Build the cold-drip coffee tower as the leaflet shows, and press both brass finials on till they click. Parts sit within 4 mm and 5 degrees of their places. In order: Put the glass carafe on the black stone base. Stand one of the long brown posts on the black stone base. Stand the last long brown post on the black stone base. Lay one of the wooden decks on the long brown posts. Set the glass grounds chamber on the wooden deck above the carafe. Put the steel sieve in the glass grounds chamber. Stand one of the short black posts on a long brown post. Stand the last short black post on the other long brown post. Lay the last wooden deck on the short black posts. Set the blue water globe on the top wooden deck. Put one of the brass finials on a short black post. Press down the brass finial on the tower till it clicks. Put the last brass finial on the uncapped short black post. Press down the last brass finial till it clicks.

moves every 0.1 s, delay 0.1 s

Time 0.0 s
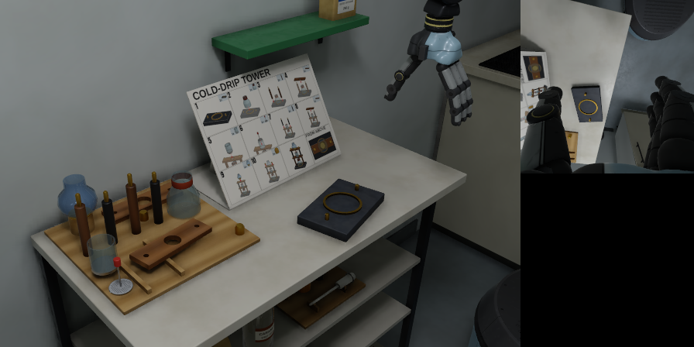C530 R600632561500600500576500435152t500408676i530590678m500590678r470590678e685490587

hold
B502500500
B506500500
B513500500
B520500500
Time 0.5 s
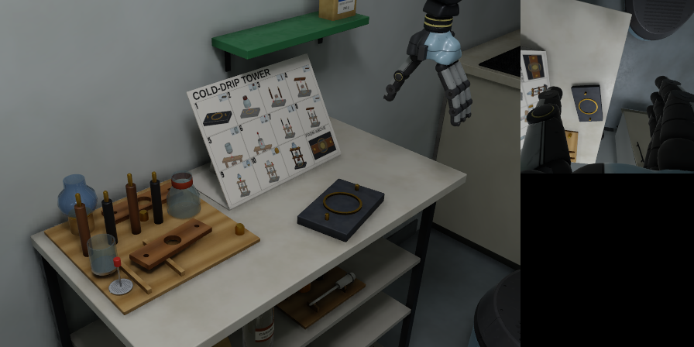C530 R598632559500600500576500435152t500408676i530590678m500590678r470590678e684490585

B527500500
B533500500
B539500500
B544500500
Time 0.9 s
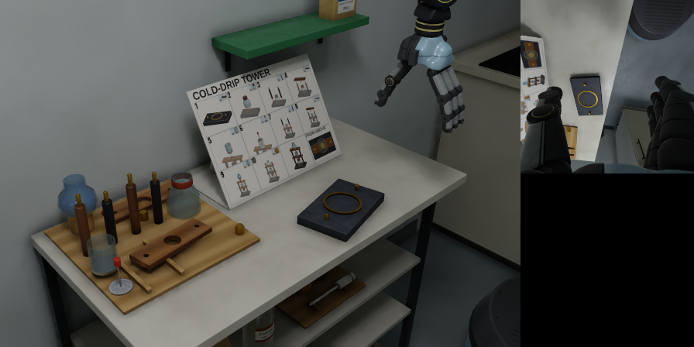C530 R591632551500600500576500435152t500408676i530590678m500590678r470590678e678490578

B550500500
B555500500
B559500500
B563500500
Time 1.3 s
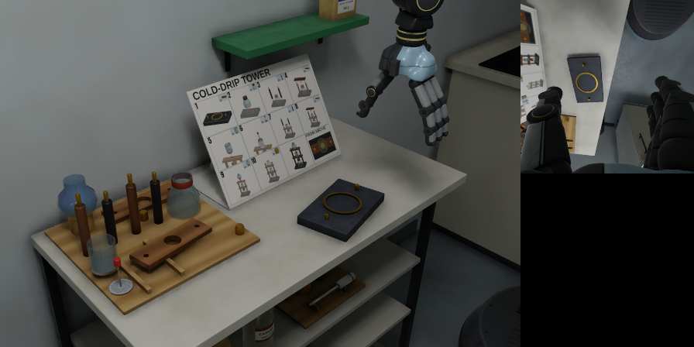C530 R577632534500600500576500435152t500408676i530590678m500590678r470590678e664490562

B566500500
B569500500
B572500500
B574500500
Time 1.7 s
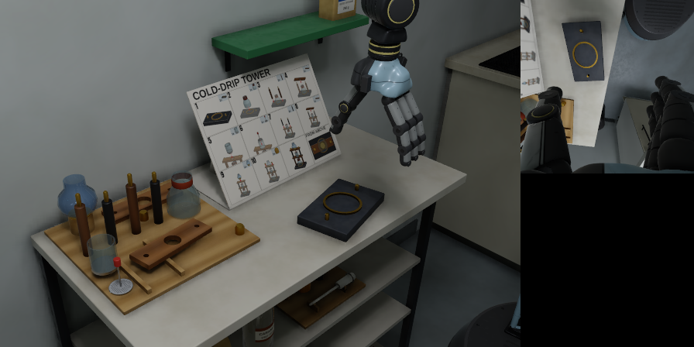C530 R556632509500600500576500435152t500408676i530590678m500590678r470590678e641490535

B574500500
B574500500
B574500500
B574500500
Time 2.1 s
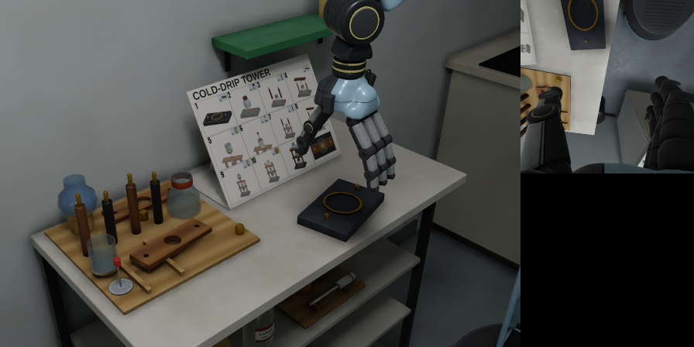C530 R538632488500600500576500435152t500408676i530590678m500590678r470590678e626490516

B573500500
B570500500
B567500500
B564500500
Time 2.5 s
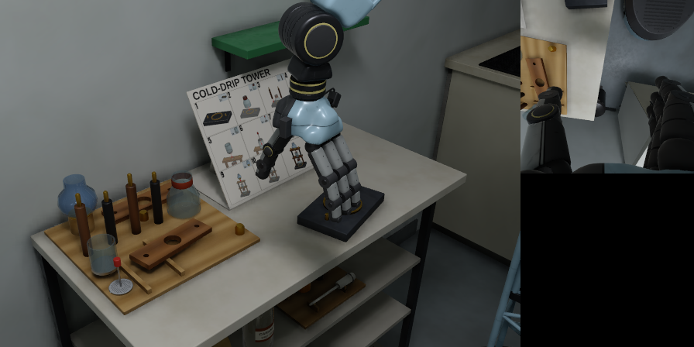C530 R519632464500600500576500435152t500408676i530590678m500590678r470590678e606490493

B561500500
B557500500
B552500500
B546500500
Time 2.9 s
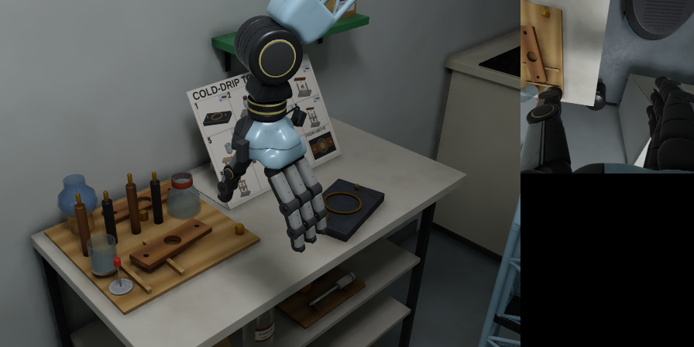C530 R502632445500600500576500435152t500408676i530590678m500590678r470590678e589490473

B541500500
B535500500
B529500500
B522500500
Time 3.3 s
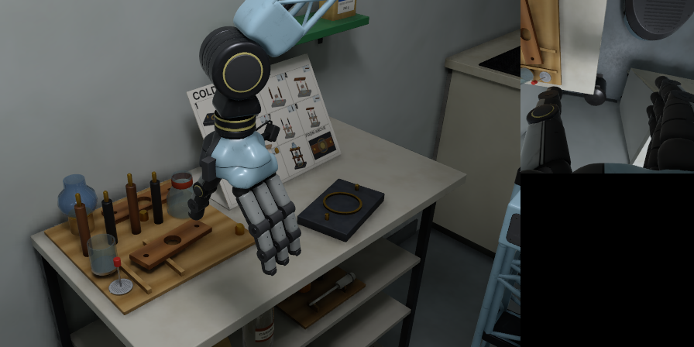C530 R491632432500600500576500435152t500408676i530590678m500590678r470590678e578490459

B516500500
B509500500
B504500498
B503500492
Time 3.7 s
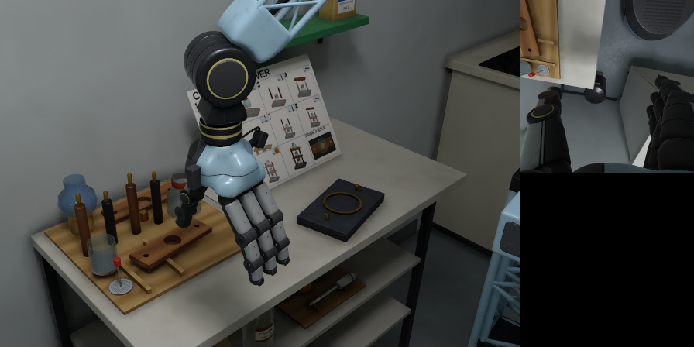C530 R488632428500600500576500435152t500408676i530590678m500590678r470590678e573490453

B505500482
B509500470
R500500501 B512499459
B516499450
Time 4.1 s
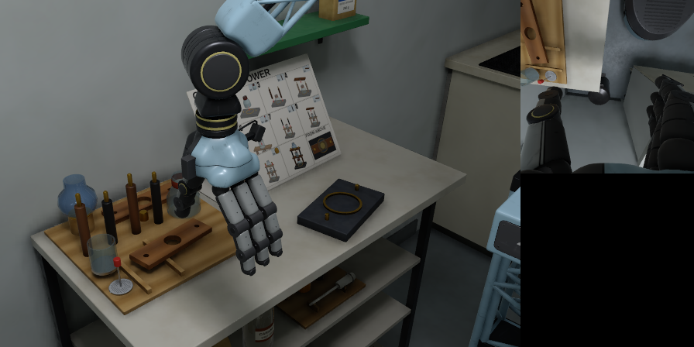C530 R485632436500600500572500431152t500408676i530590678m500590678r470590678e572490455

R500500501 B518499443
B520499436
R500500501 B522498430
B523498426
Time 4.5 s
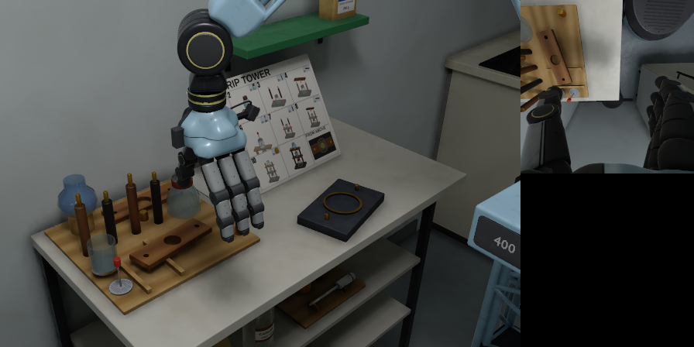C530 R480632459500600500559500419152t500408676i530590678m500590678r470590678e569490462

B524498426
R500500500 B524498426
B524498427
B522498430
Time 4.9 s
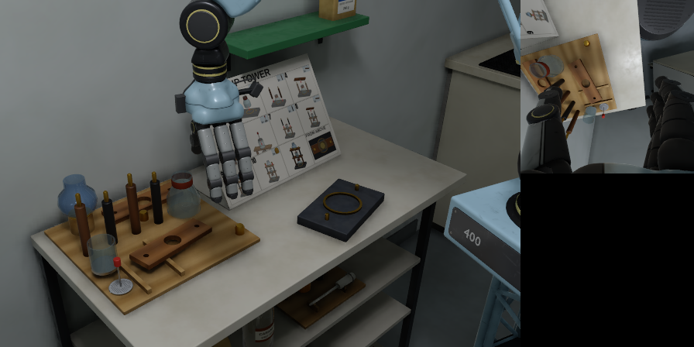C530 R480632492500600500537500407152t500408676i530590678m500590678r470590678e567490474

B520498435
B518499441
B517499449
R499500499 B514499457
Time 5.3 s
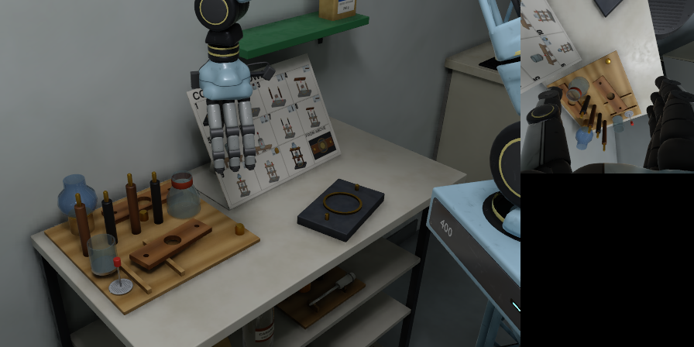C530 R484632513500600500521500402152t500408676i530590678m500590678r470590678e567490481

B510499467
R500499499 B506499478
B503499489
R499500498
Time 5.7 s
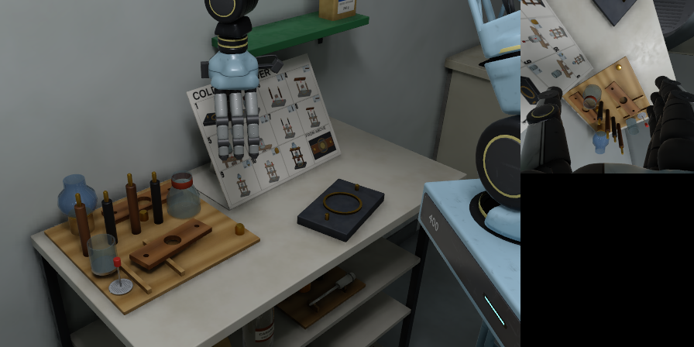C530 R488632524500600500513500401152t500408676i530590678m500590678r470590678e568490485

hold
hold
R498501501500505500500
R495503502500510500500t500504500i500496500m500496500r500496500
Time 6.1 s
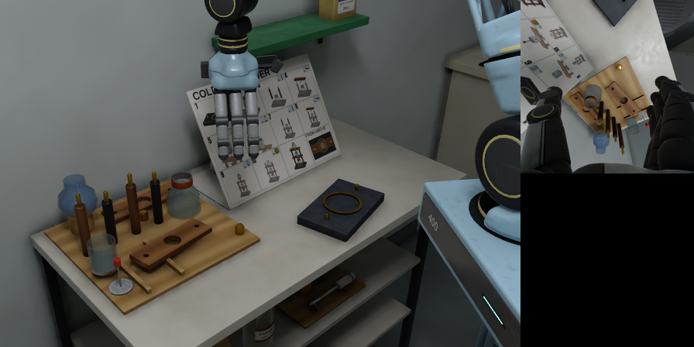C530 R488632524500600500512500401152t500408676i530590678m500590678r470590678e568490485

R492505502500514500500t500507500i500493500m500493500r500493500
R491506503500517500500t500510500i500490500m500490500r500490500
R490506504500518500500t500510499i500490499m500490499r500490499
R490505504500519501500t500509499i500490499m500490499r500490499
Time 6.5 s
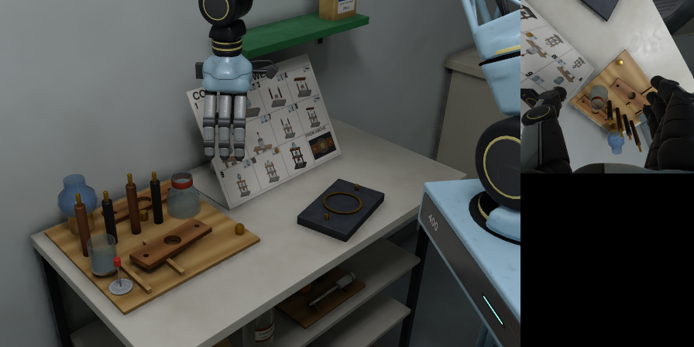C530 R484634525500600500490500401141t500416677i530581679m500581679r470581679e564491485

R491505503500519501500t500507500i500490500m500490500r500490500
R491505503500518500500t500506500i500490500m500490500r500490500
R490506503500518500500t500506500i500489500m500489500r500489500
R490507503500518500500t500507500i500489500m500489500r500489500
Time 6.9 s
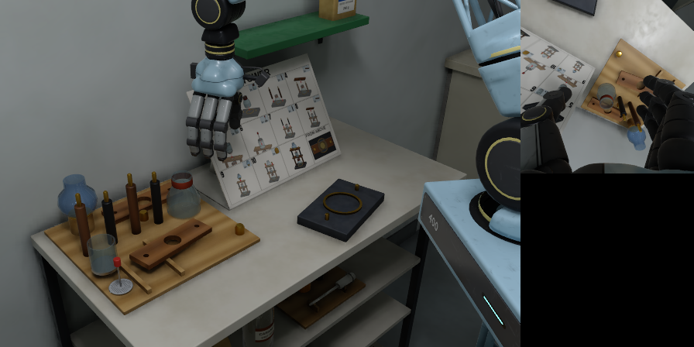C530 R480636526500600499463499407119t500425676i530568678m500568678r470568678e559493485

R491506503500518501500t500508499i500489500m500489500r500489500
R491505504500519501500t500509499i500489500m500489500r500489500
R491505504500519500500t500509500i500489500m500489500r500489500
R490506503500518500500t500509500i500488500m500488500r500488500
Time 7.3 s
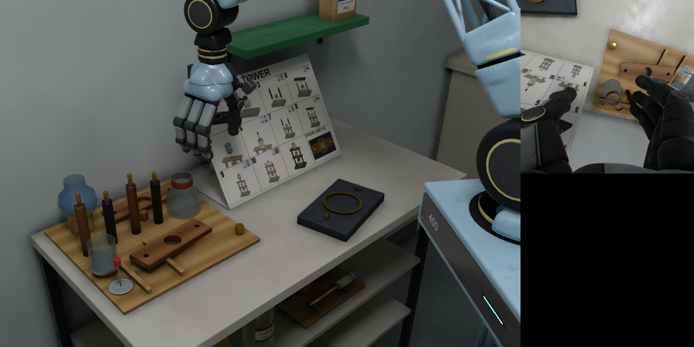C530 R476639528499600499438499421097t500434676i530554678m500554678r470554678e554495485

R490506503500518500500t500510500i500495500m500495500r500495500
R490506503500518500500t500511500i500495500m500495500r500495500
R491505504501518501500t500510500i500496500m500496500r500496500
R490506503501519501500t500510500
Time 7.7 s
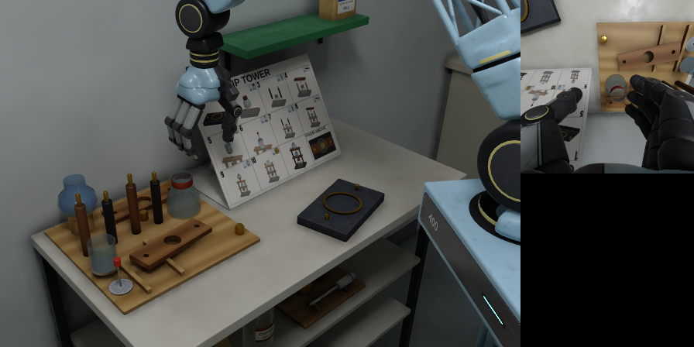C530 R472642529499600499419499441077t500445676i530546678m500546678r470546678e549498485

R491506503500519500500t500504500
R490506503500518500500t500517498i500490499m500490499r500490499
R490505503500518501500t500502500i500499500m500499500r500499500
R491505503500518501500t500503500i500499500m500499500r500499500
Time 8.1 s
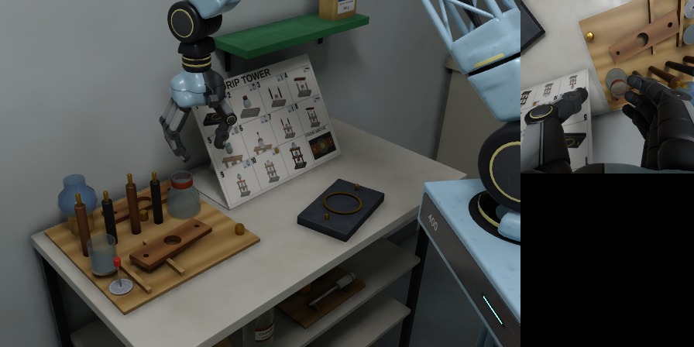C530 R467644531498600500406499465059t500457675i530539678m500539678r470539678e543500483

R491506503500518500500t500497500i500504500m500504500r500504500
R491506504500519500500t500499500
R490505503500519500500i500502500m500502500r500502500
R491505503500518501500
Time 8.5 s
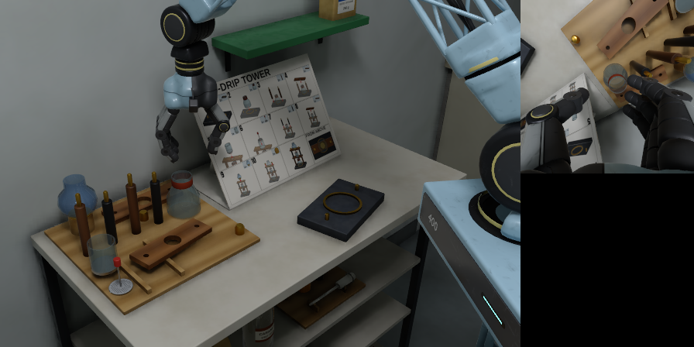C530 R463647532498600500400498493063t500456676i530542678m500542678r470542678e538503482

R491505503500518501500
R494505502500519500500
R495504502500518500500
R495505501501518500500
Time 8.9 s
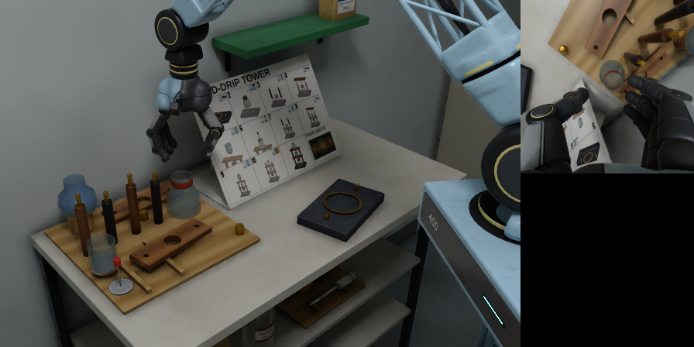C530 R460649533498600500402498521063t500456676i530542678m500542678r470542678e533506481

R493510503501515500500
R491515502500511501500
R492520503500506501500
R495521502500502500500
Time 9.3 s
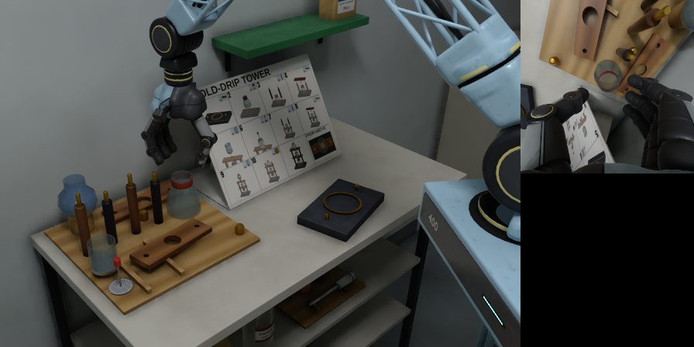C530 R457654534498600501408498540063t500456676i530542678m500542678r470542678e528509480

R497514500
hold
R501499500
hold
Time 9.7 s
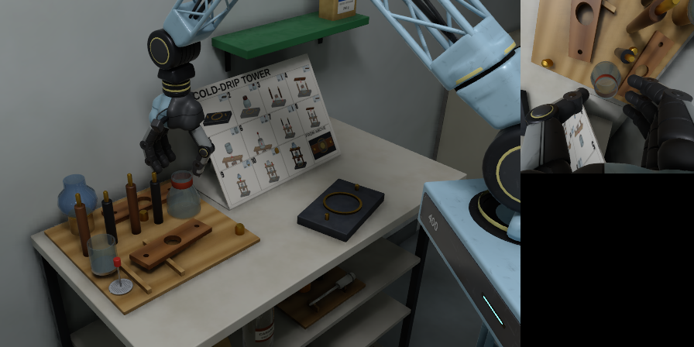C530 R456659535498600501408498540063t500456676i530542678m500542678r470542678e525513481

hold
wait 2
R499500499
hold
hold
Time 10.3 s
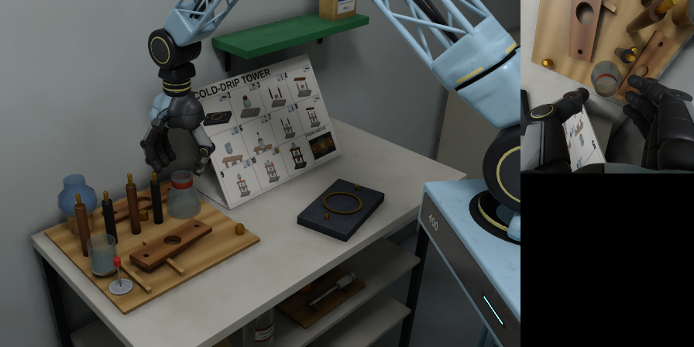C530 R456659535498600501408498540063t500456676i530542678m500542678r470542678e525513481

hold
R502505500
R502512499
R502516499
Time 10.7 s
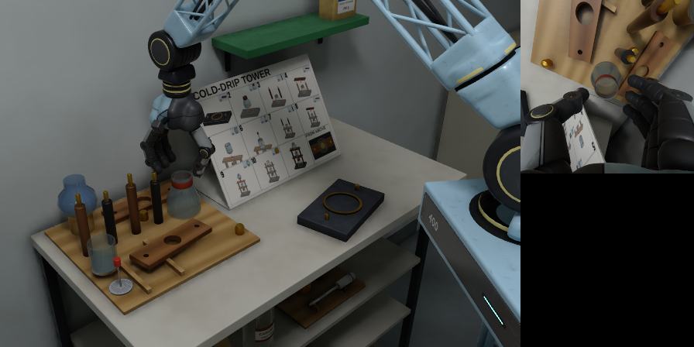C530 R456660534498600501408498540063t500456676i530542678m500542678r470542678e525513481

R500517499t500501500i500499500m500499500r500499500
R500515499t500505500i500495500m500495500r500495500
R500511499
R500506500t500505500i500495500m500495500r500495500
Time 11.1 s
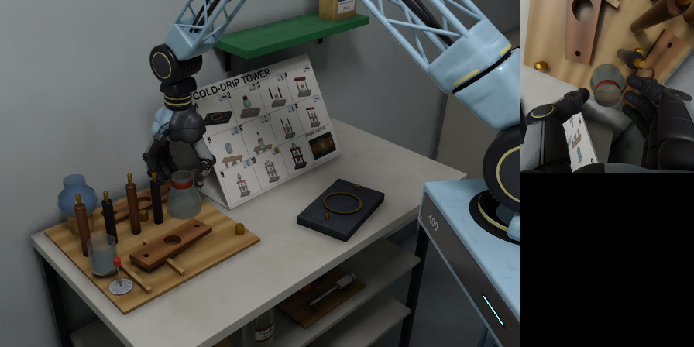C530 R456667534498600501408498540059t500458676i530540678m500540678r470540678e523516483

Rt500502500i500499500m500499500r500499500
Rt500505499i500498500m500498500r500498500
Rt500502500i500498500m500498500r500498500
Rt500504500i500495500m500495500r500495500
Rt500504500
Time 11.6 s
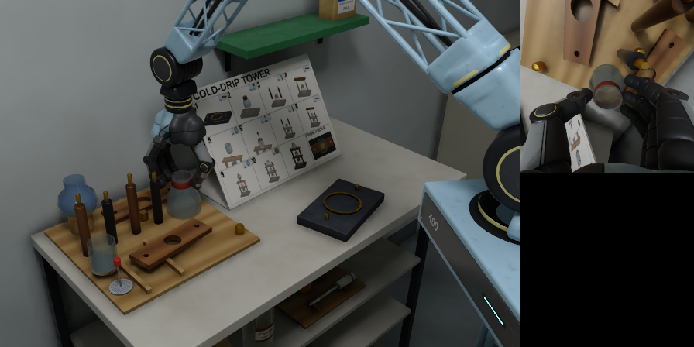C530 R456668534498600501408498540051t500462675i530536678m500536678r470536678e522517483

Rt500504500i500496500m500496500r500496500
Rt500504500i500496500m500501500r500496500
Rt500499500i500496500m500501500r500496500
Ri500496500r500496500
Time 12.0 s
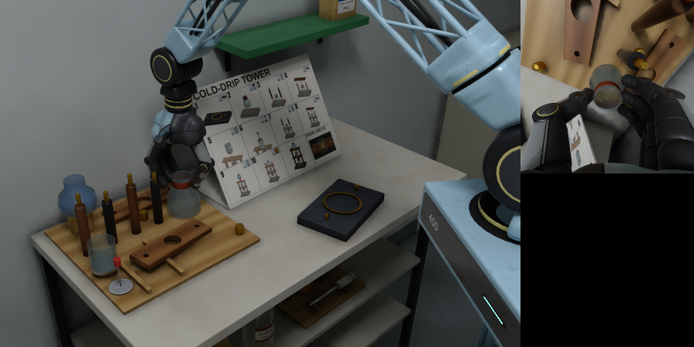C530 R456668534498600501408498540044t500466676i530531678m500533678r470531678e522517483

Ri500496500r500496500
Ri500496500r500496500
Ri500496500r500496500
Ri500496500r500496500
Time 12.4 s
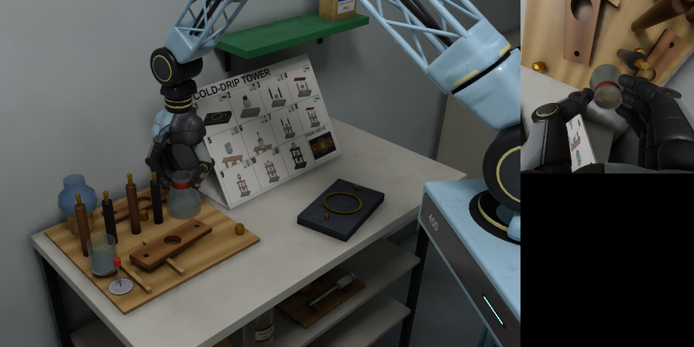C530 R456668534498600501408498540047t500464676i530527678m500534678r470527678e522517483

Ri500496500r500496500
Ri500496500r500496500
Ri500496500r500496500
Ri500496500r500496500
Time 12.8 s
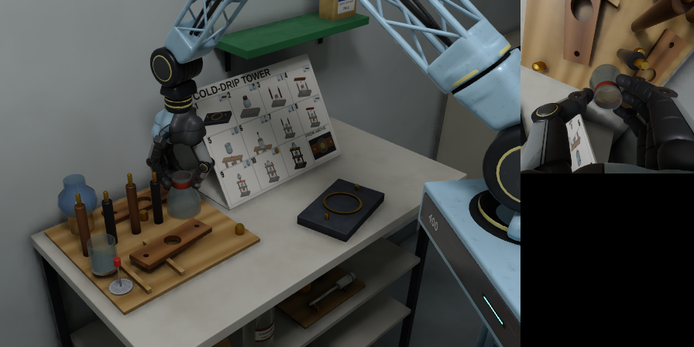C530 R456668534498600501408498540047t500464676i530522678m500534678r470522678e522517483

Ri500496500r500496500
Ri500496500r500496500
Ri500496500r500496500
Ri500496500r500496500
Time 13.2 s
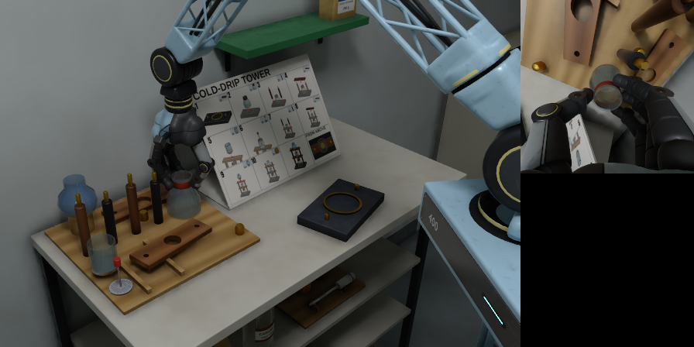C530 R456668534498600501408498540047t500464676i530517678m500534678r470517678e522517483

Rt500501500i500501500m500499500r500501500
Rt500505500i500499500m500497500r500500499
Rt500507499i500498499m500496499r500498499
Rt500505499i500498499r500498499
Rt500505499i500498499m500496499r500498500
hold
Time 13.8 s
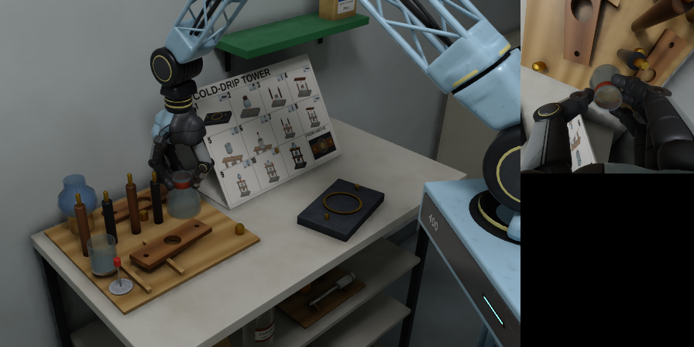C530 R456668534498600501408498540043t500467675i530514677m500533678r470514677e522517483

hold
R501485500t500505499i500498500m500495500r500498500
R502469500
R508455500m500495499
R516451500t500506499r500498499
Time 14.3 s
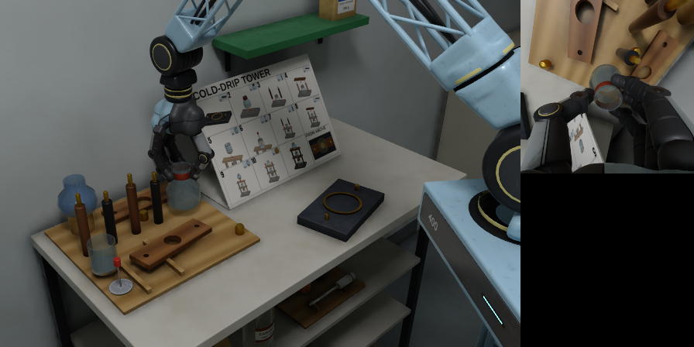C530 R457659534498600501408497540043t500467676i530514678m500533679r470514678e524514482

R528455501i500497499m500494499r500497499
R539464501
R549479501
R554491501500501499500
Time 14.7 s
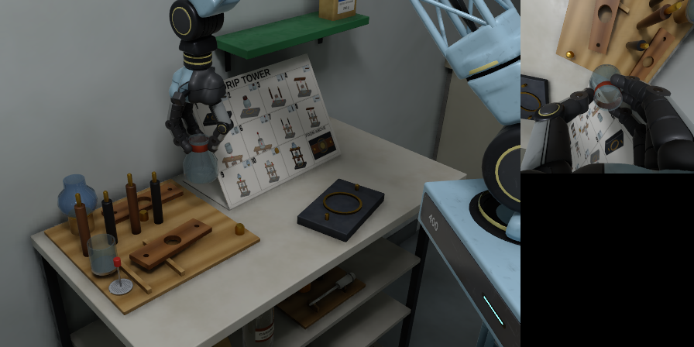C530 R470642534497600502408497540042t500467676i530514678m500533678r470513677e537501476

R556501501
R555505500
R555507500
R555508501
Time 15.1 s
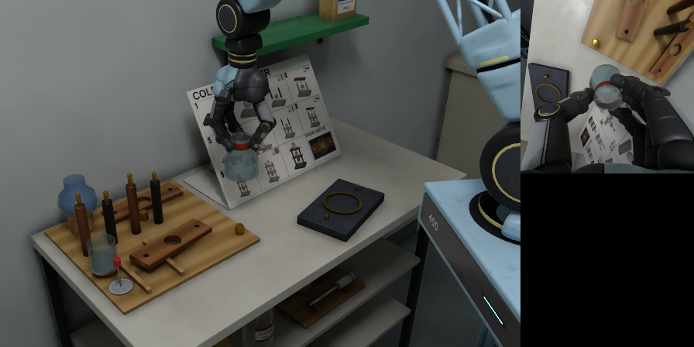C530 R494643535498600502409497541042t500467676i530514678m500533679r470513677e549493475

R556507501
R556507501
R556507501
R555508501
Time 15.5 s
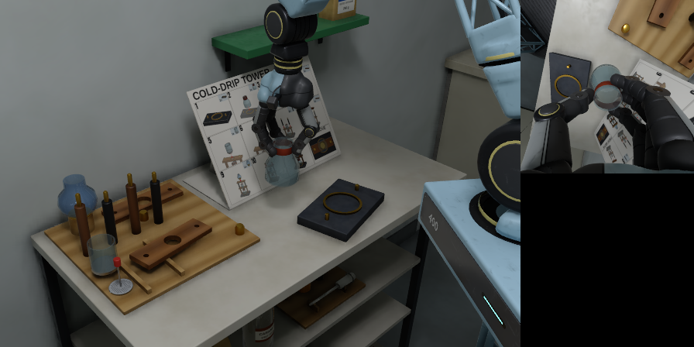C530 R517647536498600502409497541042t500467676i530514678m500533679r470513677e560488476

R555508501
R555508500
R552511500500501500500
R546516501
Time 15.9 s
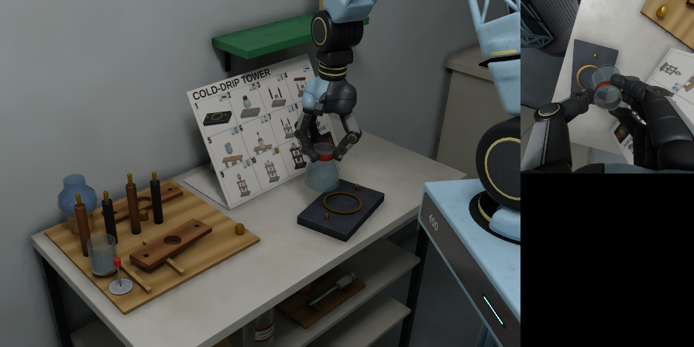C530 R541651536497600502409497541042t500467676i530514678m500533679r470513677e570486478

R530521501
R514521500
R504513499
R500504499500500499500
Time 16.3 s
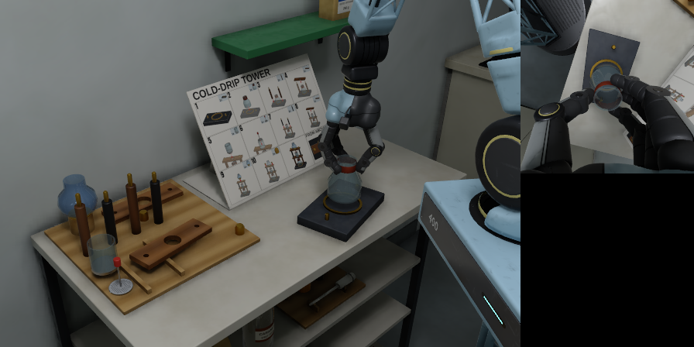C530 R552659537497600502409497542042t500467676i530513678m500533679r470513677e574488485

R500499500
Rt500507498i500499499
hold
hold
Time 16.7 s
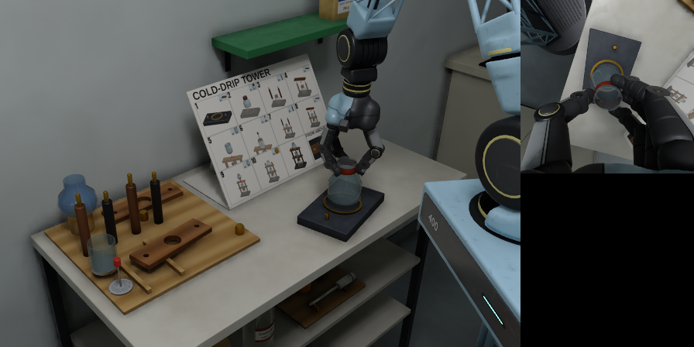C530 R552659537498600502409497542042t500467676i530514677m500533679r470513677e573488485

R500502500
R499504500
R499505500500500501500
R499505500
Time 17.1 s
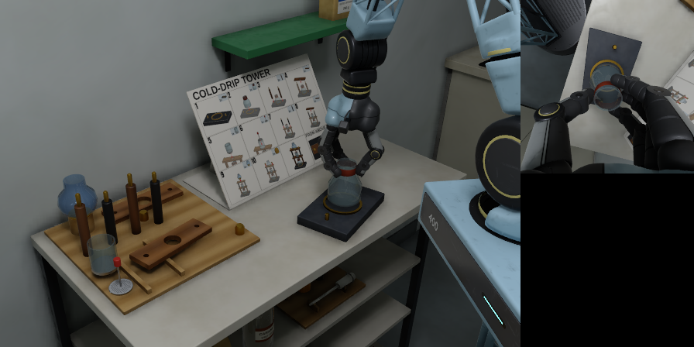C530 R552661537498600502409497542042t500468676i530514677m500533679r470513677e573489486

R500506500
R499506500
R500505499
R500504499
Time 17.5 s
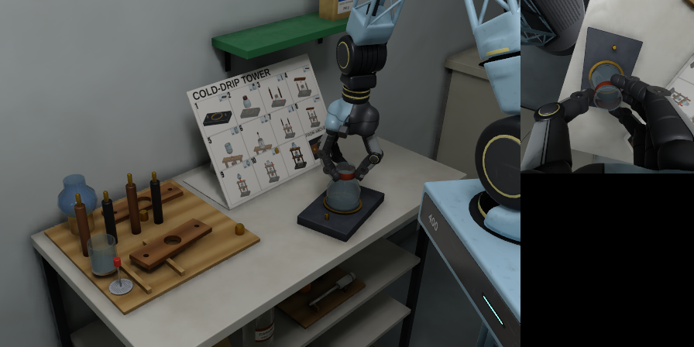C530 R551663537497600502409497542042t500468676i530514677m500533679r470513677e572490489

R500503499
hold
hold
Rt500505499i500499500m500495498r500498499
Rt500502500m500498500r500499500
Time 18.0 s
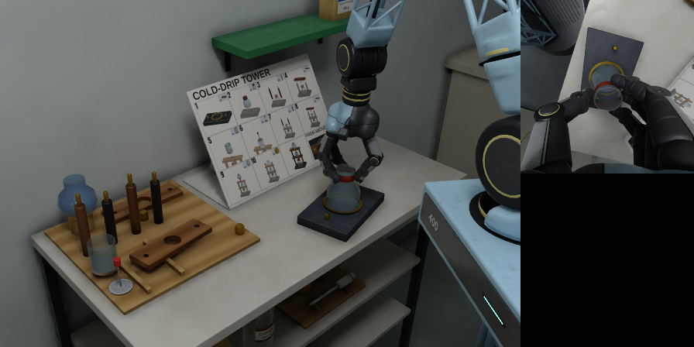C530 R552664537497600502409497542042t500468676i530514677m500533679r470513677e572491490

Rt500499500i500501500m500501500r500501500
hold
Rt500499500i500501500m500501500r500501500
Rt500499500i500502500m500501500r500502500
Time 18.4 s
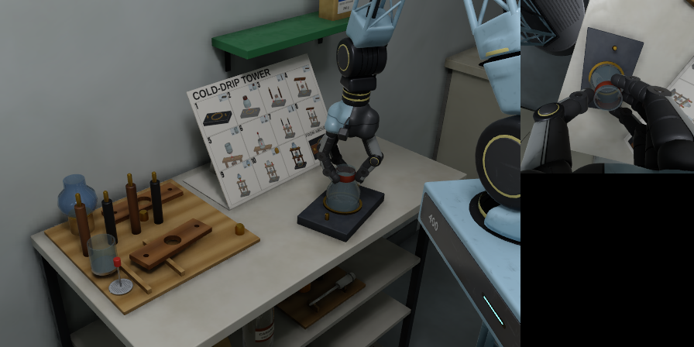C530 R551664537497600502409497542045t500466676i530515677m500534679r470514678e572491490

Rt500497500i500504500m500503500r500504500
Rt500493500i500511500m500506500r500510500
Rt500490500i500520500m500508499r500516500
Rt500493500i500520500r500517500
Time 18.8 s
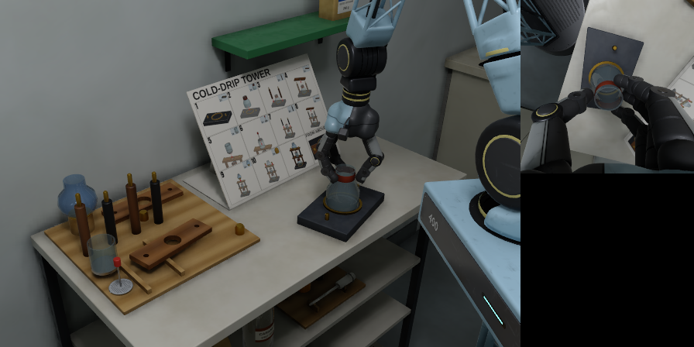C530 R551664537497600502409497542056t500461676i530525678m500540678r470523678e572491490

R500500500i500513501m500502500r500514501
Rt500499500i500505500m500499500
R500498500t500498500i500504500m500501500r500507500
R500486500m500501500r500505500
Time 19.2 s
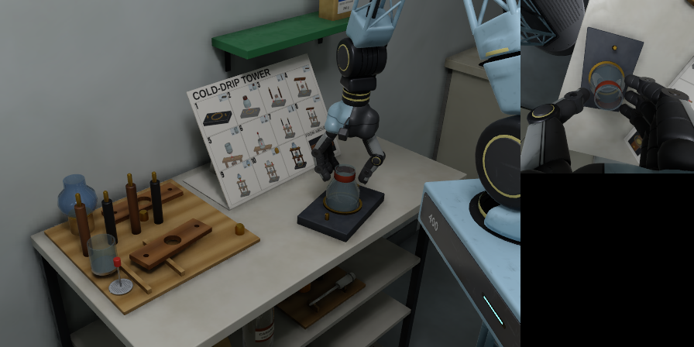C530 R551664537497600502409497542061t500457676i530538678m500542678r470536678e572491490

R497473499t500502500i500498500m500498500r500497500
R484466495t500506500i500493500m500494500r500494500
R470468491500499500500t500509500i500490500m500491500
R458479488500498499500t500511500i500495500m500489500r500495500e491493479
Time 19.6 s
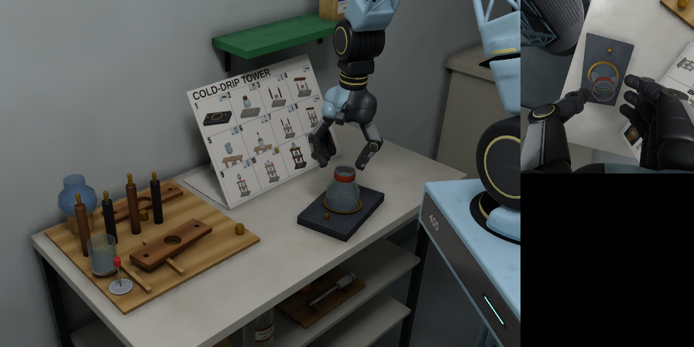C530 R547653535497600502409496541056t500459676i530535678m500539678r470535678e574486481

R452490485499497499500t500505500i500496500m500495500r500495500e484499489
R448496485t500505500i500497500m500495500r500495500
R447497484500498500500i500498500m500499500r500498500
R447497484500498501500t500506499i500497500m500497500r500498500
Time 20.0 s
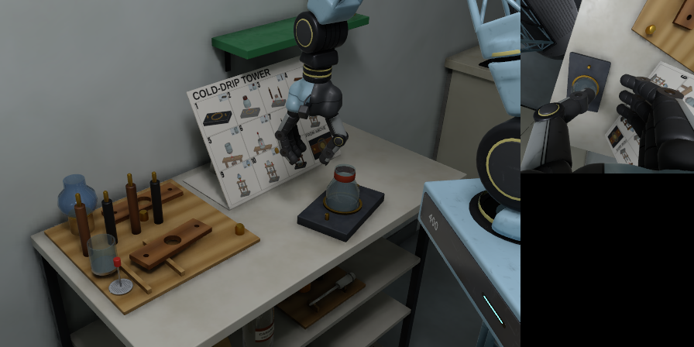C530 R527649529498600501408498539041t500467676i530530678m500531678r470529678e567485474

R448497484500497501500t500501500i500501500m500499500
R448497485t500503500i500499500m500498500r500498500
R448496484500498500500t500499500r500501500
R448496484500498500500r500501500
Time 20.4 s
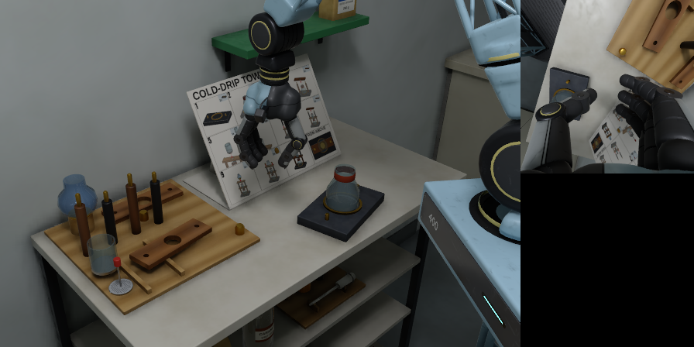C530 R504647522498600501407498536036t500470676i530529678m500529678r470528678e558487471

R448496485500497501500t500499500r500501500
R448497484
R448497484499498500500
R448496484500498500500
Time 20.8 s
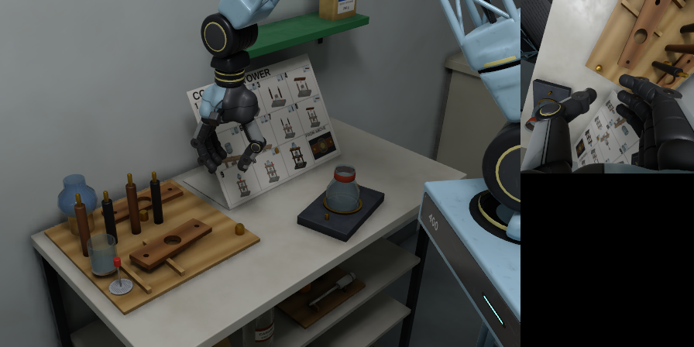C530 R482646515498600501405498532036t500469676i530528678m500528678r470529678e547491468

R448497485500498501500
R449497484500498501500
R448496485500497500500
R448496484500497500500
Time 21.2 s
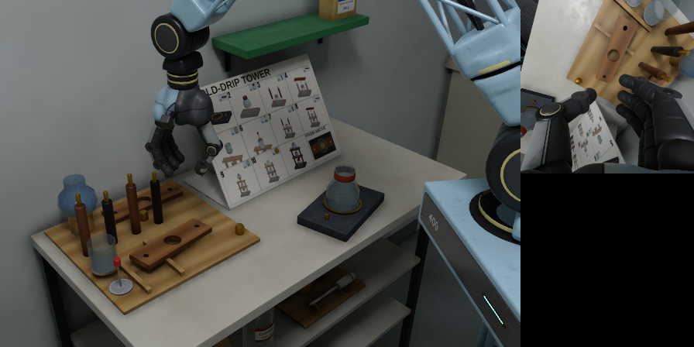C530 R457644507499600501404499529036t500469676i530528678m500528678r470529678e533498465

R448497484500498501500
R448497484500498501500
R448497484500498500500
R448497485500498500500i500501500
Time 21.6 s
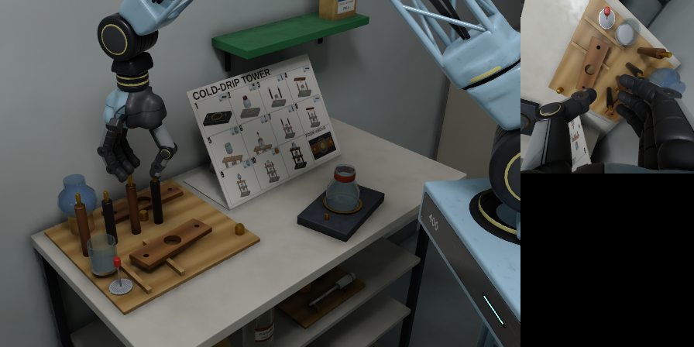C530 R438643501499600501403499526036t500469676i530528678m500528678r470529678e525504463

R449497485500498501500
R450497485500497501500
R453498486
R466505489
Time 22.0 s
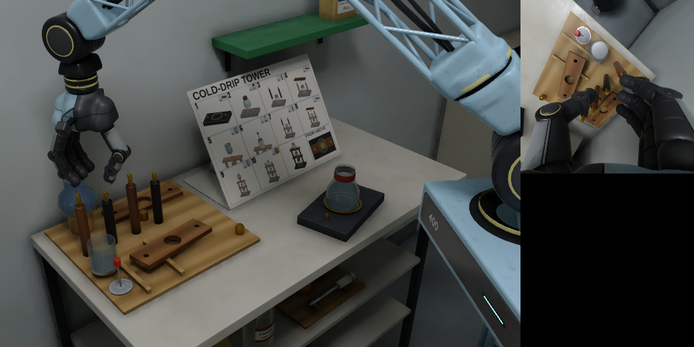C530 R416641494499600500403499523036t500469676i530529678m500528678r470529678e513514461

R481511494500499501500
R493509498
hold
hold
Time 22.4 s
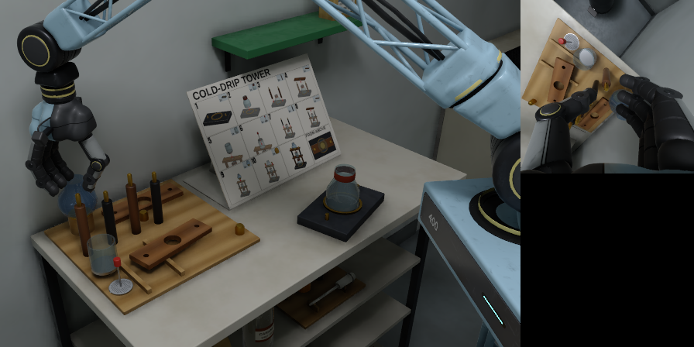C530 R409645492499600500402499522036t500469676i530529678m500528678r470529678e507522460

hold
R501507501
R502515501
R503522500
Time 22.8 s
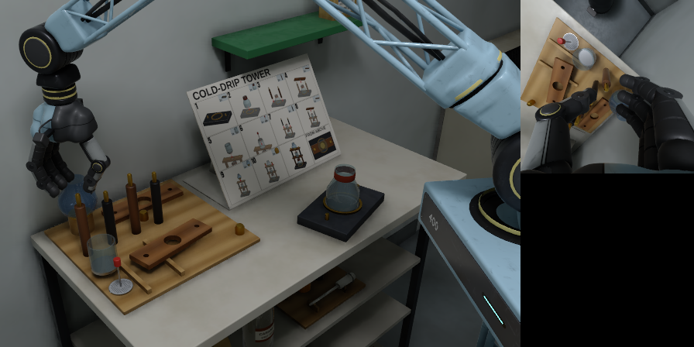C530 R409646492499600500402499522036t500469676i530529678m500528678r470529678e507522460

R501524499
R501526499
R500525501t500501500i500499500m500498500r500498500
R501519501t500505500i500495500m500495500r500494500
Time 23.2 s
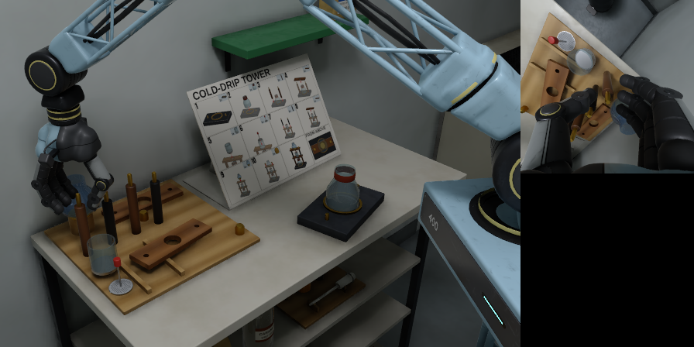C530 R409657492499600500402499522036t500469676i530529678m500528678r470529678e504526461

R501514500t500508500i500492500m500492500r500491500
R500507499t500511500i500490500m500494500r500495500
Rt500504500i500496500m500495500r500494500
Rt500505500i500496500m500495500r500495500
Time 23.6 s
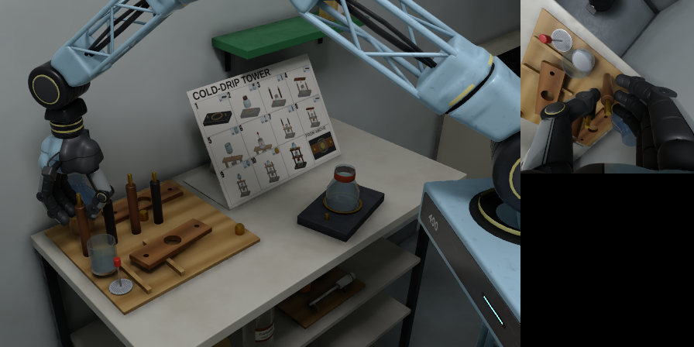C530 R410662492499600500402499522021t500477676i530521678m500521678r470522678e502529462

Rt500501500i500501500m500499500r500499500
Rt500504499i500499500m500498499r500499499
Rt500507497i500498499m500497498r500499498
Rm500496498r500498499
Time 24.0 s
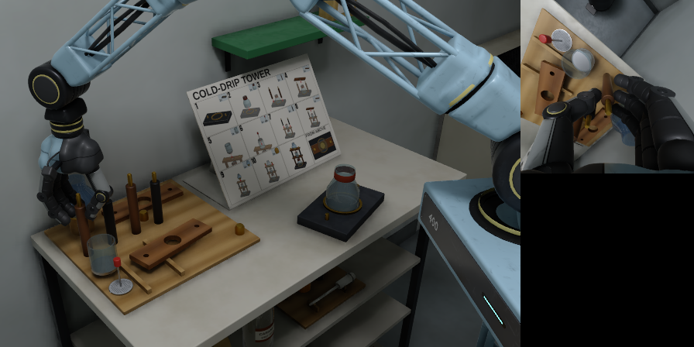C530 R410662492498600500402498522019t500479676i530520678m500521678r470518678e502529462

Ri500496499m500494498r500497499
Rr500498500
Ri500498500
R500497500t500505499
R500486500m500493498
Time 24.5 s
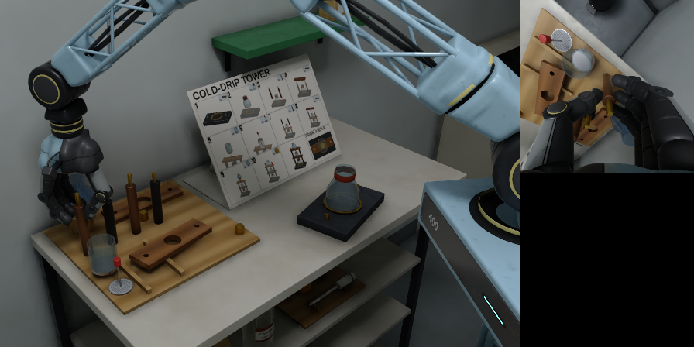C530 R410662492498600500402498522018t500481675i530516677m500521678r470516677e502529462

R500472500
R501458501m500492498
R502451501r500499500
R506448503
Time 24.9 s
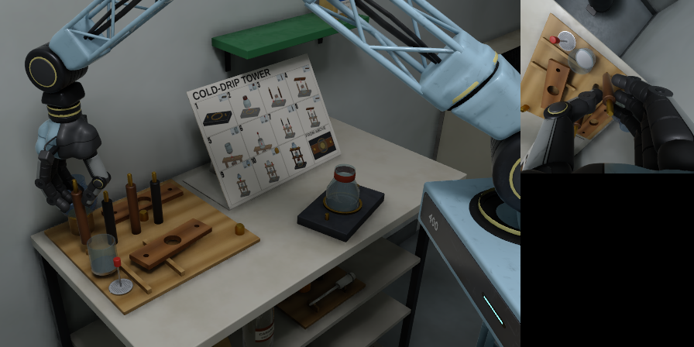C530 R410651492498600500402498522017t500481675i530516677m500522678r470515677e505524461

R513449505e523474500
R523454508e527471502
R531461512
R539471515500501500500
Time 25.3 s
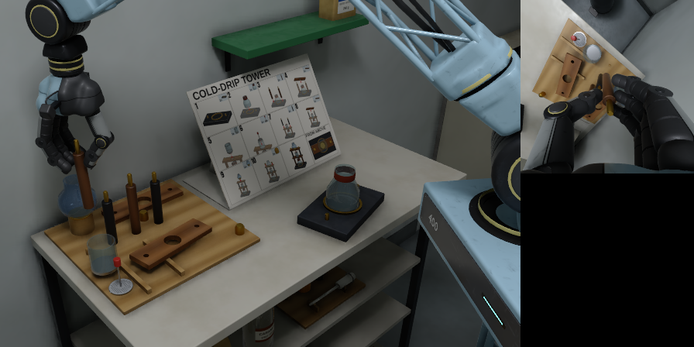C530 R415630494498600501402498522017t500481675i530516677m500521678r470515677e515512460

R545480517500502500500
R549489519500503499500
R550495519
R549499518500502499500
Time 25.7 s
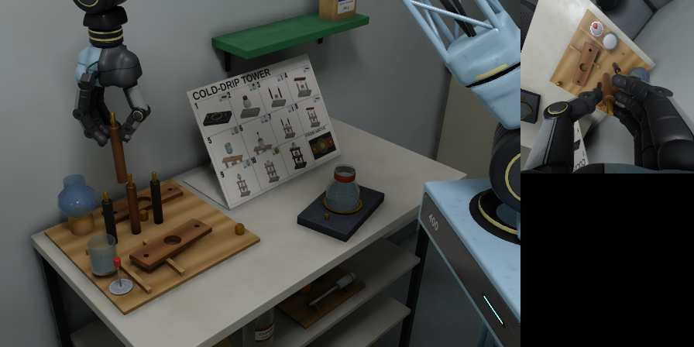C530 R433621502497600501403497524017t500481675i530516677m500521678r470515677e529499460

R550499518
R550499519499501500500
R550499520500502500500
R550499520500502499500
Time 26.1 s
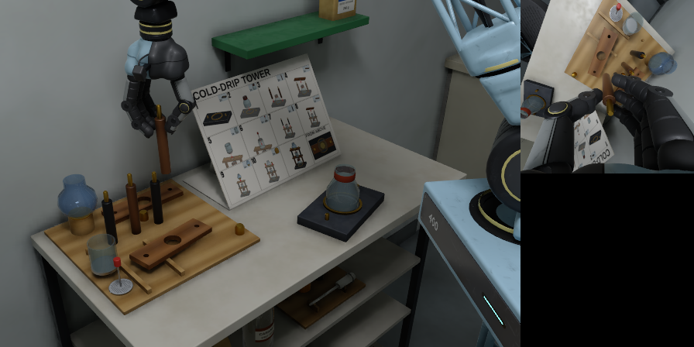C530 R455621510497600501403497526017t500481675i530516677m500521678r470515677e542491461

R550498518500502499500
R551499519
R551499520
R550499519500502499500
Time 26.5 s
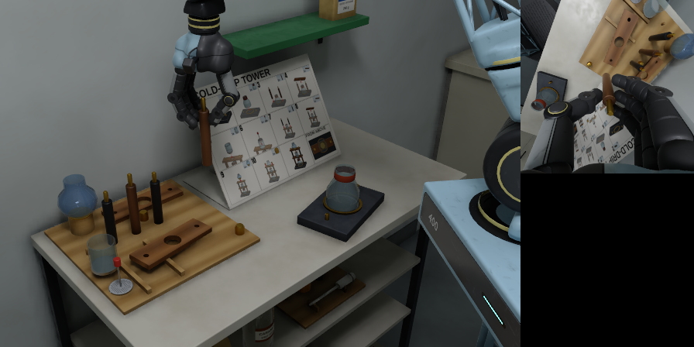C530 R476620518497600501404497529017t500481675i530516677m500521678r470515677e554485461

R549499519
R550499519500502500500
R551499519
R551499519500502499500
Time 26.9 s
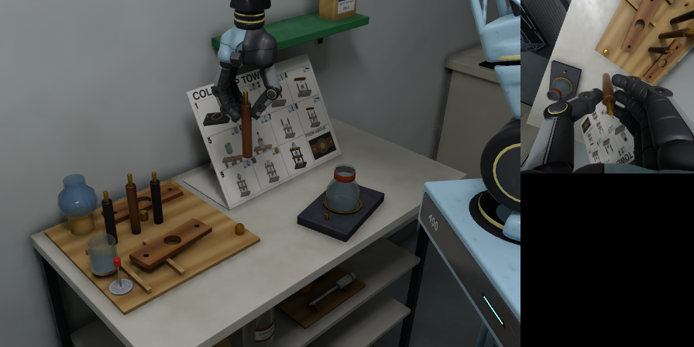C530 R500620528497600501405497531017t500481675i530516677m500521678r470515677e567480461

R549499519
R549499519500501500500
R550499519500502500500
R551498519
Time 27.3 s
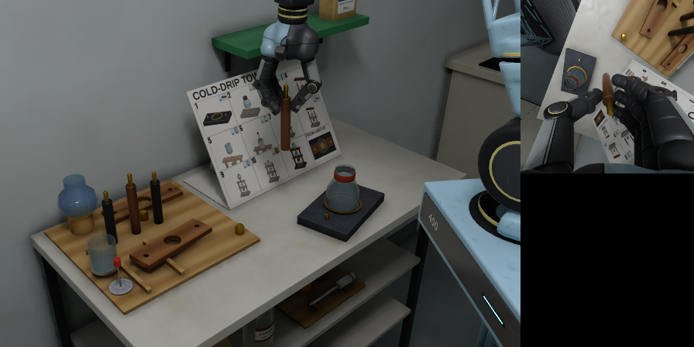C530 R518620535497600501406497533017t500481675i530516677m500521678r470515677e573479461

R550500519500502499500
R550502519
R550506518500502500500
R547513517500502500500
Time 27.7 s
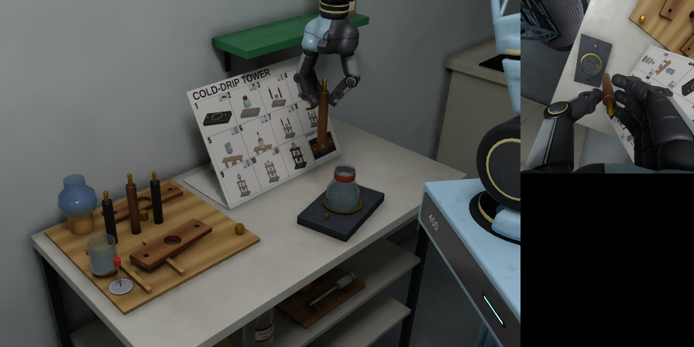C530 R540620543497600501406497535017t500481675i530516677m500521678r470515677e580478462

R543522517500502499500
R535534514
R526543510
R517547506
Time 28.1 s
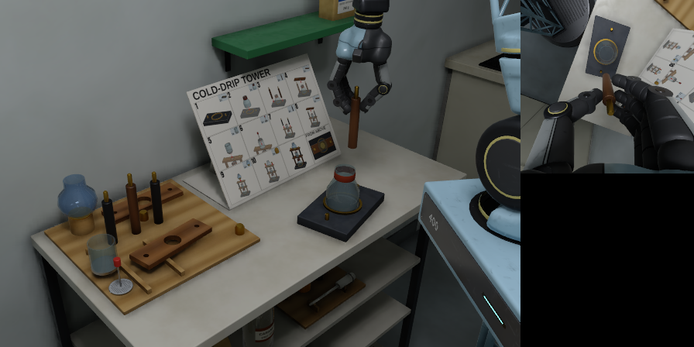C530 R558629551497600500407497538017t500481675i530516677m500521678r470515677e581480470

R509546503e494516534
R503538500
R501527499
R500513499
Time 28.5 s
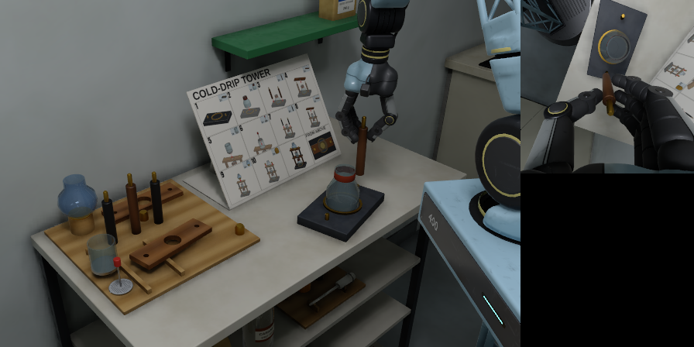C530 R563648552497600500407497538017t500481675i530516677m500521678r470515677e578487485

R500504500
hold
hold
R499501500501500501500
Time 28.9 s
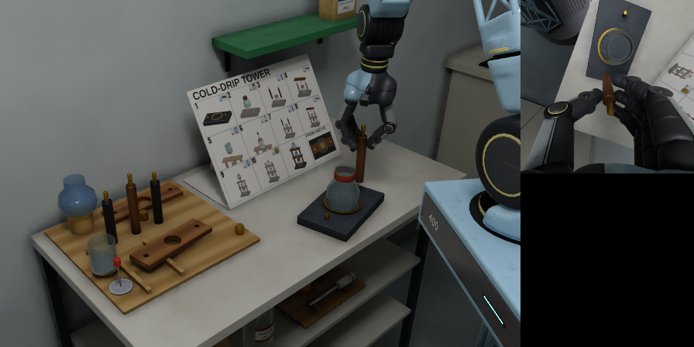C530 R563652552497600501407497537017t500481675i530516677m500521678r470515677e577488487

R500504500501500502500
R500506500
R500507500
R499507499i500499500m500491497
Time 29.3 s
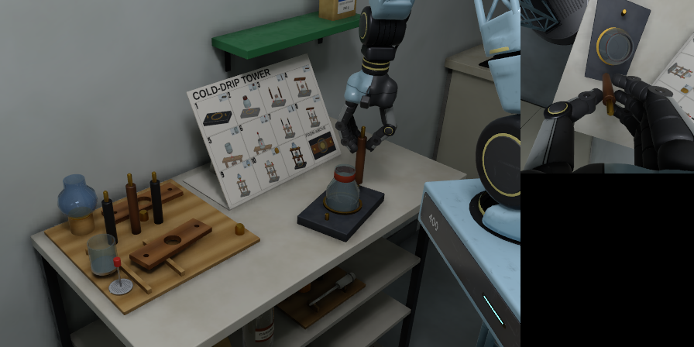C530 R563654553495600502407495538017t500481675i530516677m500521678r470515677e578489489

R500506499
R500504500
R500501500
hold
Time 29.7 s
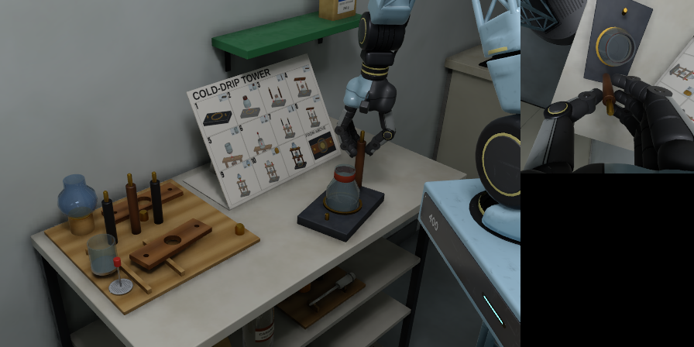C530 R562656552495600502407495537017t500481675i530515677m500521678r470515677e578490490

hold
R500502500
R500505500
R500506500
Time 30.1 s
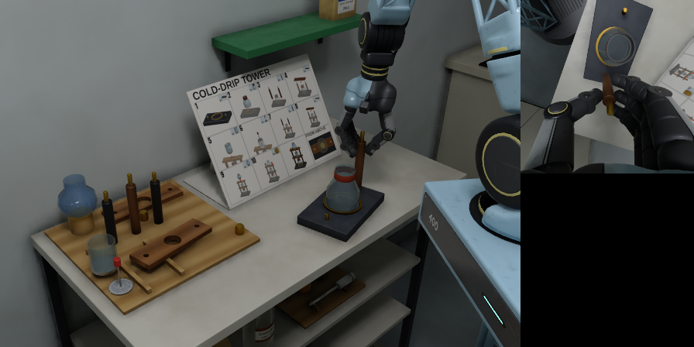C530 R562657552495600502407495537017t500481675i530515677m500521678r470515677e578490491

R500506500t500504499m500493498
Rt500501500m500498500
Rt500499500m500501500
Ri500501500r500501500
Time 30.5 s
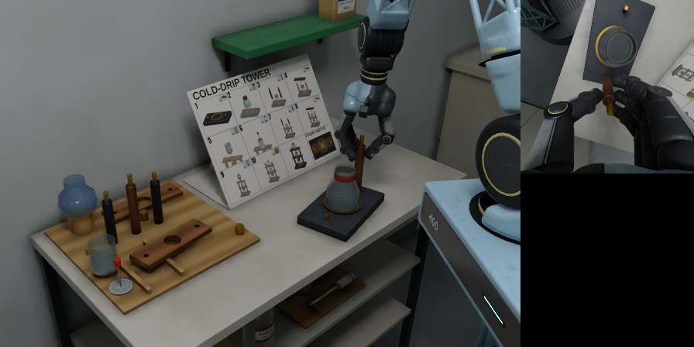C530 R562659553495600502407495537018t500480676i530515677m500522679r470515677e577491492

Rt500499500i500502500r500502500
Rt500499500m500501500
Rt500497500i500504500m500503500r500504500
Rt500494500i500507501m500505500r500507501
Ri500507501m500503500r500507501
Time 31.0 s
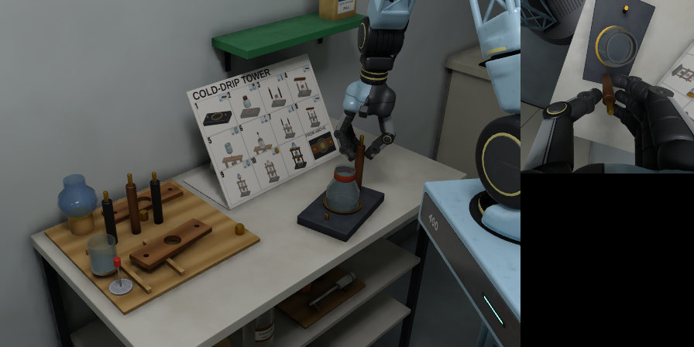C530 R562658553495600502407495537022t500478676i530517677m500524679r470517677e577491492

Rm500501500
Ri500503500m500498499r500503500
Ri500502500r500502500
hold
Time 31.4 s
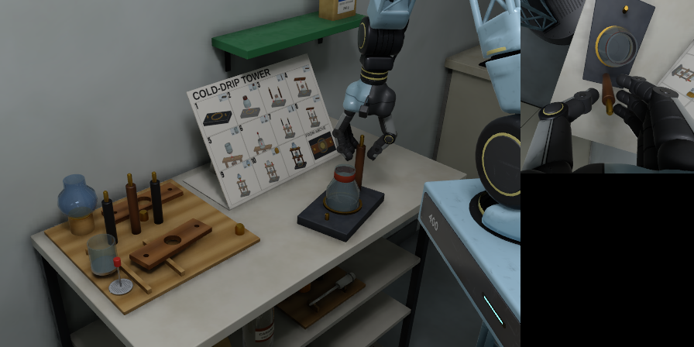C530 R562658553495600502407495537029t500473676i530524678m500526678r470524678e577491492

hold
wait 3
R500486500t500499500i500501500m500501500r500501500
R499471499t500498500i500502500m500502500r500502500
R493460497501501500500t500496500i500504500m500503500r500504500
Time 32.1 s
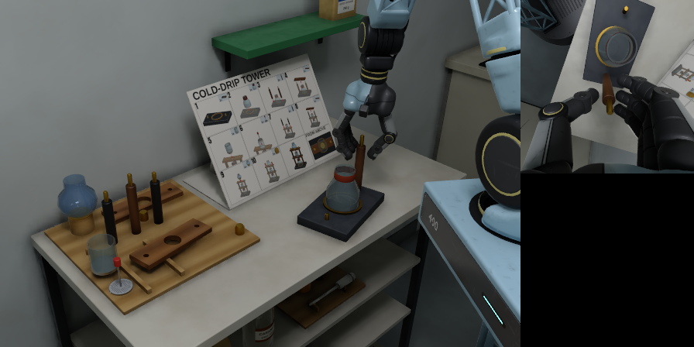C530 R562657553495600502407495537029t500473676i530525678m500525678r470525678e578490491

R483459495500502500500
R467473491500503500500
R453490487499505500500
R446500485499506499500
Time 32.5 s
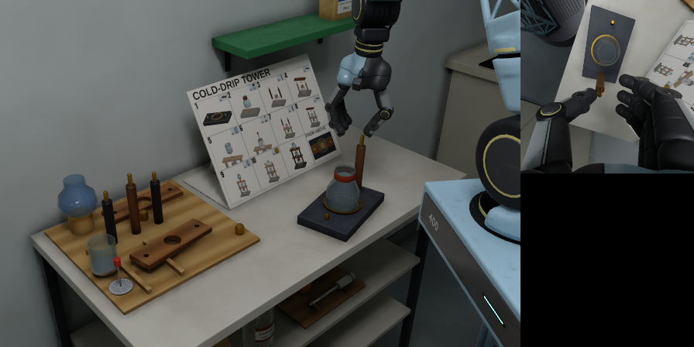C530 R555641550495600503409494540035t500470676i530528678m500528678r470528678e578483478

R445501485500505499500
R446500484500505500500
R447499484500506501500
R447500484500506500500
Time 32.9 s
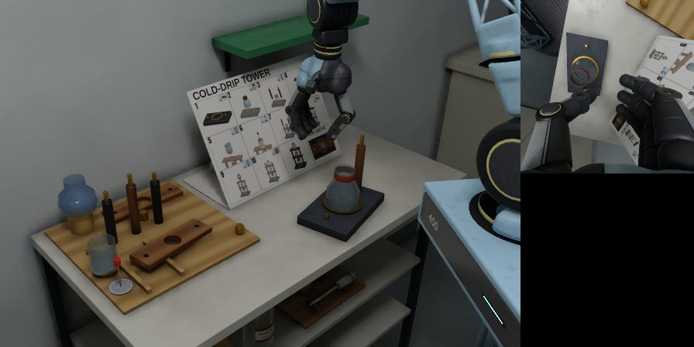C530 R532641543497600502412496547036t500469676i530529678m500528678r470529678e567485474

R447500484499505500500
R446499484499505500500
R446499485500506501500
R447500484500506501500
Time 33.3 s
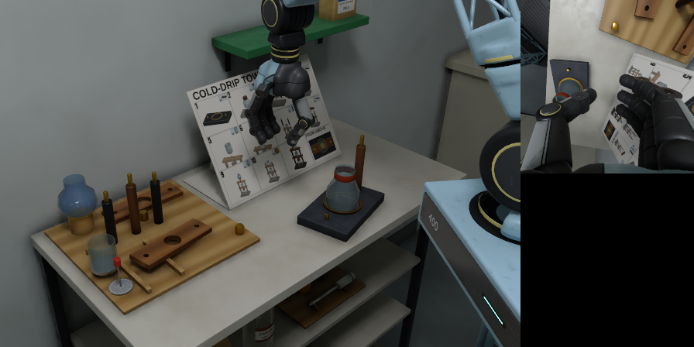C530 R510641536497600502416497555036t500469676i530529678m500528678r470529678e556488470

R447500484500505500500
R447500484500505500500
R446499484500506500500
R447499484500506501500
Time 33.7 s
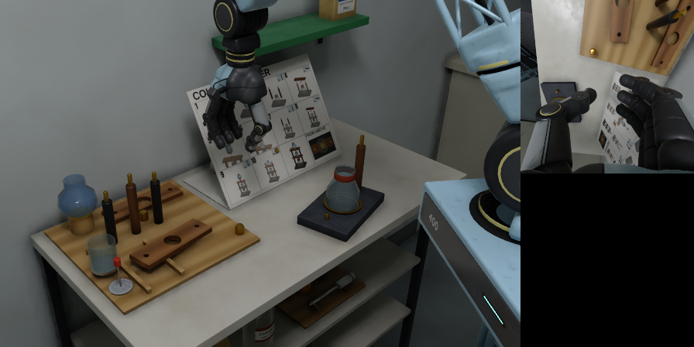C530 R487641529498600502421497562036t500469676i530529678m500528678r470529678e544492466

R447500485500505501500
R447500485500505500500
R447500484500505500500
R447499484500506500500
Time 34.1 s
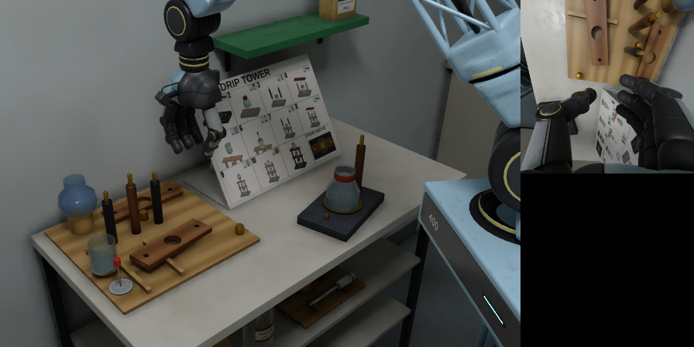C530 R464641523499600502427498568036t500469676i530529678m500528678r470529678e532498463

R448499485500506501500
R448500485499506501500
R452502486499505501500
R466507490500503500500
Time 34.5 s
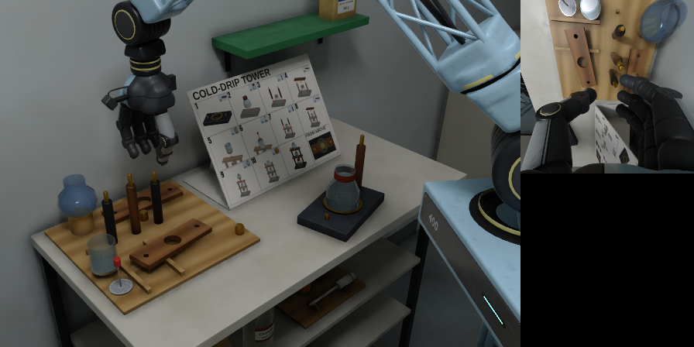C530 R442640516499600501433498574036t500469676i530529678m500528678r470529678e520507459

R481512494
R493509498500501501500
R498504500
hold
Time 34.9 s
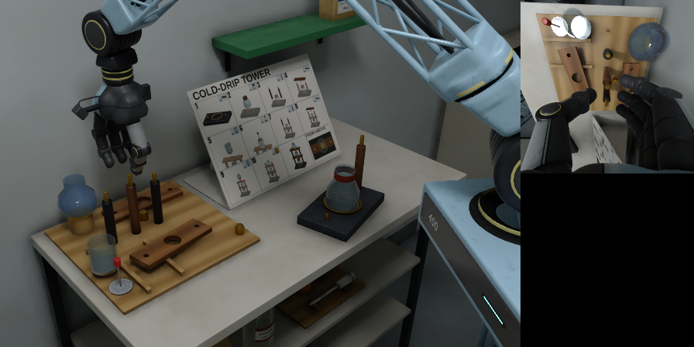C530 R432644512500600501436499576036t500469676i530529678m500528678r470529678e513513458

hold
R500507499
R500515499
R500522499
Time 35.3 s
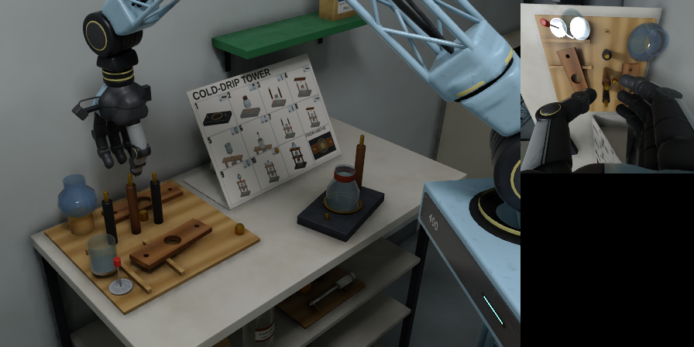C530 R432646512499600501436498577036t500469676i530529678m500528678r470529678e512514459

R500526499
R501526499
R501525499t500502500i500499500m500499500r500499500
R500520500t500505500i500495500m500495500r500496500
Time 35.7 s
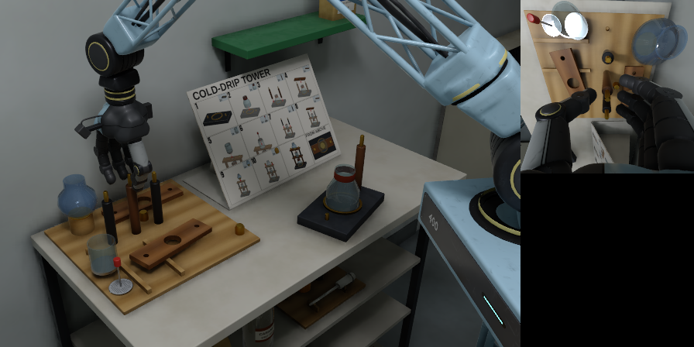C530 R432657512499600501436499577036t500469676i530529678m500528678r470529678e509519460

R500514500t500508500i500492500m500492500r500492500
R500507500t500510500i500490500m500490500r500490500
Rt500502499i500499500m500499500r500499500
Rt500505498i500498499m500498499r500498499
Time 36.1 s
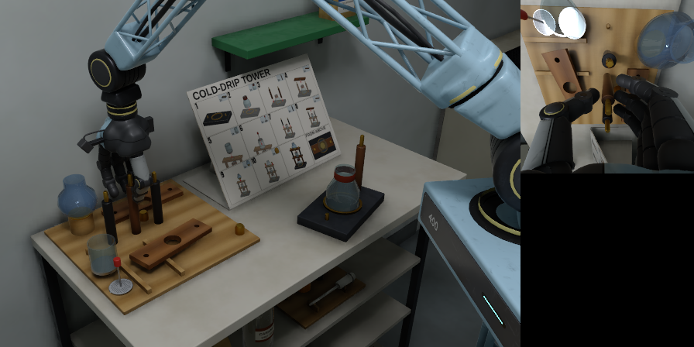C530 R432662512499600501436498577020t500477676i530520678m500520678r470520678e507521461

Rt500507497i500498499m500496498r500498499
Rm500496499
Rt500506499m500496499
Rm500495499
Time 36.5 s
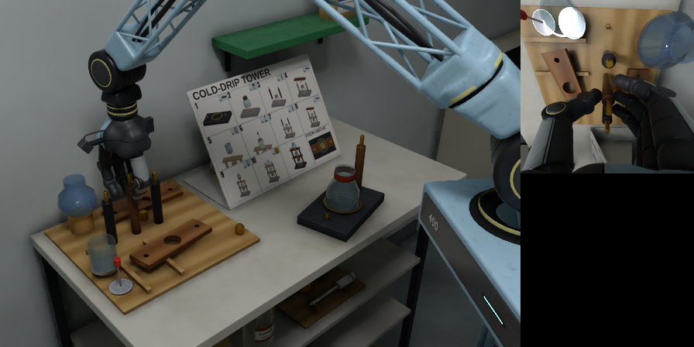C530 R432662512499600501436498577018t500480674i530519677m500521678r470519677e507521461

Rt500504499i500499500
Rt500504499i500498500m500494498r500499500
Rm500493498
R500498500r500499500
R500487500t500505499r500499500
R502474500
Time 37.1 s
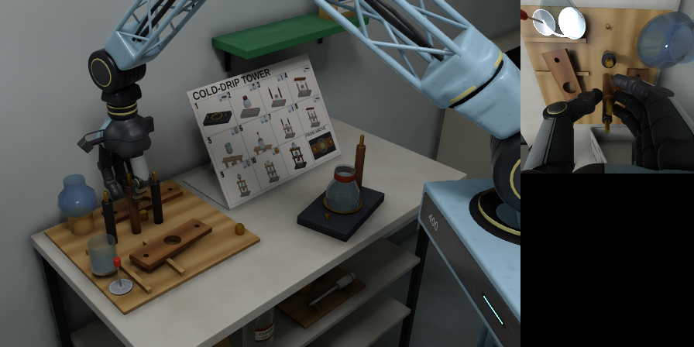C530 R432661512499600501436498577018t500480675i530517677m500521678r470518677e507521461

R512465501
R525464502500499500500i500499500m500492498r500499500
R538476503500498500500
R548490503500498500500
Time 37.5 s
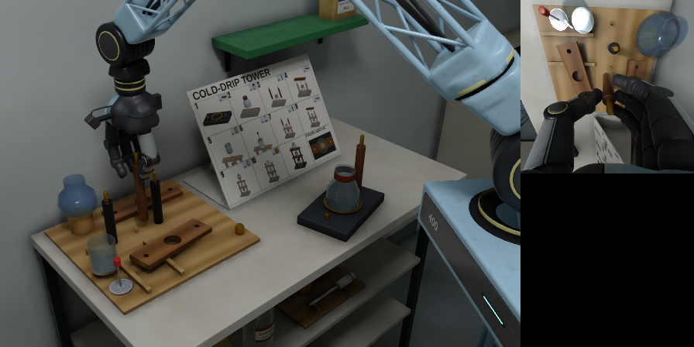C530 R439647513498600502435498576018t500481675i530516677m500522678r470517677e515512459

R552499503500498500500
R553500503500497499500
R553500502500497499500
R552500502
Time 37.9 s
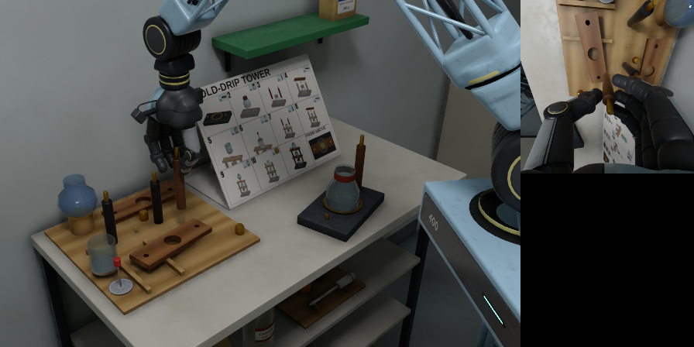C530 R464647514498600502432497573018t500481675i530516677m500522678r470517677e530499460

R552500503500498499500
R553500503500497499500
R553501503
R553500504500498500500
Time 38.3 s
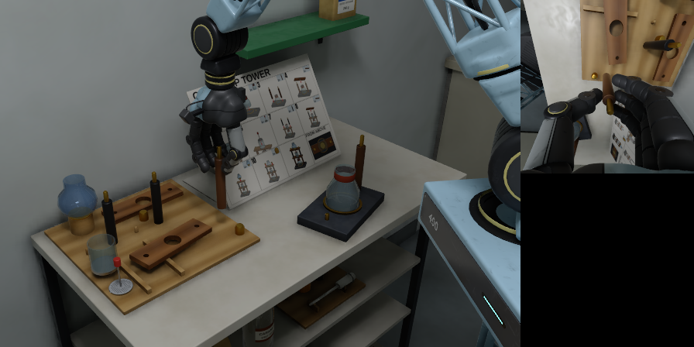C530 R486647516498600502430497571018t500481675i530516677m500522678r470517677e542491461

R552500504500498500500
R553500504500498499500
R553500503500498499500
R552500503500498499500
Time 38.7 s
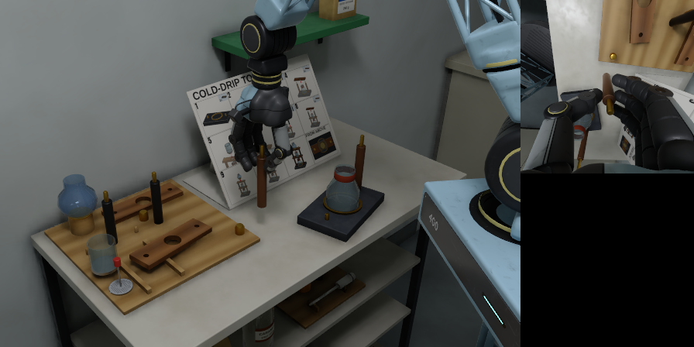C530 R506647518497600502428497569018t500481675i530516677m500522678r470517677e551487462

R553500504500498499500
R552501504500498499500
R551501503500498500500
R547502502500498500500
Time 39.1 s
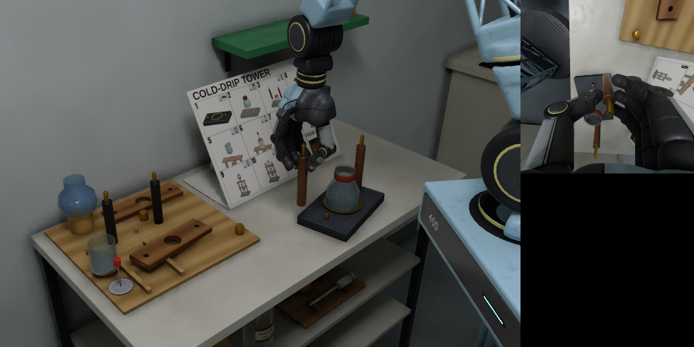C530 R531648519497600502425496566018t500481675i530516677m500522678r470517677e565482464

R534507502
R519512501
R506510501
R501504500
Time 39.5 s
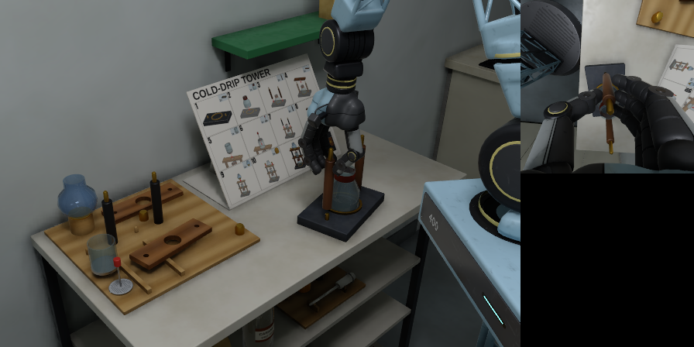C530 R540651520497600502425496565018t500481675i530516677m500521678r470517677e568482466

hold
hold
R501503500
R502506500
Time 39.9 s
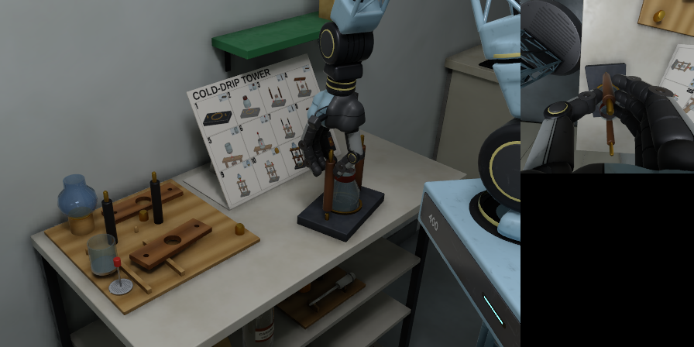C530 R540652520497600502425496566018t500481675i530516677m500522678r470517677e567482467

R501507499500500501500
R500506499
R501506500
R500506500
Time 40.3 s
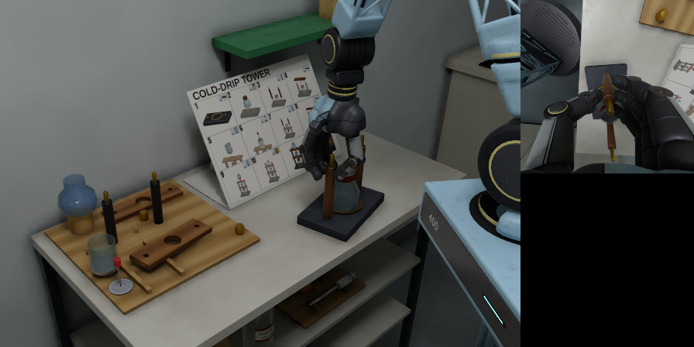C530 R541654520496600502425496566018t500481675i530516677m500521678r470517677e567483470

hold
hold
hold
R500503500
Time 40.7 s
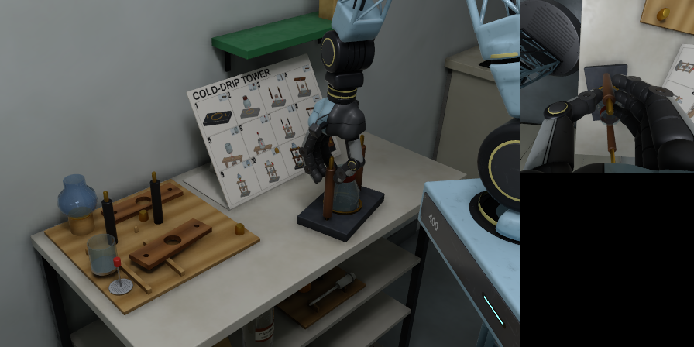C530 R541656520496600502425496565018t500481675i530516677m500521678r470517677e566484471

R500506500
R500507500
R500505500t500504499m500493498
R500503500t500501500m500498500
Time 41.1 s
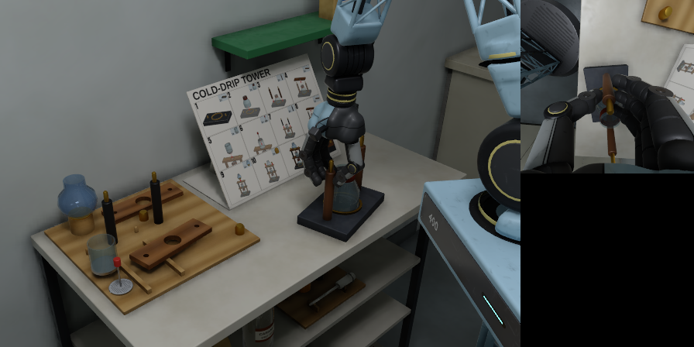C530 R541658520496600502425496566018t500481675i530516677m500522678r470517677e565485473

Rt500499500m500501500
Ri500501500r500501500
R500500500t500499500i500502500m500501500r500502500
Rt500499500
Rt500497500i500504500m500503500r500504500
Rt500494500i500506501m500504500r500505501
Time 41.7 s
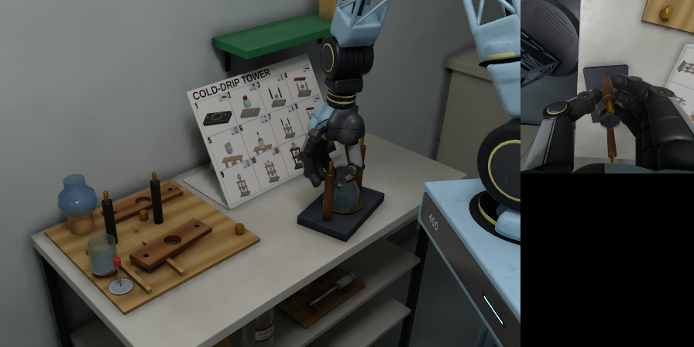C530 R541659520496600502425496566021t500479676i530518677m500523679r470518677e565485474

Ri500506501m500503499r500505501
Rm500500499r500504501
Ri500503500
Rm500499500
Ri500501500
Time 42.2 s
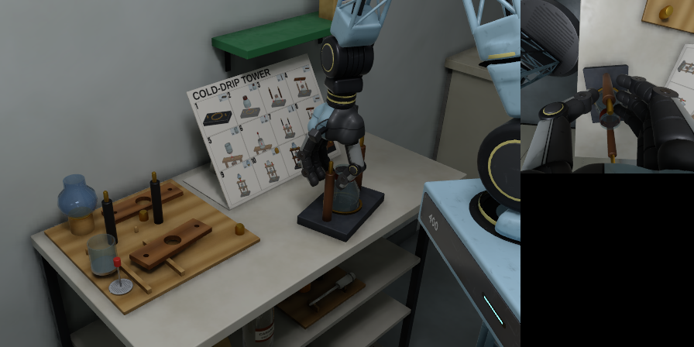C530 R541659520496600502425496566029t500473676i530525678m500525678r470524678e565485474

Rr500501500
hold
R500498500t500498500i500502500m500501500r500503500
R500486500t500497500i500503500m500503500r500503500
R499473500t500498500i500502500m500502500r500502500
R493464498t500495500i500504500m500504500r500504500
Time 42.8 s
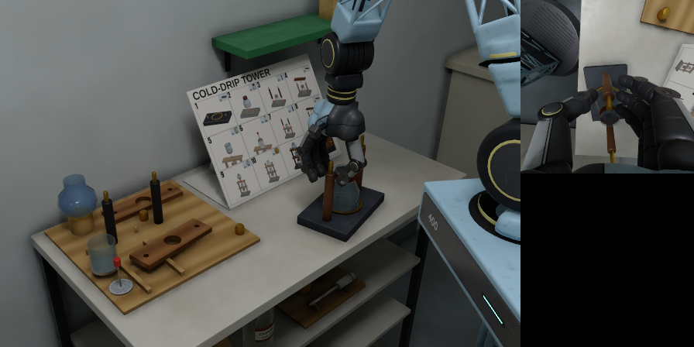C530 R540653520496600502425496566033t500471676i530527678m500527678r470527678e568483469

R485465496500499500500t500493500i500507500m500507500r500507500
R470484492t500490500i500510500m500510500r500510500
R458505489499499500500t500489500i500511500m500511500r500511500
R450517487498499501500t500488500i500511500m500511500r500511500
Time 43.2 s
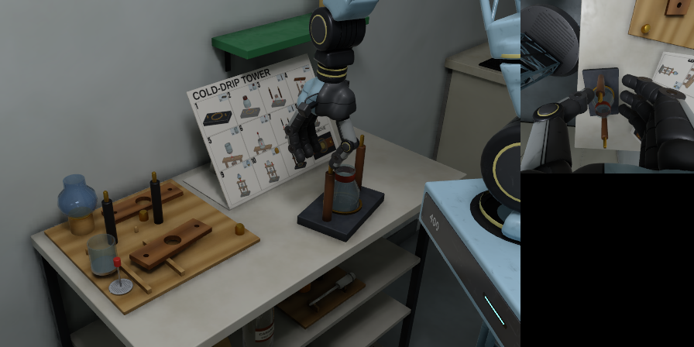C530 R532645518496600503424495565048t500464676i530535678m500535678r470535678e570480461

R449518487i500508500r500508500
R451517486499499501500
R451517486499498501500
R451518487499498502500
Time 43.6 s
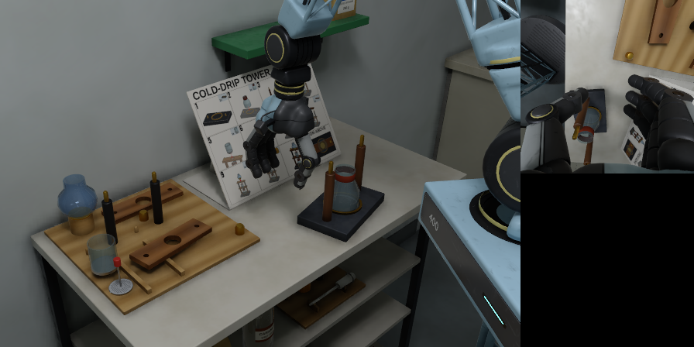C530 R511652512496600500423497564066t500454676i530544678m500544678r470544678e556485464

R452517487499499502500
R452517487499499502500
R451517487499499502500
R451517487499499502500
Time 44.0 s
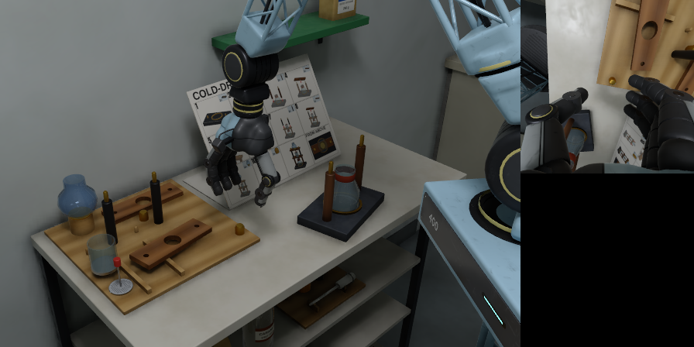C530 R490660506494600498422497562067t500454676i530544678m500544678r470544678e542493465

R452517486499499501500
R452517487499499501500
R452517487499499502500
R453516487499498502500
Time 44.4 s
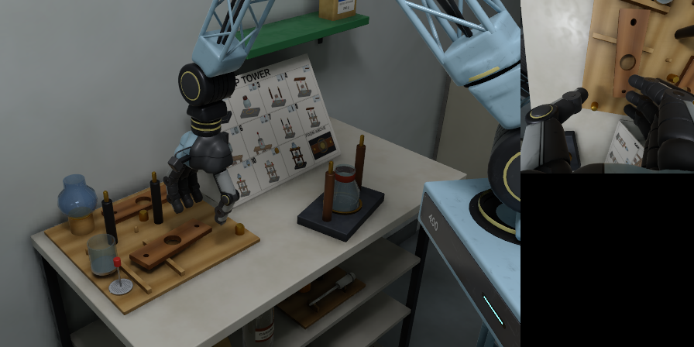C530 R467668499493600496421497561067t500454676i530544678m500544678r470544678e525504464

R457516488
R470518491
R484518496
R494511499
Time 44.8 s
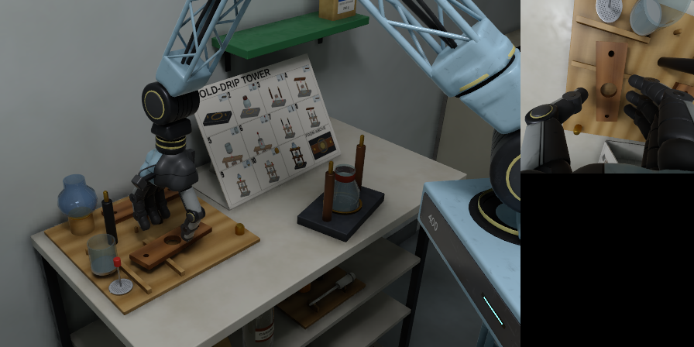C530 R453675495493600496420497560067t500454676i530544678m500544678r470544678e516513464

R499504500
R501500500500500501500
hold
R500501501
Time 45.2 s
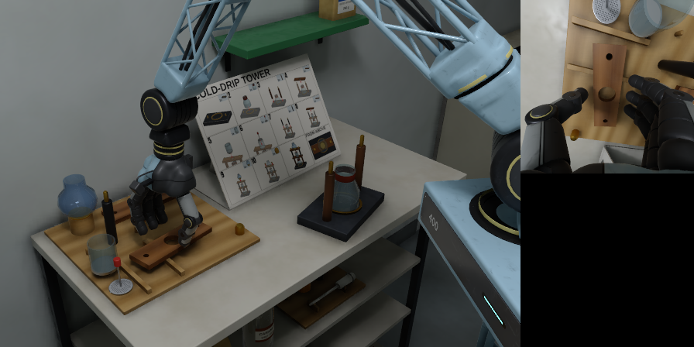C530 R453676495492600496420496560067t500454676i530544678m500544678r470544678e515513464

R500508500
R500516500t500502500i500498500m500498500r500498500
R500519500t500501500i500499500m500499500r500499500
R500516500t500506500i500497500m500497500r500497500
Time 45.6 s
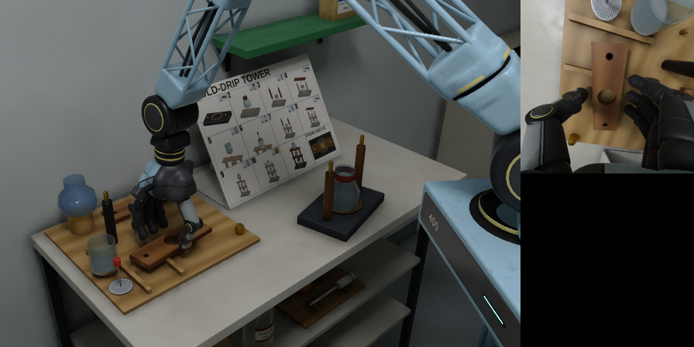C530 R453681495492600496420496560066t500454676i530544678m500543678r470544678e514515466

R500509500t500502500
Rt500504500m500497500
Rt500499500m500499500
Rt500502500i500499500m500498500r500498500
Rt500505500i500495500m500495500r500495500
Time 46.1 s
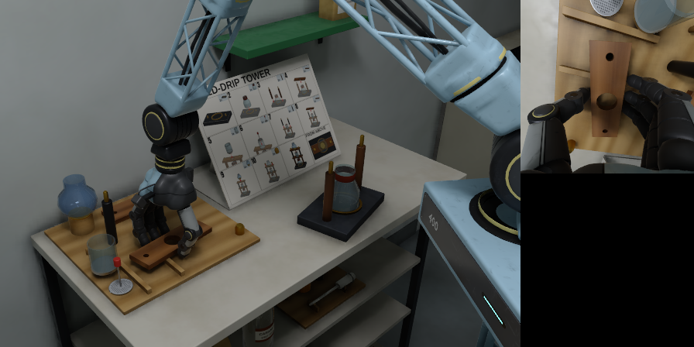C530 R453684495492600496420496560060t500457676i530541678m500541678r470541678e512518467

Ri500492500r500492500
Rt500505500i500495500m500495500r500495500
Rt500502500i500499500m500499500r500499500
Rt500508498i500498499m500497499r500498499
Rt500513497i500496499m500495499r500496499
Rt500514497i500494499m500493499r500494499
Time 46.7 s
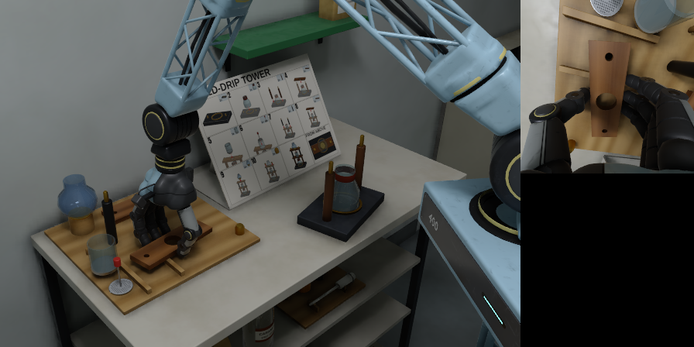C530 R453684495492600496420496560054t500460676i530538678m500538678r470538678e512518467

Rt500514497i500493499r500493499
Rm500492499
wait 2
R501486500
R503470501
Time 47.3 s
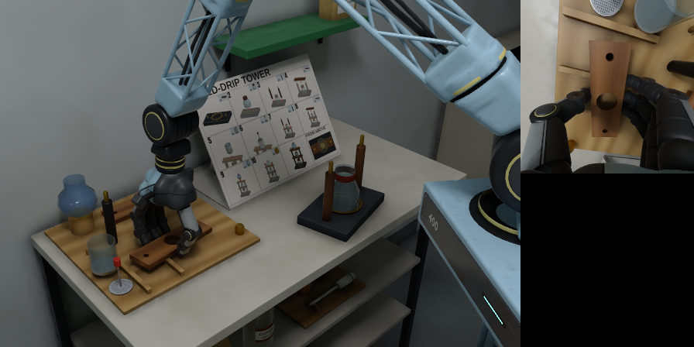C530 R453684495492600496420496560053t500461676i530538678m500537678r470537678e512518467

R508457503
R515452506
R524455510
R535461514500500499500
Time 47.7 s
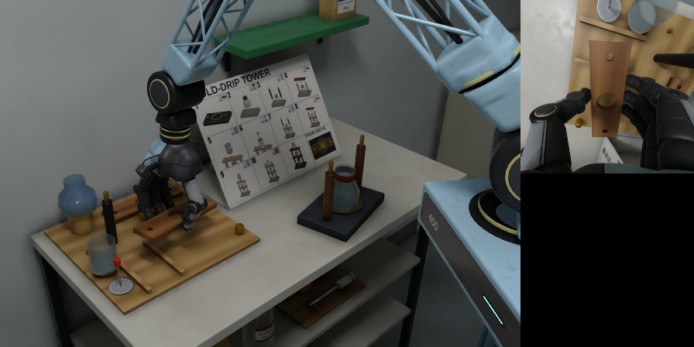C530 R457666497492600496420496560053t500461676i530538678m500537678r470537678e521507463

R542471517500499498500
R546479518501499498500
R548484518501499498500
R549486518
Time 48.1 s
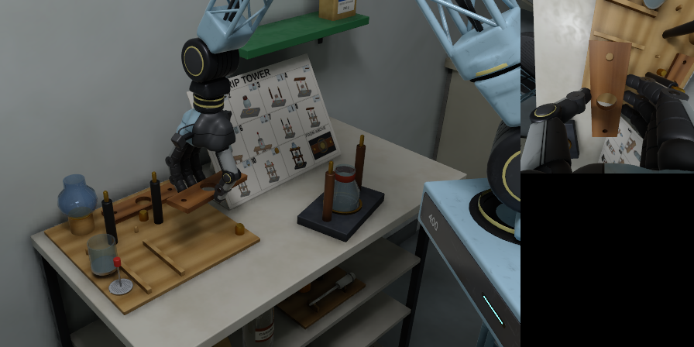C530 R475654505493600497419496559053t500461676i530538678m500537678r470537678e535496463

R550487519501499498500
R550487520
R550486519501500498500
R550486520501500498500
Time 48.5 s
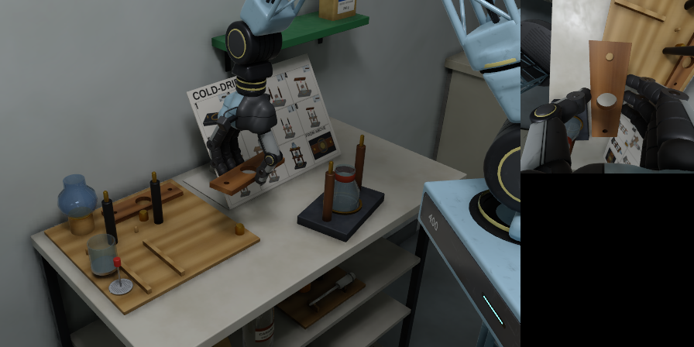C530 R496649513494600498419496558053t500461676i530538678m500537678r470537678e548489464

R550487520
R550487519501499498500
R550487519
R549486519
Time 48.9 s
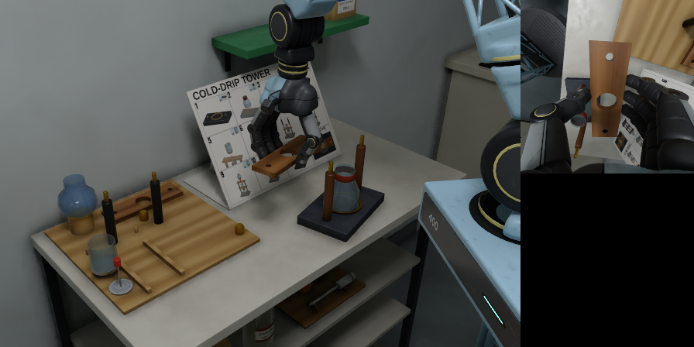C530 R518643521496600500418497557053t500461676i530538678m500537678r470537678e561484465

R549487520501500498500
R550488519502500498500
R548491518502499498500
R544497517
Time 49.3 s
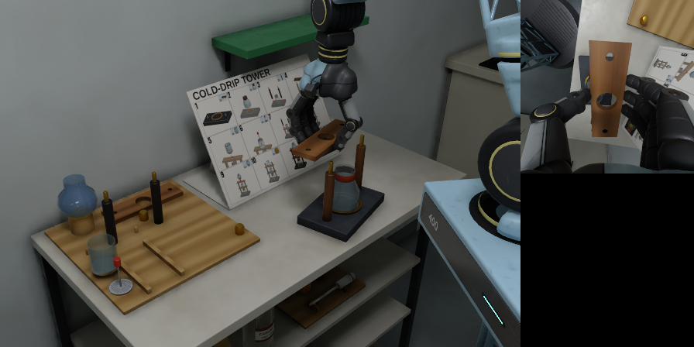C530 R539638530497600501418497557053t500461676i530538678m500537678r470537678e572480463

R529508512
R514517506
R503513501
hold
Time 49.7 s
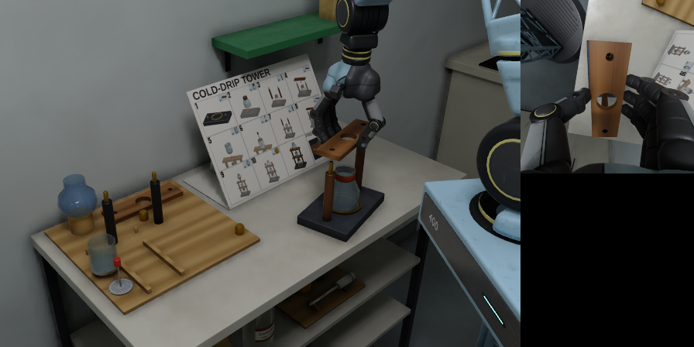C530 R550642534498600502418497557053t500461676i530538678m500537678r470537678e575480467

R500500499
hold
R500500500
hold
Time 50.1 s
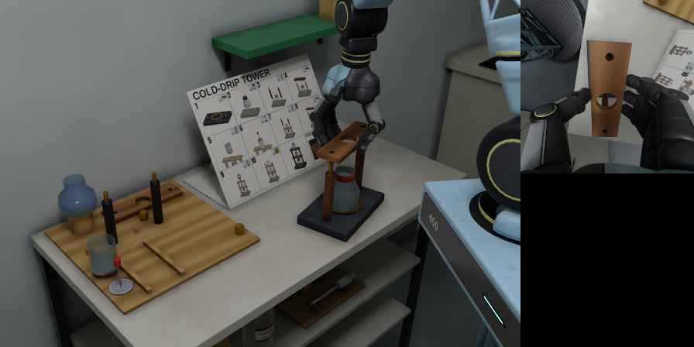C530 R549642534498600502418497557053t500461676i530538678m500537678r470537678e574481468

R500501500
R500504500
R500506500
R500507500501500500500
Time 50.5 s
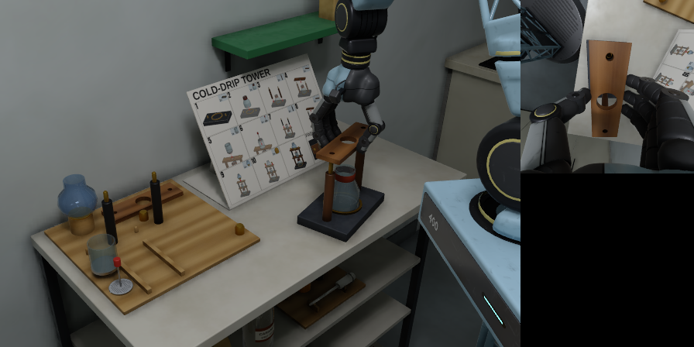C530 R549643534498600502418497557053t500461676i530538678m500537678r470537678e574481469

R500507500
R500506499
R500504500
hold
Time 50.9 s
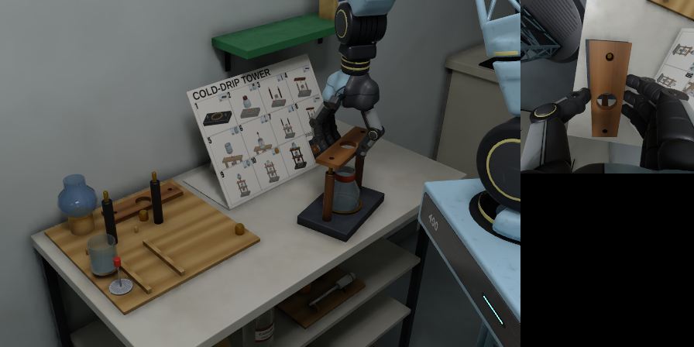C530 R550646534498600503418497557053t500461676i530538678m500537678r470537678e572482471

hold
hold
R500503500
R500507500
R500509499
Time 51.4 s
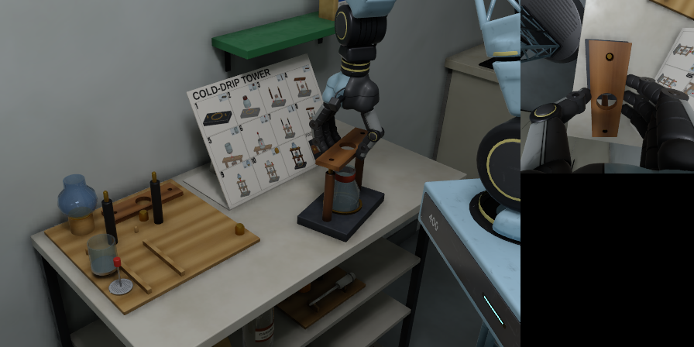C530 R549647534498600503418497557053t500461676i530538678m500537678r470537678e572482471

R500509499
R500509500
R500508500t500510498i500495499m500494499r500495499
R500504500t500503500i500498500m500498500r500498500
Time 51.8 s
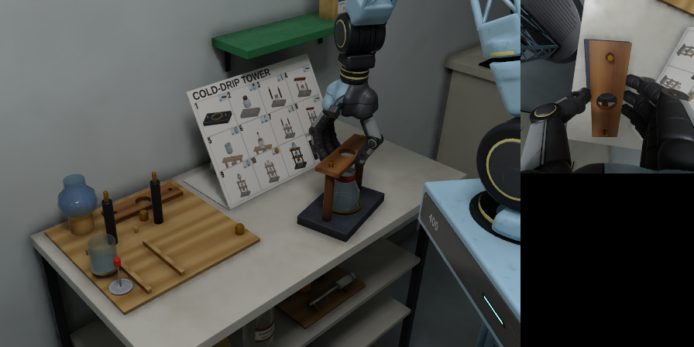C530 R549652534498600503418497557053t500461676i530538678m500537678r470537678e570484474

Rt500499500i500501500m500501500r500501500
hold
Ri500501500m500501500r500501500
Rt500499500i500501500m500501500r500501500
Rt500497500i500503500m500503500r500503500
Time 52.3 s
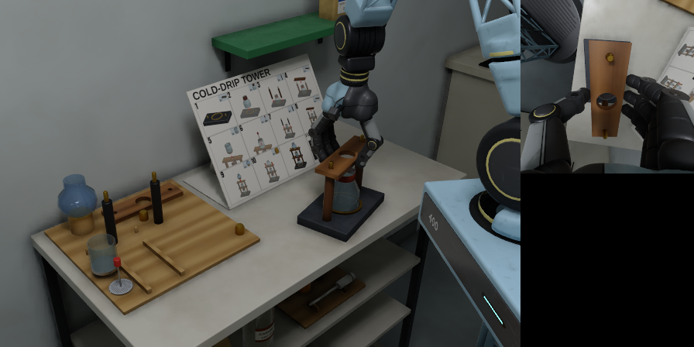C530 R549652534498600503418497557057t500459676i530539678m500539679r470539678e570485475

Rt500495500i500504500m500504500r500504500
Rm500504500
Rt500498500
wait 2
R499487500t500497500i500503500m500503500r500503500
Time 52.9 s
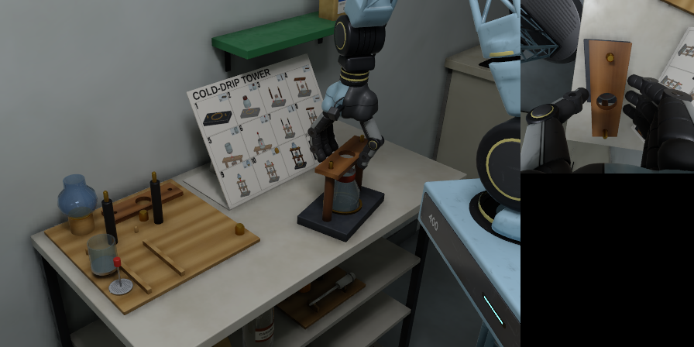C530 R549652534498600503418497557065t500455676i530543678m500543679r470543678e570485475

R497474499
R487465493t500497500r500503500
R475467488m500501500r500501500
R462480484499498500500
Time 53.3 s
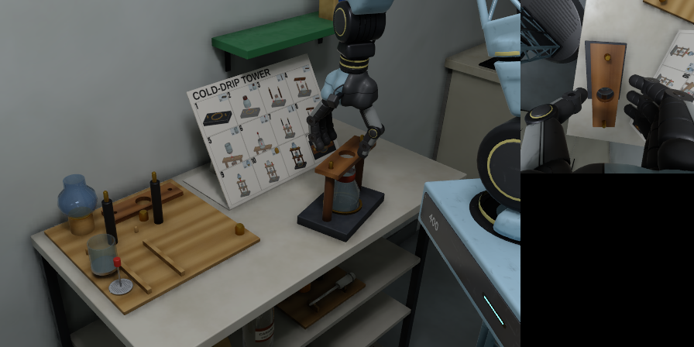C530 R547643533498600503418496557069t500453676i530545678m500545678r470545678e573481468

R455495481499496500500
R452504481499496500500
R451507480500497500500
R452508479500497500500
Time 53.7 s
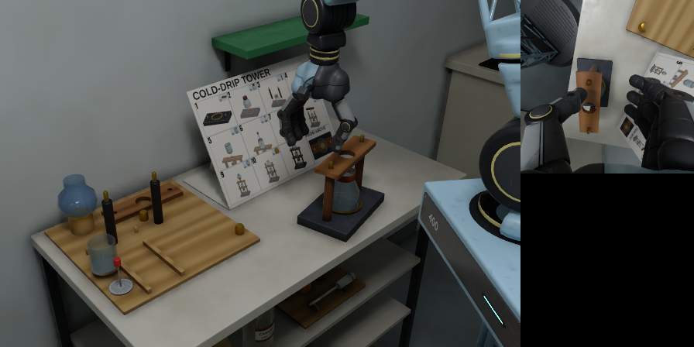C530 R527639524498600502415497553070t500452676i530545678m500546678r470545678e566481461

R452508479500497500500
R452508479499497501500
R452508479500497501500
R453508479500497501500
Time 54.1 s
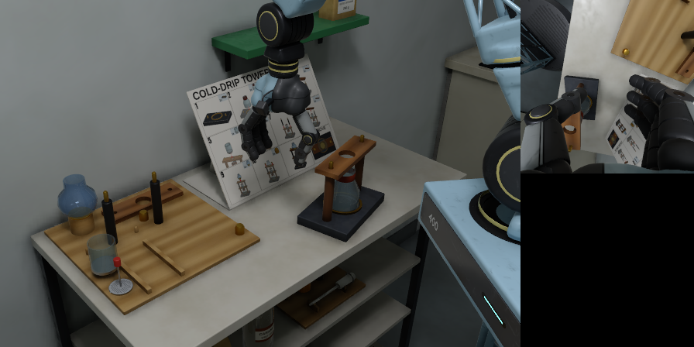C530 R507642515498600502413498549070t500452676i530545678m500546678r470545678e555484460

R452508480500497501500
R452508480
R452508479500497500500
R452508479500497500500
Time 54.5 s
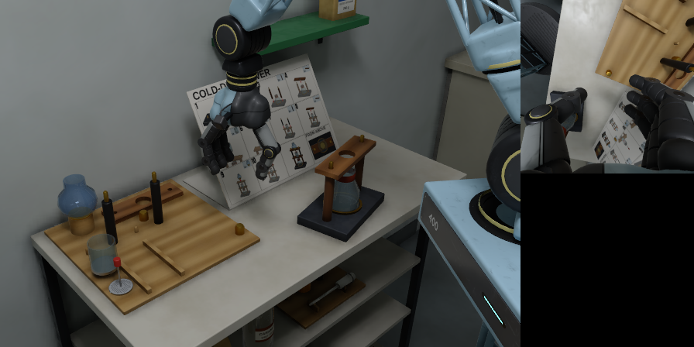C530 R489645508498600502411498546070t500452676i530545678m500546678r470545678e547488458

R453508480499497501500
R453508480499497501500
R453507480500497501500
R452508478500497500500
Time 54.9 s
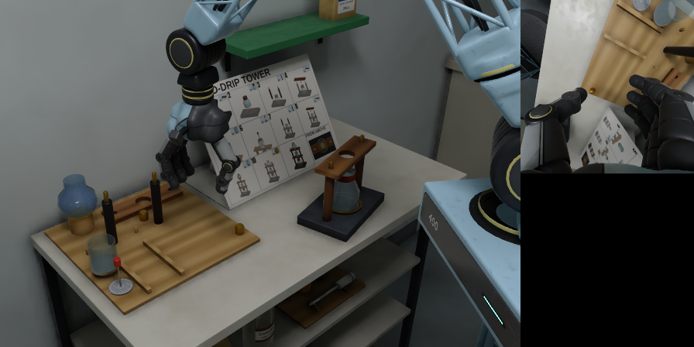C530 R466649498499600501409498542070t500452676i530545678m500546678r470545678e532496455

R452508479500497501500
R452508480500497501500
R453508480500498501500
R453508480500498501500
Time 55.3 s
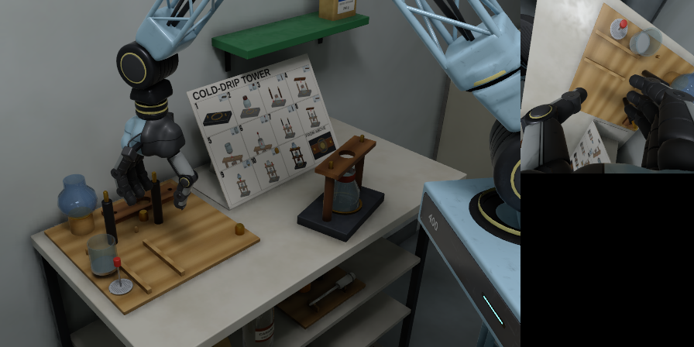C530 R446652488499600501407498538070t500452676i530545678m500546678r470545678e520505452

R453509481500497501500
R456512481500497500500
R462517483500498500500
R476521489500498501500
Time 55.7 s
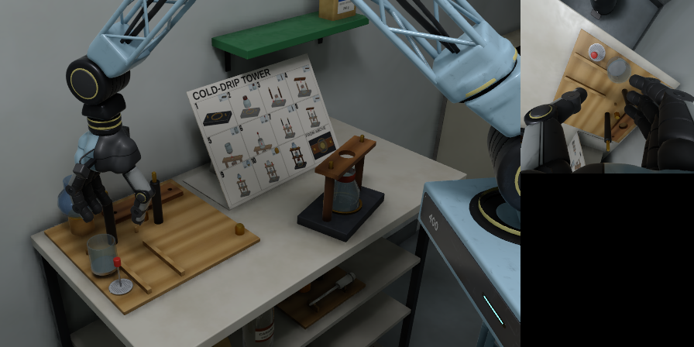C530 R428656481499600501406499535070t500452676i530545678m500546678r470545678e511512449

R490521496
R498513500
hold
hold
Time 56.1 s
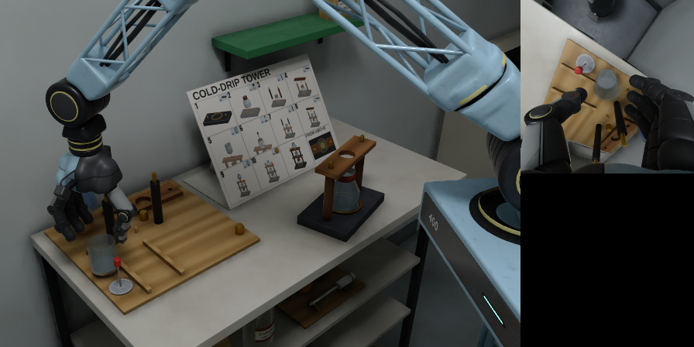C530 R422664478499600501406498533070t500452676i530545678m500546678r470545678e505520449

R501499500
hold
hold
R501507500
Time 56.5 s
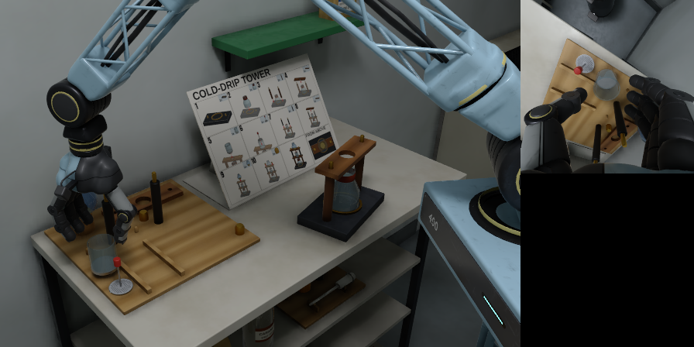C530 R422664478498600501406498533070t500452676i530545678m500546678r470545678e506519449

R501514500
R501519500
R500519500t500502500i500498500m500498500r500498500
R500517500t500505500i500495500m500495500r500495500
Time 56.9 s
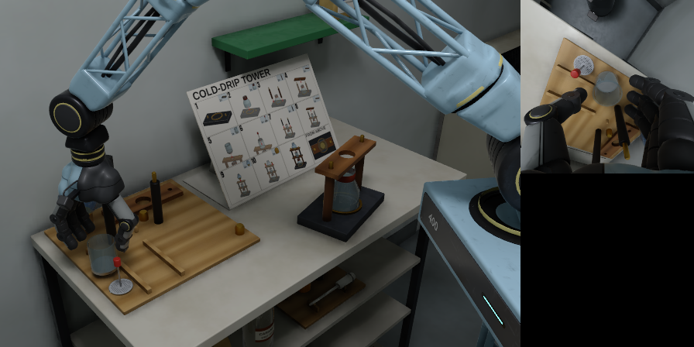C530 R422670478498600501406498533070t500452676i530545678m500546678r470545678e504522450

R500513500
R500507500t500502500i500499500m500499500r500499500
Rt500505499i500497499m500497499r500497499
Rt500501500i500499500m500499500r500499500
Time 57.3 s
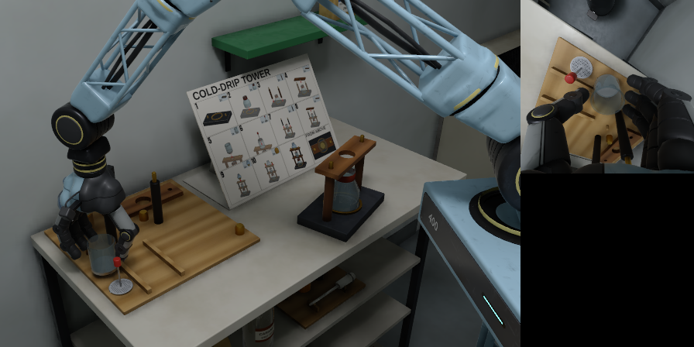C530 R422675478498600501406498533063t500456676i530542678m500542678r470542678e501525450

R501500500t500503500i500498500m500498500r500498500
Rt500501500
Rt500504500i500496500m500495500r500496500
Rt500507500i500493500m500492500r500493500
Rt500510500i500490500m500490500r500490500
Rt500499500i500489500m500501500r500489500
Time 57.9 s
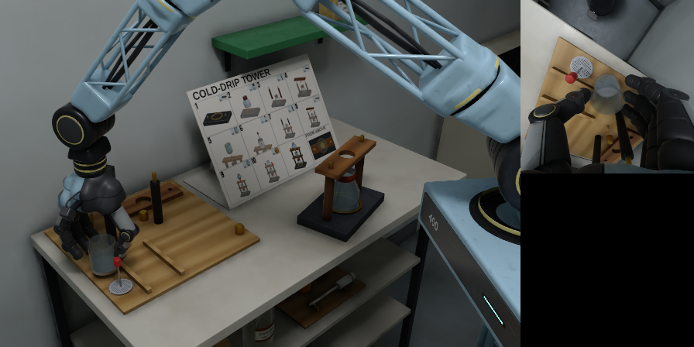C530 R422675478498600501406498533054t500461676i530537678m500537678r470537678e501525450

Ri500489500m500501499r500488500
Rt500502499i500501500m500497499r500501500
Rt500507499i500503500m500494499r500503500
Rt500510498i500502499m500493499r500502499
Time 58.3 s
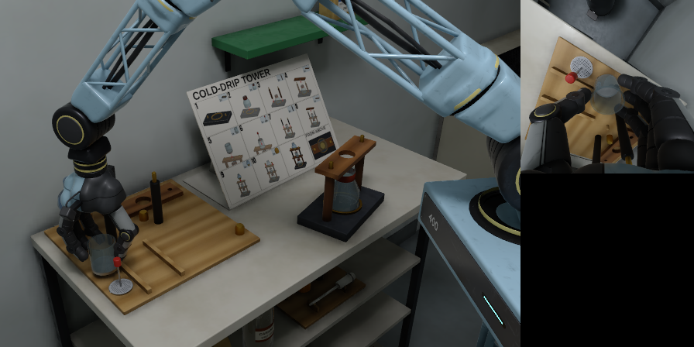C530 R422675478498600501406498533054t500460676i530526678m500538678r470525678e501525450

hold
Rm500493499
Rt500506499m500492499
hold
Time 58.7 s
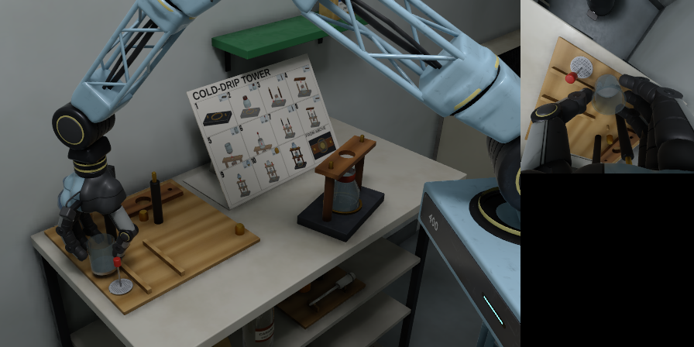C530 R422675478498600501406498533051t500464675i530528677m500539679r470528677e501525450

hold
R501486501
R504473502
R515464507
R528466512
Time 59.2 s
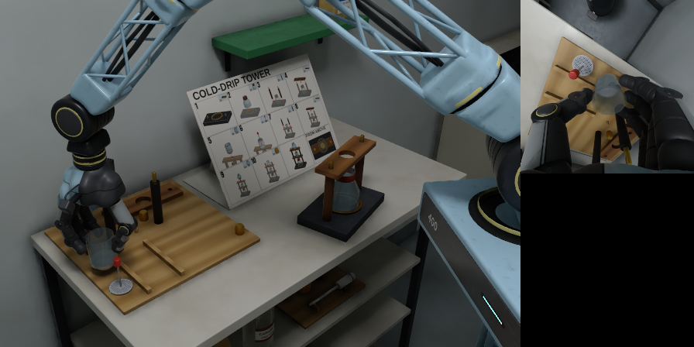C530 R424667478498600501406498533052t500464675i530528677m500539679r470528677e506518450

R539473518
R545481520
R547486520
R548486520
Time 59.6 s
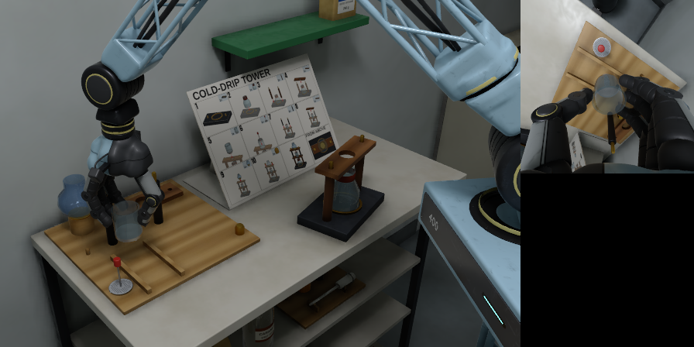C530 R438658485497600501406497533052t500464675i530528677m500539679r470528677e516509452

R548486520
R548486520
R547487521
R548487521
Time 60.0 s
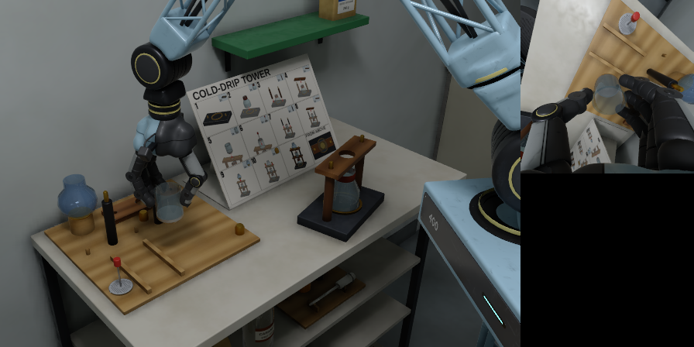C530 R458652494497600501406497533052t500464675i530528677m500539679r470528677e529498456

R548487522
R548486522
R548486521500500500500
R548487520m500490498
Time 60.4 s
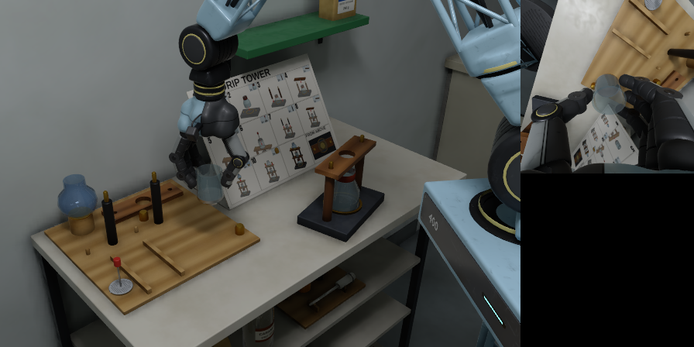C530 R478647503497600501406497533052t500464675i530528677m500539679r470528677e542491460

R548487520
R547487521
R547486521
R548486521
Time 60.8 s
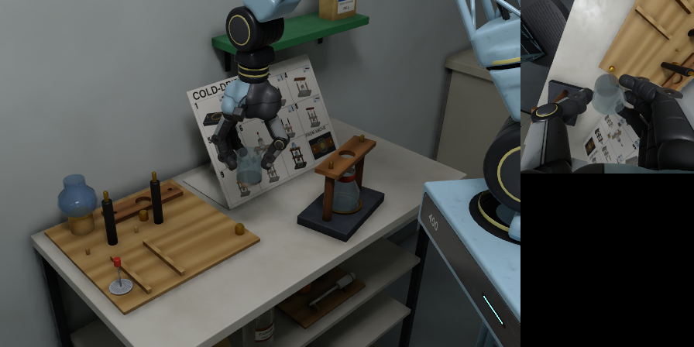C530 R499641512497600501406497533051t500464676i530528677m500539679r470528677e556484461

R548487521
R548487521
R548487521
R547486521
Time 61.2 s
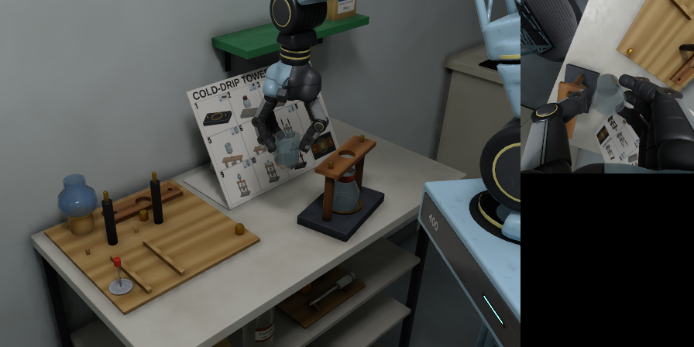C530 R522635523497600501406497533051t500464676i530528677m500539679r470528677e571479461

R547486521
R548488520
R546492520501500500500
R542498518
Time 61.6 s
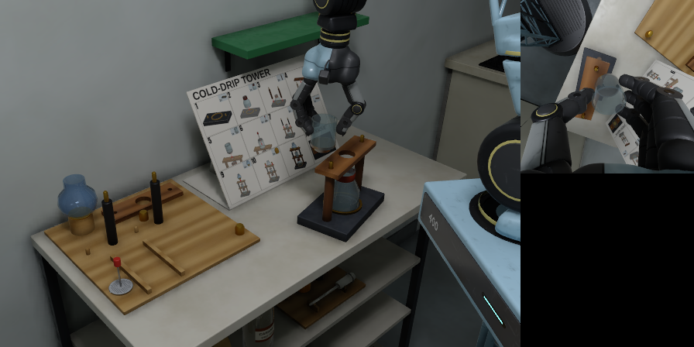C530 R539630531497600501406497533051t500464676i530528677m500539679r470528677e578477460

R527508512
R513516506500500499500
R503513502
R500505500
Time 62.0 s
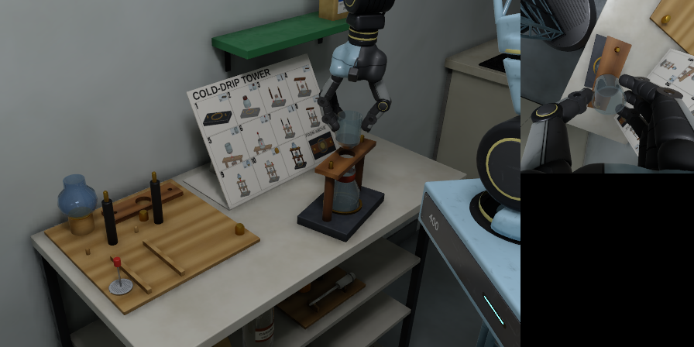C530 R552633536496600501406496533051t500464676i530528677m500539679r470528677e581478463

hold
hold
R500503500
R501506499
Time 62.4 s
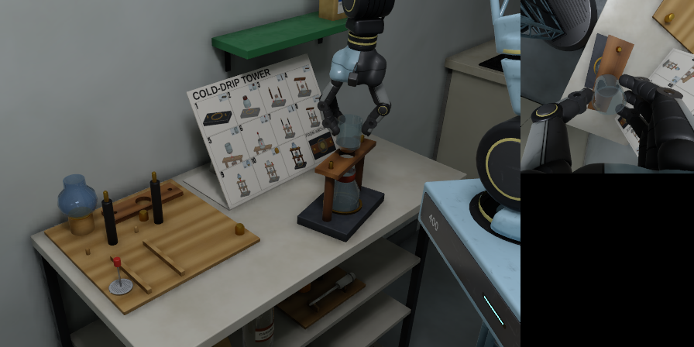C530 R552634536497600501406496533051t500464676i530528677m500539679r470528677e580478464

R501507499
R500506499
R499506500
R500505500
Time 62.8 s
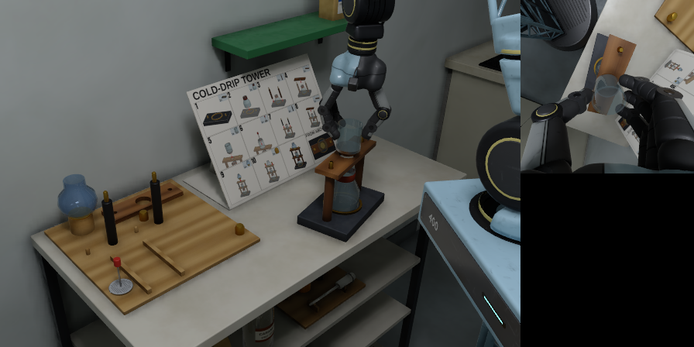C530 R552637536497600501406497533051t500464676i530528677m500539679r470528677e578479466

R500503500
hold
hold
R500503500
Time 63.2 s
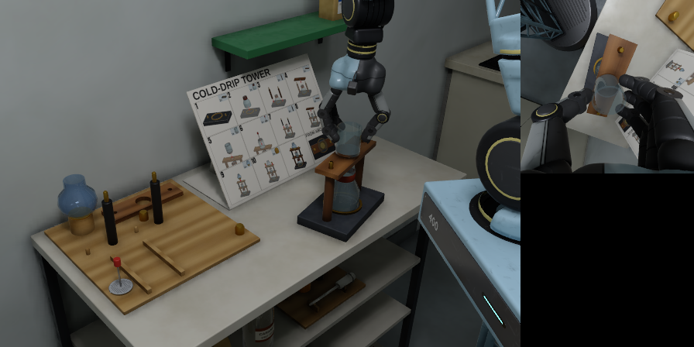C530 R552638536497600501406496533051t500464676i530528677m500539679r470528677e578479467

R500506500t500504499m500493498
R500505500t500501500m500498500
Rt500499500m500501500
R500500500i500501500r500501500
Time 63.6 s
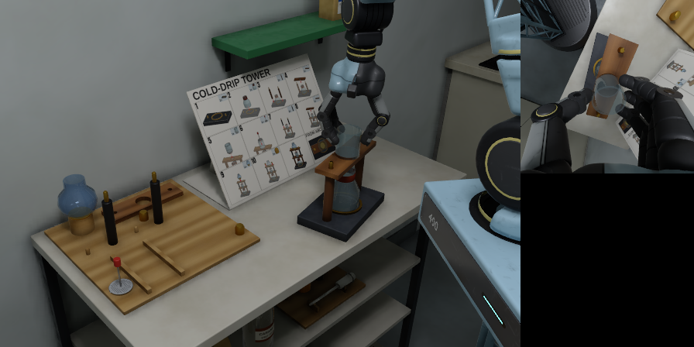C530 R552640536497600501406496533052t500464676i530528677m500539678r470528677e577480468

Rt500499500i500502500m500501500r500502500
Rt500499500m500501500
Rt500497500i500504500m500503500r500504500
Rt500493500i500509501m500506500r500509501
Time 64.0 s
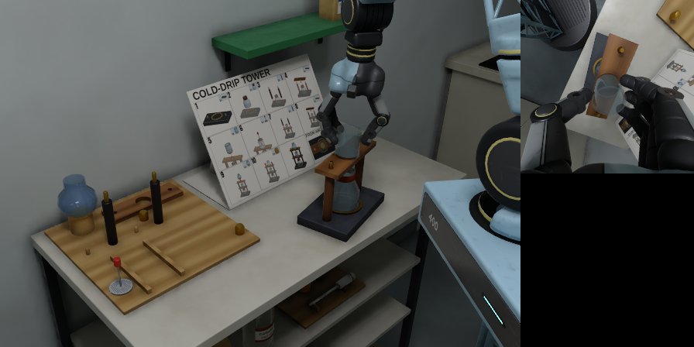C530 R552640536497600501406496533056t500462676i530530677m500541679r470530677e577480468

Ri500511501r500512501
Rt500496500m500502499
Ri500505500m500499499
Rm500498500
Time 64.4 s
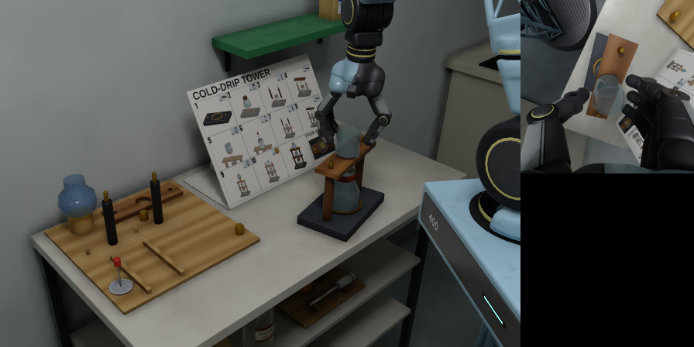C530 R552640536497600501406496533065t500456676i530540678m500545678r470540678e577480468

Rm500497500
Ri500501500
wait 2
R500486500t500496500i500503500m500503500r500504500
R497473499t500501500i500498500m500498500r500498500
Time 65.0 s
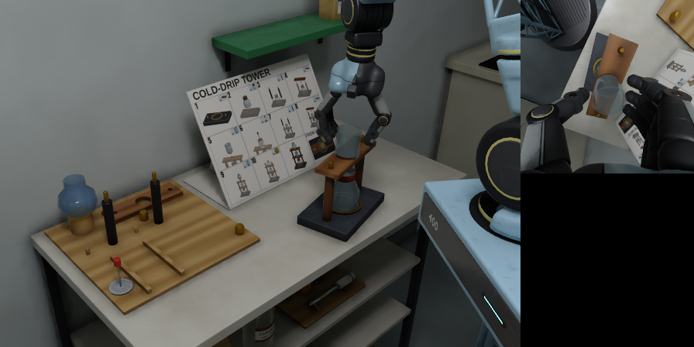C530 R552640536497600501406497533063t500456676i530542678m500542678r470541678e577480468

R487468492t500506500i500494500m500495500r500494500
R475473485t500510500i500491500m500490500r500490500
R464488479500500500500t500512500i500489500m500489500r500489500
R458503475t500512500i500489500m500488500r500488500
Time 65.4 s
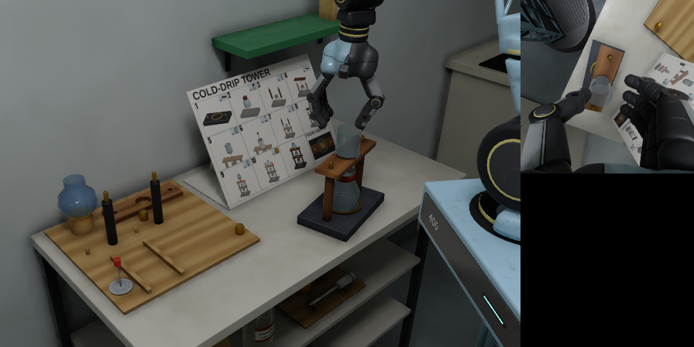C530 R544628532496600502406496533052t500461676i530536678m500536678r470536678e581477459

R455511474500501501500t500501500i500499500m500499500r500499500
R454512474t500504499i500498499m500498499r500497499
R456511474t500501500i500499500m500498500r500498500
R456511474t500504500i500496500m500495500r500495500
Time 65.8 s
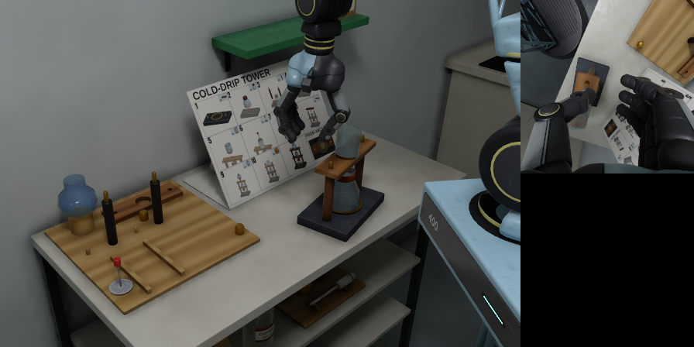C530 R523633519496600502406496534038t500469675i530530678m500530678r470528678e573478457

R455512474t500504500i500496500r500496500
R455511474500501501500t500504500i500496500m500496500
R455511474t500502500i500499500m500499500
R455511474t500500501m500499500
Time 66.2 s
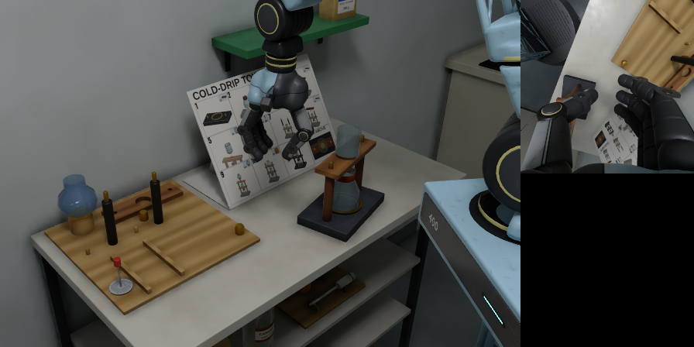C530 R507637510496600502406496535030t500472675i530526678m500525678r470525678e565480456

R455512474500500501500t500500501e476509500
R456512474t500503499i500498500m500498500r500498500
R456511474t500501500i500501500m500501500r500500501
R456511474500500501500t500503499i500499500m500499500r500499500
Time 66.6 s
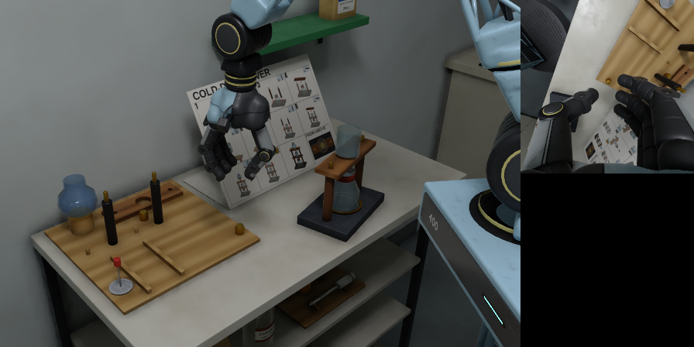C530 R488642498496600502406495535028t500473676i530525678m500524678r470524678e554484455

R456511474t500500501r500501500
R456511474500501502500
R456512474t500499500
R456512474
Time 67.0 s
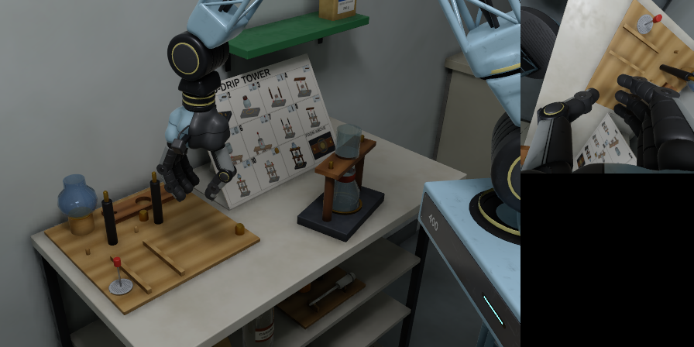C530 R469647487495600503407495536027t500474676i530525678m500524678r470525678e541489452

R456511474
R456511474r500499500
R455511474500501501500
R456512475
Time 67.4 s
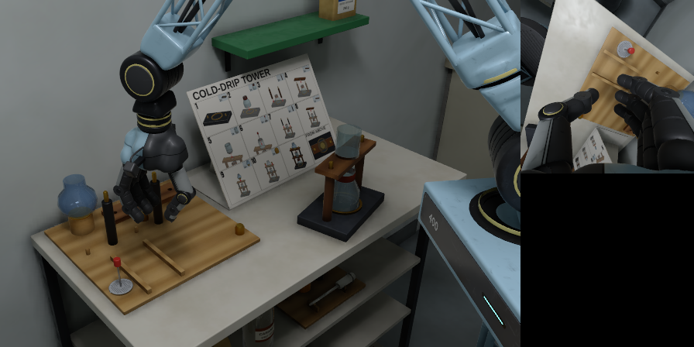C530 R450652475495600503407494536027t500473676i530525678m500524678r470525678e529497448

R460516477
R465521480
R478523487
R491521494
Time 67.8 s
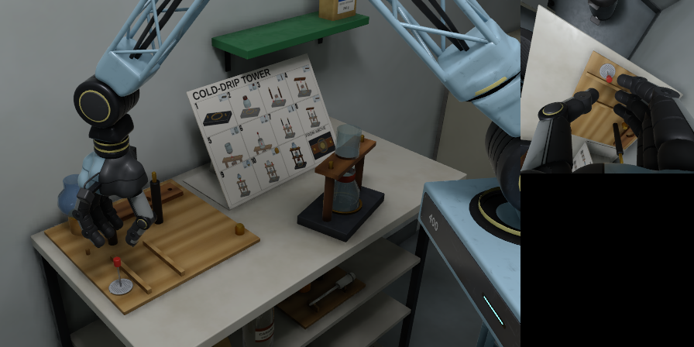C530 R433660465495600503407495537027t500473676i530525678m500524678r470524678e514509442

R499512499
R500504501
R500500500500500501500
R501500500
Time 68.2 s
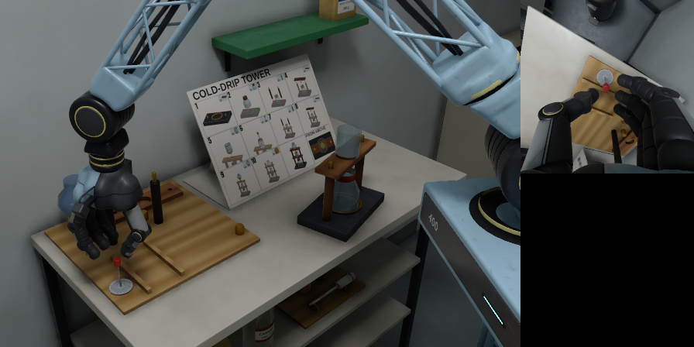C530 R433664465494600503407494537027t500473676i530525678m500524678r470524678e512510443

hold
hold
hold
R500508500
R500516500t500501500i500499500m500499500r500498500
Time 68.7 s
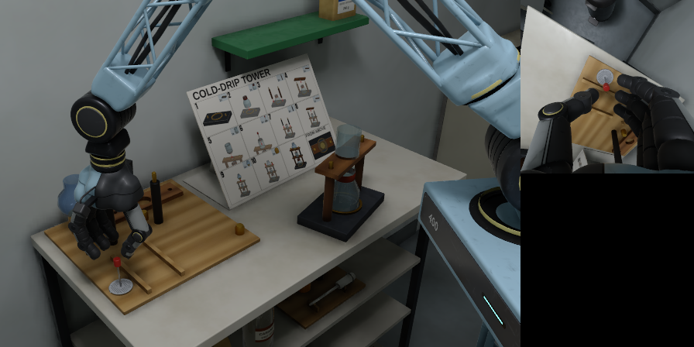C530 R433664465494600503407493537027t500473676i530525678m500524678r470524678e512511443

R500519501t500504500i500496500m500496500r500495500
R500516500m500496500
R501509500t500504500i500496500m500496500
Rt500501500i500500501m500499500
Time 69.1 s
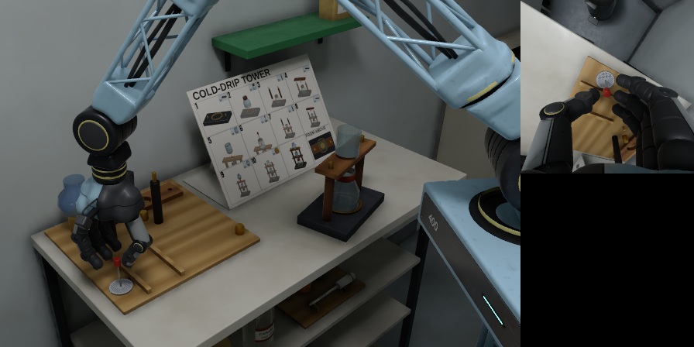C530 R433671465494600503407494537022t500476676i530522678m500521678r470520678e509514443

R500500500t500503499i500499500m500499500r500498499
Rt500502500i500498500m500498500r500498500
Rt500504500i500495500m500496500r500495500
Ri500495500m500496500
Rt500504500i500495500m500496500r500495500
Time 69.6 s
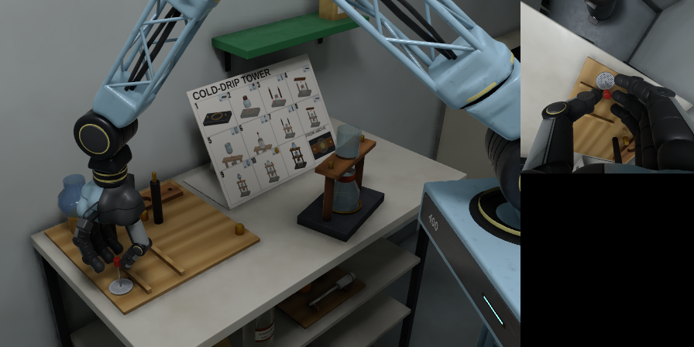C530 R433671465494600503407493537014t500480675i530518678m500517678r470516678e509514444

Rt500504500i500495500m500496500r500497500
Rt500501500i500499500m500499500r500499500
Rt500502499i500500499m500498499r500499499
hold
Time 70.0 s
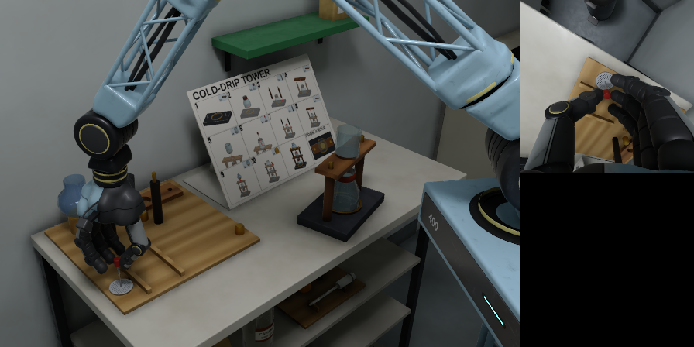C530 R433671465494600503407493537011t500482676i530514678m500516678r470512678e509514444

Rt500504499i500498500m500496499r500498500
Rr500499500
hold
Rr500499500
hold
R501498500
R502487501
R507475504
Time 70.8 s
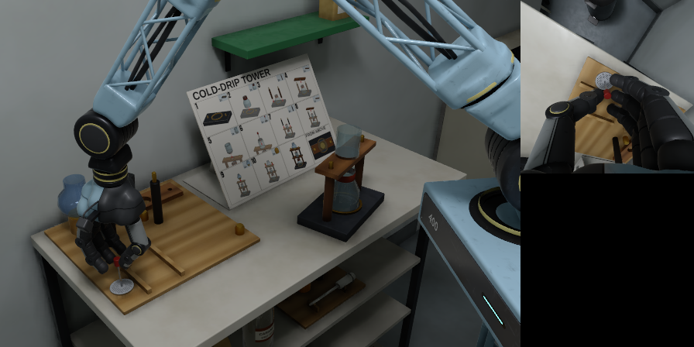C530 R433671465494600503407493537010t500483676i530512678m500516679r470511678e509514443

R520471512
R533474520
R541477524500501500500
R543479525
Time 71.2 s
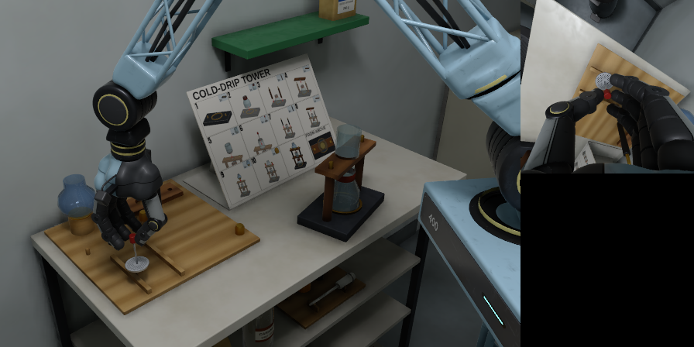C530 R443660471493600503407493537010t500483676i530512678m500516679r470511678e518505445

R542480525
R542480525
R542479524
R543479524
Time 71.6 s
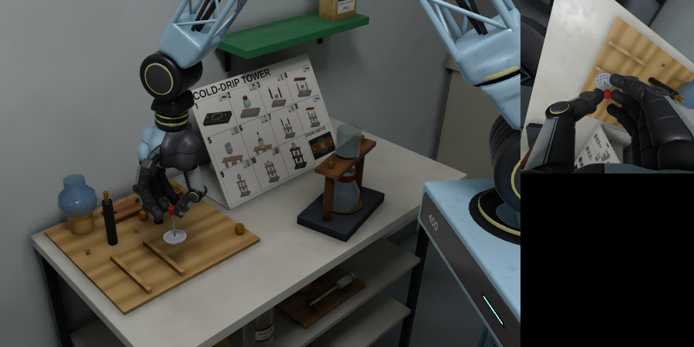C530 R461651482493600503408492537010t500483676i530512678m500516679r470511678e532495450

R543480525500501499500
R543480526
R543480525
R542479525m500495498
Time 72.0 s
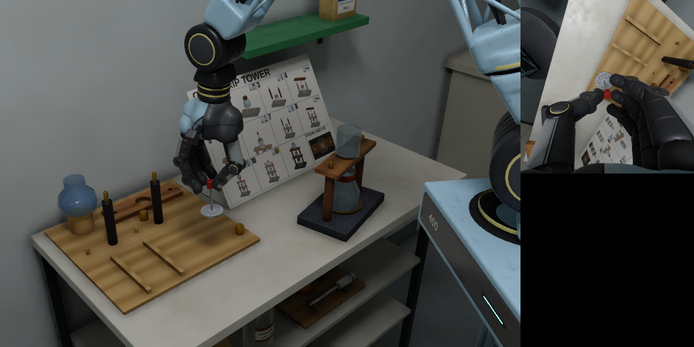C530 R481641494493600503408492538010t500483676i530512678m500516679r470511678e551485453

R542479525500501499500
R542480525
R543480525
R542479525
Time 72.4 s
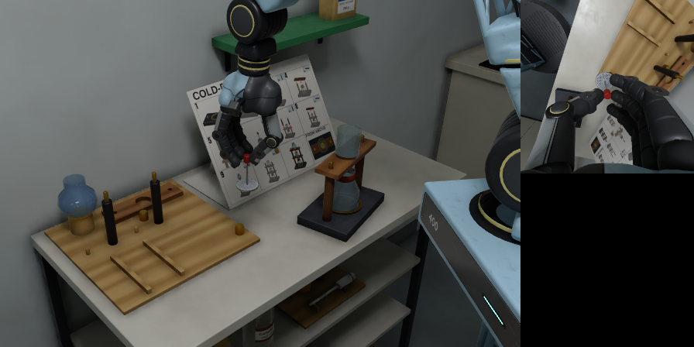C530 R497634504493600503408493539010t500483676i530512678m500516678r470511678e561480453

R542480525
R542480525500501499500
R542480525
R543480525
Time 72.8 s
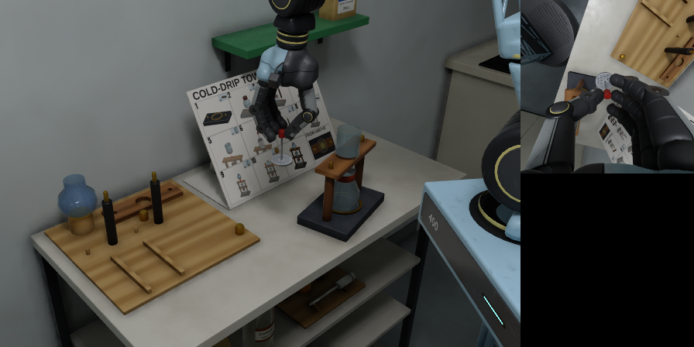C530 R515625515493600503408493540010t500483676i530512678m500516678r470511678e574476452

R543480525500501500500
R542480525
R543479525
R542480525
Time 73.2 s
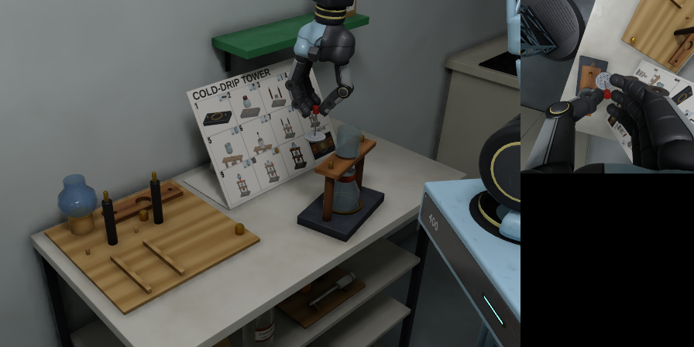C530 R533616526492600503409492540010t500483676i530512678m500516678r470511678e584474449

R541485524500501499500
R538492522
R525504515
R512514507
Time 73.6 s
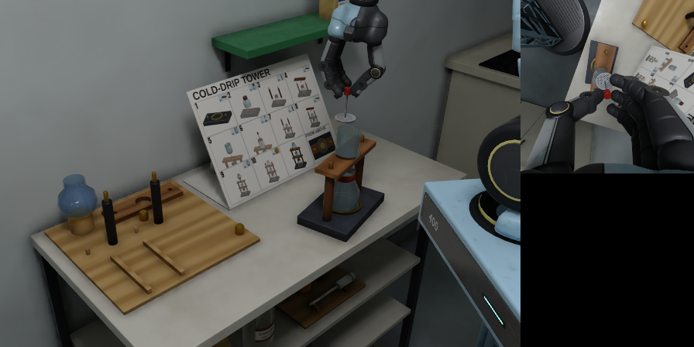C530 R551612536492600502409492541010t500483676i530512678m500516678r470511678e590473449

R503513502
hold
hold
hold
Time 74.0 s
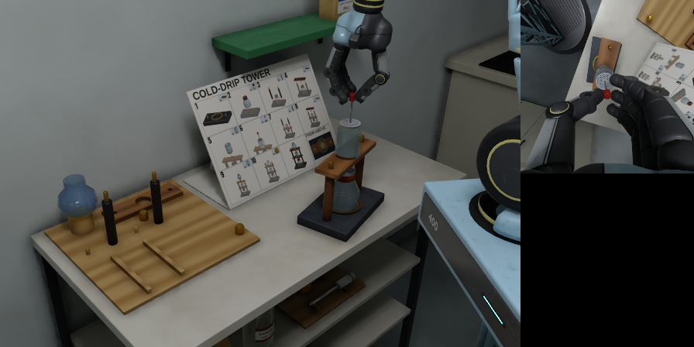C530 R551615536493600503409493541010t500483676i530512678m500516678r470511678e588474451

R500504499
R500507499500500501500
R500507499
R500507500
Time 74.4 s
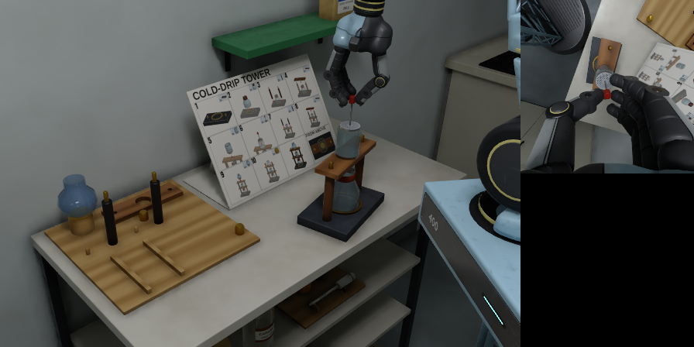C530 R551617536492600503409492541010t500483676i530512678m500516678r470511678e588474451

R500507500
R500507500
hold
hold
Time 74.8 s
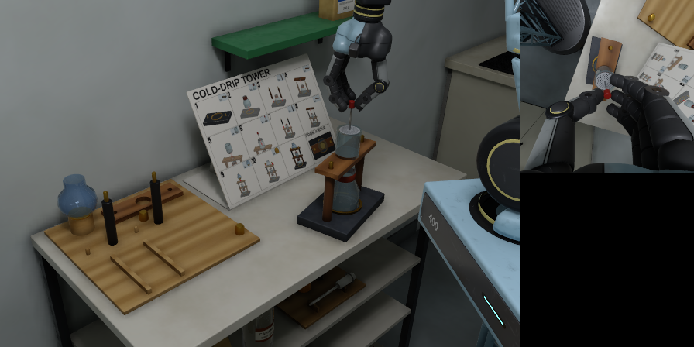C530 R551620536492600503409492541010t500483676i530512678m500516678r470511678e586475453

hold
R500508500
R500516500
R500519500
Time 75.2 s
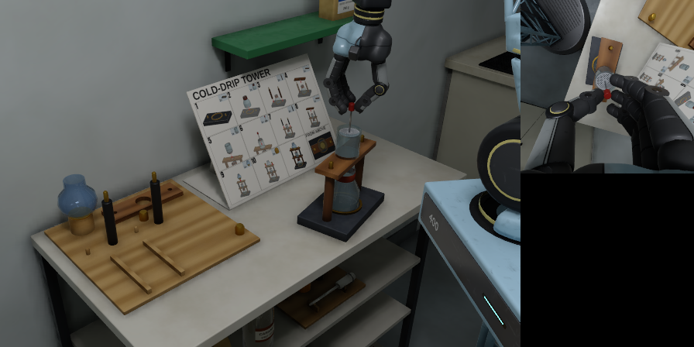C530 R551622536492600503409492541010t500483676i530512678m500516678r470511678e586475454

R500519500
R500518500
R500516500m500496499
R500510500t500501500m500499500
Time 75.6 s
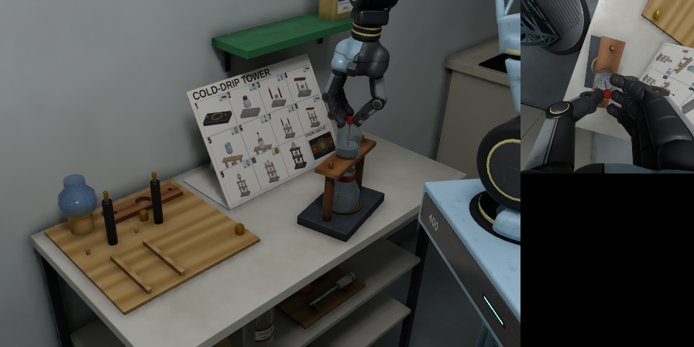C530 R551630536492600502409492541010t500483676i530512678m500516678r470511678e582477459

Rt500499500m500501500
Ri500501500r500501500
Rt500499500i500502500m500501500r500502500
Rt500499500
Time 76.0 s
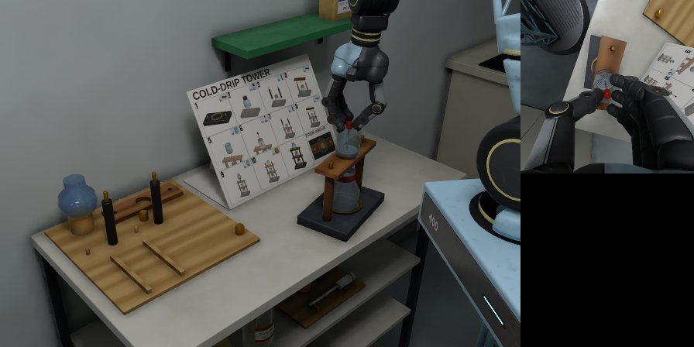C530 R551632536492600503409492541013t500482676i530513678m500517679r470511678e581477461

Rt500497500i500504500m500503500r500504500
Rt500495500i500506500m500504499r500507500
Rt500496500i500506500m500503499r500507500
Rt500498500
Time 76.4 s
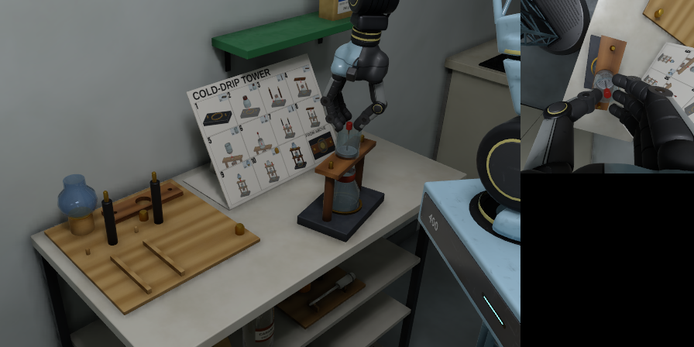C530 R551632536492600503409492541020t500478676i530518678m500521678r470517677e581477461

Rr500503500
hold
hold
R496488499
R490478498t500498500i500502500m500501500r500502501
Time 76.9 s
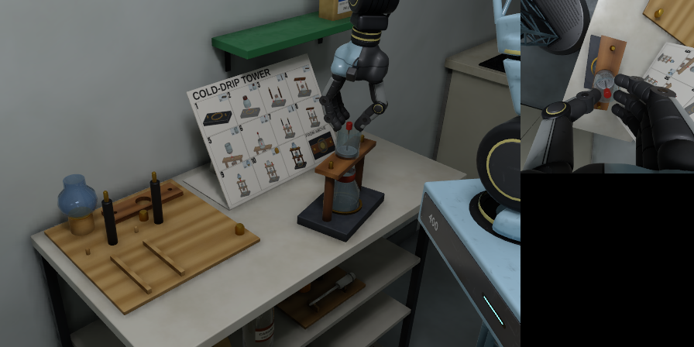C530 R551632536492600503409492541021t500477676i530520678m500521678r470520678e581477461

R473483496t500495500i500506500m500505500r500506501
R457497495t500492500i500508500m500507500r500508500
R447505496500500499500
R447506494
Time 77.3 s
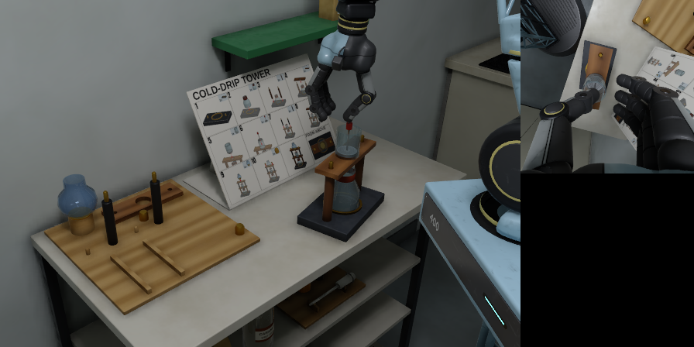C530 R538626535493600503409492541031t500472676i530526678m500526678r470526678e577477458

R448505492500499499500
R448506493m500501500
R447506495499500500500
R448505494
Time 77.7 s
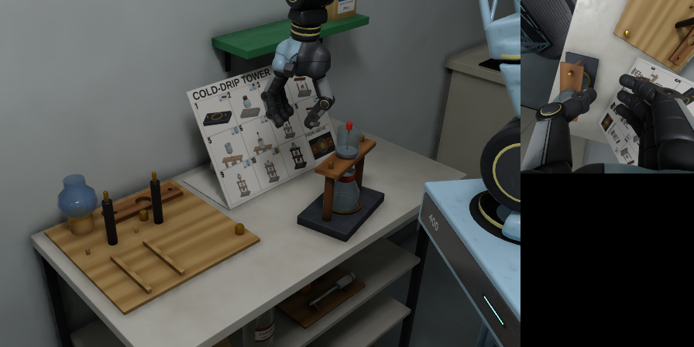C530 R518628532495600502409494541036t500469676i530529678m500528678r470528678e568480460

R448505493500500500500
R448506493e473513507
R448506494500500500500
R448506495500500500500
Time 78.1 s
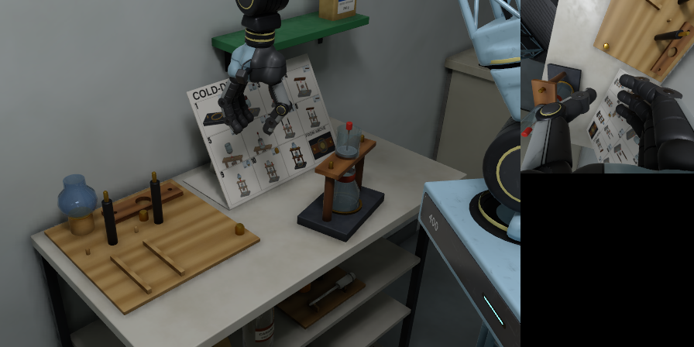C530 R496631529496600502409495541036t500469676i530529678m500529678r470528678e556485463

R448506494500499499500
R447506494
R448506494500500500500
R449506494
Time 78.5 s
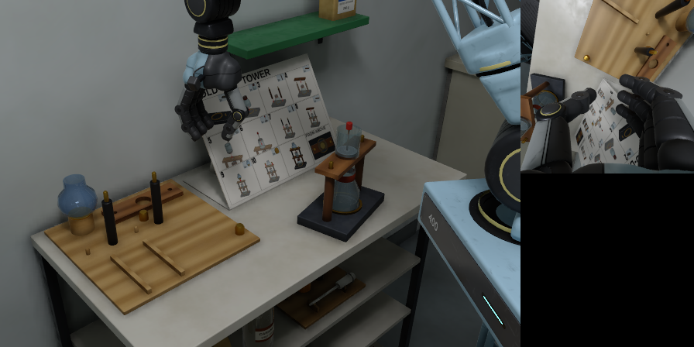C530 R471633526498600501409497540036t500469676i530529678m500529678r470528678e539495465

R448507493499500500500
R450510494
R457520495500500500500
R468530496
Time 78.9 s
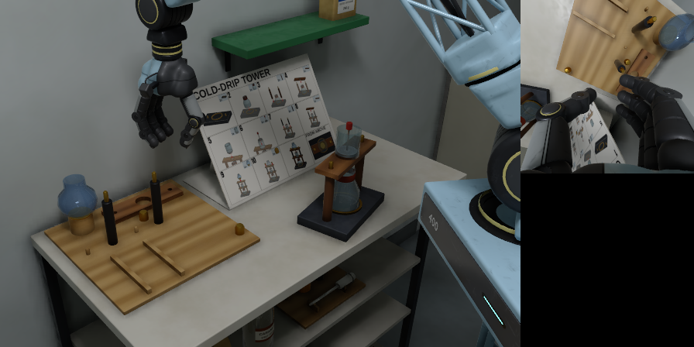C530 R449637523499600500409499541036t500469676i530529678m500529678r470528678e525505466

R482531498
R494524500
R500512501
R501504500
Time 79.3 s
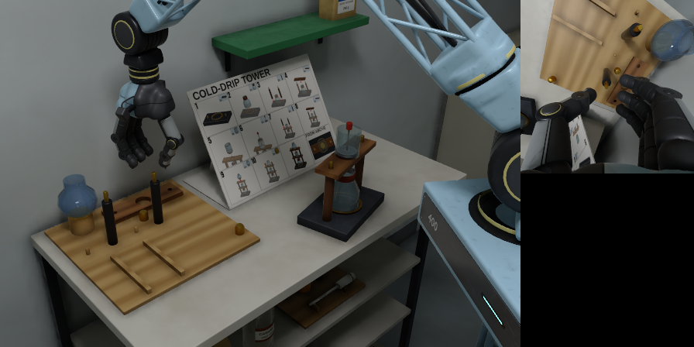C530 R442648522499600500409499541036t500469676i530529678m500529678r470528678e519511468

hold
hold
R501507499
R501514499
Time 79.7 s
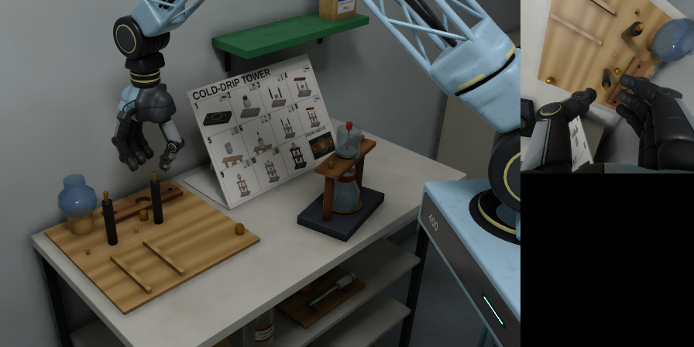C530 R442649523498600501409498541036t500469676i530529678m500529678r470528678e519512468

R501521499
R500524500
R500525500
R500523500t500502500i500499500m500498500r500499500
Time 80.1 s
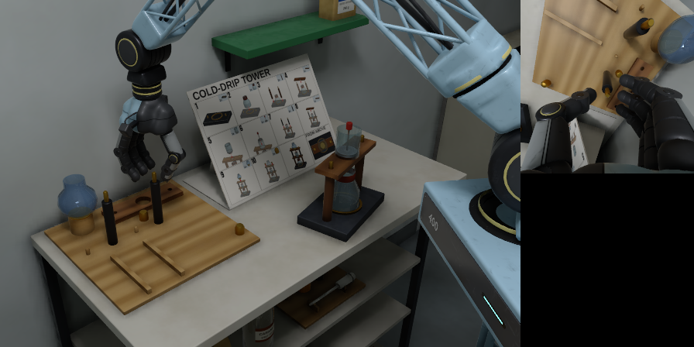C530 R443659522499600501409499541036t500469676i530529678m500529678r470528678e515516471

R500518499t500506500i500495500m500495500r500495500
R501513499t500509500i500492500m500492500r500492500
R500506500t500506500i500489500m500490500r500490500
R500502500t500506500i500495500m500495500r500496500
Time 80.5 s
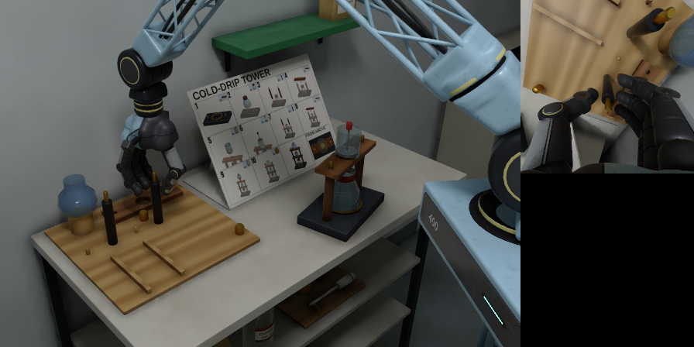C530 R443665522499600501409498541028t500474676i530525678m500524678r470524678e513519472

Rt500505500i500495500m500495500r500496500
Rt500503499i500501500m500499500r500501500
Rt500504498i500499500m500497499r500499500
Rt500506497i500499499m500495498r500498499
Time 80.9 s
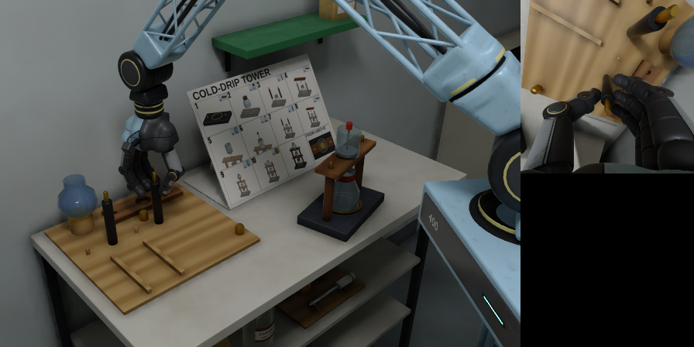C530 R443666522498600501409498541019t500478676i530518678m500520679r470519678e513519472

hold
Rt500507498i500497499m500493498r500497499
hold
hold
R500485500
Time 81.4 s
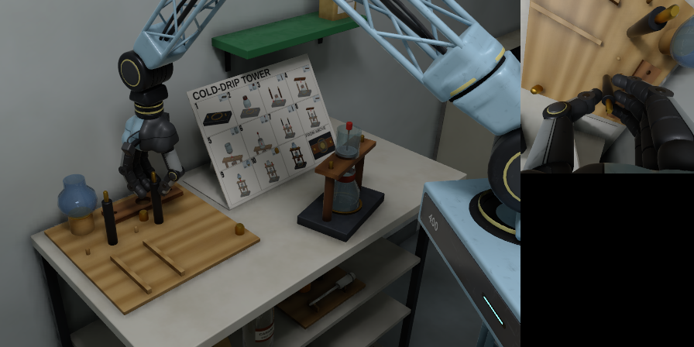C530 R443666522498600501409498541017t500480675i530516677m500521679r470516677e513519472

R502470500i500499500m500492497r500499500
R511458503
R523457505
R535464509
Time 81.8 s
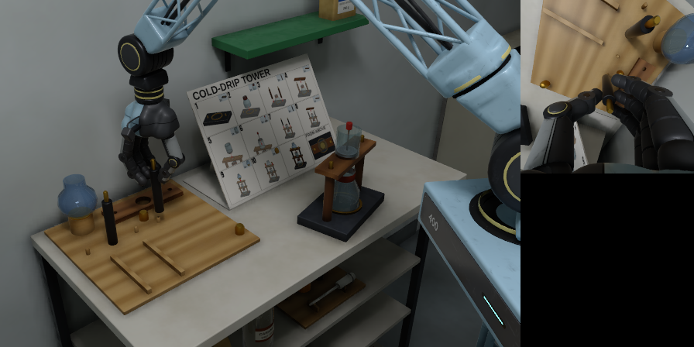C530 R446653523498600501409498541017t500480675i530515677m500521679r470515677e521510469

R545473511
R550478513
R551479513500501500500
R551479512
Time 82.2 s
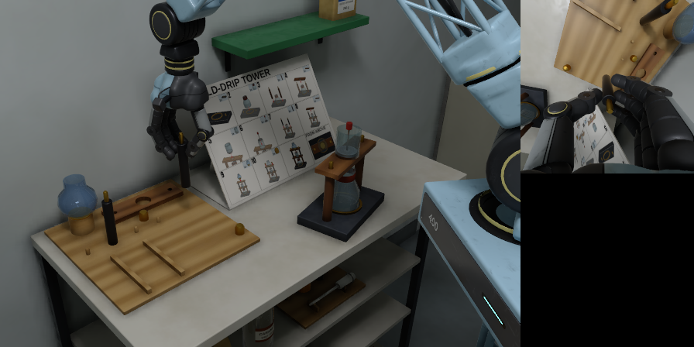C530 R462643527498600501409498541017t500480675i530515677m500521679r470515677e532501469

R550480511
R550480512500501499500
R551480513
R551479512
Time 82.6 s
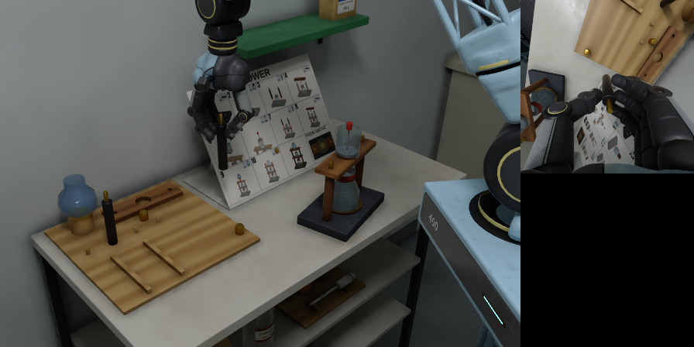C530 R486633533497600502409497542017t500480675i530515677m500521678r470515677e550489467

R551479513499501499500
R551480513
R550480513500501500500
R550480512
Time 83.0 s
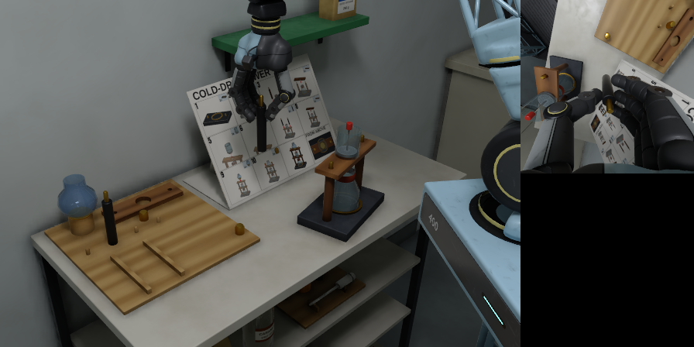C530 R505625538497600501410497543017t500480675i530515677m500521678r470515677e561484465

R550480512
R551480512500501499500
R550480512
R551479512m500491497
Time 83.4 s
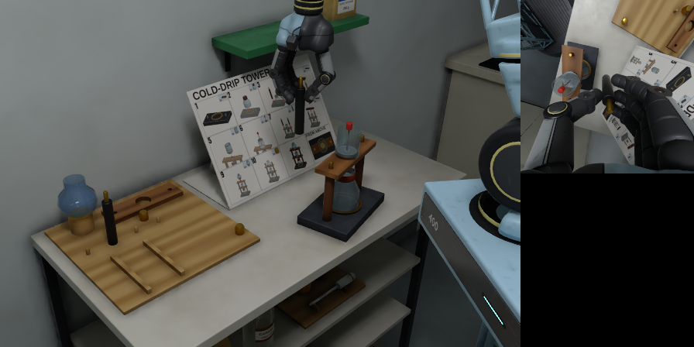C530 R526617544497600501410496544017t500480675i530515677m500521678r470515677e573479461

R550480512500501499500
R551484513
R550492512500501500500
R543511510
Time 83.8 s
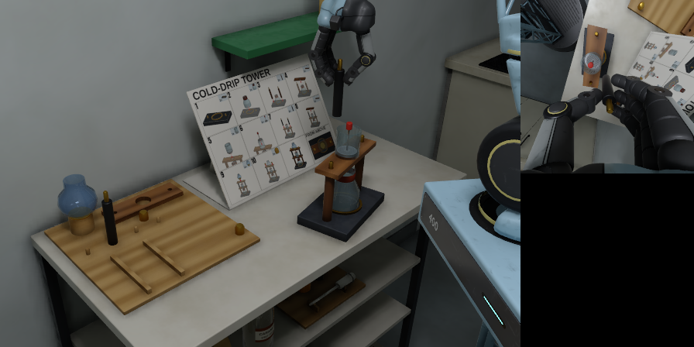C530 R551608550497600502411496545017t500480675i530515677m500521678r470515677e584476457

R532528508
R517533505
R506527502
R501515499
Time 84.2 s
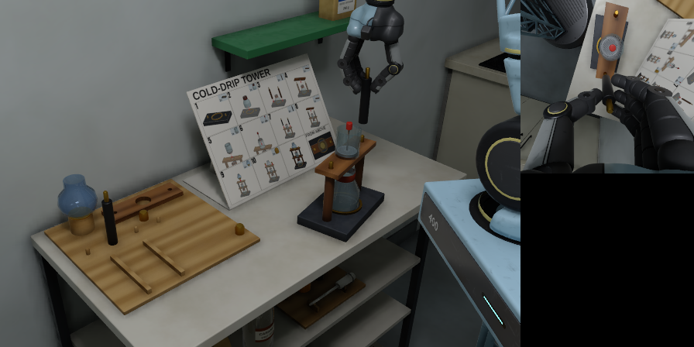C530 R562618553496600501411496545017t500480675i530515677m500521678r470515677e583477463

R500505499
hold
hold
R500502500
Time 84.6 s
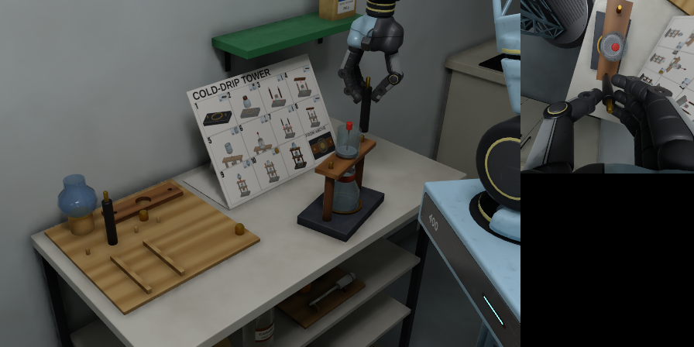C530 R562621553497600502411496545017t500480675i530515677m500521678r470515677e582478465

R501505500501500501500
R501507500
R500507499500500501500
R499506499
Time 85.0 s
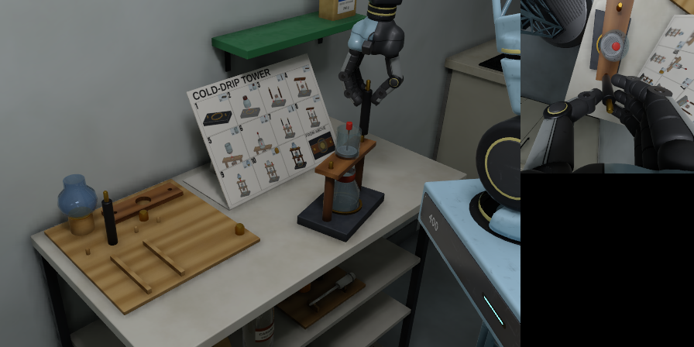C530 R563624553496600503411495545017t500480675i530515677m500521678r470515677e582478466

R500506500
hold
Rt500504499m500490497
hold
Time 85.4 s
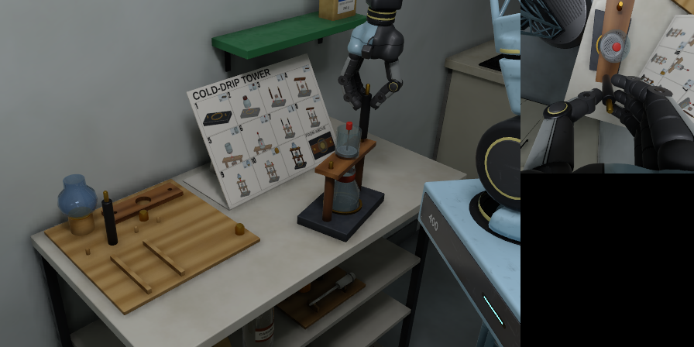C530 R563626553495600502411495545017t500480675i530515677m500521678r470515677e581479467

hold
R500503500
R500505500
R500506500
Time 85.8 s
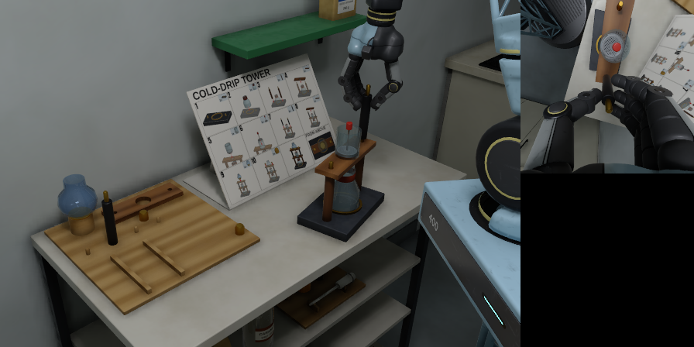C530 R563626552495600502411495545017t500480676i530515677m500520678r470515677e581479467

R500505500m500493498
R500504500t500501500m500498499
Rt500499500m500501500
Ri500501500r500501500
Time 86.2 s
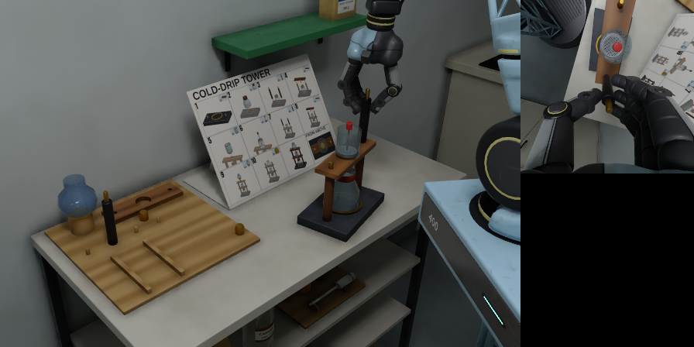C530 R563628553495600502411495545019t500479676i530515677m500521679r470515677e580480469

Rt500499500i500502500r500502500
Rt500499500m500501500
Rt500496500i500504500m500503500r500504500
Rt500494500i500507501m500505500r500506501
Rt500495500i500507501m500503500r500507501
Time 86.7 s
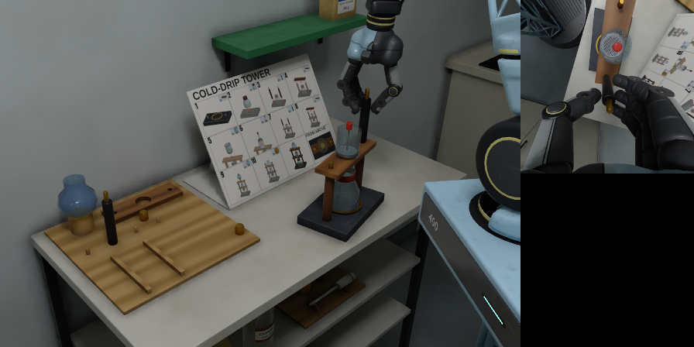C530 R563628553495600502411495545026t500475676i530519677m500525679r470519677e580480469

Rm500501500
Rt500499500i500503501
Rm500499499
Rr500501500
Ri500501500
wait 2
R500485500t500497500i500503500m500503500r500503500
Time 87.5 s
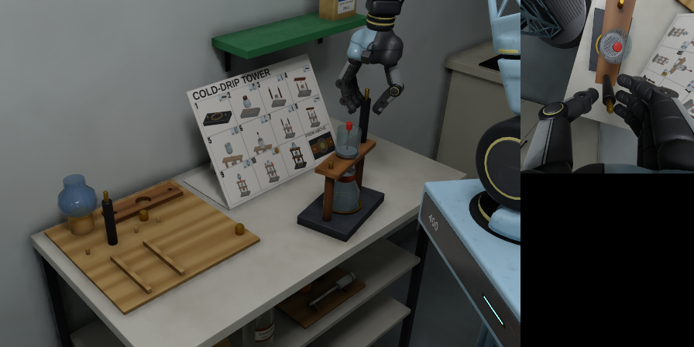C530 R563628553495600502411495545029t500473676i530525678m500525678r470525678e580480469

R499470499t500499500i500502500m500502500r500502500
R493463497500498500500t500497500i500503500m500503500r500503500
R483467493500496500500
R467483490500492500500
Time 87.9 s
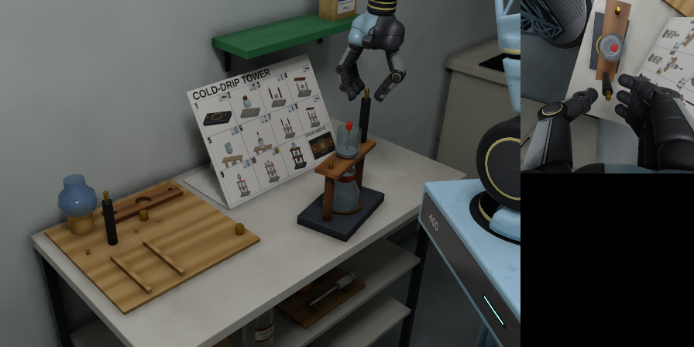C530 R562618552495600502411494544033t500471676i530527678m500527678r470527678e583477463

R454499485500489499500
R447509482500487499500
R446510482500487500500
R448509482500487500500
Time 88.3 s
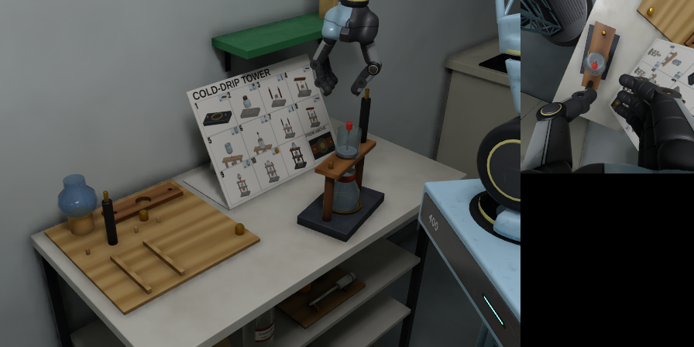C530 R544615546496600502405495531035t500469676i530528678m500528678r470528678e581477459

R448509482500487500500
R447509482499487500500
R447509482499487500500
R448509482500487501500
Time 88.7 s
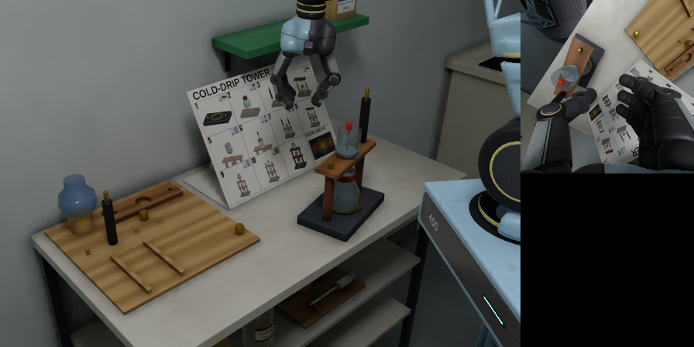C530 R519620537497600500401497510036t500469676i530528678m500528678r470528678e570480461

R448509482500487501500
R448509482500487500500
R448508482500487500500
R447509482500487501500
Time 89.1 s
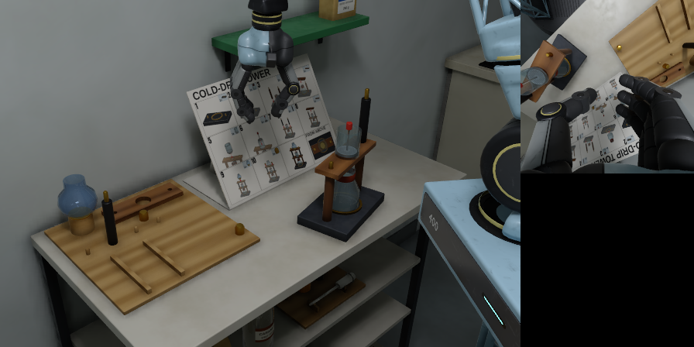C530 R500623530497600500400497493036t500469676i530528678m500528678r470528678e562483463

R448509482500487501500
R448509482500487500500
R447509482500487500500
R448509482500487501500
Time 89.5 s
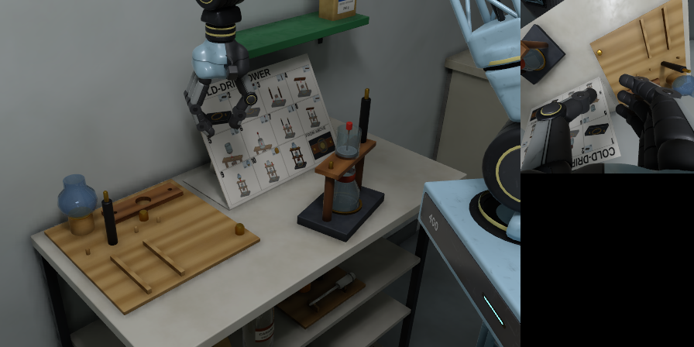C530 R475627521498600499404498471036t500469676i530528678m500528678r470528678e547490466

R448509482500487501500
R448508482500487500500
R447509482500487500500
R447509482500487501500
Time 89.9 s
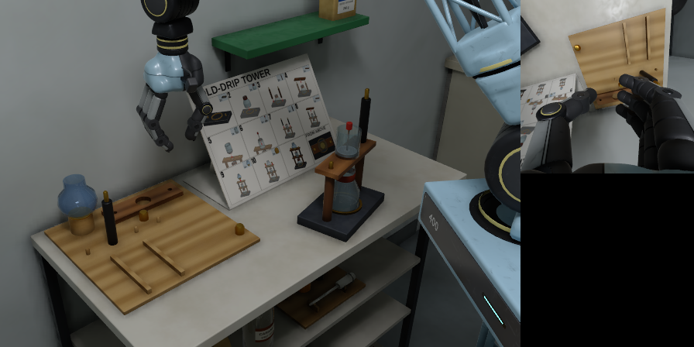C530 R452631513499600498412498453036t500469676i530528678m500528678r470528678e534498467

R449509482501487501500
R453509483501486501500
R458511485500485500500
R464520488500489500500
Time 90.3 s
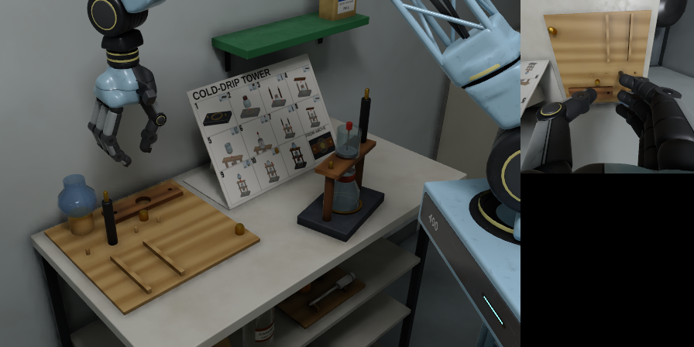C530 R431635506499600499423498436036t500469676i530528678m500528678r470528678e522508468

R470530490500495501500
R481532493
R492526497500500501500
R499514500
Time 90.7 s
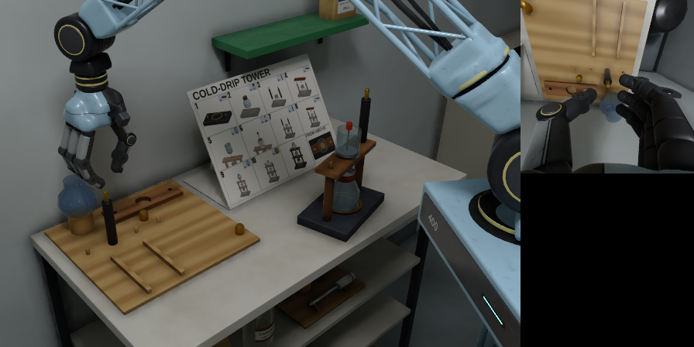C530 R420647502499600498428498430036t500469676i530528678m500528678r470528678e513518469

R501505500
R501500500
hold
R500501500
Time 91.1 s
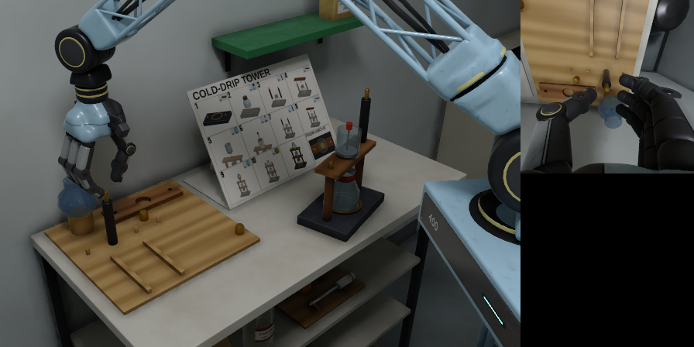C530 R421649502499600498428498430036t500469676i530528678m500528678r470528678e513519470

R500506500
R501513501
R501520501
R500524501
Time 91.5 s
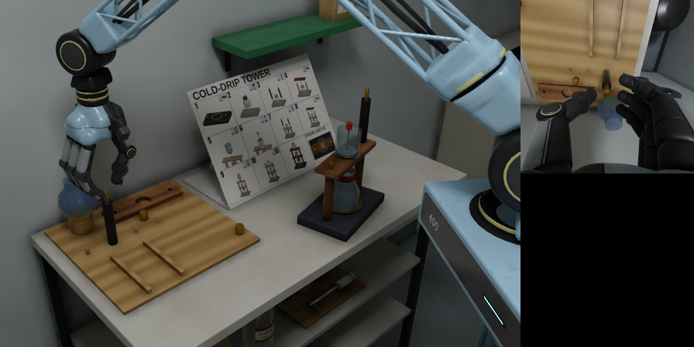C530 R421653502499600498428498431036t500469676i530528678m500528678r470528678e511521470

R500525500
R500523500t500503500i500498500m500499500r500499500
R501518500t500506500i500494500m500495500r500495500
R500513500t500509500i500491500m500492500r500492500
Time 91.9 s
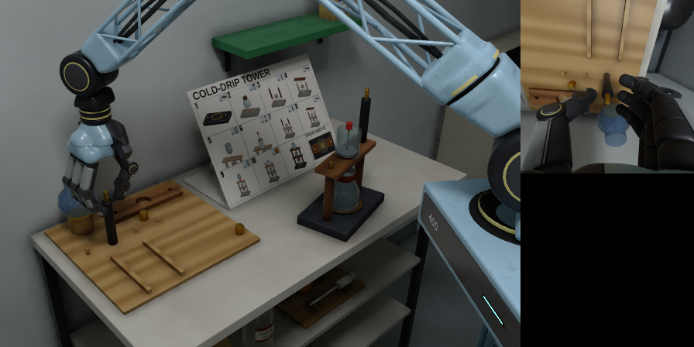C530 R420662502499600498428498431035t500470676i530528678m500528678r470528678e509525472

R500506500t500506500i500494500m500490500r500490500
Rt500506500i500494500m500495500r500495500
Rt500505500i500496500m500495500r500496500
R500500500t500503498i500498499m500500499r500501499
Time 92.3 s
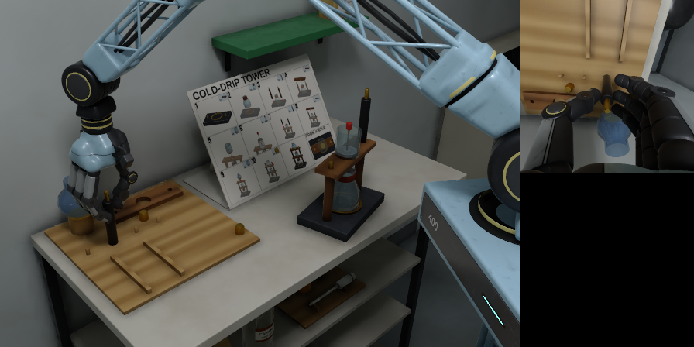C530 R421665502499600498428498431020t500478676i530519678m500520678r470519678e508526472

Rt500505498i500499499m500497499r500500499
Rt500507497i500498499m500496498r500499499
Rt500506498m500495498
Rt500506498i500498499m500494498r500498500
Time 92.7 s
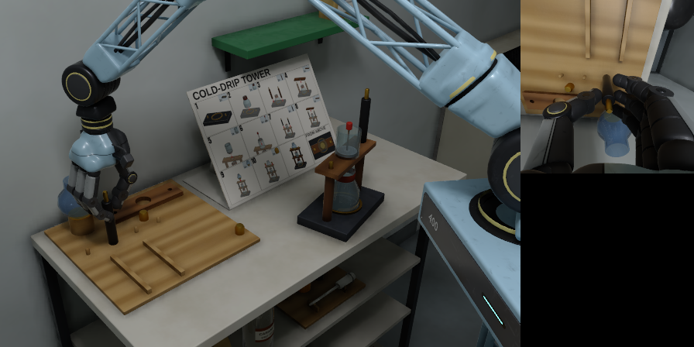C530 R420666502499600498428498431018t500480676i530517678m500521678r470519677e508527472

Ri500498499m500493498r500498500
hold
R500498500
R500486500
R503473500
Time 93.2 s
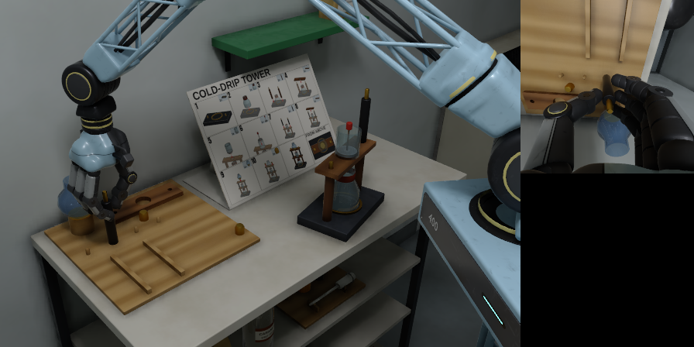C530 R421665502499600498428498431018t500480675i530515677m500521678r470516677e508526472

R517467502
R533470504
R545476506
R549480507
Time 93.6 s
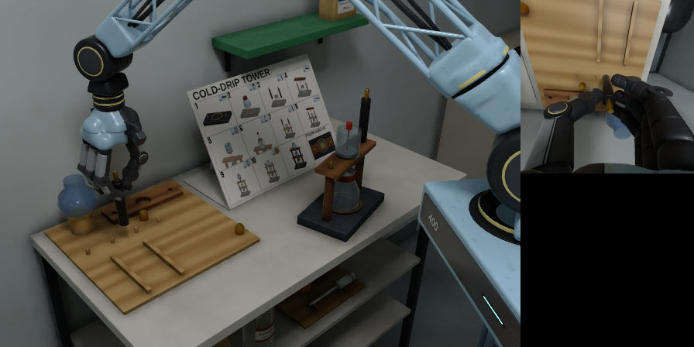C530 R430652504498600499428498431018t500481675i530515677m500522678r470516677e516516471

R551483507
R551484507
R551484506499500500500
R551483507
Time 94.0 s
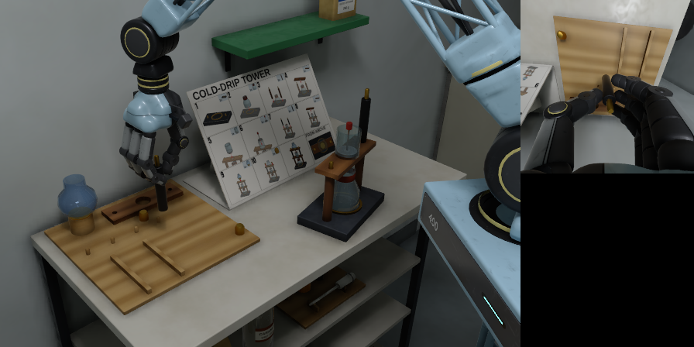C530 R451645507498600499428497430018t500481675i530515677m500522678r470516677e530503471

R552483508
R551483508
R551484507
R551484507
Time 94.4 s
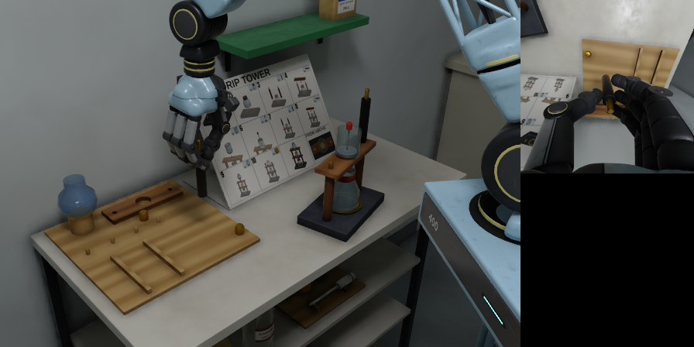C530 R476637510497600498428496431018t500481675i530515677m500522678r470516677e550490469

R551484508
R551483508
R551483507m500492498
R551484507499500500500
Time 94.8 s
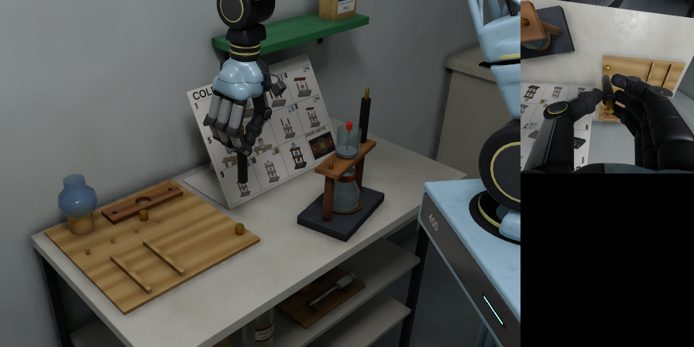C530 R495631513497600498428496430018t500481675i530515677m500522678r470516677e562484465

R551484507
R551484508
R551483508
R551484507
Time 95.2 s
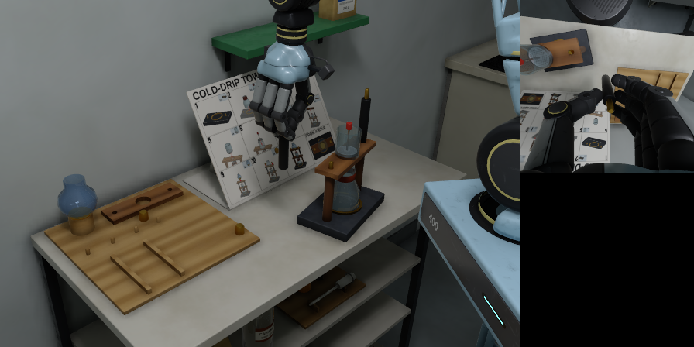C530 R520624517496600497428495430018t500481675i530515677m500521678r470516677e580476457

R550484507
R546486507
R534496505
R520507503
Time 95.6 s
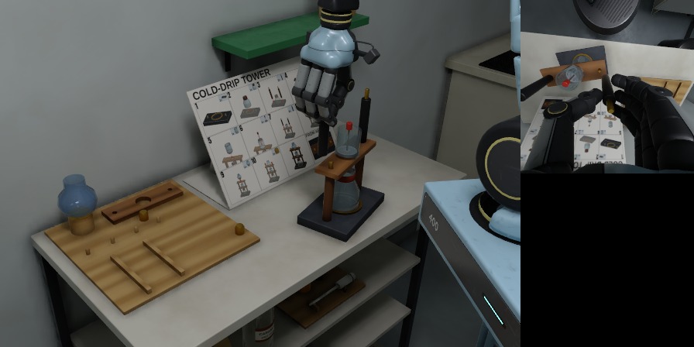C530 R538619520496600497428495430018t500481675i530515677m500521678r470516677e589474450

R508508502
R501503500500499500500
R500499500
hold
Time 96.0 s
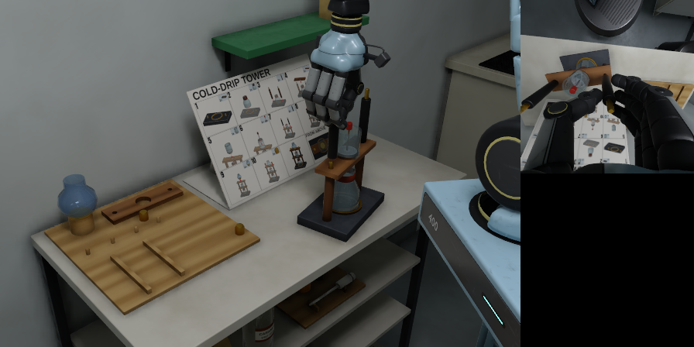C530 R540621520496600497429495430018t500481675i530515677m500521678r470516677e589474451

R500500501m500491497
R500502500499500500500
R501503501
R501505502498500501500
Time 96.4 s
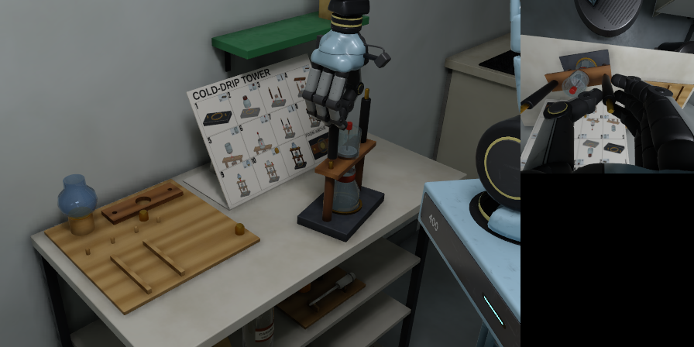C530 R541621520496600496429495430017t500481675i530515677m500521678r470516677e588474451

R501505501
R500505500
R500505500
R500505500
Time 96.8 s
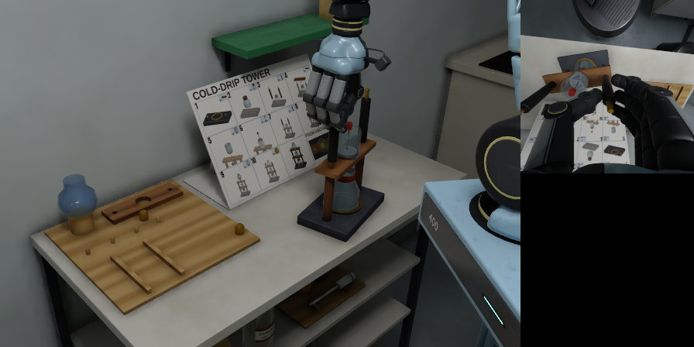C530 R541624521495600495429493430017t500481675i530515677m500521678r470516677e587475454

R500505500
R500503500
hold
hold
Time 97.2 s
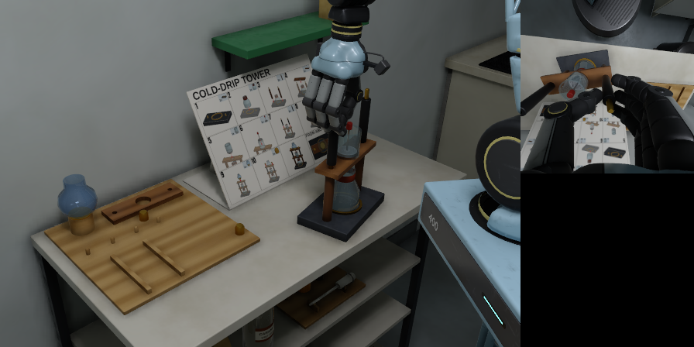C530 R541625521495600495429493430017t500481675i530515677m500521678r470516677e586475455

R500502500
R500505500
R500507500
R500506500t500503499m500493498
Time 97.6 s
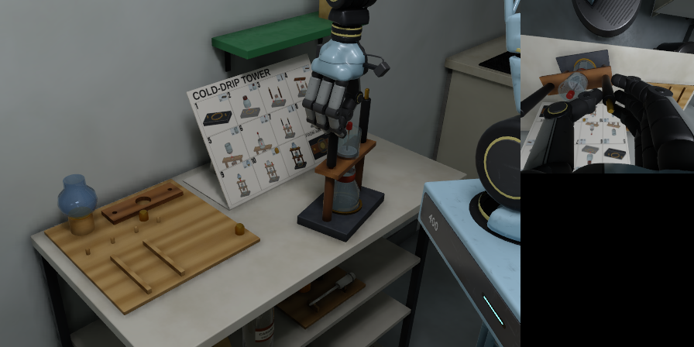C530 R541627521495600495429493430017t500481675i530515677m500521678r470516677e586475456

R500504500t500501500m500498499
Rt500499500m500501500
Ri500501500r500501500
Rt500499500i500502500m500501500r500502500
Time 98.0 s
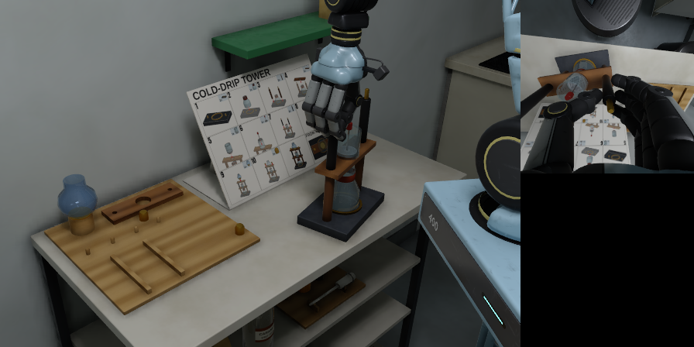C530 R541628521495600495429493430021t500479676i530516677m500523679r470517677e585475457

Rt500499500
Rt500497500i500504500m500503500r500504500
Rt500495500i500506501m500504500r500506501
Rt500495500i500507501m500503500
Rm500500499r500504501
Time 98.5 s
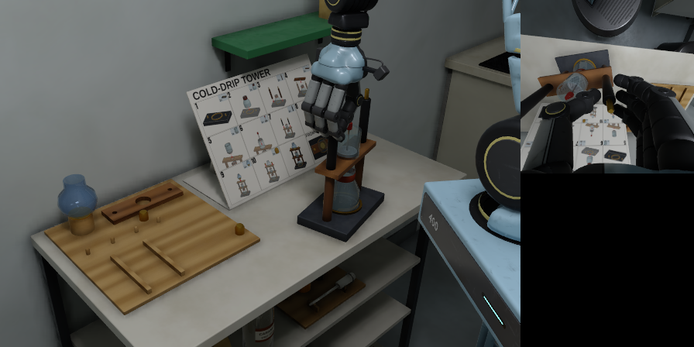C530 R541628521495600495429493430027t500476676i530520677m500526679r470521677e585475457

hold
Rr500502500
Rt500499500i500501500
Rr500501500
hold
R500498500t500498500i500503500m500502500r500502500
R500486500t500497500i500504500m500503500r500503500
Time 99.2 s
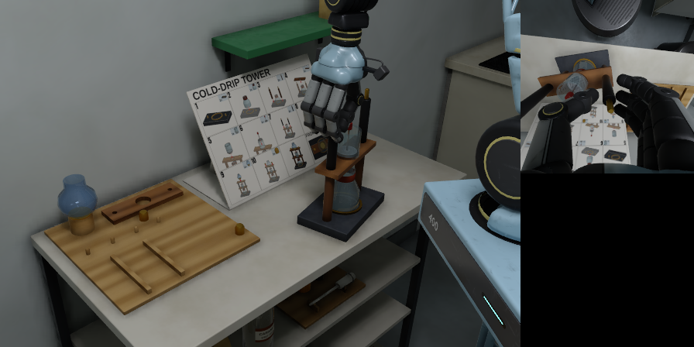C530 R541628521495600495429493430029t500473676i530524678m500525678r470525678e585475457

R500473500
R497461500r500502500
R493459501500501500500t500498500i500502500m500502500r500502500
R486472502499505500500t500495500i500505500m500505500r500505500
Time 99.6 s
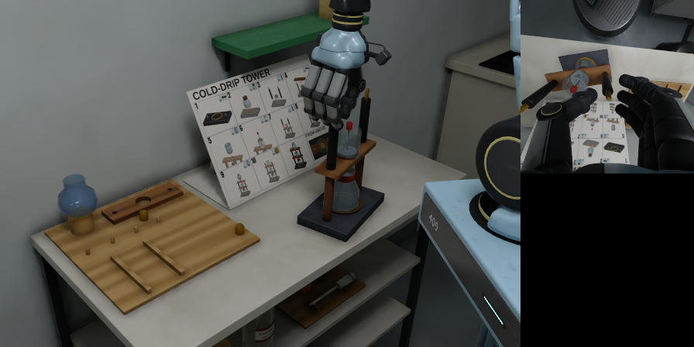C530 R540618521495600495429493430034t500470676i530528678m500528678r470527678e589474450

R479490504499510500500t500492500i500508500m500508500r500508500
R472506505500514499500t500489500i500510500m500510500r500510500
R468514505500516499500t500488500i500511500m500511500r500511500
R465517504500517499500t500488500i500511500m500511500r500512500
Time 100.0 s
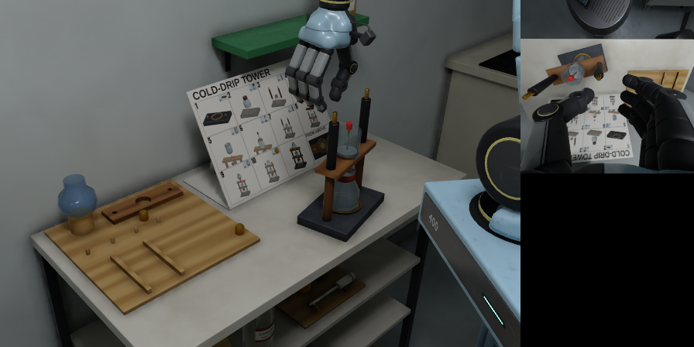C530 R532612522495600495420493440049t500463676i530535678m500535678r470535678e588474450

R464518505500517500500t500488500i500511500m500512500r500512500
R464519506500516500500t500488500i500512500m500512500r500512500
R465519506500516500500t500487500i500512500m500512500r500512500
R464519506501516500500t500487500i500512500m500511500r500511500
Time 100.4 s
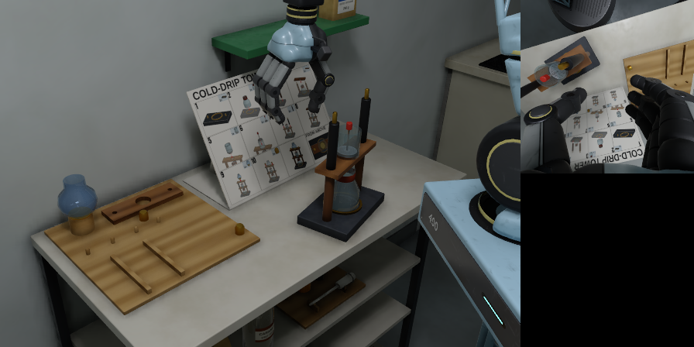C530 R517619524496600496408494461076t500450676i530549678m500549678r470549678e577477459

R464519505501517500500t500487500i500511500m500511500r500511500e474512518
R464518505501517500500t500488500i500511500m500511500r500511500
R464518506500516500500t500488500i500511500m500512500r500512500
R464519505500516500500t500488500i500512500m500512500r500512500
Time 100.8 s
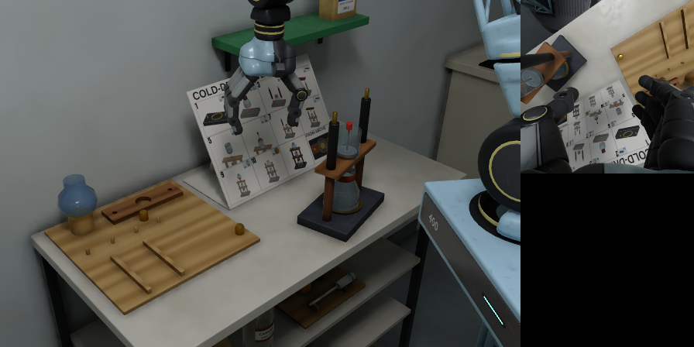C530 R502627527496600498401496486104t500435676i530563678m500563678r470563678e565483466

R464519505500517500500t500487500i500512500m500511500r500511500
R464519505501516500500t500489500i500509500m500508500r500508500
R464519505501516500500t500494500m500505500
R464519505500516500500
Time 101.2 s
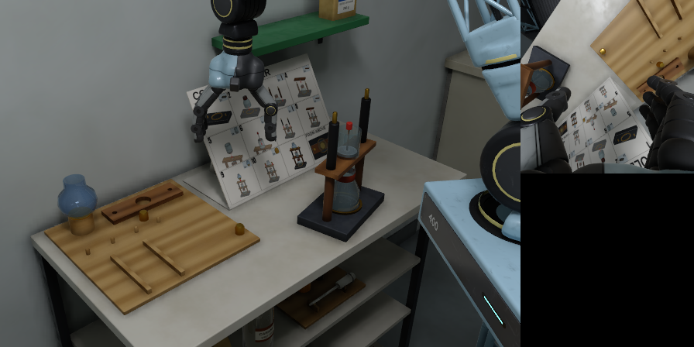C530 R486635529497600498401497510132t500421676i530577678m500577678r470577679e551490471

R464518506500517500500
R464518506501517500500
R464519505501516499500
R464519504500516499500
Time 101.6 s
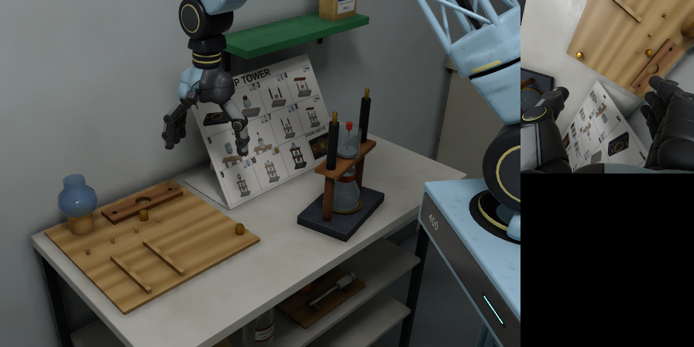C530 R471643531498600499406498535137t500419676i530579678m500579678r470578678e537499474

R465519505500516500500
R468517505501516500500
R472515504501516500500
R477514503501516500500
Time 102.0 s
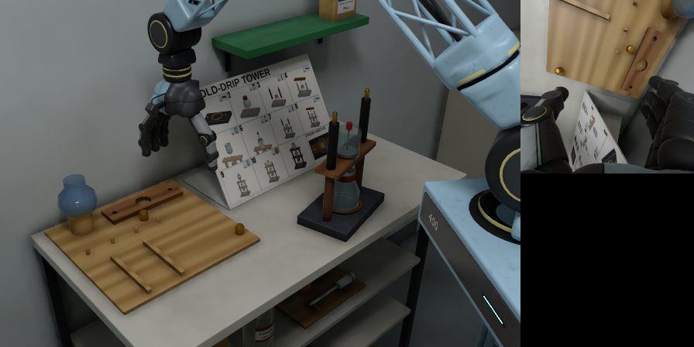C530 R456651533499600499417500556137t500419676i530579678m500579678r470578678e523510474

R483514503501516500500
R481521503500511500500
R478529504500506500500
R480539504
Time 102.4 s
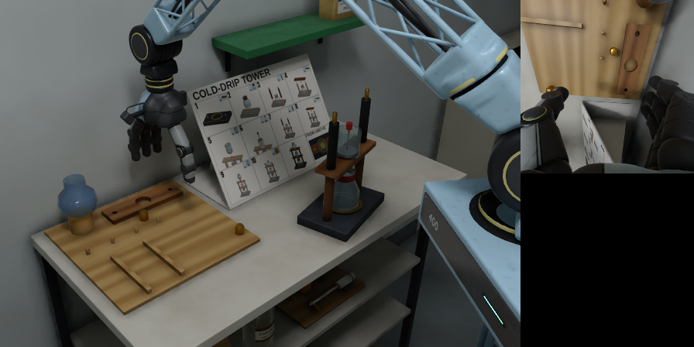C530 R447658534500600500431500573137t500419676i530579678m500579678r470578678e514519474

R485541502
R492535500501500501500
R498527500
R500514500
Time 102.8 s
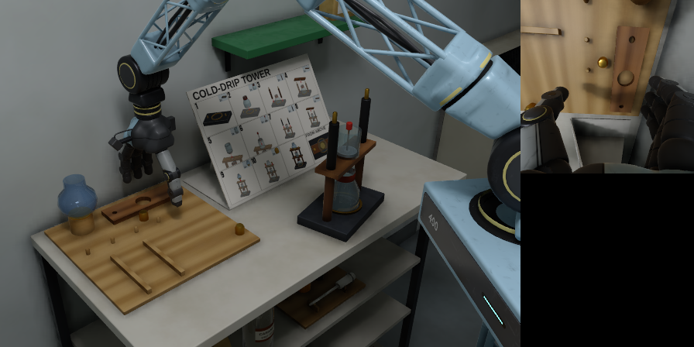C530 R440675535501600500433501574137t500419676i530579678m500579678r470578678e506532477

R501504500500500501500
hold
R500499500
R499501500
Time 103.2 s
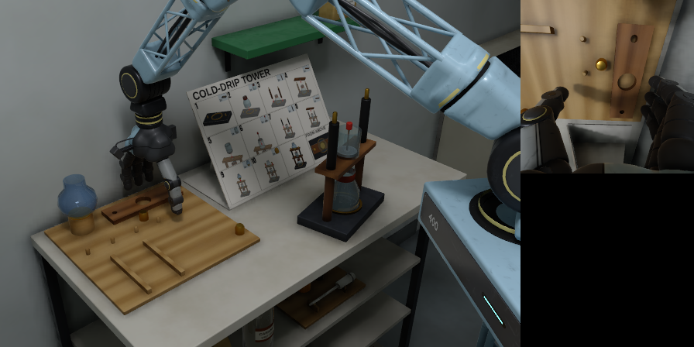C530 R440678536500600500433500574137t500419676i530579678m500579678r470578678e506534478

R499504500
R498507500
R498509501
R498510501t500502500i500499500m500499500r500499500
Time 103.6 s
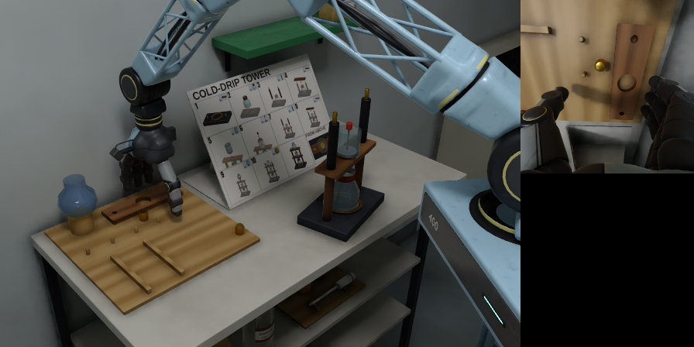C530 R439680536500600500433500574137t500419676i530579678m500579678r470578678e505535478

R500510500t500501500m500499500r500501500
R501509499t500506501i500497501m500498501r500498501
R501506499t500502500i500498500m500498500r500498500
R500502500t500503500r500498500
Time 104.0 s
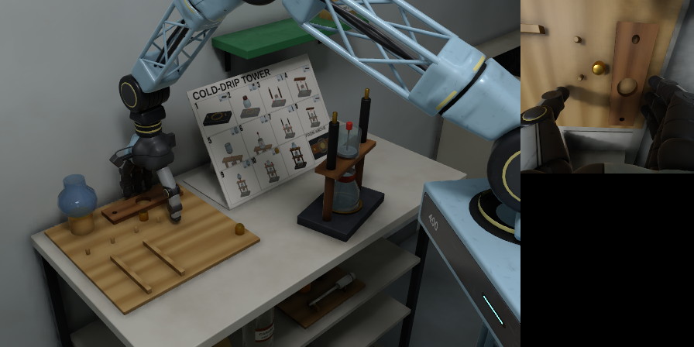C530 R439684536500600500433500574133t500422677i530577679m500578679r470578679e504538479

Rt500507501i500496500m500496500r500497500
Rt500500499i500499499m500499499r500500499
Rt500502499i500496499m500497499r500497499
Rt500504499i500493500m500494500r500494500
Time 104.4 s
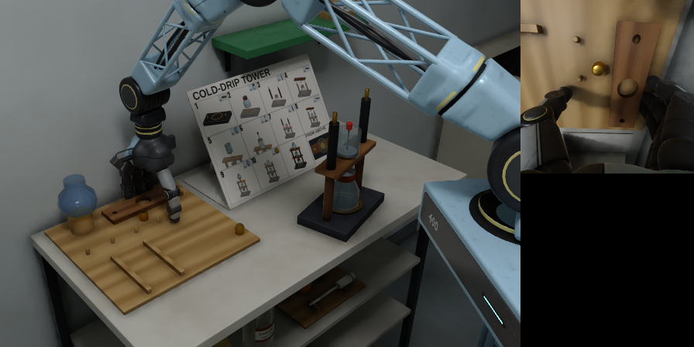C530 R439685536500600500433500574126t500426677i530575678m500575678r470575679e504538480

Rt500508499i500490500m500491500r500491500
Rt500509499i500499500m500489500r500489500
Rt500507500m500489500r500489500
Rt500506500m500499500r500489500
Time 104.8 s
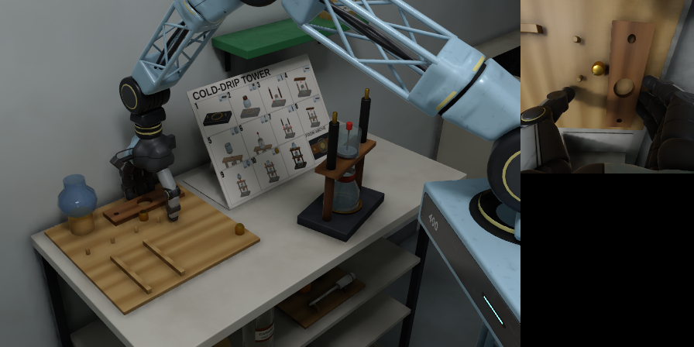C530 R439684536500600500433500574108t500433676i530569678m500565678r470565678e504538480

Rt500506500r500488500
Rt500507500r500501500
Rt500507500m500502500
Rt500507500r500505500
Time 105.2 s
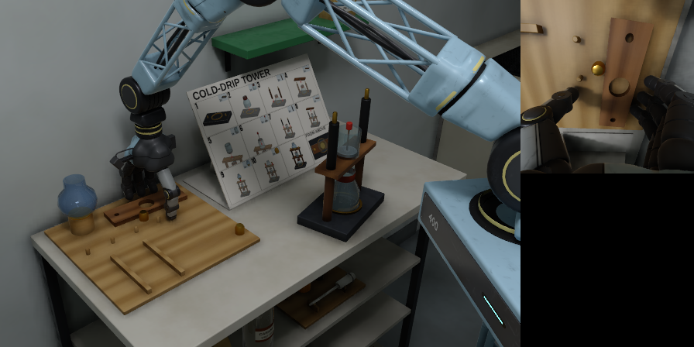C530 R439684536500600500433500574103t500439676i530571678m500565678r470556678e504538479

Rt500506500
Rt500505500
Rt500504500
Rt500503500
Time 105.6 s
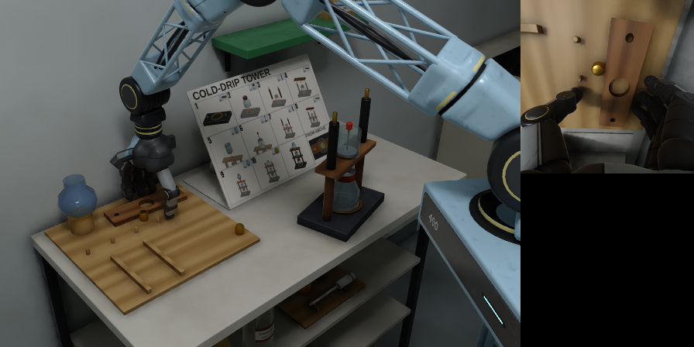C530 R439685536500600500433500574097t500445676i530571678m500565678r470561678e504538479

hold
Rt500502500
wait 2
Rt500491500i500498500m500499500r500499500
Rt500495500i500496501m500497500r500497500
Rt500494500i500496500
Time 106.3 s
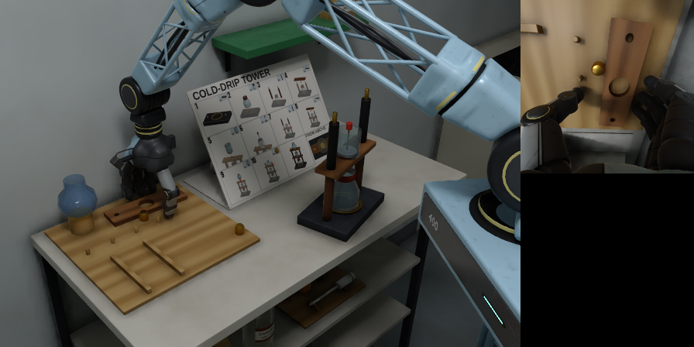C530 R439685536500600500433500574097t500444676i530569678m500565678r470560678e504538479

Rt500501500i500494500m500494500r500494500
Rt500505500i500492500m500492500r500492500
Rt500506500i500490500m500489500r500490500
Rt500505500i500489500m500489500r500501500
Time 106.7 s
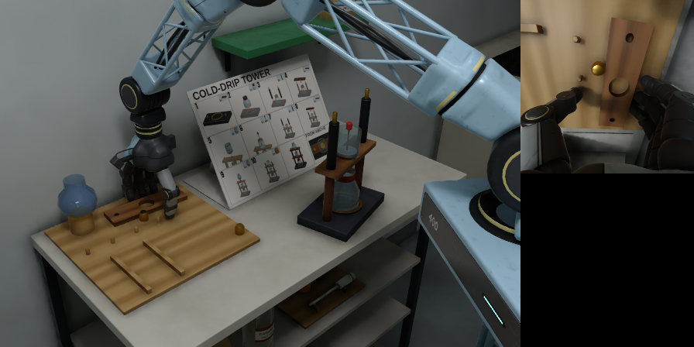C530 R439684536500600500433500574089t500446676i530562678m500558678r470554678e504538480

Rt500504500i500488500m500488500r500503500
Rt500503500i500488500m500501500
R500500500t500504500i500500501
Rt500501500i500499500m500499500r500498500
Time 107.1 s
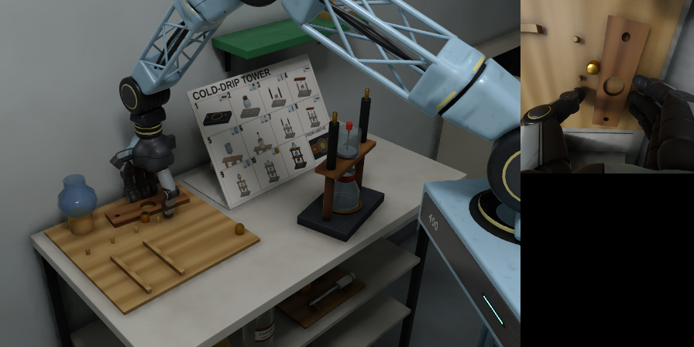C530 R439684536500600500433500574077t500450676i530550678m500550678r470555678e504538480

Rt500506499i500498500m500492500r500495500
Rt500511499i500494500m500489500r500492500
Rt500501500i500499500m500499500r500499500
Rm500499500r500498500
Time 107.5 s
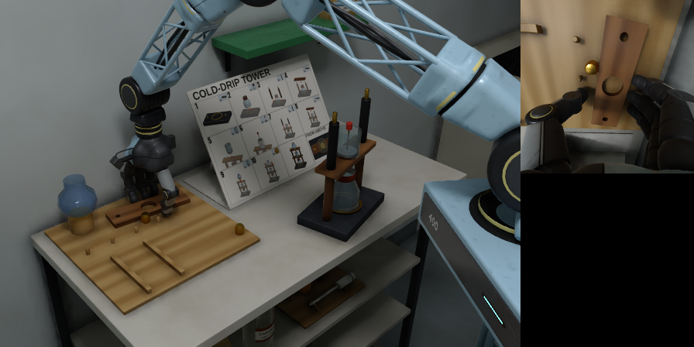C530 R439685536500600500433500574064t500457675i530549678m500545678r470550678e504538480

Rt500496501m500501500r500496500
Rt500498500r500495500
Rt500501500i500499500m500499500r500499500
Rt500506499i500497500m500497500r500499500
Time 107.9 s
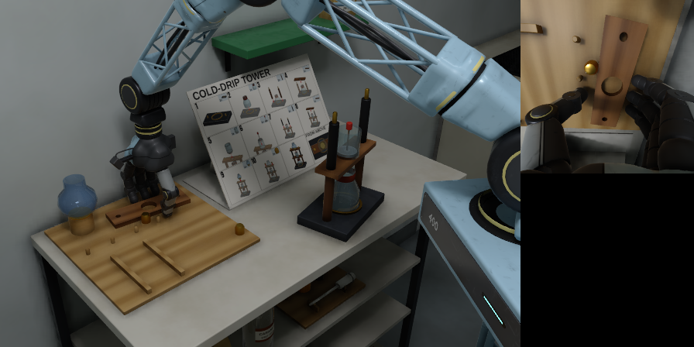C530 R439685536500600500433500574069t500453676i530549678m500545678r470546678e504538480

R499499501t500499500i500499500m500499500r500498500
Rt500498500i500496500
hold
hold
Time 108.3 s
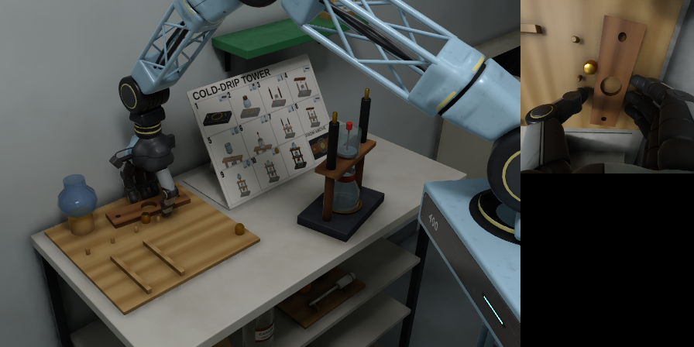C530 R439684536500600500433500574067t500454676i530546678m500544678r470545678e503538480

hold
R500500500i500498500
hold
Ri500497499
R500500500
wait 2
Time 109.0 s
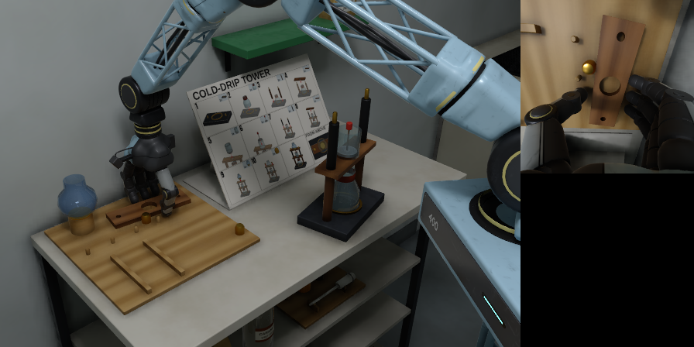C530 R439684536500600500433500574068t500453676i530544678m500544678r470545678e503538480

R500500500i500499500
R499500501
hold
hold
Ri500501500
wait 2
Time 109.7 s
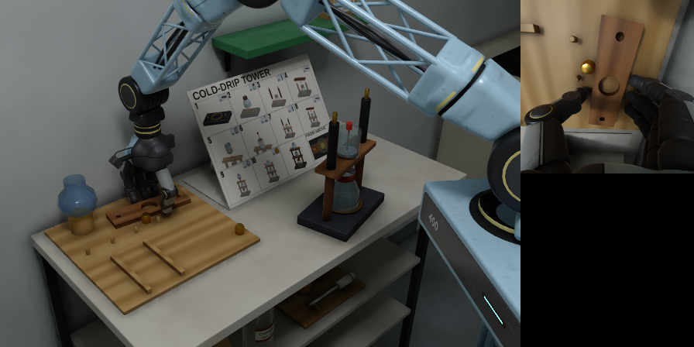C530 R438685537500600500433500574068t500453676i530544678m500544678r470545678e503539480

R500500500500501500500
R500501500500502500500
R500502500500503500500
R500502500500503500500
R500501500501503501500
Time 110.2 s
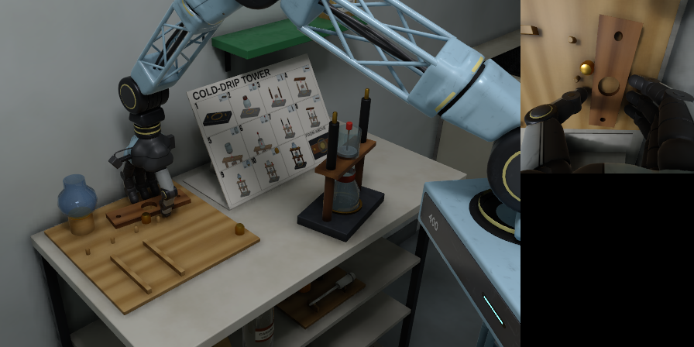C530 R438685537500600500436500577068t500453676i530544678m500544678r470545678e503539480

R500501500501503501500
R501501500500503500500
R501502500500502500500
R500503500501502500500
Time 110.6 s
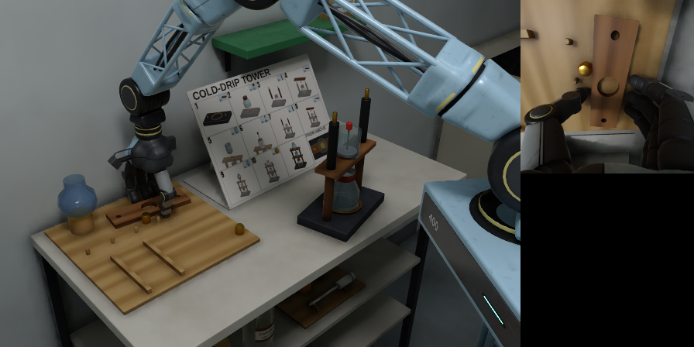C530 R438685537499600500439499579068t500453676i530544678m500544678r470545678e503539479

R500503499501503500500
R500504499500503501500
R499504499500503501500
R499505498t500502501i500499501m500498500r500498500
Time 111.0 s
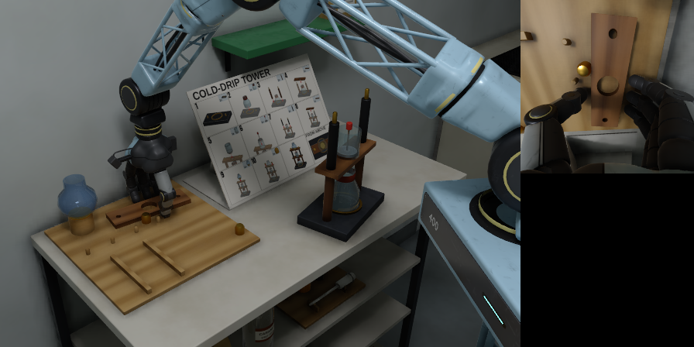C530 R439685537499600500442499581068t500453675i530544678m500544678r470545678e502539479

Rt500505500i500495500m500495500r500495500
Rt500509500i500492500m500491500r500491500
Rt500512500i500488500m500489500r500489500
Ri500490500m500489500r500488500
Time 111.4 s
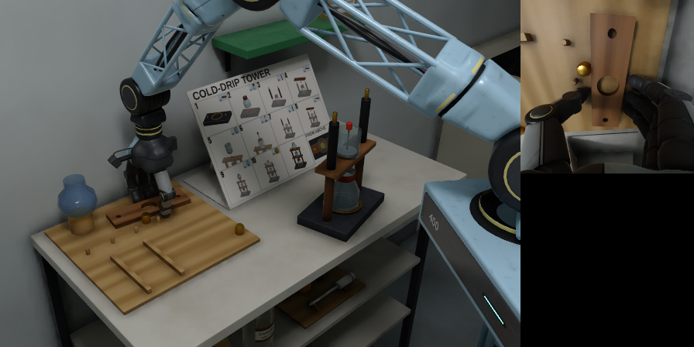C530 R439685537499600501442499582064t500454676i530541678m500541678r470542678e502539479

Rt500512500i500502500m500495500r500495500
R498505500t500500499m500500499r500495500
Rt500505499i500497499m500497499r500499499
R499505500t500511498i500492499m500494499r500496499
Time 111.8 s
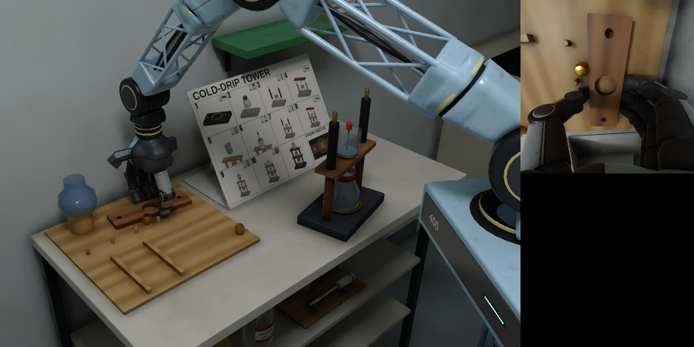C530 R439685536500600500442500582055t500456676i530538678m500535678r470534678e502540479

Rt500516497i500490499m500493499r500495499
hold
Ri500495499
Rt500514498i500495499
hold
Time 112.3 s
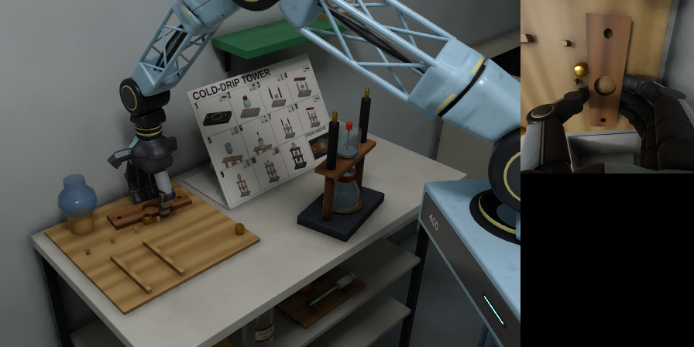C530 R439685537499600500443499582053t500457675i530534678m500533678r470534678e502539479

hold
R499491500
R499475500
R499457500
R501448500
R502445500
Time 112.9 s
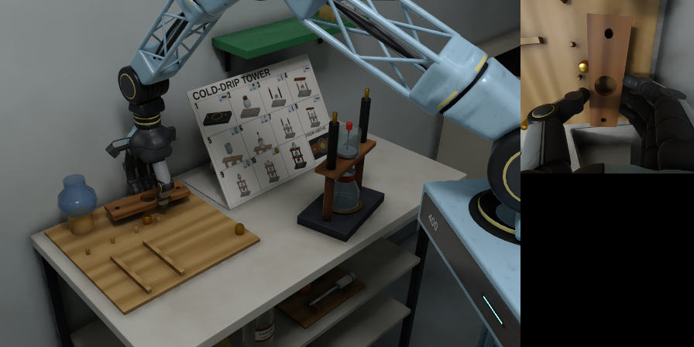C530 R438676537499600501443499582053t500458676i530534678m500534678r470534678e505533476

R506446501
R513447501
R520450501
R529455501500498499500
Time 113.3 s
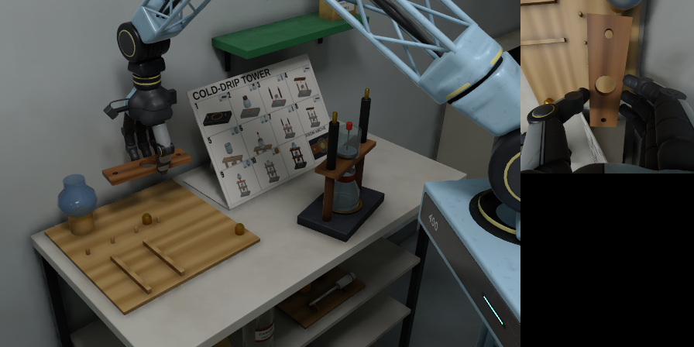C530 R441653537498600501443498582053t500458676i530534678m500534678r470534678e513519472

R536460501500497499500
R543467501500495499500
R547473502499494499500
R550479502499494499500i500493499
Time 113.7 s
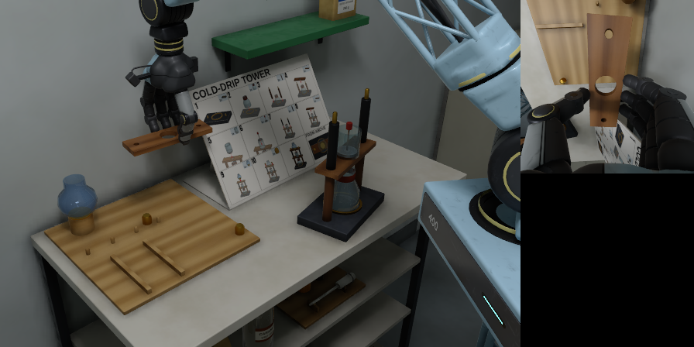C530 R458635537499600502438498579053t500458676i530534678m500534678r470534678e530502468

R552482502500495499500
R552483500500495499500
R551483500499495499500
R552484502499495499500
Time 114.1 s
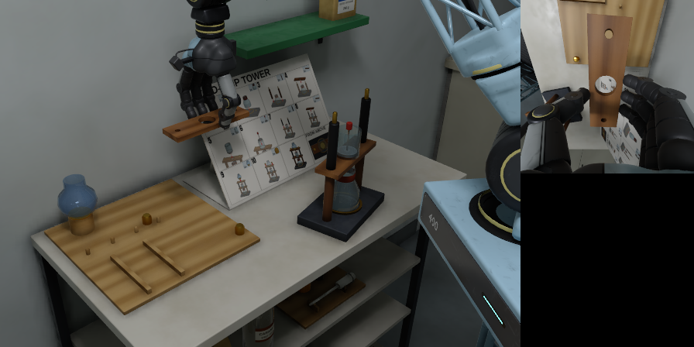C530 R478628538499600502433498574053t500458676i530534678m500534678r470534678e541493466

R552484503499495499500
R553483502500496499500
R553482502500496499500
R552483501499495499500
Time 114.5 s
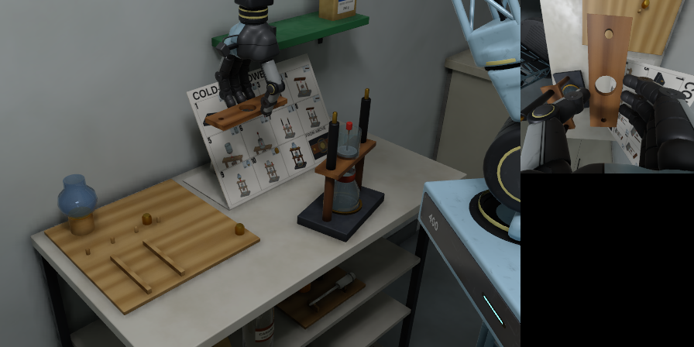C530 R500621539499600501428498569053t500458676i530534678m500534678r470534678e556485463

R551483502499495499500
R551483502500495499500
R552483501500496499500
R552483501499496499500
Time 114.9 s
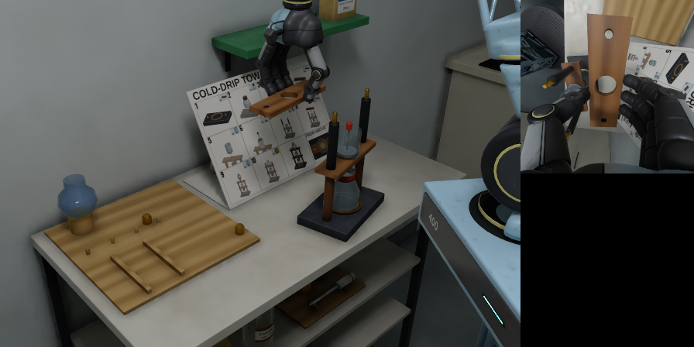C530 R522614540499600501423498564053t500458676i530534678m500534678r470534678e571479458

R552484502499495499500
R550488503500495499500
R546494501500495499500
R531506501
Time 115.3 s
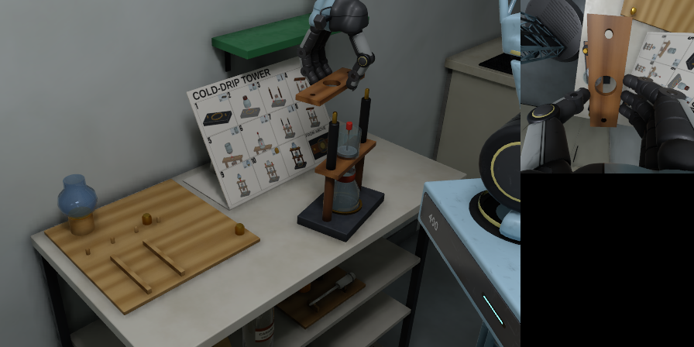C530 R546607541499600501418499557053t500458676i530534678m500534678r470534678e585474451

R515515501
R503513501
R500505500
hold
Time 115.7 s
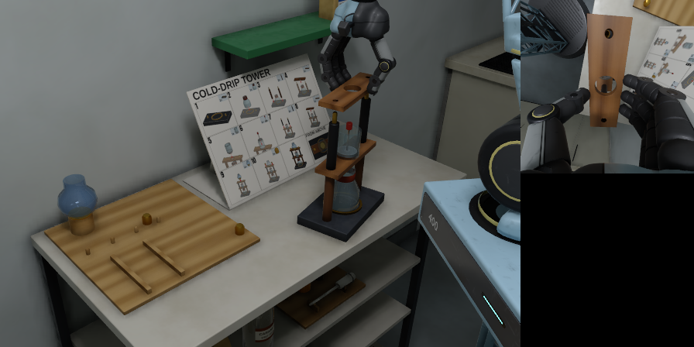C530 R552611542499600500417499556053t500458676i530534678m500534678r470534678e584475453

hold
hold
hold
R500502498499500501500
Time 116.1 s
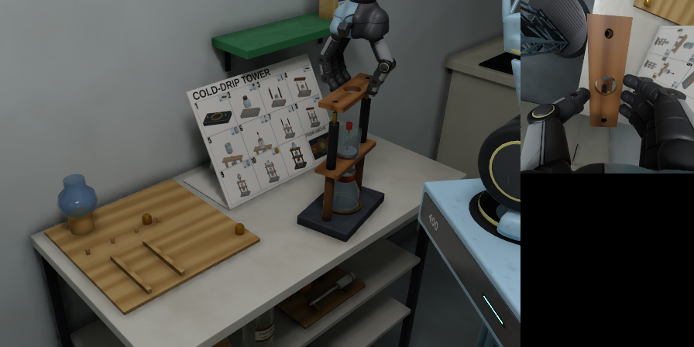C530 R553612541500600501417499556053t500458676i530534678m500534678r470534678e584475453

R500505498
R501507498
R501506499500500501500
R500506500
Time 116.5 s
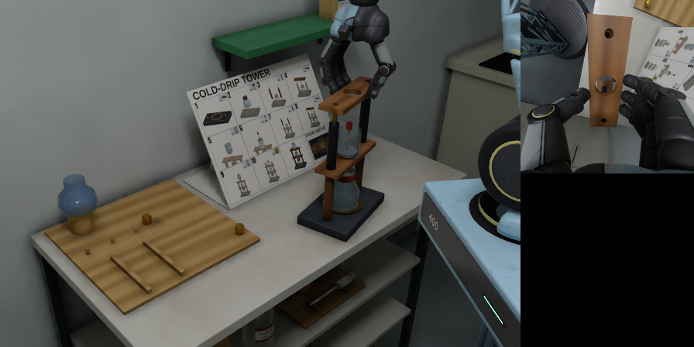C530 R553613541499600500417499556053t500458676i530534678m500534678r470534678e584475454

R500506500
R500504500
hold
Ri500492498m500493498
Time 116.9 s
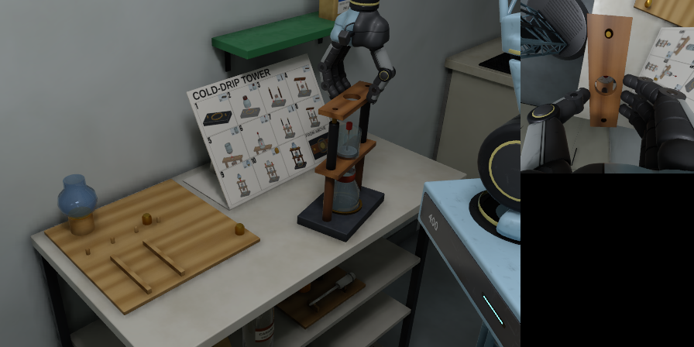C530 R553616541498600500417499556053t500458676i530534678m500534678r470534678e583475455

hold
R500501500
R500504500
R500508499
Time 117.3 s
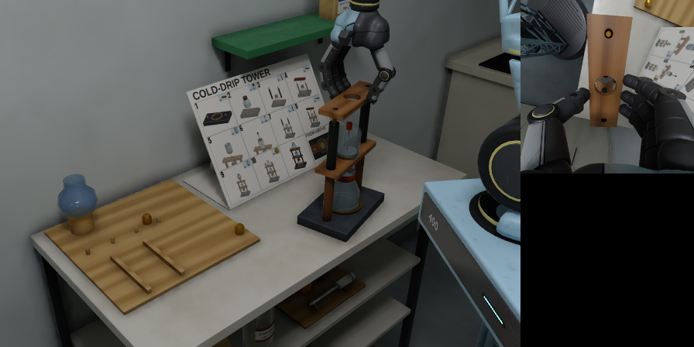C530 R553616541498600500417499556053t500458676i530534678m500534678r470534678e583475455

R500510499
R500510499t500510498i500494498m500495499r500496499
R500506500t500503500i500498500m500498500r500499500
R500502500t500499500i500501500m500501500r500501500
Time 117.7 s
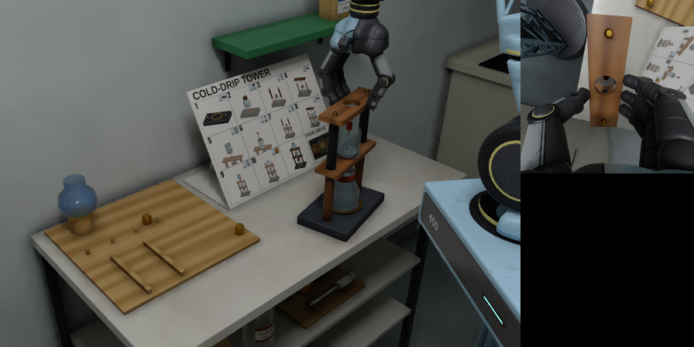C530 R553620540498600500417499556053t500458676i530534678m500534678r470534678e581476457

hold
Rt500499500i500501500m500501500r500501500
Ri500501500m500501500r500501500
Rt500497500i500503500m500503500r500503500
Rt500495500i500504500m500504500r500504500
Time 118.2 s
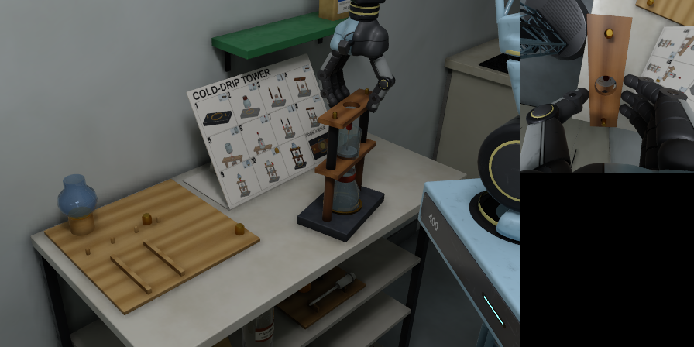C530 R553620540498600500417499556057t500455676i530536678m500536678r470536678e581476457

Rt500496500i500504500m500504500r500504500
Rt500499500i500505500m500505500r500506500
Rt500501500
Rt500502500m500503500r500503500
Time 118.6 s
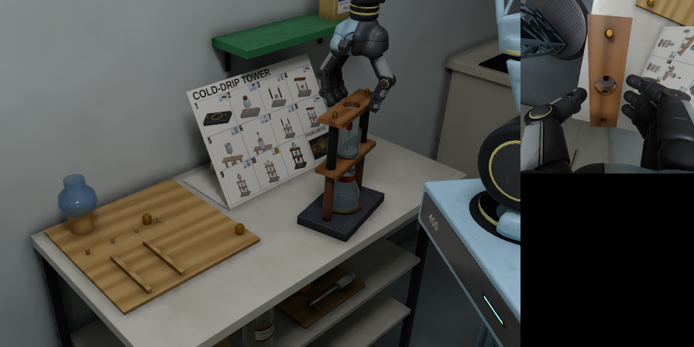C530 R553620540498600500417499556065t500452676i530541678m500541678r470541678e581476457

Rt500503500
Rt500502500
hold
R500498500t500499500i500502500m500502500r500502500
R498486500t500498500i500504500m500504500r500503500
R494474499500499500500t500502500i500499500m500499500r500499500
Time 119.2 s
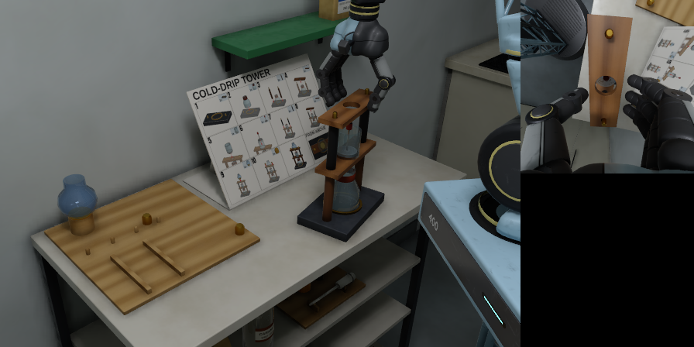C530 R553620540498600500417499556066t500454676i530543678m500543678r470543678e582476456

R482474496500496500500t500503500
R469483495501492500500t500507499i500495500m500495500r500495500
R455496494501489500500t500502500i500498500m500498500r500499500
R449506492501488500500
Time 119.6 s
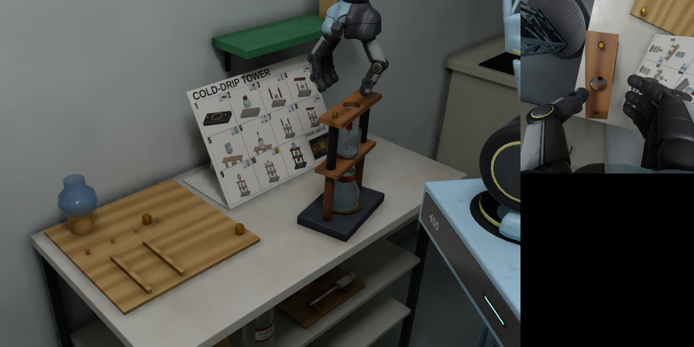C530 R546611539498600501414498551062t500456676i530542678m500542678r470542678e583475452

R445510491501487500500
R445511491501487500500t500499500
R446510492501488501500
R446510492501487501500
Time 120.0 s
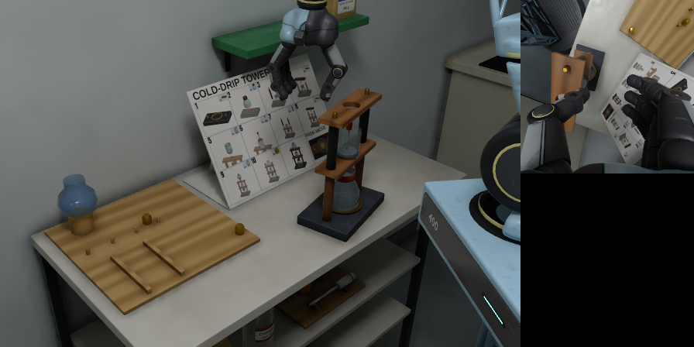C530 R523614535499600501406498534061t500457676i530541678m500541678r470542678e574477456

R446510492501487501500
R446511491501487501500
R446510491501487501500
R446510491502488501500
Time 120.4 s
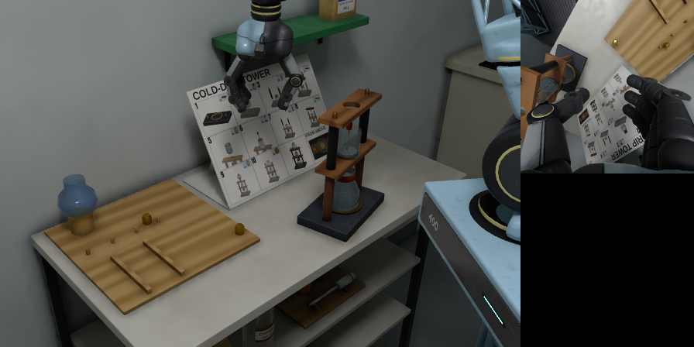C530 R497619531498600502401498513061t500457676i530541678m500541678r470542678e559483460

R446510491502488501500
R446510491501487501500
R446510492501487501500
R446511492501488501500
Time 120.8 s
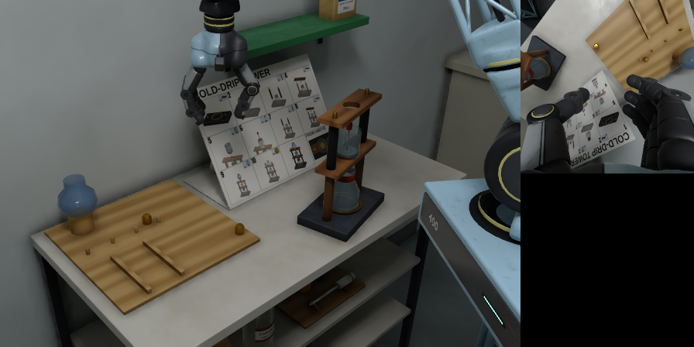C530 R477623528497600504400497497061t500457676i530541678m500541678r470542678e550488463

R446511491501487502500
R447510492502487502500
R447510492502487501500
R446510491501488501500
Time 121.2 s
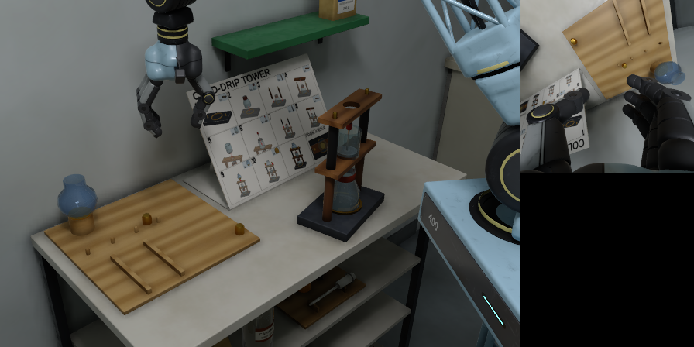C530 R454627524495600505403497478061t500456676i530541678m500541678r470542678e537496466

R446510491501488501500
R447510492502487501500
R446510491502487501500
R446511492501487501500
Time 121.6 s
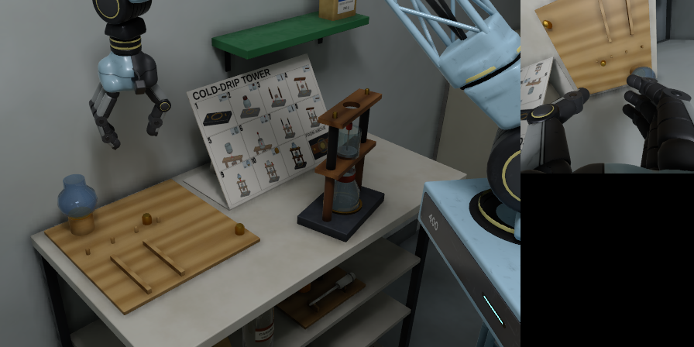C530 R431631520495600505408497460061t500456676i530541678m500541678r470542678e523507468

R451511493501486501500
R457512493502486501500
R463521494502490502500
R469531495501495502500
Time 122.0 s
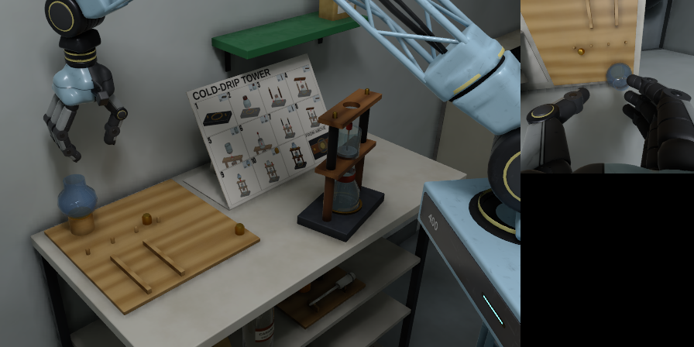C530 R410636517494600506418498442061t500456676i530541678m500541678r470542678e511521470

R481533498
R492526499
R499513499
R500504500
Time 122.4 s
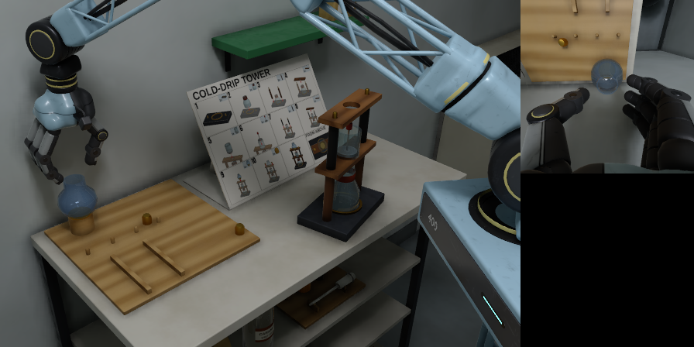C530 R400648515492600506421498439061t500456676i530541678m500541678r470542678e503532471

R500501500500500500500
R501500500
hold
hold
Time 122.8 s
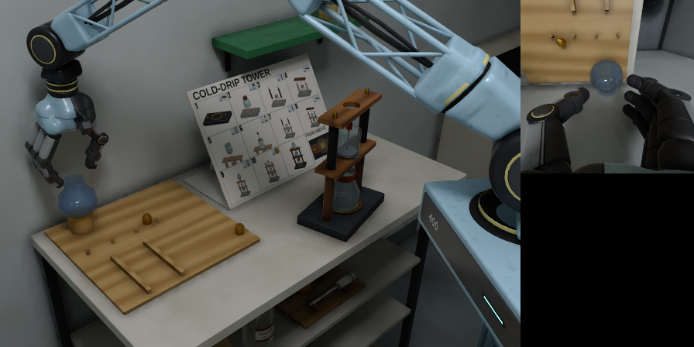C530 R400650515492599506421497439061t500456676i530541678m500541678r470542678e503533471

hold
R500506500
R500511499
R501515499
R500515500t500502500i500498500m500498500r500498500
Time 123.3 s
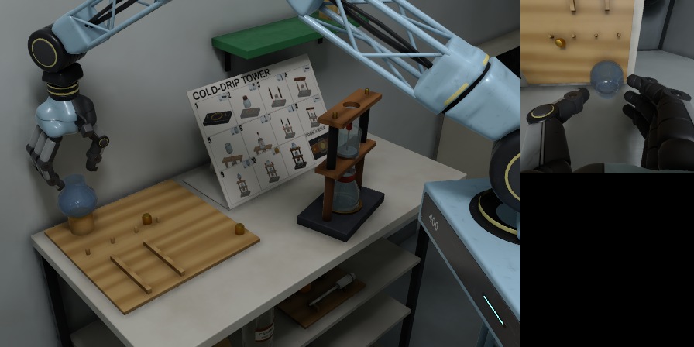C530 R400652515492599506421497439061t500456676i530541678m500541678r470542678e503534472

R500513500t500505500i500495500m500495500r500495500
R500510500i500495500r500495500
R501506500t500505500i500496500m500496500r500495500
Rm500498500r500498500
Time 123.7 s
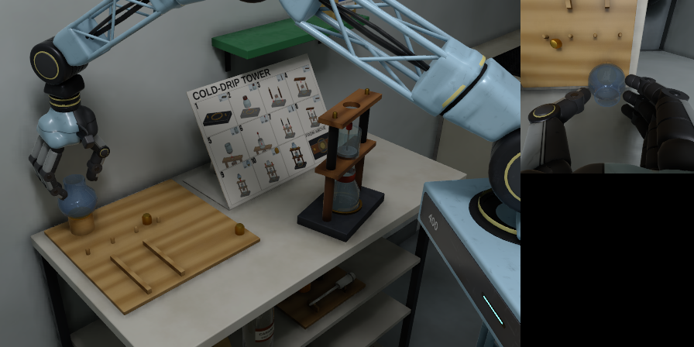C530 R400658515492599506421497439055t500460676i530537678m500538678r470538678e501536472

R500500500t500501500r500499500
Rt500502500i500499500m500499500r500499500
Rt500505499i500497499m500497499r500497499
Rt500503500i500497500m500497500r500497500
Rt500505500i500495500m500495500r500495500
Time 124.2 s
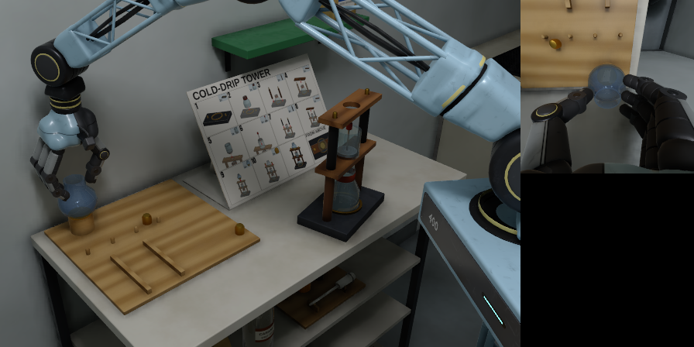C530 R401658515492599506421497439046t500465675i530534678m500534678r470534678e501536472

Rt500504500i500496500r500496500
Rt500499500i500495500m500501500r500495500
Rt500499500i500495500m500501500r500495500
Ri500495500r500495500
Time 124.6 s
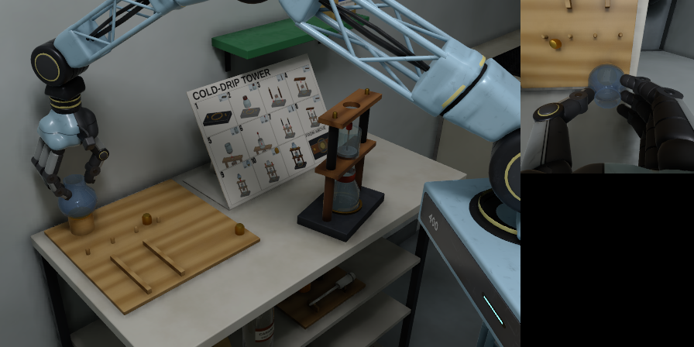C530 R401658515492599506421497439045t500465676i530529678m500534678r470530678e501536472

Ri500495500r500495500
Ri500495500r500495500
Ri500495500r500495500
Ri500495500r500495500
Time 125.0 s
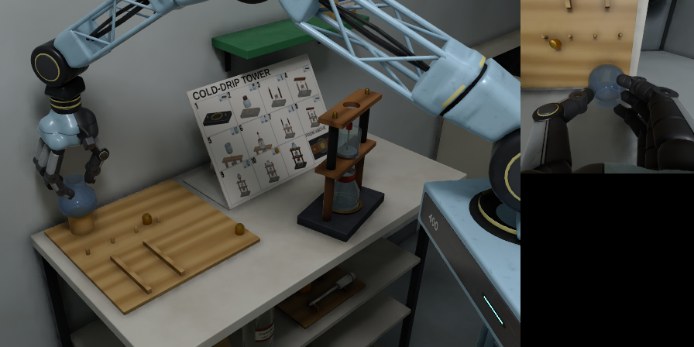C530 R401658515492599506421497439046t500465676i530522678m500534678r470523678e501536472

Ri500495500r500495500
Ri500495500r500495500
Ri500495500r500495500
Ri500495500r500495500
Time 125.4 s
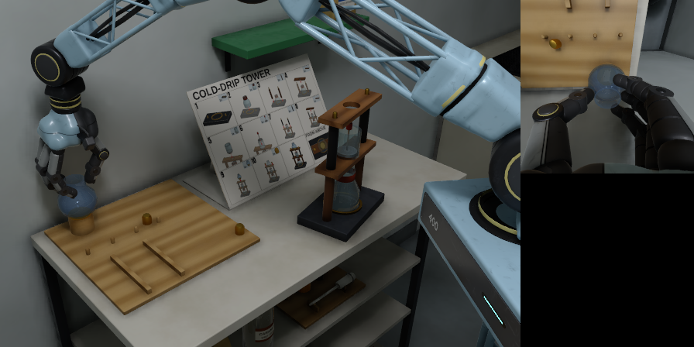C530 R401658515492599506421497439046t500465676i530517678m500534678r470518678e501536472

Rt500501500i500501500r500501500
Rt500504499i500500499m500498499r500500499
Rt500505499i500499499m500497499r500500499
Rt500504500r500499500
Rm500498500
hold
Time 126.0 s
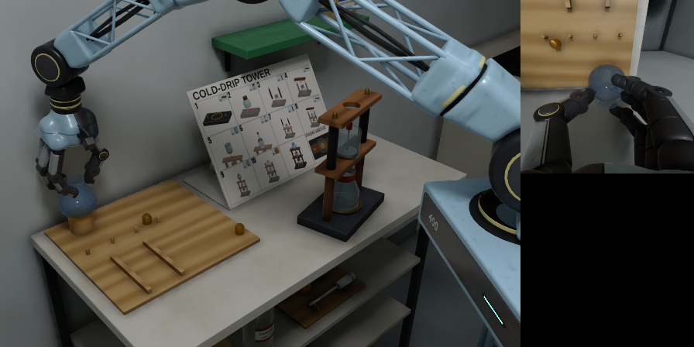C530 R401658515492599506421497439043t500467676i530515677m500534678r470515678e501536472

Rt500503499m500497500r500499500
R500498500t500504499i500498500m500496500
R500486500r500498500
R501472500m500495499
R504458500t500504499
R510453501t500505498i500497499m500496499r500498499
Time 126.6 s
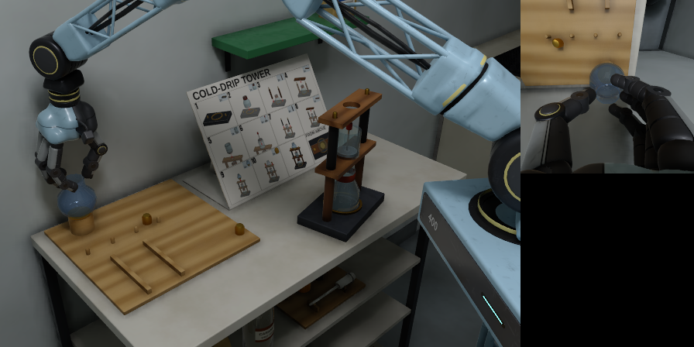C530 R401653515492599506421497439039t500469676i530514677m500531678r470514678e503534472

R524458503t500505499m500497500r500497499
R537466505t500501501i500499501m500498501r500499501
R546474506t500501502i500501501m500497501r500500501
R549479507t500502501i500501501m500496500
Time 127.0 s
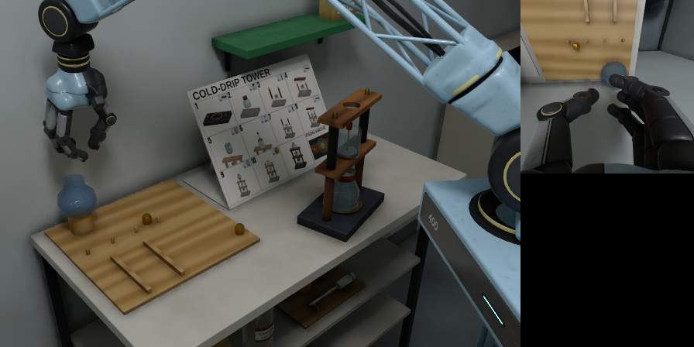C530 R412634517491599507421497439031t500473675i530512678m500527678r470512678e516515470

R550482506t500504500m500495500
R534488505t500505500m500495500
R512495501t500504500m500495500
Rt500504500m500495500
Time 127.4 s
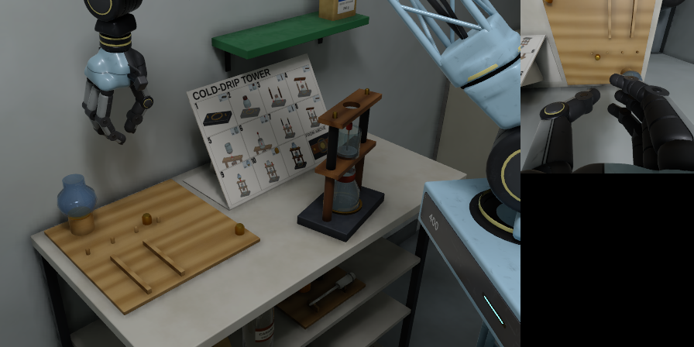C530 R429627519491599506421497439023t500476676i530512678m500523678r470512678e526505469

Rt500504500m500495500
Rt500504500m500495500
Rt500504500m500495500 B500500500
Rt500504500m500496500
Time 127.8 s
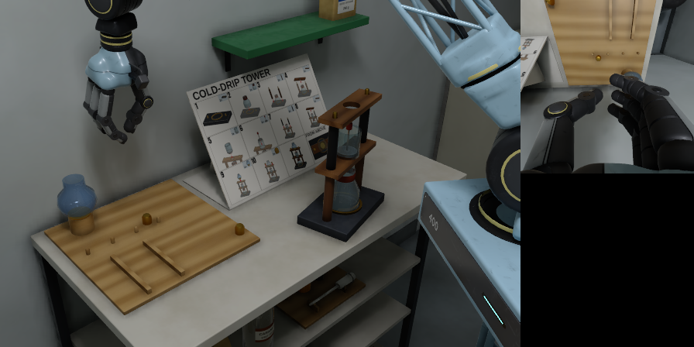C530 R429627519492599506421497439011t500481676i530512678m500516678r470512678e526505469

R498501499t500499500i500501500m500502500r500501500
R491504498t500490501i500511501m500511501r500511501
R484508498t500478501i500523501m500522501r500523501
R481510498t500476500i500526500m500524500r500526500
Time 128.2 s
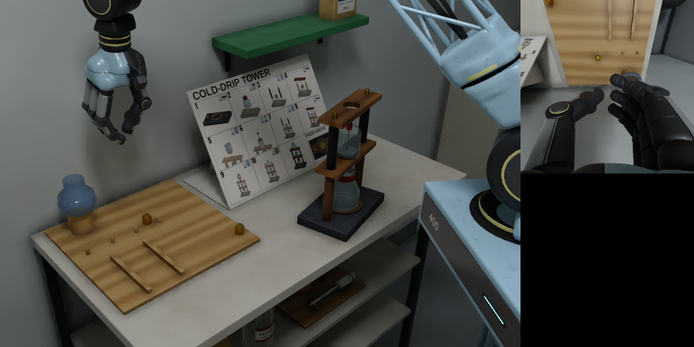C530 R427628518492599506421497439013t500481676i530515678m500517678r470515678e525507469

R483509498i500519499r500519499
R483508498t500490499m500509499
R482509498
R482510498
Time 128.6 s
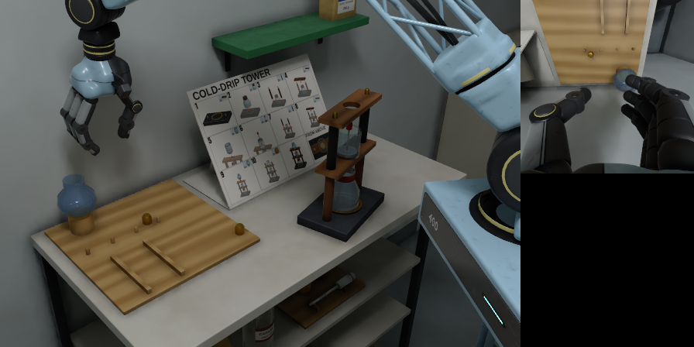C530 R419632517492600506421498439058t500458676i530540678m500540679r470540678e519512470

R483509498r500501500
R483508498
R482509498
R482509498
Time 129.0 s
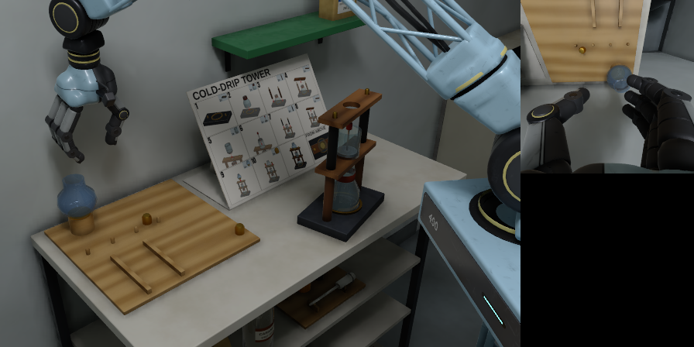C530 R412636516492600506421498439061t500457676i530541678m500541678r470541678e513519471

R483510498
R484511498
R486513498
R488515498
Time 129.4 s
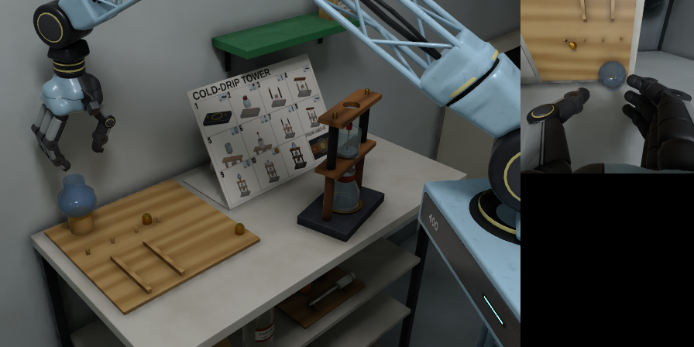C530 R404641515492600506421498439061t500457676i530541678m500541678r470541678e506528471

R492517499
R495517499
R498515500
hold
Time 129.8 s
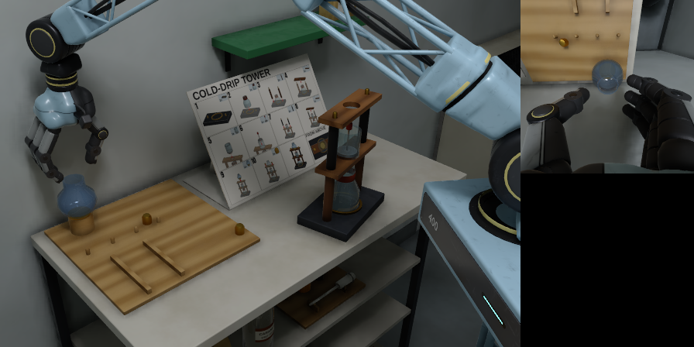C530 R401647515492600506421498439061t500457676i530541678m500541678r470541678e504532472

R500502500
hold
hold
hold
hold
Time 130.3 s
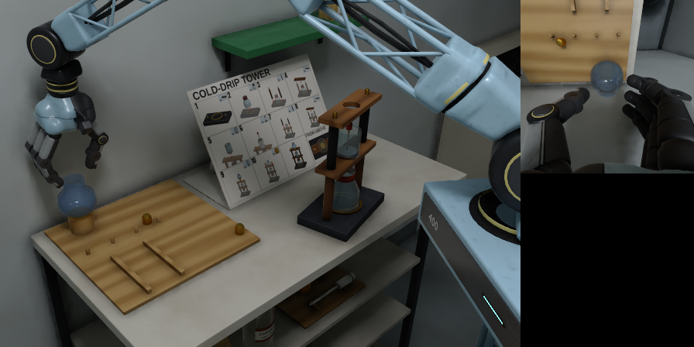C530 R400649515492599506421497439061t500457676i530541678m500541678r470541678e503533472

R501499500
hold
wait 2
R500506500
R499513500
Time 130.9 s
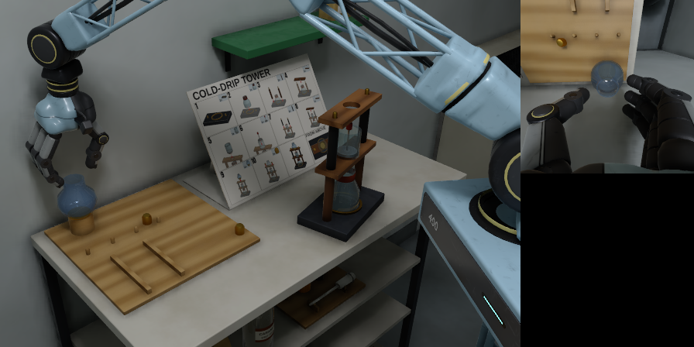C530 R400649515492599506421497439061t500457676i530541678m500541678r470541678e503532472

R499517500
R500517500t500502500i500498500m500498500r500498500
R500514500t500505500i500495500m500495500r500495500
R500511500m500495500
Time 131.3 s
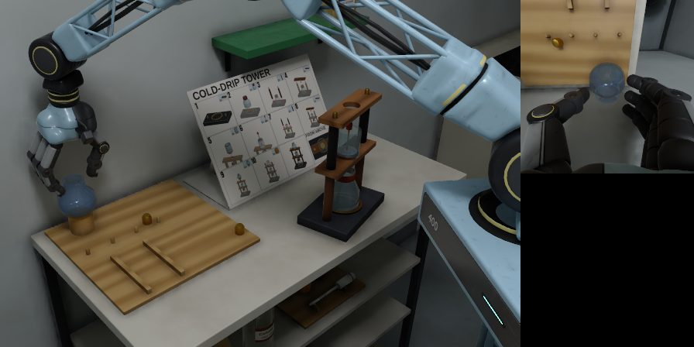C530 R400656515492600506421498439061t500457676i530541678m500541678r470541678e502536472

R500506500t500505500i500495500m500495500r500495500
Ri500498500m500498500r500498500
Rt500501500m500499500
Rt500504500i500496500m500496500r500496500
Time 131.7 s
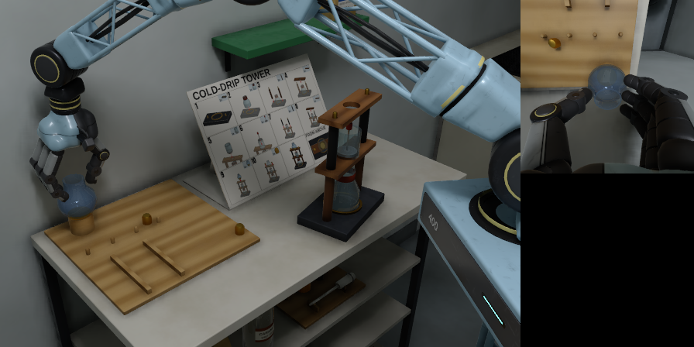C530 R400659515492599506421497439051t500462676i530536678m500536678r470536678e501537473

Rt500505500i500495500m500495500r500495500
Rt500505500i500495500m500495500r500495500
Rt500505500i500495500m500499500r500495500
Rt500501500i500495500r500495500
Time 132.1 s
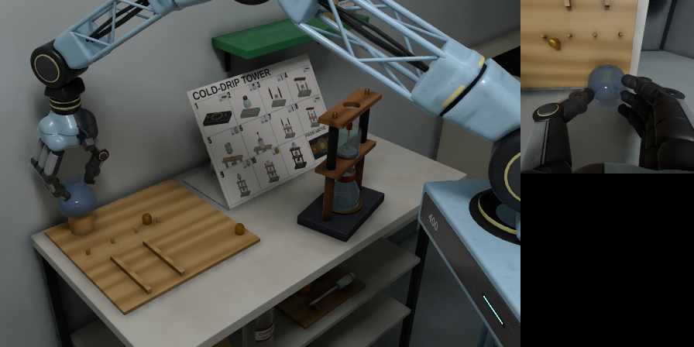C530 R400659515492599506421497439044t500466676i530532678m500533679r470532678e501537473

Ri500495500r500495500
Rt500499500i500495500r500495500
Ri500495500r500495500
Ri500495500r500495500
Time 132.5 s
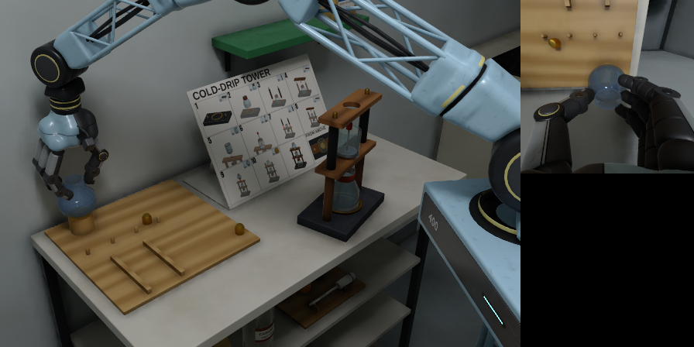C530 R400659515492599506421497439044t500466676i530526678m500533679r470526678e501537473

Ri500495500r500495500
Ri500495500r500495500
Ri500495500r500495500
Ri500495500r500495500
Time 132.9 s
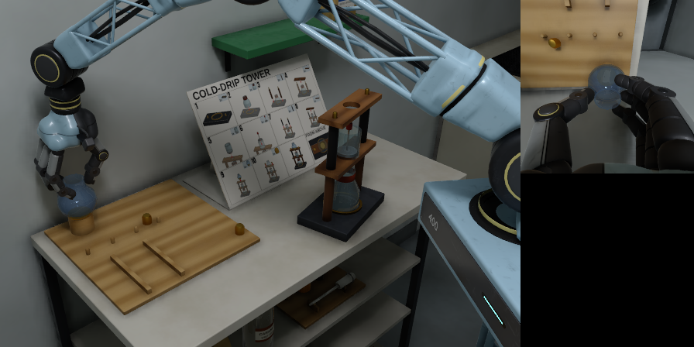C530 R400659515492599506421497439044t500466676i530520678m500533679r470520678e501537473

Ri500495500r500495500
Rt500501500i500499500r500499500
Rt500506499i500498499m500496499r500499499
Rt500510498i500496498m500494499r500498499
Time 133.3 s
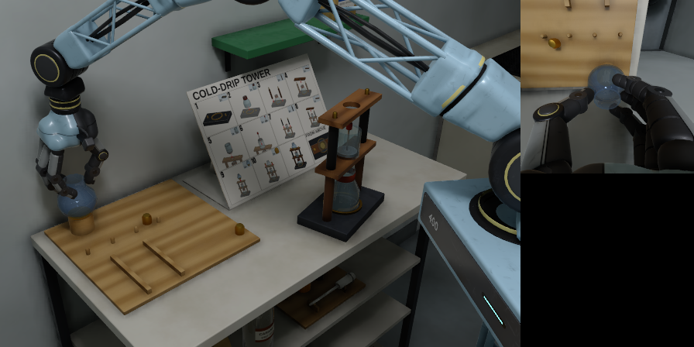C530 R400659515492599506421497439043t500466676i530517678m500533678r470515678e501537473

Rt500512497i500495498m500493499r500496499
Rt500509497m500495498r500498499
Rt500507498m500494499
R500501500500500500500
hold
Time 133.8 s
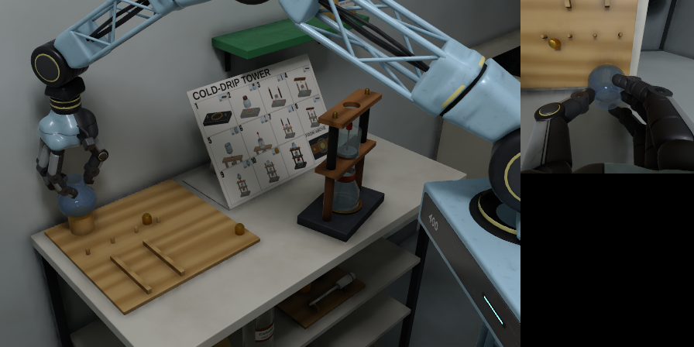C530 R400658515492600506421497439041t500468676i530516678m500533678r470513677e501537473

Rt500508498
R500499500t500509497i500495498m500493498r500498499
R500495500t500510497i500494498m500492498r500497499
R500492500t500509498i500496499r500498500
R500489500t500507498i500497500m500493498r500499500
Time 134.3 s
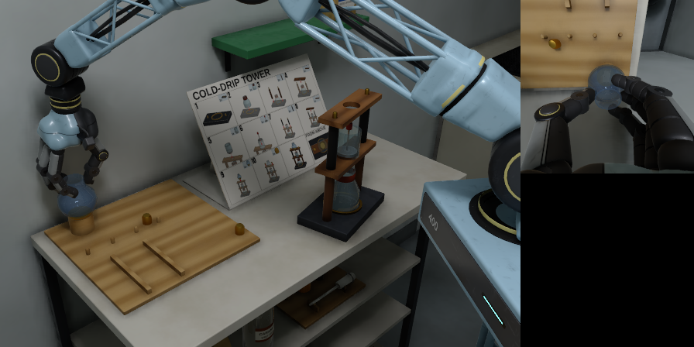C530 R400658515492600505421497439041t500468675i530515677m500533678r470513677e501537473

R500491500t500508498m500492498
R500495500t500510498i500497499r500498499
R500498500t500510497i500497499m500491498
Rr500497499
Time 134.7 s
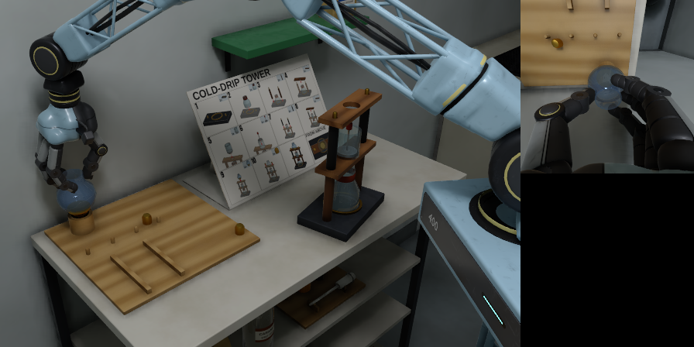C530 R400655515492600506421497439041t500469676i530514678m500533678r470513677e502535473

Ri500497499
R500491500
R500477500
R505463501
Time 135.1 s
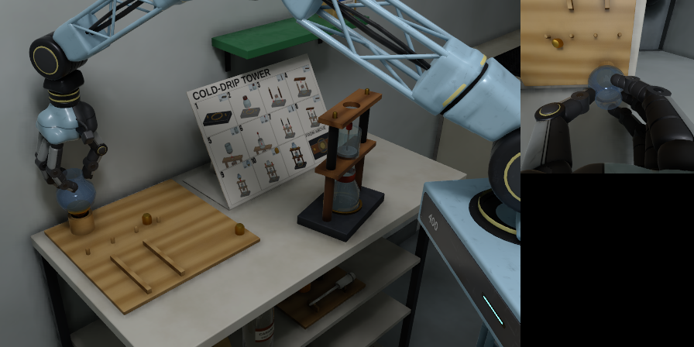C530 R400653515492600506421497439041t500469675i530514678m500533679r470513677e503533472

R515455502
R528457503
R542467505
R550476506
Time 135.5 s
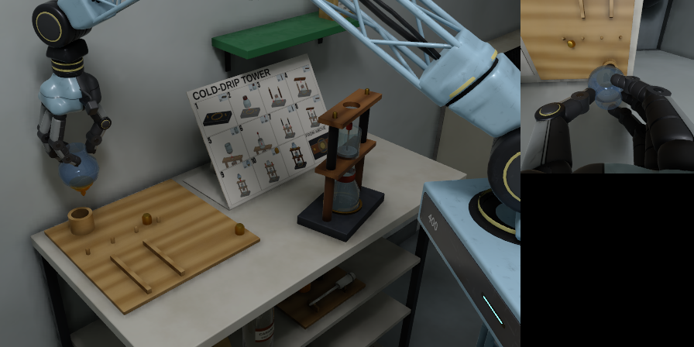C530 R406637516491599506421497439041t500469675i530514678m500533679r470512677e510523471

R552479507
R553480507499501499500m500490497
R553480506
R553480507
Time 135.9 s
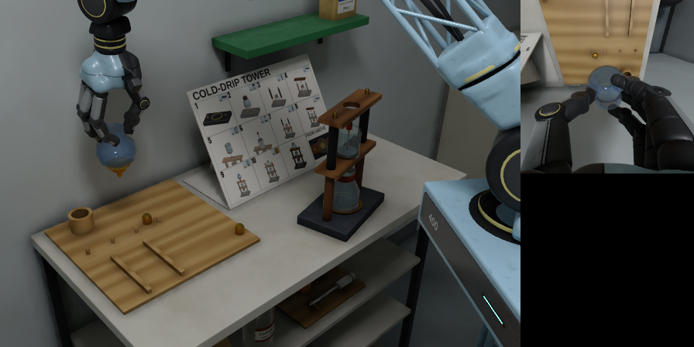C530 R428628519491599506421497439041t500469675i530514678m500533679r470512677e526506470

R553480507
R553480507499500500500
R552480507
R552480506499501499500
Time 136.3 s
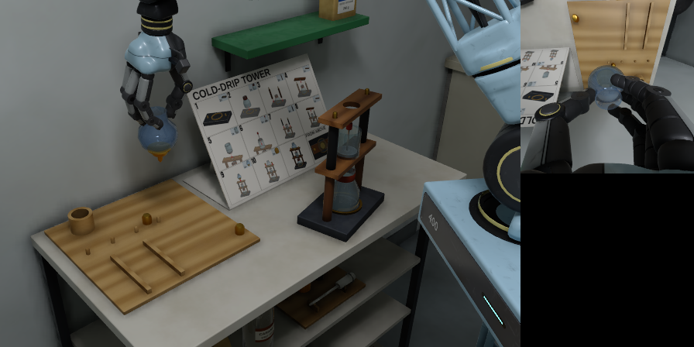C530 R450620522491599505421496439041t500469675i530514677m500533678r470512677e543493468

R552481506
R553481507
R553480508
R553480507
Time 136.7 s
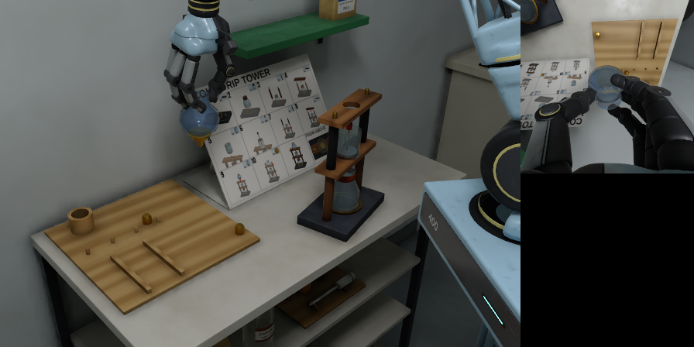C530 R473612525491599505420496440041t500469675i530514677m500533678r470512677e559484464

R552480506
R552480507499501499500
R553480507
R553481507
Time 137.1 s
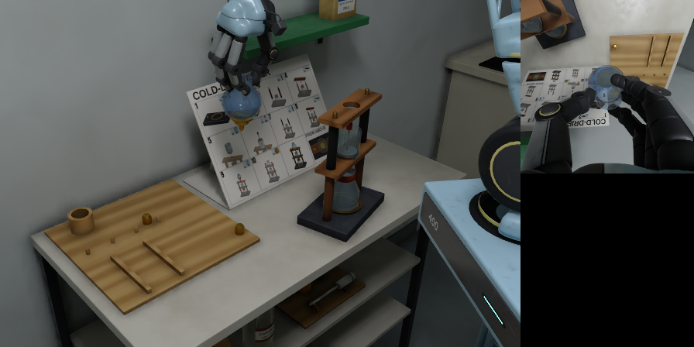C530 R495604528491599505420495440041t500469675i530514677m500533678r470512677e574477457

R552480507
R552480507
R553480508
R553480508499501499500
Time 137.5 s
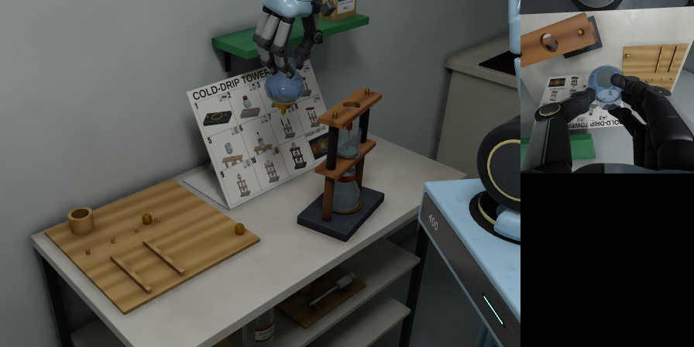C530 R518596531491600504420495441041t500469675i530514677m500533678r470512677e587473448

R553480507
R552483507
R551486507
R541496506
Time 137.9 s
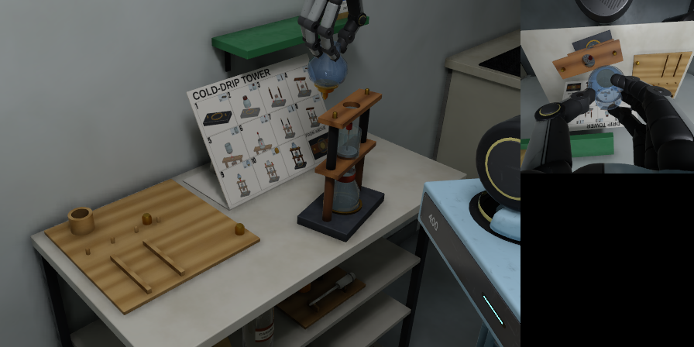C530 R540588535491600504419495441041t500469675i530514677m500533678r470512677e596472440

R524510504
R509516502i500498500m500489498
hold
R500501500
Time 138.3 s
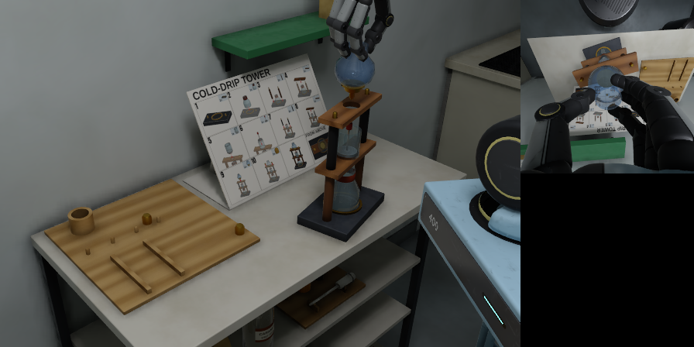C530 R552591536491600503419495441041t500469675i530514678m500533679r470512677e598471439

hold
hold
hold
R500504500498500500500
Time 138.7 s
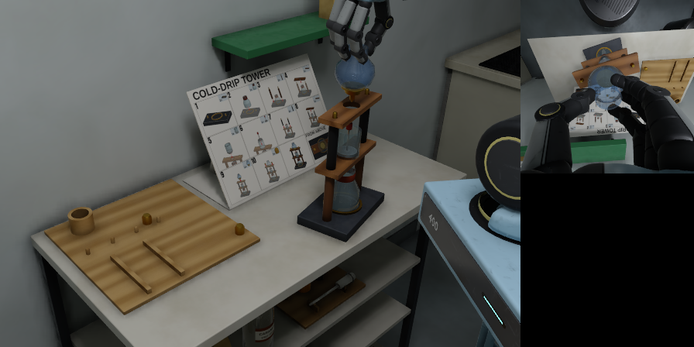C530 R552591536492600503419495441041t500469675i530514678m500533679r470512677e598471439

R500509500497500500500
R500513501
R500513500
R500510499
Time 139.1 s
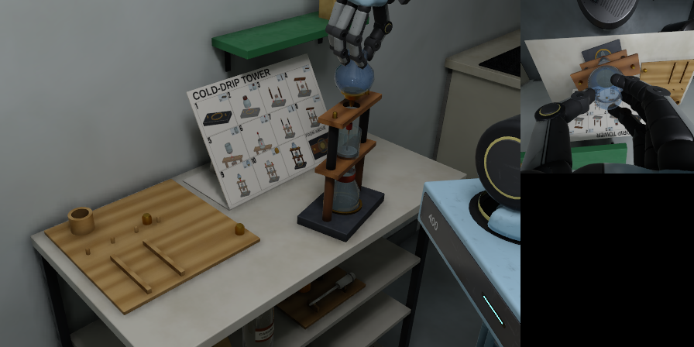C530 R552595537492600500419494441041t500469675i530514678m500533679r470512677e596472442

R500507500
R500506500
R500506500
hold
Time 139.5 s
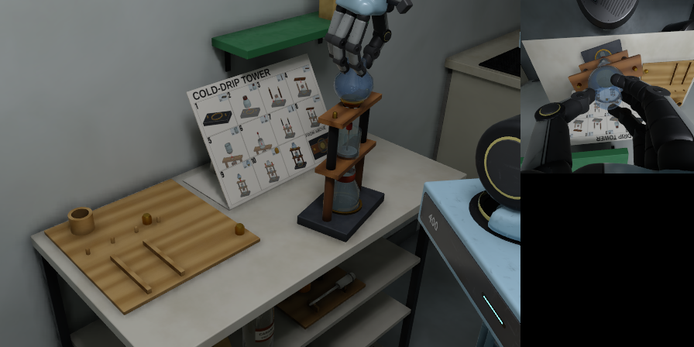C530 R552598537492600501419494442041t500469675i530514678m500533679r470512677e595472443

R500501500
hold
hold
R500503499
R501506499t500507499i500499500m500491498r500499500
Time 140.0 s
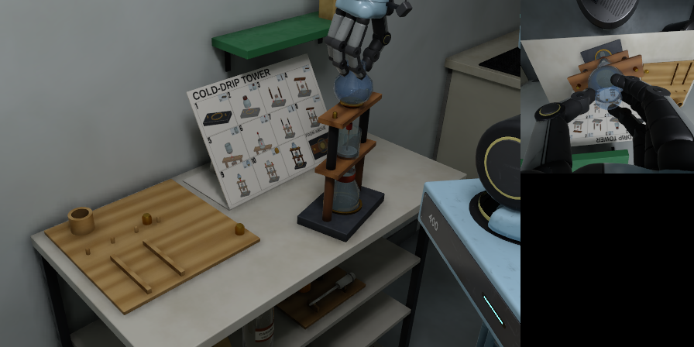C530 R552600537492600501419494442041t500469675i530514678m500533679r470512677e595472444

Rt500502499m500497499
R500501500t500499500i500501500m500501500r500501500
hold
Rt500499500i500502500m500501500r500501500
Rm500501500r500502500
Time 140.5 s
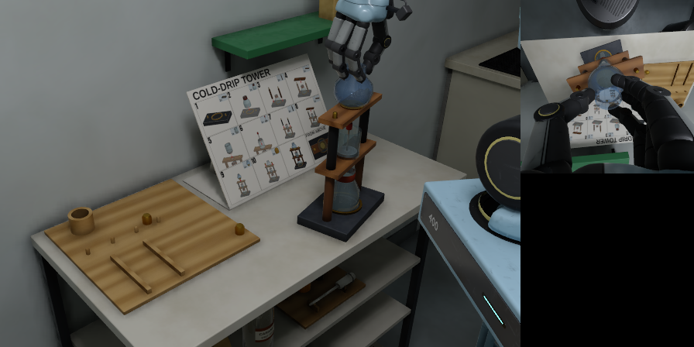C530 R552601536492600501419494442044t500467676i530515678m500534679r470513677e594472445

Rt500497500i500504500m500503500r500504500
Rt500493500i500509500m500506500r500511501
Rt500489500i500515500m500508500r500518501
Rt500492500i500516500m500506499r500519501
Rt500496500i500513500m500502499
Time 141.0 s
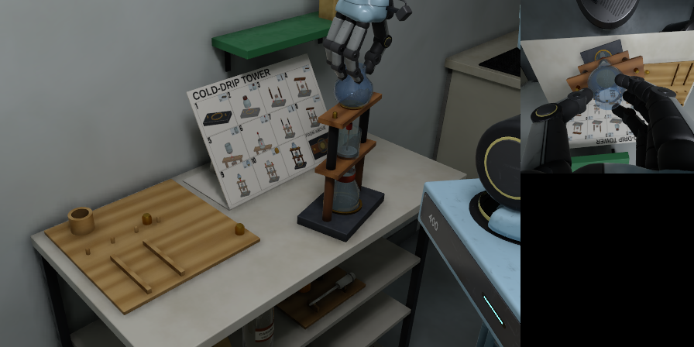C530 R552601536492600501419494442058t500460676i530526678m500541679r470527678e594472445

Rt500500501i500508500m500499499r500507500
Rt500502500m500498500
Rm500497500
Rt500503500m500497500
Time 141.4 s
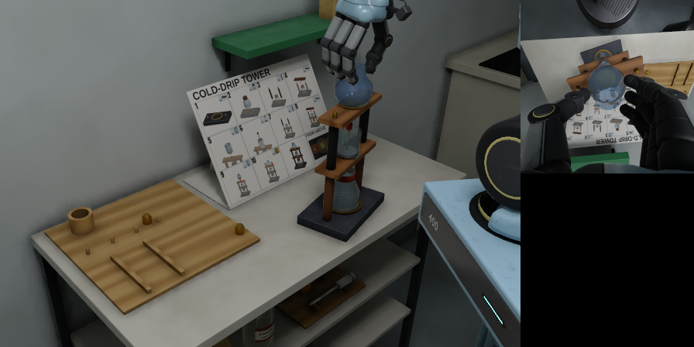C530 R552601536492600501419494442058t500459676i530537678m500540678r470537678e594472445

Rt500502500m500497500
hold
R500497500t500498500i500503500m500501500r500503500
R500486500m500502500
R498474499500501500500t500502500i500498500m500498500r500498500
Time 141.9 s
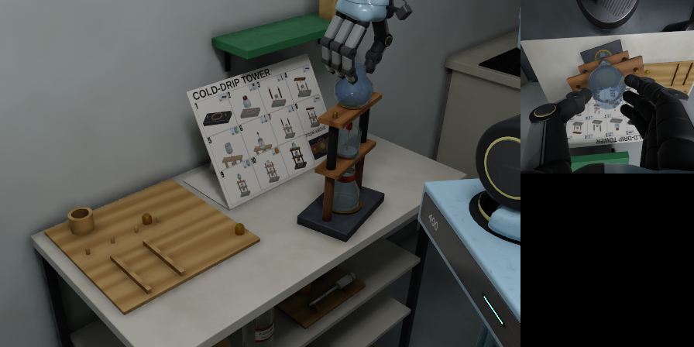C530 R552600536492600501419494442055t500460676i530538678m500538678r470538678e595472444

R489469495500502500500t500505500i500495500m500494500r500495500
R479471492499504500500m500491500
R478483492499509500500t500505500i500495500m500495500r500495500
R482497494499515500500t500505500i500495500m500495500r500495500
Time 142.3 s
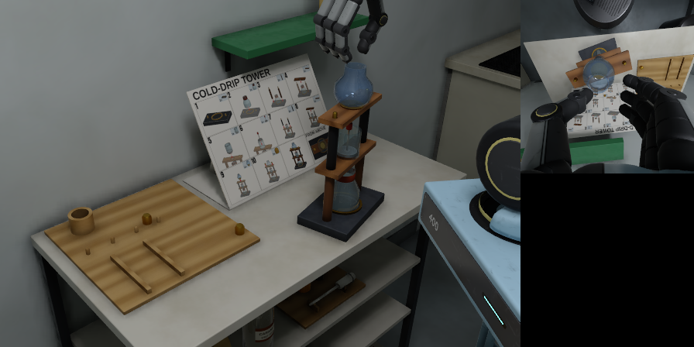C530 R546588534492600501416494445046t500463676i530534678m500532678r470534678e597472439

R482506493499518500500t500505500i500495500r500495500
R477511491499518500500t500502500i500499500m500499500r500499500
R472514489499518500500t500506498i500497499m500497499r500498499
R470516489499518501500t500501500i500499500m500499500r500499500
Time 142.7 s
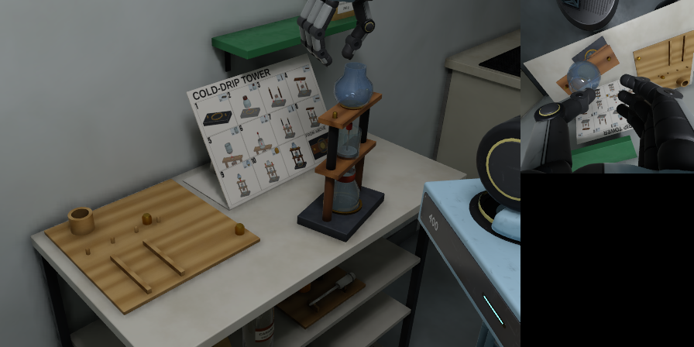C530 R537591531493600502405494469038t500468676i530530678m500529678r470530678e596472440

R470516488499518501500t500504499i500498500m500498500r500498500
R470516488500518500500t500507498i500496499m500497499r500496499
R469517488500518500500t500500501i500499500m500500501r500500501
R469517488499518501500i500501500
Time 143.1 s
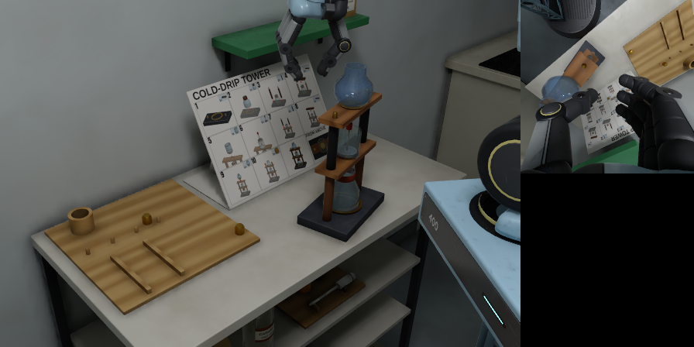C530 R523599525494600503400494499030t500473674i530527677m500527677r470527677e589473444

R470517488499519501500m500502501r500501501
R470516488499519500500
R471517488500518500500t500499500
R472518490500518501500t500499500
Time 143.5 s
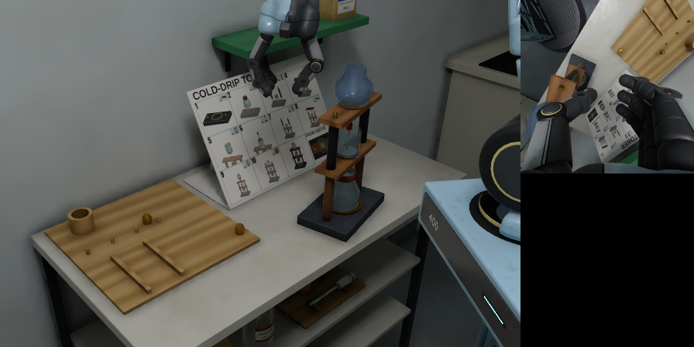C530 R512605520495600503403494523035t500470676i530528678m500528678r470529679e583474448

R476519490499518501500e484505512
R478519491499518501500
R480521493499518500500
R480523492499517500500
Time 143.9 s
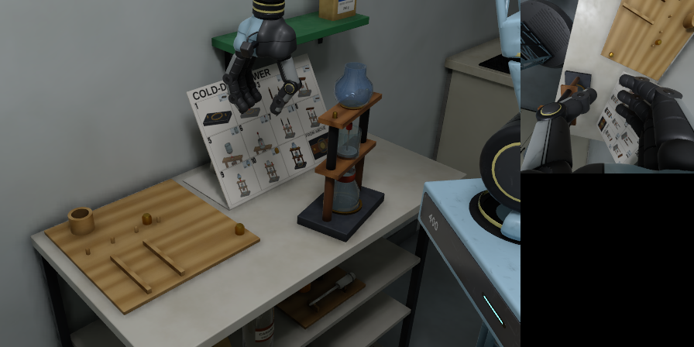C530 R501614516495600504413494548036t500470676i530528678m500529678r470528678e576476452

R481531492500513501500
R481539492500508501500
R484546493
R487550495
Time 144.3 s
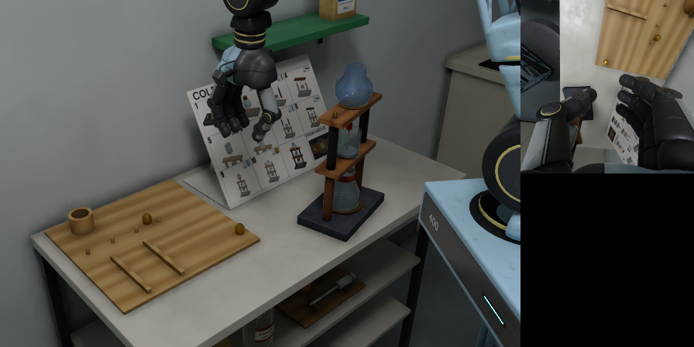C530 R492631513496600503422495563036t500470676i530528678m500529678r470528678e561482459

R493552497
R498552499
R500553500
R501553500
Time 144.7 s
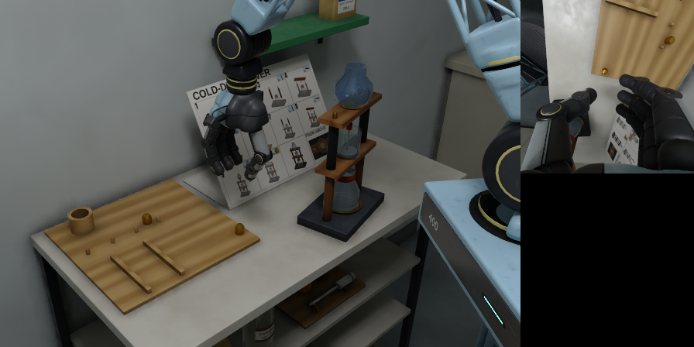C530 R490650512496600503422495563036t500469676i530528678m500529678r470528678e550488466

R501551500
R500548500
R500538500
R500527499
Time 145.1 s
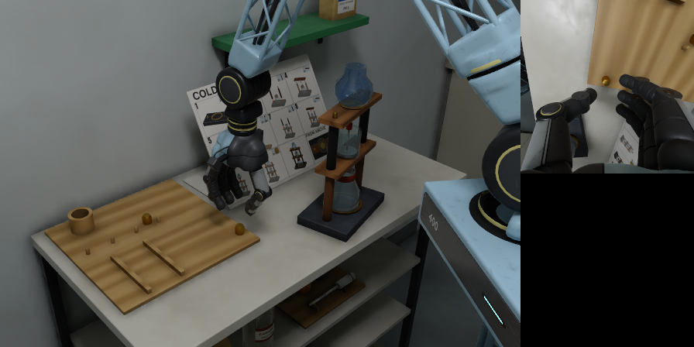C530 R490672512496600503422495562036t500469676i530528678m500529678r470528678e537500475

R501513499
hold
hold
hold
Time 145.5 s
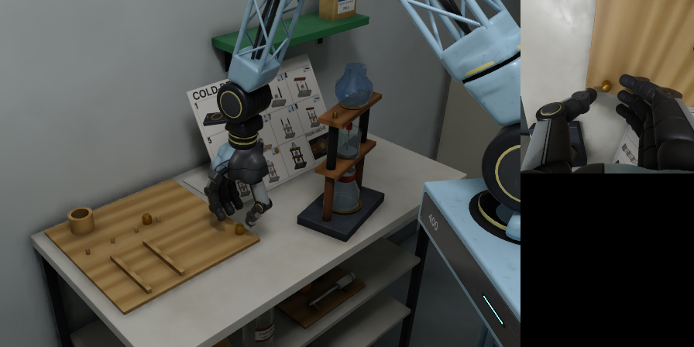C530 R491677512496600504422494562036t500469676i530528678m500529678r470528678e533504478

R499509500
R499518500t500502500i500499501m500497500r500497500
R500521501t500505500i500496501m500494500r500495500
R501517500i500495500
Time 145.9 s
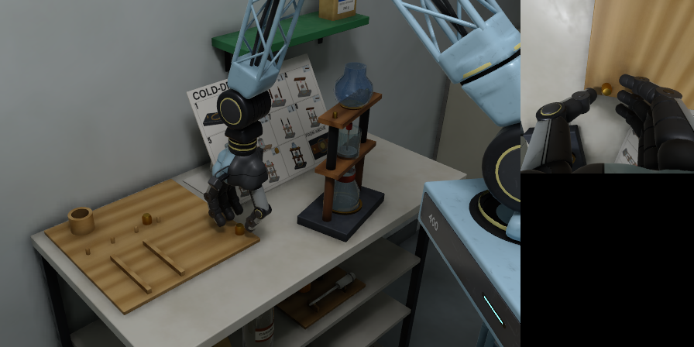C530 R490682512496600504422495562034t500470676i530528678m500527678r470527678e531507480

R501509499t500502499i500499499m500499499r500498499
Rt500505499i500497499m500497499r500497499
Rt500501500i500498500m500499500r500499500
R500500500t500503500i500497500m500496500r500497500
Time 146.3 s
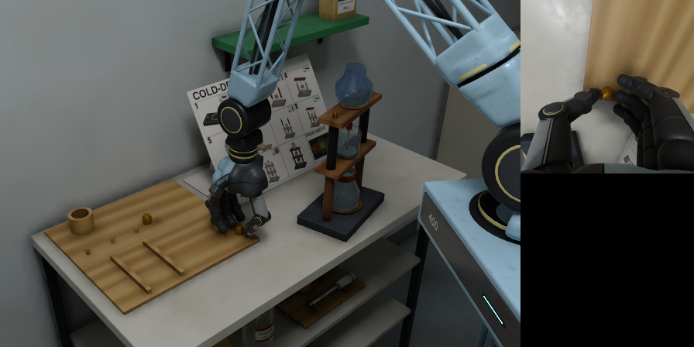C530 R490685512496600504422494562024t500475675i530524678m500523678r470523678e529510482

Rt500504500i500496500m500496500r500496500
Rt500504500i500496500m500495500r500495500
Rt500504500i500496500m500500501r500496500
Rt500500501i500501500m500499500r500501500
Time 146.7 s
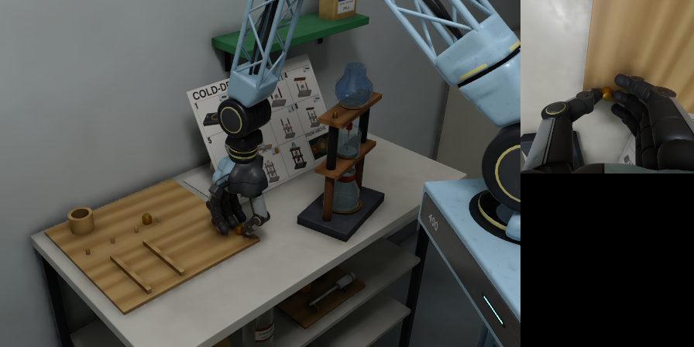C530 R490685512496600504422494562019t500478676i530520678m500520678r470519678e529510482

Rt500502499i500500499m500498499r500500499
Rt500503499
Rt500504499i500498500m500496499r500498500
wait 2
Rm500495499
R500492500r500499500
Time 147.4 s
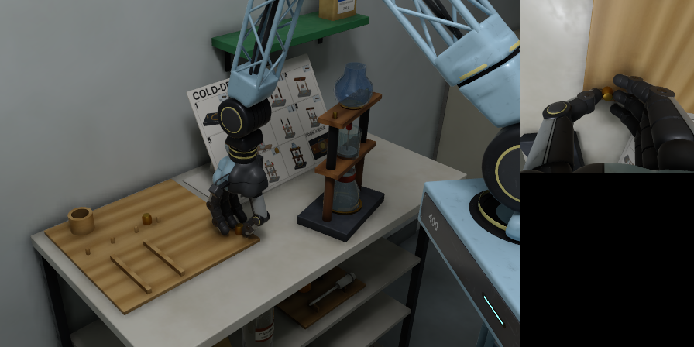C530 R490685512496600504422494562018t500479676i530518677m500521679r470517678e529510482

R500479500
R500465500
R500454500
R500448500
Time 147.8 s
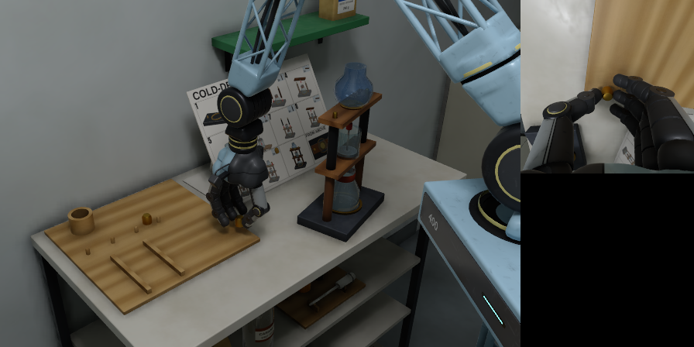C530 R490675512496600504422494562018t500479676i530518677m500520679r470516678e536501476

R500445500
R500445501
R500446501e533475480
R500447501
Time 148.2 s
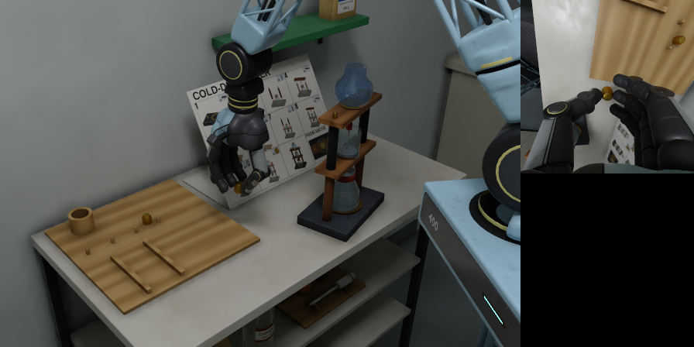C530 R490654512495600504422494562018t500479676i530518677m500520679r470516678e546491468

R502446502
R505447503
R510448505
R516450509500501500500
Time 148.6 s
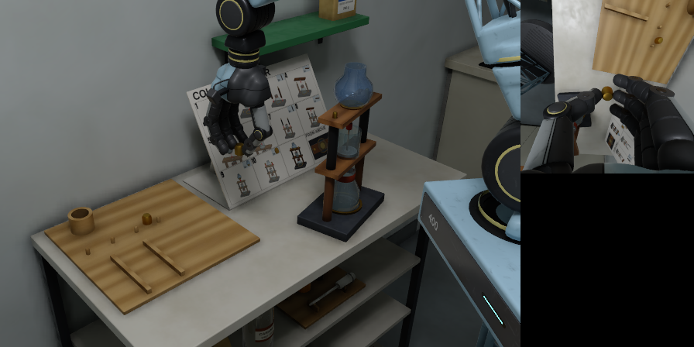C530 R492631513495600504422494562018t500479676i530518677m500520679r470516678e560482459

R522454513500504500500
R529459517500507499500
R534464520499509499500
R538470522499509500500
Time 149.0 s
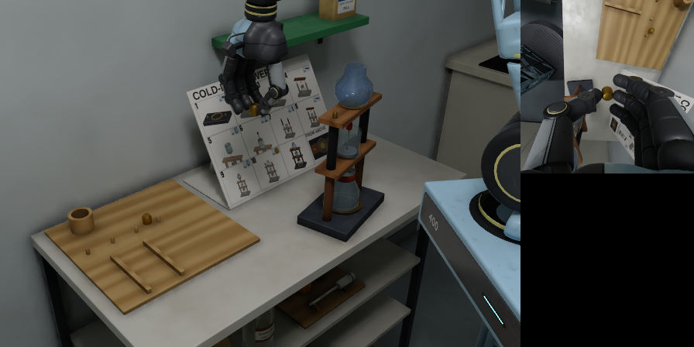C530 R501611518495600504425494566018t500479676i530518677m500520679r470516678e574476452

R542475523500509500500
R543478524500509499500
R543479524500509499500
R543479525500508499500
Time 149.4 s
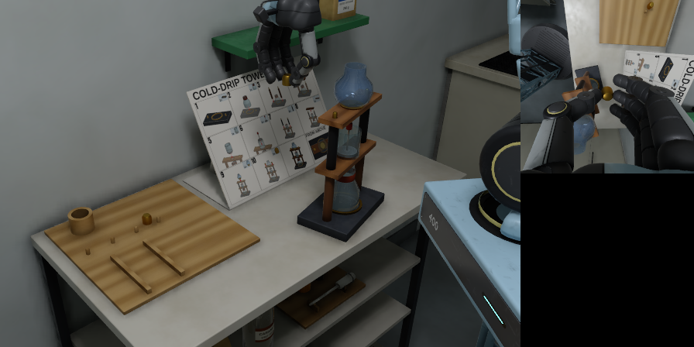C530 R518600527496600504435494576018t500479676i530518677m500520679r470516678e584474447

R544479524500508499500
R544480524500509500500
R544481524500510500500
R544485525500511499500
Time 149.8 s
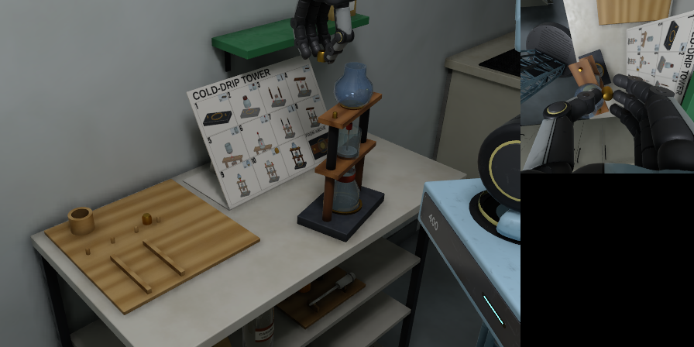C530 R536591538496600505445494583018t500479676i530518677m500520679r470516678e591472445

R544492525500513499500
R541507523500511499500
R536524520
R526538514
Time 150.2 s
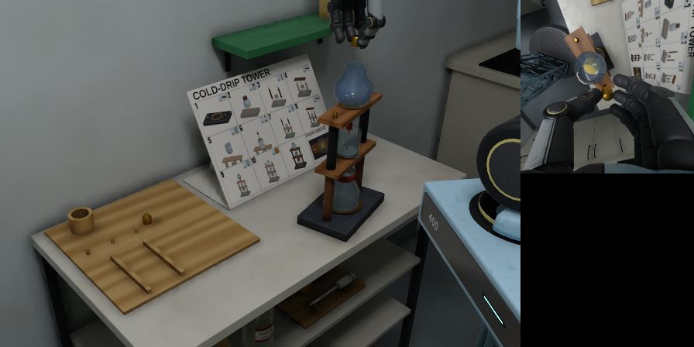C530 R555588549497600505460494591018t500479676i530518677m500520679r470516678e593472446

R515546508
R506543503
R502534500
R500521499
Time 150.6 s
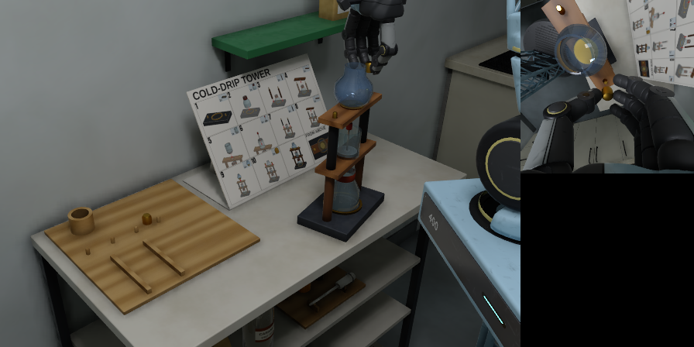C530 R562606553497600504461495592018t500479676i530518677m500520679r470516678e588475455

hold
R499501499
hold
R500500500
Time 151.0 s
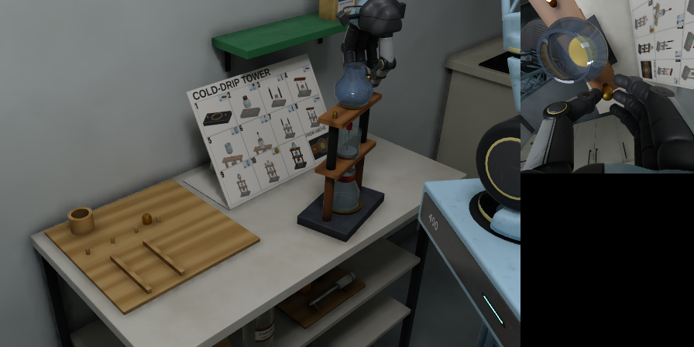C530 R562611553498600505461494592018t500479676i530518677m500520679r470516678e586475458

R500501500
R500503498
R500505498
R500506499
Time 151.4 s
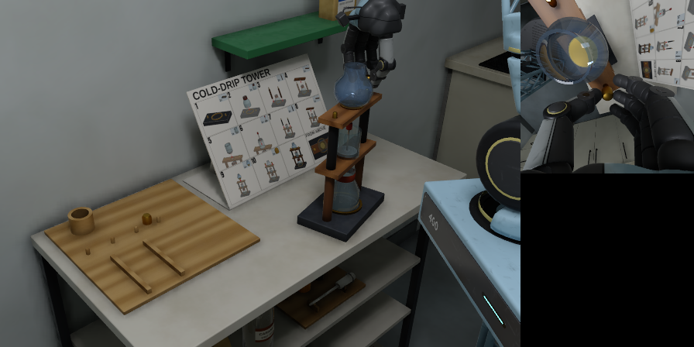C530 R562612553498600505461494592018t500479676i530518677m500520679r470516678e586475458

R500506500
R500506500
R500505499
hold
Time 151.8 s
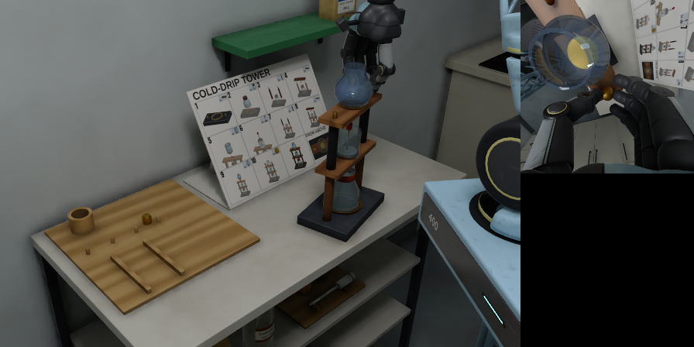C530 R562615552498600505461494592018t500479676i530518677m500520679r470516678e585476459

R500500500
hold
hold
R500502500e503500502
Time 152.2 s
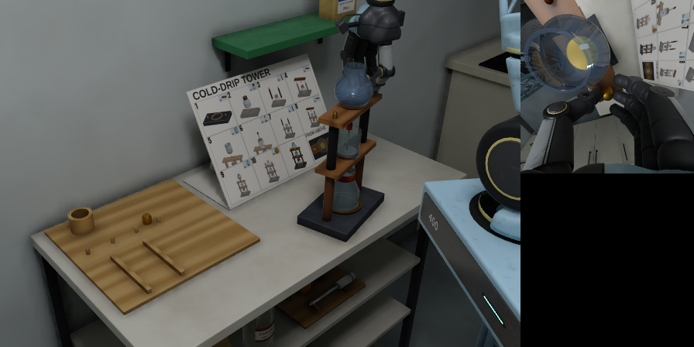C530 R562615552498600505461494592018t500479676i530518677m500520679r470516678e585476460

R500504500
R500504500t500501500m500499500
Rt500499500m500501500
Ri500501500r500501500
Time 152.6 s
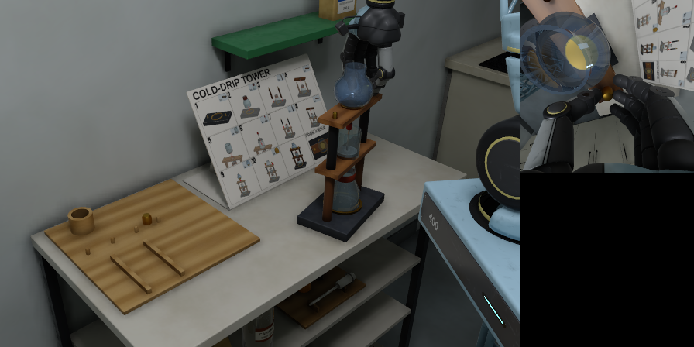C530 R562616552498600505461494592019t500479676i530518677m500520679r470516678e585476461

Rt500499500i500502500m500501500r500502500
Rt500498500m500501500
Rt500497500i500504500m500503500r500504500
Rt500495499i500505500m500504499r500507500
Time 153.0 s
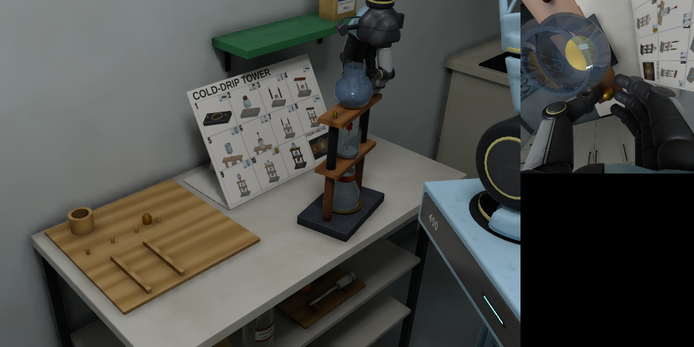C530 R562616552498600505461494592023t500476676i530520677m500523679r470518678e585476461

hold
Rt500498500
Rm500500499
Rm500499500
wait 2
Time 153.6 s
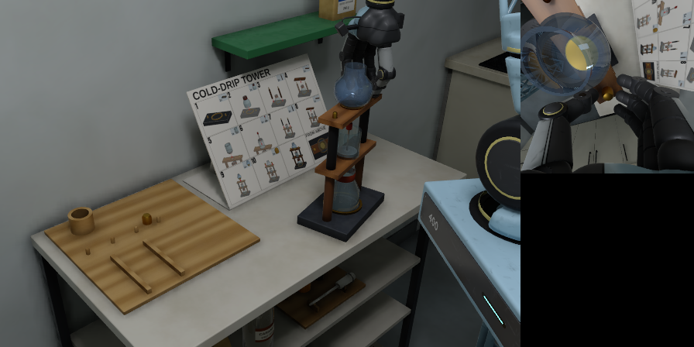C530 R562616552498600505461494592029t500473676i530524678m500525678r470524678e585476461

R500493500t500497500i500503500m500503500r500503500
R500487500501500501500t500502500i500500501m500498500r500499501
R500485500t500506500i500495501m500494500r500495501
R500488500t500510500i500491500m500490500r500491500
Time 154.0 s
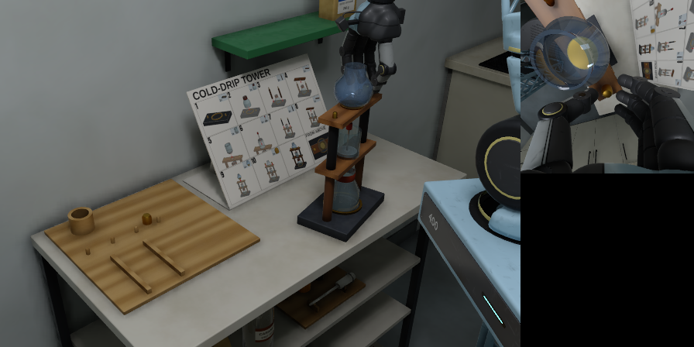C530 R562613552497600506461493592029t500473676i530525678m500525678r470525678e586476459

R499493501t500510500i500489500m500494500r500494500
Rt500505500i500494500m500495500r500494500
Ri500499500m500499500r500498500
Rt500503499i500499499m500497499r500497499
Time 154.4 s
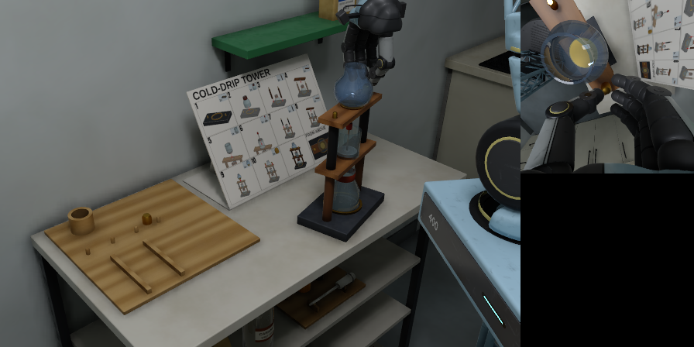C530 R562610552497600506461493592011t500482676i530515678m500517678r470517678e587475457

Rt500502500i500498500m500498500r500498500
Rt500505500i500495500m500495500r500495500
Rr500495500
Rt500505500i500495500m500495500r500495500
Rt500505500i500495500m500495500r500495500
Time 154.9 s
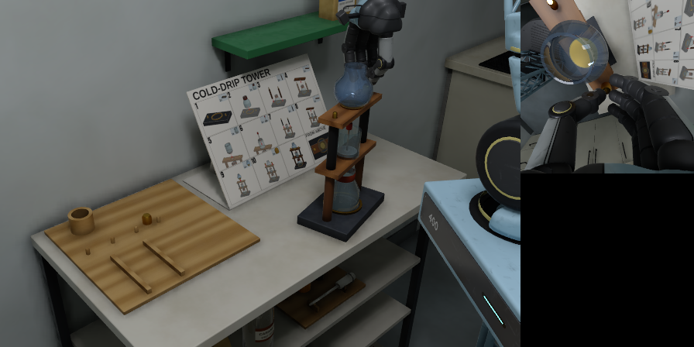C530 R562611552497600506461493592001t500487676i530511678m500512678r470511678e587475457

Rt500502500i500499500m500498500r500499500
R500503500t500503499i500498499m500498499r500498499
R500506500t500506497i500497498m500496498r500496498
R500508500t500508496i500496498m500495498
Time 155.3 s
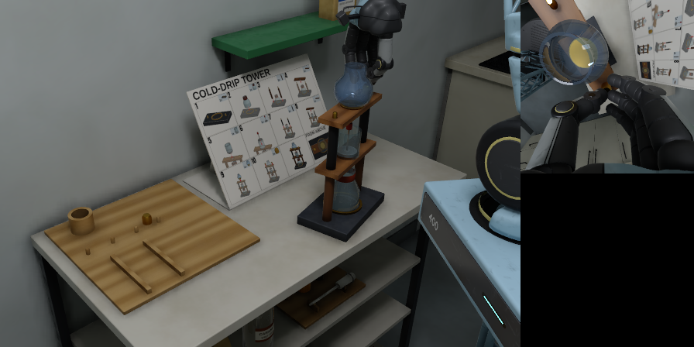C530 R562611552497600506461493592000t500489676i530508678m500510678r470509678e587475457

R500508500t500503499i500499500m500498499r500499500
R500509499t500503499m500497499
R500512500t500503499i500500501m500496499
R500514500
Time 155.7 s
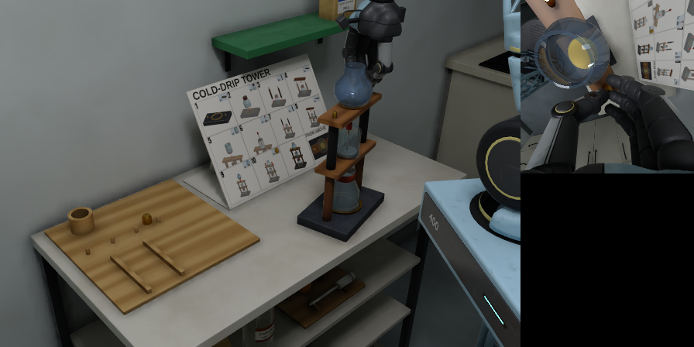C530 R562613552497600506461493592000t500491674i530507677m500512678r470507677e586475459

R500516500i500499500r500499500
Rm500494499
R500516499
hold
hold
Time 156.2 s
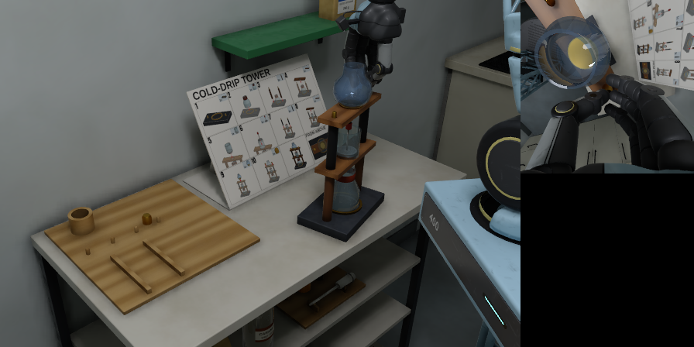C530 R562613553496600507461492592000t500492674i530506677m500513678r470506677e586475459

R500509500
R500502500
R500495500t500498501i500503500m500497500r500504500
R500491500499500499500t500498501
R500492500t500492501i500508501m500503500r500508501
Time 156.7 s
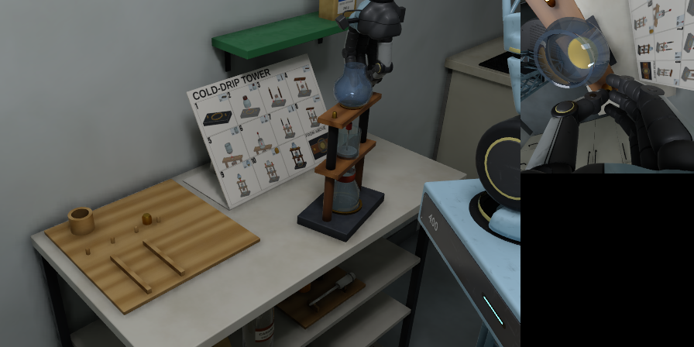C530 R562612552497600506461493592000t500490675i530507677m500511678r470507677e587475457

Rt500489501i500511501m500507500r500510501
Rt500487501i500512501m500510500r500512501
Rt500487500i500512500m500512500r500512500
Ri500509500m500509500r500509500
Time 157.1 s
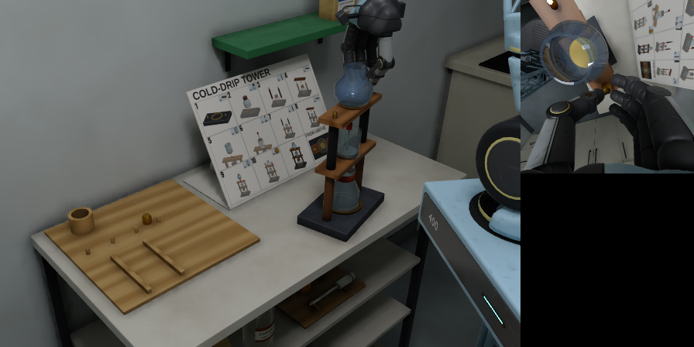C530 R562611552497600506461494592013t500481676i530517678m500517678r470517678e587475457

hold
hold
hold
R500506500
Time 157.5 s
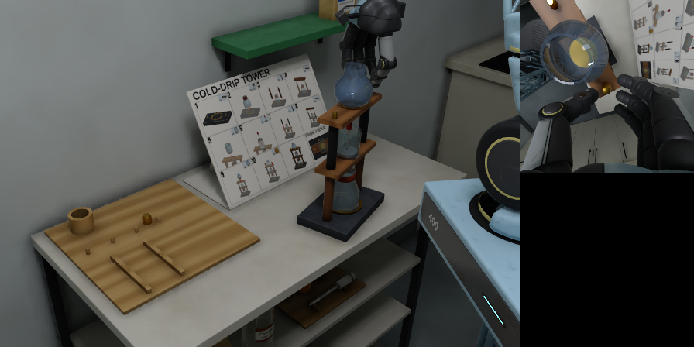C530 R562611552497600506461494592030t500473676i530526678m500526678r470526678e587475457

R501512500
R500515500
R500513499
R500507499
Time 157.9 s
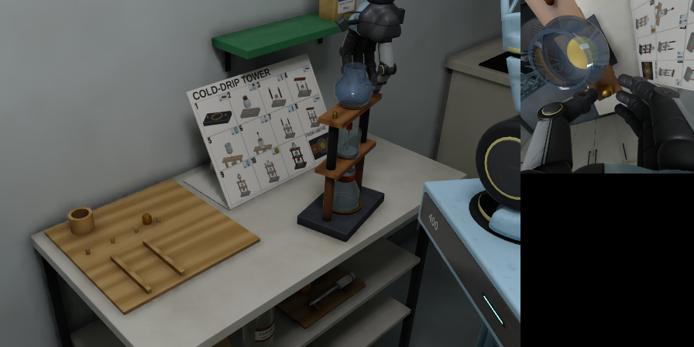C530 R562615553497600505460494592030t500472676i530526678m500526678r470526678e586476460

hold
R500500500
Rt500503500i500496500m500496500r500496500
Rt500504500i500494500m500495500r500495500
Rt500504500m500495500r500495500
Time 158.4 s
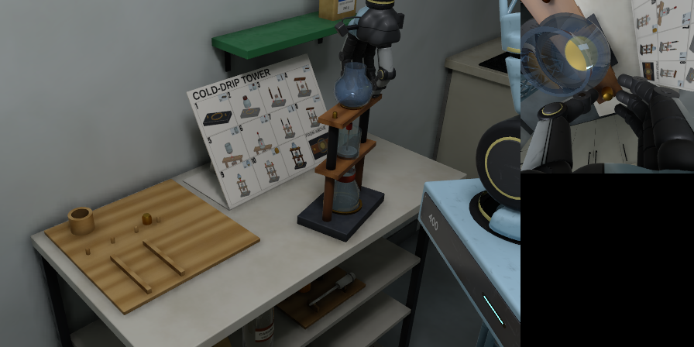C530 R562617552497600506461494592028t500473676i530524678m500524678r470524678e585476461

Rt500504500i500494500m500495500r500495500
Rt500504500m500495500r500495500
Rt500504500
Rt500501500m500499500r500500499
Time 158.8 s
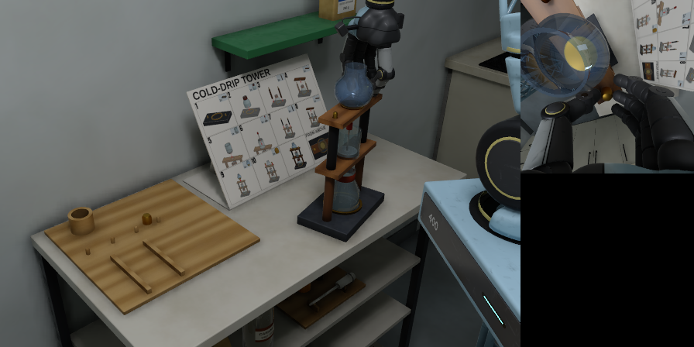C530 R562617552497600506461494592019t500477676i530518678m500520678r470519678e585476461

Rt500502499i500499499m500498499r500500499
Rt500503499i500498499m500496499r500499500
R500498500
R500497500
R500497500i500499500
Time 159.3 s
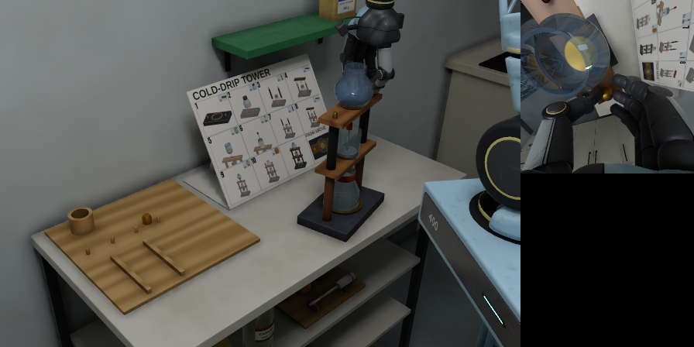C530 R562616552497600506461494592018t500478676i530516678m500520679r470517678e585476460

hold
hold
hold
R500486500t500501500m500498499
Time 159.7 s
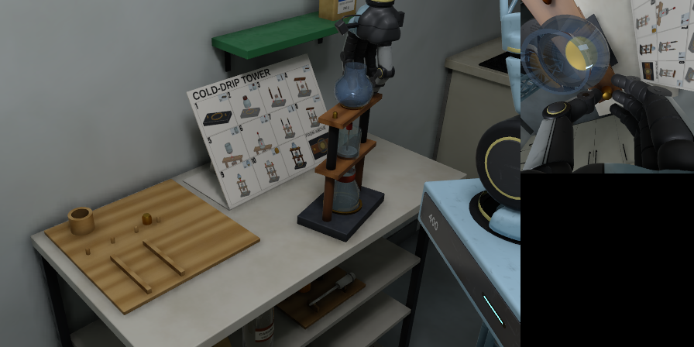C530 R562616552497600506461494592017t500479676i530515678m500519679r470516678e585476460

R500470500t500499500m500501500
R499455499t500498500i500503500m500503500r500503500
R496450498t500494500i500508500m500507500r500507500
R485451497t500491500i500511500m500508500r500510500
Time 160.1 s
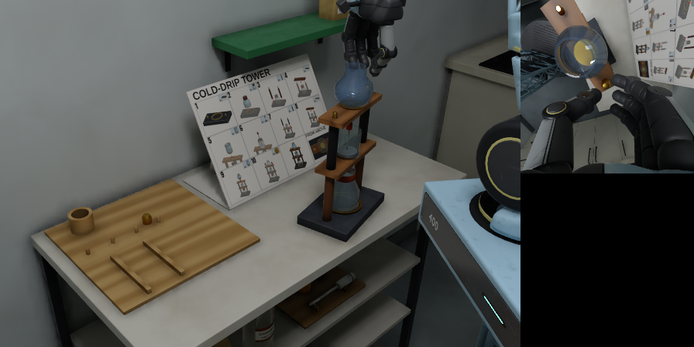C530 R562602552497600506461493592018t500478676i530516678m500520678r470518678e589474454

R473458495t500498500i500503500m500501500r500502500
R460478491t500497500i500503500m500502500r500503500
R451499489499499500500t500496500i500505501m500504500r500504500
R448516489t500496500r500505500
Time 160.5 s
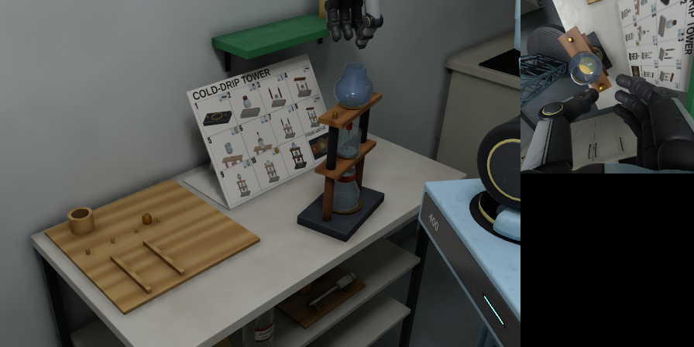C530 R549588549497600506461494592028t500473676i530523678m500524678r470524678e592473447

R450524489500499500500
R452527488i500502500
R453527488500499501500
R452528489
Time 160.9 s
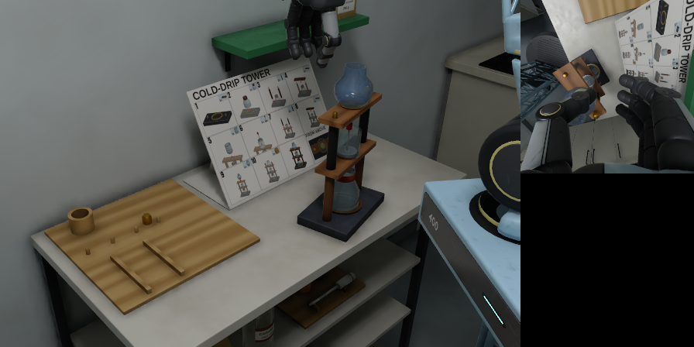C530 R528598544498600505459494591036t500469676i530528678m500528678r470528678e583475452

R452528489500499501500e476509516
R453528489
R454527489500499501500
R453528489
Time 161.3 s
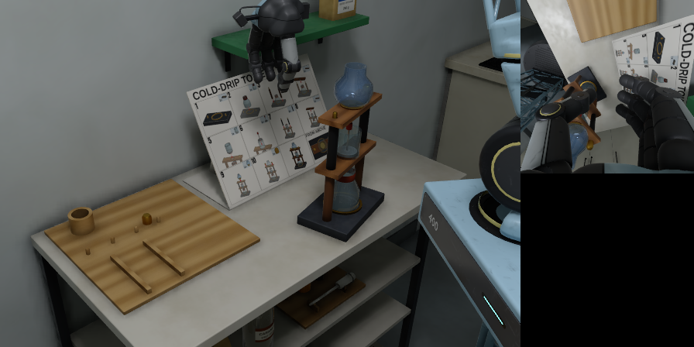C530 R508610539498600505458495591036t500469676i530529678m500528678r470528678e572479459

R452528489500499501500
R453527489
R453527489501499501500
R453527489
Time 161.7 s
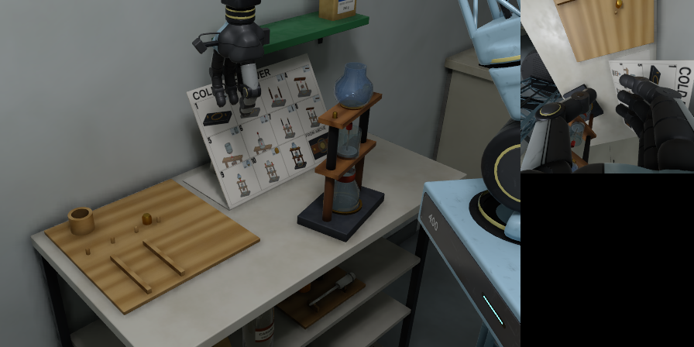C530 R488621534498600505457495590036t500469676i530529678m500528678r470528678e557485464

R453528489500499500500
R454528489500499500500
R453528489500499501500
R453527488
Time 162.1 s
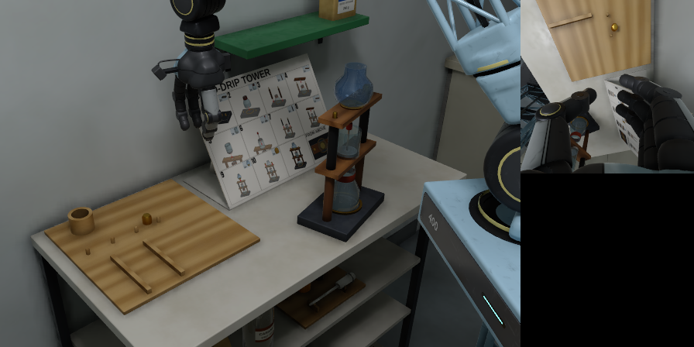C530 R467633529498600505456495590036t500469676i530529678m500528678r470528678e542494468

R454528489501499501500e468525507
R457532490501498501500e468528507
R460536491e467530506
R465541492
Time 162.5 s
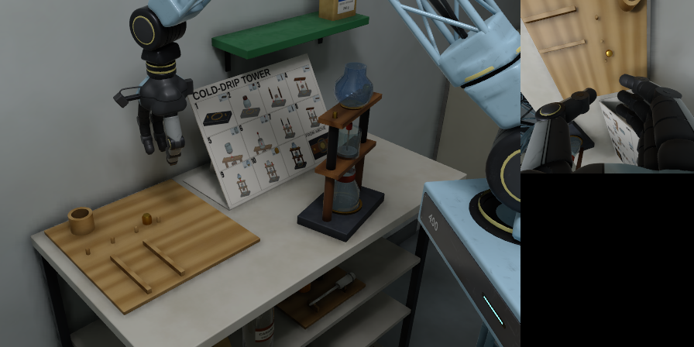C530 R446648524498600505454495589036t500469676i530529678m500528678r470528678e523508471

R472546493500500501500
R481550495
R488549497
R494540499
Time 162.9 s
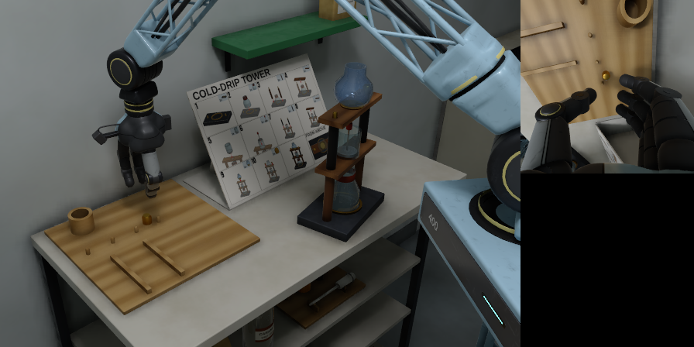C530 R437666522498600505454495589036t500469676i530529678m500528678r470528678e514519473

R498528500
R501514500
R501505500
hold
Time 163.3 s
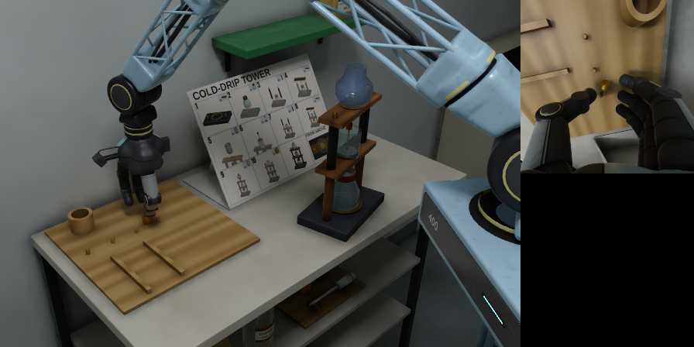C530 R436677522497600505454494589036t500469676i530529678m500528678r470528678e508527475

hold
R500505499
R500511499
R499515499
R499515499t500501500i500498500m500498500r500499500
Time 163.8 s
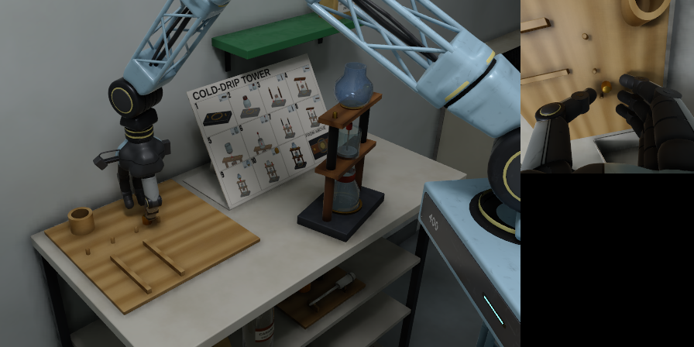C530 R436680522497600505454494589036t500469676i530529678m500528678r470528678e507530475

R500513499t500505500i500495500m500495500r500495500
R501510500i500495500
R500505500
R500502500i500498499m500498499
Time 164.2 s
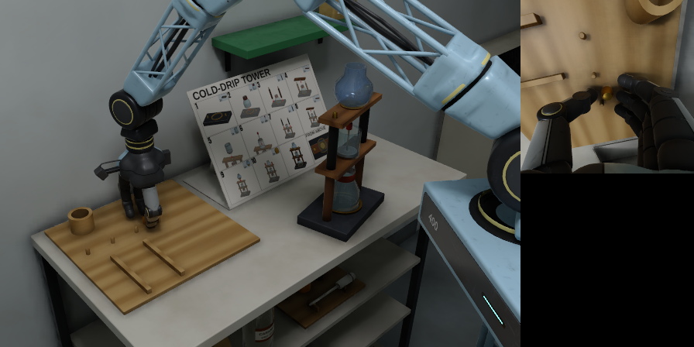C530 R436685522497600505454494589028t500473676i530524678m500524678r470524678e505532476

Rt500503499i500498499m500497499
Rt500503499i500498499r500499499
Rr500499500
Ri500499500r500499500
hold
Ri500499500m500499500
Rt500501500r500499500
hold
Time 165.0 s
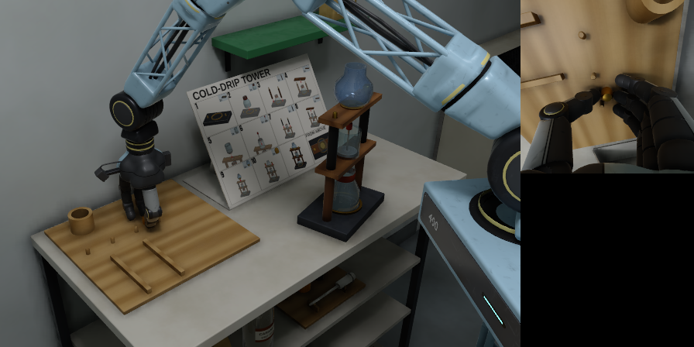C530 R436685521497600505454494589021t500477675i530520677m500521678r470522678e505532476

Rt500501500
Ri500499500m500499500
Rt500501500
hold
Rr500499500
Rt500501500m500499500
hold
R500497500
R500486500t500502500i500499500
R502472500m500498500
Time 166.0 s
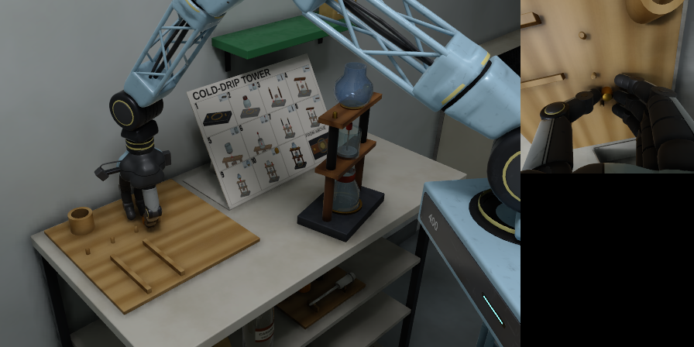C530 R436684522497600505454494589020t500477675i530520677m500521678r470521678e505532476

R506459500
R510452499t500501500i500499500r500499500
R516450499t500500501i500499501m500498500r500498500
R523452499t500498501i500502501m500501500r500501500
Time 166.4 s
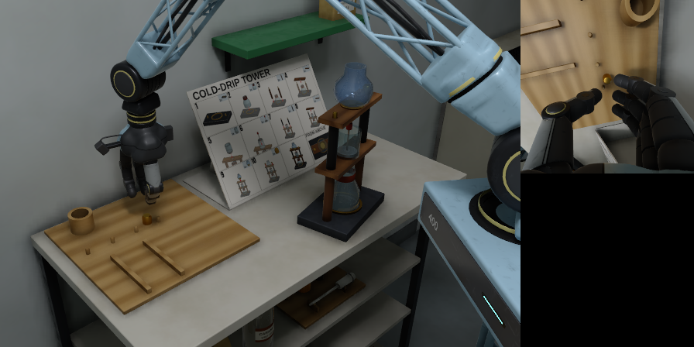C530 R439667521497600505454494589017t500479675i530519677m500519678r470520678e512522473

R527458500500496499500t500502500i500500501m500499500r500499500
R530464500500490499500t500500501i500499500
R533471500500487499500i500499500m500501500r500501500
R522483500499491499500t500502499i500498499m500499500r500499500e523484504
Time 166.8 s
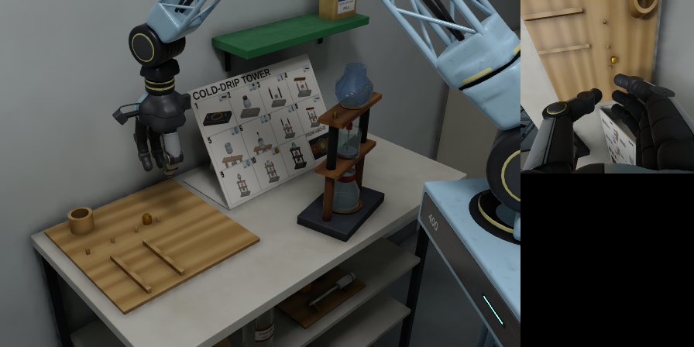C530 R451650521496600505446493584016t500479676i530519678m500518678r470519678e525507470

Rt500502500i500498500
Ri500499500m500500501r500501500
R499501500t500503499i500499500m500499500r500499500
R501499500500500500500t500501500i500499500
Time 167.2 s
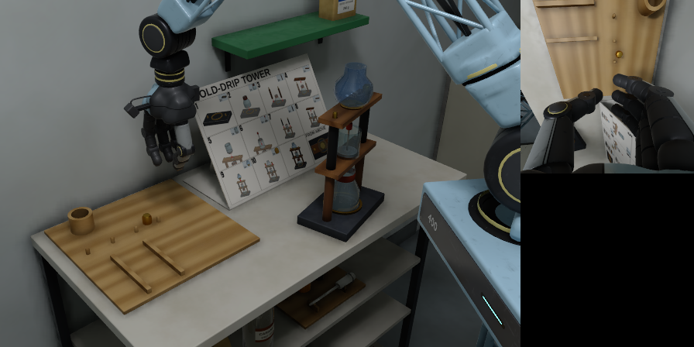C530 R454647521497600504441494581015t500480676i530518678m500518678r470520678e530503471

Rt500501500r500500501
R500501500t500503499i500498499m500498499r500499500
R497502500500501500500t500496500i500504500m500504500r500502500
R488507500500503500500t500492500i500508500m500507500r500505500
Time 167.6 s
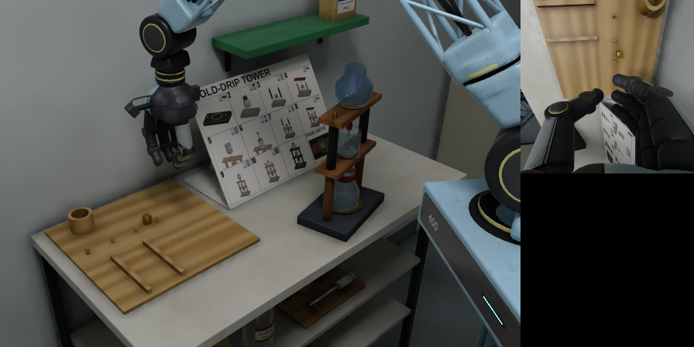C530 R455647521497600504442494581011t500482675i530517677m500517678r470519678e530503471

R478515500500505500500t500488501i500511501m500511501r500509501
R471523500500508500500r500508500
R470529500500508500500t500494500i500505500m500505500
R473535501501507500500
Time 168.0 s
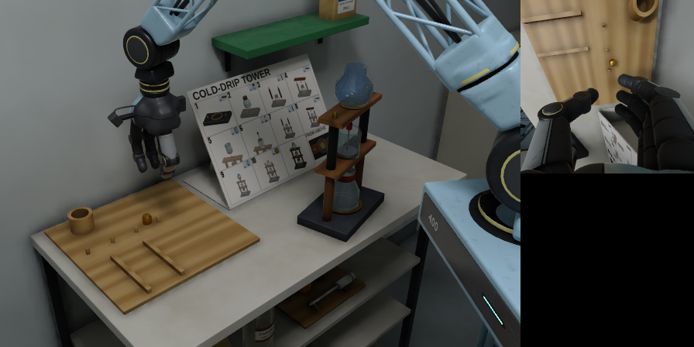C530 R445654521497600504449495586032t500472676i530527678m500527678r470527678e523509471

R479539501501505500500
R486540500t500499500
R492536500500501501500
R496528500
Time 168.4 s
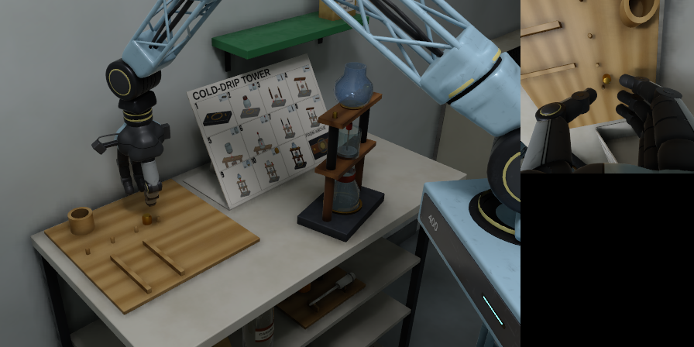C530 R436672522498600505454495589035t500470676i530528678m500528678r470528678e510525474

R499518499
R500508499
hold
hold
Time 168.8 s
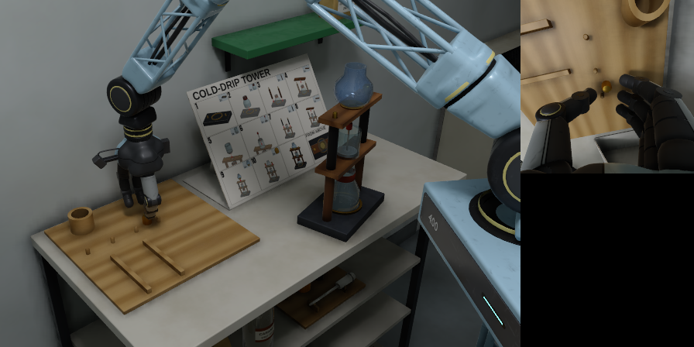C530 R436677521498600505454495589035t500470676i530529678m500528678r470529678e508528475

R500508500
R500517500t500501500i500499500m500498500r500499500
R500521500t500505500i500495500m500495500r500495500
R500517500
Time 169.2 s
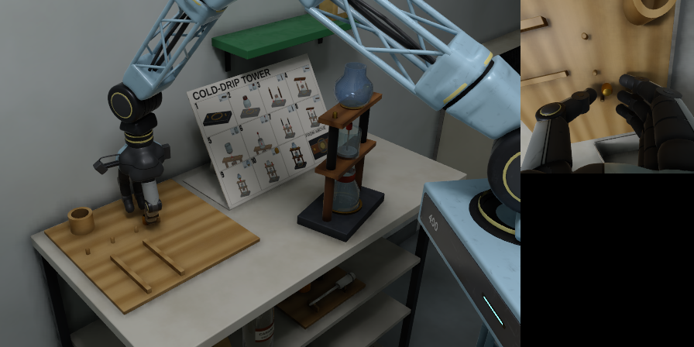C530 R436682522498600505454495589034t500470676i530528678m500527678r470528678e507530475

R500509500t500500501i500500501m500500501r500501500
Rt500503500i500499500m500498500r500499500
Rt500506498i500497499m500497499r500497499
Rt500504499i500497499m500497499r500497500
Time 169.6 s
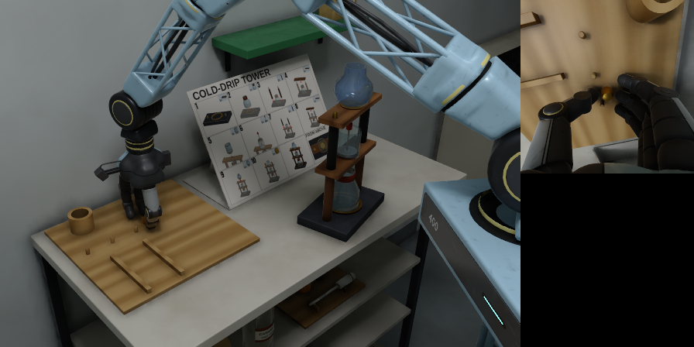C530 R436685522498600505454495589028t500473676i530525678m500524678r470525678e505533476

Rt500505498i500497499m500497499r500497499
Rr500498500
hold
Rt500502500i500499500
Rr500499500
Rt500502500i500499500m500498500
Ri500499500r500499500
Rt500502500m500497500r500499500
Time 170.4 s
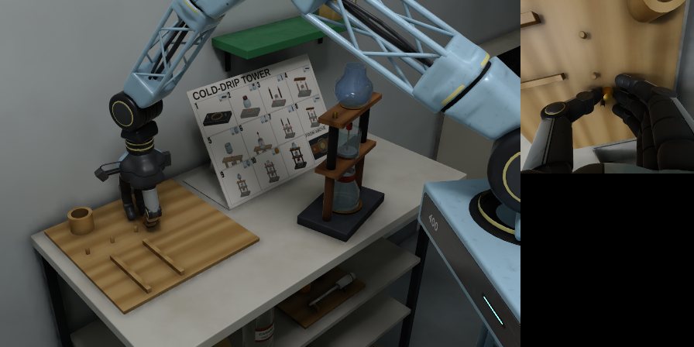C530 R436685522498600505454495589019t500479675i530521677m500521678r470520677e505533476

Ri500499500r500499500
Rt500503500i500499500r500499500
R500498500m500497499r500499500
R501487500i500499500r500499500
R502473500t500503499i500498500m500496499r500499500
R505458499r500499500
R510451499m500495499r500499500
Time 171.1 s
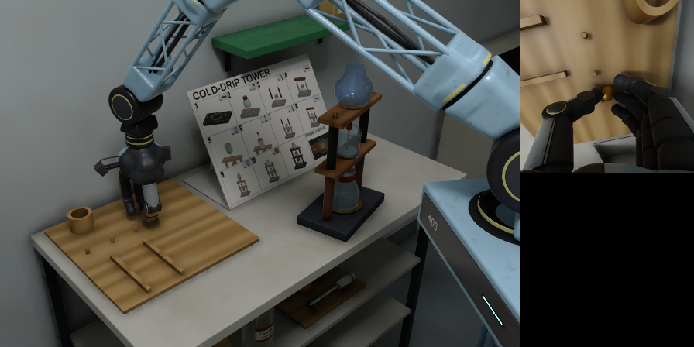C530 R436680522497600505454494589019t500479675i530519677m500521678r470519677e507529475

R516449500t500503499r500499500
R522451500500499500500
R527458500500495499500r500499500
R531464499500491499500t500504499e533469500
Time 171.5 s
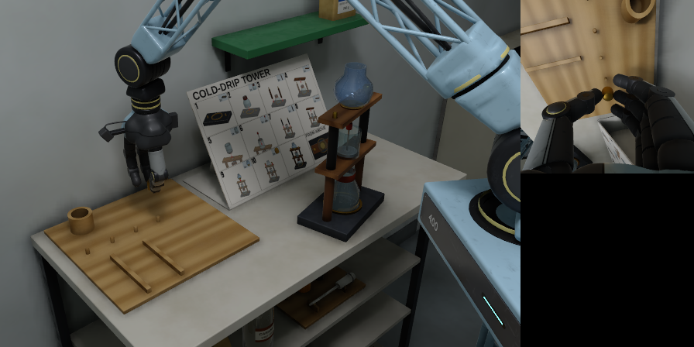C530 R443659521497600505454494589018t500479675i530518677m500521678r470518677e518514471

R535469500500486499500e537470503
R539471500499483500500i500499500e538471501
R543474499499484500500e539472499
R547475498500486499500m500494498e541473497
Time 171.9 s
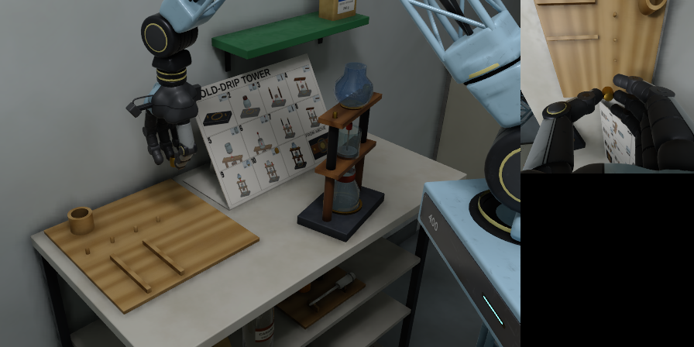C530 R457645521496600505438494578018t500480675i530518677m500521678r470518677e533501470

R549476499500487499500e541474495
R549475499499487499500
R548475499499487499500
R548476499500487499500
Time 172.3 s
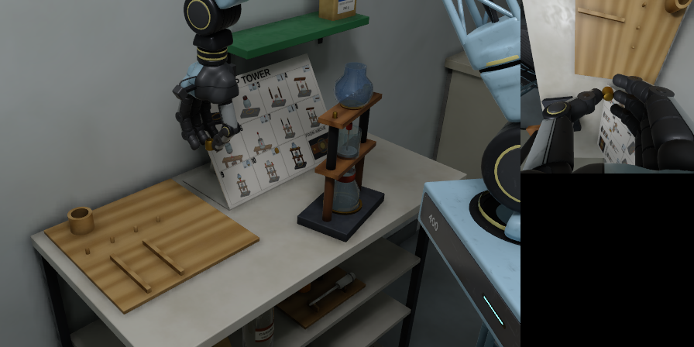C530 R478635521495600504424493564018t500480675i530517677m500521678r470518677e551489468

R548476499500487499500
R548475499499487499500
R549475500499487499500
R549475500500487499500
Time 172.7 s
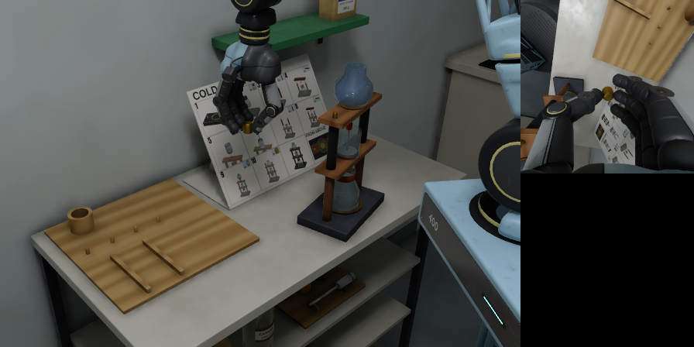C530 R498624520494600503413493548018t500480675i530517677m500521678r470518677e569480462

R548476499500487499500
R548476498499487499500
R548476499499487499500
R548476499500487499500
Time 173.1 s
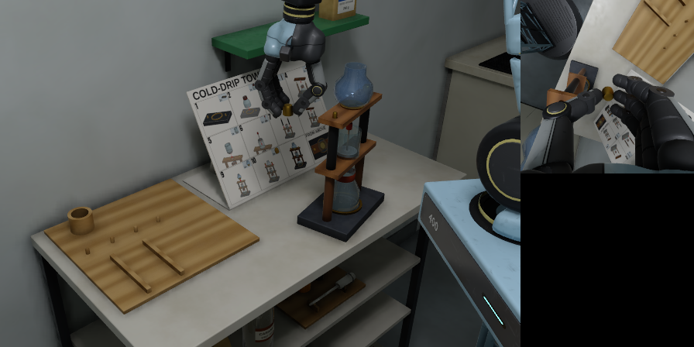C530 R522613520494600502404494528018t500480675i530517677m500521678r470518677e587473448

R543481500500487499500
R536490500499489499500
R523505501499493499500
R512515501
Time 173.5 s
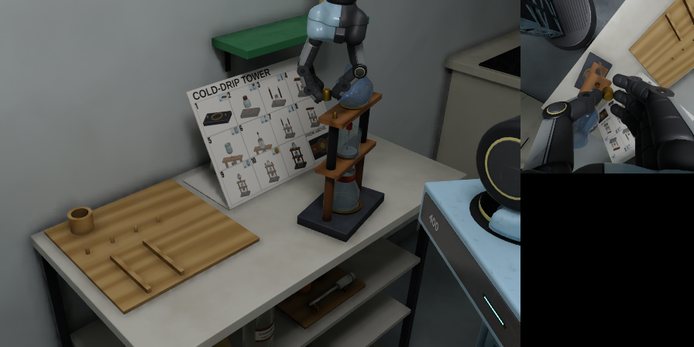C530 R537607520494600501401493512018t500480675i530517677m500521678r470518677e594472441

R504512500
hold
R500500500
hold
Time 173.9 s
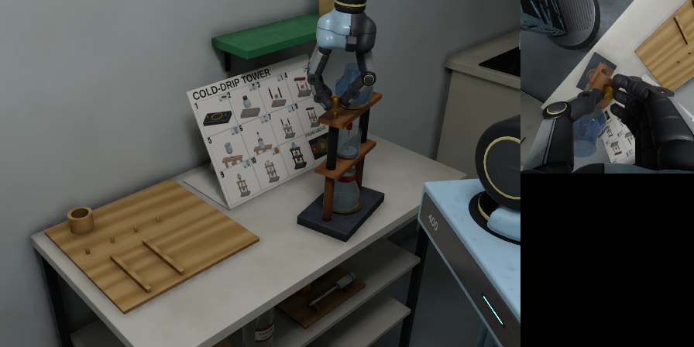C530 R540611520494600500401494510018t500480675i530517677m500521678r470518677e594472442

hold
hold
R501502500
R501505501
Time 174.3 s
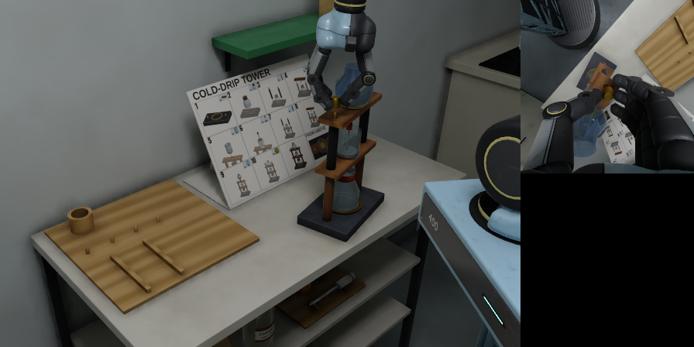C530 R540611520494600500401494510018t500480675i530517677m500521678r470518677e594472442

R501507501
R500507500501500499500
R500507500
R500507500
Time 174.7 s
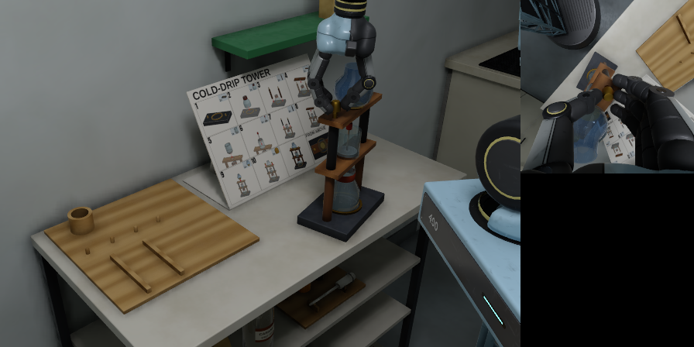C530 R541614520495600501401495510018t500480675i530517677m500521678r470518677e593472444

hold
hold
hold
hold
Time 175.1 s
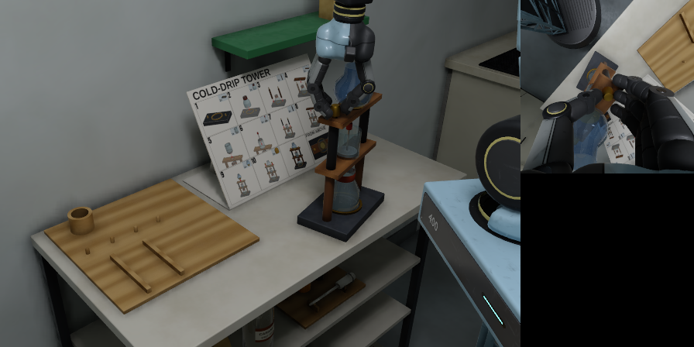C530 R541615520495600501401495510018t500480675i530517677m500521678r470518677e592473445

R500503500
R500505500t500503499m500496499
Rt500501500m500499500
Rt500499500m500501500
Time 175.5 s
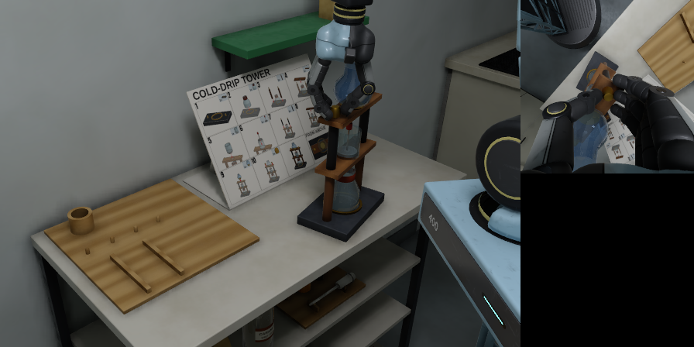C530 R541617520495600501401495510018t500480675i530517677m500521678r470518677e592473446

Ri500501500r500501500
Rt500499500i500502500m500501500r500502500
Rt500499500
Rt500496500i500504500m500503500r500504500
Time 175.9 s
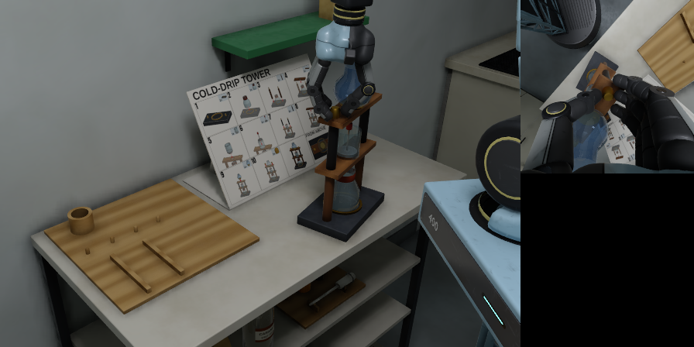C530 R541617520495600501401495510021t500479675i530518677m500523679r470518677e591473446

hold
Ri500504500r500504500
Rt500498500
Rt500498501i500503501r500502501
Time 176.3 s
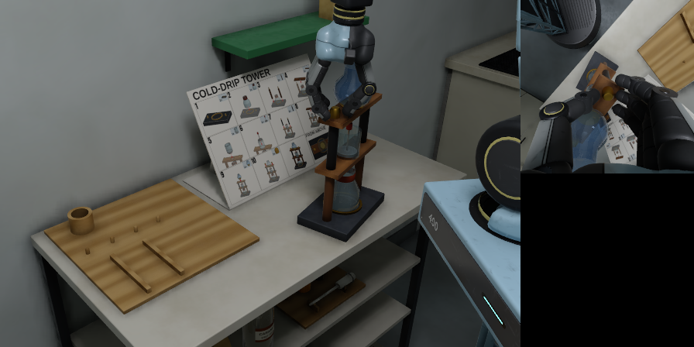C530 R541617520495600501401495510027t500475675i530523677m500526679r470523677e591473446

Rr500502501
hold
Rt500499500m500499499
hold
R500499500t500499500i500502500m500501500r500501500
R500493500500500501500t500497500i500503500m500503500r500503500
R499487500t500502500i500498500m500498500r500498500
R499485499500500502500t500506500i500494500m500494500r500494500
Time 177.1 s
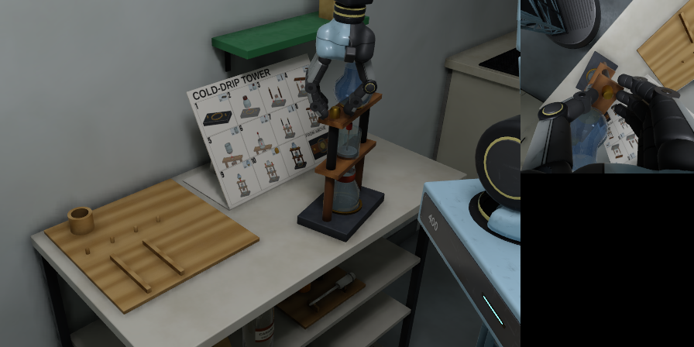C530 R540614520494600501401494510031t500472676i530526678m500526678r470526678e593472444

R499488499t500510500i500490500m500490500r500490500
R500493501i500494500m500493500r500493500
R500498501t500504499i500498500m500498500r500498500
Rt500501500i500499500m500499500r500499500
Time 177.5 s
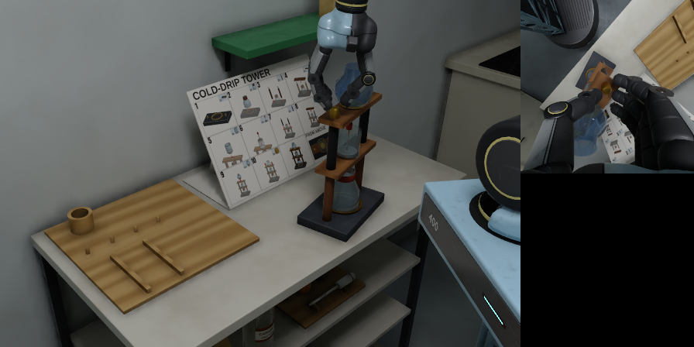C530 R540611520493600501401493510014t500481676i530518678m500518678r470518678e594472442

Rt500504500i500496500m500496500r500496500
Rt500504500i500495500m500495500r500495500
Rt500505500i500495500m500495500r500494500
Rt500505500i500495500m500495500r500494500
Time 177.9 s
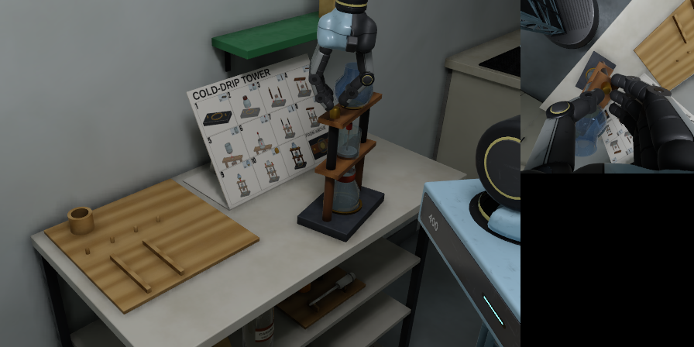C530 R540611520493600501401493510007t500484676i530514678m500514678r470514678e594472442

Rt500505500i500495500m500495500r500494500
Rt500505500i500495500m500495500r500495500
Rt500501500i500499500m500499500r500499500
R500503500t500504498i500498499m500497499r500497499
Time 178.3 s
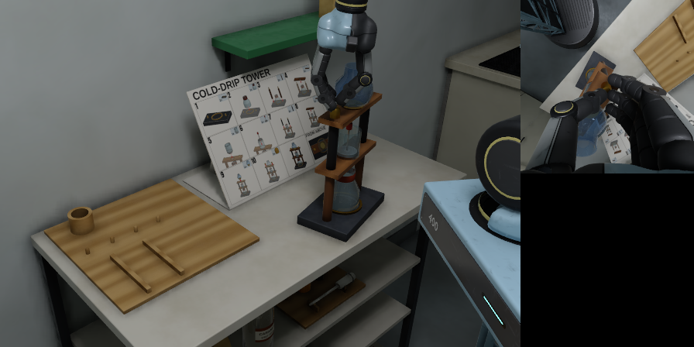C530 R540611520493600501401493510000t500488676i530509678m500510679r470508678e594472442

R500506500t500507497i500496498m500495498r500496498
R500508500t500508497m500494498r500495498
R500508500t500502499i500499500m500497499r500499500
R500510500t500503499
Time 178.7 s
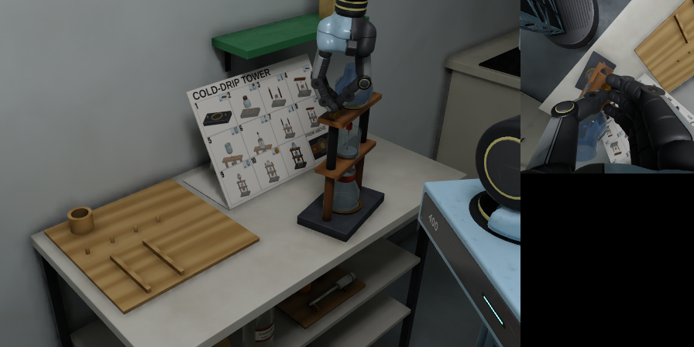C530 R540613520493600501401493510000t500491675i530506677m500511679r470504677e593472443

R500513500m500495498
R500515499
R501517498
R500517499
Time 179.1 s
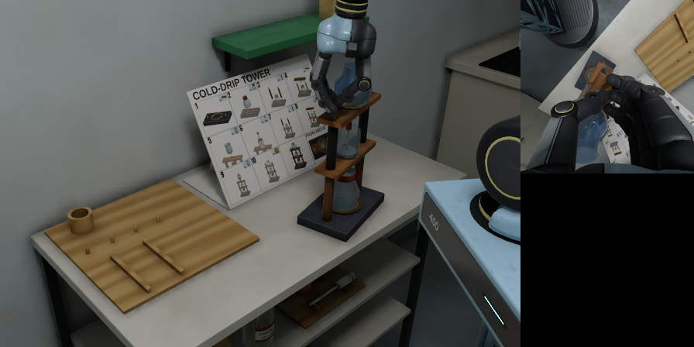C530 R540613520492600502401492509000t500492674i530506677m500513678r470505678e593472444

R500517499
hold
hold
R500509499
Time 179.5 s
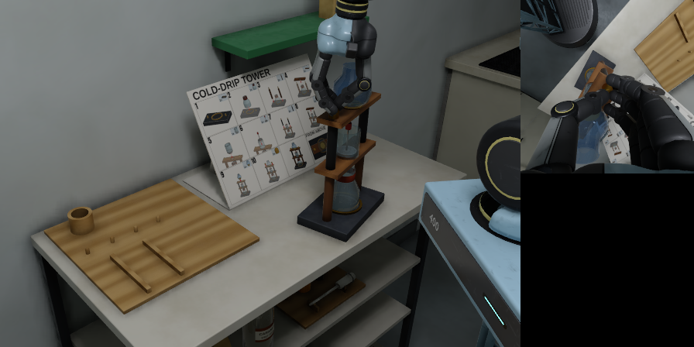C530 R540613521492600502401492509000t500492674i530506677m500513678r470505678e593472444

R500502499499500498500
R500496499t500498500i500503500m500497499r500504500
R500492499499500499500t500498501m500498500
R500492500t500493501i500507501m500503500r500509501
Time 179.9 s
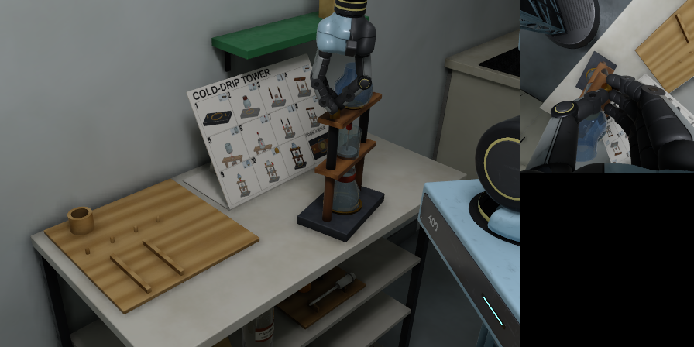C530 R540612520494600501401494509000t500490675i530508677m500511678r470506677e593472443

Rt500490501i500510501m500507500r500511501
Rt500488501i500512501m500510500r500512501
Rt500487500i500512500m500512500r500512500
Rt500490500i500509500m500510500r500509500
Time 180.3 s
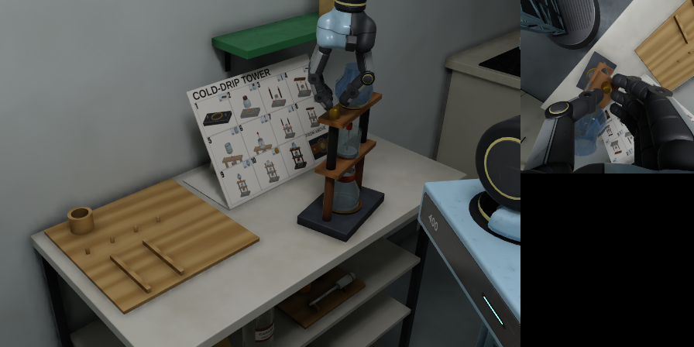C530 R540611520494600501401494510015t500480676i530519678m500518678r470518678e594472442

Rm500506500
hold
R500501500
R500507500
R500513500
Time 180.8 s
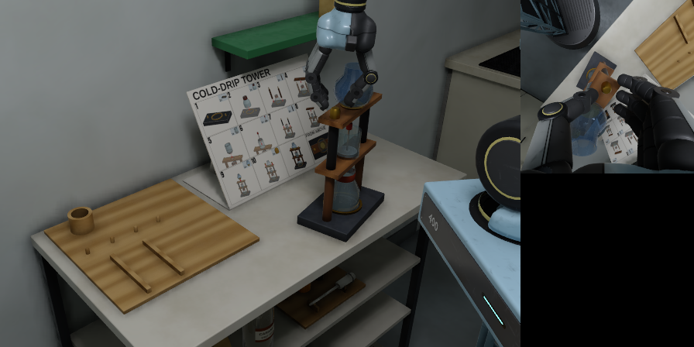C530 R540611520494600501401494510031t500472676i530526678m500526678r470526678e593472443

R500515500
R500512500
R500507499
hold
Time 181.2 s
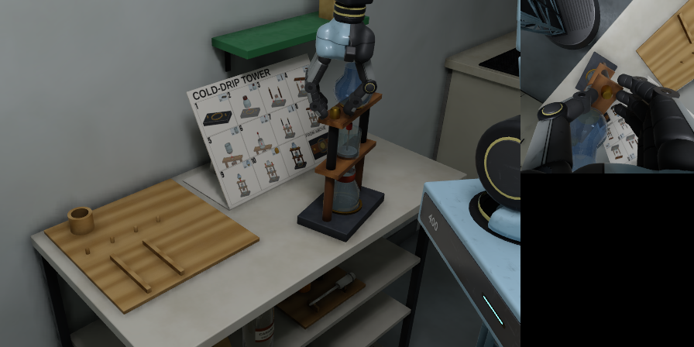C530 R540616520494600501401494510031t500472676i530526678m500526678r470526678e592473446

hold
Rt500502500i500498500m500498500r500497500
Rt500505500i500495500m500495500r500494500
Ri500495500m500495500
Rt500505500i500495500m500495500r500494500
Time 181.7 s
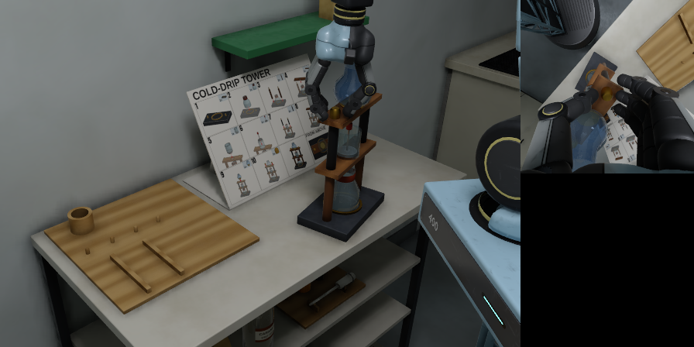C530 R540617520494600501401494510028t500473676i530524678m500524678r470523678e591473446

Rt500505500i500495500m500495500
Rt500501500i500499500m500499500r500499500
Rt500502499i500499499m500499499r500499499
hold
Rt500504499i500498500m500497499r500498499
R500498500t500503499i500499500
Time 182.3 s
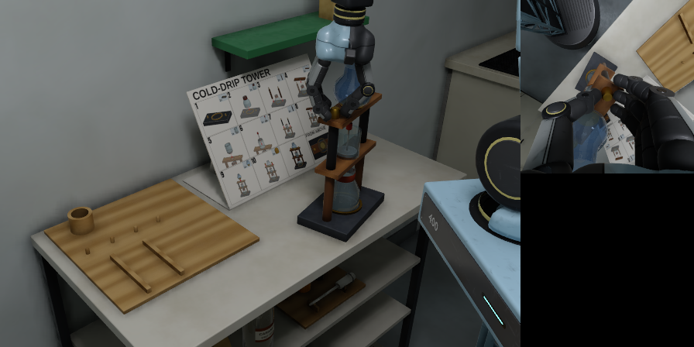C530 R540617520494600501401494510019t500478676i530518677m500521678r470517678e591473446

R500496500
hold
hold
hold
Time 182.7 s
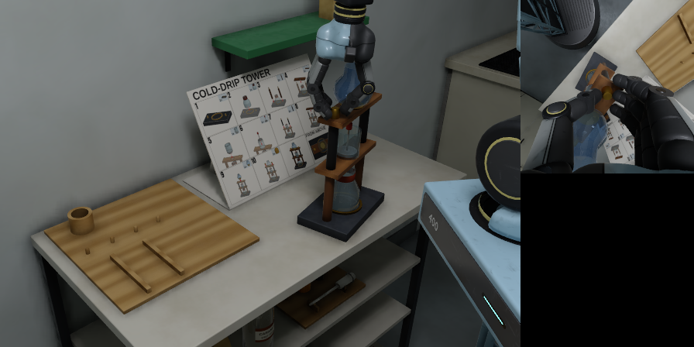C530 R540616520494600501401494510018t500479675i530517678m500520678r470516677e592473445

R500501500
R500502500
Rt500501500m500499500
Rt500499500m500501500
Ri500501500r500501500
Rt500498500i500502500m500501500r500502500
Rt500498500m500501500
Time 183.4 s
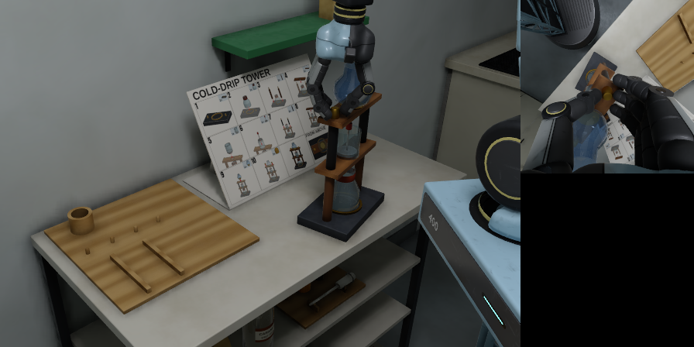C530 R540616520494600501401494510020t500478675i530517678m500521678r470516677e592473446

Rt500496500i500504500m500504500r500504500
Rt500495500i500506500m500505500r500507500
Rm500503500
Rr500505501
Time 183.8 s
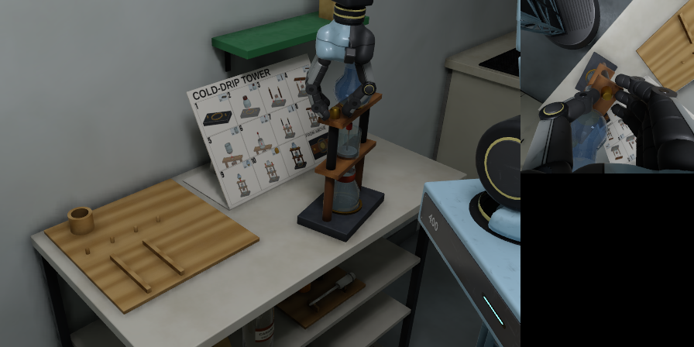C530 R540616520494600501401494510028t500474675i530523678m500525678r470522677e592473446

Ri500502501
hold
Ri500501500
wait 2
R501488500t500498500i500502500m500502500r500502500
R503475498
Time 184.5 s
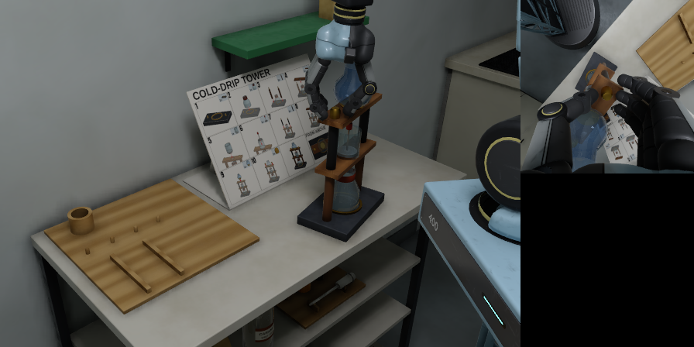C530 R540616520494600501401494510030t500472675i530525678m500525678r470525678e592473446

R513468493500499499500t500495500i500505500m500505500r500506500
R524469487500496498500t500492500i500508500m500508500r500508500
R534478482500494498500t500489500i500510500m500510500r500510500
R541489478500493498500t500488500i500511500m500511500r500511500
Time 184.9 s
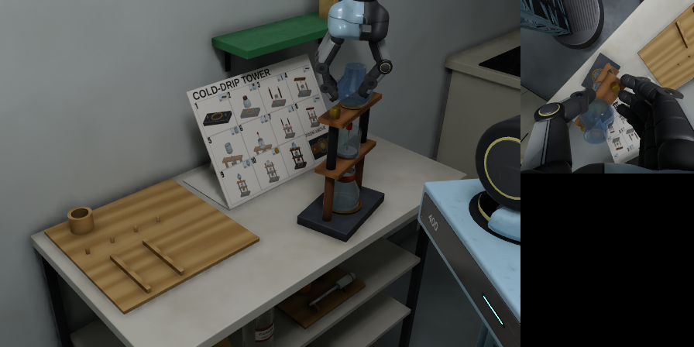C530 R547603517495600501400495506042t500466676i530532678m500532678r470532678e599471435

R544495476499493497500t500488500i500512500m500512500r500511500e519501464
R543497477499493497500t500491500r500509500
R540502479500493497500
R535508481500494497500
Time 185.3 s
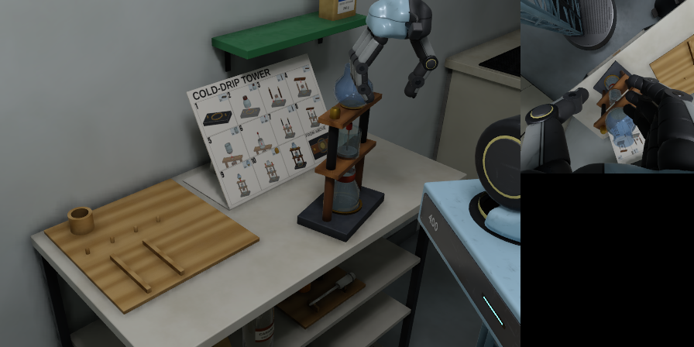C530 R565601507498600501400498495067t500454676i530544678m500544678r470544678e608472419

R523515488499496498500
R510518495
R503513499
hold
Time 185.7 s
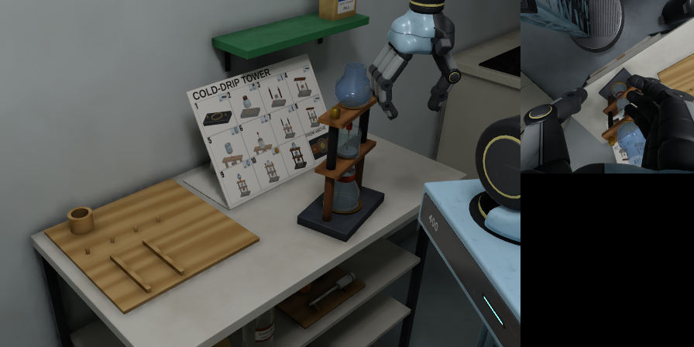C530 R574607503499600500400499490069t500453676i530545678m500545678r470546678e611472415

R500500499
hold
hold
hold
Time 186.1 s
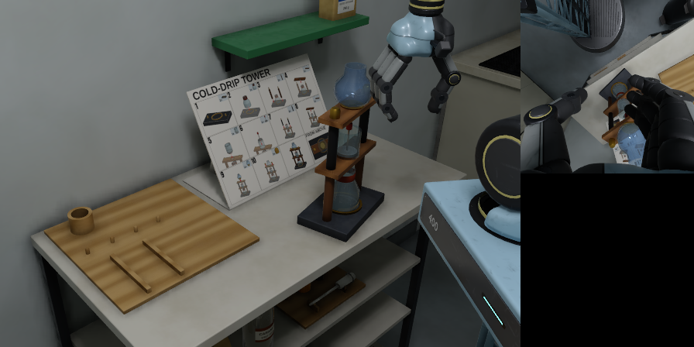C530 R574608503500600500400500490069t500453676i530545678m500545678r470546678e610472416

hold
hold
hold
hold
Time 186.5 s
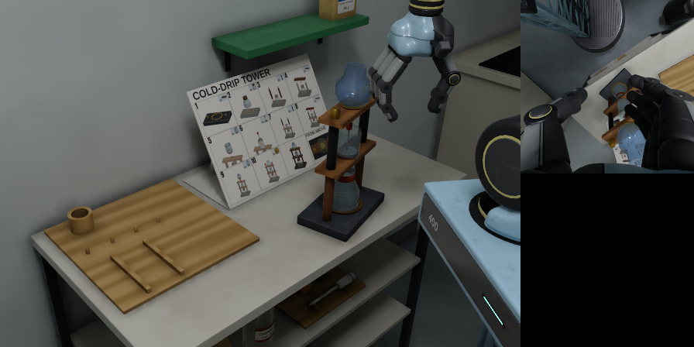C530 R574608503500600500400500490069t500453676i530545678m500545678r470546678e610472416

hold
hold
hold
hold
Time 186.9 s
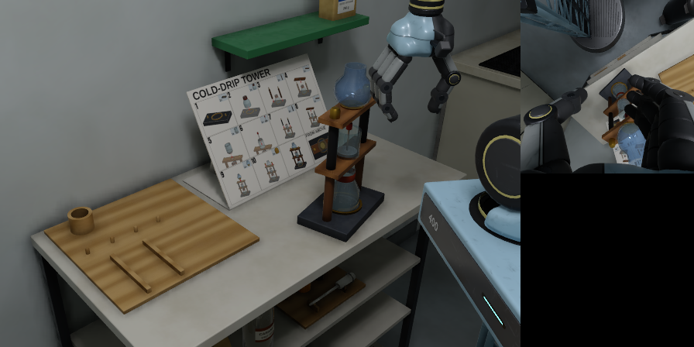C530 R574608503500600500400500490069t500453676i530545678m500545678r470546678e610472416

done
